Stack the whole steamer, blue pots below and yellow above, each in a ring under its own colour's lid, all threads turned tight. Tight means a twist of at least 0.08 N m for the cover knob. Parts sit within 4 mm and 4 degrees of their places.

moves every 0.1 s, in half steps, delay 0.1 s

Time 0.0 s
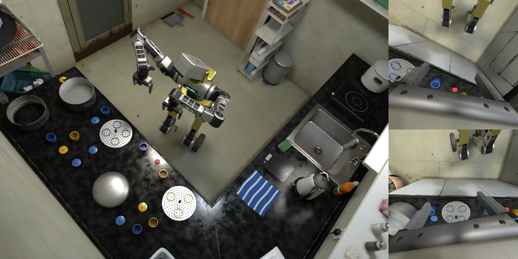C560 R476877526500600500587500451110e462831596 L526886486500600500587500451110e591844458

hold
R500496500 L500496500
R500486500e500486500 L500486500e500486500
R500472500e500472500 L500472500e500472500
R500462500e500462500 L500462500e500462500
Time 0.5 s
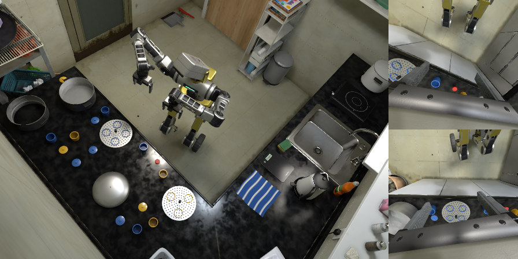C560 R475875526500600500587500451110e462830596 L526884486500600500587500451110e591843458

R500452500e503458499 L500452500e499458502
R500452500e503458499 L500452500e499458502
R500458500e500460500 L500458500e500460500
R500462500e500460500 L500462500e500460500
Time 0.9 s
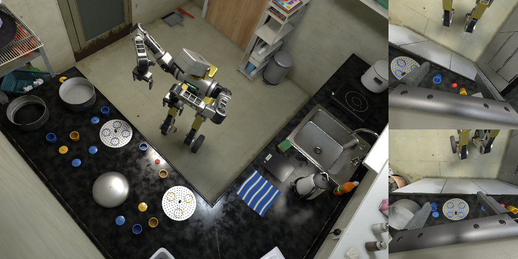C560 R476865526500600500587500451110e462821596 L526874486500600500587500451110e591834459

R500462500e500460500 L500462500e500460500
R500460500e500460500 L500460500e500460500
R500460500e500460500 L500460500e500460500
R500462500e500462500 L500462500e500460500
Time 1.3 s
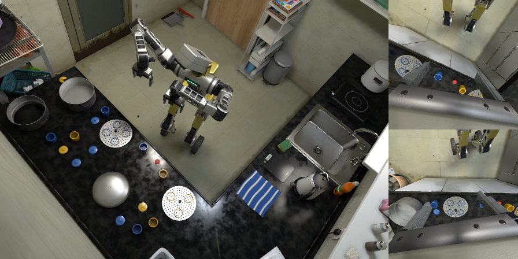C560 R475856526500600500587500451110e462812596 L526865486500600500587500451110e591825459

R500464500e500462500 L500464500e500462500
R500464500e500462500 L500464500e500462500
R500462500e500462500 L500462500e500462500
R500462500e500462500 L500462500e500462500
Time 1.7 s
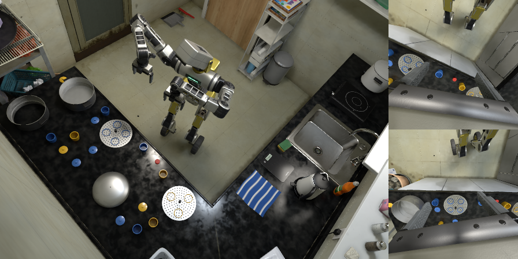C560 R476848526500600500587500451110e462803596 L526856486500600500587500451110e591816459

R500468500e497464501 L500466500e501464498
R500478500e496470500 L500478500e500470496
hold
hold
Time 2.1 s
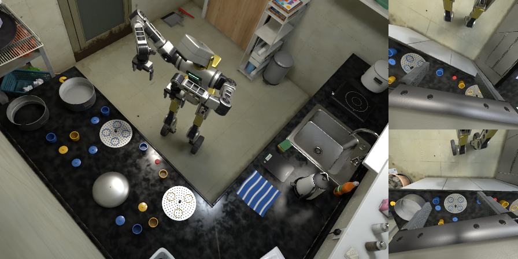C560 R476841526500600500587500451110e462796596 L526850486500600500587500451110e591808458

hold
hold
hold
hold
L498500504502500501500
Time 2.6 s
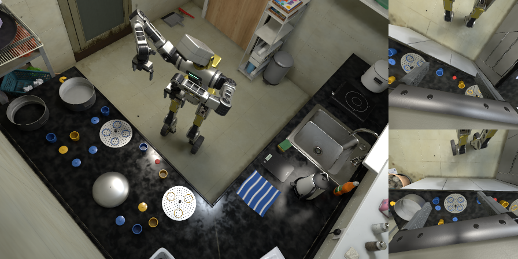C560 R476842526500600500587500451110e462795596 L526850486500600500587500451110e591808458

L499504511506498501500
L496508520512494502500
L493510530519490503500e502506496
L494510542525488504500e505506496
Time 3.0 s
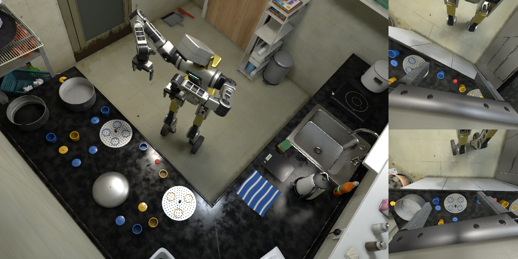C560 R476842526500600500587500451110e462795596 L525852490498600507588505453110e591809458

L493510553531484505500e504512493
L490508562538478502500e503516490
R500500500 L488504570543474500500e503518490
L487496577550470499500e504522488
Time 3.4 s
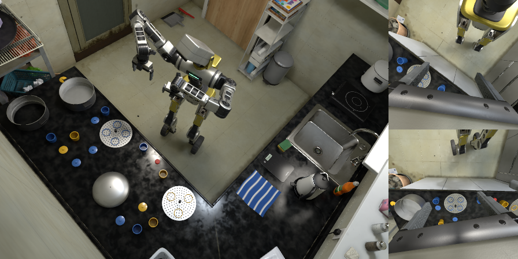C560 R476842526500600500587500451110e462795596 L523854502493595531594517469110e592811456

L485488580557466494500e507526488
L483478579562460490500e507528488
L480466577566454483500e507530486
L476454571571452476500e507532486
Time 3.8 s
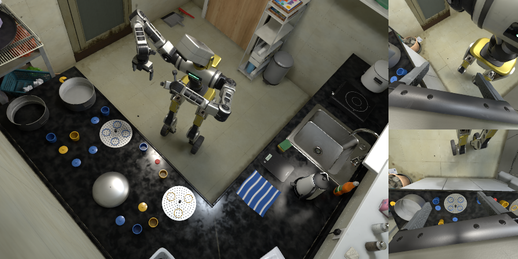C560 R475842526500600500587500451110e462795596 L519850520483574565598517506110e593817454

L470446557575450469500e509534487
L463440539580446461500e511536488
L457440522583444453500e511538488
L449446502585444445500e511540488
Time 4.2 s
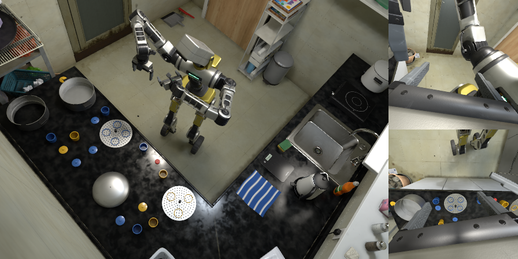C560 R475842526500600500587500451110e462795596 L512838531465534587587477544110e595824451

L444458482586444439500e513540489
L439474461586444435500e515540490
L430484436586442435500e514534491
L419492414583440437500
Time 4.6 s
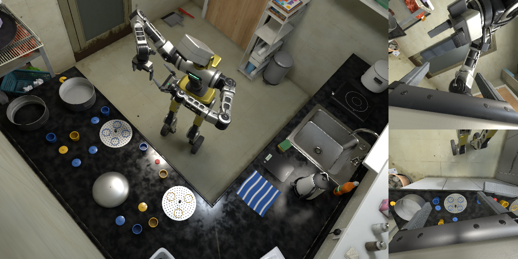C560 R476842526500600500587500451110e462795596 L499830525435500576542416535110e598832449

L420508399578440437500
L431528391578440437500
L447550391577438439500
L465568395575438440500
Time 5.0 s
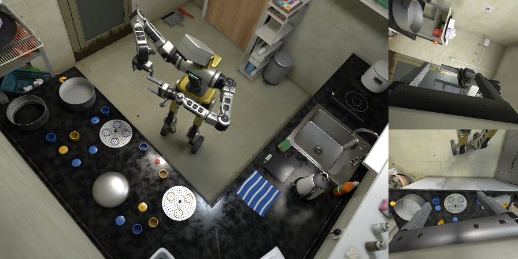C560 R475842526500600500587500451110e462795596 L483834502408502538491402482110e598835448

L483582403572440441500
L503592413567442442500
L520598427561444444500
L536598440556444446500
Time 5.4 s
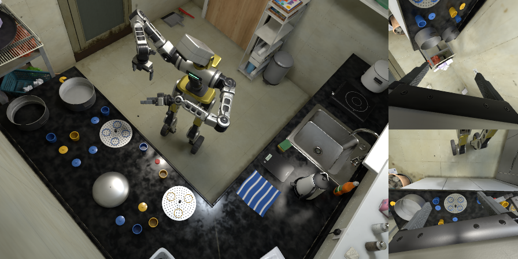C560 R476842526500600500587500451110e462795596 L482853482406533504475436427110e598838448

L548596453549446449500
L556588466544450451500
L562578476539454453500
L565568484532458456500
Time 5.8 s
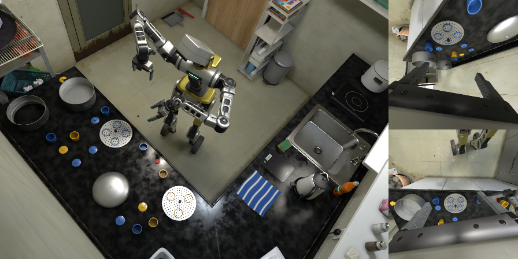C560 R476842526500600500587500451110e462795596 L493873473427567489493477403110e598840448

L564558491528462460500
L561548496521466464500
L556538500517472468500
L548528503515478472500
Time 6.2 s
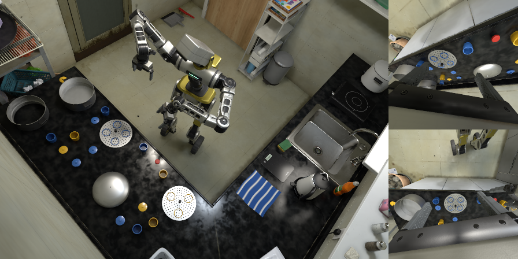C560 R476842526500600500587500451110e462795596 L507885471453587488517496402110e598841448

L539520503512482477500e495508502
L530514502507486483500
L521510502504490488500
L512506502504496493500
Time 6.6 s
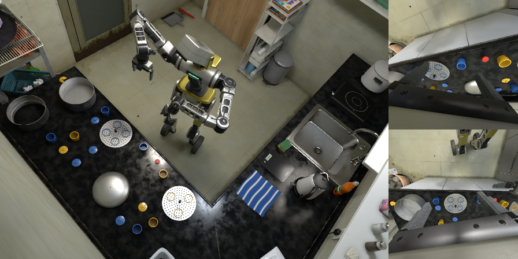C560 R476842526500600500587500451110e462795596 L515889472468594490529500404110e598842448

hold
L500500500500500500500
hold
L500500500
hold
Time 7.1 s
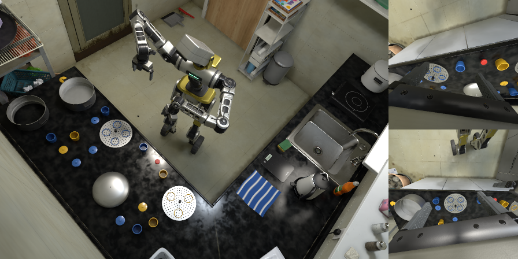C560 R476842526500600500587500451110e462795596 L516890472470595491531500405110e598842448

R501500498498502499500
R506500497497506494500
R511502492492512489500e500504509
R515502488488520485500e501506514
R522498484485526476500e499510520
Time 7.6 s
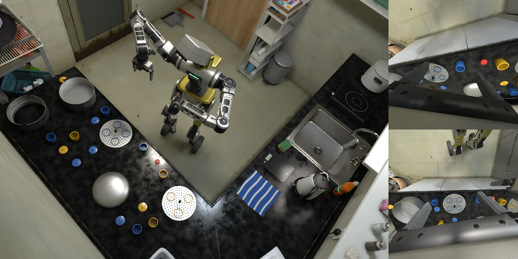C560 R477842525504600497584495446110e461796597 L516890472470595491531500405110e598842448

R526494480484532471500e496514520
R529490475480538465500e496520525
R532484469480544456500e495524527
R533472463481550447500e494528529
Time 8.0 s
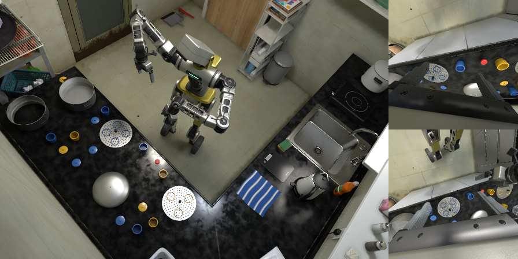C560 R482841521523595481565470430110e461799602 L516890472470595491531500405110e598842448

R531462458480556440500e493532530
R526450455482560432500e492536532
R518436453485560422500e491540529
R505424453489560410500e492542528
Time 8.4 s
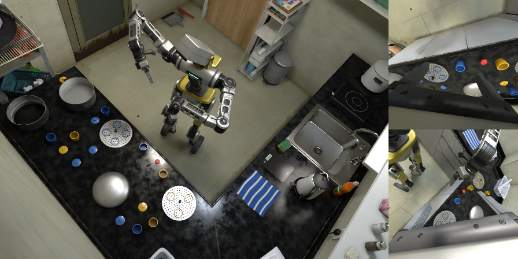C560 R489832512549574453511442420110e459806608 L516890472470595491531500405110e598841448

R488416453492560399500e490548527
R470410457495558389500e488554523
R452410463500552380500
R432418466504546373500
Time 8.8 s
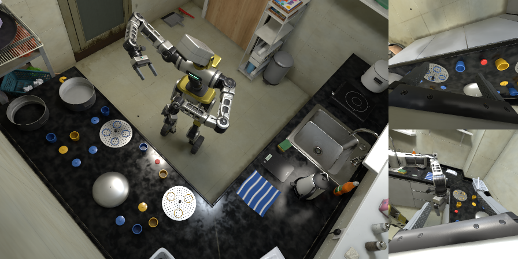C560 R487814501560527424435461435110e457816613 L516890472470595491531500405110e598842448

R415434469507540366500
R402456471511532359500
R395482472514526354500
R395512467515520352500
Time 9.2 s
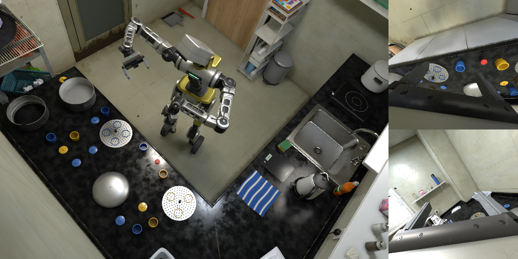C560 R470800494536482408422548460110e454828615 L516890472470595491531500405110e598842448

R406544464517514353500
R424574460523512354500
R448598457525510357500
R472620458530510362500e479536462
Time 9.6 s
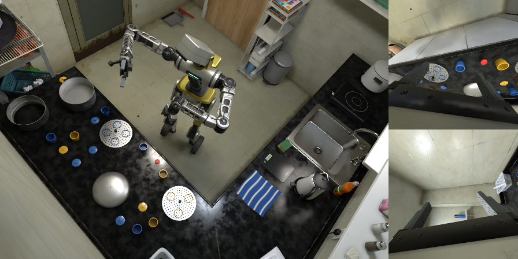C560 R449808486498480402510597479110e450839609 L516890472470595491531500405110e598842448

R500634462535510369500e481528458
R527638469541514379500e480522456
R548640482547516389500e484516449
R558636497551520403500e486510450
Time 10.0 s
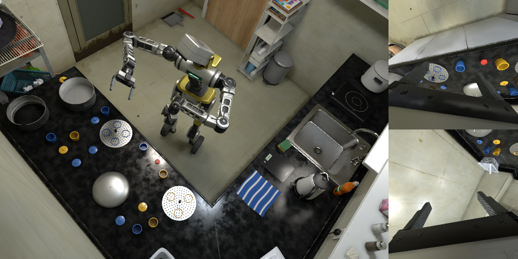C560 R449837478486518403588547496110e446846600 L516890472470595491531500405110e598841448

R557630512556526419500e487502452
R550618526558530433500e488498458
R539604538557534448500e491492461
R529588547555534461500e494490461
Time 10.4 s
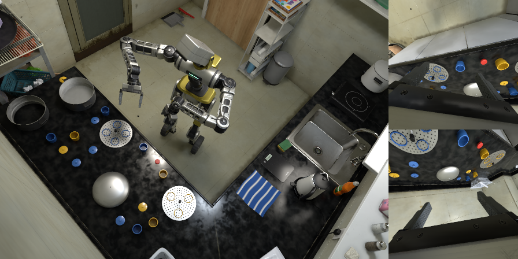C560 R461865480495563422598488484110e443847590 L516890472470595491531500405110e598841448

R523572551552534471500e494488465
R517560554549534480500e494486468
R512546554543532487500e496484473
R509536552538528493500e497484476
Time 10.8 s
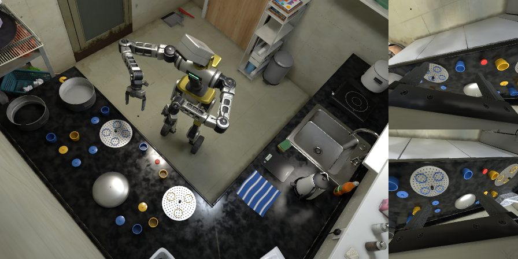C560 R467882491496589454585479452110e442845582 L516890472470595491531500405110e598841448

R504526548533526497500e496486478
R501518541530522500500e499488481 Le498500499
R500514534525518500500e499488484 Le498500499
R499510527518514500500e500490491
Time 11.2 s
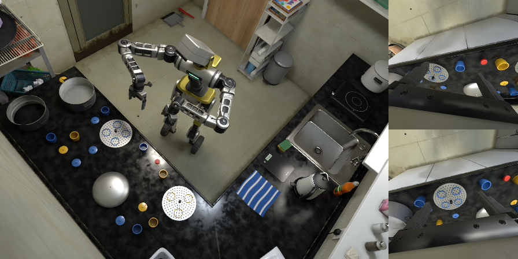C560 R468888502492598480573492432110e442841578 L516890472470595491531500405110e598841448

R500504518511510501500
R500500509506506501500
hold
hold
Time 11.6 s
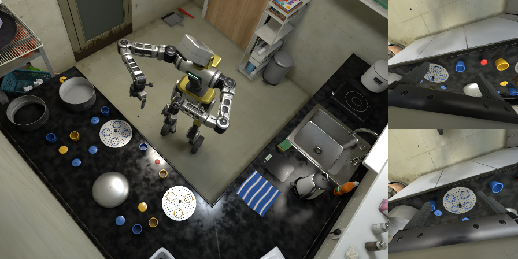C560 R467889506490599490567500426110e442840576 L516890472470595491531500405110e598842448

B501500500
B508500497
B521500492
R499502497 L497502496 B536500486
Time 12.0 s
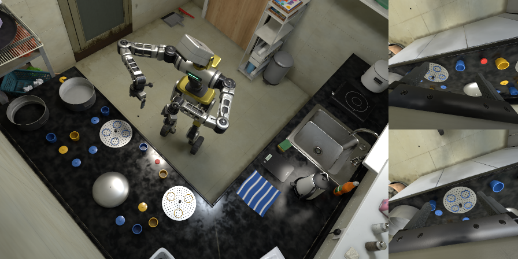C560 R466889505490599490567500426110e441840575 L515890471470595491530500405110e597842447

R497504496 B548499482
B555499480
B556499479
B553499480
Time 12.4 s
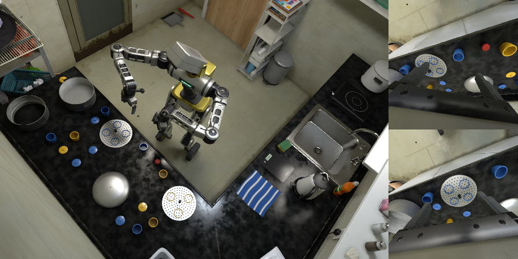C560 R452890492489599491563500422110e432840565 L498890455470595493525500403110e581842429

B546499482
B534499487
B519500492
hold
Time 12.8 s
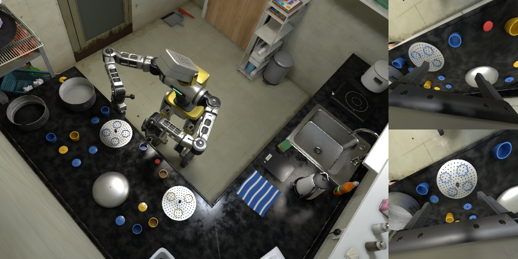C560 R439890482489599492559500419110e422840555 L483890443470595494520501402110e564842411

hold
hold
hold
hold
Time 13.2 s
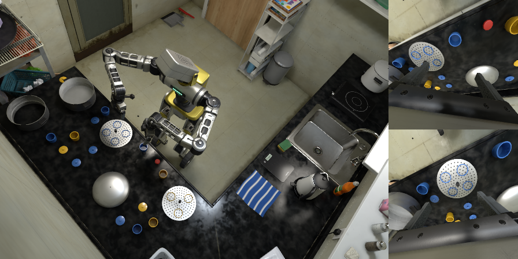C560 R439890483489599492558500419110e421840555 L484890443469595494520500402110e562842410

hold
hold
R495524493500500500460 L499518502500500500470
R489552483500500500460 L499540502
R484578475500500500460 L498562504
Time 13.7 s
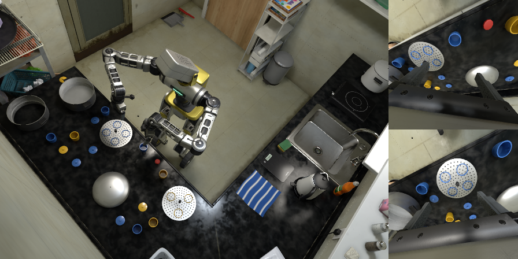C560 R439892482489599492558500419109e421841554 L483891443469595494520500402103e562843410

R481594472500500500466 L498576504500502500500
R482598470 L498586504
R484590471 L495588504
R486568479499502502500e501520476 L495580504e496538507
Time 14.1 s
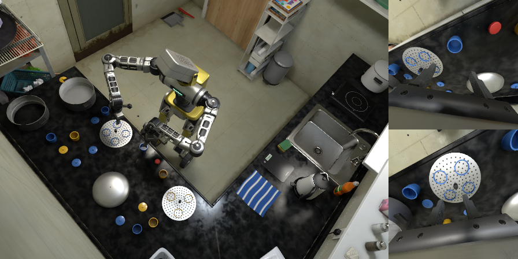C560 R435911476489599492558500419044e421848549 L483907444470595494519500402080e562852411

R490544488 L498570504e496530507
R497520494 L501550503500502500500
L501530503
L500514500
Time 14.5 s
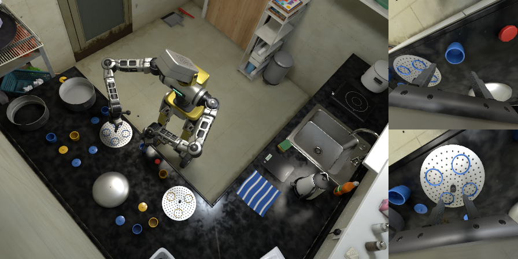C560 R433922472489599492558500418044e421852545 L482923445470595495518500402080e561859412

hold
hold
R500524500 L500522500
R501550498 L500544500
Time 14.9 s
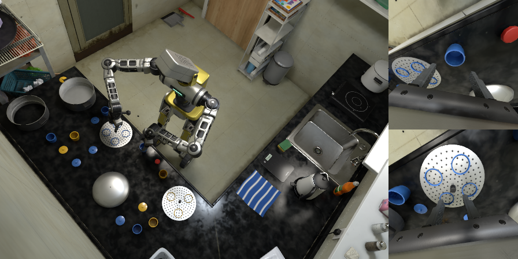C560 R433922472488599492558500418044e421852545 L482925445470595495518500402080e561860412

R501564498 L500554500
R501562498500498500500 L500554500
R500552500 L500546500
R500540500 L500532500
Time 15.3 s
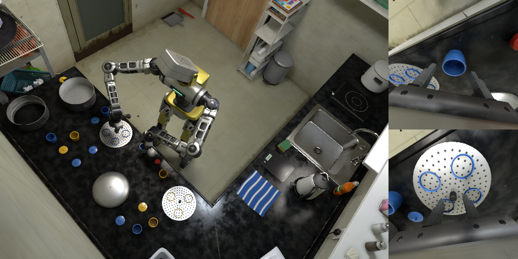C560 R433934472489599492558500419044e422857543 L482936445470595495518500402080e561866414

R500522500 L501518498
hold
hold
R500498500500500500460 L500498500500498500460
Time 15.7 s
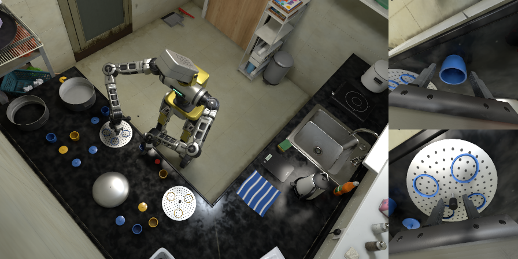C560 R433940472489599492558500419044e423859542 L482940445470595495518500402080e561869415

R500498500500500500460 L500498500500498500460
R500500500500500500460 L499500502499500502460
R500500500500500500483 L500500500499500502490
L500500500500500500490
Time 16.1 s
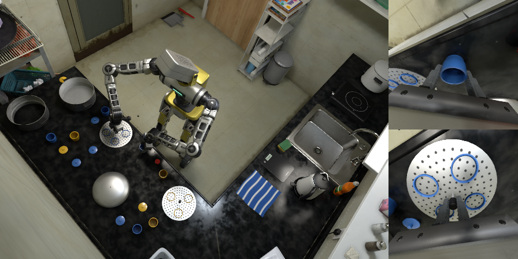C560 R433939472489599492558500419017e423859542 L482940445470595494519500402055e561869415

L500500500500500500490
hold
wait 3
R499478502 L500480500
R495456504e493474512 L497458496e497472492
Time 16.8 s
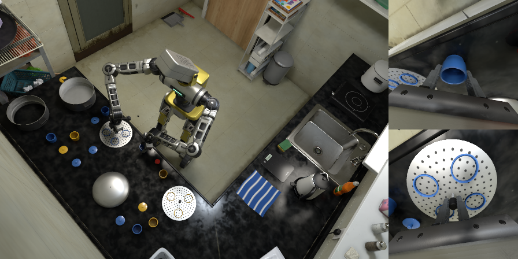C560 R433939472489599492558500419017e423859542 L482940445469595494519500402055e561869415

R478440516498502499500 L489442478500498500500e495460488
R463436532 L480438460501496498500
R446440546500502500500 L472440447501492498500
R438448553502502501500 L467446435498490499500
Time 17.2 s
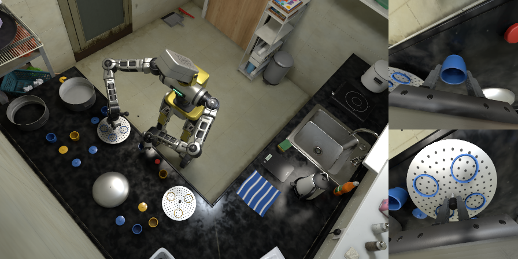C560 R429928476489599491558499418017e422853548 L480929440469595494520500402055e561862413

R435452554500504500500 L462450430497492501500
R434452556500504500500 L462450430499492502500
R434452556 L467454435500490500500
R434452556500504500500 L471460444500492500500
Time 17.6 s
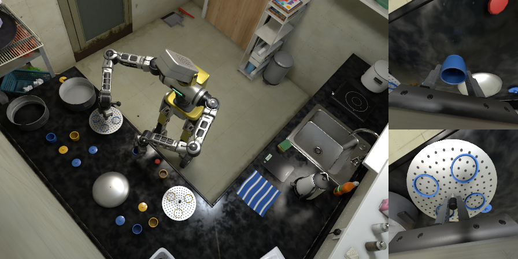C560 R414917487489599492556499417017e423848563 L472917425470595491527500404055e558856412

R434452556 L479472459
R435454554502504501500 L486482475499496502500e490484502
R441456552 L493490487
R446460546500502500500
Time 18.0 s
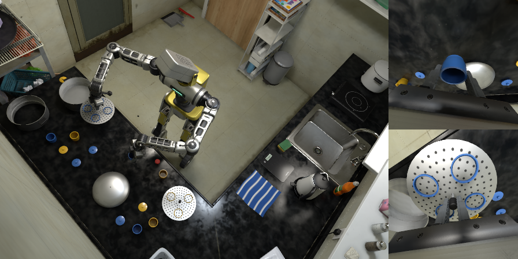C560 R400907500489599493554500416017e426845573 L468911416470595490531500405055e555852413

R460470533
R475480521499502502500
R490490511
hold
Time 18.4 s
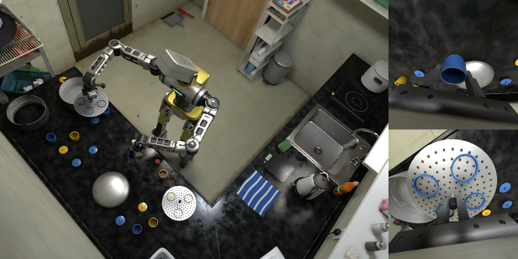C560 R390900507489599492553499415017e427843577 L467910415470595490531500405055e555851413

hold
hold
R483504516
R463508537
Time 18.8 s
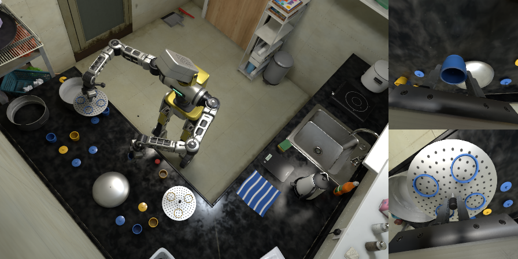C560 R390900508488599492553500415017e428843577 L467910415470595490531500405055e555852413

R445512557
R432514568502500501500
R426516576
R426516576
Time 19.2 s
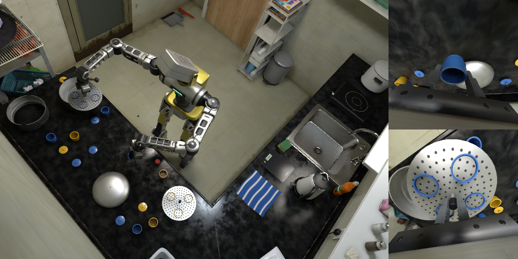C560 R376903521489599493553500415017e429844580 L467910415470595490531500405055e555852413

R430514574
R434512565
R452510549e490500485 L500500500
R469506533e492498489
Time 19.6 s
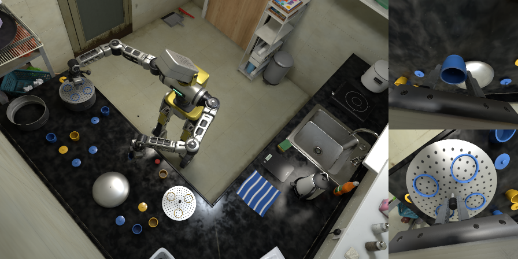C560 R361907536489599493553500415017e428844579 L467910415470595490531500405055e555852413

R485500515e496496495
hold
hold
R500498500
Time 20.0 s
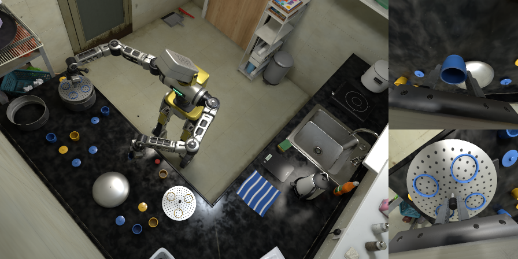C560 R358907539488599493553500415017e428844577 L467910415470595490531500405055e555851413

hold
hold
R500502500497500505500
R498506499494500511500
R497508501491500513500
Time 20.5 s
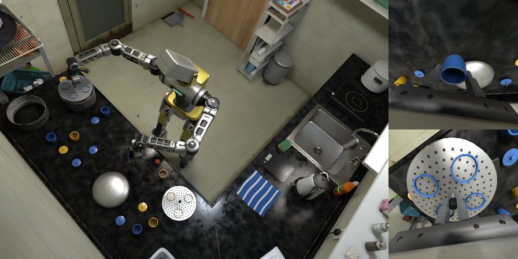C560 R358908539485599492553501415017e428844578 L467910415470595490531500405055e555851413

R500508500491500513500
R502508501493500510500
R504510502
R505516503499500502500
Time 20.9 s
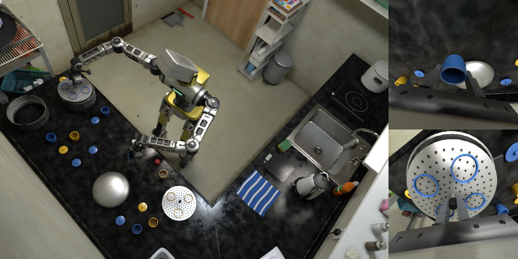C560 R358910539477596486553500415017e431844583 L467910415470595490531500405055e555851413

R505518503
R505518503
R504518502501500498500
R502520501504500493500
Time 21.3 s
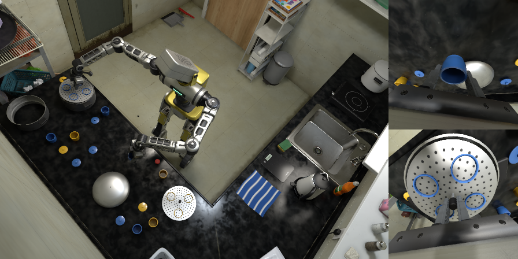C560 R359914540477596486553500415017e431844584 L467910415470595490531500405055e555851413

R499522497507500488500
R497524496509500487500
R496526498509500487500
R497534501
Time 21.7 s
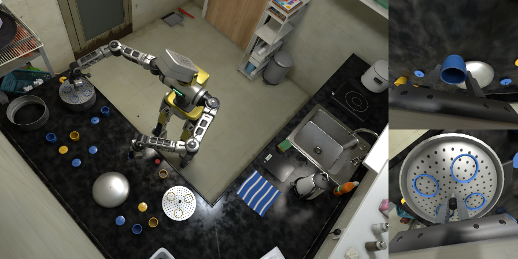C560 R358919539485598490553500415017e428846578 L467910415470595490531500405055e555851413

R498540499
R500534500500500500500
R500520500
R500508500
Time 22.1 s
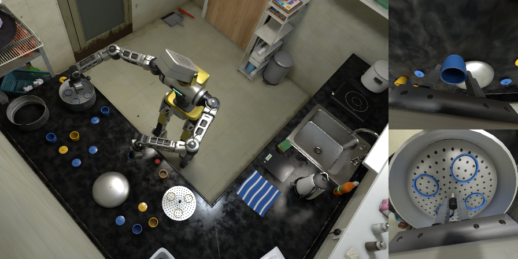C560 R358928539488599493553500415017e426849573 L467910415470595490531500405055e555851413

hold
hold
R500502500500500500517
hold
hold
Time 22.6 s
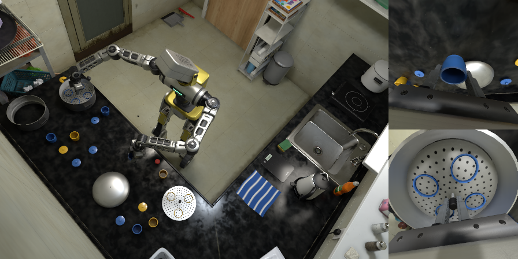C560 R358928539488599493553500415024e426849572 L467910415470595490531500405055e555851413

hold
R500486500
R500462500
R493442496498504504500
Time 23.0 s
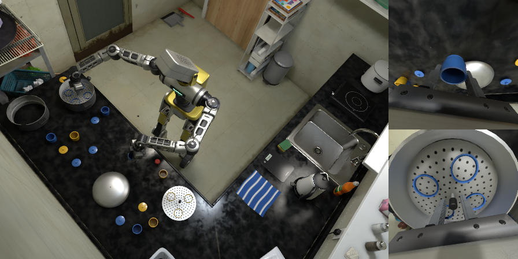C560 R358928539488599493553500415034e426849572 L467910415470595490531500405055e555851413

R485432490497508510500
R475444482493514517540
R466468478490520524540
R460486477490522527535
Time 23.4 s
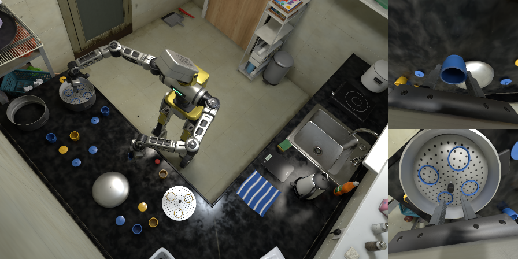C560 R355914537480598491547501412044e427846576 L467910415470595490531500405055e555851413

R458492476490522527500
R461492475490522528500
R464492479490522527500
R471492482492518520500
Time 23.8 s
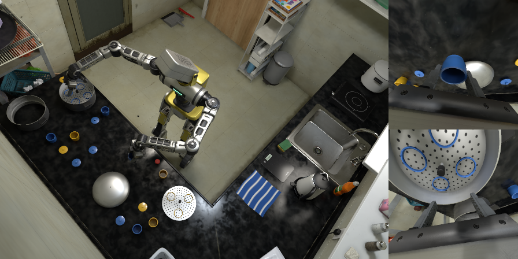C560 R346912531459590488531502405079e427846577 L467910415470595490531500405055e555851413

R479494484493512514500
R489496492495506509500
hold
hold
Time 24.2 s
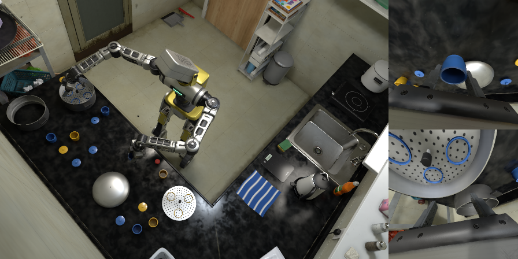C560 R341911528448584488521500402079e427846575 L467910415470595490531500405055e555851413

R500500500
hold
B497500504
B488500514
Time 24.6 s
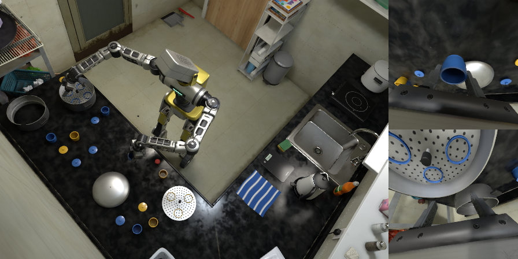C560 R341911528447584488521500402079e427846576 L468910415470595490532500405055e555851413

B476499528
R503496499 L504496502500500500500 B465499542
B456498554
R502498496 L503498499 B449497563
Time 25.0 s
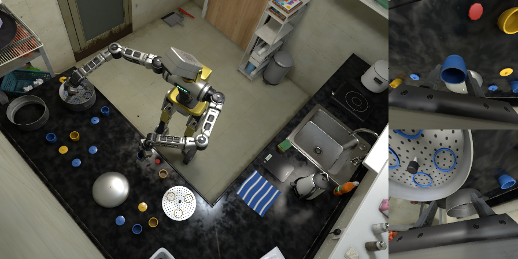C560 R348911517449584483531500405079e428846573 L485910417472595487541500409055e569851422

B445496569
R500500500 L502498501 B443496571
B444497569
B448497564
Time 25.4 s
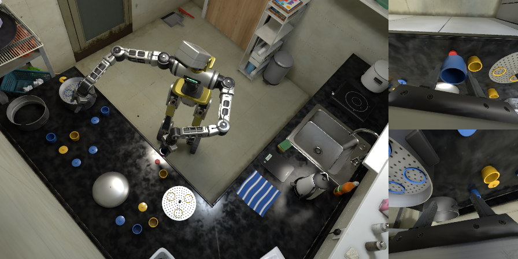C560 R367910496454584473551500414079e433846568 L522910428475595481559500419055e602851449

B455497556
R497502501 B464498546
R497502501 L496502500 B474499533
R499502502 B486500518
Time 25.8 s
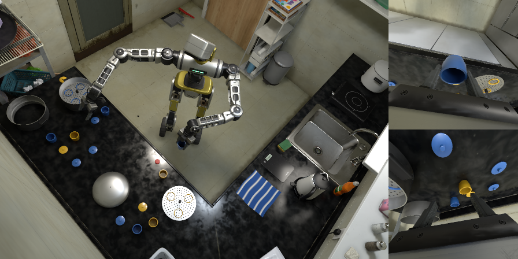C560 R383910483459584465564500423079e437846565 L548910441478595477571500430055e625851477

B498500507
R497502501 L496502498 B510500508
B520500517
R501502494 L502502496 B530501528
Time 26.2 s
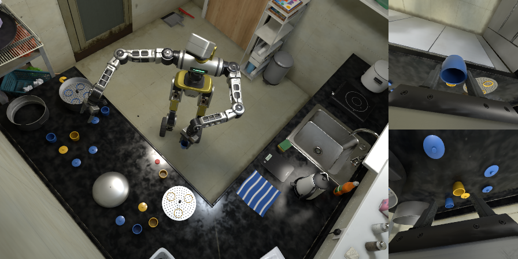C560 R386910477460584464566500425079e438846562 L551910440479595476574500433055e629852482

B539502538
L504500497 B547502546
R502500496 B553502553
B559503558
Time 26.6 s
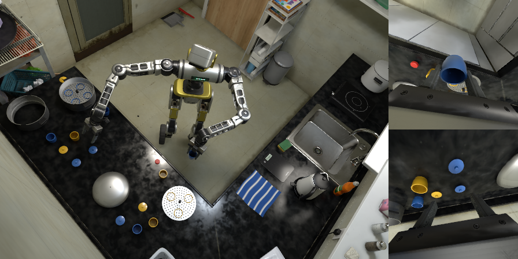C560 R399911436465584459575500434079e439846531 L568910421482595474582500442055e638851473

B563504562
B565504564
B565504565
B564504563
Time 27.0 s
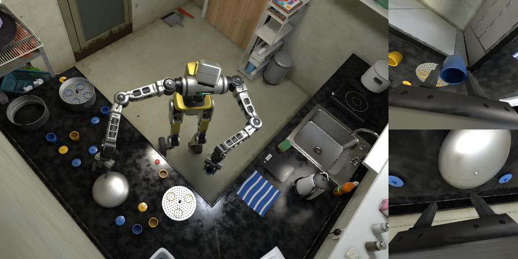C560 R428911377473584453587500450079e449846479 L596910395487595471591500459055e655851460

L502500501 B562504560
B557503556
B551502550
B544502543
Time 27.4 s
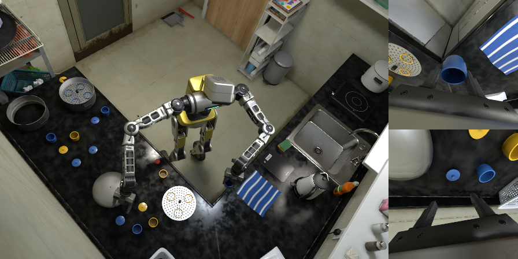C560 R466911328482584449594500466079e468846431 L628911376493595470597500476055e674851451

L497498501 B535502534
R498498504 B525501525
B515500515
R494498503 L495496502
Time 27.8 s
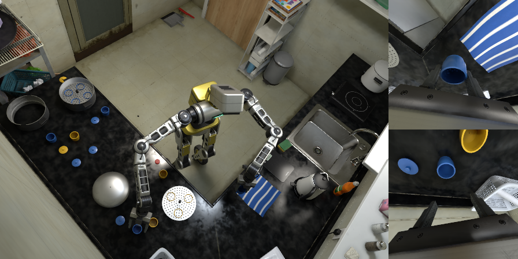C560 R489911306487584448597500476079e483846405 L646911369496595469599500486055e686852447

R496500503
hold
hold
hold
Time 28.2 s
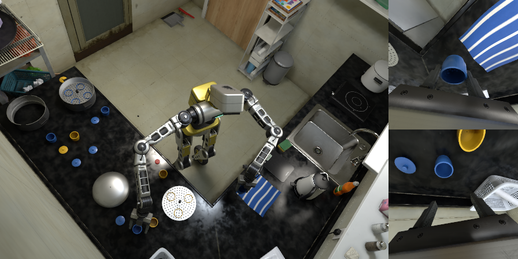C560 R489910306487584448597500476079e484846403 L646910369496595469599500486055e687851446

hold
hold
R496524503
R493550505
R488574510500502500500
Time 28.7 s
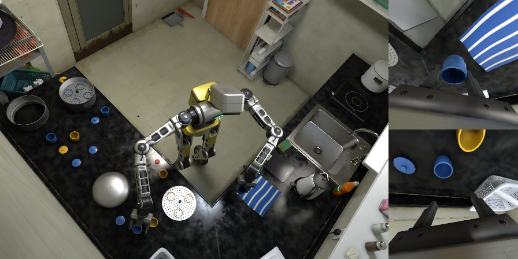C560 R489913306487584448597500476079e485847403 L646910369496595469599500486055e687851446

R487586511499502502500
R491582509
R495568506
R498550504
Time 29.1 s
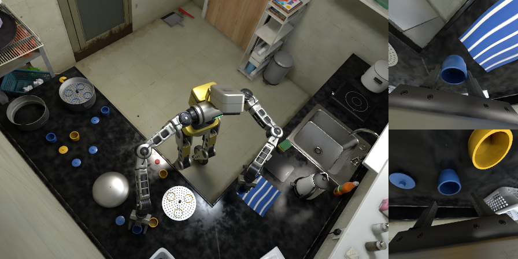C560 R486930307486584447597500475079e487852401 L646910368496595469599500486055e687851446

R500536500
R498520499
R500506500
hold
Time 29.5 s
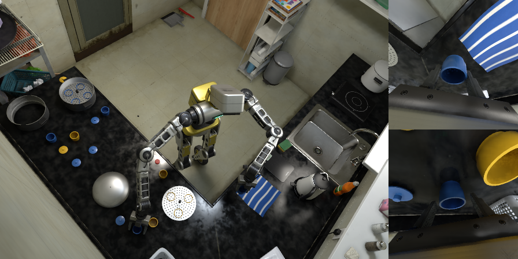C560 R486938308486584447597500475079e490855399 L646910368496595469599500486055e687851446

R500498500500500500460
R500498500500500500460
R500500500500500500460
R500500500500500500490
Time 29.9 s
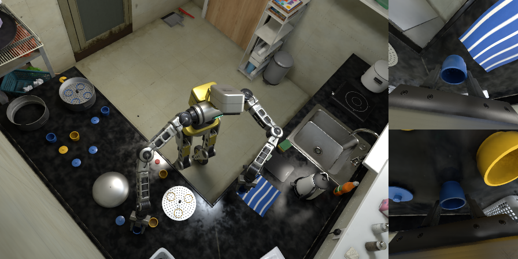C560 R486938308486584447597500475055e490855399 L646910368496595469599500486055e687851446

R500500500500500500490
R500500500500500500490
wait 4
R502476501 L515492515
R504452502 L529484527
R520428506500496500500 L531480527
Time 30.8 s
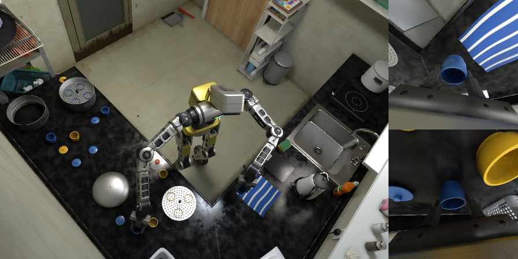C560 R486937308486584447597500475055e489854399 L647910370496595469599500486055e688851447

R540422510500492500500 L522486523
R567438515500488500500 L511492513500498500500
R586460521500482500500
R596474524500480500500
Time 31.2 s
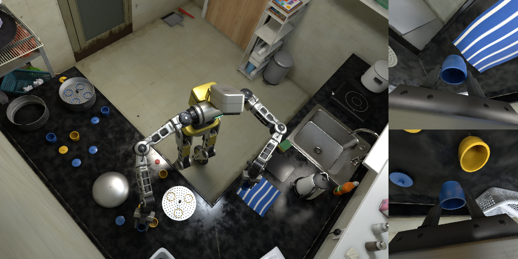C560 R495922310489584447598500481055e484848404 L652907375496595469599500487055e693850452

R600482525500480500500
R601484526501480498500
R603486527501480498500
R602486525500480500500e511494483
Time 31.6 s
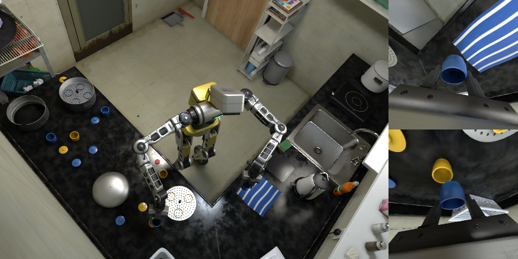C560 R514917315496584446600501494055e483847405 L652907374496595469599500487055e693850452

R602486525500480500500
R601484526500480500500
R600488528500480500500
R601486526500480500500 L500500500
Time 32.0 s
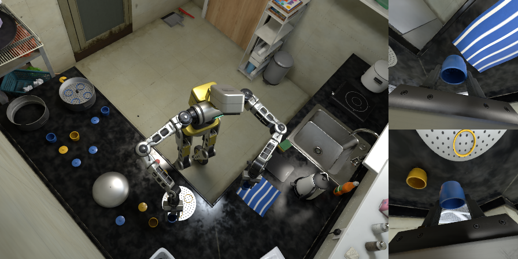C560 R539914322506584446599500511055e487847401 L652907374496595469599500487055e693850452

R601486526501480498500
R601484526501478498500
R601484526500478500500
R601486526500480500500e546500463
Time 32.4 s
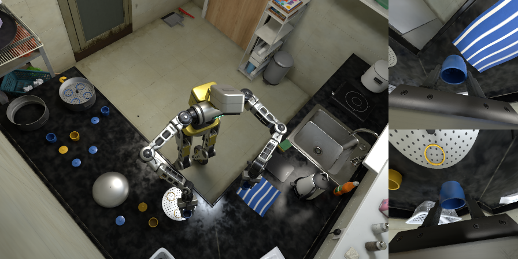C560 R562910329515584448596500527055e493849394 L652907374496595469599500487055e693850452

R600486525500480500500
R595484525500482500500
R584486524500484500500
R563490517499486497500
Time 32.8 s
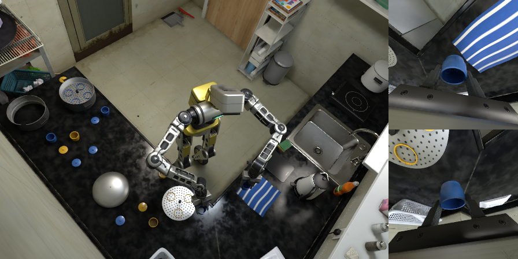C560 R583907335522584450591500541055e504850387 L652907374496595469599500487055e693850452

R539494512501492498500
R518498505500496500500
hold
R500500500
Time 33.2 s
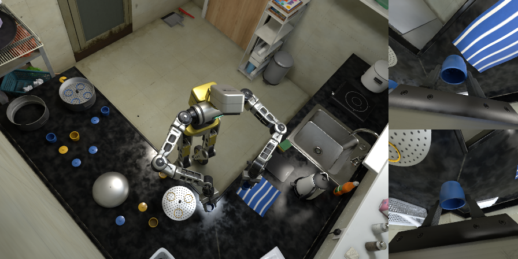C560 R593906338526584452588500547055e510850384 L652907374496595469599500487055e693850452

hold
hold
B496500497
B490500493
L499498502 B484500488
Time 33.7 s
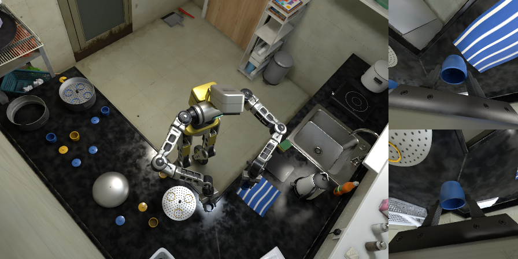C560 R592906338525584452588500547055e510850385 L651907375496595469599500486055e693850452

B478500483
B472501478
B466501474
R498498504 B460501470
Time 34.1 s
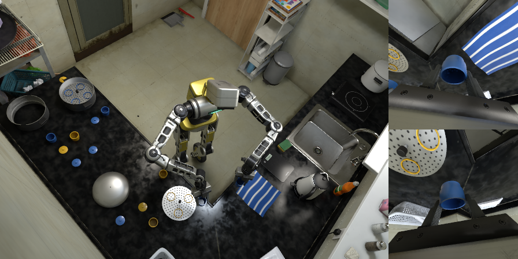C560 R579906348523584450591500542055e500850397 L640907381494595469598500481055e687850455

L497498501 B454501465
R497498501 B450502461
B446502458
B442502456
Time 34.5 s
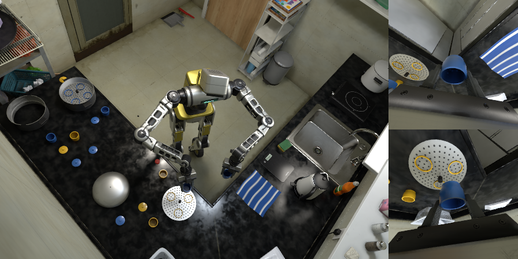C560 R554906369517584448595500531055e483850424 L618907394491595470595500470055e674850462

B438503453
B435503450
B433503448
B431504447
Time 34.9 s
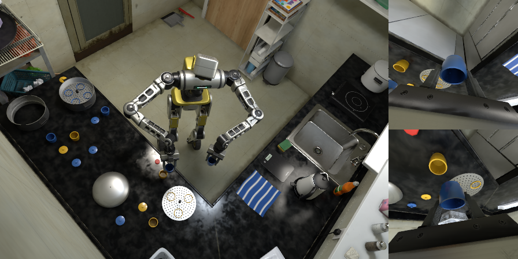C560 R525906400509584446599500517055e464850465 L593907416486595472590500456055e659850475

L500498500500502500500 B429504446
B429504445
B429503445
R500500500 L500500500 B429503446
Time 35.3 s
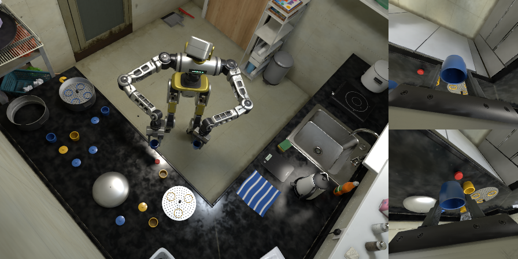C560 R499906440500584445600500500055e449850514 L568907445482595475581500441055e643850491

B430503447
B432504448
B435504449
B437503452
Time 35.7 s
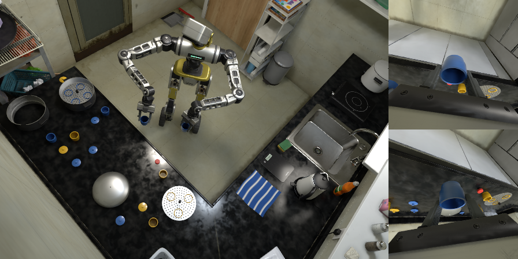C560 R481906484491584446599500484055e443850565 L549907476478595478570500429055e631850510

B441502454
B445502457
B449502461
B453501465
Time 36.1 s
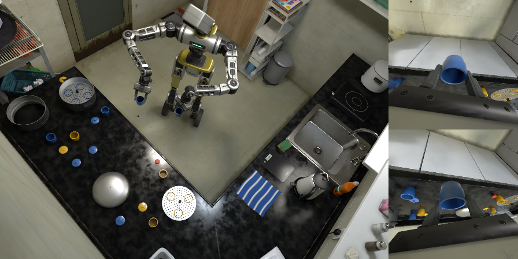C560 R470906522484584448595500470055e445850609 L537907505475595481559500420055e623850528

B458501468
B464501472
B470501477
R502502496 B476501481
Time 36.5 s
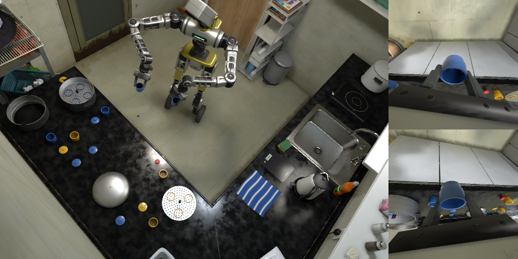C560 R467906548479584449592500461055e450850639 L532907526473595483552500414055e619850541

L501500498 B482500486
R501500498 L502500496 B488500491
hold
L501502498
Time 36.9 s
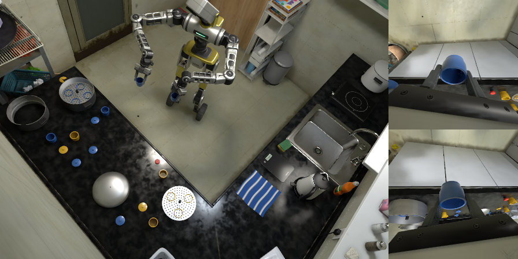C560 R466906559477584450591500458055e453850653 L531906534473595485548500412055e617850547

hold
hold
hold
hold
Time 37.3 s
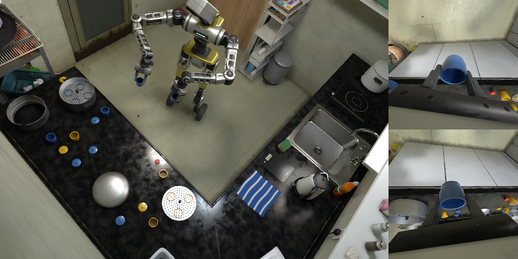C560 R466906558477584451591500458055e453850653 L531907533473595485548500412055e618850547

hold
B501500499
B506500495
B514500487
B522500479
R498502499 B530499472
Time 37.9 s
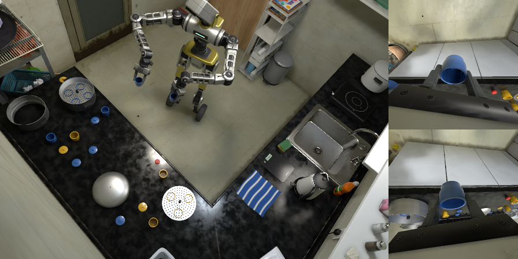C560 R463905558476584451590500456055e452850652 L527907532472595485547500412055e614850544

L498500499 B538499466
B545498460
R498502499 B550498454
L497500501 B555497449
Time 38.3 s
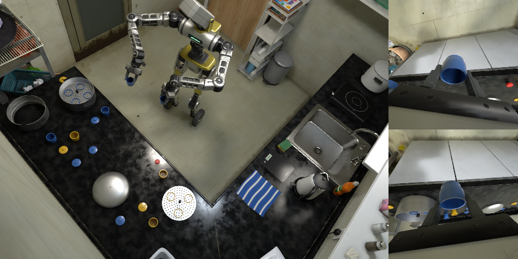C560 R446905557471584454585500447055e445850652 L507907524471595488537500407055e595850527

R499500502 B560497445
B564497442
B566497439
B568496438
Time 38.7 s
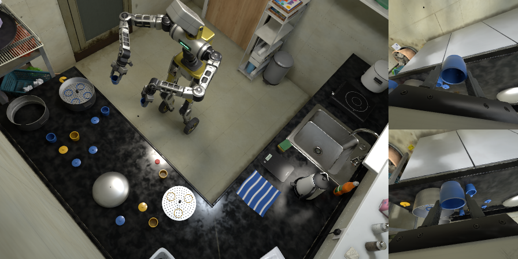C560 R418906558464584459575500434055e433850652 L473907515470595493521500402055e560850504

R499500502 B569495437
B569496437
B568496437
B566496439
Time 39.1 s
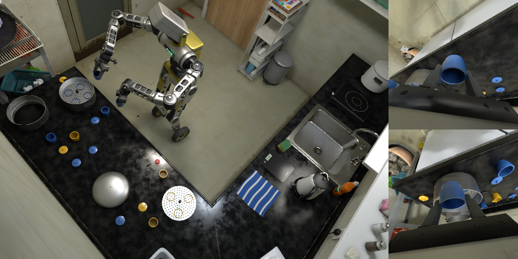C560 R386906566457584467561500420055e419850655 L431907513469595499502500400055e515850485

B563496442
B559497446
B554498450
B548498455
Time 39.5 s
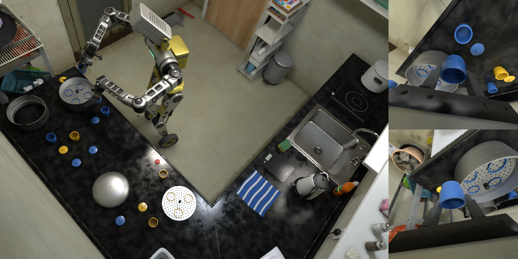C560 R359906578451584475545500411055e407850660 L393907518469595505484500401055e470850475

B542498461
B536499467
R501498498 B529500474
B521500481
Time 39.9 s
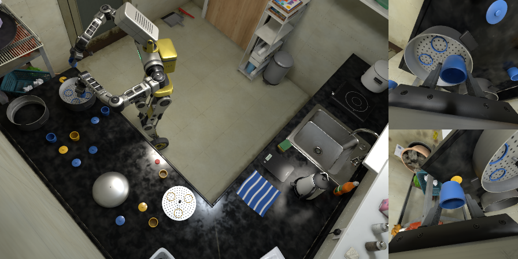C560 R341906589449584481534500406055e400850665 L368907526470595508472500404055e439850474

L504498497 B512500488
B505500495
R503498499
R501498498
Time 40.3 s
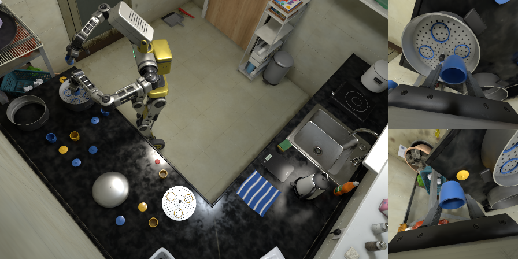C560 R336906593448584484530500405055e397850666 L361907528470595510468500405055e429850473

hold
hold
L516504513
L533508527
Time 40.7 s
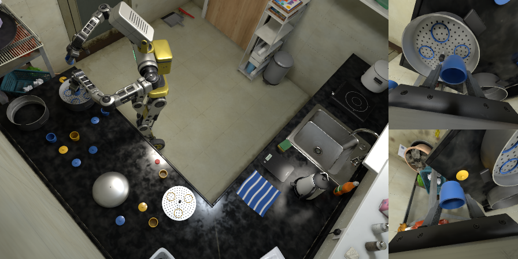C560 R336906593448584484530500405055e397850666 L361907528470595510468500405055e430850473

L546512538500502500500
L550512542
L540510535
L526506523500502500500
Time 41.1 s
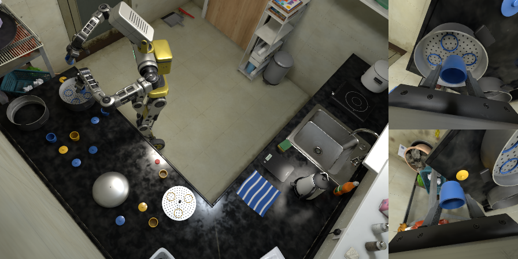C560 R336906593448584484530500405055e397850666 L370909536470595510467500406055e430852473

L514502512
hold
L500500500
hold
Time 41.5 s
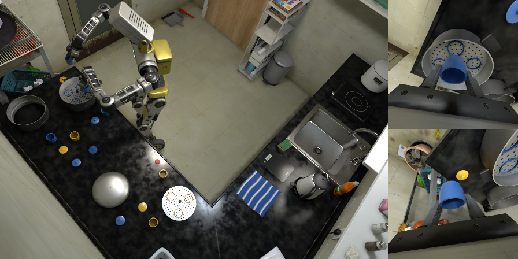C560 R336906593448584484530500405055e397850666 L374910539470595510466500406055e430852474

L500504500
L501520498
L501540498
L500556500e503524504
L500562500e501524507
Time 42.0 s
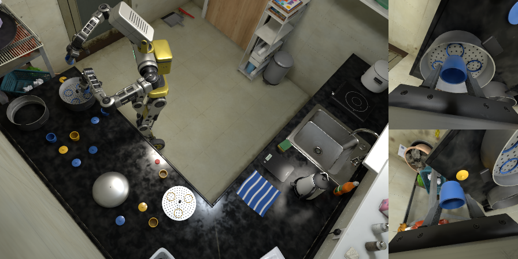C560 R336906593448584484530500405055e397850666 L374915539471595510466500406055e430855474

L502552501
L500534500
L500522500
L502518501
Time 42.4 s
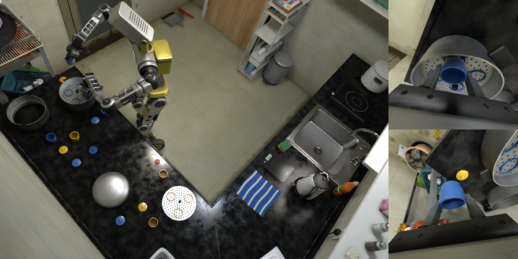C560 R336906593448584484530500405055e397850666 L374926539470595510466500406055e430860475

L500510500
hold
hold
L500502500500498500513
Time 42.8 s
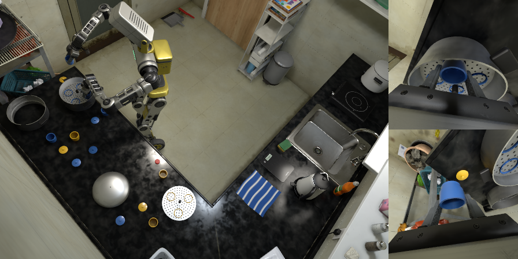C560 R336906593448584484530500405055e397850666 L374928539471595510466500406055e430861476

hold
L500500500500500500500
hold
R500498487 L500486500
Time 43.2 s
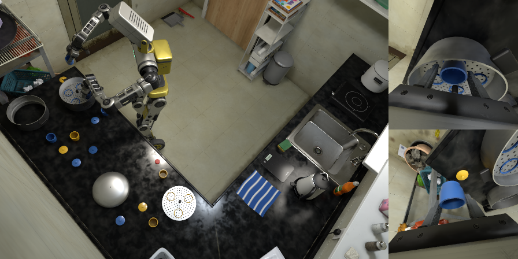C560 R336906593448584484530500405055e397850666 L374928539471595510467500406068e430861476

R502496462 L500464500
R503494434500502500500 L503446486500498500500
R505490410 L513438462500492500500
R506490395500502500500 L526450434500486500470
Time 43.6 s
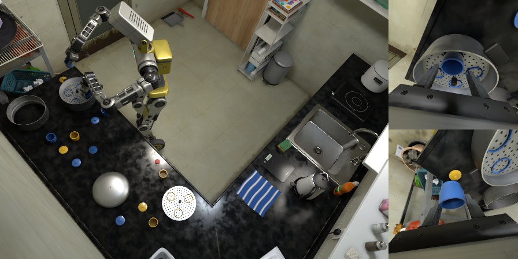C560 R337905582448584484529500404055e393851660 L374919537470595510468500405068e431858474

R506490390500502500500e462498405 L535476412501480498500e552478435
R506490390500502500500e466494401 L538494402501478498500e564484434
R505488392500502500500 L540500399500478500500e568488439
R505496396500502500500 L540504399500478500500
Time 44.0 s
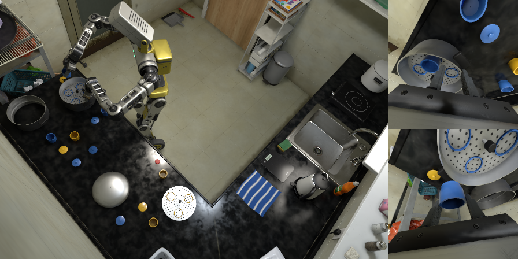C560 R338903558448584485528500404055e385852639 L382914518469595506483500402038e442853460

R504508403 L539510401500478500500
R504522428 L533532416498480499500
R503532465 L525558439499486497500
R499528493 L515564463500492500500
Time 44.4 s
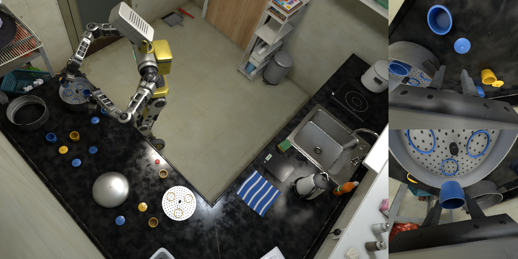C560 R340905540448584486527501404055e384854619 L391920498469595501498500400038e458853450

R500514500 L507552483500496500500
L503532495
R500500500
hold
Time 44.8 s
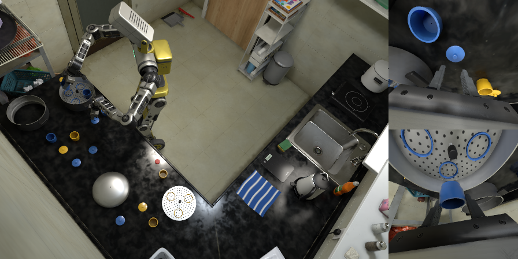C560 R340908539448584485527500404055e384856618 L392929494469595500501500400038e462857449

hold
hold
R500520500500502500500 L500516500
R500542500e504516493 L500534500
R500558500e505522494 L500546500
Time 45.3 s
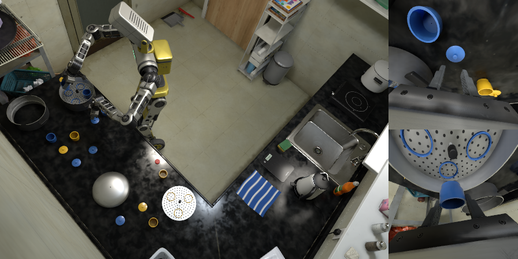C560 R339910540448584486527500404055e385857617 L392930494469595500501500400038e462858449

R498560499e506526492 L500548500499500502500
R500552500 L503540499
R500534500 L500526500
R500522500 L500512500
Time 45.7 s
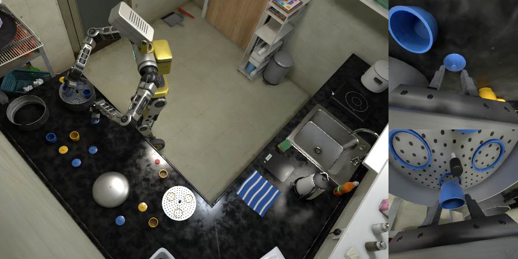C560 R339923539448584486526500404055e386862616 L392940494469595500501500400038e461862451

R500518500 L500504500
R502510501
hold
R500500500
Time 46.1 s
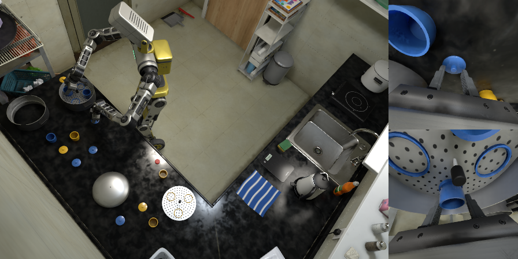C560 R339926539448584486526500404055e387864615 L392942494469595500501500400038e461863451

L500500500500500500462
hold
hold
hold
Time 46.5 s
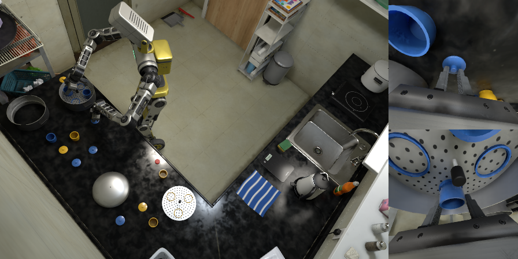C560 R339926539448584486526500404055e387864615 L392942494469595500501500400013e461863451

hold
hold
R500500500500500500513
hold
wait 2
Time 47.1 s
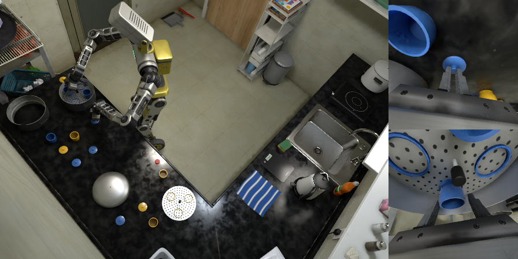C560 R339926539448584486526500404068e387864615 L392942494469595500501500400012e461863451

R500488500 L500488500e496488498
R500466500 L499468502
R501446507501498498500 L497442505
R502434522503490495500 L493420512500502500500
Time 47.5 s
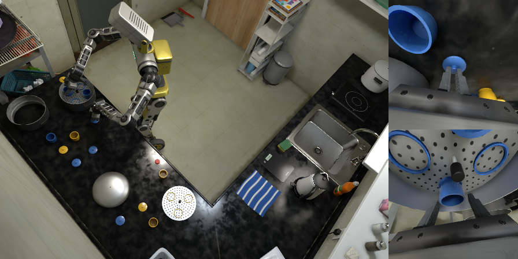C560 R339924539448584486526500404068e386862616 L392940494469595500501500400012e461861450

R505440539505482491512e490460549 L489414526500506500500
R507464551506476485500e495468561 L484416543498510499500
R508482558507472483500e500478564 L477428560498514499500
R508488563508470484500 L471442573501516498500
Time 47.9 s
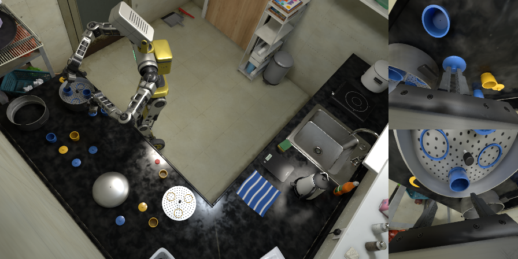C560 R340911547455588483538501408080e384855626 L390920500468595501497500400012e458854450

R509486561508472484500 L466454582503518499500
R507486556508474484500 L466464586500520500500
R505490546507478488500 L462468589499520502500e434488551
R504494531505486491500 L462470589500520500500e436482557
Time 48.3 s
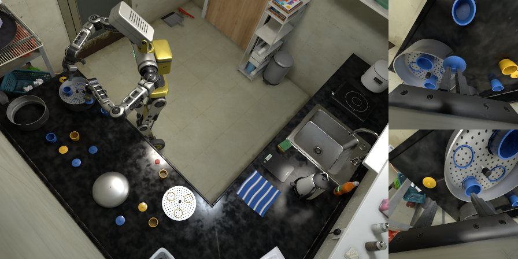C560 R342908560470593480557501418080e385852638 L382910517470595505483500401012e444851458

R502496517503492495500 L467480584502518501500
R501498507 L471498577502516501500
L477514556500512500500
L488524527500506500500
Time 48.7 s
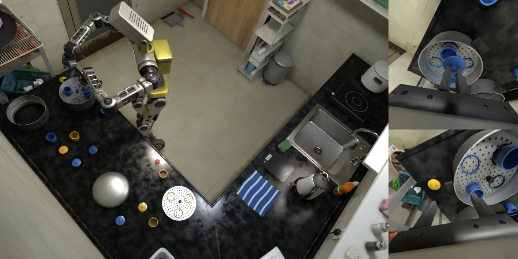C560 R342907565476595480563500423080e386851641 L375906536471595509469500405012e431850471

L498522508
hold
L501502498
hold
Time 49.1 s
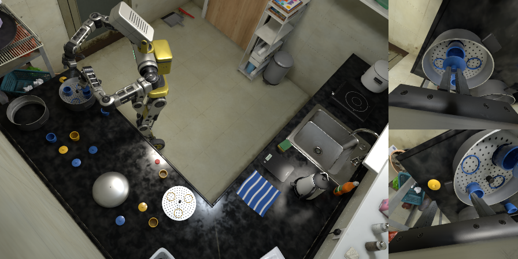C560 R342907565476595480563500422080e386851641 L373910539471595510467500406012e429852474

hold
L501518498
L504538497501502503500
L503540499
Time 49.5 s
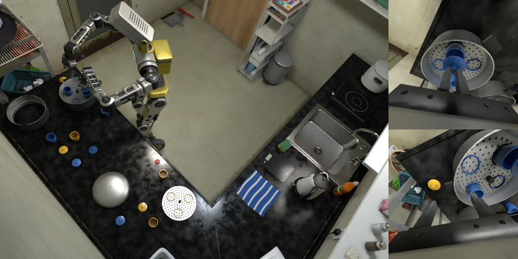C560 R342907565476595480563500422080e386851641 L373913539471595510467500406012e430853474

L501530498
L500524500
L500518500
L500508500
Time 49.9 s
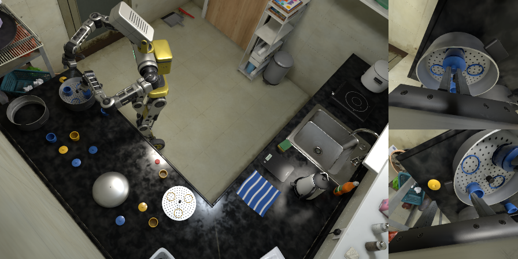C560 R342907565476595480563500422080e386851641 L374919539470595511466500406012e430857474

hold
hold
L500500500500500500516
hold
hold
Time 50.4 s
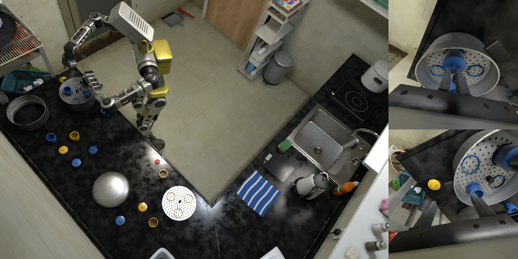C560 R342907565476595480563500422080e386851641 L374920539470595511466500406012e430857474

hold
L500488500
L501464498e497476496
R511500492500496500500 L500456475500494500510e508472480
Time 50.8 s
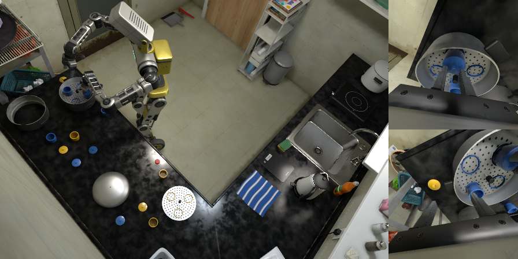C560 R342907565476595480563500422080e386851641 L374919539470595511466500406028e430857474

R529502475500492500500 L499464438499486502500e525478461
R551502455500486500500 L499482411500480504500e542486445
R570502440500480500500 L500498398499478506500e549494445
R581504432500478500500 L500506394499478506500e556498446
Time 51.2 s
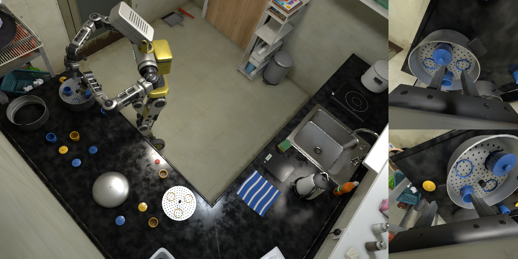C560 R349907560477595479568500426080e385851639 L374911527467594508475499403038e436852466

R585504429500476500500 L502510393499478506500e558500449
R586504428501476498500 L501510392499476506500e557502456
R586502428501476498500 L501510392499476506500e554500463
R586502428500476500500 L500508394499476506500
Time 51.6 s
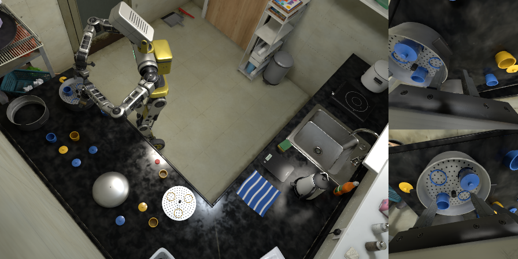C560 R367908545481595475580500440080e384852630 L374913503462593501492498400038e448852455

R585502429500476500500 L501510392499476506500
R585504429500478500500e502498431 L501510392499478506500
R585504429500478500500 L501508392497478505500
R585506429498476499500 L500508394499476506500
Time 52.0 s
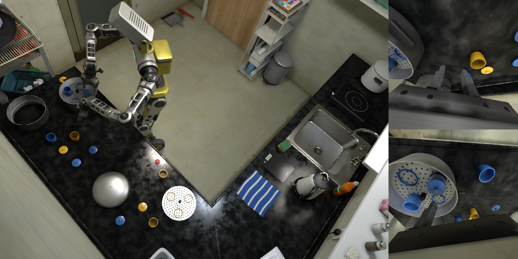C560 R387909529486595473589500455080e384853616 L375915479458591493510497401038e460852449

R582514430498476499500 L500508394499476506500
R571534438500480500500 L502510393499476506500e528498490
R556560455500486500500 L502508393498476508500e523494492
R535566473500490500500 L502508393498478508500
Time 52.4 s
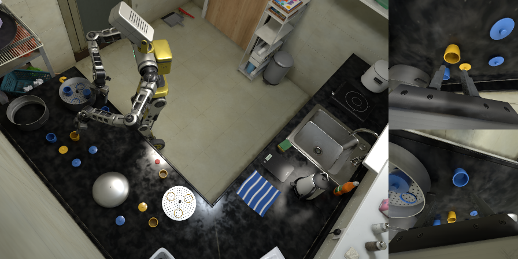C560 R405913514491595471596500471080e388856599 L375917455456589485528498404038e467852446

R515552488 L501508392499478506500
R502532496 L501508392499476506500
R500512500498500499500 L502510393497476505500
L503516400497478505500
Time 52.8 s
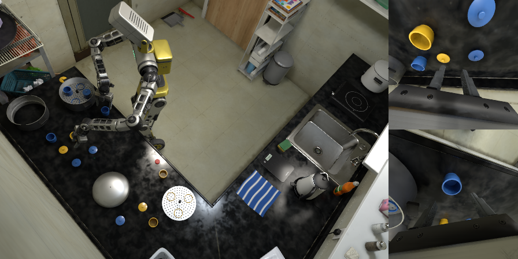C560 R410924511492595471597500475080e392862595 L376919434455586477543499410038e470853445

L503528413499480506500
L501536437500486504500
L500536470499494502500
L498526490
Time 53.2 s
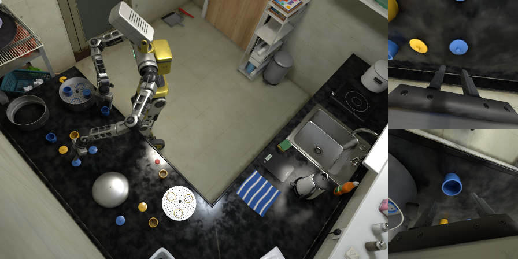C560 R410924511492595470597500475080e391863595 L377925412456584469557500418038e468856447

hold
L500502500
hold
hold
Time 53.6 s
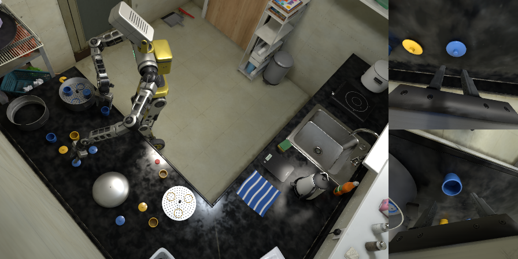C560 R409924511492595470597500475080e391863595 L377928411456584468558500418038e466858448

R501522498500494500500 L499516502e492500503
R502546496500486500500 L499534502
R502556496500488500500 L499546502
R501554498500492500500 L501552503
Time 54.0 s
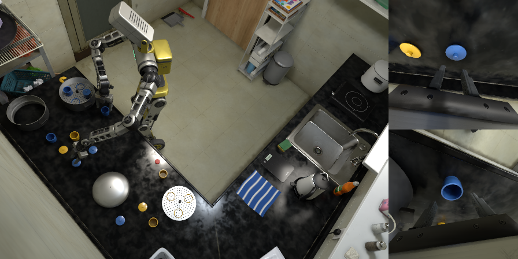C560 R410931510494595470598500481080e392865595 L377933411456584468558500418038e465859448

R502548501 L500542500
R500534500 L500528500
R500518500
Re499496497 L500504500
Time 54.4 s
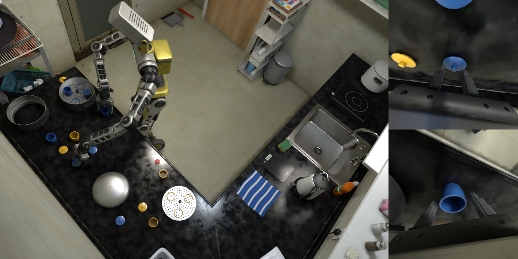C560 R410940510495595470599500483080e395870595 L377941412456584468558500418038e462863451

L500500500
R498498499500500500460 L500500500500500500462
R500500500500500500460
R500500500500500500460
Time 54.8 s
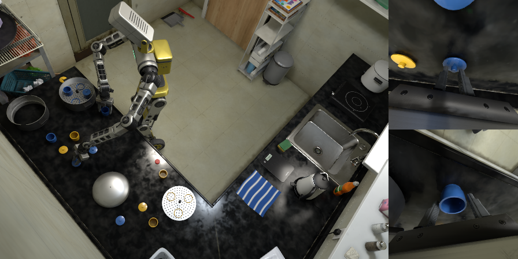C560 R410940510495595470599500483055e394870595 L377941411456584468558500418013e462864451

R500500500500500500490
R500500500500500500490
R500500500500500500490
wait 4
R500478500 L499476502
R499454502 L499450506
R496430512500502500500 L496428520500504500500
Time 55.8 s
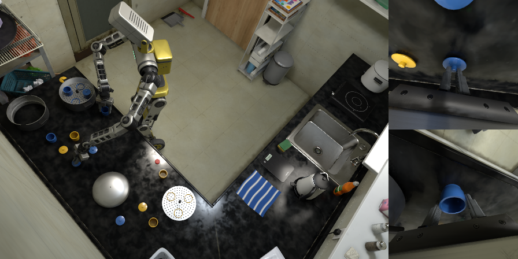C560 R410938510495595470599500483055e394869595 L377939412456584468558500418012e463863450

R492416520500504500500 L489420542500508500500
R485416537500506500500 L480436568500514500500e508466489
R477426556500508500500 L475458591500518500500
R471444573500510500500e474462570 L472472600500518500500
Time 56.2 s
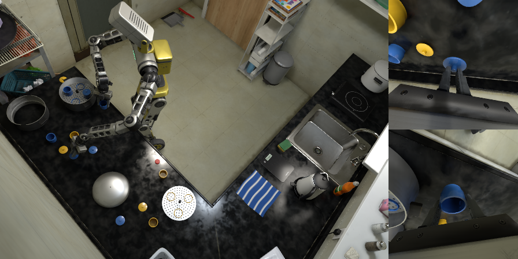C560 R408921515494595470598500481055e389861600 L374924421454584471553500415013e467855447

R468460583501512498500e479468584 L471478602502520501500
R464474590501514498500 L470482604502520501500
R463482591502514501500 L473482603500520500500
R463484591502512501500 L472482605500520500500
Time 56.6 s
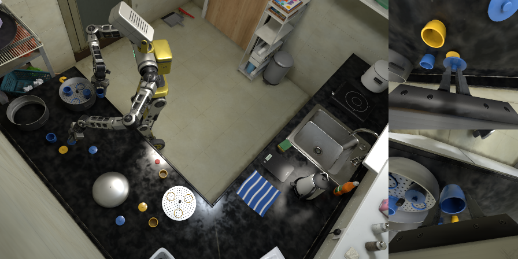C560 R400912533492595470596499472055e384854618 L368919443450584478540500408012e464853448

R464484590500512500500 L473482603500520500500
R467486584500512500500 L471482602500520500500e461496518
R471488577500512500500e515482578 L471482602500520500500e456496524
R477490556501510498500 L473482603500520500500e455496526
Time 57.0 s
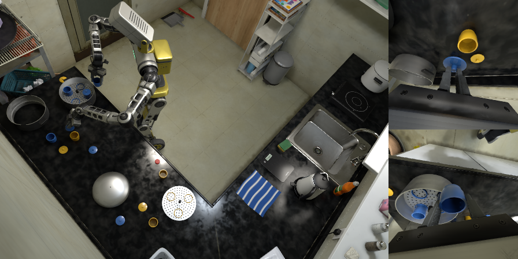C560 R392908552488595471593500463055e385852639 L361915466447584486525500403012e457854451

R486492535 L473482603502520501500e453498529
R493496517502502501500 L473482603500520500500e454498532
L473480603500522500500e452494536
L473480603500520500500
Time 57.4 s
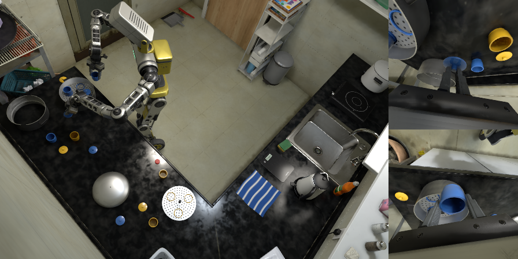C560 R389907561488595472591499459055e388849648 L355911486446584493512500401012e446853457

L474482601500520500500
L473482603500520500500
L473482603500520500500
L475480604502520501500e454492557
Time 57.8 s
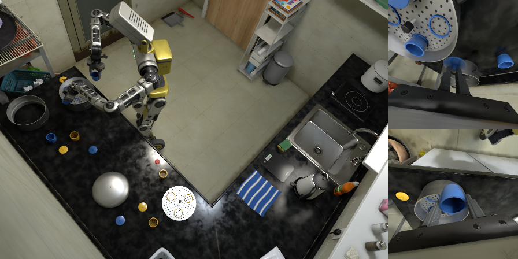C560 R389907561487595472591500458055e388849648 L348906512446584503494499400012e435852467

L474482601502520501500e457490561
R500500500 L476496593500518500500e463500562
L479512582500516500500e468508560
L487526550500510500500
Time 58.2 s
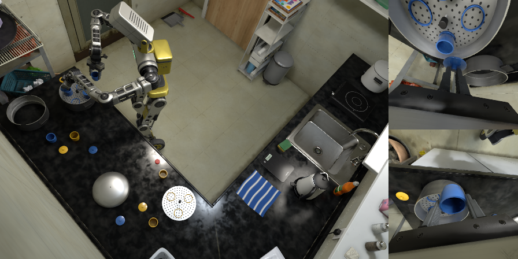C560 R389907561487595472591500458055e388849648 L342903534447584511480500402012e425851480

L495528518
L501518503
hold
hold
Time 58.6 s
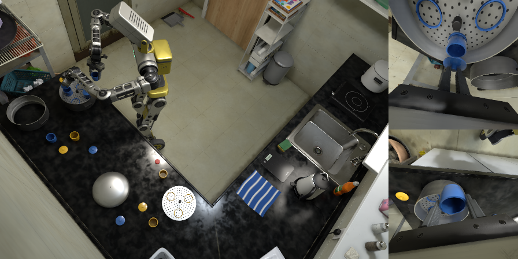C560 R389907561487595472591500458055e388849648 L340909541447584513475500403012e423854486

hold
L500520500
L502540501501502498500
L502542501
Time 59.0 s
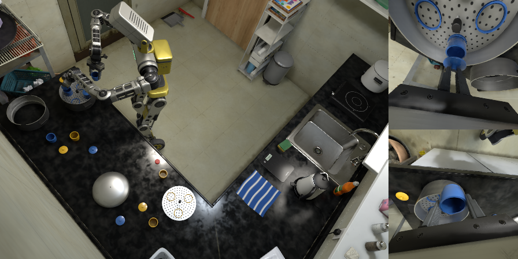C560 R389907561487595472591500458055e388849648 L340912541447584513475500403012e423855486

L500532500
L500524500
L502518501
L500510500
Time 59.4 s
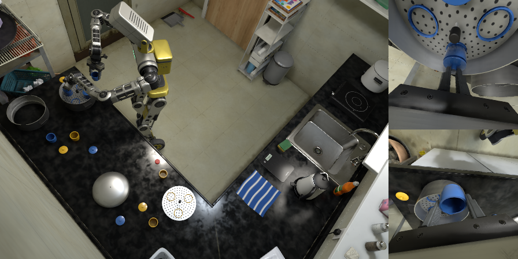C560 R389907561487595472591500458055e388849648 L340918541448584514474500403012e423859487

hold
hold
L500502500500500500516
hold
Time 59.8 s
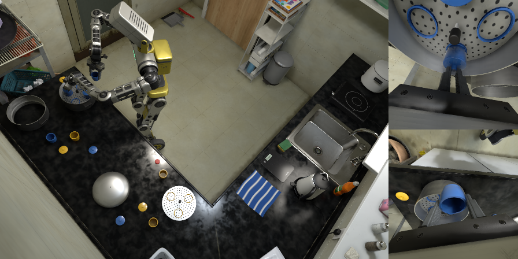C560 R389907561487595472591500458055e388849648 L340919541448584514474501403014e424860487

hold
L500500500
L501486498
L501464498
L512454477501494498510
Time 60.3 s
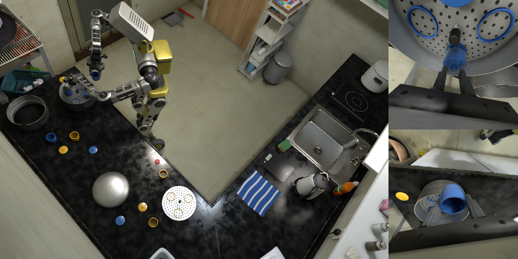C560 R389907561487595472591500458055e388849648 L340918541448584514474501403028e424860487

L530466443500488496500e522474446
R492498489 L543484414499482493500e535478430
R476496472 L550500404499480493500e542488429
R461494450 L551512403501480494500e551498430
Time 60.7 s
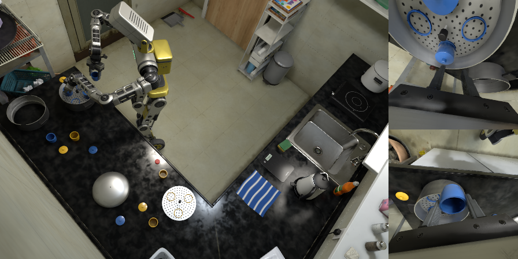C560 R388907560487595472591500458055e387849647 L346911530449585510483501402038e428854477

R445492433 L551514403502480492500e555498434
R437492422 L552512401502478492500e557498439
R434490420497500501500 L551512403499478493500e558496445
R432490419 L551512403500480491500e560498450
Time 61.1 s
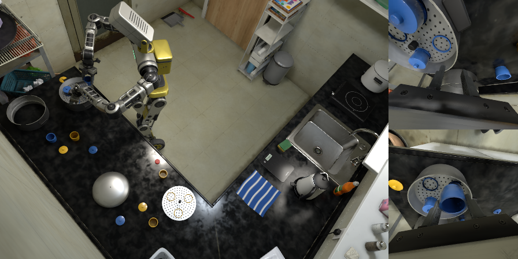C560 R377905546488595473591500458055e384849633 L358913508452588503499503400038e440854462

R430490418 L551512403502480492500e563496454
R435498421 L554512402501480494500e563492458
R442512429 L553512404499480493500
R459526449 L551510403500478491500
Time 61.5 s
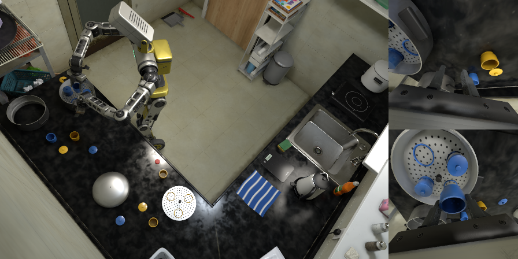C560 R362904528488595472591499458055e384849614 L370916486457590497515503401038e455853452

R477532474 L551512403500478491500
R492526494 L553510404501480494500
L553510404501480494500
R500502500 L553512404499480493500
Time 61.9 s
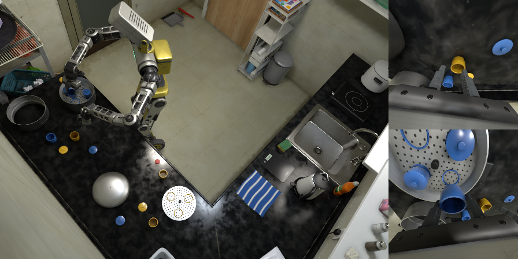C560 R357910521487595472591500458055e386852605 L382918465464593491530503405038e469852446

L553512404499478493500e549488488
L548518408499480493500e539486491
L543528419501482494500e530500495
L532536440500488496500e517506498
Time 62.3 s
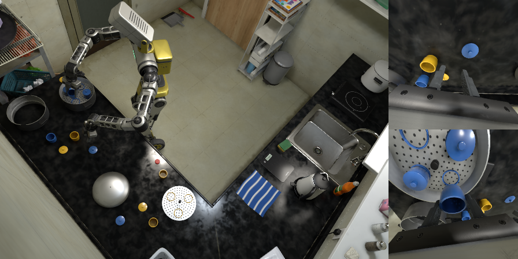C560 R357910521487595472591500458055e386853605 L394921444470594486545501411038e479849443

L519538469499494497500
L505528491
hold
L499502502500500500500
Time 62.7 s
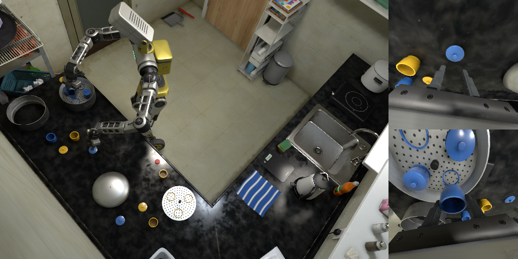C560 R357910521487595472591500458055e386853605 L399929436473595484550500414038e481851443

hold
L500500500
R500510500 L500508500
R501530498501500498500 L500524500
R503550499 L500540500
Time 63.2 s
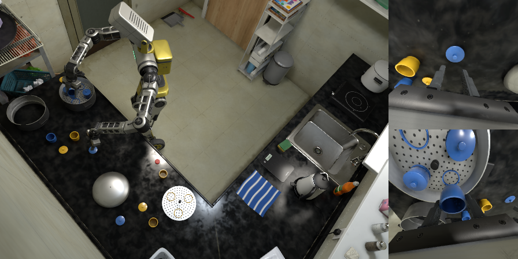C560 R357911521487595472591500458055e386853605 L399930436473595484550500414038e481851443

R502562501 L500550500
R500558500 L499544502
R500544500e506518492 L500532500
R500530500e504508493 L500520500
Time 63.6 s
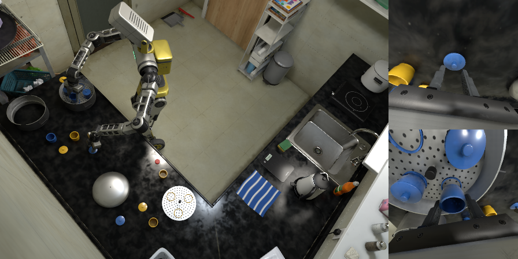C560 R357923521488595472591499458055e388860604 L399939436473595484550500414038e478855444

R500520500
R502514501
hold
hold
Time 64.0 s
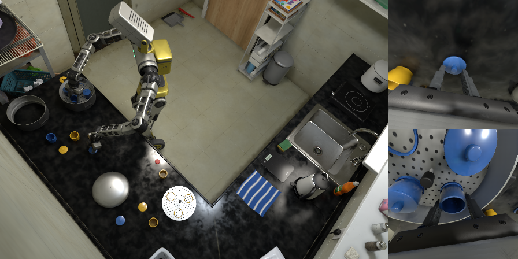C560 R357928521488595472591499458055e388861603 L399942436473595484550500414038e477856444

L500500500500500500462
hold
hold
hold
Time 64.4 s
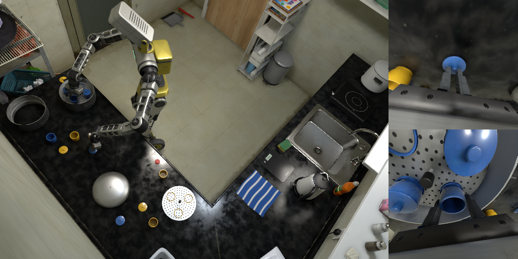C560 R357928521488595472591499458055e388861603 L399942436473595484550500414012e477856444

hold
hold
R500502500502500501513
hold
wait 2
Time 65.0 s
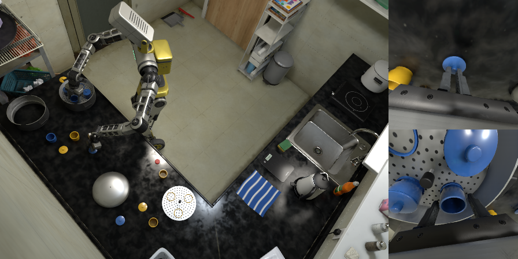C560 R357928521487595473591500458068e389861602 L399942436473595484550500414012e477856444

R500486500 L499488502
R500462500 L499466502
R498442512497504501500 L491448518500504500500
R492432537494510503500 L478442547500510500500
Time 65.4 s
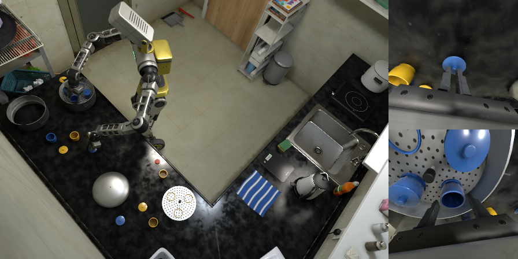C560 R357923521487595472591500458068e388860603 L399937437473595484550500414012e478855444

R487440563492518507512 L464450572500516500500
R482460586488526510500e487476606 L458460584500520500500
R482476599485530510500 L458466589500520500500
R481478605485530510500 L457468590500520500500e451492512
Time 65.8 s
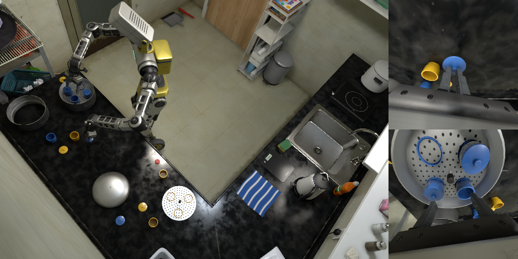C560 R354912537476592468583502444080e384854620 L390927453471595488539500408012e475853444

R483480602487530511500 L457468590500520500500
R482482594487528511500 L457468590503522499500
R486484578489524508500 L457470590503522499500
R489488555493516505500 L455468589500520500500
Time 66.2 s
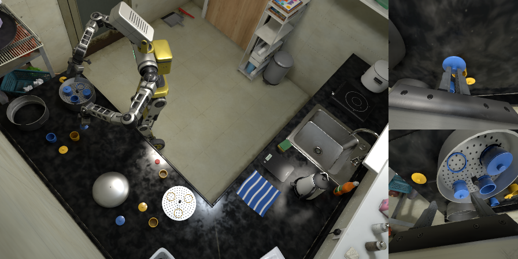C560 R349907558462586465568501427080e387853645 L381920472470595493523501403012e463852448

R493494530496508503500 L457468590500520500500
R496500512499504502500 L457470590500520500500e441490535
L457470590499520502500e438484540
L457468590500522500500
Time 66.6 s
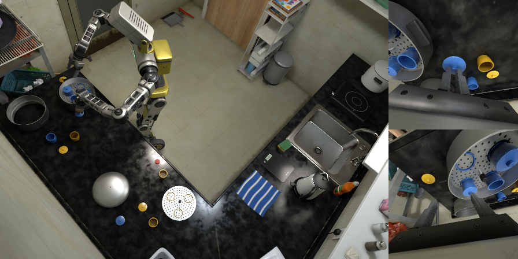C560 R348906564458584465564500423080e390853653 L371913492469595498508500400012e450851454

L458468589502522501500
L457468590502520501500
L459476587500520500500
L463492580499518502500
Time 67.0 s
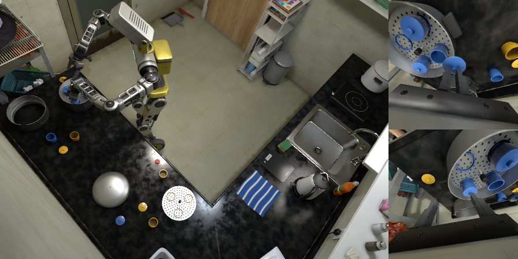C560 R348906564458584466564500423080e390853652 L361906512469595503492501400012e436849465

L472510558499514502500
L487524529
L495524509502502501500
hold
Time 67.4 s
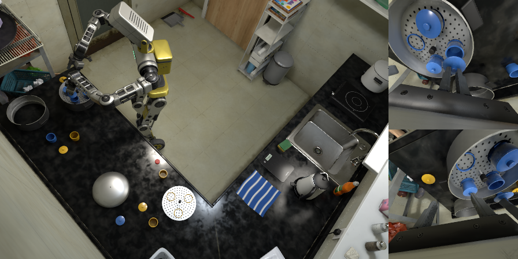C560 R348906564458584466564500423080e390853652 L356908523469595505483500401012e429850475

L501504498
hold
hold
L502518501498500499500e498500504
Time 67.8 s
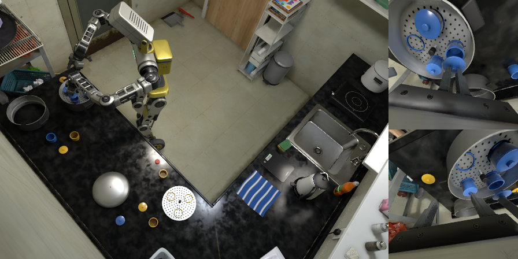C560 R348906564458584466564500423080e390853652 L356910523469595506483500401012e429851475

L504536500
L504540500
L503534499
L500524500
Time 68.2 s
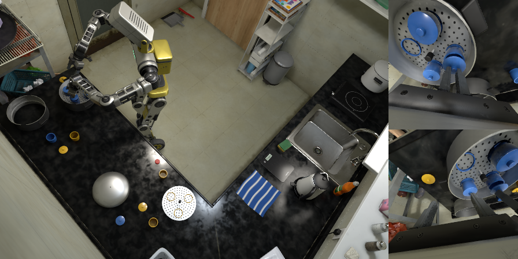C560 R348906564458584466564500423080e390853652 L356917523470595505483500401012e429853475

L500516500
L500510500
hold
hold
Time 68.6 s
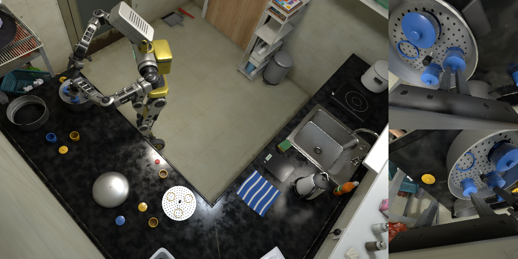C560 R348906564458584466564500423080e390853652 L356920523470595505483500401012e429856476

hold
L500500500500500500516
hold
hold
hold
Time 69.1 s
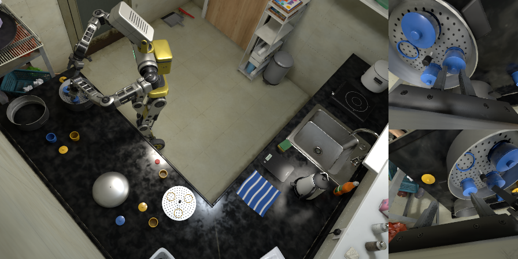C560 R348906564458584466564500423080e390853652 L356920523469595505483500401028e429856476

L500496500
L501476498
L504458493500498500540
L514460465499492502540
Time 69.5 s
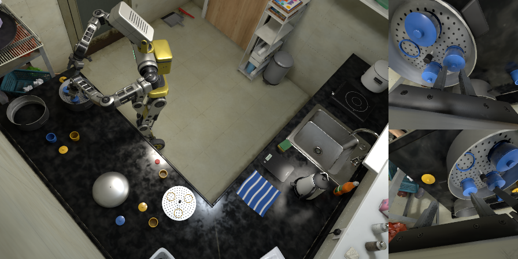C560 R348906564458584466564500423080e390853652 L356916522469595505484500401028e429855475

L526472430500484504540e539476444
L534490409499480506514e552488435
L537504404499480506500e560500437
L540512403497480505500e561504444
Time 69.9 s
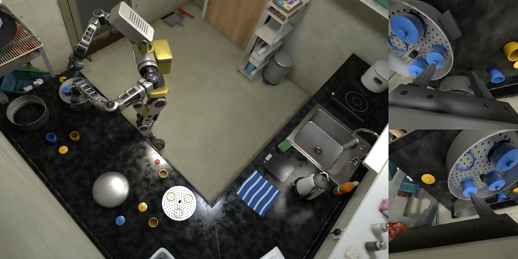C560 R348906564458584465564500423080e390853652 L363912507466594500496499400080e437851465

L538512402497480505500e564496448
R502500501 L538512402499480506500
L538510402499480506500
L538510402497478505500
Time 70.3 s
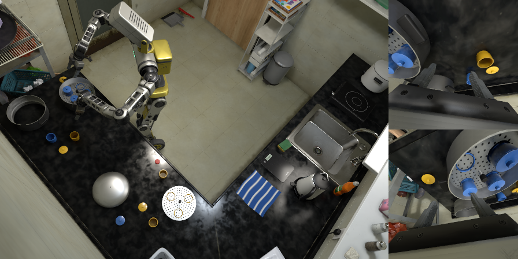C560 R348906564458584465564500423080e390853652 L372914485462592493511497401080e451851453

L538512402497478505500
L538512402499480506500
L538512402499480506500
L538510402497480505500e559490482
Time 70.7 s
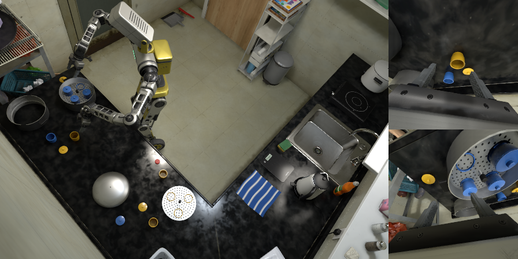C560 R348906564458584465564500423080e390853653 L381917464459590486527497404080e467851446

L539510401497480505500
L539510401499478506500
L541512402499478506500
L540510403497480505500
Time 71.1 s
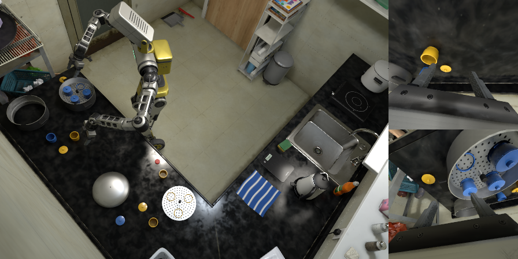C560 R348906564458584465564500423080e390853653 L390919442458588478542498409080e480850443

L540510403497480505500
L538510402499478506500
L538510402499480506500
L538510407497480505500
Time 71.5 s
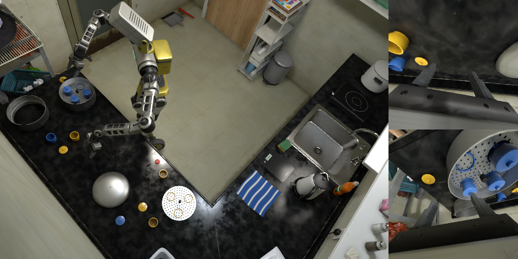C560 R348906564458584466564500423080e390853653 L399921420458586470556499417080e489849442

L535510417497482505500
L526506437498486504500
L516504461499492502500
L508500481499496502500
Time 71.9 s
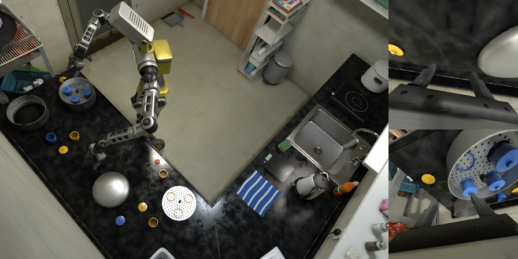C560 R348906564458584466564500423080e390853653 L405923405459584465565500424080e492849443

L503500495
hold
hold
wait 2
B499500493
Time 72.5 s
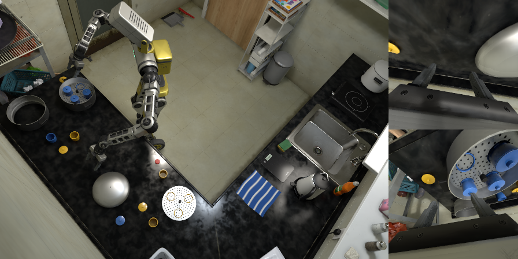C560 R348906564458584466564500423080e390853652 L406923403459584463567500425080e493850443

B498500482
B497500469
R499500502 L497498501 B496500457
R499500502 L496500503 B495500446
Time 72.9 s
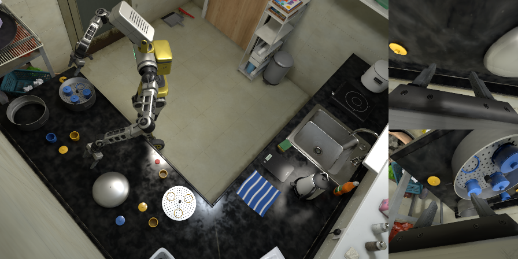C560 R349906571456584468560500420080e395853657 L398923407457584466563500422080e486850443

B494500438
R501500503 L499500502 B493501432
B493501428
B493500426
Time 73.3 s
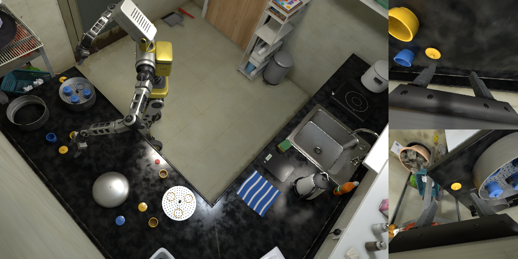C560 R353906598451584476544500410080e415853674 L371923427452584474547500412080e464850445

L499500502500502500500 B493500426
L499498502 B493501429
B494501434
B495500442
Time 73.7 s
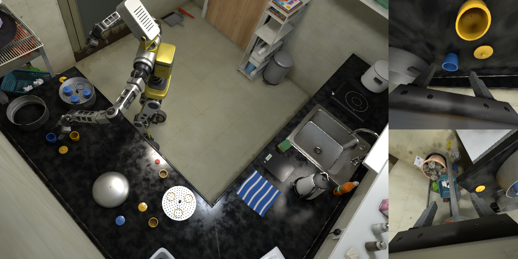C560 R365906628447584488522500403080e442853688 L344923458447584486525500403080e439850454

B495500451
L501500498 B496500461
R499498497 B497500473
L502502496 B499500486
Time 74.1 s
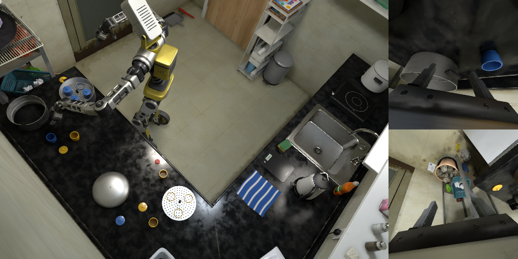C560 R377906646445584497507500400080e463853694 L330923482446584494510500400080e423850463

R496500498 L502502496500498500500
hold
hold
hold
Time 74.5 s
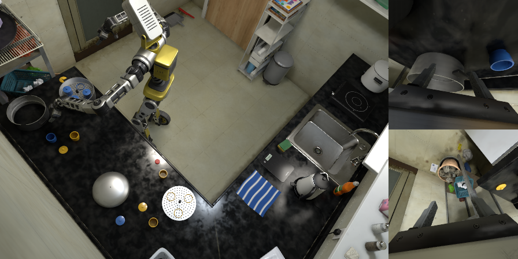C560 R379906649445584498504500400080e465853694 L328923485446584495508500400080e421850465

hold
L501500473500492500500
L500500444500484500500
L502498415500476500500
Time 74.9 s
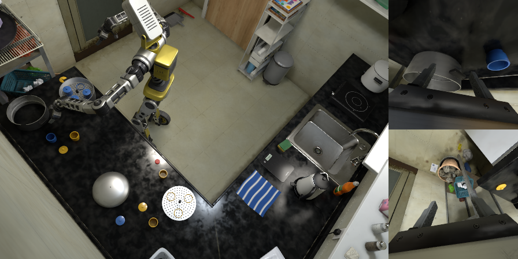C560 R379906649445584498504500400080e465853694 L328923483446584494511500401080e421849464

L502498397500470500500
L502498393500468500500
L502498402500470500500
L503500425500476500500
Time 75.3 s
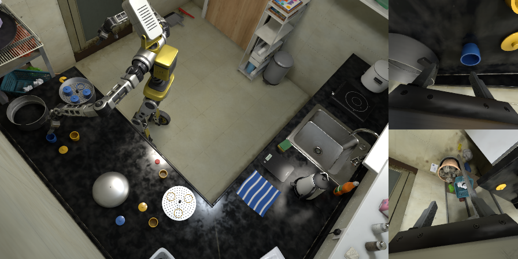C560 R379906649445584498504500400080e465853694 L329923459449584481534500406080e424849463

L502500454500486500500
L500498478500494500500
hold
L500500500
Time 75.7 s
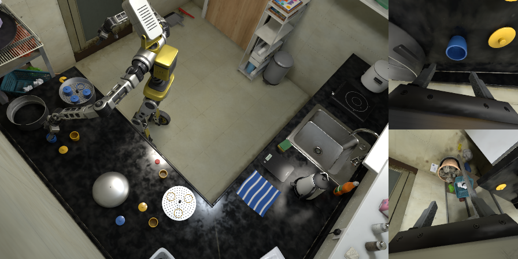C560 R379906649445584498504500400080e465853694 L330923450451584477542500409080e424849463

hold
L500504500
L500522500
L500542500500498500500
L499554502
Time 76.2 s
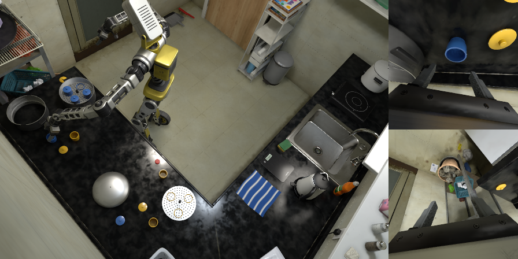C560 R379906649445584498504500400080e465853694 L330926450451584477543500410080e423850463

L500556500
L502548501
L502534501
L500518500
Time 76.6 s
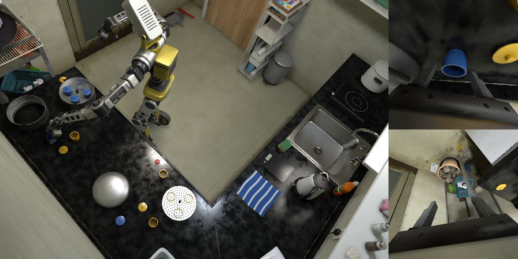C560 R379906649445584498504500400080e465853694 L330937450451584477543500410080e420855466

hold
hold
L500498500500500500460
L500498500500500500460
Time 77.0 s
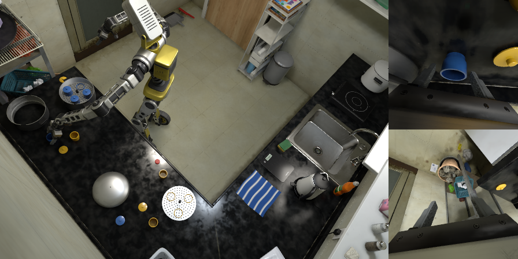C560 R379906649445584498504500400080e465853694 L330938450451584477543500410080e419856467

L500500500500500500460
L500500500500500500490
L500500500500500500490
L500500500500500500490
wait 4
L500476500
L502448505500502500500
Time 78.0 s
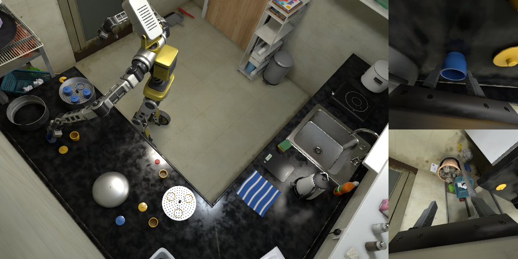C560 R379906649445584498504500400080e465853694 L330938450451584477543500410055e419856467

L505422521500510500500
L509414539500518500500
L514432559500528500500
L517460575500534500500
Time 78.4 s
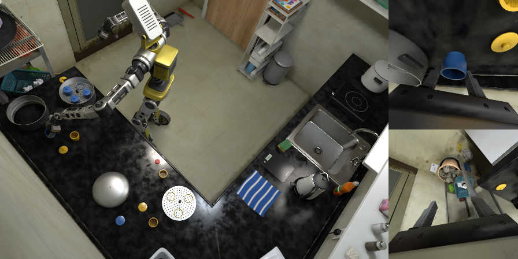C560 R379906649445584498504500400080e465853694 L331923455449584480537500407056e425849462

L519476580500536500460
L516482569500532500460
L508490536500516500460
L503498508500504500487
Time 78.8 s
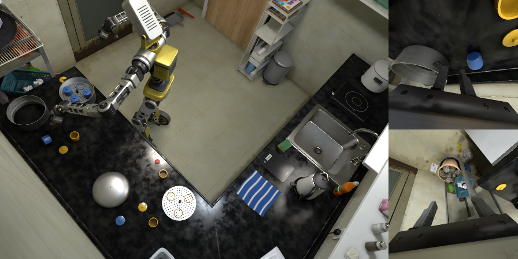C560 R379906649445584498504500400080e465853694 L335916471446584493512499401013e430846459

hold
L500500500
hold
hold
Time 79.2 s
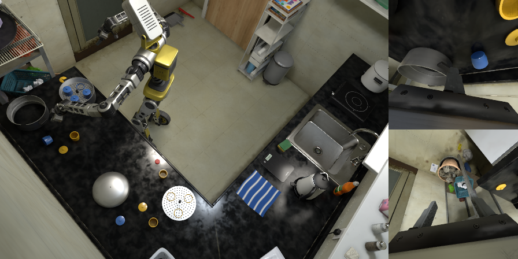C560 R379906649445584498504500400080e465853694 L335916472446584494510499401000e431845459

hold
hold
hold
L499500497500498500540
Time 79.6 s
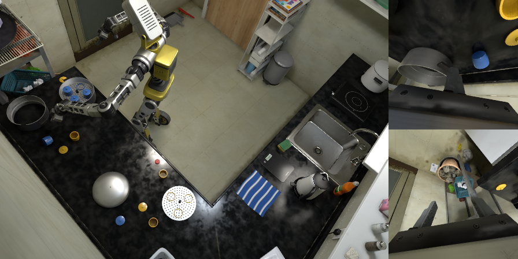C560 R379906649445584498504500400080e465853694 L335916472446584494510499401000e430845459

L497504492499492502540
L495508484499486502540
L492514473499478502540
L489518465498470504540
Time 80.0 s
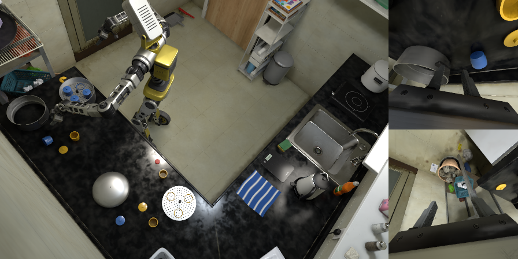C560 R379906649445584498504500400080e465853694 L334916471445583491514499401040e430846459

L489520460498466504500
L490520459498466504500
L489520460498466504500
L491520461498466504500
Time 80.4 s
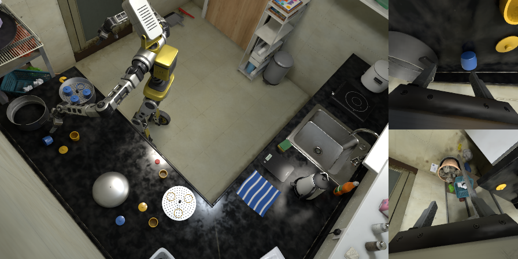C560 R379906649445584498504500400080e465853694 L332921462447582476539499408080e426848461

L491518461498466504500
L491518461498466504500
L491518466500468504500
L492516469498472504500
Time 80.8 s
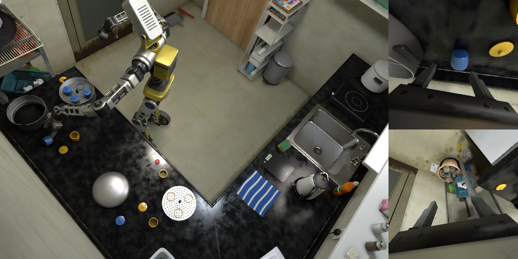C560 R379906649445584498504500400080e465853694 L330925453453580462562499422080e421852465

L495512475499480502500
L497508485499486502500
hold
hold
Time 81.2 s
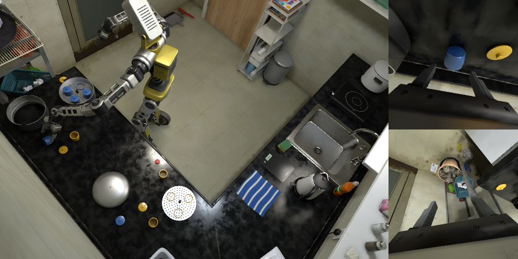C560 R379906649445584498504500400080e465853694 L329928448459579454574500433080e417855468

L500500500
hold
L499504497
L495520493
L488540489
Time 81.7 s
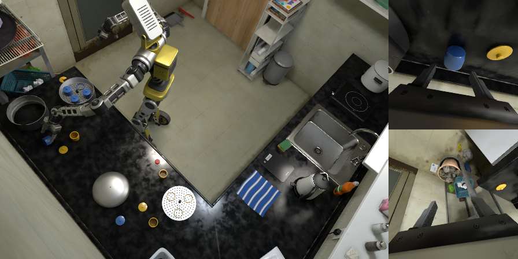C560 R379906649445584498504500400080e465853694 L329928447459579454575500433080e417856469

L485550485
L484550483
L486540484
L489530487
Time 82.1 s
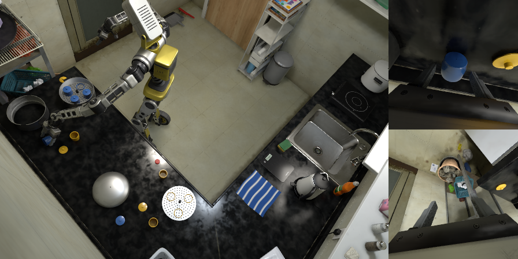C560 R379906649445584498504500400080e465853694 L326938444459579454575500433080e412862475

L493516492
hold
hold
L500498500500498500460
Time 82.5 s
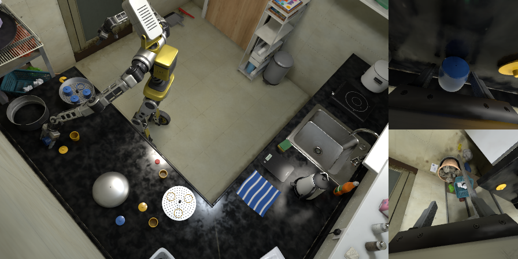C560 R379906649445584498504500400080e465853694 L324942442459579454575500433080e410866480

L500500500500498500460
L499500502500500500460
L499500502500502500490
L500500500500500500490
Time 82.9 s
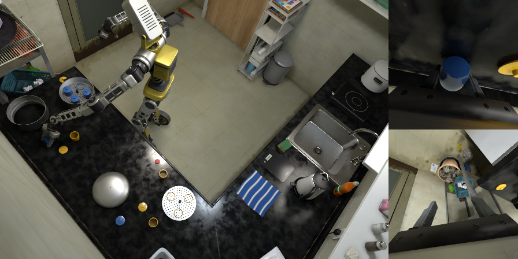C560 R379906649445584498504500400080e465853694 L324942442459579454575500434054e410866480

L500500500500500500490
L500500500
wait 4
L500476500
L501448498
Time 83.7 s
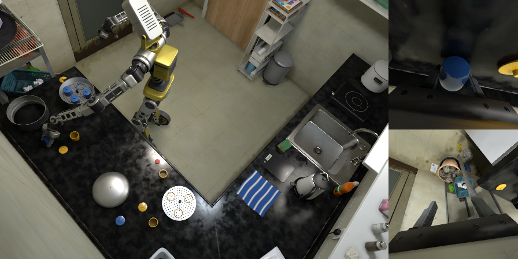C560 R379906649445584498504500400080e465853694 L324942442459579454575500433054e410866480

L509422496500504500500e526444450
L522412496500512500500
L546436490500522500500
L562468485500532500500
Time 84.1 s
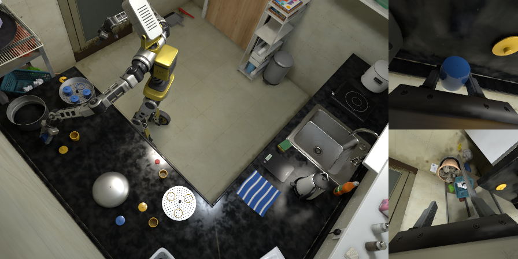C560 R379906649445584498504500400080e465853694 L326927442457579455572500430054e416855469

L572492484501536498500
L574500485501538498500
L575502487502538501500
L575504487502538501500
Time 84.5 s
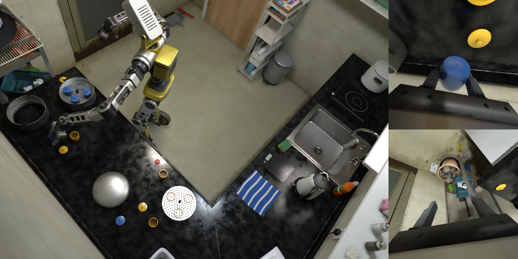C560 R379906649445584498504500400080e465853694 L341923439447579468552499414054e433845457

L575504486501538498500
L573502486501536498500
L560500489500530500500e543474491
L549500489498524499500e543494491
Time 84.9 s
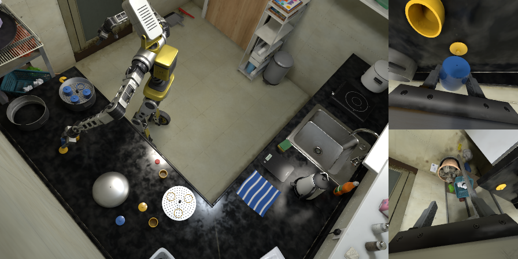C560 R379906649445584498504500400080e465853694 L358924436441579485525501403054e446835453

L543500491498522499500
L549500489500524500500
L557500491500528500500
L561502491500532500500
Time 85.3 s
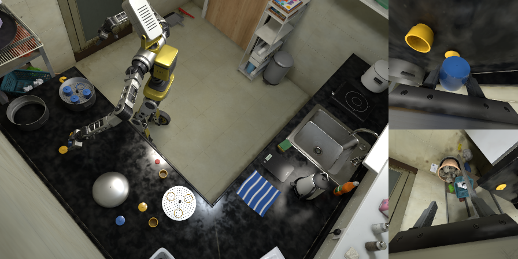C560 R379906649445584498504500400080e465853694 L369924434439579495508500400054e458836451

L566504490500534500500
L574504489500538500500
L577502486500538500500
L575510487500536500500
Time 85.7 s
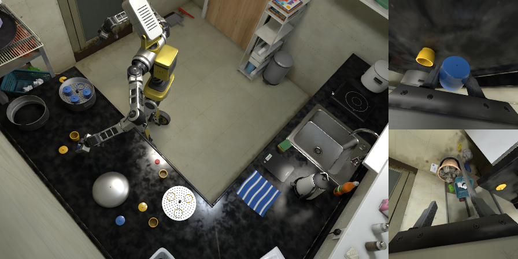C560 R379906649445584498504500400080e465853694 L384924432439579511483500401054e475847452

L562540490500532500500
L548566491500524500500
L525568495498514499500
L510558498
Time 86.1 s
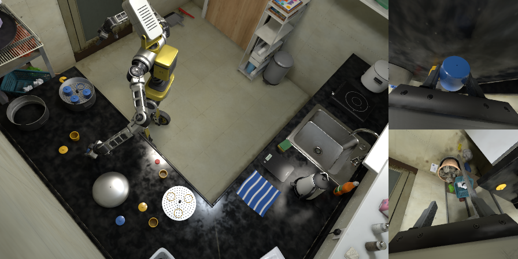C560 R379906649445584498504500400080e465853694 L398933430443578525460501408054e481858455

L503538499
L501522498
hold
hold
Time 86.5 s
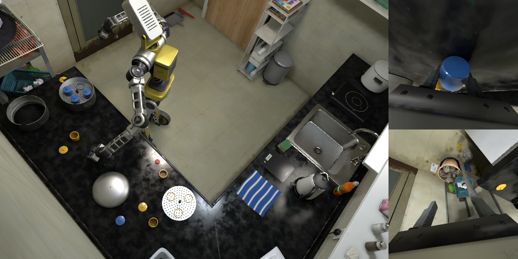C560 R379906649445584498504500400080e465853694 L399942429444579526458500409054e478864456

hold
L498500499500500500534
hold
hold
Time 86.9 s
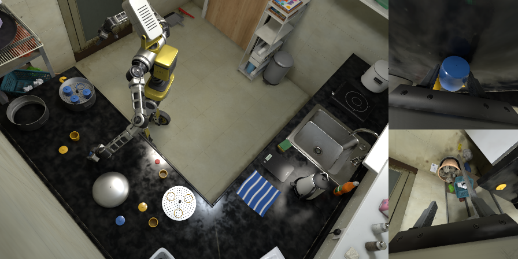C560 R379906649445584498504500400080e465853694 L399942429444579525458500409077e478864456

hold
hold
L502498501496500491500
L503494499491500482500
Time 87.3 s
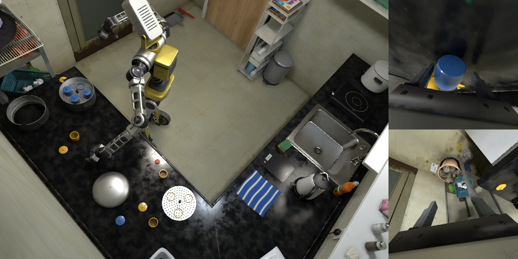C560 R379906649445584498504500400080e465853694 L399942429445580525458500409088e478864456

L504492497489500474500
L504492497485500469500e459430483
L504492497484500467500e453434486
L504492500485500465500e446444492
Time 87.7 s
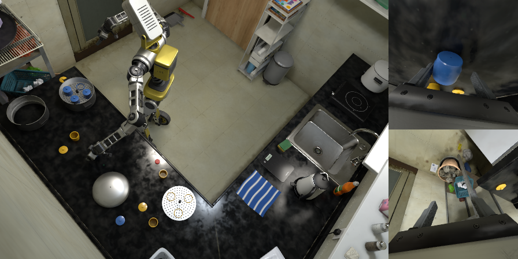C560 R379906649445584498504500400080e465853694 L400940429463591517458500409088e472852452

L504492500485500465500e446454496
L504494497484500467500
L504496497484500467500
L503494499484500467500
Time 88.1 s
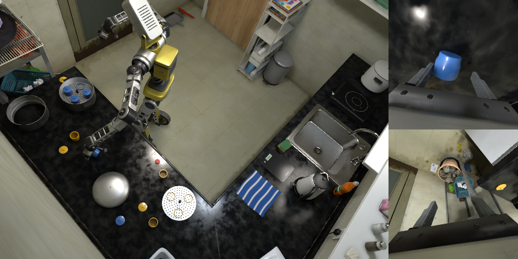C560 R379906649445584498504500400080e465853694 L401939429488599506458500409088e461842451

L503494499482500466500
L504496497482500466500
L503496499485500465500
L501496498485498465500
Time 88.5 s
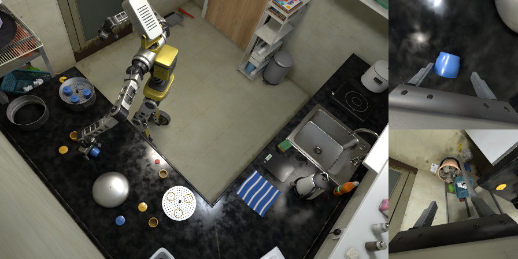C560 R379906649445584498504500400080e465853694 L401938428515599493458500409088e449841452

L500498500484500467500
L500498500484500467500
L500498500484500467500
L500500500484500467500
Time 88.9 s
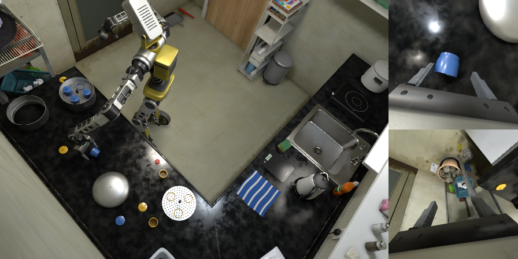C560 R379906649445584498504500400080e465853694 L401937428540590482459500409088e436845456

L500500500484500467500
L497500501486500470500
L497500501489500478500
L500500500494500486500
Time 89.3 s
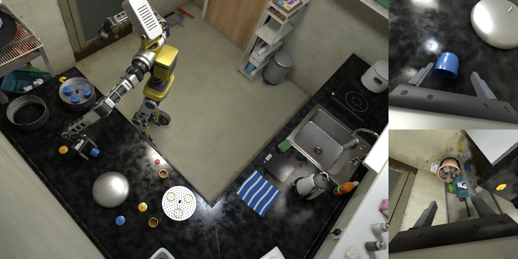C560 R379906649445584498504500400080e465853694 L401937428560576473459500409088e423852464

L500500500497502494500
hold
L500500500500500500500
hold
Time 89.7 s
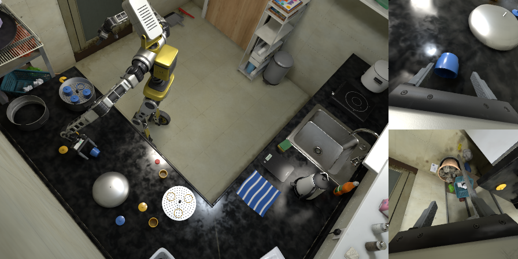C560 R379906649445584498504500400080e465853694 L401937428563572471458500409088e420854466

hold
L506504510500506500496
L512508520500512500500
L511516517
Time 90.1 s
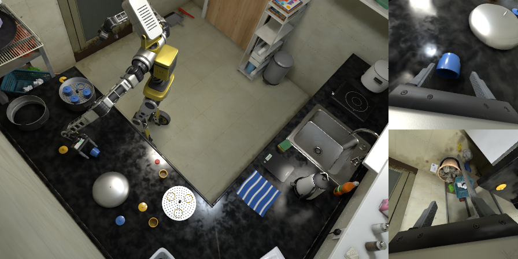C560 R379906649445584498504500400080e465853694 L402938430562572469456500410084e420854466

L506520510500504500500
L501514503500502500500
L500504500
hold
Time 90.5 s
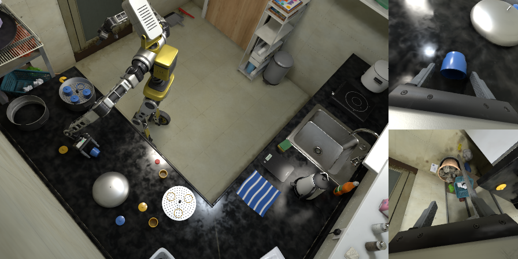C560 R379906649445584498504500400080e465853694 L403941432561572467453500412084e421853465

L500500500500500500460
L500500500500500500460
L500500500500500500460
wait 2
L500500500500500500460
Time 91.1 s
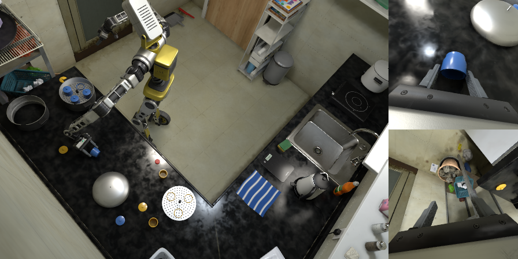C560 R379906649445584498504500400080e465853694 L403941432561572467453500412053e421854465

L500500500500500500490
L500500500500500500490
L500500500500500500490
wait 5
L500476500
L498448504502500501500
L495428518504502505500
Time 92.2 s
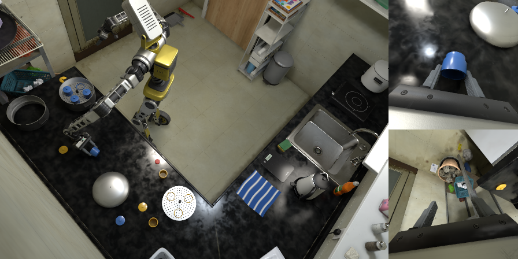C560 R379906649445584498504500400080e465853694 L403937432561572467453500412054e422852464

L489424537508506506500
L479442566517510511500
L469464590523514517500
L465474601525516518500
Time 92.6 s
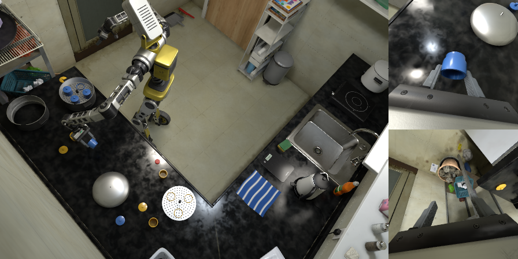C560 R379906649445584498504500400080e465853694 L399923443553580471447504415054e432845458

L464476603526516518500
L464476603528516519500
L465476606526514520500
L465476606526514520500
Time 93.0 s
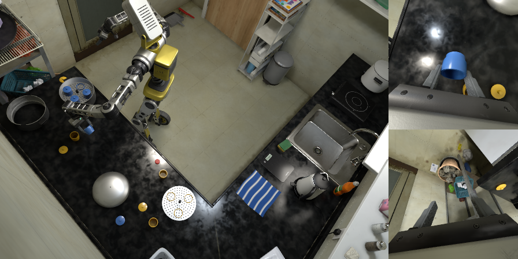C560 R379906649445584498504500400080e465853694 L391918465537591482436511424054e436843456

L463476605526516518500
L466476604526518518500
L465474606527516521500
L465472606527516521500
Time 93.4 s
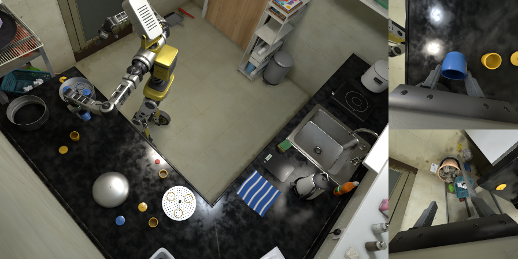C560 R379906649445584498504500400080e465853694 L382912489521598497425514435054e434843457

L465474606526516518500
L466474604526516518500
Re499500502 L466472604526516520500e471494516
L466470604526516520500
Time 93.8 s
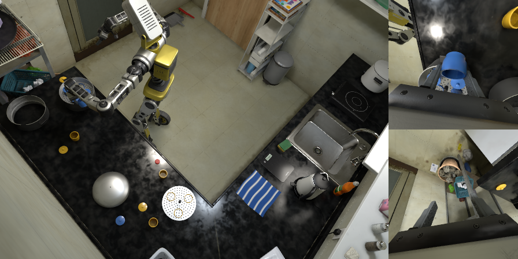C560 R379906649445584498504500400080e465853694 L374907512506599515416513448054e428843460

L465468606526516520500
L466472607526516518500
L466472604528516519500
L466474604527516521500
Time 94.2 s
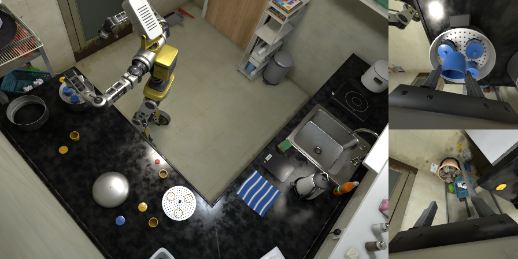C560 R379906649445584498504500400080e465853694 L366900535494594534408508461054e420842465

L469486601526516520500
L473518585521512516500e466508530
L479550561516508513500e472512528
L488554532510504507500
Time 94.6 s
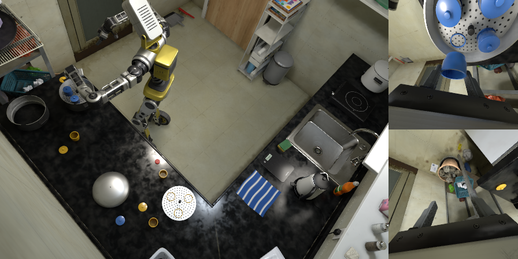C560 R379906649445584498504500400080e465853694 L359901556487585550404502472054e412843471

L497542510
L501522498
L501508498
hold
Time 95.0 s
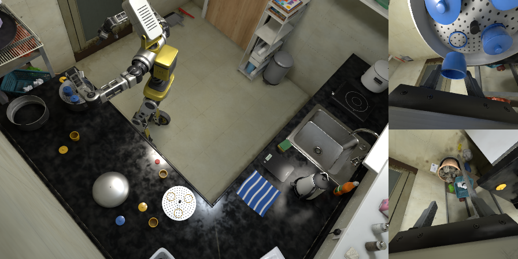C560 R379906649445584498504500400080e465853694 L359908558485584553404500473054e410846474

hold
L502520496502502501500
L502542496505502503500
L502558496
L501560498
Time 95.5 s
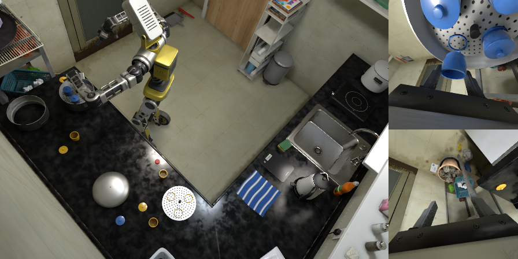C560 R379906649445584498504500400080e465853694 L359913558485583554403500474054e410847474

L500550500
L500536500
L500526500
L501518498
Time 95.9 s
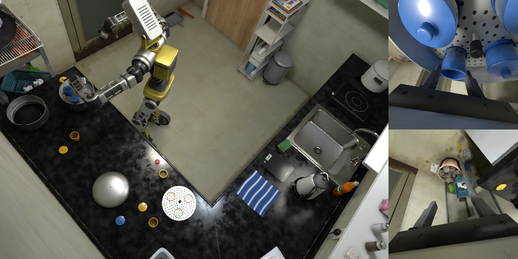C560 R379906649445584498504500400080e465853694 L359924558485582555404500474054e409851475

hold
L501504498
hold
hold
L501502498498500499514
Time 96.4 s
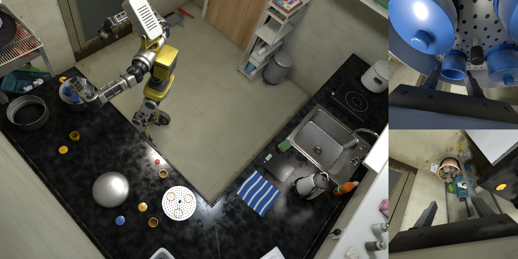C560 R379906649445584498504500400080e465853694 L359926558485582555404499474054e409852476

hold
hold
hold
L499486502
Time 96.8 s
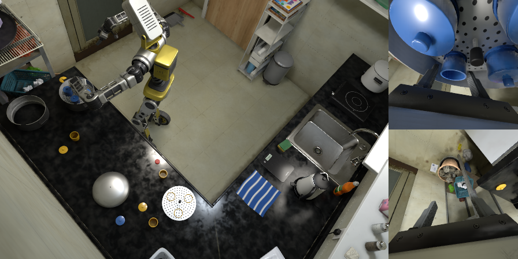C560 R379906649445584498504500400080e465853694 L359926558485582554404500474068e409852476

L499464502
L498438495502498501500e511472483
L500416482500494500500
L501424460500484500470
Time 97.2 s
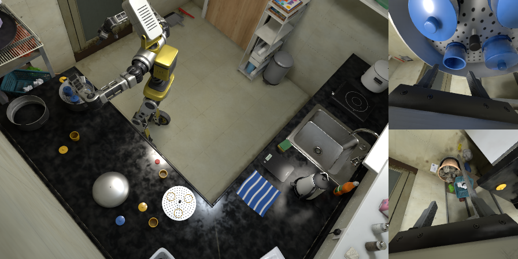C560 R379906649445584498504500400080e465853694 L359916557484582555404499472068e410849474

L499454429500474500500
L500482410501468498500
L501500403501464498500
L501510403500464500500
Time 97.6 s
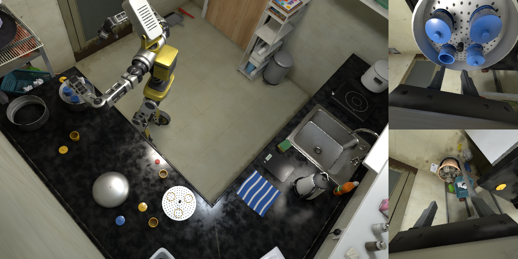C560 R379906649445584498504500400080e465853694 L359907541473582550412500453038e421845464

L499512402498464499500
L499512402498464499500
L500512401500464500500
L500512401500464500500
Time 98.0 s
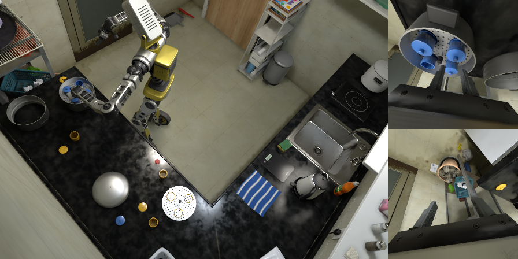C560 R379906649445584498504500400080e465853694 L360910519461583540428500431038e435844456

L502512402499464497500
L502510402501464498500
L503512400500464500500e545498488
L501512399498464499500e540502489
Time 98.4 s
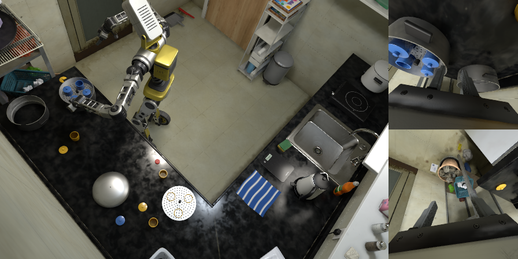C560 R379906649445584498504500400080e465853694 L361912497452583529450501413038e447841453

L500510401498466499500
L503512400500464500500
L506514399500464500500
L503512400498464499500
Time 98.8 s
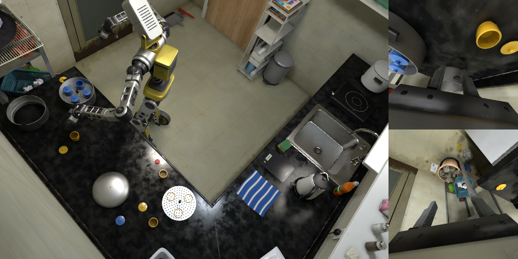C560 R379906649445584498504500400080e465852694 L361915475446583514475501403038e455841451

L502510402498464499500
L503510400500464500500e513506498
L506510399500464500500
L505510401500464500500
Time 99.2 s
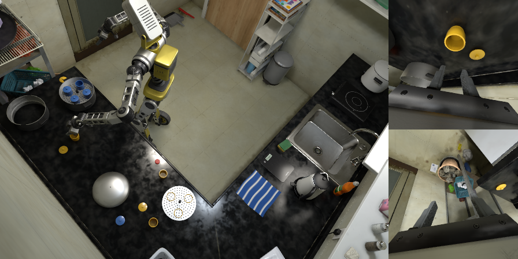C560 R379906649445584498504500400080e465853694 L363917452445583499503501400038e458841451

L505512401498464499500
L505512401498464499500
L508512400500464500500
L508510400500464500500
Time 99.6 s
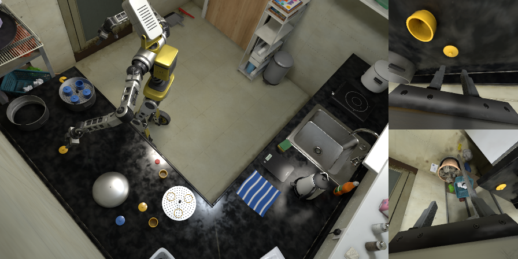C560 R379906649445584498504500400080e465853694 L364920430447583484530500405038e457841451

L507510402498464499500
L506510404498466499500
L506510408500468500500
L506508424500472500500
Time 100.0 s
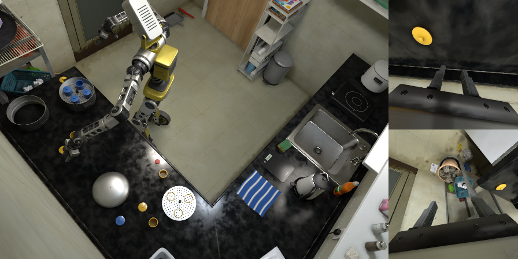C560 R379906649445584498504500400080e465853694 L366922409454584470554500416038e450842452

L505504448498480499500
L502502470498490499500
L500502487500496500500
L499500497
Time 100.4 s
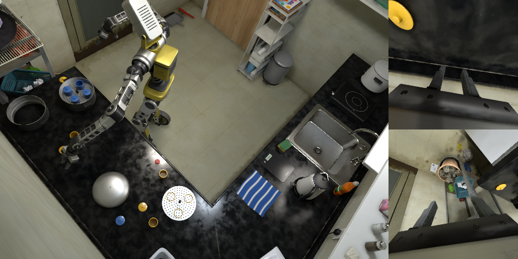C560 R379906649445584498504500400080e465853694 L367923398458584465564500424038e443844454

hold
hold
B498500497
B491500488
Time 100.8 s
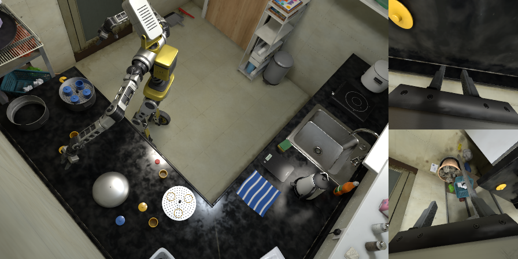C560 R379906649445584498504500400080e465853694 L367923398458584465565500424038e443844454

B480500475
R504498502 L501498503 B470501462
B461502451
L497500501 B454503442
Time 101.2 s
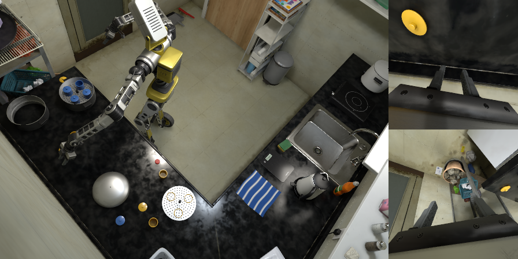C560 R395906655446584503495500400080e481853693 L361923407455584468557500418038e442844455

R503498499 B449503434
B445503429
R502500501 B443504427
L500500500 B443504427
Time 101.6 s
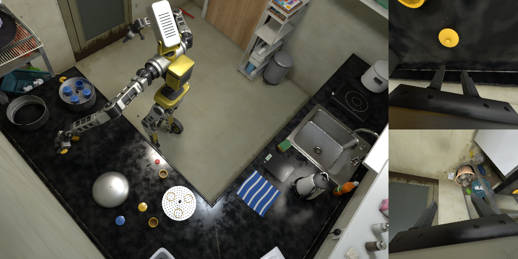C560 R435906664447584514475500403080e525852684 L350923428450584478539500408038e439844458

B445504429
B448503433
B454503440
B461502449
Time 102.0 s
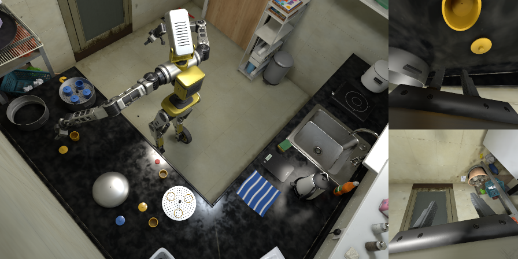C560 R478906663451584525455500411080e571853663 L344923452446584490519500402038e437844462

L498502499 B469502459
R497502501 L501502498 B478501471
B488500484
R496502500 L499500497 B494500498
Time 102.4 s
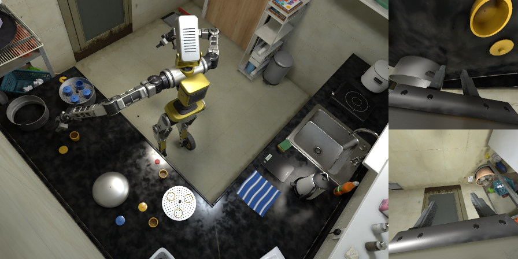C560 R499906659454584530445500417080e595853646 L343923464445584496508500400038e437844464

B491500510
B480499521
R502496496 B467499531
R500496496 L504498493 B457498540
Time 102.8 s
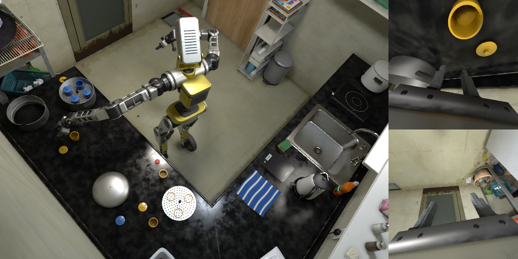C560 R497906653454584528448500414080e595853643 L349923451446584493512499401038e441844457

L503500495 B448498548
B442497555
L504498497 B438497559
R501498498 B436496561
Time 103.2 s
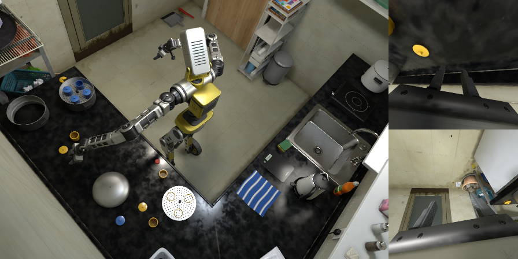C560 R493906624450584521462500407080e591853631 L379923401447584485527500404038e467844425

L500500500 B437496560
B440497558
B444497554
L499500502 B450498548
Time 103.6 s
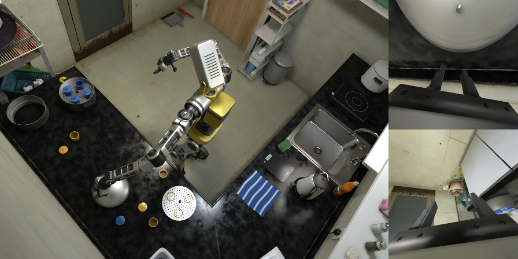C560 R495906591447584512480501402080e589853616 L423923351451584476544500410038e505844390

B458498540
L498500504 B469499531
R500502504 B480499520
L496500503 B491500509
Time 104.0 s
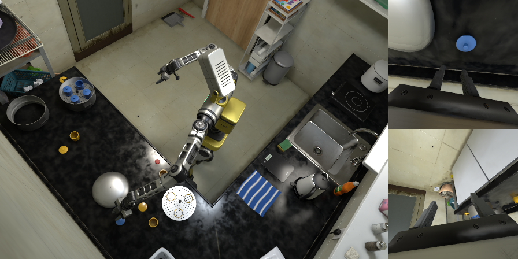C560 R499906571445584505491501400080e590853605 L455923324454584471554500416038e535844370

L495500504
R499502502
hold
hold
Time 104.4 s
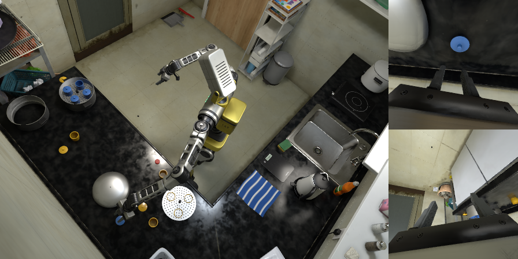C560 R499906570446584505492500400080e590853604 L456923323454584470555500416038e539844368

hold
hold
L503524499500498500500
L505546498500496500500
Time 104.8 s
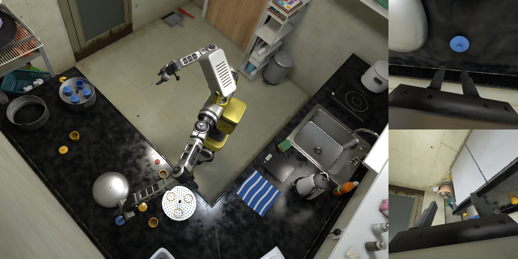C560 R499906570446584505492500400080e590853604 L457923323454584470555500416038e539844368

L505558496500496500500
L505562494500496500500
L505554496500496500500
L504542497
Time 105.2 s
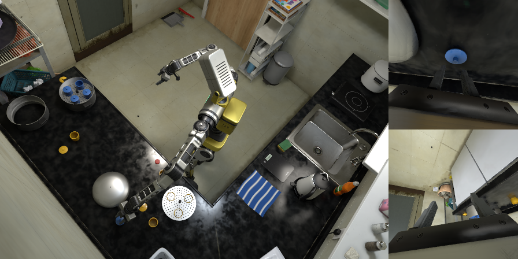C560 R499906570446584505492500400080e591853604 L458937322455584469557500418038e531847373

L503526499
hold
hold
L500500500500500500462
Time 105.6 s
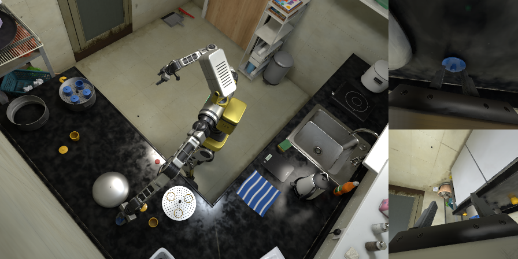C560 R499906570446584505492500400080e591853604 L458941322456584468558500418038e526850376

L500500500
hold
hold
hold
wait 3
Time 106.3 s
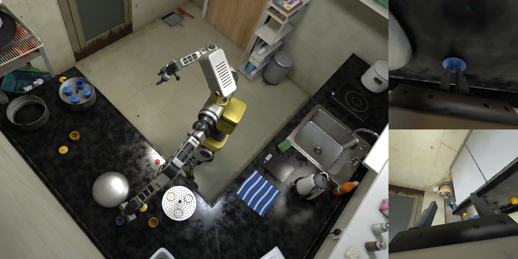C560 R499906570446584505492500400080e590853604 L458941322456584468558500418012e526850376

hold
L497498501
hold
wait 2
L499478502
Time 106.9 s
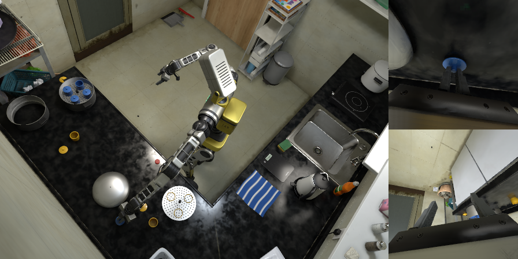C560 R499906570446584505492500400080e590853604 L458941322456584468558500418012e526850376

L501458503
L501450512502502501500
Re499500502 L495450522500504500500e545478474
Re499500502 L490446527500504500500e537478481
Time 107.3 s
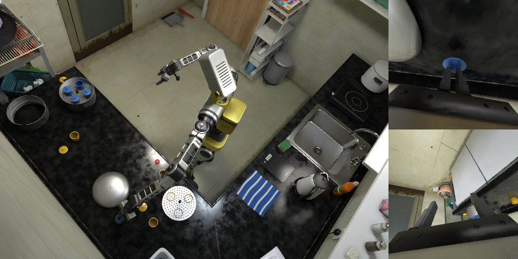C560 R499906570446584505492500400080e590853604 L458934324455584469557501418012e533846371

L486448540498508499500
L475456568498514499500
L467464593500518500500
L465472601500520500500
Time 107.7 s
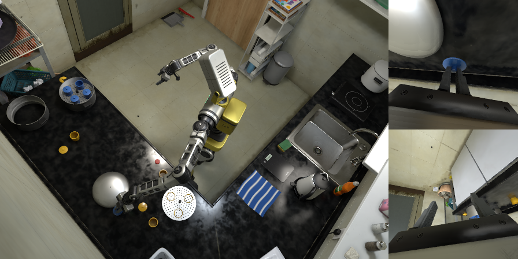C560 R499906570446584505492500400080e590853604 L453922336453584472551500414012e540842368

L466476604499520502500
L466478604502520501500
L466480604502520501500
L466480607500520500500
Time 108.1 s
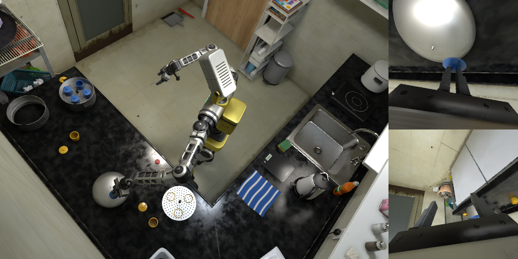C560 R499906570446584505492500400080e590853604 L445916359449584480537500407012e540841368

L466480607500520500500
L466478604500520500500
L466478604500518500500
L467480605500518500500
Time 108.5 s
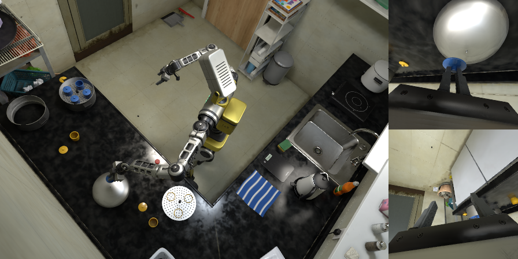C560 R499906570446584505492500400080e590853604 L437912382447584487523500403012e534843371

L468480603500520500500
L469480597500520500500
L474482584500516500500e461504527
L482486560502510501500e471498521
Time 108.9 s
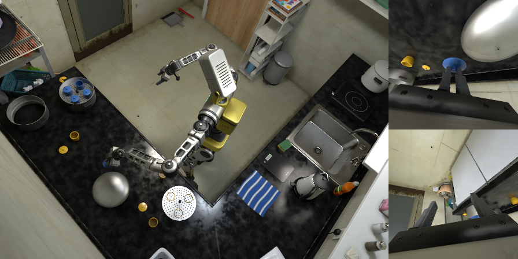C560 R499906570446584505492500400080e590853604 L430907404446584495508500400012e525845376

L488492536502506501500
L494498515
hold
hold
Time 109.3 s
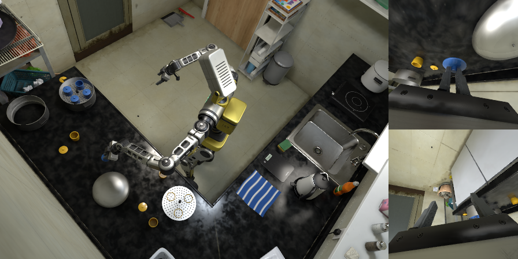C560 R499906570446584505492500400080e590852604 L428906411445584498505500400012e520845380

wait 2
B505500496
B515500487
L498502504498500499500 B527499475
B538499465
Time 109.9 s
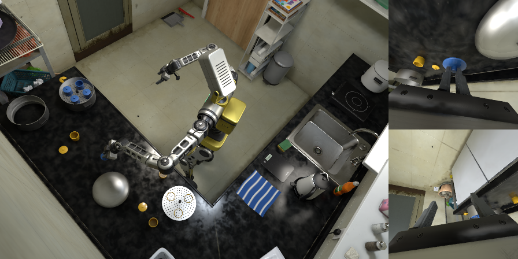C560 R498905572445584506490501400080e590852606 L425906415445583499503501400012e517845382

R500502504 L497500505 B547498456
L498500504 B554498449
B559497444
B562497442
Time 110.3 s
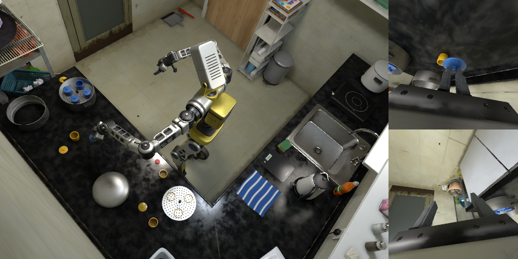C560 R494906596447584513477501403080e590852617 L400906449446584505490500401012e487845405

B564496441
B562496442
L500498500500502500500 B558497445
B552498450
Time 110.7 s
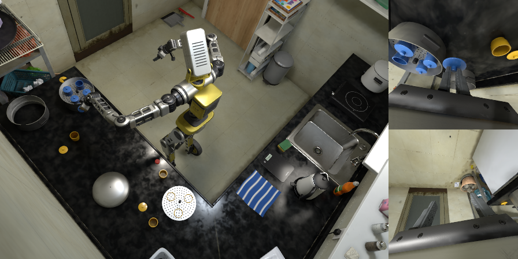C560 R493906629450584522460500408080e591852632 L374906502448584515472500404012e452845443

L501498498 B545498458
B535498467
B524499477
L503498495 B512500488
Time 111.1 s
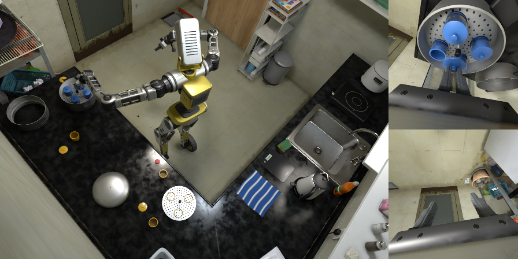C560 R496906654453584528448500414080e594852643 L362906544450584522459500409012e431845474

R498498495 L502498492
hold
hold
L499500502
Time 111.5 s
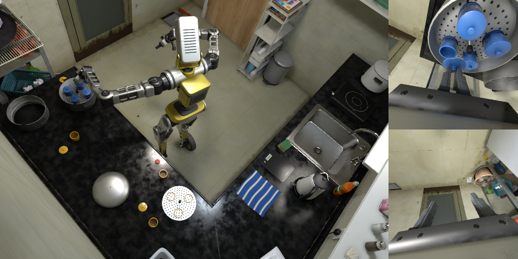C560 R497906656454584530447500416080e594852645 L361906549451584523457500410012e428845478

L499502502500498500500
hold
L500500500
hold
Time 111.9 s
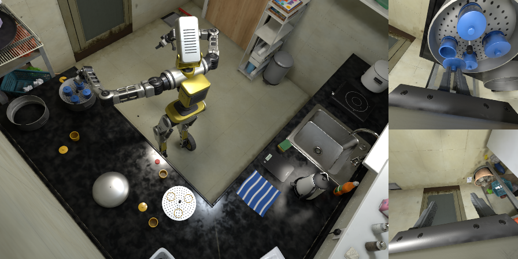C560 R497906657454584530447500416080e594852645 L360906549450584523458500409012e428845478

hold
L495506518
L489514535
L487516538500498500500
L490512528
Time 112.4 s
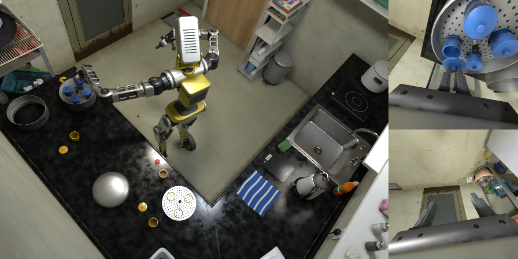C560 R497906657454584530446500416080e594852645 L359908554451584523458500409012e426846482

L494504515
hold
hold
hold
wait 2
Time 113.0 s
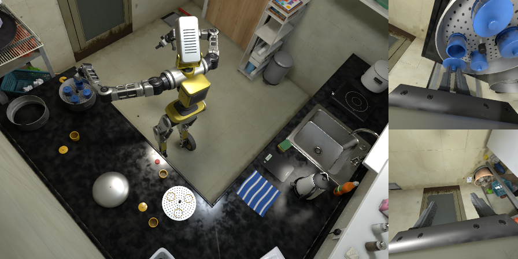C560 R497906657454584530447500416080e594852645 L358909557450584523459500409012e425847486

L501500498
hold
L501500498
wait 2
L503520499498500499500
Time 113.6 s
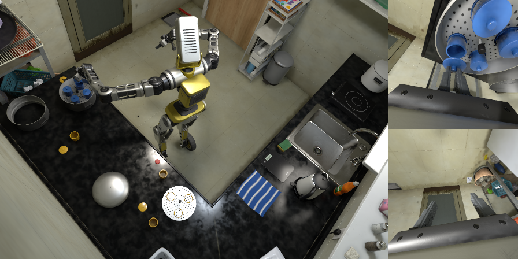C560 R497906657454584530447500416080e594852645 L358909557450584523459500409012e425847486

L503540499
L502542501
L502532501
L502524501
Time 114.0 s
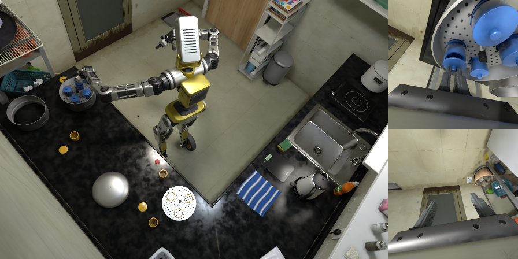C560 R497906657454584530447500416080e594852645 L358916557451584522459499409012e425849488

L500518500
hold
hold
hold
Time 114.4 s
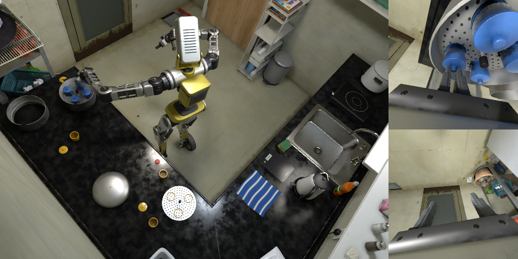C560 R497906657454584530447500416080e594852645 L358919557451584522459499409012e425850489

L500500500500500500516
hold
hold
hold
L500488500
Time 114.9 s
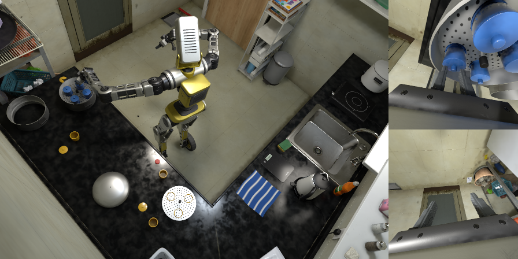C560 R497906657454584530447500416080e594852645 L358919557451584522459499409028e425850489

L501468498
L500456487497506496510
L498458465492514489500
L498470449486518484500
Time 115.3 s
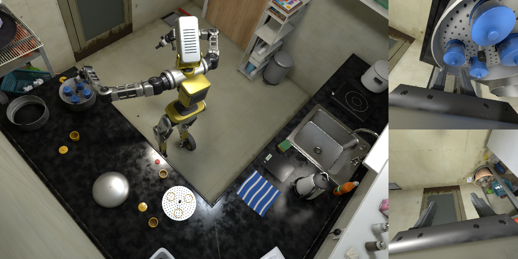C560 R497906657454584530447500416080e594852645 L358914555452585522457499410035e425848486

L498486440484522483500
L498496436483524480500
L498498436483524480500
L498498436482522482500
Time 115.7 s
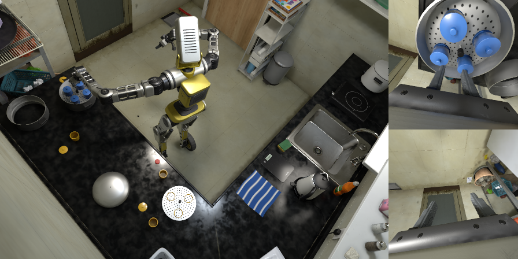C560 R497906657454584530447500416080e594852645 L358909543467593519443497418038e426846482

L498498436482522482500
L498498436484524483500
L498498436484524483500
L496498435482522482500
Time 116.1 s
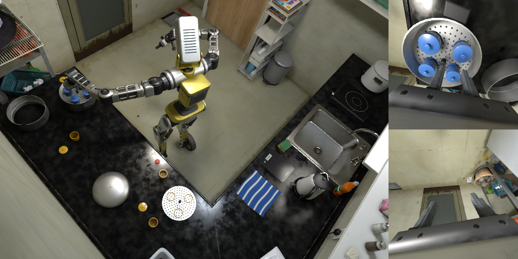C560 R497906657454584530447500416080e594852645 L358909528484598512429496430038e426846482

L498498440484522483500
L498498452487518486500
L499498468491512491500
L500500482496506495500
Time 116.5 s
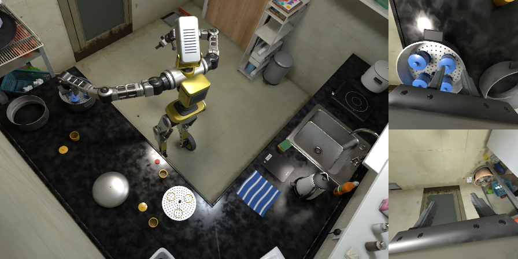C560 R497906657454584530447500416080e594852645 L358908515498600502418499442038e425846486

hold
L499500497498500499500
hold
hold
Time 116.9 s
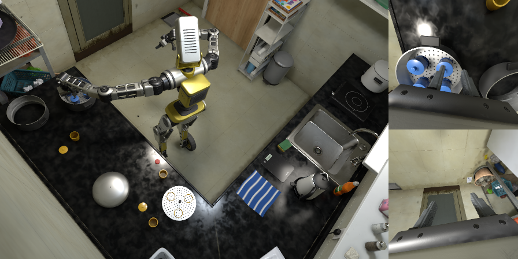C560 R497906657454584530447500416080e594852645 L358908513500600500417500445038e425846487

hold
B503500503
B512500511
B524500523
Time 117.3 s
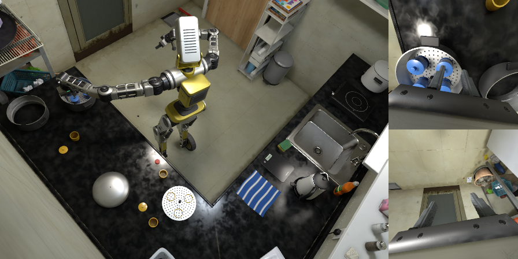C560 R497906657454584529447500415080e594852645 L358908513500600500417500444038e425846488

L497502501 B537501534
B548502544
R496502500 L498502499 B555503551
B560503556
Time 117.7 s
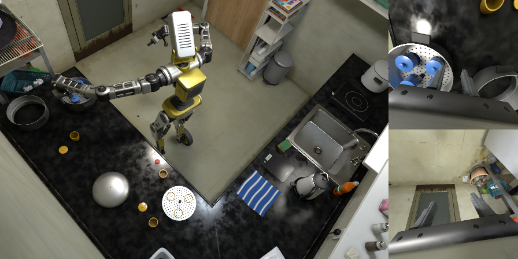C560 R475906663451584525455500411080e573852661 L351908506500600500423500437038e420846487

B562503558
B561503557
B557503553
B550503547
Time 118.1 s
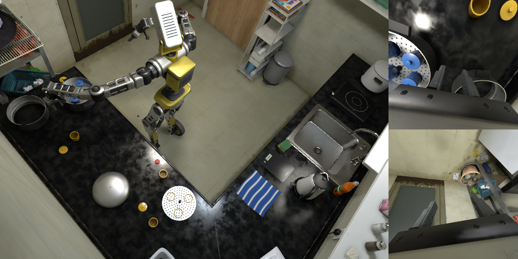C560 R440906668448584517470500405080e532852684 L342908494500600500433500425038e412846486

B542502540
B531501530
B519500518
R504498500 L501498503 B508500505
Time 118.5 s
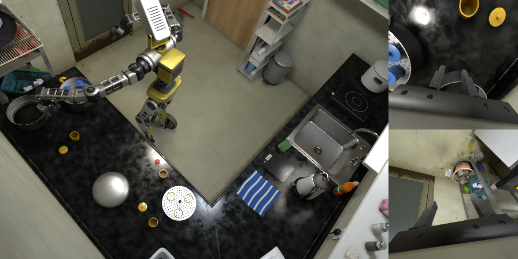C560 R406906668446584509484500401080e500852695 L335909481500600500445500416038e406846484

B511500491
B525500477
R497504505 B539499466
R496506507 L494504508 B545498463
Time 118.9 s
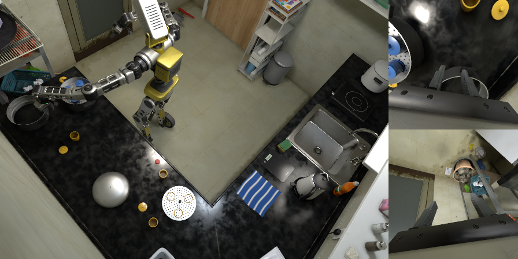C560 R404905673446583511482501402080e497852699 L328908488500600501444500417038e399846490

B540499467
B527499478
hold
R500496496 L504498493
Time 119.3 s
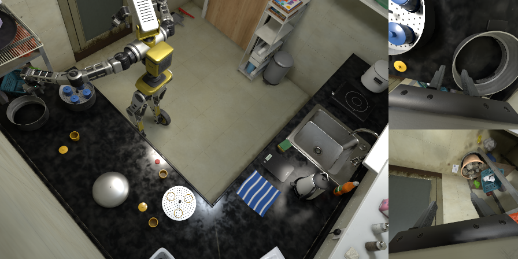C560 R399906693448584515472500404080e496852708 L305908516501600500436500424038e377846510

hold
hold
R499502502
hold
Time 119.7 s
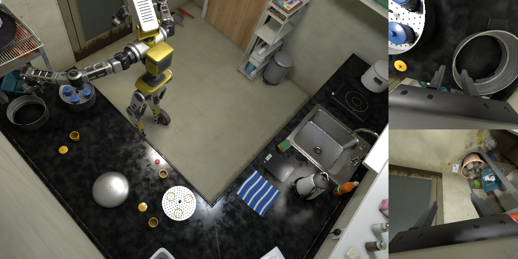C560 R400906692448584515472500404080e496852708 L306908515500600500436500423038e378846510

hold
hold
L498524499
L499548497
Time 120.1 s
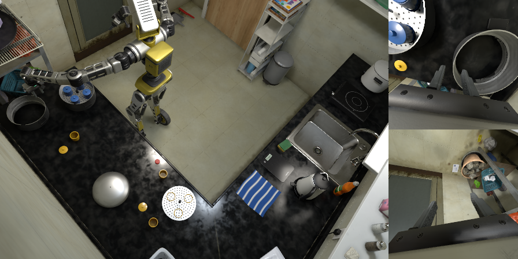C560 R400906692448584515472500404080e496852708 L306908515500600500436500423038e378846510

L499564497
L497568496500498500500
L498566499
L500558500
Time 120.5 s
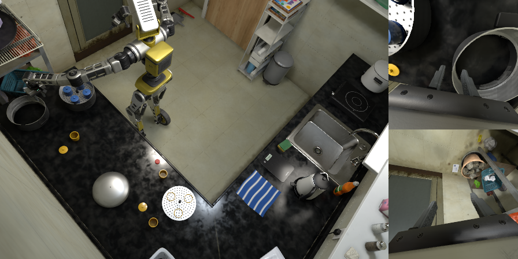C560 R400906692448584515472500404080e496852708 L306921515500600500436500423038e376851513

L501546498
L501534498
L500520500
hold
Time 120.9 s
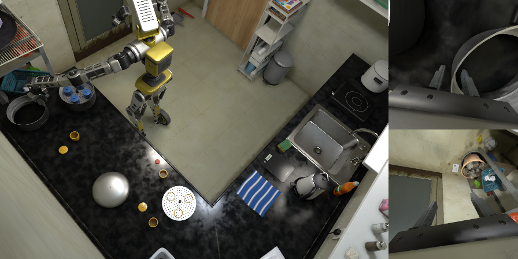C560 R400906692448584515472500404080e496852708 L306932515500600500436500423038e375857518

hold
L500498500500500500462
hold
L500500500
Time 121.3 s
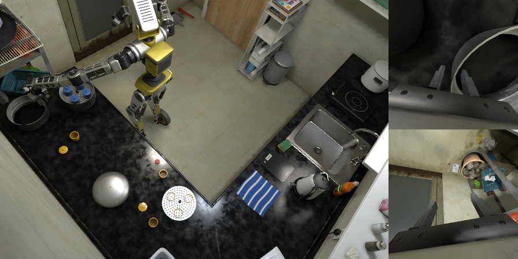C560 R400906692448584515472500404080e496852708 L306933515500600500436500423025e375857518

hold
hold
hold
hold
L499480502
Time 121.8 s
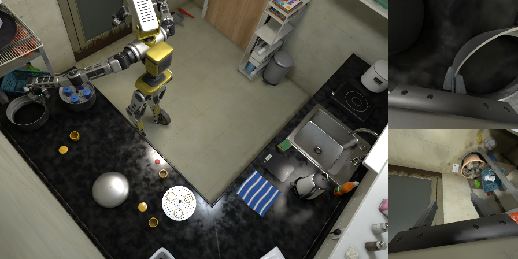C560 R400906692448584515472500404080e496852708 L306933515500600500437500422002e375857518

L503456504
L510434515
L523420530
L535422545
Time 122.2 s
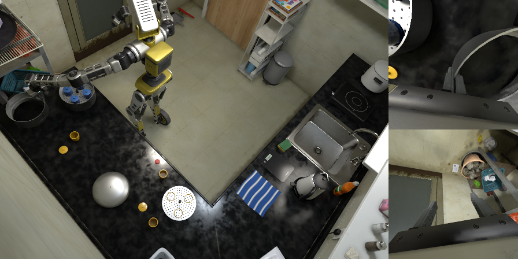C560 R399906692448584515472500404080e496852708 L307925517501600501436502423002e377853513

L542430554
L544434557499502502500
L543434559
L543434559
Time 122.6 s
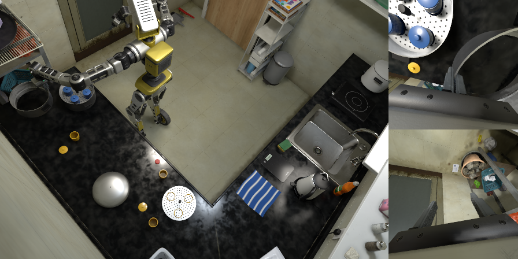C560 R400906692448584515472500404080e496852708 L317907529501600501436501423002e383846503

L543434559
L539438555
L536444548
L526458536
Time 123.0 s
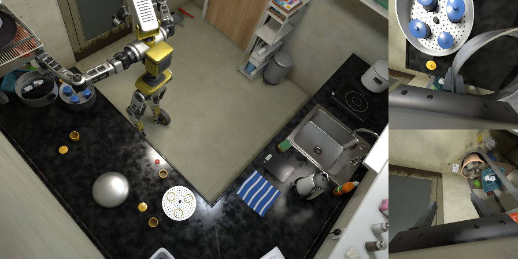C560 R400906692448584515472500404080e496852708 L326894542501600501436501423002e385844500

L516472525
L507486513
hold
L500498500496502503500
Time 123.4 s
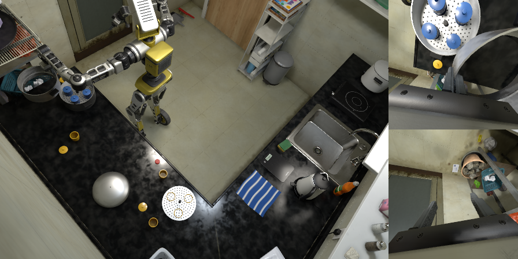C560 R400906692448584515472500404080e496852708 L329889546501600501436502423002e384843501

hold
L500496500495500504500 B499500501
B490500509
B475499524
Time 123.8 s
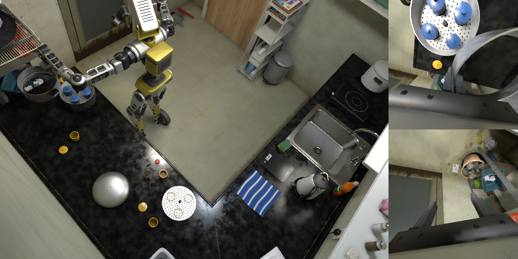C560 R399906692448584515473500404080e496852708 L329890546501600500435501424002e384843501

R503496495 L504496493 B462499537
L506494489 B456499542
R501498498 B459499539
B471499528
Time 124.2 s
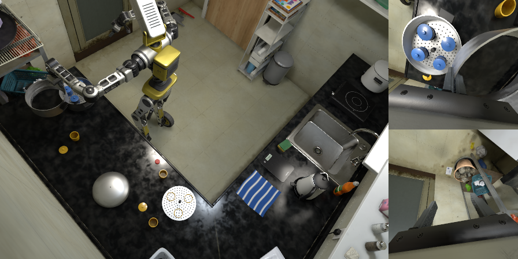C560 R402906671446584509484501401080e495852700 L348889518500600501445501417002e405843482

L497496505 B488499512
R499504506 L494498508
hold
hold
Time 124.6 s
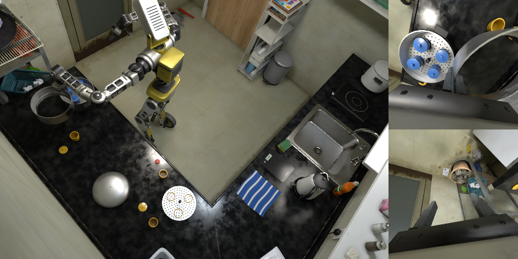C560 R403906666446584508487501401080e496852696 L355890511500600500448501415002e417843474

hold
hold
L500498500496500503500
R500500500
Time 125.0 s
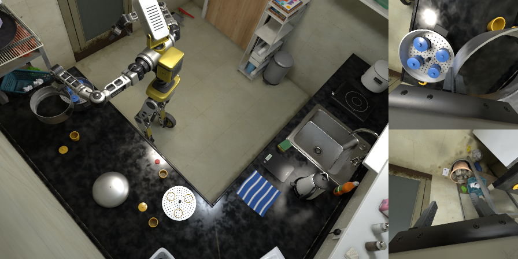C560 R403906666446584507487500401080e496852696 L354889511500600500448500415002e416843474

hold
hold
L513500518496506503500
L529506540496512503500
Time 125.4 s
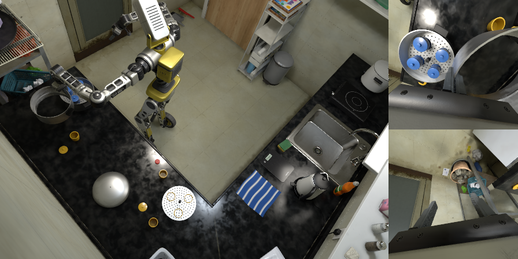C560 R403906666446584508487500401080e496852696 L355890511500600500447500415002e416843474

L541510560497518501500
L549514574497524501500
L555516581497526501500
L557516580497526501500
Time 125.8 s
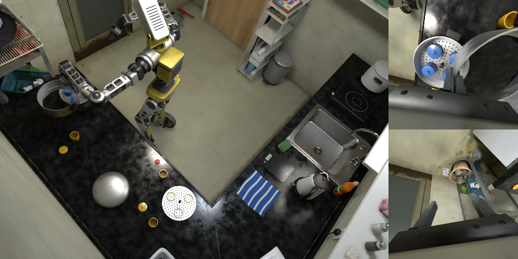C560 R403906666446584507487500401080e496852696 L364893526500600500435500424002e415844475

L556516582498526504500
L556516582498526504500
L552514577497524501500
L548514568497522501500e472506532
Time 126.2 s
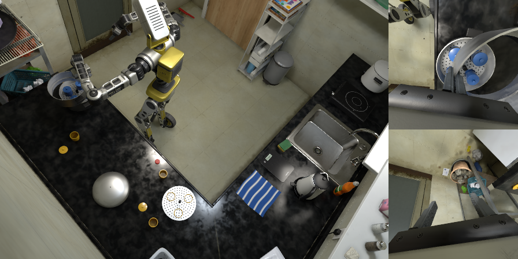C560 R403906666446584508487500401080e496852696 L377897544500600499421500438002e411846480

L535510550499516502500
L522504532498510504500
L510500515
hold
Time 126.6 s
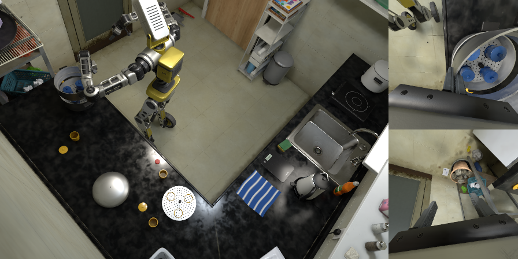C560 R403906666446584507487500401080e496852696 L383900554500600499415500447002e405848486

L498496499501500503500
hold
hold
L498518499497498505500
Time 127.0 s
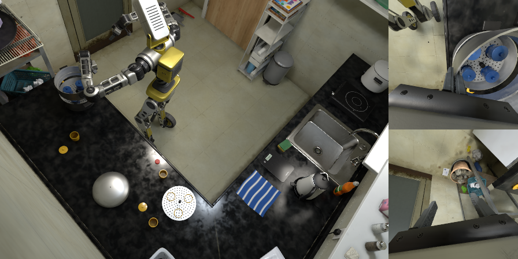C560 R403906666446584507487500401080e496852696 L383900554501600500415501448002e405848486

L498538499496496507500
L500536500
L498524499
L498518499
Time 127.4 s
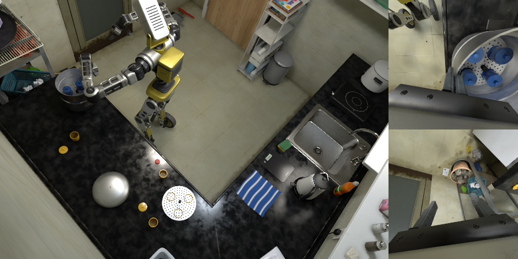C560 R403906666446584507487500401080e496852696 L383907554499600499416499446002e406850486

L498516499
hold
L500498500
hold
hold
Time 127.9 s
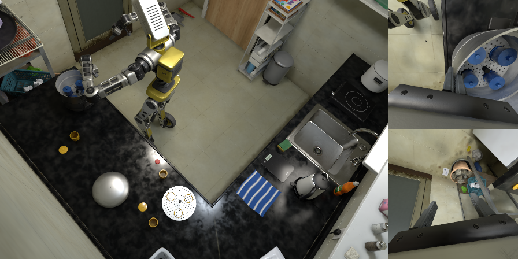C560 R403906666446584507487500401080e496852696 L383910554499600499416499446002e406851486

L500502500500500500518
hold
hold
L501500498
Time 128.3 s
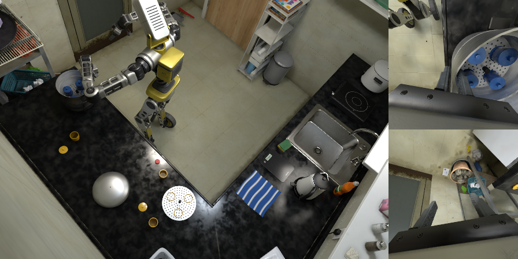C560 R403906666446584507487500401080e496852696 L383910554499600500416499446020e406851486

L501488498500500500500
L500466500
L500446500
L500432500
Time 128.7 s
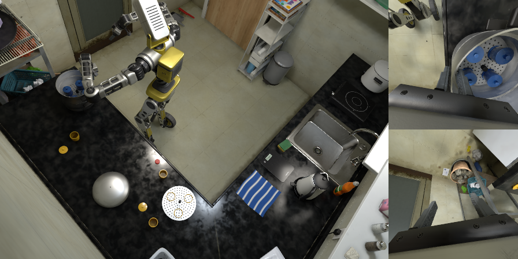C560 R403906666446584507487500401080e496852696 L383905554499600500416499446020e406850486

L500434500500500500524
L500452500
L500472500
hold
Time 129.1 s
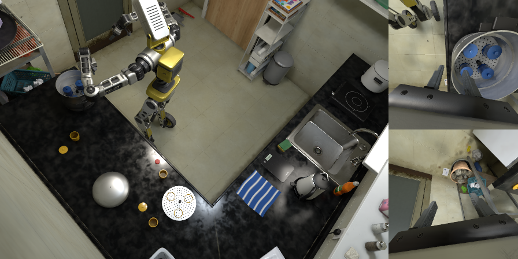C560 R403906666446584507487500401080e496852696 L383893554499600500416499446044e405847486

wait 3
L500500500
hold
hold
B497500503
B488500513
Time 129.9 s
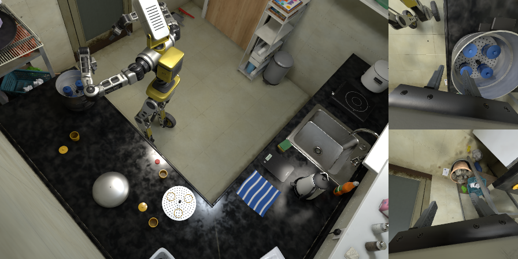C560 R403906666446584507487500401080e496852696 L383892554499600500416499446044e405847486

B474499526
L503498495 B461499538
R503496495 B451498548
B444497556
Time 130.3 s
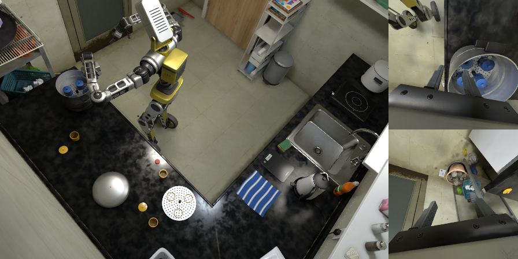C560 R405906654446584503494500400080e496852690 L393892541499600499420499440044e421847475

L503500499 B440497560
B440497560
L500500500500498500500 B443497557
L499500502 B449497552
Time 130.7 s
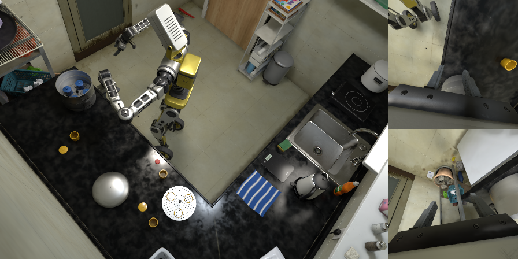C560 R416906623446584494512501401080e498852676 L425892510499600500432499427044e463846450

B458498543
B469499532
L496502503 B481499519
R496502503 B494500508
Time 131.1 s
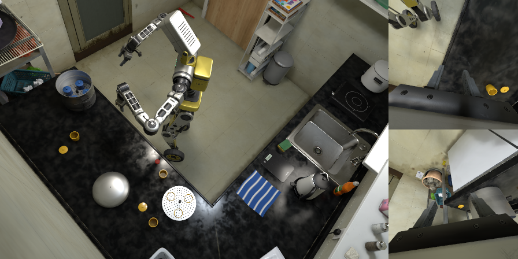C560 R427905602447584487525501403080e501852666 L452892491499600500443499418044e498846437

R497502505 L495500504 B502500506
B504500512
L498500499500502500500 B504500522
R502500496 L502500496 B505500531
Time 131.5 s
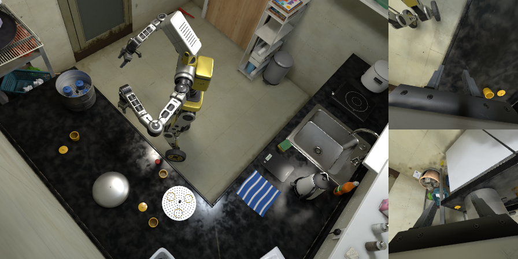C560 R427906600447584485528500404080e499852664 L454892490499600499445499416044e502847436

B507500539
B509501546
B510501553
L503500499 B511501559
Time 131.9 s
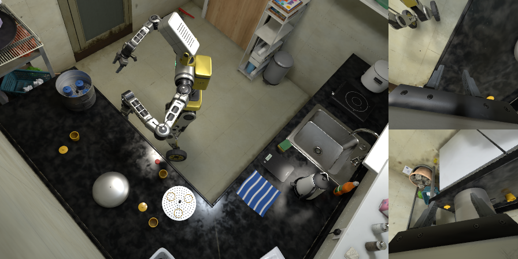C560 R419906584450584479539500408080e484852657 L459892477499600499455499411044e513847430

R501498498 L503500499500498500500 B512501564
B513501569
B514501574
B514501577
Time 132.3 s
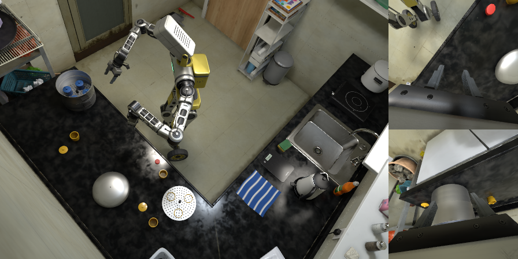C560 R411906556455584469557500417080e460852640 L471892460499600499474499403044e533846424

B515501579
R500500500 B515501580
B515501580
B515501580
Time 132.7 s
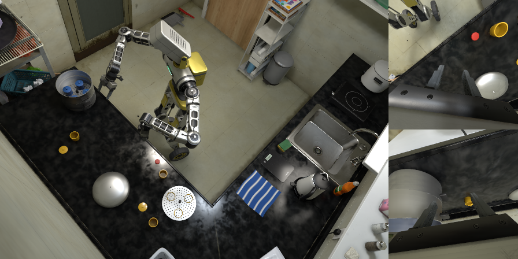C560 R408906520464584459575500434080e435852614 L490892441500600499498499400044e559846422

B515501579
B515501577
B514501574
B513501569
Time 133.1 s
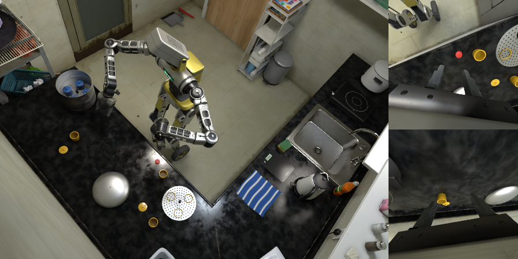C560 R414906485474584452589500454080e417852583 L512892428500600499523499403044e584846426

B512501564
B511500559
B510500553
B509500546
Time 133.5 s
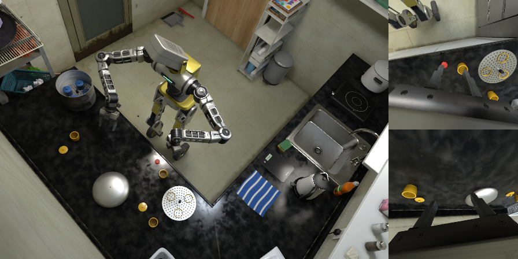C560 R425906458485584448596500473080e409852554 L533892422500600499542499409044e604846434

B508501539
B506501531
R499500502 B504500523
B502500514
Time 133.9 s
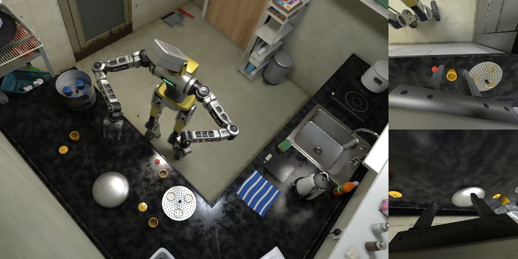C560 R435906442491584446599500485080e407852536 L546892420500600499553499415044e615846441

R496500503 L497498501500502500500 B501500506
hold
R500500500 L498500499
hold
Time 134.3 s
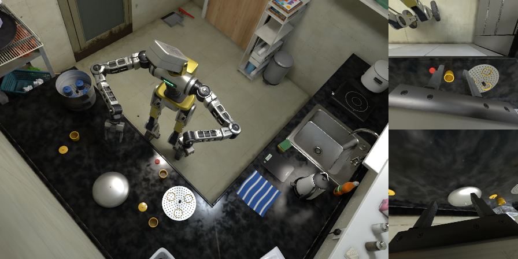C560 R437906439493584446599501487080e407852532 L549892420500600499554499416044e617847443

hold
R479506505503504499500 L500510475496494503500
R455512512504510497500 L498524447493486505500
R430518517506516497500 L498536422491478509500
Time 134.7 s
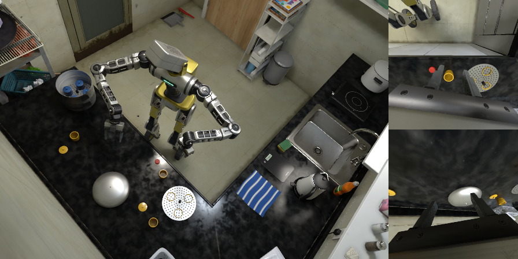C560 R435906440492584447599500486080e406852533 L549893418499600498556499417044e617847442

R415522521509520496500 L498542406487474511500
R407524521509522496500 L500544398485472512500
R406526523509522496500 L500546394484472514500
R406526525509522496500e496498516 L501546392484470514500
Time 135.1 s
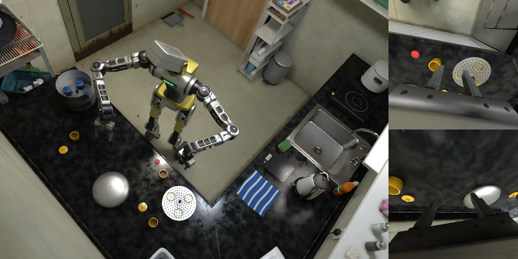C560 R420910443488587452597499474080e405853538 L549900401494599490568497427044e615850441

R406524525509522496500e497494510 L500544394485470512500
R404524524509522496500 L500544394485470512500
R404526524511522497500 L500544394482472513500
R406526523511522497500 L498542397485472512500
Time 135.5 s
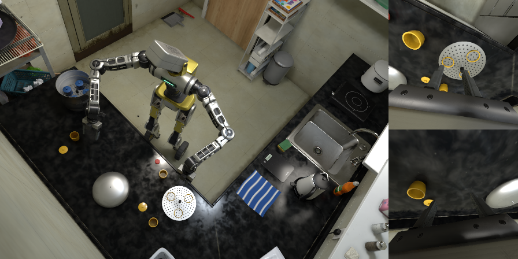C560 R396916449484591462590498456080e404853541 L549912375488596476585497447044e608855438

R408524524509522496500 L498538404485474510500
R413524524508520497500 L500530428488480510500e459512487
R422520520508518497500 L501518455492486507500
R442514515505514498500 L500506478
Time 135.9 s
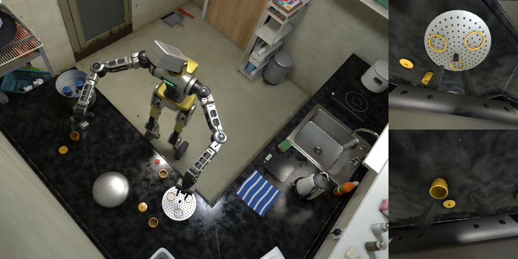C560 R376922454481594472582499442080e405855537 L550920355486592464593500464044e598859434

R463510510503508499500
R482504504 L498500499
R495500502500502500500
hold
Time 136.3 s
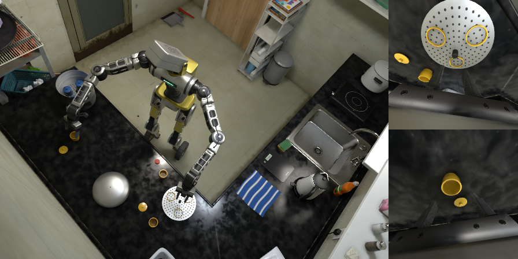C560 R367925456481595476577500437080e407857533 L550921353486591462594500466044e596860434

L500500500
R500504500 L500504500
R500522500502500501500 L500524500
R503542499 L498548499
R503554499 L498562499498500499500
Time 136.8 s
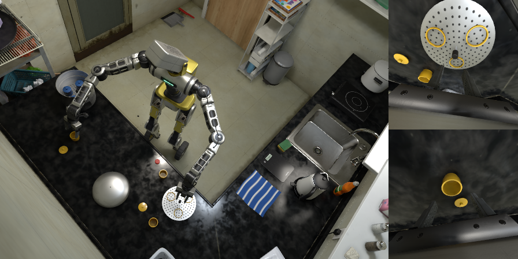C560 R367926456480595476577500436080e408858533 L550923353486591462594500466044e595861434

R500554500e511520483 L498562499
R500546500 L500554500
R497532501 L500540500
R500518500 L500520500
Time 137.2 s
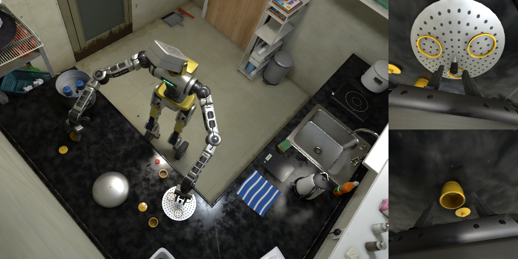C560 R367938456480595477577500436080e410862529 L549937352487591461594500466044e591866434

hold
hold
R500500500500500500460 L500500500500500500460
R500500500500500500460 L500500500500500500460
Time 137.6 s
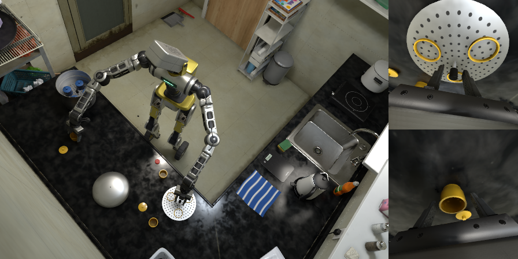C560 R367940456480595477577500436080e411864528 L549939352487591461594500466044e590868434

R500500500500500500460 L500500500500500500476
R500500500500500500460
R499500502500500500490
R500500500500500500490
R500500500500500500490
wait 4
R502478501 L499476502
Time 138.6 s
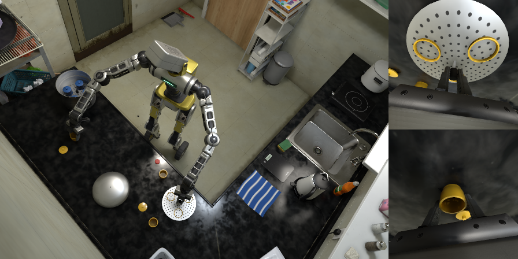C560 R367940456480595477577500436055e411864528 L549939352487591461594500466017e590868434

R507458499500498500500 L497452505
R531448493500492500500 L486432527499504502500
R558454488500486500500 L476426550500510500500
R579466483500480500500 L467430566500514500500e552466509
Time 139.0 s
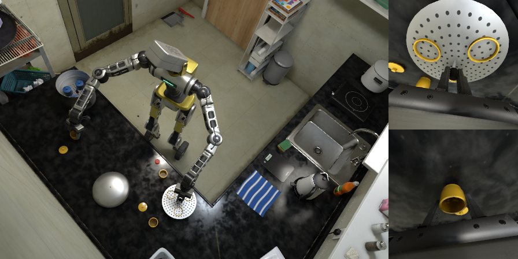C560 R368934456480595476578500437055e408860532 L549933354487591461594499466017e595864435

R589480481500476500500 L462438577500516500500e543470509
R593484481500474500500 L458442580502516501500e536476510
R593484481501476498500e497488501 L458442580502516501500e526478507
R586486482501478498500 L458442580500516500500
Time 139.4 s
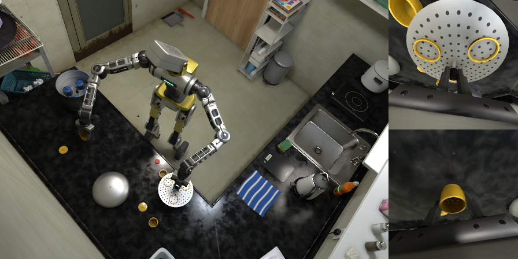C560 R389927452485595473588501453055e406857536 L540916371482591463589500455017e605858437

R577486482500480500500 L458442580500516500500
R558490488500486500500 L458440580500516500500
R538494493500490500500 L460442581502516501500
R517498498 L457442581502516501500
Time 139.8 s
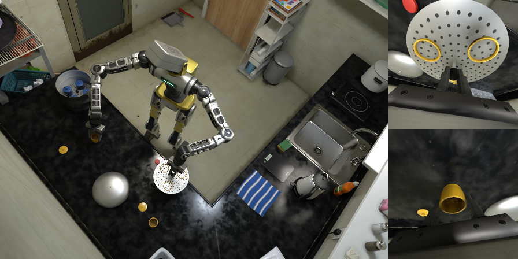C560 R405924449489595471594501466055e406856535 L530904388478591465583499445017e608854438

L457442581500516500500
R500500500 L457440581500516500500
L458440580500514500500
L461444574500514500500e470482484
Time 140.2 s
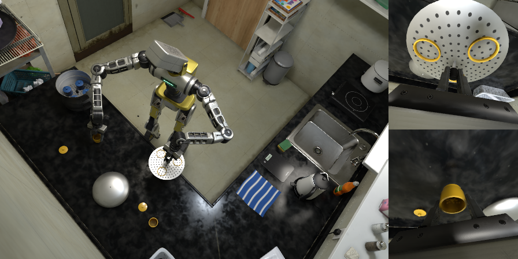C560 R408924448489595471595501468055e406856534 L521891406474591468576499435017e606851436

L465450567499514502500e473480486
L475464552502510501500e474484489
L482476534502506501500
L492488516500504500500
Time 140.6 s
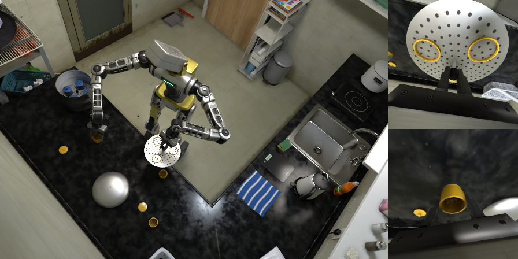C560 R408924448489595471595501468055e407856534 L514881420471591471570500428017e600848433

L497496505
hold
hold
hold
hold
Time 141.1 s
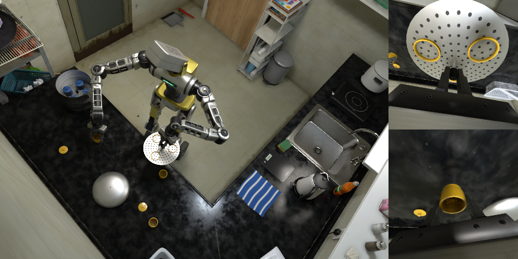C560 R408924448489595471595501468055e406856534 L512879422471591472569500427017e598847432

B495500495
B487500487
B477500478
R500496504498500499500 B468501470
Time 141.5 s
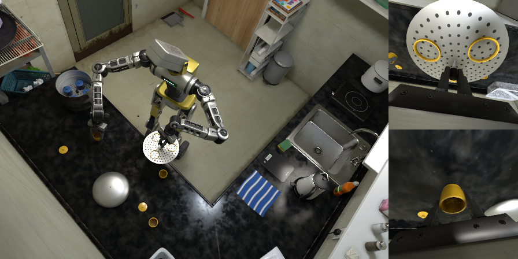C560 R407924454489595472594501466055e408856538 L511880425470591473567500425017e598847433

B460502462
B453502455
L499496502 B446502449
R501498503 B441503444
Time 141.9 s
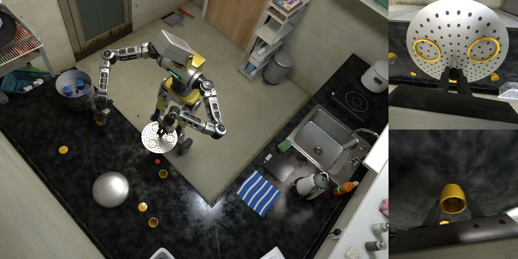C560 R408924486486595473589500454055e417856567 L507880444467591477557500418017e594847441

R501498503 B437504440
B434504437
B433504435
B433504435
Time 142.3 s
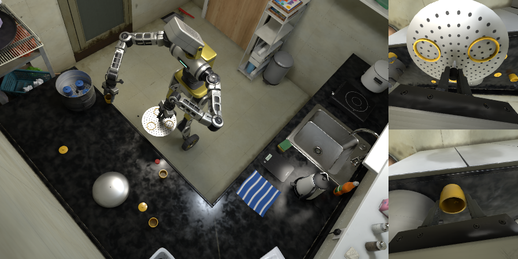C560 R416924534481595476579500438055e440856610 L506879474463591483540500409017e591847453

R500500500 B434504436
B437504439
B440503443
B445503447
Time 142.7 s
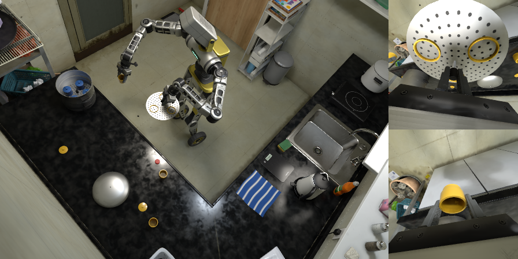C560 R431924575477595479567500426055e473856650 L510879500460591490524499403017e589847467

L500500500 B451502453
B458502459
R499500497 B466501467
L501500498 B475501475
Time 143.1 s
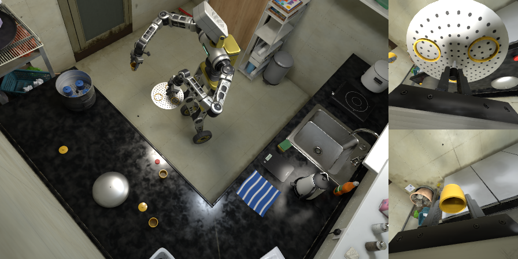C560 R452924610474595483554500416055e502856676 L517879524459591496508499400017e590847477

B484500484
R497502496 L500500496 B493500493
hold
L498500499
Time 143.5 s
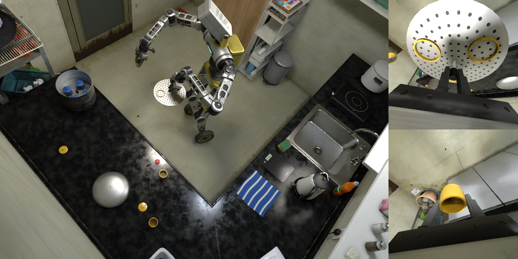C560 R458924618473595485550500414055e514856684 L520879530459591498504499400017e591847481

hold
R502498501
hold
hold
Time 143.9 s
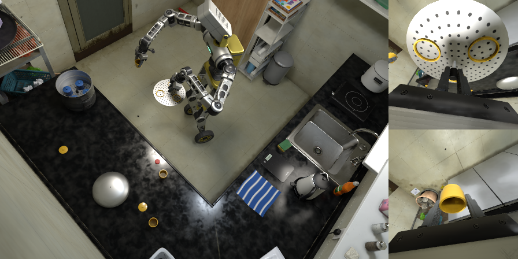C560 R458924618473595485551500414055e513856684 L520879529459591498504500400017e591847481

hold
B503500500
B510500499
B519500497
B528500496
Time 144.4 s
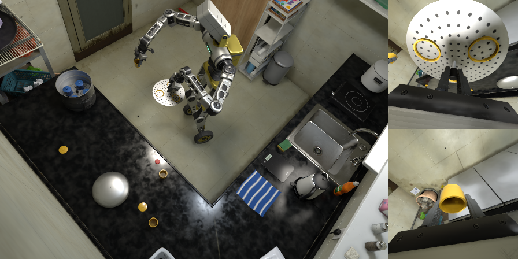C560 R455924617473595485550500414055e512856683 L517879529459591498504500400017e589847480

B535500495
B542500494
B549500493
B554499493
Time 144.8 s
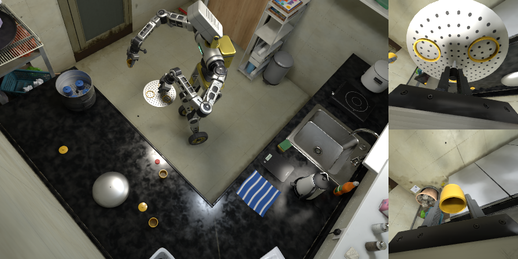C560 R440924614473595485549500413055e499856680 L500879525459591499502500400017e573847476

B559499492
B563499491
B566500490
B568500491
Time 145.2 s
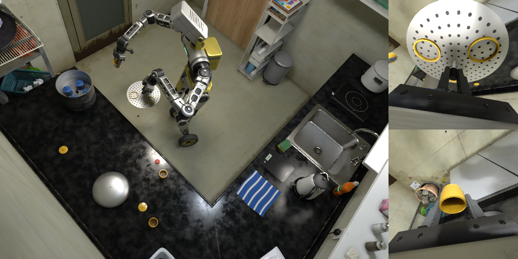C560 R414924611472595486547500412055e476856675 L472879519459591500500500400017e546847469

B569499491
B569499490
B567499490
B565500491
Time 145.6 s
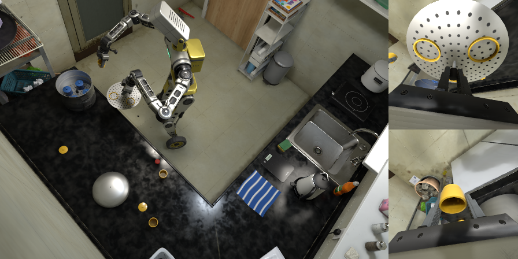C560 R385924607472595487544500410055e449856669 L440879514459591501497500400017e512847461

B562500492
B558500492
B553499492
B547499493
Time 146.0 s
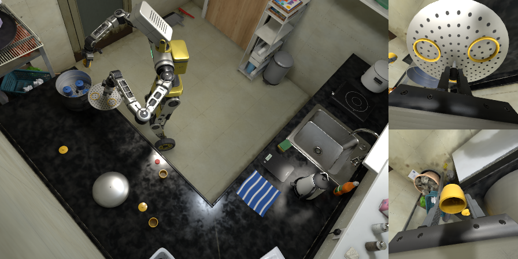C560 R360924604472595488542500409055e424856664 L412880510459591502494500400017e482847455

B541500494
B534500496
B526500497
B517500497
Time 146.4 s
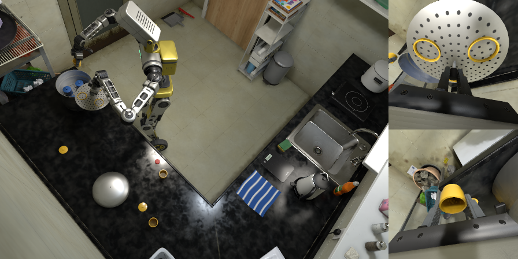C560 R343924603472595488540500408055e408856662 L394880508459591503492500400017e462847451

B508500498
hold
hold
hold
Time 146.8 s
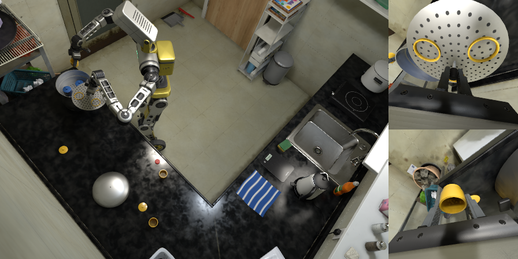C560 R340924603472595488540500408055e403856661 L391879508459591503492500400017e456847451

hold
L491500500
L484500501
L487500502
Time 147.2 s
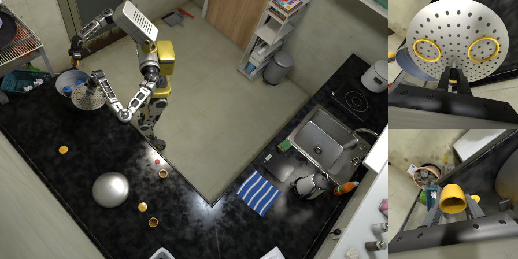C560 R340924603471595488540500408055e404856661 L390880508459591503492500400017e456847451

hold
hold
hold
L515498485
L533498468
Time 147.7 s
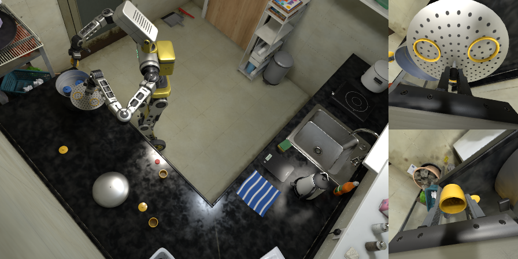C560 R340924603472595488540500408055e403856661 L389880508459591503492500400017e455848452

L548498451
L559498440
L561498440
L556498446
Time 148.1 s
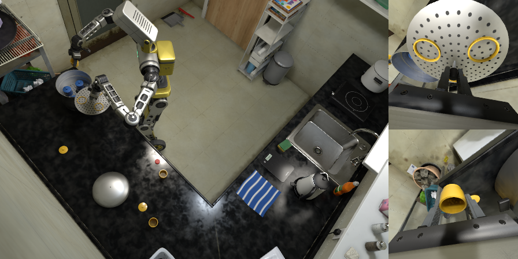C560 R340924603472595488540500408055e403856661 L397880500459591503492500400017e469847445

L542498459
L527500474500498500500
L513500489
L502498496
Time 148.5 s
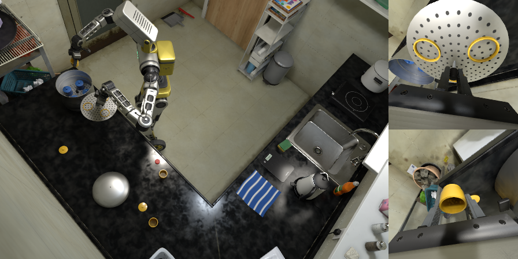C560 R340924603472595488540500408055e404856661 L408880489459591503492500400017e485844442

hold
hold
L485500515
L469502533
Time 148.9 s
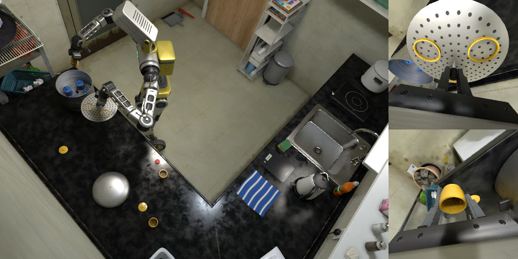C560 R340924603471595488540500408055e403856661 L408880489459591503493500400017e486844442

L451506551
L438508562e400512526
L432510568
L431508570
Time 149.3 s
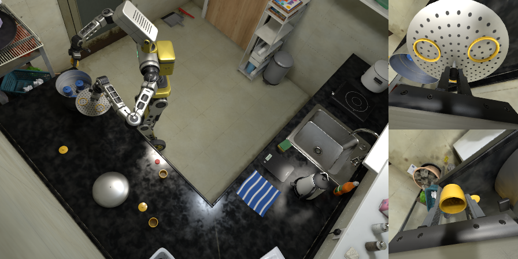C560 R340924603471595488540500408055e403856661 L396881500459591502493499400017e469847446

L432508573
L433508571
L431508570
L431508570500502500500
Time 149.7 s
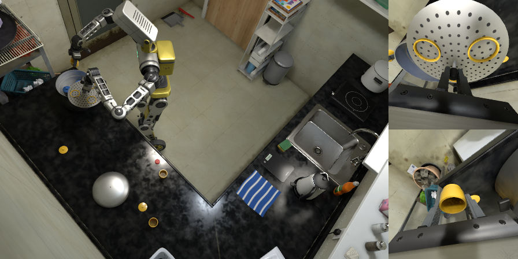C560 R340924603472595488540500408055e403856661 L381884516459591502493500400017e447850457

L431508570e432494568
L431508570
L436506566
L444506559
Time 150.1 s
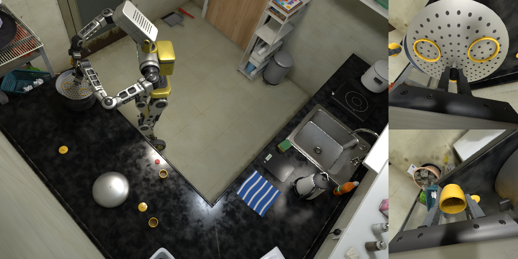C560 R340924603472595488540500408055e403856661 L365886531460592503492499400017e432850472

L457504543
L473502526
L487500511
hold
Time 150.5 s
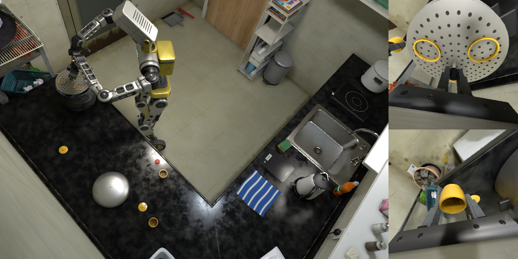C560 R340924603472595488540500408055e403856661 L357887540460591503492499400017e425850483

hold
L501498498
L501498498499500502500
L500502500501500507500
L498504499502500513500
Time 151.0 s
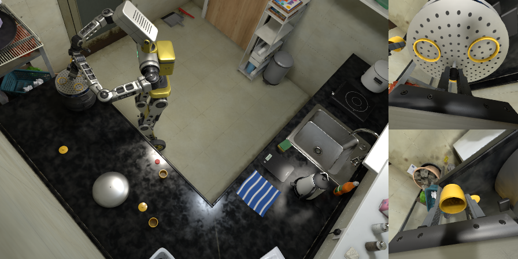C560 R340924603472595488540500408055e403856661 L357887539459591503492499400017e424850483

L498506499501500516500
L500506500501500516500
L502510501502500513500
L504512497503500508500
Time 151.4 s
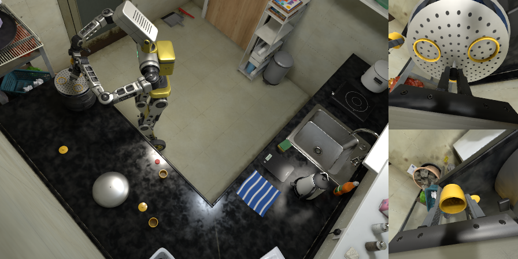C560 R340924603472595488540500408055e403856661 L356889540449586503492499400017e426853480

L505514498
L507518499
L506518501
L504520500498500499500
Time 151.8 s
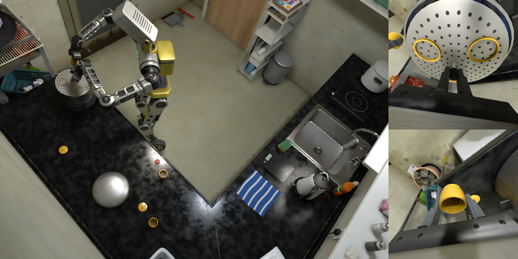C560 R340924603472595488540500408055e403856661 L357892539446584504492500400017e428855478

L503522499499500493500
L498524499499500486500
L496524500498498483500e488494519
L497526501499498486500
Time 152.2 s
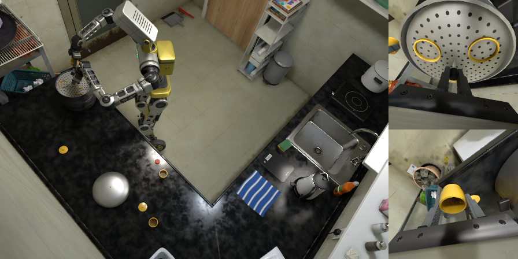C560 R340924603472595488540500408055e403856661 L358897539451587503492499400017e428857480

L497534501500500491500
L499542502
L500534500
L500520500
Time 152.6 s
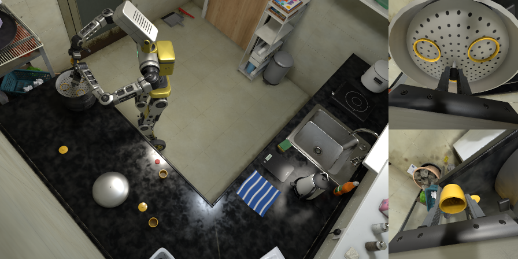C560 R340924603472595488540500408055e403856661 L357905539458591503493500400017e426859483

L500508500
hold
hold
L500502500500500500517
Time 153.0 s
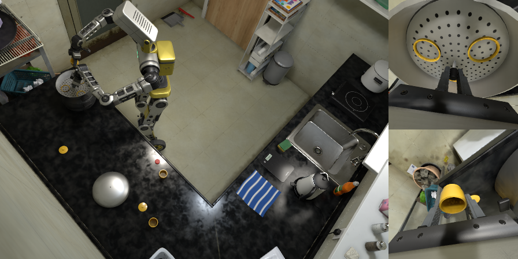C560 R340924603471595488540500408055e403856661 L357908539458591503493500400017e427860483

hold
hold
hold
R500496500 L501496498
R500478500 L501474498
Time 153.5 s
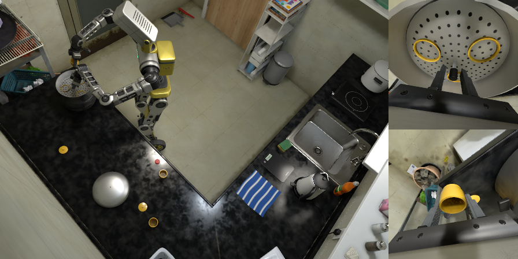C560 R340924603472595488540500408055e403856661 L357908539458591503493500400034e427860483

R501454498 L499448497
R505430491500498500500 L504422488
R508414481500496500500 L510414472498498499540
R512410468500492500500 L518438440498496499540e523466451
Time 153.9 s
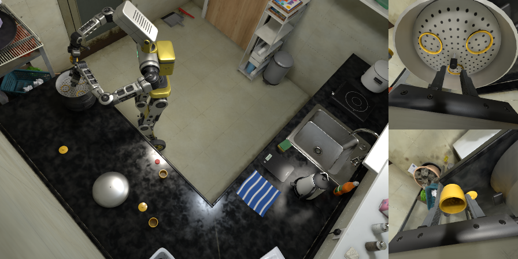C560 R341915602472595488540500408055e403853663 L357898538458591503493500400034e426856481

R519414456500488500500 L529472411501494498540e540482433
R525424441500484500500 L532498397501494498514e556500423
R530436430501480498500 L533512395501494498500e560504430
R532446422500478500500 L534518396499492497500
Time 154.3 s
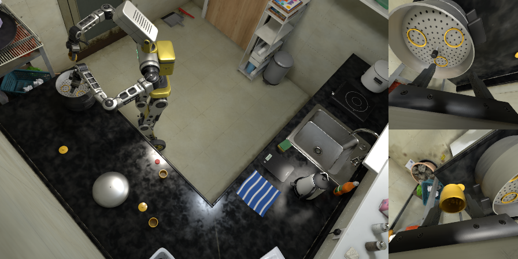C560 R345896593472595485548500412055e401845660 L363890521459591501496500400080e435852468

R535454417500478500500e480476456 L534518396499492497500e535504469
R538458416500476500500e480476451 L533516395501494498500e572502445
R538460416500476500500e481480447 L535518394502494501500e578496446
R539466412500476500500e482484441 L535518394500494500500
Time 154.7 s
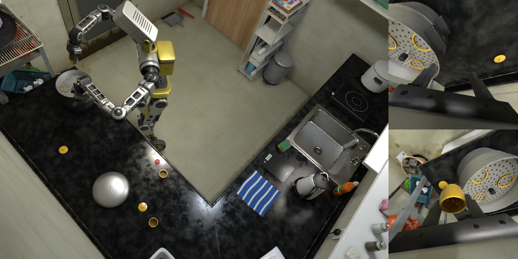C560 R353885575476595481563501422055e397840650 L371893498460592499502500400080e450853455

R537480413500476500500e484488440 L534516398499494497500
R527514431498482499500 L535516399499492497500
R521544452498488499500 L540518399499492497500
R511548474500492500500 L545518402501494498500
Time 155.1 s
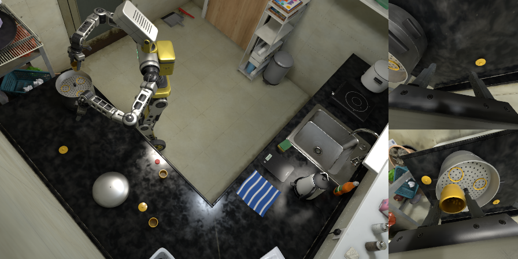C560 R361882557479595478575501434055e394839638 L379897475461592497507500400080e466851447

R505536491 L549516404500494500500
R500520500 L555518405498492499500
L559518409499492497500
L565518412501492498500
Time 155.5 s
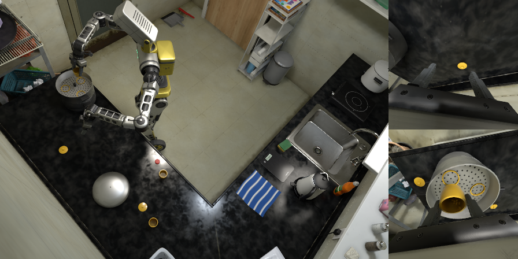C560 R363890554480595477577501436055e393843636 L391901453462592495512499401080e482849443

L571518417501492498500
L577518423499492497500
L579520427499492497500
L584520431501492498500
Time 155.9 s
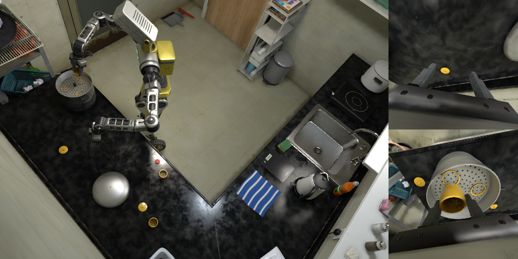C560 R363890554480595477577500436055e393843636 L406905435464593493518500402080e498844443

L590518437501492498500
L593518443501492498500e562472515
L596518451501494498500e560478518
L598518455501494498500e559474522
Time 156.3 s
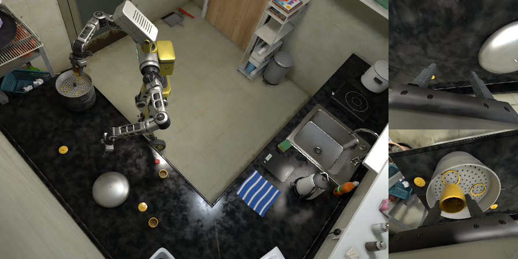C560 R363890554480595477577500436055e393843636 L426909421465593491524500403080e512837445

L601518458499492497500
L605518465499492497500
L604516471501494498500
L604516474501494498500
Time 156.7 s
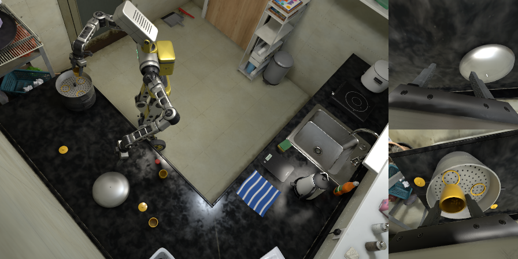C560 R363890554480595477577500436055e393843636 L449913413467594490529500404080e524831451

L606516475501494498500
L608516475501494498500
L606516475501492498500
L605518476501492498500
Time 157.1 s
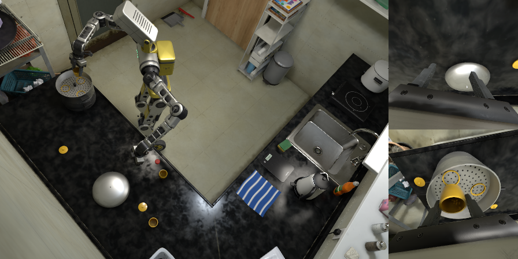C560 R363890554480595477577500436055e393843636 L473917407468594489533500406080e534828457

L607518477499494497500
L607516477499494497500
L605516476501494498500
L601516476501494498500
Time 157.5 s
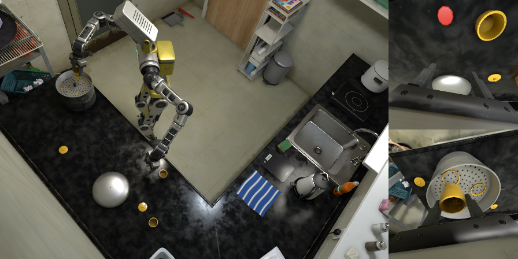C560 R363890554480595477577500436055e393843636 L496921402470595487539500408080e542831464

L594514477501494498500
L570510483
L546508490499498497500
L521504495
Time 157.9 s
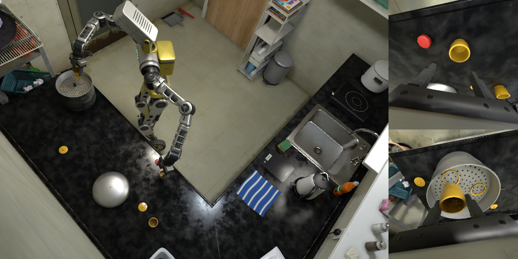C560 R363890554480595477577501436055e393843636 L516924398471595487542500409080e546837467

L505500498
hold
hold
R501520498 L500522500
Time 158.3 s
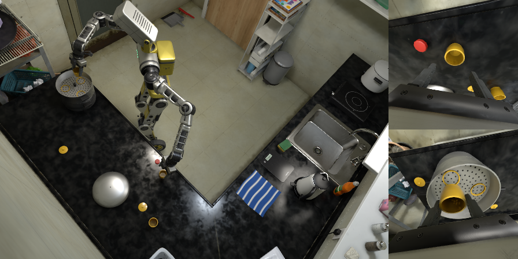C560 R363890554480595477577501436055e393843636 L519924398472595486543499409080e546837467

R501542498 L500544500502498501500
R501558498 L498556499
R500562500e502524501 L500556500
R500552500 L499546502
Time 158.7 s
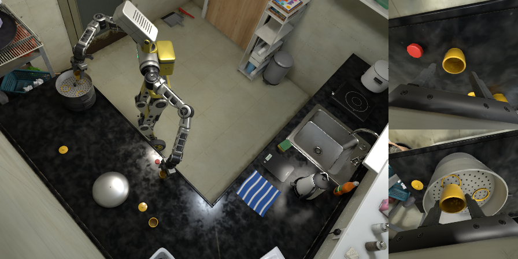C560 R363900553480595477577501436055e394847636 L519934398472595487543500410080e545843466

R500534500 L500534500
R500524500 L502518501
R500518500
L500500500
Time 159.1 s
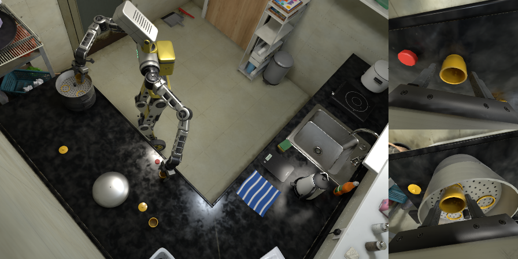C560 R363908553480595477577500436055e394851635 L519940398472595487543500410080e543848464

hold
L500500500500500500460
L500500500500500500460
L500500500500500500460
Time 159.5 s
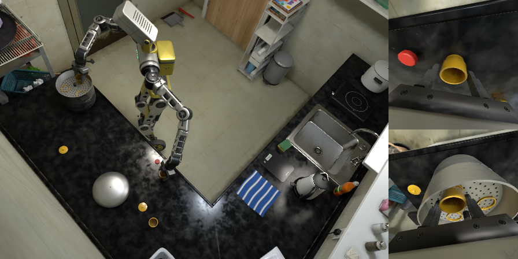C560 R363908553480595477577500436055e394851635 L519940398472595487543500410054e543848464

L500500500500500500490
L500500500500500500490
L500500500500500500490
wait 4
R500500500500500500513
hold
hold
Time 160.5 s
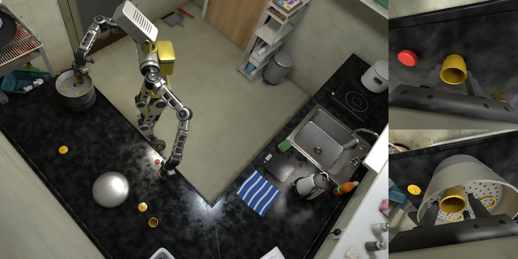C560 R363908553480595477577500436068e394851635 L519940398472595487543500410054e543848464

hold
R500488500 L500486500
R500468500 L498462499
R490448506497500501500 L486438504
R474436516494502503500 L464420508500502500500
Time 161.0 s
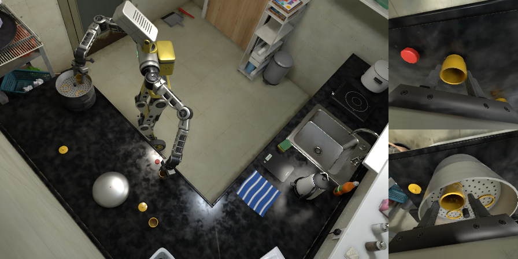C560 R363906553480595477577501436068e394850636 L519938398472595487543500410054e544845465

R448444529492504507470 L436426509500506500500
R427468540491504509500 L412448512500508500500
R414486547490506511500e506498528 L397470516500508500500
R410494550487506511500e507502529 L391480515499508502500
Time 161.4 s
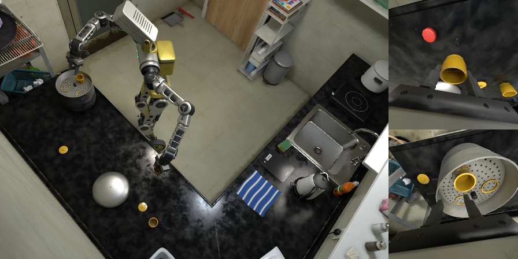C560 R352894559475593472576500435037e394846641 L506921400472595488540500408054e544834465

R411500548487506511500e507510522 L392482516499508502500
R414514547487506511500e506520514 L392482516500508500500
R421536542490504511500e507528508 L391482517500506500500
R436560536491504509500e503532499 L391482517502506501500
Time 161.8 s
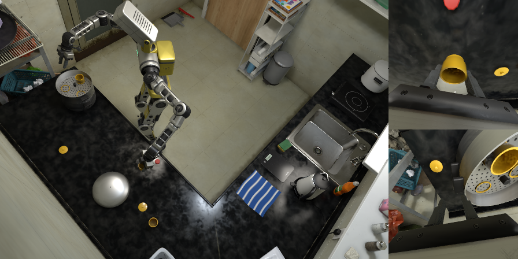C560 R332894569467587464573500431038e396848645 L482917403471595489534500406054e536830459

R457580522495504506500 L392482516502508501500
R476592512497502505500 L392482516500508500500
R491596504 L393482518499508502500
R499592502 L394482521499508502500
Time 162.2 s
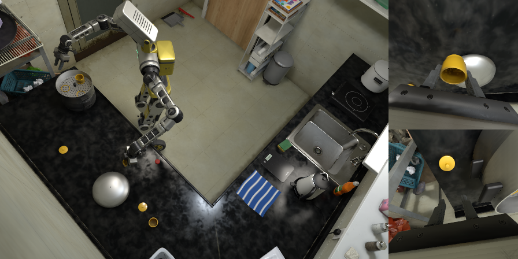C560 R322911575462584461571500430038e397857644 L457913406471595491529500404054e525831452

R500574500 L394480525500508500500
R501550498 L396482531500508500500
R500528500 L399482537500508500500
L401480543499510502500
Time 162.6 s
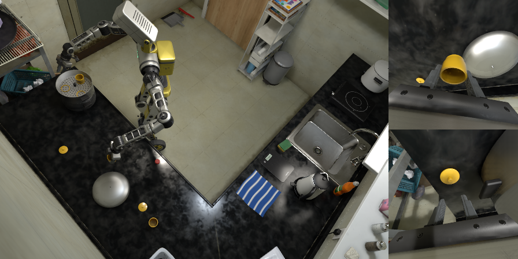C560 R321926575462584461571500430038e398865640 L437910410470595493524500403054e513837446

L402478548499510502500
L405480552500508500500
R500500500 L408480558500508500500
L412480564500508500500
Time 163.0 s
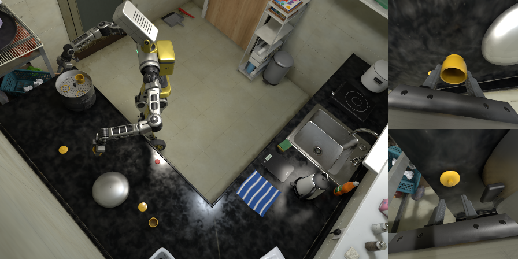C560 R321928575461584461571500430038e398866640 L412905421470595495517500401054e498844443

L418480570500508500500
L421480576499508502500
L426482581499510502500e429506510
L431480584500510500500
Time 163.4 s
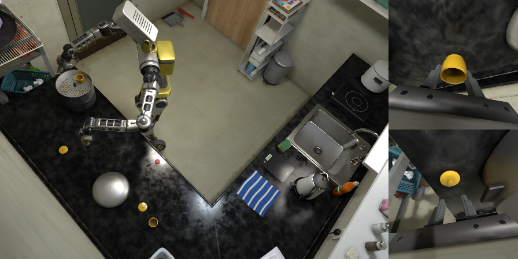C560 R321928575461584461571500430038e398866640 L393901436469595497511500401054e482849443

L435480588502508501500
L441482591502508501500
L446482594500508500500
L449482597500508500500
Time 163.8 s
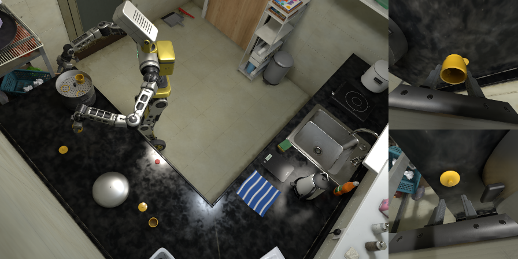C560 R321928575461584461571500430038e398866640 L378897455469595499504500400054e467850447

L452484599500508500500
L457484599500506500500
L456484601500506500500e432492543
L456484601500508500500
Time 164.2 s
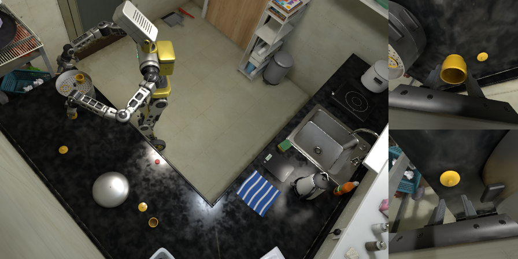C560 R321928575461584461571500430038e398866640 L367893477469595501498500400054e452851454

L456482601502508501500
L458484600502508501500
L458482600500508500500
L457482599500506500500
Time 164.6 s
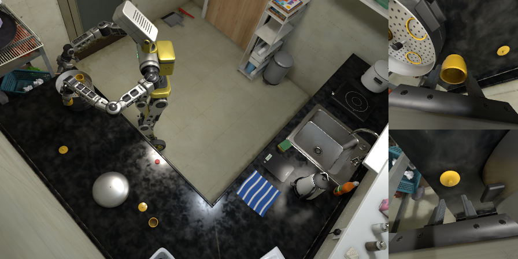C560 R321928575461584461571500430038e398866640 L357889499469595503492501400054e437850465

L456482601499506502500e446482578
L456484601499508502500e453478581
L459490596500508500500
L462504589502506501500
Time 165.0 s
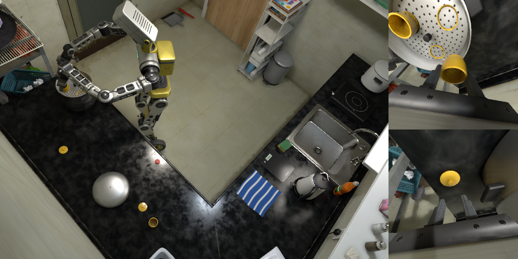C560 R321928575461584461571500430038e398866640 L348886519469595504488500401054e424846483

L472518566501504503500
L487530534
L495526509500502500500
L499514502
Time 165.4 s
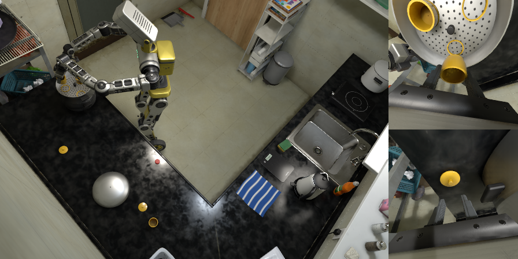C560 R321928575461584461571500430038e398866640 L341889536469595505484500401054e419847497

hold
hold
hold
R500516500 L499518497
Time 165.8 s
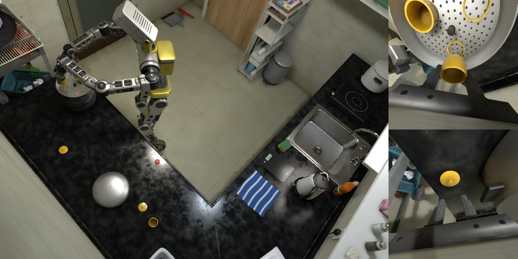C560 R321928575461584461571500430038e398866640 L340891536469595505483500401054e419848497

R500534500 L499540497501498503500
R500548500 L500556500
R500548500 L500560500
R502540501 L500548500
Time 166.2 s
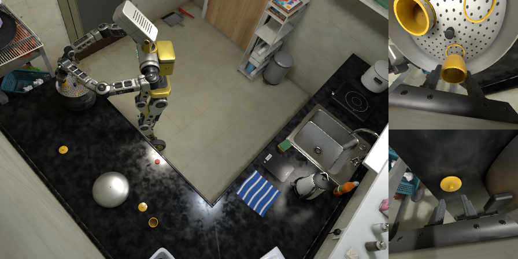C560 R321935575462584461571500430038e399869637 L340898536468595505484500401054e420852496

R500526500 L500534500
R501514498 L502524501
L500516500
L500508500
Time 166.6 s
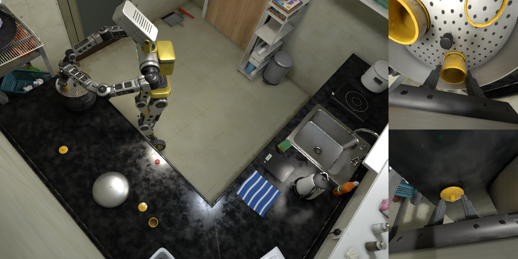C560 R322941575462584461571500430038e400872634 L340907536468595505484500401054e420856497

hold
hold
R499500502501500498462
hold
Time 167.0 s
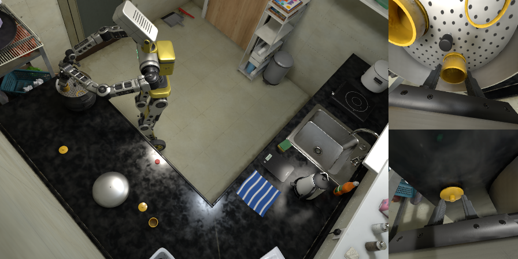C560 R322941575462584461571500430038e400872634 L340908536468595505484500401054e420857497

hold
hold
L500500500
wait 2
L500500500500500500514
hold
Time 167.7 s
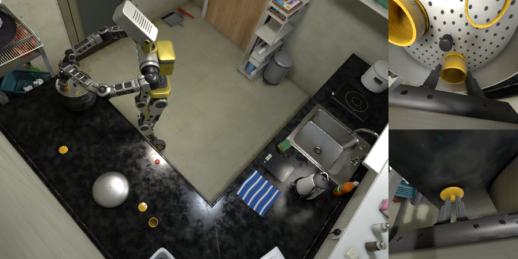C560 R321941575462584461571500430012e400872634 L340908536468595505484500401054e420857497

hold
hold
R500486500 L500486500
R500462500e493476521 L500462500e496474495
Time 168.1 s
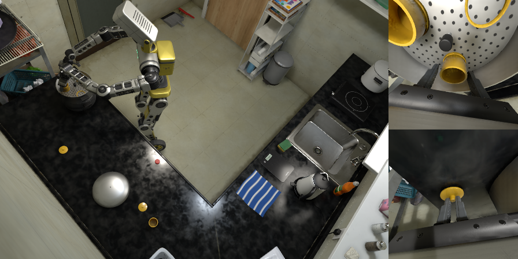C560 R322941575462584461571500430012e400872634 L340908536468595505484500401068e420857497

R500436500e491464529 L500434496
R502412501e491458534 L503410486500498500500
R502398501e491450534 L504412462499494502470
R501394498e494446529 L506440429500488504500
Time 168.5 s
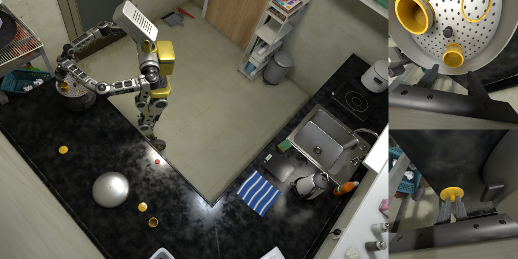C560 R322925575462584461571500430012e398865640 L341892534468595505485500401068e420849495

R505396491 L507478404499484506500
R509398478 L508510395499482506500
R517406464 L509532394499482506500
R524418445 L509540396498482508500
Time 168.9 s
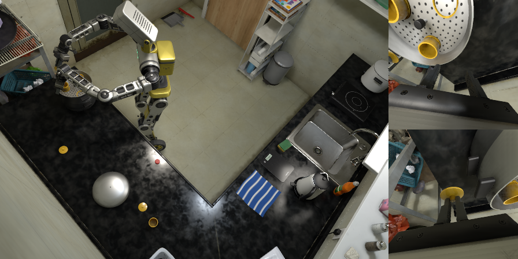C560 R323902572462584461571500430012e396854644 L343889513463593500497499400045e425848482

R534432427 L509542396498482508500
R539448417e489468460 L509542396498484508500
R540462411 L510542395501484507500e541512452
R541468409 L509540396501482507500
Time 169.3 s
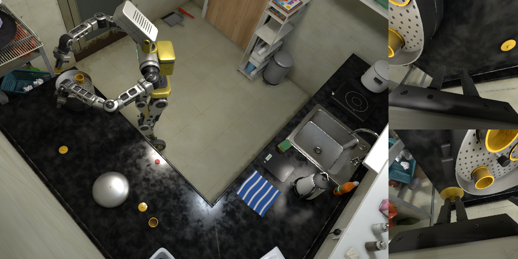C560 R331888556462584462571500430012e394847638 L345898490458591494510498401038e434853469

R542480411 L508540395498482508500
R539494417 L509542396498482508500
R528510438 L509540396499482506500
R514526469 L510540395499482506500
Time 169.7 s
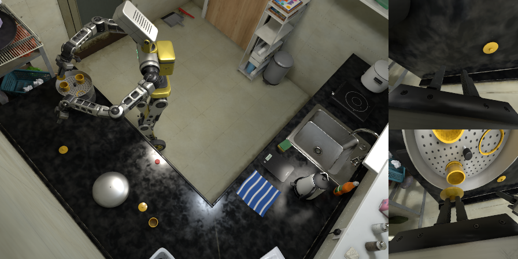C560 R340885537462584462571500430012e393844624 L348907467454588487524499403038e443857461

R504526493497498501500 L509540396498484508500
R500512500 L509540396498484508500
R500502500500500500500 L510544404499484506500
L508554416499484506500e504514505
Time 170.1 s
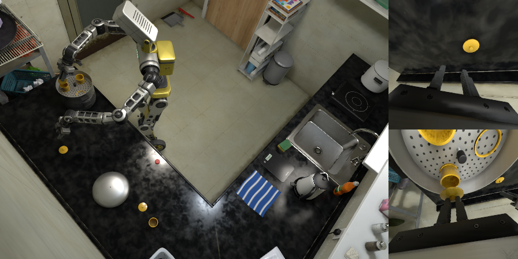C560 R341889535462584460572499430012e393846622 L350916444452585480537499407038e448860458

L507554440497488505500
L502544470
L500530491
L501512498500500500500
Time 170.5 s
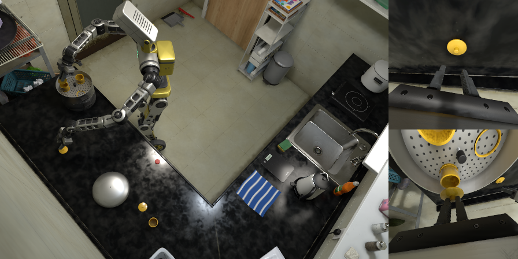C560 R341889535462584461571500430012e393846622 L352927433451584476543499410038e448864460

L499502502
hold
hold
hold
R498520499501500498500 L502516501
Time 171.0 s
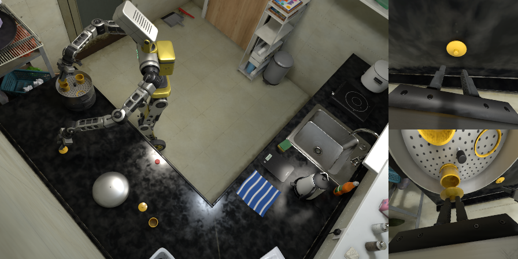C560 R341889535462584461571500430012e393846622 L351928433451584476543500410038e447865461

R498540499 L502534501
R498542499 L500548500
R501534498e501510498 L500550500
R501524498 L502542501502500501500
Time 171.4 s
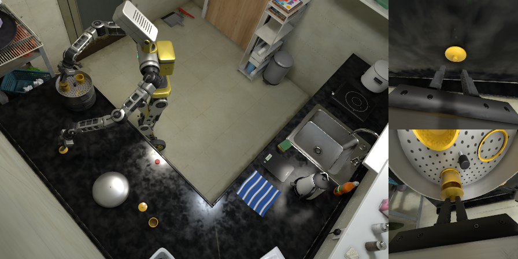C560 R341896535463584461571499430012e393850621 L352935433451584476543499410038e446868463

R500516500 L502528501
R500510500 L500514500
hold
hold
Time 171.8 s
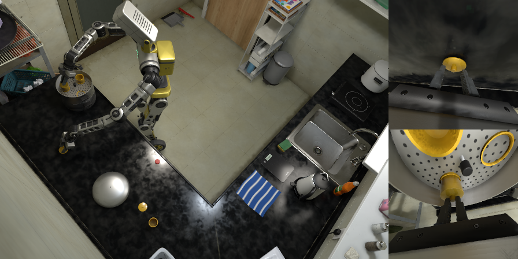C560 R341900535463584461571499430012e393851621 L352941433451584477543500410038e444871467

L500498500500500500462
hold
hold
hold
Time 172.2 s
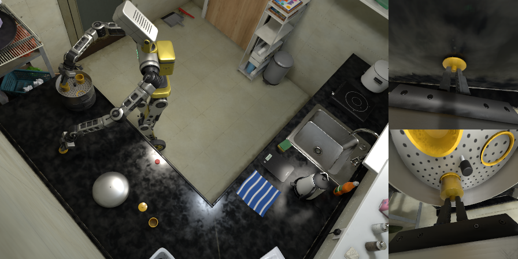C560 R341900535463584461571499430012e393851621 L352941433451584477543500410012e444871467

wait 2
R500502500501500498516
hold
R500500500
hold
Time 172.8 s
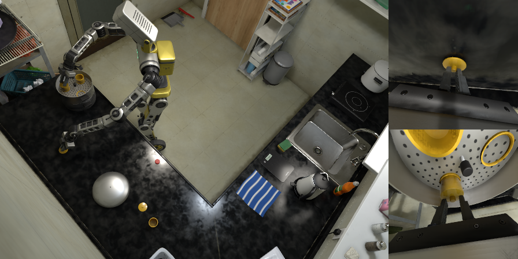C560 R341900535463585461571499430028e393851620 L352941433451584477543500410012e444871467

R499486502 L500488500
R499464502 L500466500
R495452522504504497540 L500438500
R485456558508508493540 L501414503
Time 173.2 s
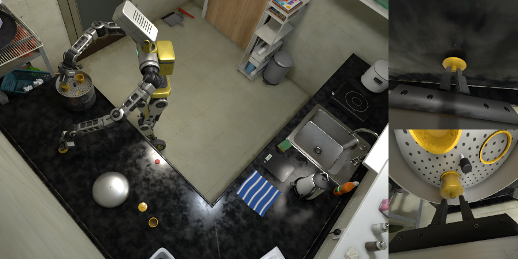C560 R341896535463585461571499430028e393849621 L352938433451584477543500410012e445869465

R479470586511512488538 L501400512500502500500
R474486601513514484500e501478541 L503400524500504500500e522456466
R474496601513514484500 L503408542500508500500e521458473
R476496598513514484500 L506420562501512498500e517466480
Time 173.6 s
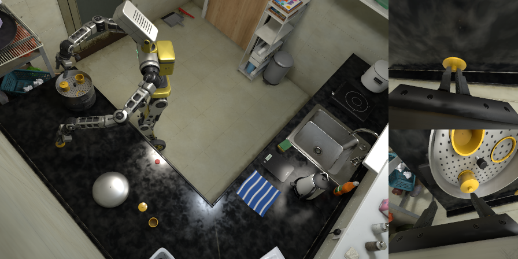C560 R337890552468590471565499424080e393844628 L352917436450584477541500409012e450861457

R481498583512512486500 L505434580501516498500
R485498558509508491500 L508450592500520500500
R493500530505504496500 L509464599500522500500
R498500512503502499500 L508470601500520500500
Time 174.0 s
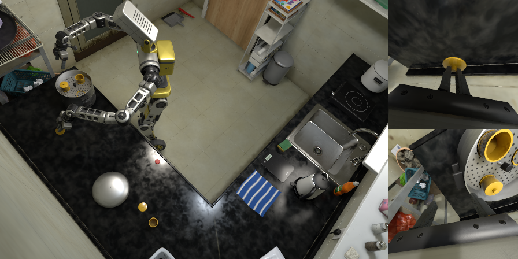C560 R332889569475595481558500419080e393842634 L353902453448584483530500405012e454855453

L509472604500522500500
L509474604500522500500e488488505
L509474602503522499500e481490510
L510474605503522499500e476494515
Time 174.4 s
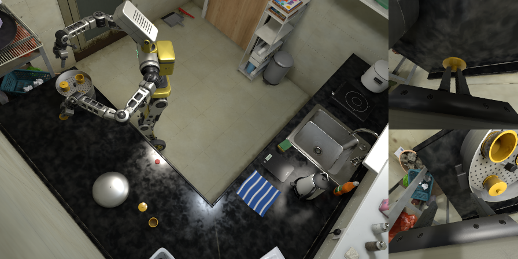C560 R332889571475595483558500418080e393842634 L355896472446584491516499401012e452854454

L510474605500520500500
L510474605500520500500
L510472605500522500500
L511472603500522500500
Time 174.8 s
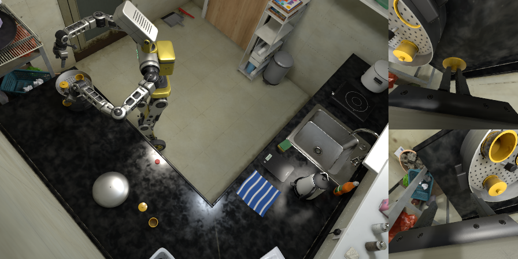C560 R332889571475595483558500418080e393842634 L357891496445584500501500400012e446853458

L509472602501522498500
L509472602501522498500e460486538
L511474603500520500500e462484539
L513474604500520500500e462486543
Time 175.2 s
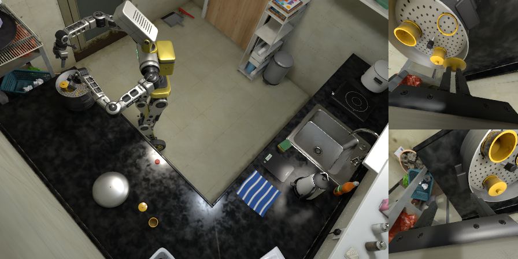C560 R332889571475595483558500418080e393842634 L359883521447584510482500402012e437851465

L511476603500522500500e460488551
L510482605502522501500e463492553
L510506593502520501500
L507540572500514500500
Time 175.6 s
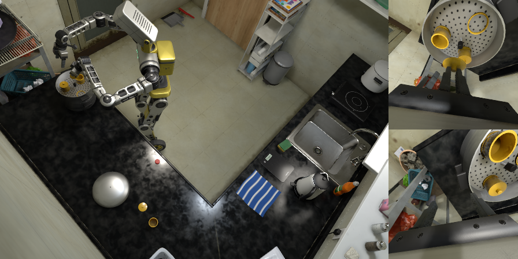C560 R332889571475595483558500418080e393842634 L361879545449584519466500406012e428848476

L506556544500510500500
L501548519
L500530504
hold
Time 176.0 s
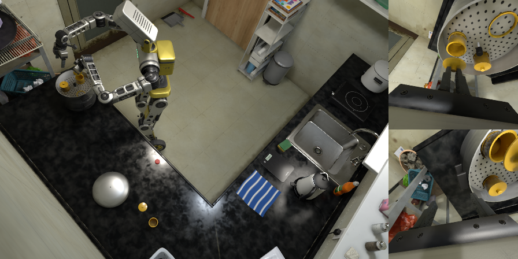C560 R332889571475595483558500418080e393842634 L362888556451584523459500409012e426853482

hold
hold
L504518497
L505536498
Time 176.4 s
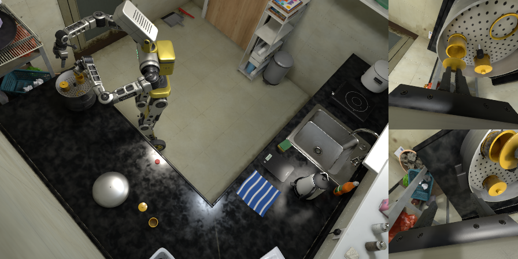C560 R332889571475595483558500418080e393842634 L362890556451584523459500409012e426854482

L503538499
L501530498
L501522498498500499500
L500518500
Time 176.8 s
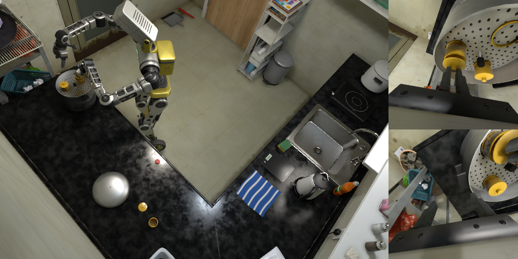C560 R332889571475595483558500418080e393842634 L363897555451584523459500409012e427858482

hold
hold
hold
L500500500500500500516
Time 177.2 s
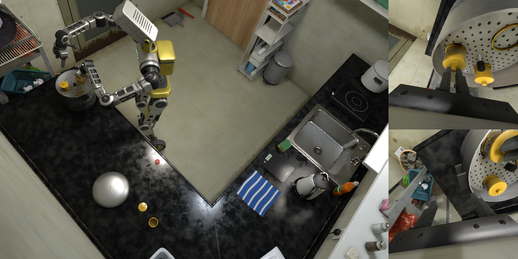C560 R332889571475595483558500418080e393842634 L363899555451584522459500409012e427859482

hold
hold
hold
R501504512500504500500 L500486500
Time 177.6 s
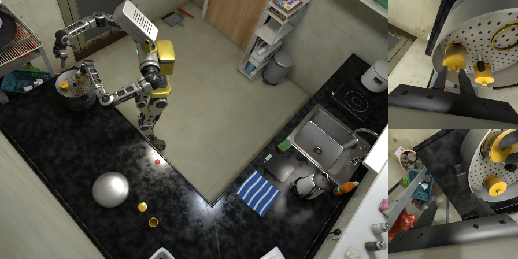C560 R332889571475595483558500418080e393842634 L363899555451584522459500409028e427859482

R504514536500510500500 L501460498e496476495
R508524563500516500500 L502440483500496500510e499464486
R512534585500524500500 L504432454500490500500e510464469
R514538598500528500500 L508448425500486500500e527476449
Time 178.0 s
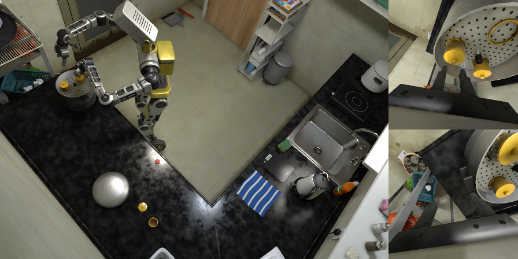C560 R332892578474595485552501414080e394843641 L363892554451584521460500408038e427855481

R516540603498528499500 L508484403500480500500e539490439
R514540602498528499500 L509512392500478500500
R514542602501528498500 L510522387500478500500
R514540602500528500500e536508560 L510524387500478500500
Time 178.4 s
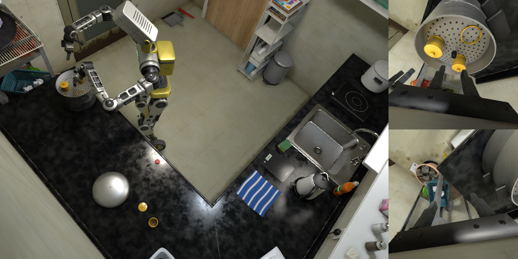C560 R335901601471595490532500405080e401847659 L365886534448584515473500404038e435852468

R516540603500528500500e543504561 L511526388500478500500
R516540603500528500500 L511524388500478500500
R514540602500528500500 L511524388500476500500
R514540602500528500500 L511522388500476500500
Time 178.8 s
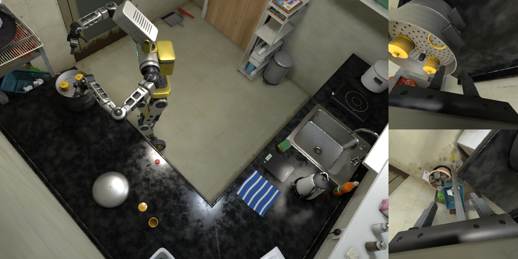C560 R338910624469595496511500401080e410849672 L368892509446584506489500401038e449854456

R516540603500528500500 L510524390500478500500
R515538601500528500500 L511524388498478499500e556492471
R515538596500526500500 L511524388500478500500
R512532581501522498500 L513522389500478500500
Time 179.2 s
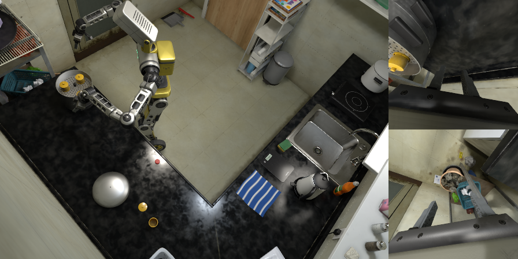C560 R341918646469595503489499401080e418851681 L371897484446584496507500400038e462854449

R509522557501516498500 L513524389500476500500
R504512531500510500500 L511522388500476500500
L511524388500478500500
L512528391500478500500
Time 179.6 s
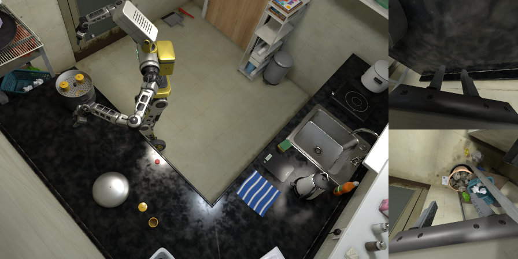C560 R342924660470595507477499403080e422852684 L374902460447584487524500403038e472853445

L512536396500478500500
L509550410500482500500e507504499
L507570431497486501500e496512503
L505572460497492501500
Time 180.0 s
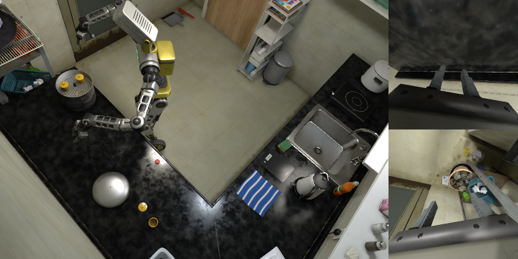C560 R342924660470595507476500403080e422852684 L377910437450584480539501408038e476854445

L504556484500496500500
L500532496
hold
hold
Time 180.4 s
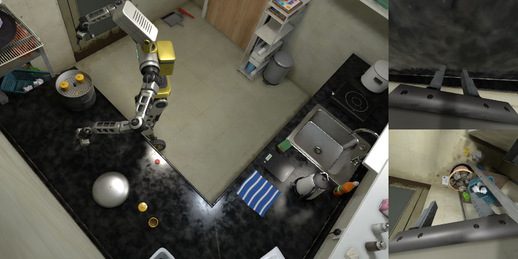C560 R342924660470595507476500403080e422852684 L378922431451584477543501410038e474857446

L502500501
hold
B498500502
B492500508
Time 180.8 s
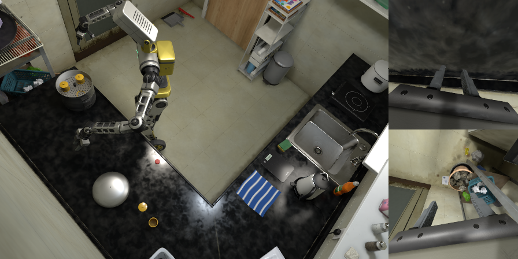C560 R342924660470595507476500403080e422852684 L378923431451584477543500410038e474858446

B483500516
B474499524
L503498499 B466499532
R501498498 L503498499 B459499539
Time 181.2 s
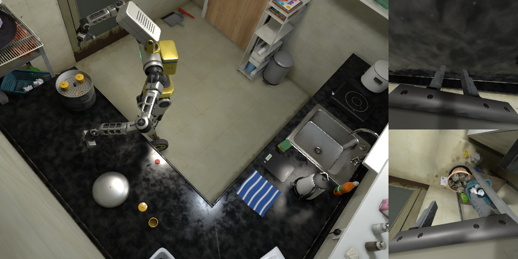C560 R345924655470595505481500402080e424852682 L391923428452584475547500412038e487858447

B452498545
R501498498 B446497551
L502498501 B442497557
B438497561
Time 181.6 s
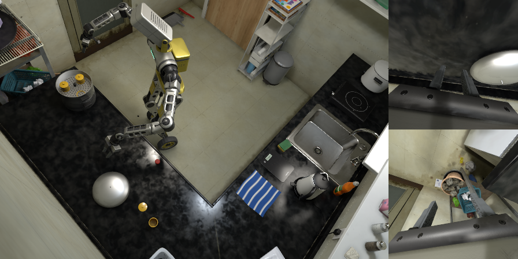C560 R355924639470595501494500400080e430852678 L432923421456584468559500419038e524857453

B435496563
R500500500 B432496564
B431496565
B432496566
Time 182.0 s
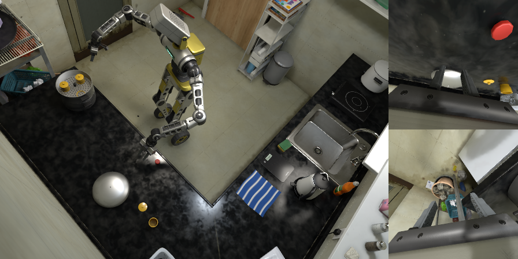C560 R373924620470595496514500401080e438852673 L490923421463584461573500432038e575857470

L500500500 B434496565
R500500500500498500500 B436496562
B439496558
R499500502 B444497554
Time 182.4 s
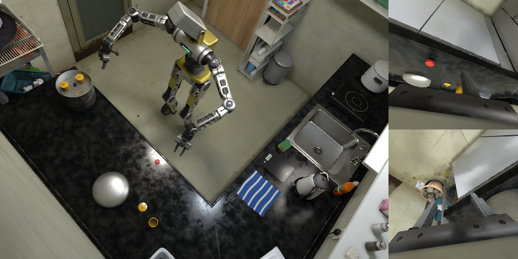C560 R392924606471595490531500405080e448852669 L542923431470584455584500446038e622857498

B450498549
B456498543
B463499536
L497500501 B470499528
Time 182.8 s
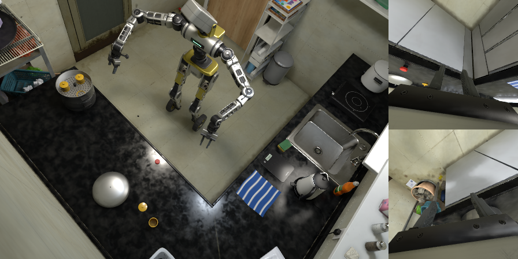C560 R411923597473595486547500412080e456852668 L588923448478584450592501460038e654857525

R497502501 L496502498 B479500520
R497502501500502500500 B487500512
R497502501 L496502498
hold
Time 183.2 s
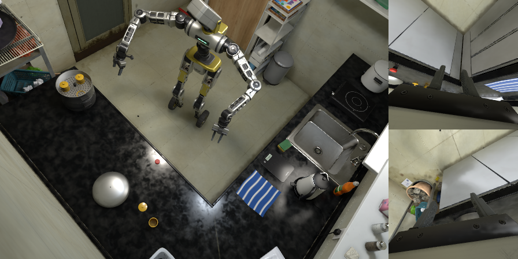C560 R421923594474595483553500415080e459852668 L609923460482584449595500468038e666858539

L498500499
hold
hold
L500500500 B501500501
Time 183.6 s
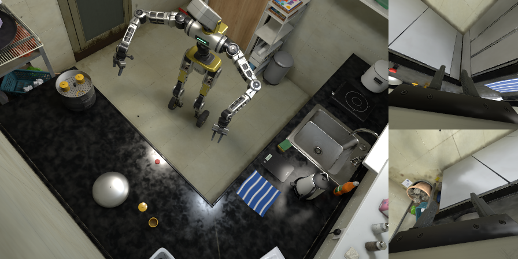C560 R421924594474595484553500415080e459852668 L609923460482584449595500468038e666858539

B504500504
B510500510
B518500518
B526501526
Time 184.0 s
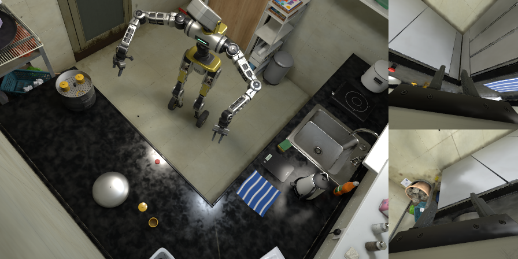C560 R420923590474595483554500416080e458852665 L610923459483584448595500469038e666858538

R500502496 L501502498 B533501532
L503502499 B539501538
B545502544
B550502550
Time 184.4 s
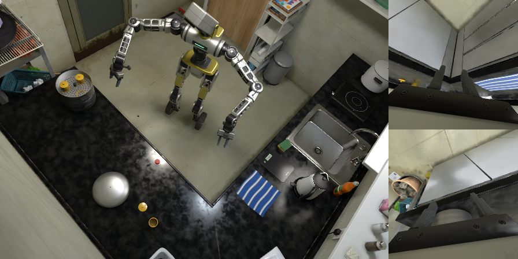C560 R419924562476595481562500421080e449852640 L621923450488584447598500478038e669858534

L501502498 B555503555
R501500498 B559503559
B563504562
B565504565
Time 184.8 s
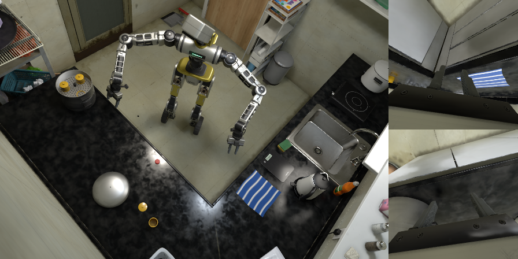C560 R422924521479595478573500431080e440852596 L638923438496584446600500493038e675858528

R501500498 B568504568
L502500501 B569504570
B570505570
B570505569
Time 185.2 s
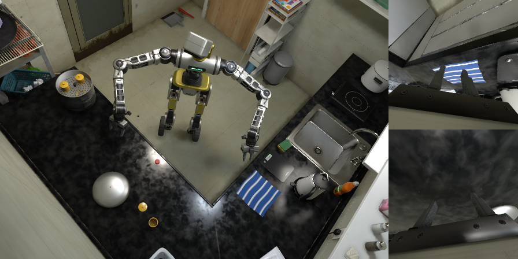C560 R440924456485595474586500450080e439852539 L669923426508584446599500516038e683857522

B569505569
B568504568
B566504565
B562504562
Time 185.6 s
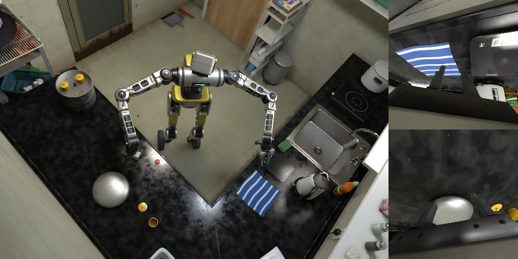C560 R469924401491595471595500469080e451852482 L699923420520584449593500536038e692857518

B558503559
B554502554
B550502549
R497500501 L498500499 B544502544
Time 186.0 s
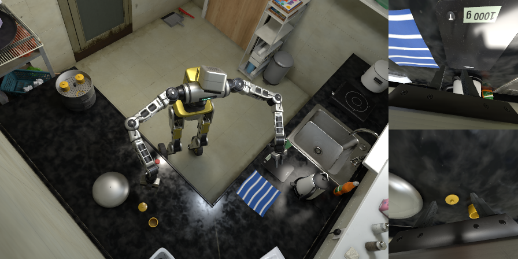C560 R503924360496595470599500487080e470852437 L726923421528584454585500553038e701857516

B538502538
B532501531
B525500525
L498500499 B518500518
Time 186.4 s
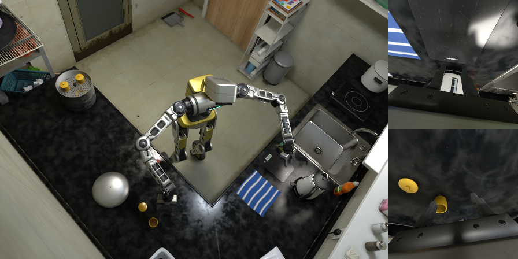C560 R529924337500595470600500499080e487852409 L743923424534584457578500563038e707858515

R496498503 L498498499 B510500511
B504500504
hold
hold
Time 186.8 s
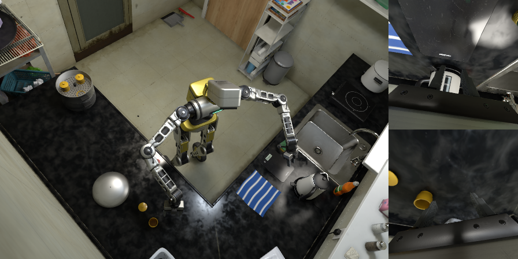C560 R537924330501595470600500503080e492852401 L748923425535584459576500565038e708858515

hold
R496500498
R480500492500502500500
R457502482500506500500
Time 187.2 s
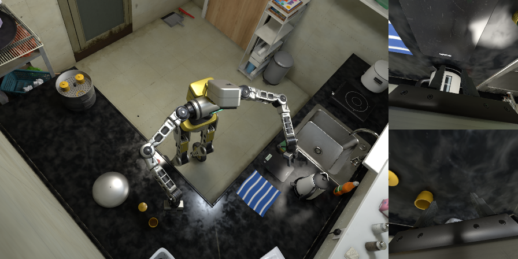C560 R536924330501595469600500503080e492852401 L748923425535584459576500565038e708858515

R435502473500508500500
R420502467500508500500
R416502467500510500500
R423502471500510500500
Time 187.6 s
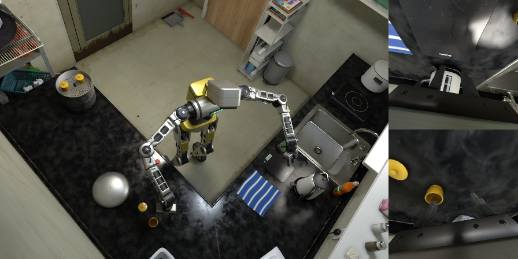C560 R523924324500595470600500498080e491852402 L748923425535584459576500565038e708858515

R442502476499506502500
R464502483499504502500
R484500492
R496500498
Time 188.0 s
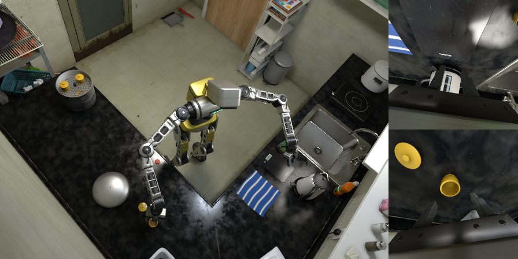C560 R510925319497595470600500492080e491853402 L748923425535584459576500565038e708858515

hold
hold
R500522500
R500544500498500499500
R502554501
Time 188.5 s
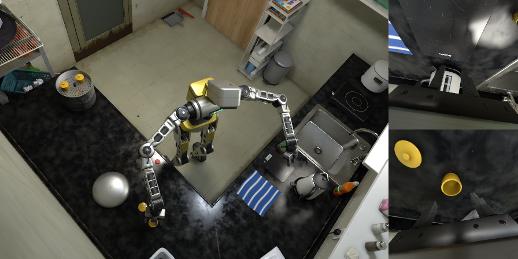C560 R510925318497595469600500492080e492854402 L748923425535584459576500565038e708858515

R500554500
R502546501
R500534500e513508493
R500518500
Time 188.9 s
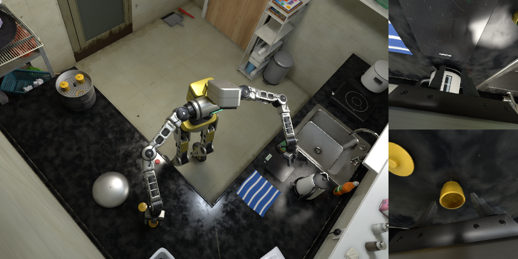C560 R510938319498595469600500492080e495858401 L748923425535584459576500565038e708858515

hold
hold
R500500500500500500460
R500500500500500500460
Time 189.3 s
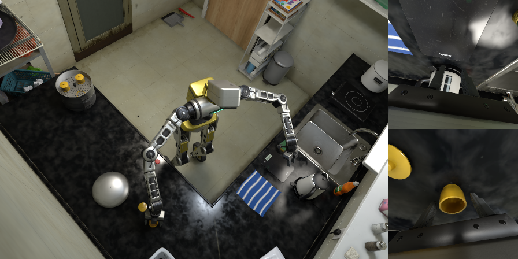C560 R510940319498595469600500492080e496858400 L748923425535584459576500565038e708858515

R500500500500500500460
R500500500500500500490
R500500500500500500490
R500500500500500500490
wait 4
R502476501
R506450501500502500500
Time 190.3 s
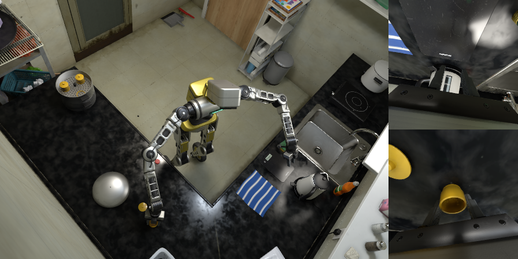C560 R510940319498595469600500492053e496859400 L748923425535584459576500565038e708858515

R524430506500510500500
R547422514500518500500
R563422517500522500500
R569426518500526500500
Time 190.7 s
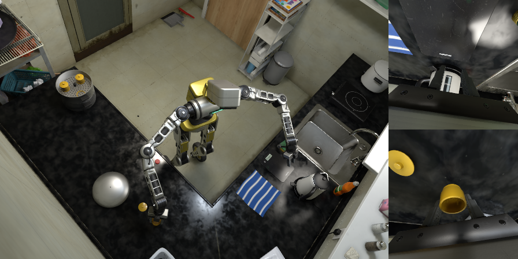C560 R515926320495595469599500485053e492853401 L748923425535584459576500565038e708858515

R573430520500528500500
R576430520500528500500
R576430520502528501500e530478477
R575430521503528499500
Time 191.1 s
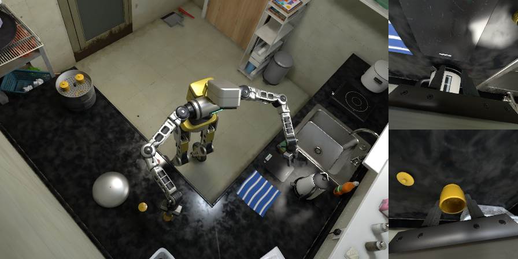C560 R531910325489595470594500465053e494849399 L748923425535584459576500565038e708858515

R575430521501528498500
R575432521500526500500
R571434519500526500500
R565440518500524500500
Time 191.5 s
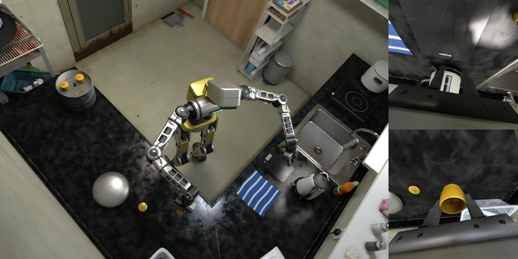C560 R548895330483595474584500446053e504845393 L748923425535584459576500565038e708858515

R547456514500518500500
R529472509500510500500
R514486503500506500500
hold
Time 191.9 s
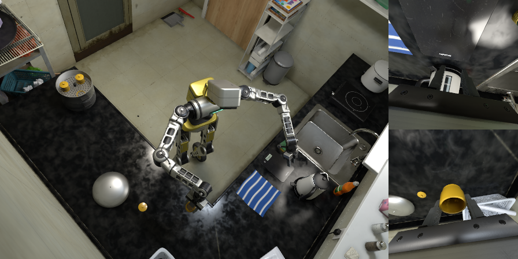C560 R558884333479595476576500435053e512842389 L748923425535584459576500565038e708858515

hold
hold
hold
B499500499
B495500495
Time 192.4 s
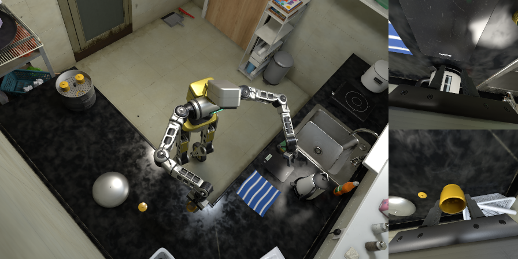C560 R559884333479595476575500434053e513841389 L748923425535584459576500565038e708858515

B487500487
B477500477
L497496501 B467501467
R495498504 B458502459
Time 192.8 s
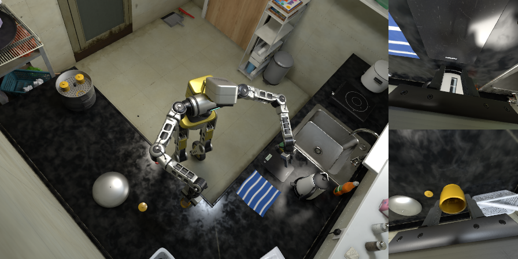C560 R547884341478595478572500430053e507841397 L741923423533584457579500561038e706858514

L498498499 B451502452
B445503446
B441503441
R499498502 L500500500 B437504437
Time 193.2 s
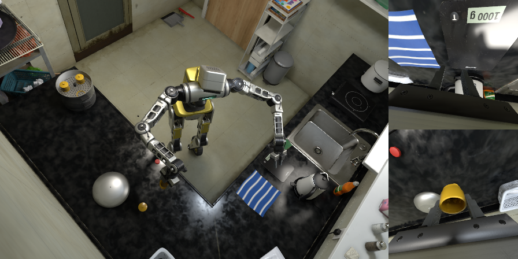C560 R515884369475595481560500420053e484841428 L718923419526584452587500548038e699858515

B434504434
B433504433
B434504434
B435504435
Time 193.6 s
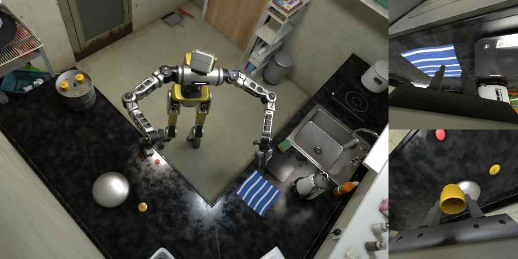C560 R479884413472595486543500410053e461841476 L688923420516584448595500530038e690858518

B438504438
B443503443
B449503449
R502500496 B456502455
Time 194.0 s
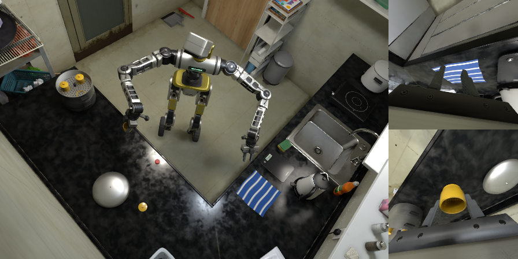C560 R455884458470595492525500403053e449841525 L662923427506584446599500512038e681858522

L502502501 B464501463
B472501472
B481500481
R502500496 L503502499 B491500491
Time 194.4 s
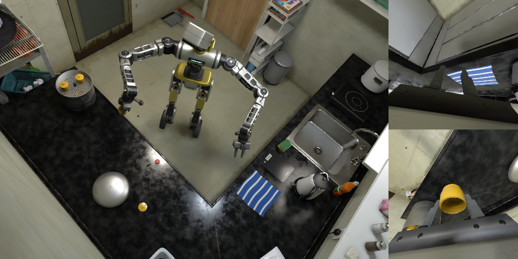C560 R445884485469595495515500401053e447841555 L649923432500584446600500501038e677858525

R503502495 L503502499 B500500494
B509500488
B518499476
R495500502 L495500497 B526499463
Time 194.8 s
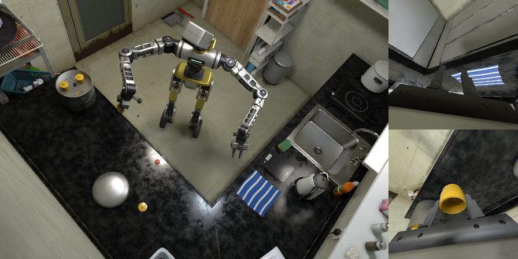C560 R442884487468595496511500401053e446841559 L643923429498584446600500498038e675858523

B533499451
B539498442
L499500497 B544497436
R497502501 B548497430
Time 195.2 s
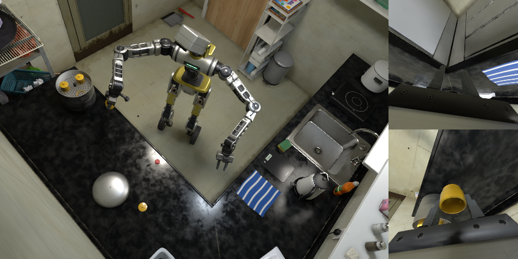C560 R422884494468595501496500400053e438841564 L611923404490584447598500482038e659858495

B550497426
B551496425
L499500502 B551496426
B549497429
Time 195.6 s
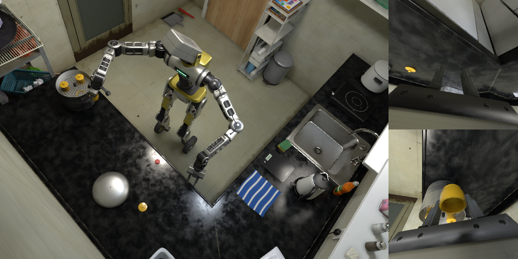C560 R394884509470595508473500404053e426841573 L558923378478584450592500460038e627858456

B545497434
B540497442
L504498502 B534498450
B527499460
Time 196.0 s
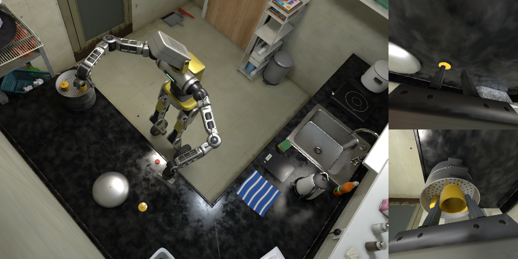C560 R374884526472595514455500411053e418841583 L509923366469584456582500443038e590858428

R503498499 B519500472
R504498497 L504498500 B510500484
R502498496 L505498498
hold
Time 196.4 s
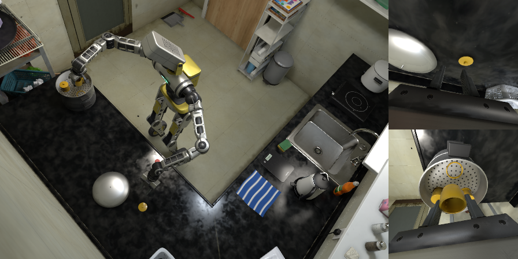C560 R368884533473595516448500414053e415841588 L491923364466584458578500437038e572858418

hold
hold
R500500500
hold
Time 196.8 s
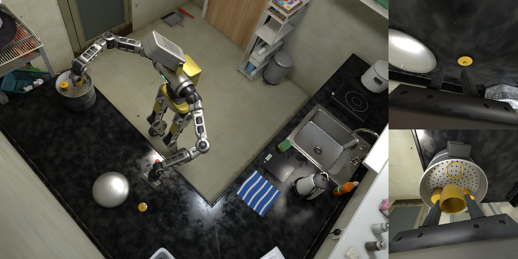C560 R368884533473595516448500414053e415841588 L492923364466584458578500437038e573858418

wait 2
L499506477500494500500
L498512449500488500500
L495518427500484500500
L495522418500482500500
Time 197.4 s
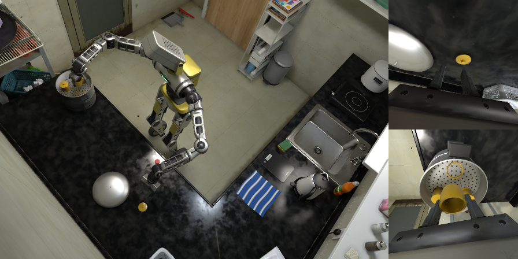C560 R368884533473595516448500414053e415841588 L491924360467584457580500440038e569859418

L497518433498484499500
L498510456498490499500
L500504479
L501500494500498500500
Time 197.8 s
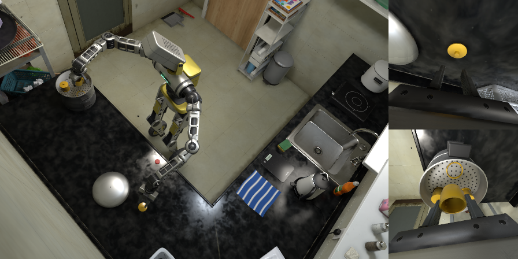C560 R368884533473595516448500414053e415841588 L491928344473584453586500450038e556863418

hold
hold
L500518500
L500536500
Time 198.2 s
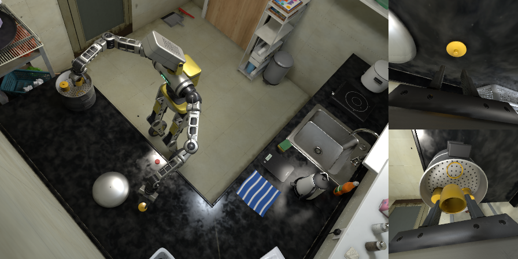C560 R368884533473595516448500414053e415841588 L491928343473584453587500450038e556863418

L497548501497500501500
L498550499
L500542500
L502526501
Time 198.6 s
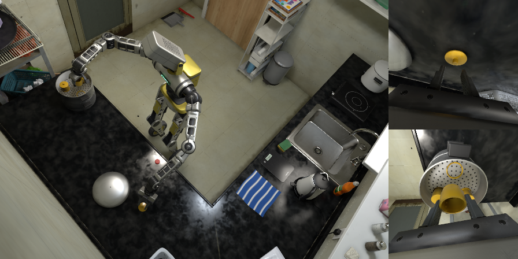C560 R368884533473595516448500414053e415841588 L491938343473583452587500450038e552868419

L502512501
hold
hold
L500500500500500500462
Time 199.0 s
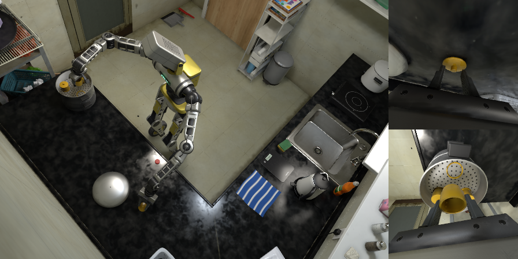C560 R368884533473595516448500414053e415841588 L491941343473583452587500450038e550869420

hold
hold
hold
hold
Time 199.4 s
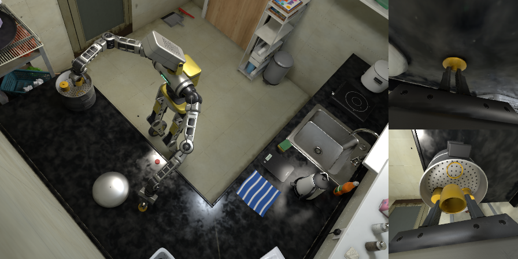C560 R368884533473595516448500414053e415841588 L491941343473583452587500450012e550869420

hold
R500514487500498500500 L499476502
R501528473500496500500 L495452509
R501530473 L483442532500508500500e540462485
R501522480499498502500 L469444563502516501500e545466488
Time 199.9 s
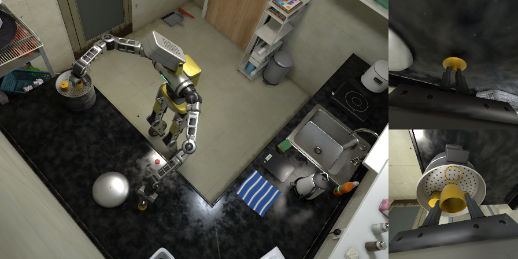C560 R368888529473595516450500413053e414843586 L490935345473583452587500450012e553867419

R501512489 L461452583502520501500e539478494
L457460590500520500500e529484497
L456466592500522500500e520486497
L455466594500522500500
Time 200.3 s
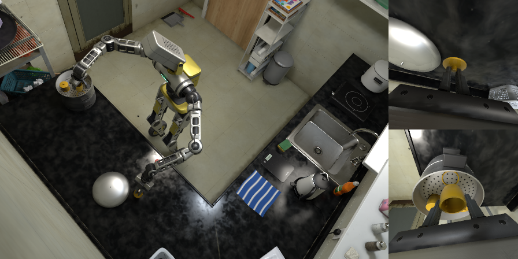C560 R368890527472595515450500413053e414844584 L481924363466583457578500438012e562861417

L455464594500522500500
L455464594502522501500
L455466594503522499500
L453466593500522500500
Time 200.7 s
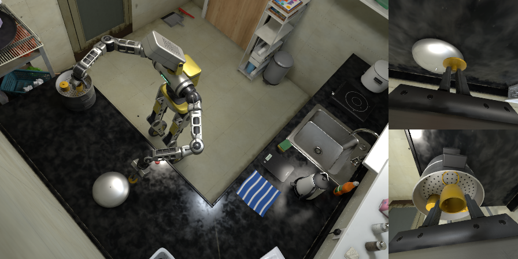C560 R368890527472595515450500413053e414844584 L471917384459583463567500425012e564859417

L453464593500522500500e477492497
L455466594500522500500
L457466595500522500500
L457466595500522500500
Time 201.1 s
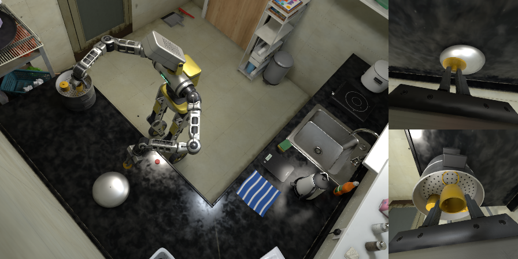C560 R368890528472595515450500413053e414844584 L460909404453583470553500415012e559858416

L455464594502522501500
L455464594502522501500
L458464593500522500500e445490505
L458466593500522500500e442488508
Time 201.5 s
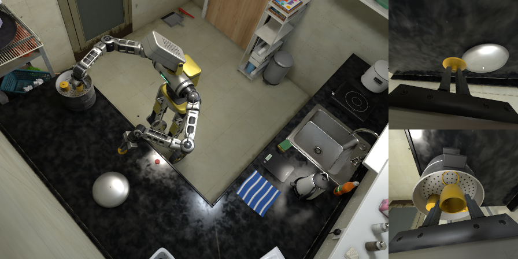C560 R368890527472595515450500413053e414844584 L450901425449583479538500408012e549858417

L457466595500522500500e437490512
L457466595500522500500
L460468589500522500500
L463470580502520501500
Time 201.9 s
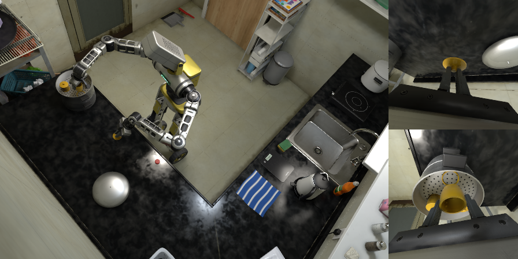C560 R368890527472595515450499413053e414844584 L440893446446583488522500402012e535856419

L473476560502514501500
L482484538500508500500
L492492519500504500500
hold
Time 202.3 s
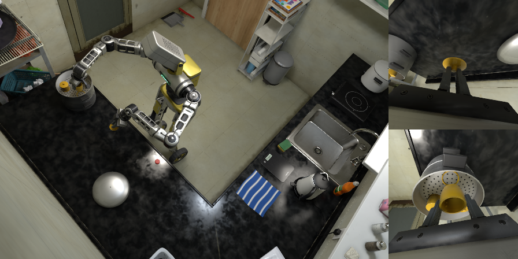C560 R368890528472595515450500413053e414844584 L435889458445583493513500401012e525855423

L500500500
hold
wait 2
R500520500
R499542502499498497500
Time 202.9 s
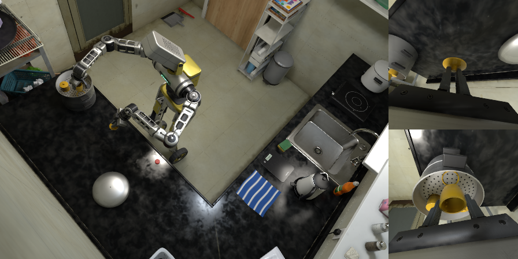C560 R368890528472595515450500413053e414844584 L435889458445583493512500401012e525855423

R499560502
R500562500
R500550500
R500534500
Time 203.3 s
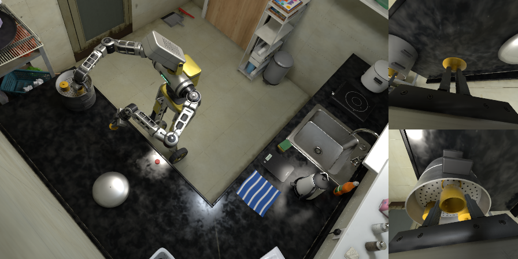C560 R368902528473595515451500413053e415849584 L435889458445583493512500401012e525855423

R502524501
R500518500
R500510500
hold
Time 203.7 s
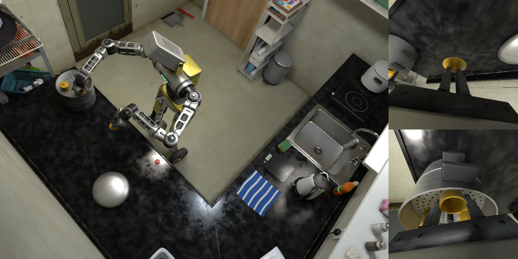C560 R368908528473595515451500413053e415852584 L435889458445583493512500401012e525855423

hold
R500502500500500500514
hold
hold
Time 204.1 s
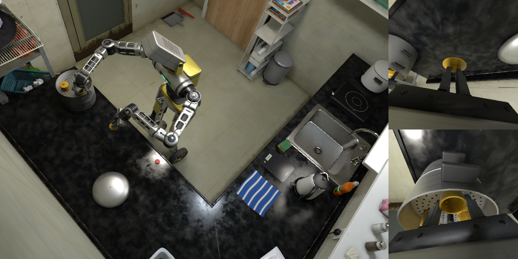C560 R368908528473595515451500413067e415852584 L435889458445583493512500401012e525855423

hold
R500488500
R500466500
R503444508e500472513
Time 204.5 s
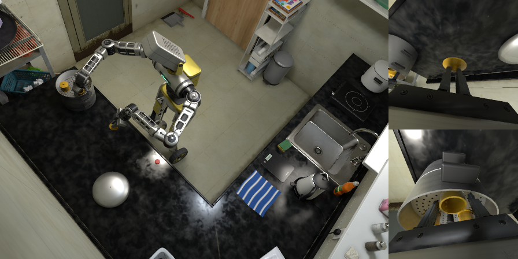C560 R368908528473595515451500413067e415851584 L435889458445583493512500401012e525855423

R504430522498502499500e500468525
R507434542499502497466e506472544
R513452561500500496500
R513470561498500495500
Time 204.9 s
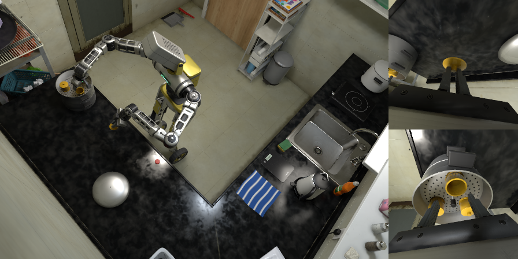C560 R369894533474595514451499413057e415846590 L435889458445583493512500401012e525855423

R508482545
R505490525
hold
hold
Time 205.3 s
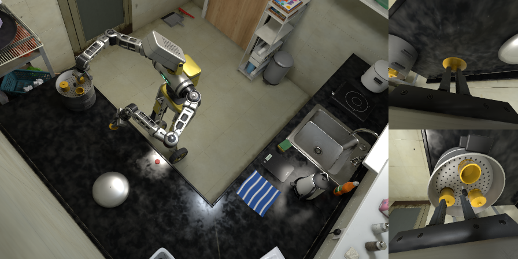C560 R371889543476596514451500413033e417844599 L435889458445583493512500401012e525855423

hold
B500500502
B500500507
B500500515
B500500523
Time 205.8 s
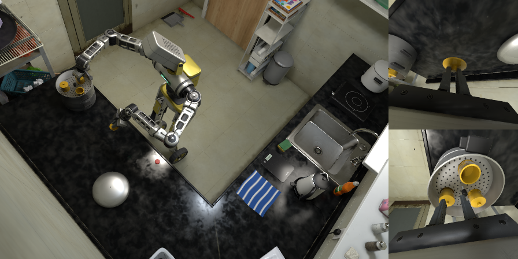C560 R371889542476596513451500413033e417844598 L435889457445583493513500401012e526855423

L501500498 B500500530
R501500498 B500500537
L501500498 B500500544
R499500497 B500500551
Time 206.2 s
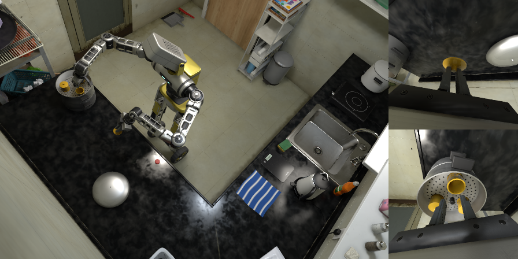C560 R372889527475596511459500409033e412844588 L443889448446583488522500402012e536855423

B501500556
B501500562
B501500567
L503500499 B500500571
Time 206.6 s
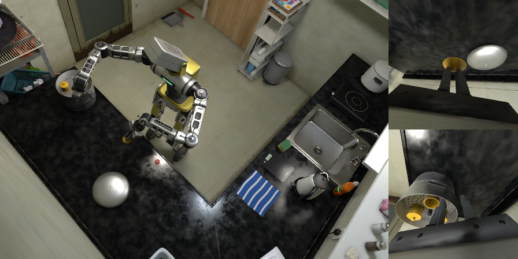C560 R376889499473596507476500403033e406844566 L460889434449583479539500408012e557855425

R503500499 B500500574
B500500577
B501500579
B501500581
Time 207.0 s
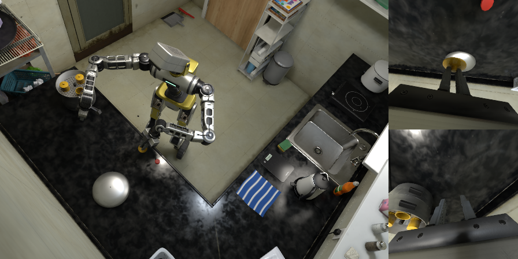C560 R390889465472596501498500400033e403844536 L487889421455583468558500419012e583855433

B501500582
B500500582
B500500581
B501500579
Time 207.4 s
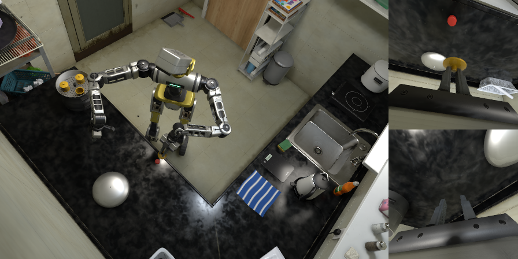C560 R413890431473596494523500403033e408844504 L518889413465583458577500436012e608855449

B501500576
B500500574
B500500570
B501500566
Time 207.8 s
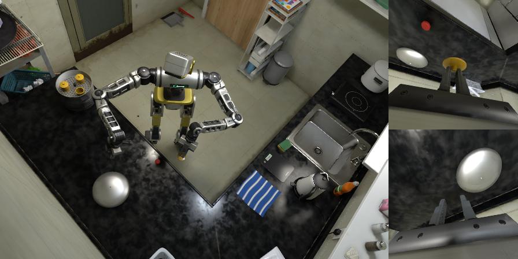C560 R443890406475596488546500411033e421844475 L549889413476583451590500456012e627855470

R498500499 B501500561
B500500556
B500500549
B500500543
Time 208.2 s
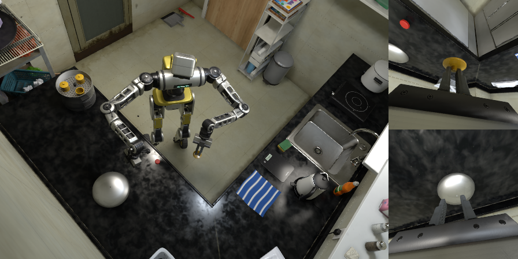C560 R470890391478596483562500421033e435844455 L573889418485583447597500474012e639855489

R497500501 L498500499 B500500536
B501500529
B501500521
L498500499 B500500514
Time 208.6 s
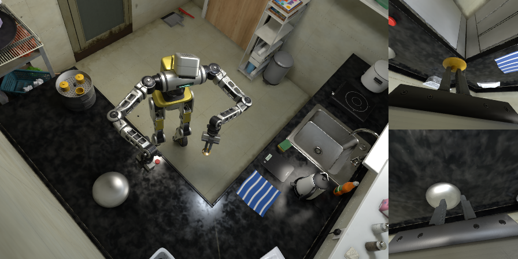C560 R487889385480596480571500429033e445844444 L586889424492583445599500485012e644855501

R497500501 L496500498
hold
hold
hold
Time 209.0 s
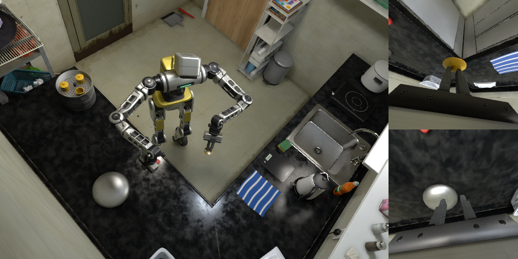C560 R491889384481596480572500431033e447844442 L589889425493583445599500488012e645855504

hold
hold
R482508495500494500500
R460518490500490500500
R440528484500484500500
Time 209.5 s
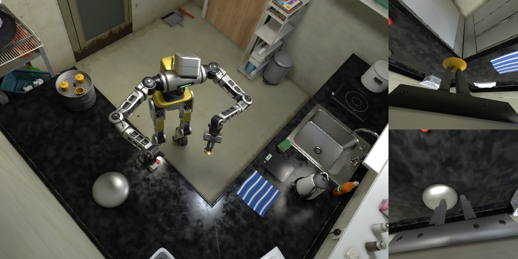C560 R489890383481596480574500432033e446844443 L589889425493583445599500488012e644855503

R427536480500480500500
R418540479500478500500
R416538479500476500500
R416538479500476500500
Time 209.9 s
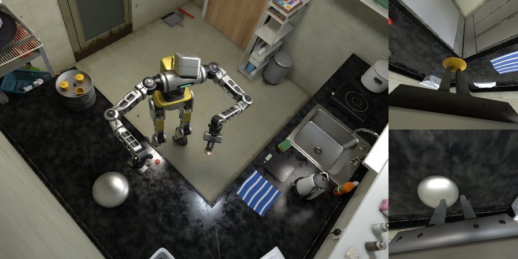C560 R474898379484596477582500443033e439846449 L589889425493583445599500488012e645855504

R416540479500476500500
R416540479500476500500
R418538479500476500500
R424536480500478500500
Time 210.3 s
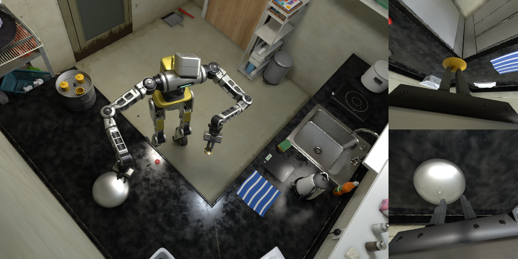C560 R455906374489596475591500459033e433848454 L589889425493583445599500488012e645855504

R432532482498480499500
R450524487500486500500
R468514492499492502500
R487506495499496502500
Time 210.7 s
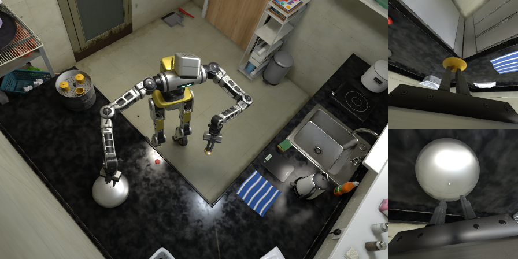C560 R441913370493596474596500473033e433850455 L589889425493583445599500488012e645855504

R496502500500498500500
hold
hold
R502522501e503498495
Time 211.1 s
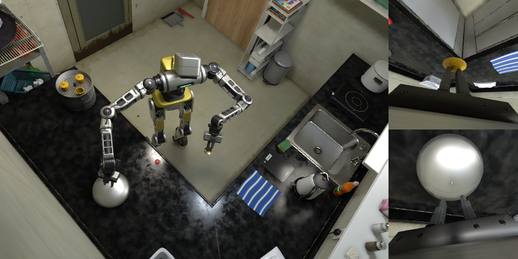C560 R439914369493596473597500475033e433850455 L589889425493583445599500488012e645855504

R502546501
R501562498
R500570500499502502500
R500558500
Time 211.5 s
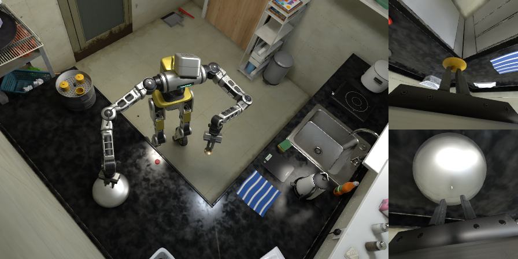C560 R439923369493596474597500475033e434852453 L589889425493583445599500488012e645855503

R502538501
R500518500
hold
hold
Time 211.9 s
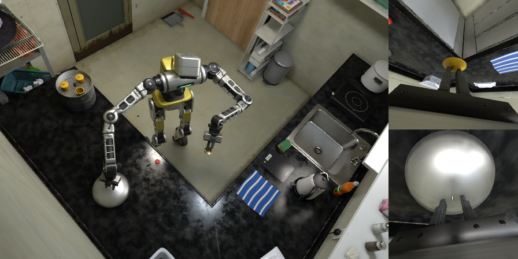C560 R439932369492596473597500474033e436855452 L589889425493583445599500488012e645855503

R500498500500500500466
hold
hold
hold
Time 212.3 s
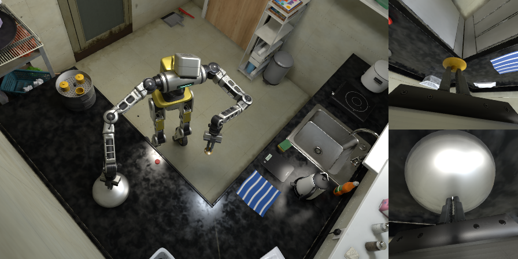C560 R439932369492596473597500474005e436855452 L589889425493583445599500488012e645855503

hold
hold
R502478501 L507486508
R507456504500498500500 L516474517
R530444520498490499500 L518472518
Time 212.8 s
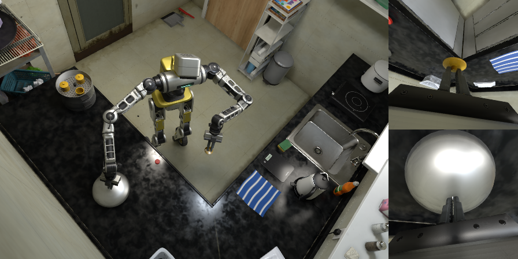C560 R440929369493596473597500474005e436855452 L590887426493583445599500488012e645855504

R552446539500484500500 L513478514
R569458550500480500500 L505488507
R580472554501476498500 L503496504501500498500
R583478557501476498500 L502500501
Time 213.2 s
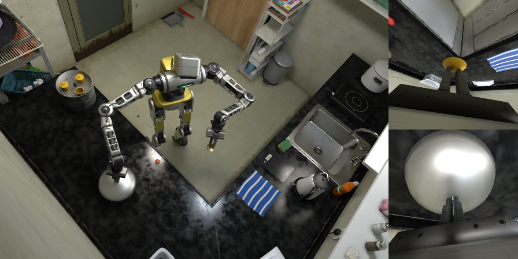C560 R452919378496596472599500487005e429850458 L592883428493583445599500488012e647853506

R583478557500476500500
R583478557500476500500 L500500500
R582478559500476500500
R583478557501476498500
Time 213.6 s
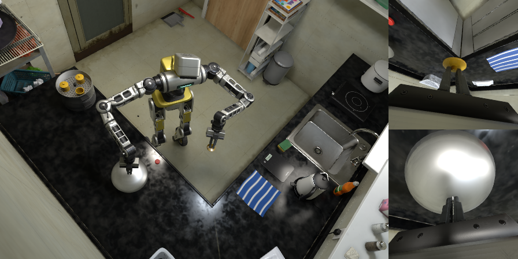C560 R470915391501596472600501506005e426848462 L592883428494584446599500488012e647852506

R583478557501476498500
R583478557500474500500e506492489
R583478557500474500500
R578478554500478500500
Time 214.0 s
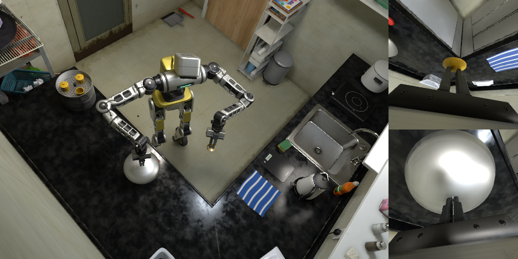C560 R488910405507596472597500525005e426847462 L592883428494584446599500488012e647852506

R569482550500480500500
R551486536501484498500
R532490521501490498500
R515494510
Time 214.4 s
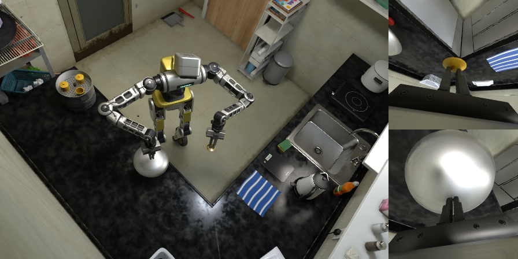C560 R501907414510596474593500538005e429847458 L592883428494584446599500488012e647852506

hold
hold
hold
B496500496
B489500491
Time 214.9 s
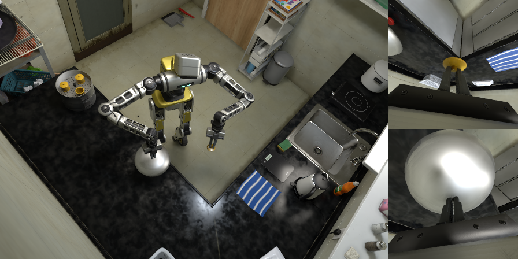C560 R502907415511596474592500538005e430847458 L592883428494584446599500488012e647852506

B481500484
B473501477
B466501471
R498496504 L499498502 B459501466
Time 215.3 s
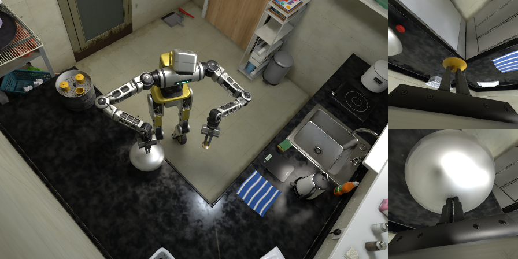C560 R491907426509596474594500533005e423847470 L582883434491584446598500482012e643852508

L497498501 B453501461
B447502455
B443503451
B439503448
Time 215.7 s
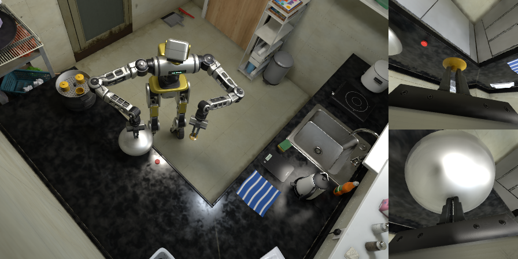C560 R469907452506596473598500521005e408847502 L560883448484584448595500470012e631852514

B435503445
R499498502 B433504443
B431504442
B430504441
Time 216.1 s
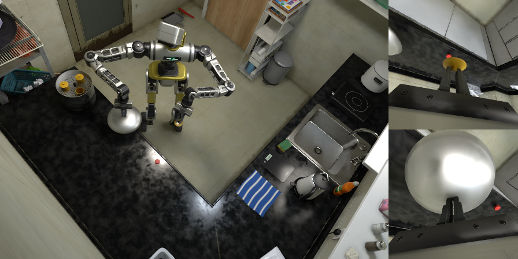C560 R446907492501596472600500504005e394847551 L535883473475584451589499454012e616852525

L499500502499502502500 B431504441
B432504442
L503500499 B434503443
B436503445
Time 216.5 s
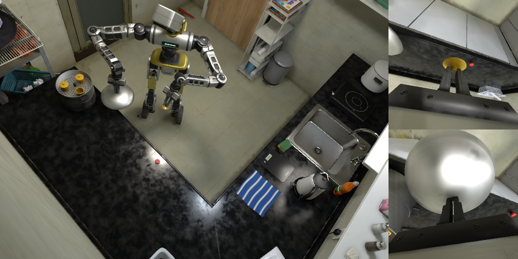C560 R429907538496596472599500485005e389847605 L513883503466583457578500438012e602852539

B440503449
B444503453
B449502457
R501498498 B455502462
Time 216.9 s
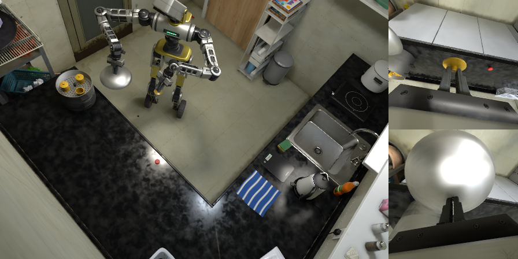C560 R421907579492596473595500470005e393847653 L499883531460583462568500427012e593852554

B462501467
B468501473
B475500479
R501498498 L503500499 B483500485
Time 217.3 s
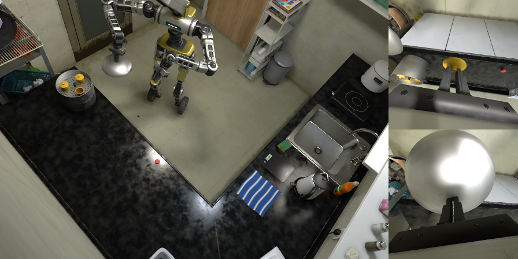C560 R420907604489596474592500461005e399847683 L493883549456583466561500420012e588852564

R502498496 L504500497500498500500 B491500492
L502502496 B500500496
B509500492
B519500483
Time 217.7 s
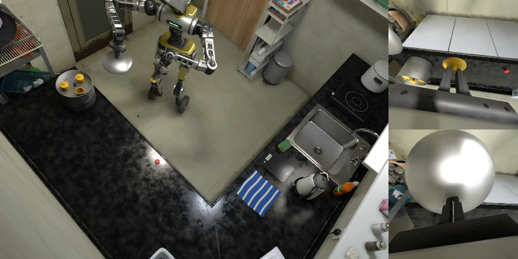C560 R420907609488596474591500459005e401847691 L491883553455583467559500419012e586852566

B528499473
R497500501 L496502498 B537498463
B546498455
L497500501 B553498449
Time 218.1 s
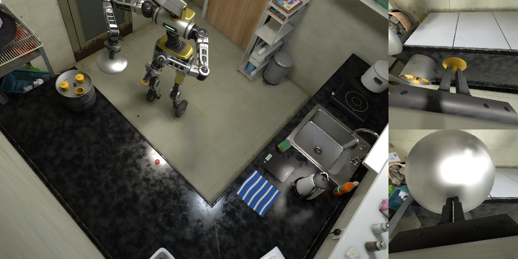C560 R408907608486596475587500450005e398847691 L474883545453583471551500414012e573852552

B558497444
R500498500 B562497439
B565496437
B566496436
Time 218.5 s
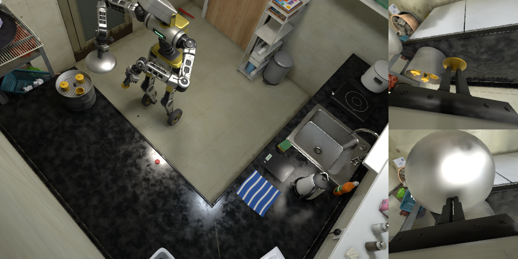C560 R386907608482596478577500436005e391847691 L439883533448583480535500406012e539852524

B566496436
L499500502 B564496438
B560496442
B555497446
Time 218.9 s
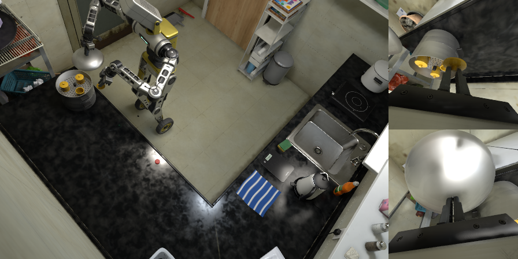C560 R362907611478596482563500422005e384847692 L400883528446583491516500401012e496852500

L502498501 B548498452
B541499460
B532499469
L503498499 B523499478
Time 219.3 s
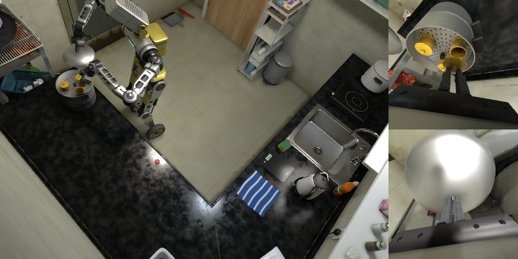C560 R346907617476596485551500414005e378847695 L371883530445583498503500400012e460852487

B513500488
R501496498 L504498500
L505498498
R503496499
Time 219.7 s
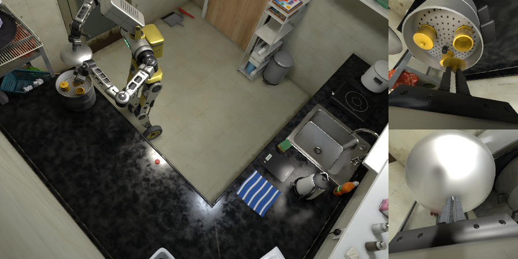C560 R342907618476596486549500413005e376847695 L365883530445583500499500400012e449852484

hold
hold
hold
hold
L504502493500494500500
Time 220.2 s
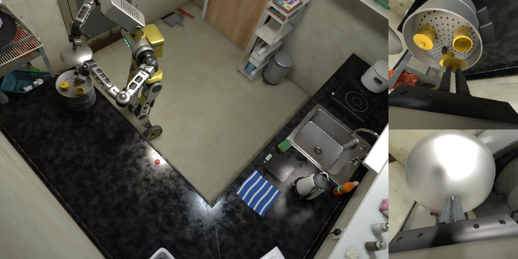C560 R342907618476596486549500413005e376847695 L366883530445583500500500400012e450852484

L509506487500488500500
L511510483501488498500
L510516485501488498500
L506538489
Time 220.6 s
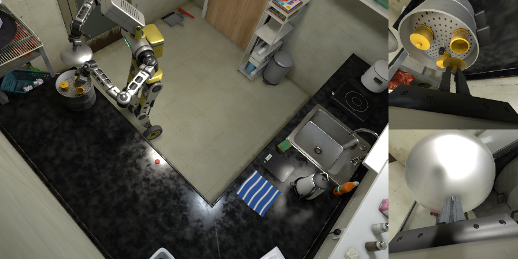C560 R342907618476596486549500413005e376847695 L367885528445584497506500400012e451853484

L502556496
L501554498
L500542500
L500530500
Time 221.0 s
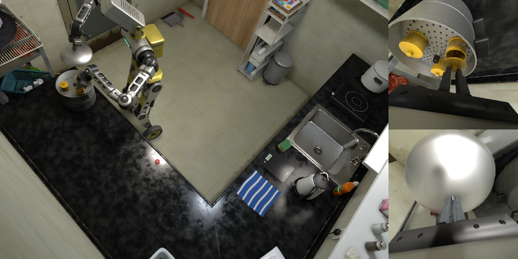C560 R342907618476596486549500413005e376847695 L368895527446584495509500400012e453858484

L502520501
L502510501
hold
L500500500
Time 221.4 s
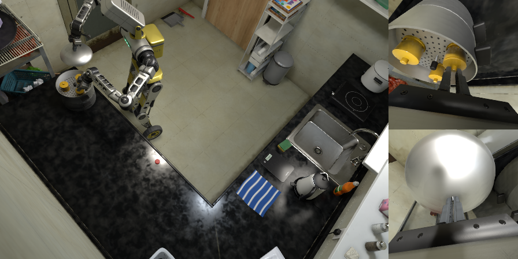C560 R342907618476596486549500413005e376847695 L368899527446584495509500400012e454860484

hold
L500500500500500500516
hold
hold
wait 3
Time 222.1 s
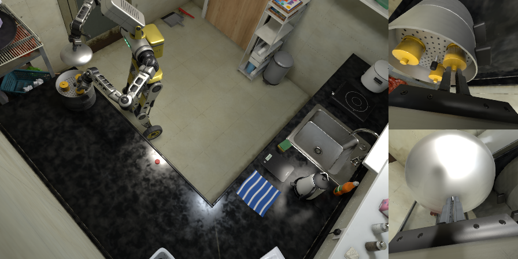C560 R342907618476596486549500413005e376847695 L368900527446584495509500400019e454860484

R500494500 L500496500
R501472498 L501474498
R502448496 L508456493500498500532
R503424486500496500500 L536462471502492496500e525474482
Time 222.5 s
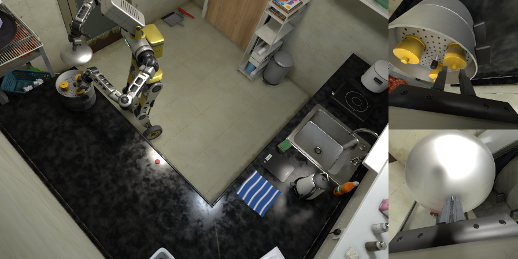C560 R342905618476596486549500413005e376847695 L368897527446584495509500400028e453860484

R506410471500494500500 L565480450504488493500e560480468
R509410448499488502500 L580500438505486491500e582488464
R513424428499484502500 L585516434506484489500
R515448411500480500500 L586520432506484489500
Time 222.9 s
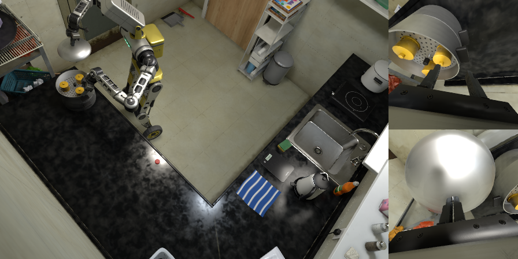C560 R344887612476596485553500415005e372844690 L380892518450586493517502402060e465855478

R517466398500478500500 L586520432505484491500
R519478395500476500500 L586520432506482492500
R519484395499476502500 L585520434507482490500
R519486395499476502500 L585520434506484489500
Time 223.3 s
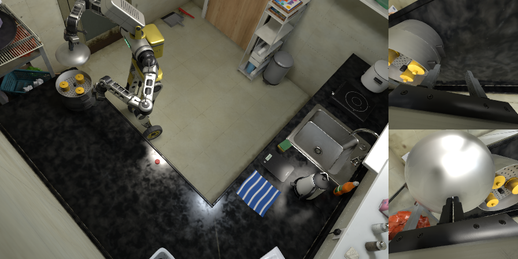C560 R348878591479596482567500425005e361843671 L399897503456590491530505405060e487854475

R519486395500476500500e479484403 L586518435505484491500
R519486395500476500500e486482402 L586518435505484491500
R519484395499478502500e494482404 L586520435505484491500
R519486395499478502500 L585520434506484489500
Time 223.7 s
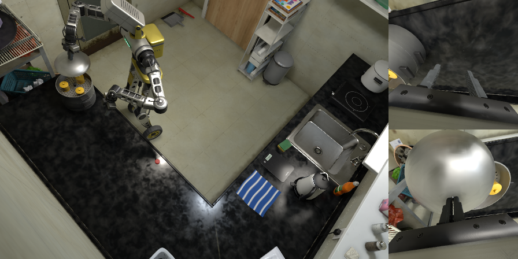C560 R352876567483596478579500439005e356840649 L419901489464593490542506410060e509847478

R518486397500476500500 L585518434506484489500
R516498405498478499500 L586516432505484491500
R513514419497482501500 L586520435505484491500
R508526450499488502500 L586520435505482491500
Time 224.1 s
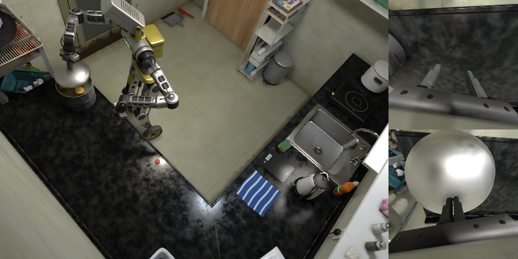C560 R357874545487596476589500454005e358838628 L438905474472595490553507416060e525841484

R503528481 L586518435507482490500
R501518498 L585516437507484490500
L584518436505484491500
L585520434505484491500e518494514
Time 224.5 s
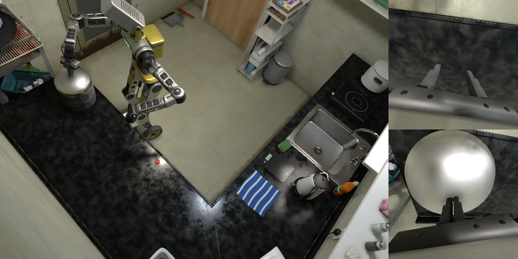C560 R358880538488596475591501458005e360841622 L457909460480598492564507424060e533835490

L586520435505484491500
L586518435505484491500
L588518436506484489500
L585518437506484489500
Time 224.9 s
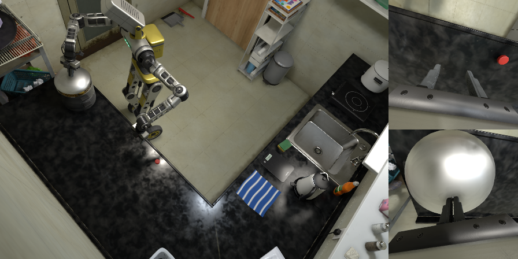C560 R358880538488596475591501458005e359841622 L477914446487599494574506433060e535834493

R500498500 L584518436505482491500
L584518436505482491500
L584520436504484488500
L575530443503486490500
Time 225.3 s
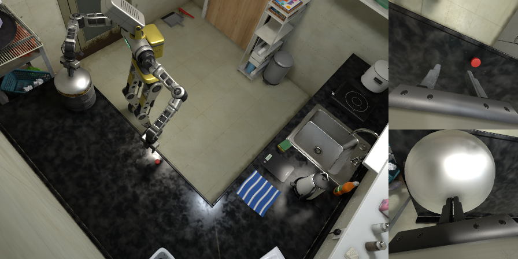C560 R358880538488596475591501458005e359841622 L496918432494600497582503443060e533835491

L564540452504488493500
L540542471
L515534488499498497500
L505518496
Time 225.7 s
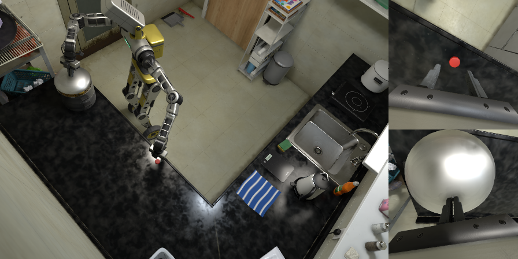C560 R358880538488596475591501458005e359841622 L509926422499600500587501450060e526841485

hold
hold
hold
R500516500 L499520502500498500500
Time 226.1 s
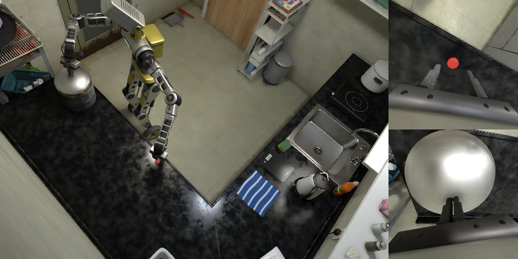C560 R358880538488596475591501458005e359841622 L510928421500600500587500450060e525842485

R499534502501500498500 L499542502
R499534502 L498554499
R500522500 L498554499
R502516501 L500544500
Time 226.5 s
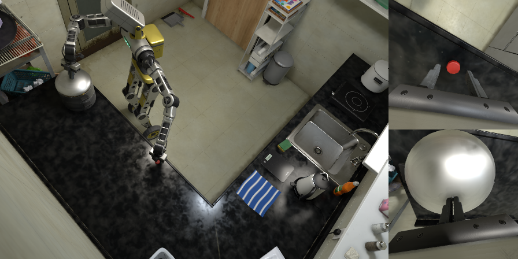C560 R358886538488596475591500458005e359844623 L510937421500600500587500451060e522845483

R500514500 L502532501
L500516500
R500500500
L500500500
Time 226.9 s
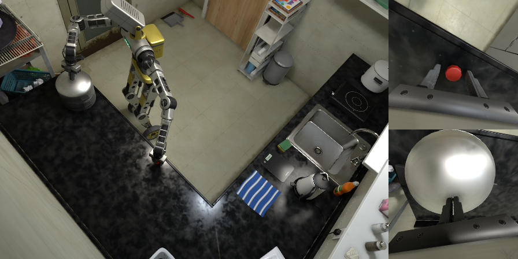C560 R358889538488596475591500458005e359846623 L510943421500600500587500451060e518848481

L500500500500500500460
L500500500500500500460
L500500500500500500460
L500500500500500500490
L500500500500500500490
L500500500500500500490
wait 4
R500500500500500500517
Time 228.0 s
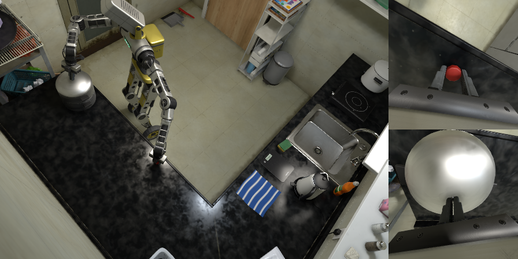C560 R358889538488596475591500458005e359846623 L510943421500600500587500451034e518849481

hold
hold
hold
R502488501 L499486502
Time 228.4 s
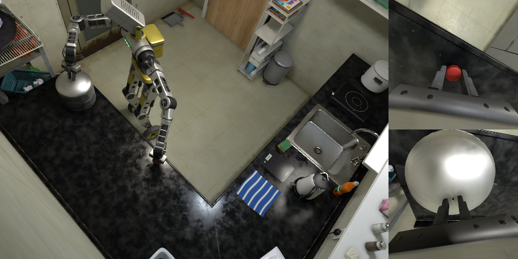C560 R358889538488596475591500458022e359845623 L510943421500600500587500451034e518849481

R501462503 L498462504
R503452524 L484446514
R508462563e487480559 L456444536e519478510
R512480592e484490586 L435448554e541466521
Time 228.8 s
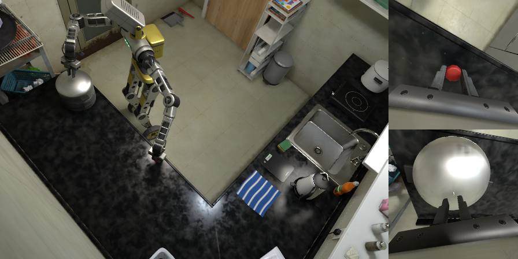C560 R359881542488596475591500458022e359843624 L507935424500600500587500451034e522844483

R515496605e488502600 L426456563499500502500e537472524
R516512608 L423466565
R516524608 L420470566
R513540600 L418468565
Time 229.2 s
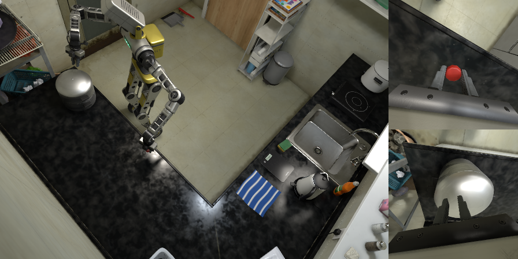C560 R361881565488596475591500458022e356842645 L490926437500600499587500451034e529838488

R512562585 L421466565
R509582564 L421468565
R506592539 L419468564
R503582520 L419468564
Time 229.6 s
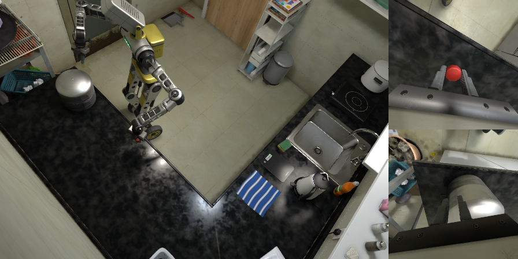C560 R363893580488596475591500458022e359849665 L474919449500600499587500451034e530837488

R503558508 L420468566
R499532502 L421468565
R500514500 L419468564
L419468564
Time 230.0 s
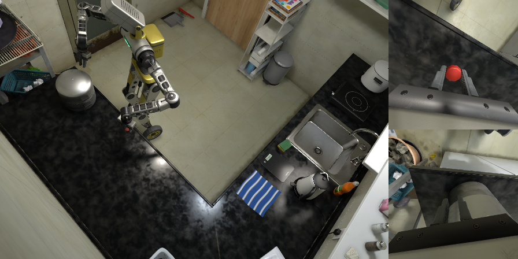C560 R363907583488596475591500458022e361855668 L456912463500600499587500451034e524841484

R500500500 L421468565
L421468565
L421468565e422520477
Re499492502 L421468565e411514480
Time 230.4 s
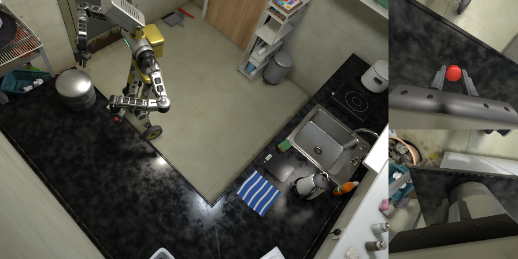C560 R363907583488596475591500458022e361855668 L438905477500600500587500451034e510847478

L421466565e405512486
L421468565
L421468565
L419468564
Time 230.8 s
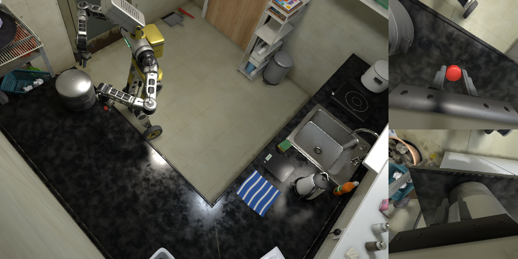C560 R363907583488596475591500458022e361854668 L418896493500600500587500451034e490850474

L418466565
L420468566
L421468565e401484529
L421468565e408464533
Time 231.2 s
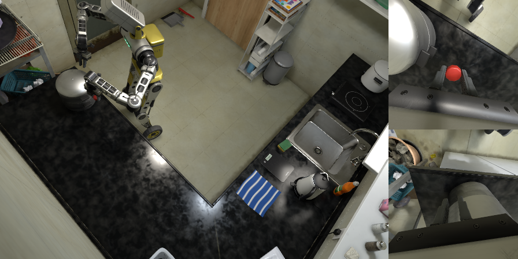C560 R363907583488596475591500458022e361854668 L400889507500600500587500451034e466851477

L421466565e414460538
L421466565e413470549
L421468565e417474555
L421468565e424458562
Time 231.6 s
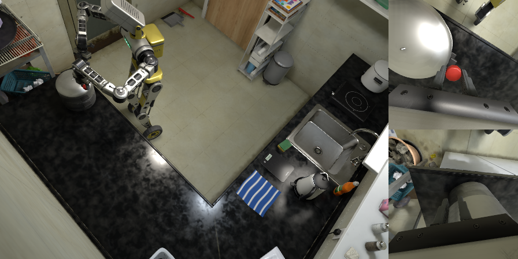C560 R363907583488596475591500458022e361854668 L382882521500600500587500451034e446843486

L421468565e430456569
L423474561e433472576
L427488557e441484577
L445506544
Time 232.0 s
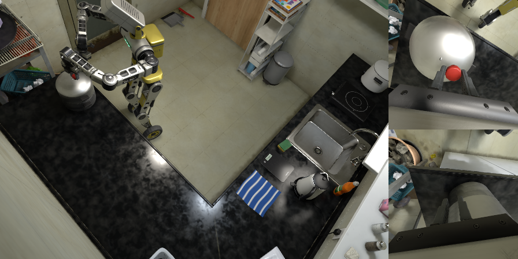C560 R363907583488596475591500458022e361854668 L364875535500600500587500451034e429835501

L473526522
L491526504
L498514499
hold
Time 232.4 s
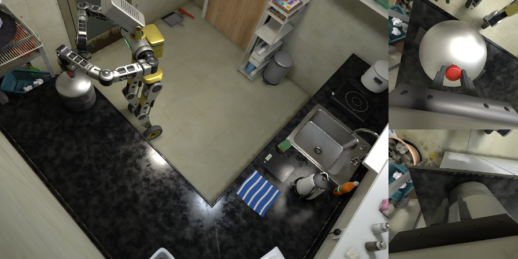C560 R363907583488596475591500458022e361854668 L359879539500600500587500451034e423836510

hold
hold
L501512498498502499500
L500524500
L497524501
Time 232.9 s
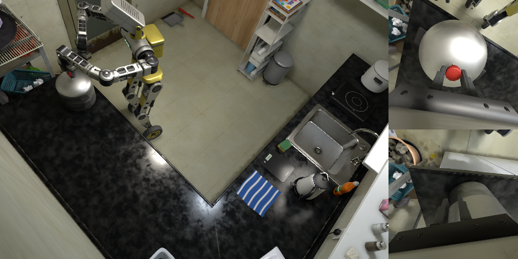C560 R363907583488596475591500458022e361854668 L359881539500600499587500451034e423837509

L498516499
hold
hold
hold
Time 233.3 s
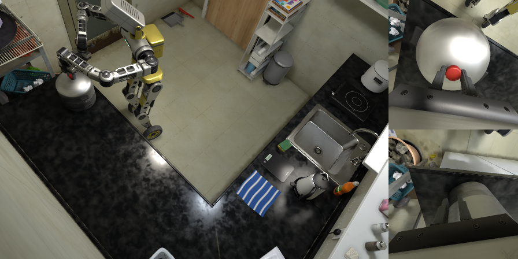C560 R363907583488596475591500458022e361854668 L358884539500600499587499450034e423839509

L500506500
L500510500500508500500
L500508500500544500500
L500502500500584500500
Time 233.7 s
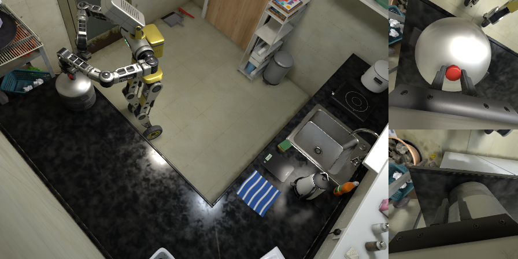C560 R363907583488596475591500458022e361854668 L358886539500600499583499444034e423840509

L500502500501604498500e500496500
L500502500499608497500
L500502500498606499500
L500502500499606497500
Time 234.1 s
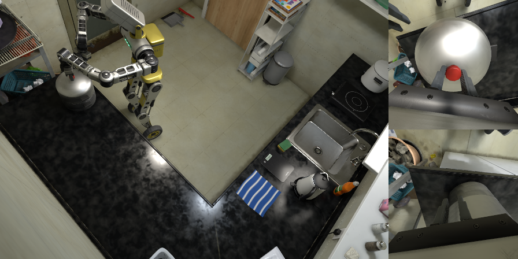C560 R363907583488596475591500458022e361853668 L358886539500600499520499402034e423839509

L500502500499608497500
L500502500500608500500e500496500
L500502500500606500500
L500502500498606499500
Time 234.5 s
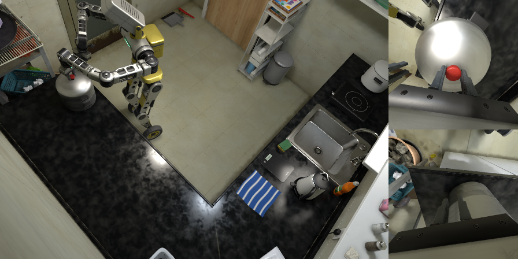C560 R363907583488596475591500458022e361854668 L358886539500600499443499418034e423839509

L500502500499608497500
L500502500501608498500e500496500
L500502500501608498500
L500502500501606498500
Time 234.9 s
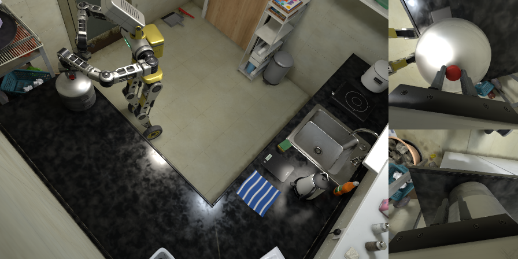C560 R363907583488596475591500458022e361854668 L358886539500600499401500486034e423839509

L500502500501606498500
L500502500499608497500e502494501
L500502500499608497500
L500502500499606497500
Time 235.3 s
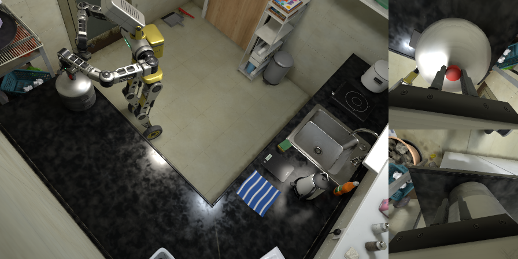C560 R364907583488596475591500458022e361854668 L358886539499600499422500562034e423839509

L500502500499606497500
L500502500499608497500
L500504500499608497500e498494504
L500504500498600499500
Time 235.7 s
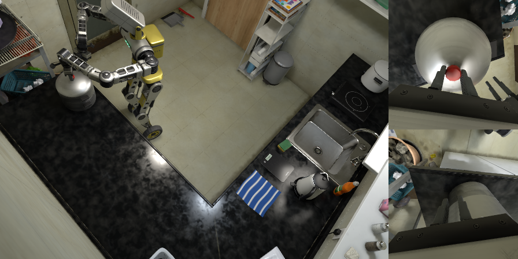C560 R363907583488596475591500458022e361854668 L358886539500600500492500600034e423840509

L500504500498562499500
L500504500498522499500
hold
hold
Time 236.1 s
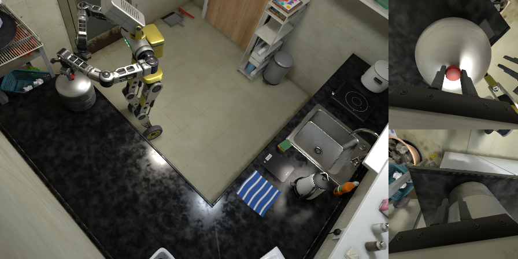C560 R363907583488596475591500458022e361854668 L358886539500600500530500596034e423839509

L500504500498498499516
hold
hold
hold
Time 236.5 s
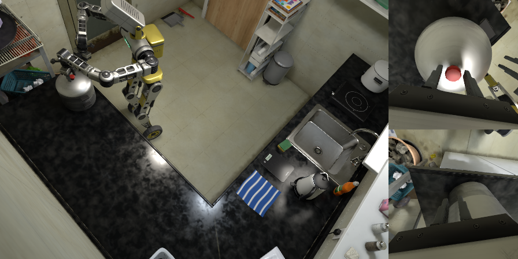C560 R363907583488596475591500458022e361854668 L358887539501600500529500596050e423839509

L500498500499492502500
L500498500499456502500
L500498500500414500500
L500500500500396500500
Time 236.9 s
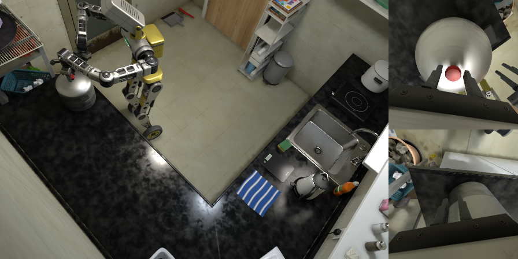C560 R363907583488596475591500458022e361854668 L358886539500600499506501600050e423839509

L500500500499394502500e501494498
L500500500499394502500
L500498500500392500500
L500500500500392500500
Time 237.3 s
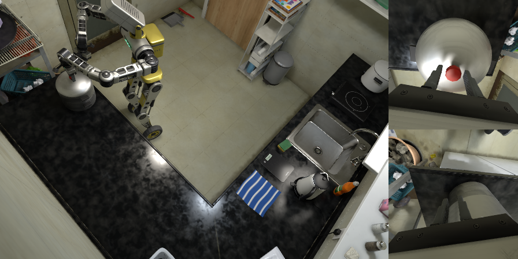C560 R363907583488596475591500458022e361853668 L359886539500600499432501573050e423839509

L500500500499394502500
L500500500499394502500e500496500
L500500500500392500500
L500498500500392500500
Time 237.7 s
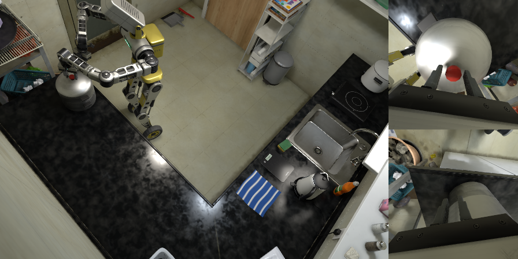C560 R363907583488596475591500458022e361854668 L358886539500600499400500500050e423839509

L500500500499394502500
L500500500499394502500e504498497
L500500500502392501500
L500498500500392500500
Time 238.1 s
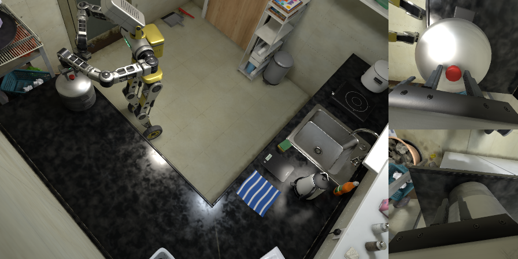C560 R363907583488596475591500458022e361854668 L358886539500600499431499427050e423839509

L500500500500392500500
L500500500499394502500e501496498
L500500500499394502500
L500500500499392502500
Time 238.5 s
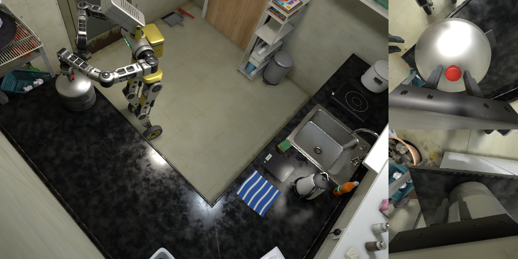C560 R363907583488596475591500458022e361854668 L358886539500600499506499400050e423840509

L500502500500392500500
L500500500502394501500e497498501
L500500500499394502500
L500498500499392502500
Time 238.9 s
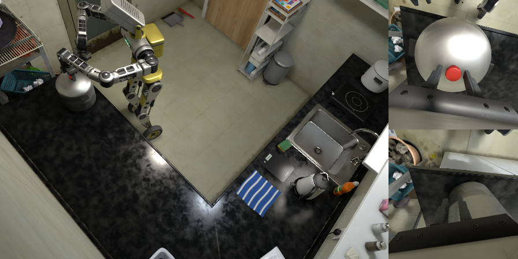C560 R363907583488596475591500458022e361853668 L358886539500600499577499436050e423840509

L501500503502392501500e500500500
L500500500500394500500
L501498498499402502500
L500498500499438502500
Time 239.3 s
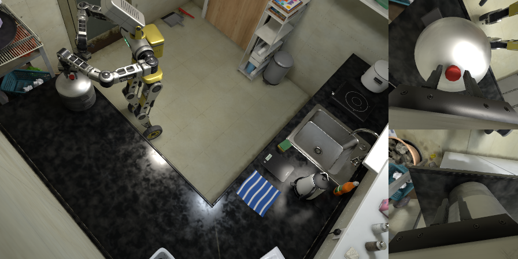C560 R363907583488596475591500458022e361854668 L358886539500600499599500511050e423840509

L500500500500478500500
hold
L500500500500500500460
L500500500500500500460
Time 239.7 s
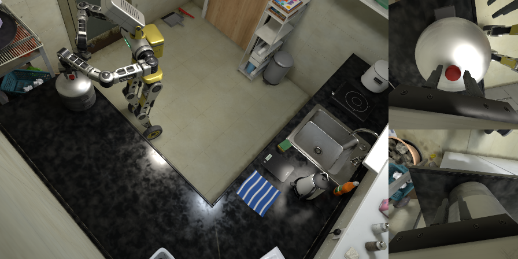C560 R363907583488596475591500458022e361854668 L358886539500600499596500529050e423840509

L500500500500500500460
L500500500500500500490
L500500500500500500490
L500502500500500500490
L500502500500508500500
L500502500500546500500
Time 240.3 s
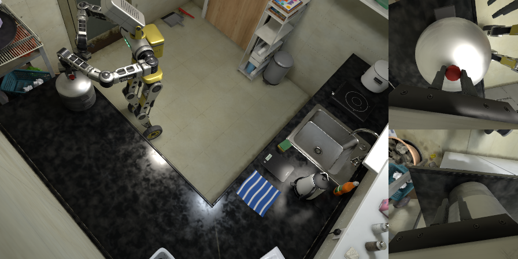C560 R363907583488596475591500458022e361854668 L358886539500600499596500529034e423840509

L500504500501586498500e500494500
L500504500501604498500
L500504500501606498500
L500504500501606498500
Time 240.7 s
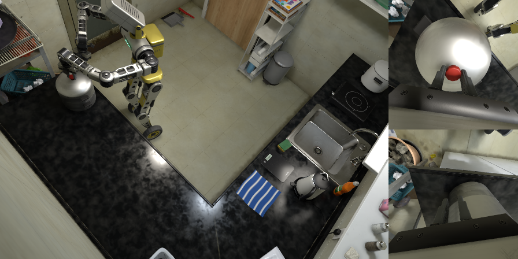C560 R363907583488596475591500458022e361854668 L359886539500600499594500466034e423839509

L500504500499608497500
L500504500499608497500e502496501
L500504500499606497500
L500504500499606497500
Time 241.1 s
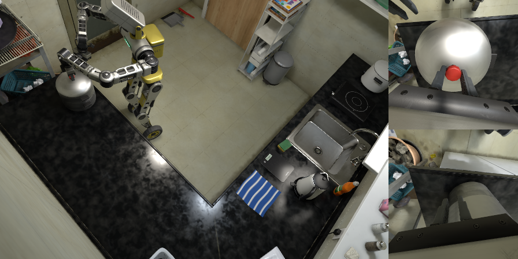C560 R363907583488596475591500458022e361854668 L359886539499600500540500408034e423840509

L500504500499608497500
L500504500498608499500e496496503
L500504500498608499500
L500504500498606499500
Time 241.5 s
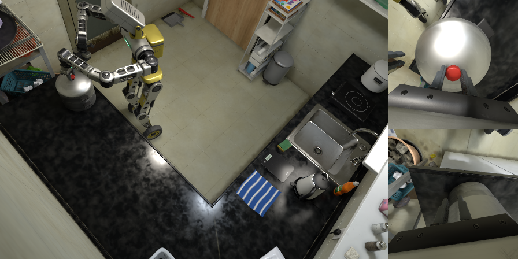C560 R363907583488596475591500458022e361854668 L359886539500600500461500408034e423840509

L500504500498606499500
L500504500498608499500
L499504502498608499500e502496501
L499504502498608499500
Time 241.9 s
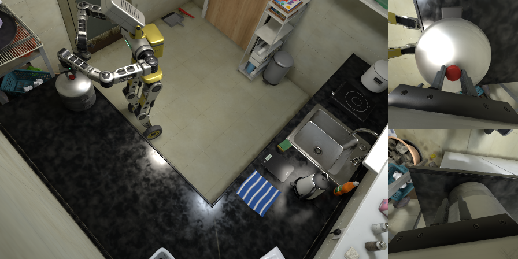C560 R363907583488596475591500458022e361854668 L359886539500600500406500466034e423840509

L500504500498608499500
L500504500501606498500
L500506500501606498500e500498500
L500506500499608497500
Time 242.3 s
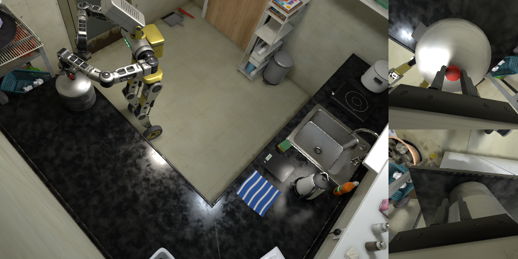C560 R363907583488596475591500458022e361854668 L358886539500600499410500544034e423840509

L500506500499608497500
L500506500499606497500
L500506500499606497500e499498502
L500506500499608497500
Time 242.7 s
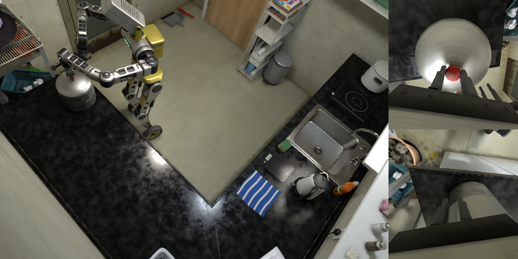C560 R363907583488596475591500458022e361854668 L358886539500600500471500596034e423839509

L500506500498600499500
L500506500498562499500
hold
hold
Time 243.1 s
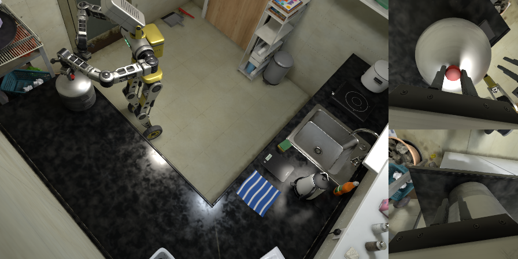C560 R363907583488596475591500458022e361854668 L358886539500600500528500596034e423839509

L500506500498500499500
hold
L500506500498500499516
hold
L500502500
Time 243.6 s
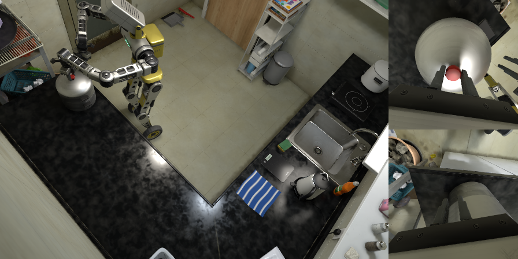C560 R363907583488596475591500458022e361854668 L358886539500600500529500596050e423839509

hold
L500498500500492500500
L500498500500456500500
L500500500499420502500e500496500
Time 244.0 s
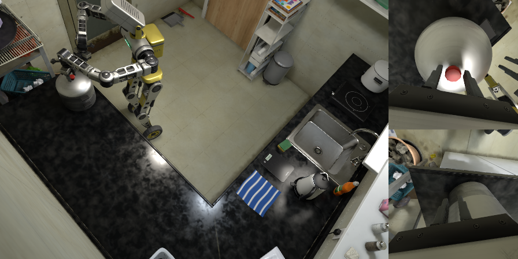C560 R363907583488596475591500458022e361854668 L358887539500600499527501596050e423839509

L500500500499404502500
L500498500500402500500
L500498500500402500500
L500502500499400502500e501498498
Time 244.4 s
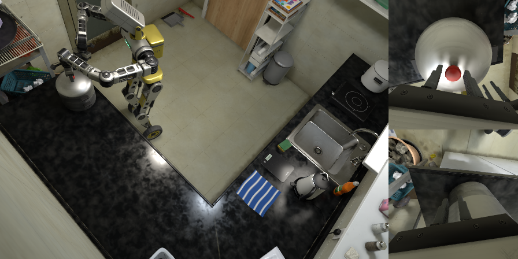C560 R363907583488596475591500458022e361854668 L358886539500600499461501592050e423839509

L500502500499400502500
L500500500500402500500
L500500500500402500500
L500500500499400502500e504496497
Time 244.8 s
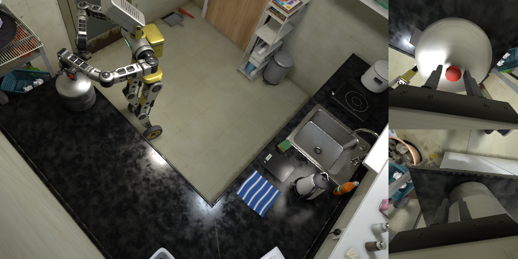C560 R363907583488596475591500458022e361854668 L359887539500600499409501541050e423840509

L500500500499400502500
L500498500502400501500
L500498500502402501500
L501500498500402500500e497498501
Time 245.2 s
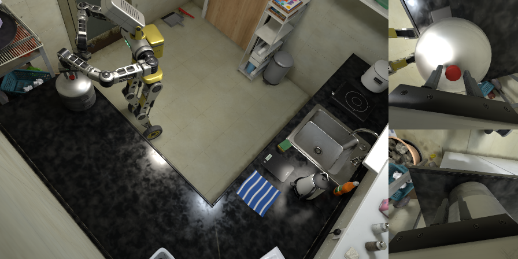C560 R363907583488596475591500458022e361854668 L358886539500600499403500475050e423839509

L500500500500400500500
L499500502499400502500
L500502500499402502500
L500500500500402500500e499494502
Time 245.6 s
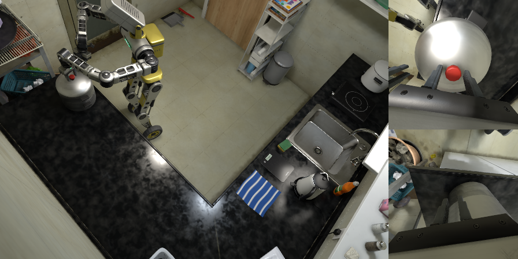C560 R363907583488596475591500458022e361853668 L358886539500600499455499411050e423840509

L500500500500400500500
L500498500500400500500
L500498500500402500500
L500500500499402502500
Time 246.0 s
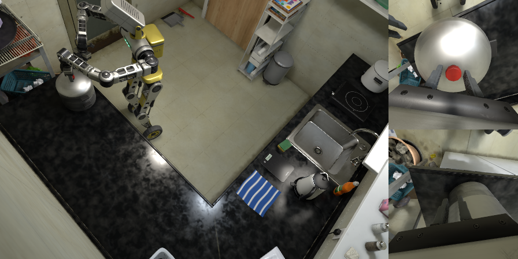C560 R363907583488596475591500458022e361854668 L358886539501600499528499404050e423840509

L500500500499400502500e501498498
L501500498499400502500
L500500500499400502500
L500500500502402501500
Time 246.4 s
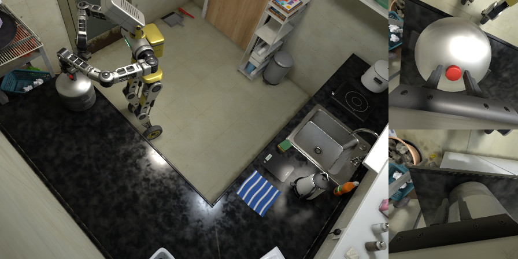C560 R363907583488596475591500458022e361853668 L358886539500600499586499449050e423840509

L500500500502402501500e504496497
L500500500500408500500
L500498500500442500500
L499498502500480500500
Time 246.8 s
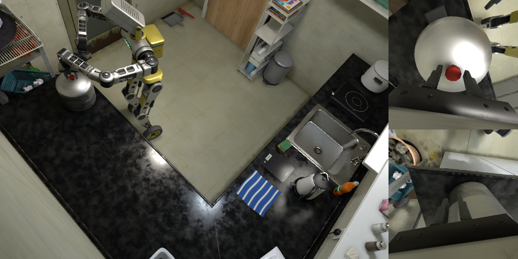C560 R363907583489596475591500458022e361855668 L359886539501600499598500520050e423840509

hold
L500502500500500500460
L500500500500500500460
L500500500500500500460
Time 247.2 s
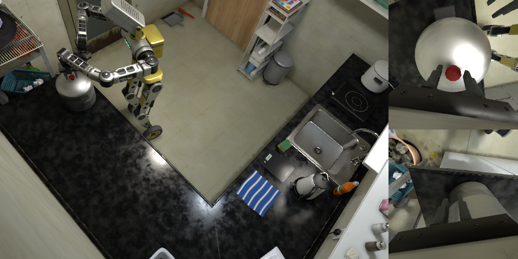C560 R363907583488596475591500458022e361855668 L358886539501600499596500529043e423840510

L500500500500500500490
L500500500499502502490
L500500500500502500490
L500502500500508500500
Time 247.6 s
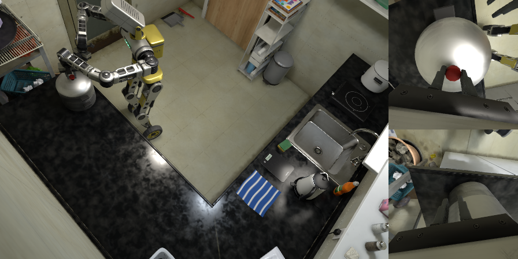C560 R363907583488596475591500458022e361855668 L358886539500600499596500528034e423840509

L500502500500544500500
L500502500500584500500
L500502500500604500500
L500502500501606498500e500496500
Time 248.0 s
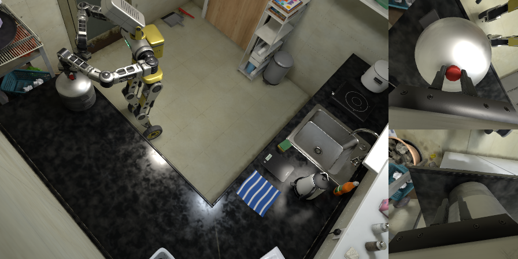C560 R363907583488596475591500458022e361855668 L358886539500600499599500486034e423840509

L500502500501606498500
L500502500501608498500
L500502500501608498500
L500502500498606499500e500498500
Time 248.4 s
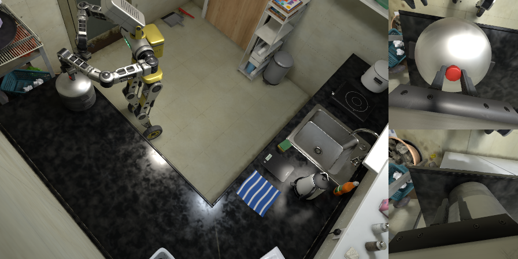C560 R363907583488596475591500458022e361854668 L359886539500600499557500418034e423840509

L500502500498606499500
L500502500499608497500
L500502500499608497500e498496504
L500502500498608499500
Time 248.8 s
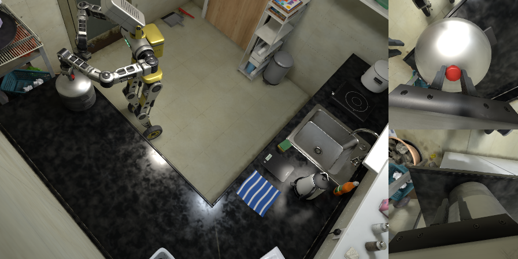C560 R363907583488596475591500458022e361854668 L359886539500600500480500402034e423840509

L500502500498608499500
L500504500499606497500
L499504502498606499500e499498502
L499504502500608500500
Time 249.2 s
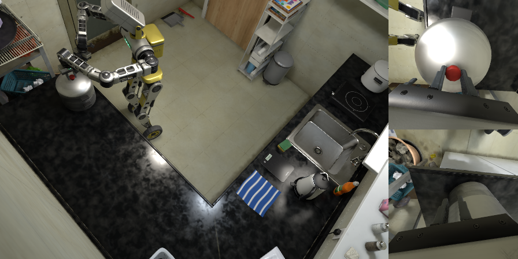C560 R363907583488596475591500458022e361854668 L358886539500600499415500447034e423840509

L499504502501608498500
L500504500499606497500
L500504500501606498500e500496500
L500504500499608497500
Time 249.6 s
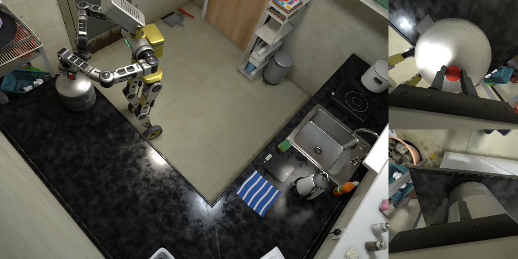C560 R363907583488596475591500458022e361854668 L358886539500600499403500526034e423840509

L502504501499608497500
L502504501499608497500
L502504501499608497500
L502504501499606497500e498496504
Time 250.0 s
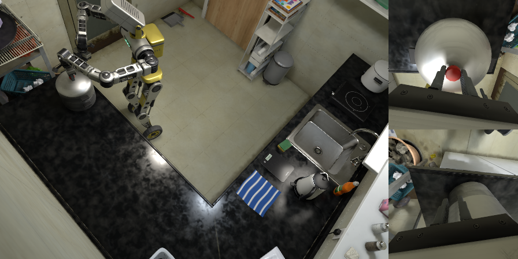C560 R363907583488596475591500458022e361853668 L358886539499600500453500588034e423839509

L502504501499606497500
L502504501497600496500
L500504500498562499500
L500504500498522499500
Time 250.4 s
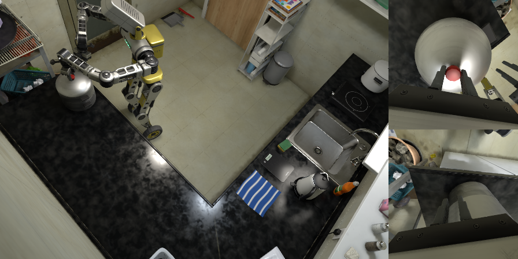C560 R363907583488596475591500458022e361854668 L358886539500600500525500597034e423839509

hold
hold
L500504500498500499516
hold
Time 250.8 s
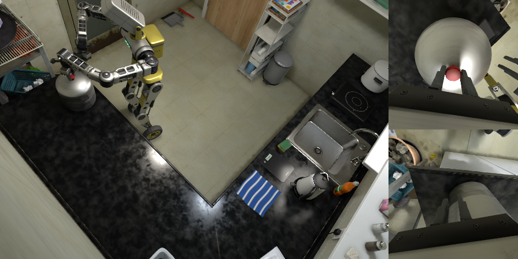C560 R363907583488596475591500458022e361854668 L358886539500600500530500595034e423839509

hold
hold
L501500498500492500500
L501500498499456502500
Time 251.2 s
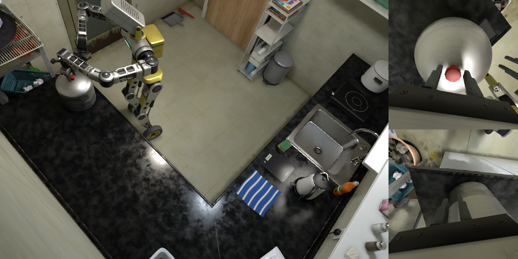C560 R363907583488596475591500458022e361854668 L358887539500600499529501596050e423840509

L500500500499420502500e501494498
L500498500500404500500
L500498500500400500500
L500500500500400500500
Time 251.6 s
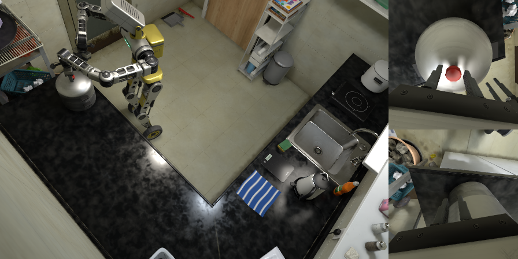C560 R363907583488596475591500458022e361854668 L358887539500600499470501596050e423839509

L500500500499402502500
L500500500499402502500e501494498
L500500500500400500500
L500500500500400500500
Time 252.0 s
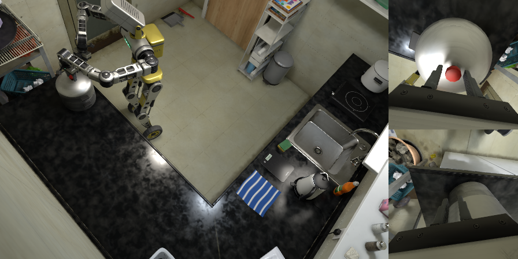C560 R363907583488596475591500458022e361854668 L358887539500600499413501549050e423839509

L502500501500400500500
L500498500499400502500
L500500500499402502500e500496500
L500500500500402500500
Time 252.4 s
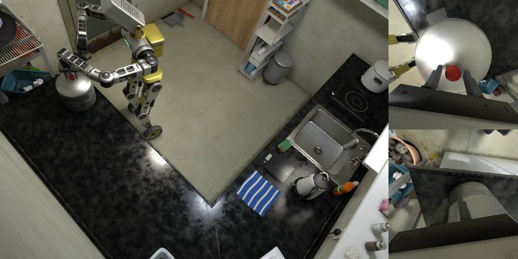C560 R363907583488596475591500458022e361853668 L358887539500600499403500475050e423840509

L500498500500400500500
L499498502499400502500
L500500500499400502500e504498497
L500500500500402500500
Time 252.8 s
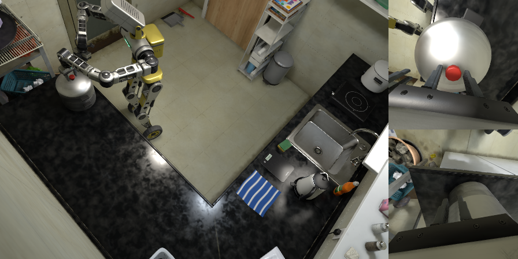C560 R363907583488596475591500458022e361854668 L358886539500600499446499416050e423840509

L500500500500402500500
L500500500501400503500
L500500500499400502500e504498497
L500500500500400500500
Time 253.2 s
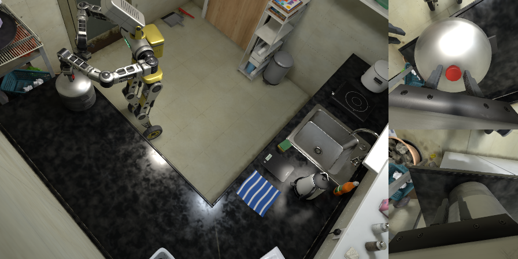C560 R363907583488596475591500458022e361854668 L358886539500600499519499402050e423840509

L499500502500400500500
L500500500499402502500
L501500498499402502500e505496496
L501500498502400501500
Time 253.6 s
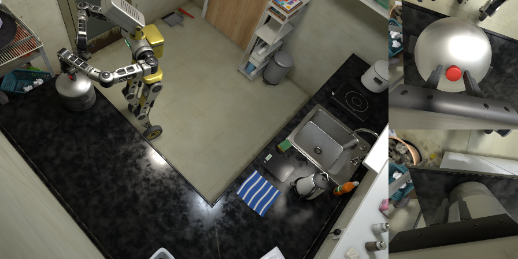C560 R363907583488596475591500458022e361854668 L358886540500600499581499441050e423840510

L500498500502400501500
L500500500500400500500
L499500502499408502500
L500500500499444502500
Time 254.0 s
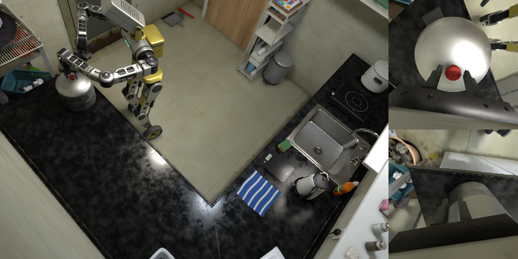C560 R363907583488596475591500458022e361854668 L358886539500600499599500513050e423840509

L500500500500480500500
L500500500
L500500500500500500460
L500500500500502500460
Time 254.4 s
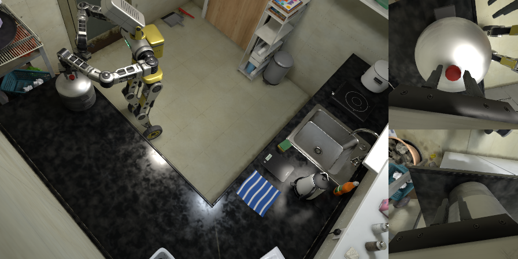C560 R363907583488596475591500458022e361854668 L358886539500600499595500530050e423841509

L500500500500500500460
L500500500500500500490
L500500500500500500490
L500500500500500500490
L500502500500508500500
L500502500500546500500e497492501
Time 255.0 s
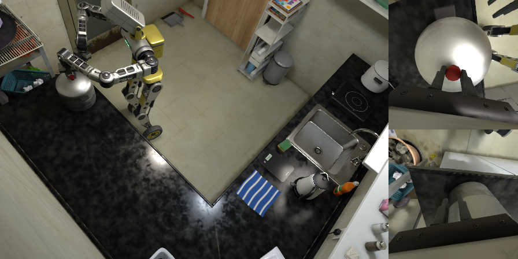C560 R363907583488596475591500458022e361854668 L358886539500600499596500530034e423841509

L500502500500586500500
L500502500500604500500
L500502500499606497500
L500502500499606497500
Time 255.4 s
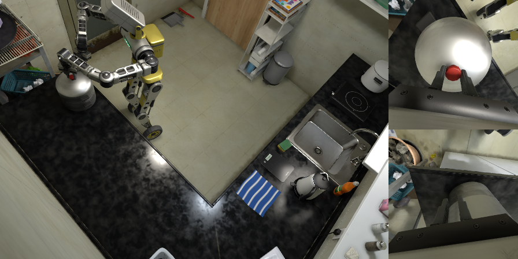C560 R363907583488596475591500458022e361854668 L358886539500600499597500476034e423840509

L500502500499608497500e502494501
L500502500499608497500
L500502500499606497500
L500502500499606497500
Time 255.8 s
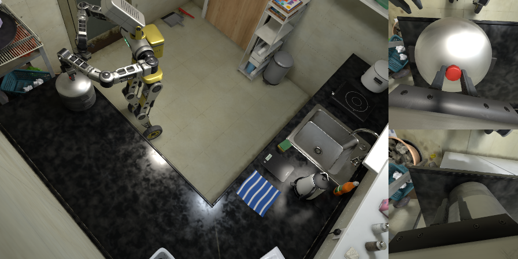C560 R363907583488596475591500458022e361854668 L358886539499600500549500413034e423840509

L500504500498608499500e496496503
L500504500498608499500
L500504500498606499500
L500504500498606499500
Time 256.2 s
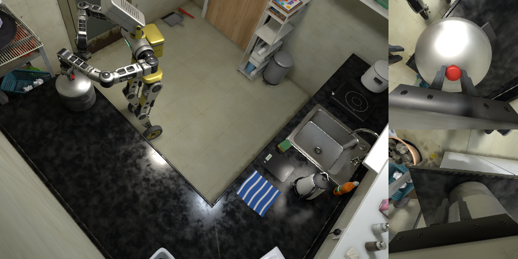C560 R363907583488596475591500458022e361854668 L358886539500600500470500405034e423840509

L500504500498608499500
L500504500498608499500e499494502
L500504500498606499500
L500504500498606499500
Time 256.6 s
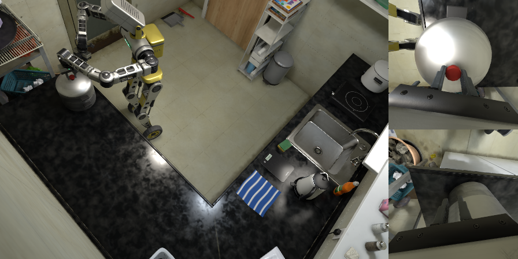C560 R363907583488596475591500458022e361854668 L358886539500600500410500456034e423839509

L500504500498608499500
L500504500501608498500
L500504500501608498500e500496500
L500504500499608497500
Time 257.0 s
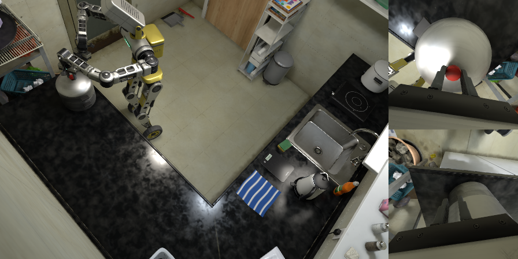C560 R363907583488596475591500458022e361854668 L358886539500600499406500535034e423840509

L500504500499606497500
L500504500499606497500
L500504500499608497500
L500504500498608499500e500496500
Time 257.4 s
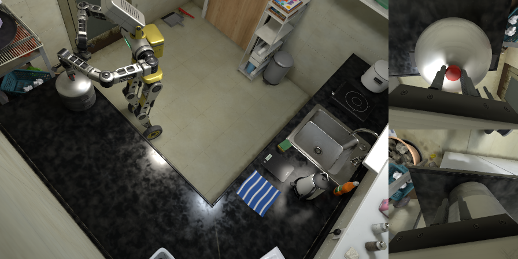C560 R363907583488596475591500458022e361854668 L358886539500600500461500592034e423840509

L500504500498600499500
L500504500498562499500
hold
hold
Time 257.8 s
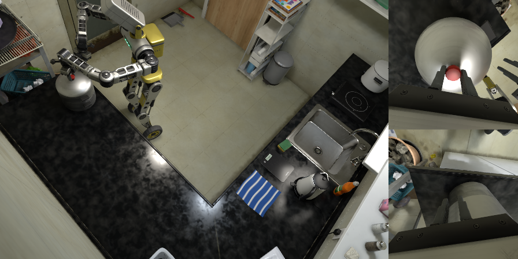C560 R363907583488596475591500458022e361853668 L358886539500600500527500596034e423839509

L500504500498500499500
hold
hold
L500504500498498499516
hold
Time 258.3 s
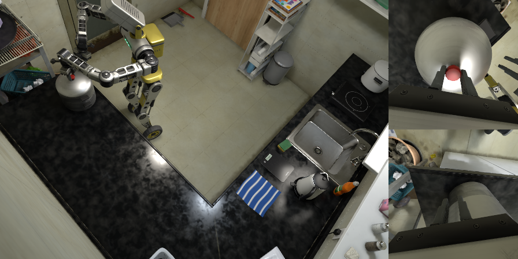C560 R363907583488596475591500458022e361853668 L358886539500600500529500596034e423839509

hold
hold
L500500500500494500500
L500500500499458502500
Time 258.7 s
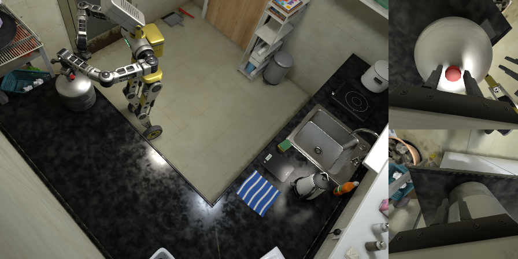C560 R363907583488596475591500458022e361853668 L358887539501600499528501596050e423839509

L500500500499418502500
L501498498500400500500
L500500500502398501500e501500498
L499500502499398502500
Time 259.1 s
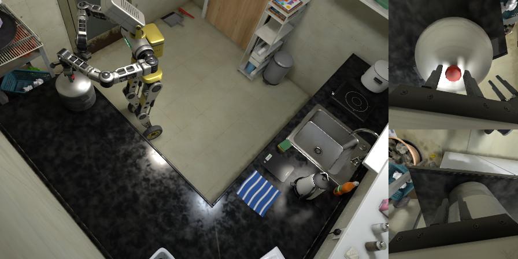C560 R363907583488596475591500458022e361853668 L359887539501600499478501597050e423840509

L500500500499398502500
L500500500500398500500
Re499500502 L500500500500396500500e500496500
L500500500499396502500
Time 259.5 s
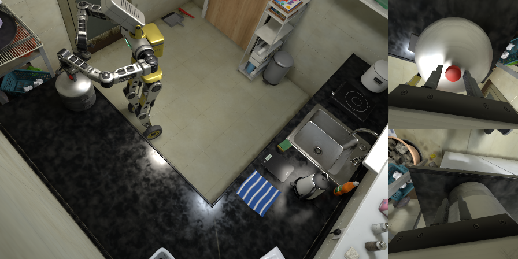C560 R363907583488596475591500458022e361853668 L358887539500600499416501554050e423841509

L500498500499398502500
L500500500500398500500
L500500500500398500500
L500500500499398502500e503500499
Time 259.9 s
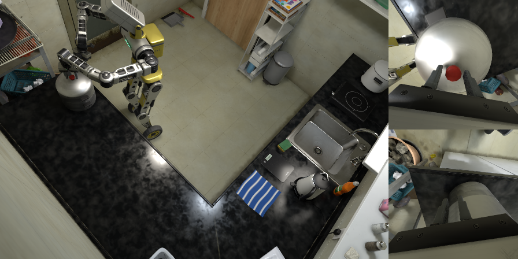C560 R363907583488596475591500458022e361853668 L358887539500600499402500478050e423841509

L500500500499398502500
L500498500500398500500
L500500500502398501500e498500499
L500500500499396502500
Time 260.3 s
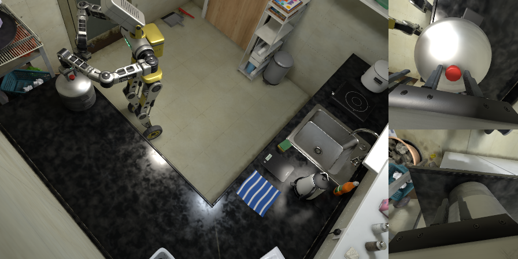C560 R363907583488596475591500458022e361853668 L358887539500600499446499416050e423841510

L501500498499396502500
L500500500500398500500
L500500500500398500500e500498500
L499500502499398502500
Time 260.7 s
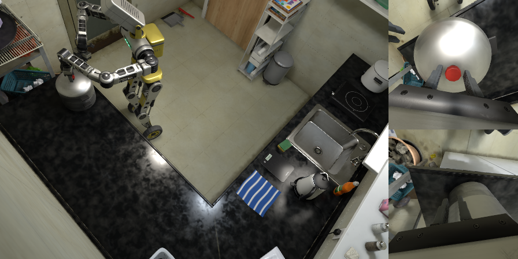C560 R363907583488596475591500458022e361853668 L358887539500600499521499402050e423842510

L500498500501398503500
L500500500502398501500
L501500498500398500500e500502500
L500500500500398500500
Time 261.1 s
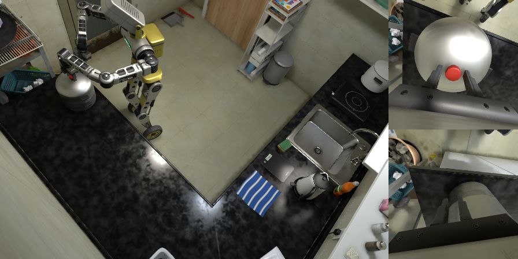C560 R363907583488596475591500458022e361853668 L358887539500600499584499445050e423842510

L500500500499396502500
L500500500499396502500e500502500
L500498500500398500500
L500500500500398500500
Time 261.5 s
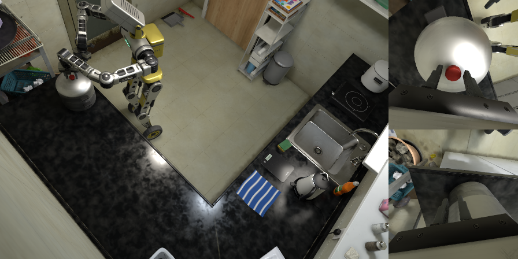C560 R363907583488596475591500458022e361853668 L358887539500600499598500521050e423843510

L500502500499406502500e501502498
L500500500499442502500
L500498500500478500500
hold
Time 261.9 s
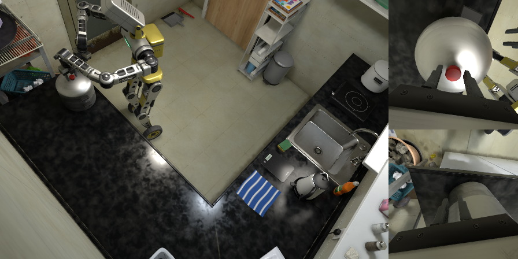C560 R363907583488596475591500458022e361853668 L358887539500600499567501575050e423843510

L500500500500502500460
L500500500500502500460
L500500500500500500460
L500500500500500500490
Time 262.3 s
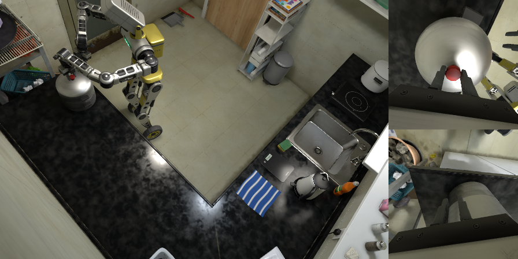C560 R363907583488596475591500458022e361853668 L358886539500600499565500576034e423843510

L500500500500500500490
L500502500500500500490
L500504500500508500500
L500504500500546500500
L500504500500586500500
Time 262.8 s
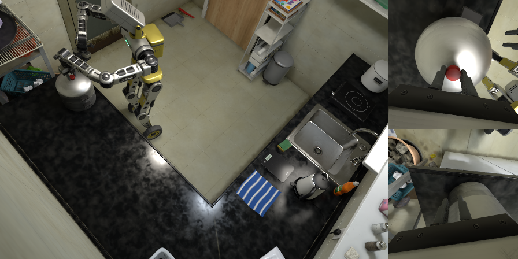C560 R363907583488596475591500458022e361853668 L358886539500600499570501571034e423843510

L500504500501604498500
L500504500501608498500e501492498
L500504500501608498500
L500504500501608498500
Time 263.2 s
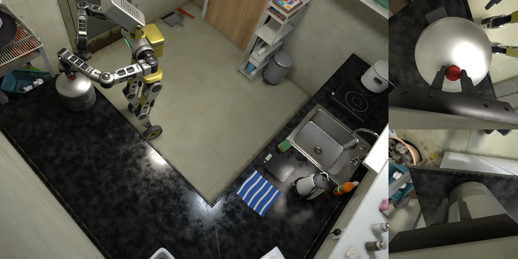C560 R363907583488596475591500458022e361853668 L358886539500600499600500502034e423842510

L500506500499606497500
L500506500499606497500
L500506500499608497500e500494500
L500506500499608497500
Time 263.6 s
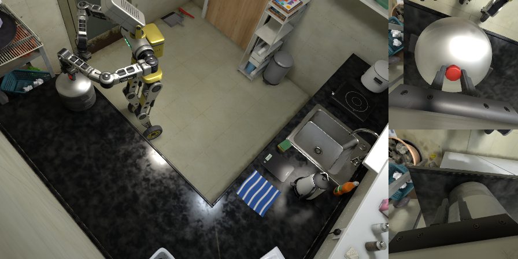C560 R363907583488596475591500458022e361853668 L358886539499600500570500429034e423842509

L500506500499608497500
L500506500499608497500
L500506500498608499500
L500506500498606499500e497496501
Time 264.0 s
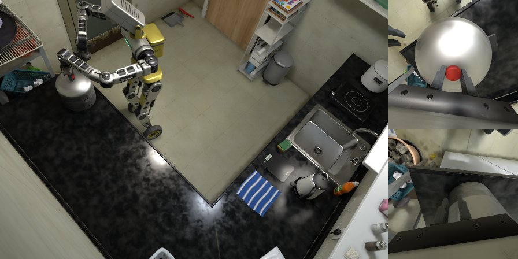C560 R363907583488596475591500458022e361853668 L358886539500600500495500400034e423842509

L500506500498606499500
L500506500498608499500
L500506500498608499500
L500506500498608499500e498498499
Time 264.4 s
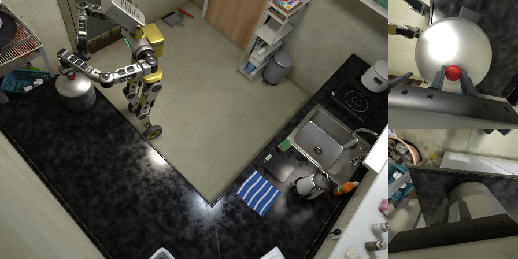C560 R363907583488596475591500458022e361853668 L358886539500600500431500427034e423841509

L500506500498608499500
L500506500498606499500
Re500502500 L500506500500606500500e501498498
L500506500501608498500
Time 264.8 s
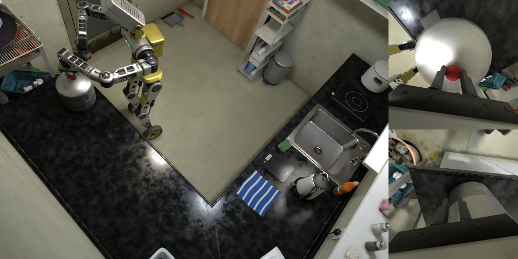C560 R363907583488596475591500458022e361853668 L358887539500600499401500510034e423841509

L500506500499608497500
L500508500500608500500
L500508500499608497500e502498501
L500506500499602497500e502494501
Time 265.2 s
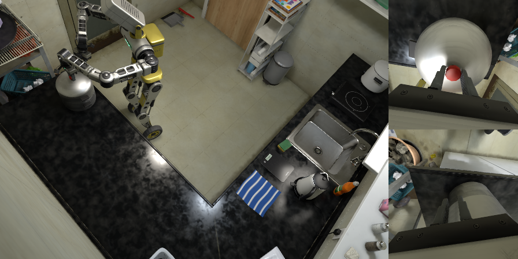C560 R363907583488596475591500458022e361853668 L358887539500600499438500579035e423840509

L502504501500566500500
L500502500500524500500
hold
hold
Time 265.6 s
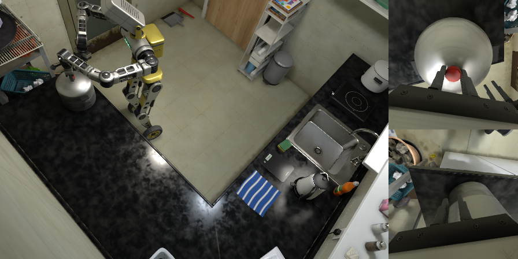C560 R363907583488596475591500458022e361853668 L358887539500600499473501596034e423840509

L500502500500500500516
hold
hold
hold
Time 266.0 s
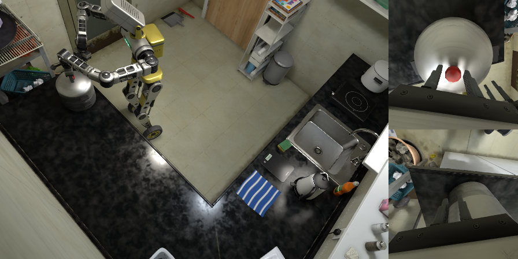C560 R363907583488596475591500458022e361853668 L358888539500600499473501596050e423840509

L500496500
L500476500
L504454502
L523438503
L546432502
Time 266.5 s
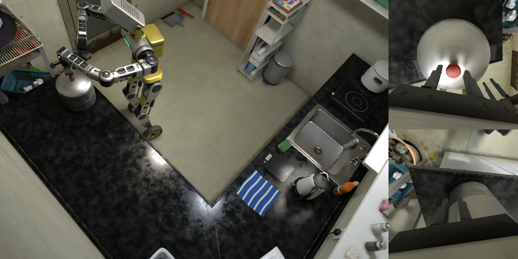C560 R363907583488596475591500458022e361853668 L359882539500600499473501596050e423837509

L572444502e537474452
L591462503e548464444
L595474505e551472446
L586478505e545476458
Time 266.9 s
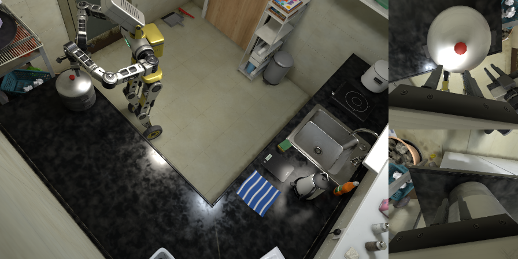C560 R363907583489596475591500458022e361853668 L373870540499600499473501596050e431830500

L563482504e537468472
L542490502e525476484
L520496501
hold
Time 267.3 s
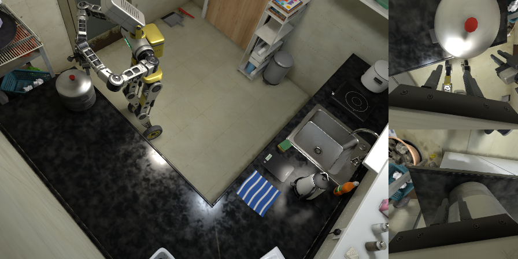C560 R363907583488596475591500458022e361853668 L388866541500600499473501596050e439825493

hold
hold
hold
hold
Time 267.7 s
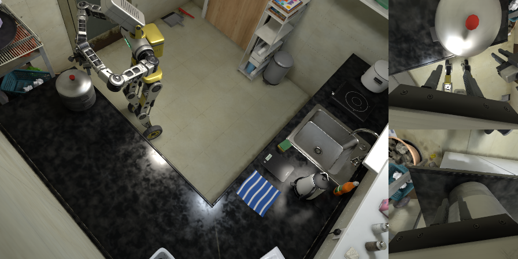C560 R363907583488596475591500458022e361853668 L388866541500600499473501596050e440825493

hold
hold
hold
hold
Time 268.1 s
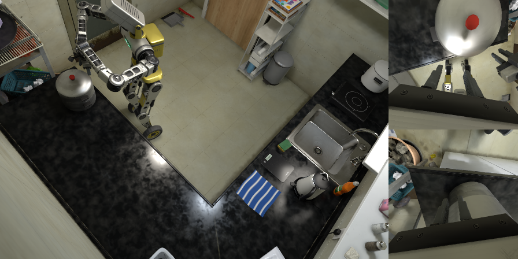C560 R363907583488596475591500458022e361853668 L388866541500600499473501596050e440825493

hold
hold
hold
hold
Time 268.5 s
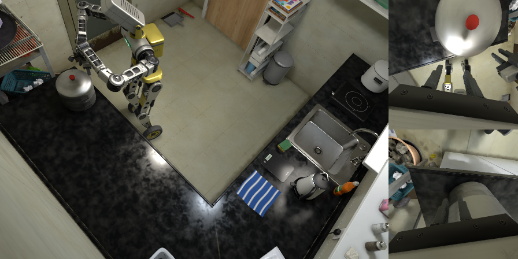C560 R363907583488596475591500458022e361853668 L388866541500600499473501596050e440825493

done
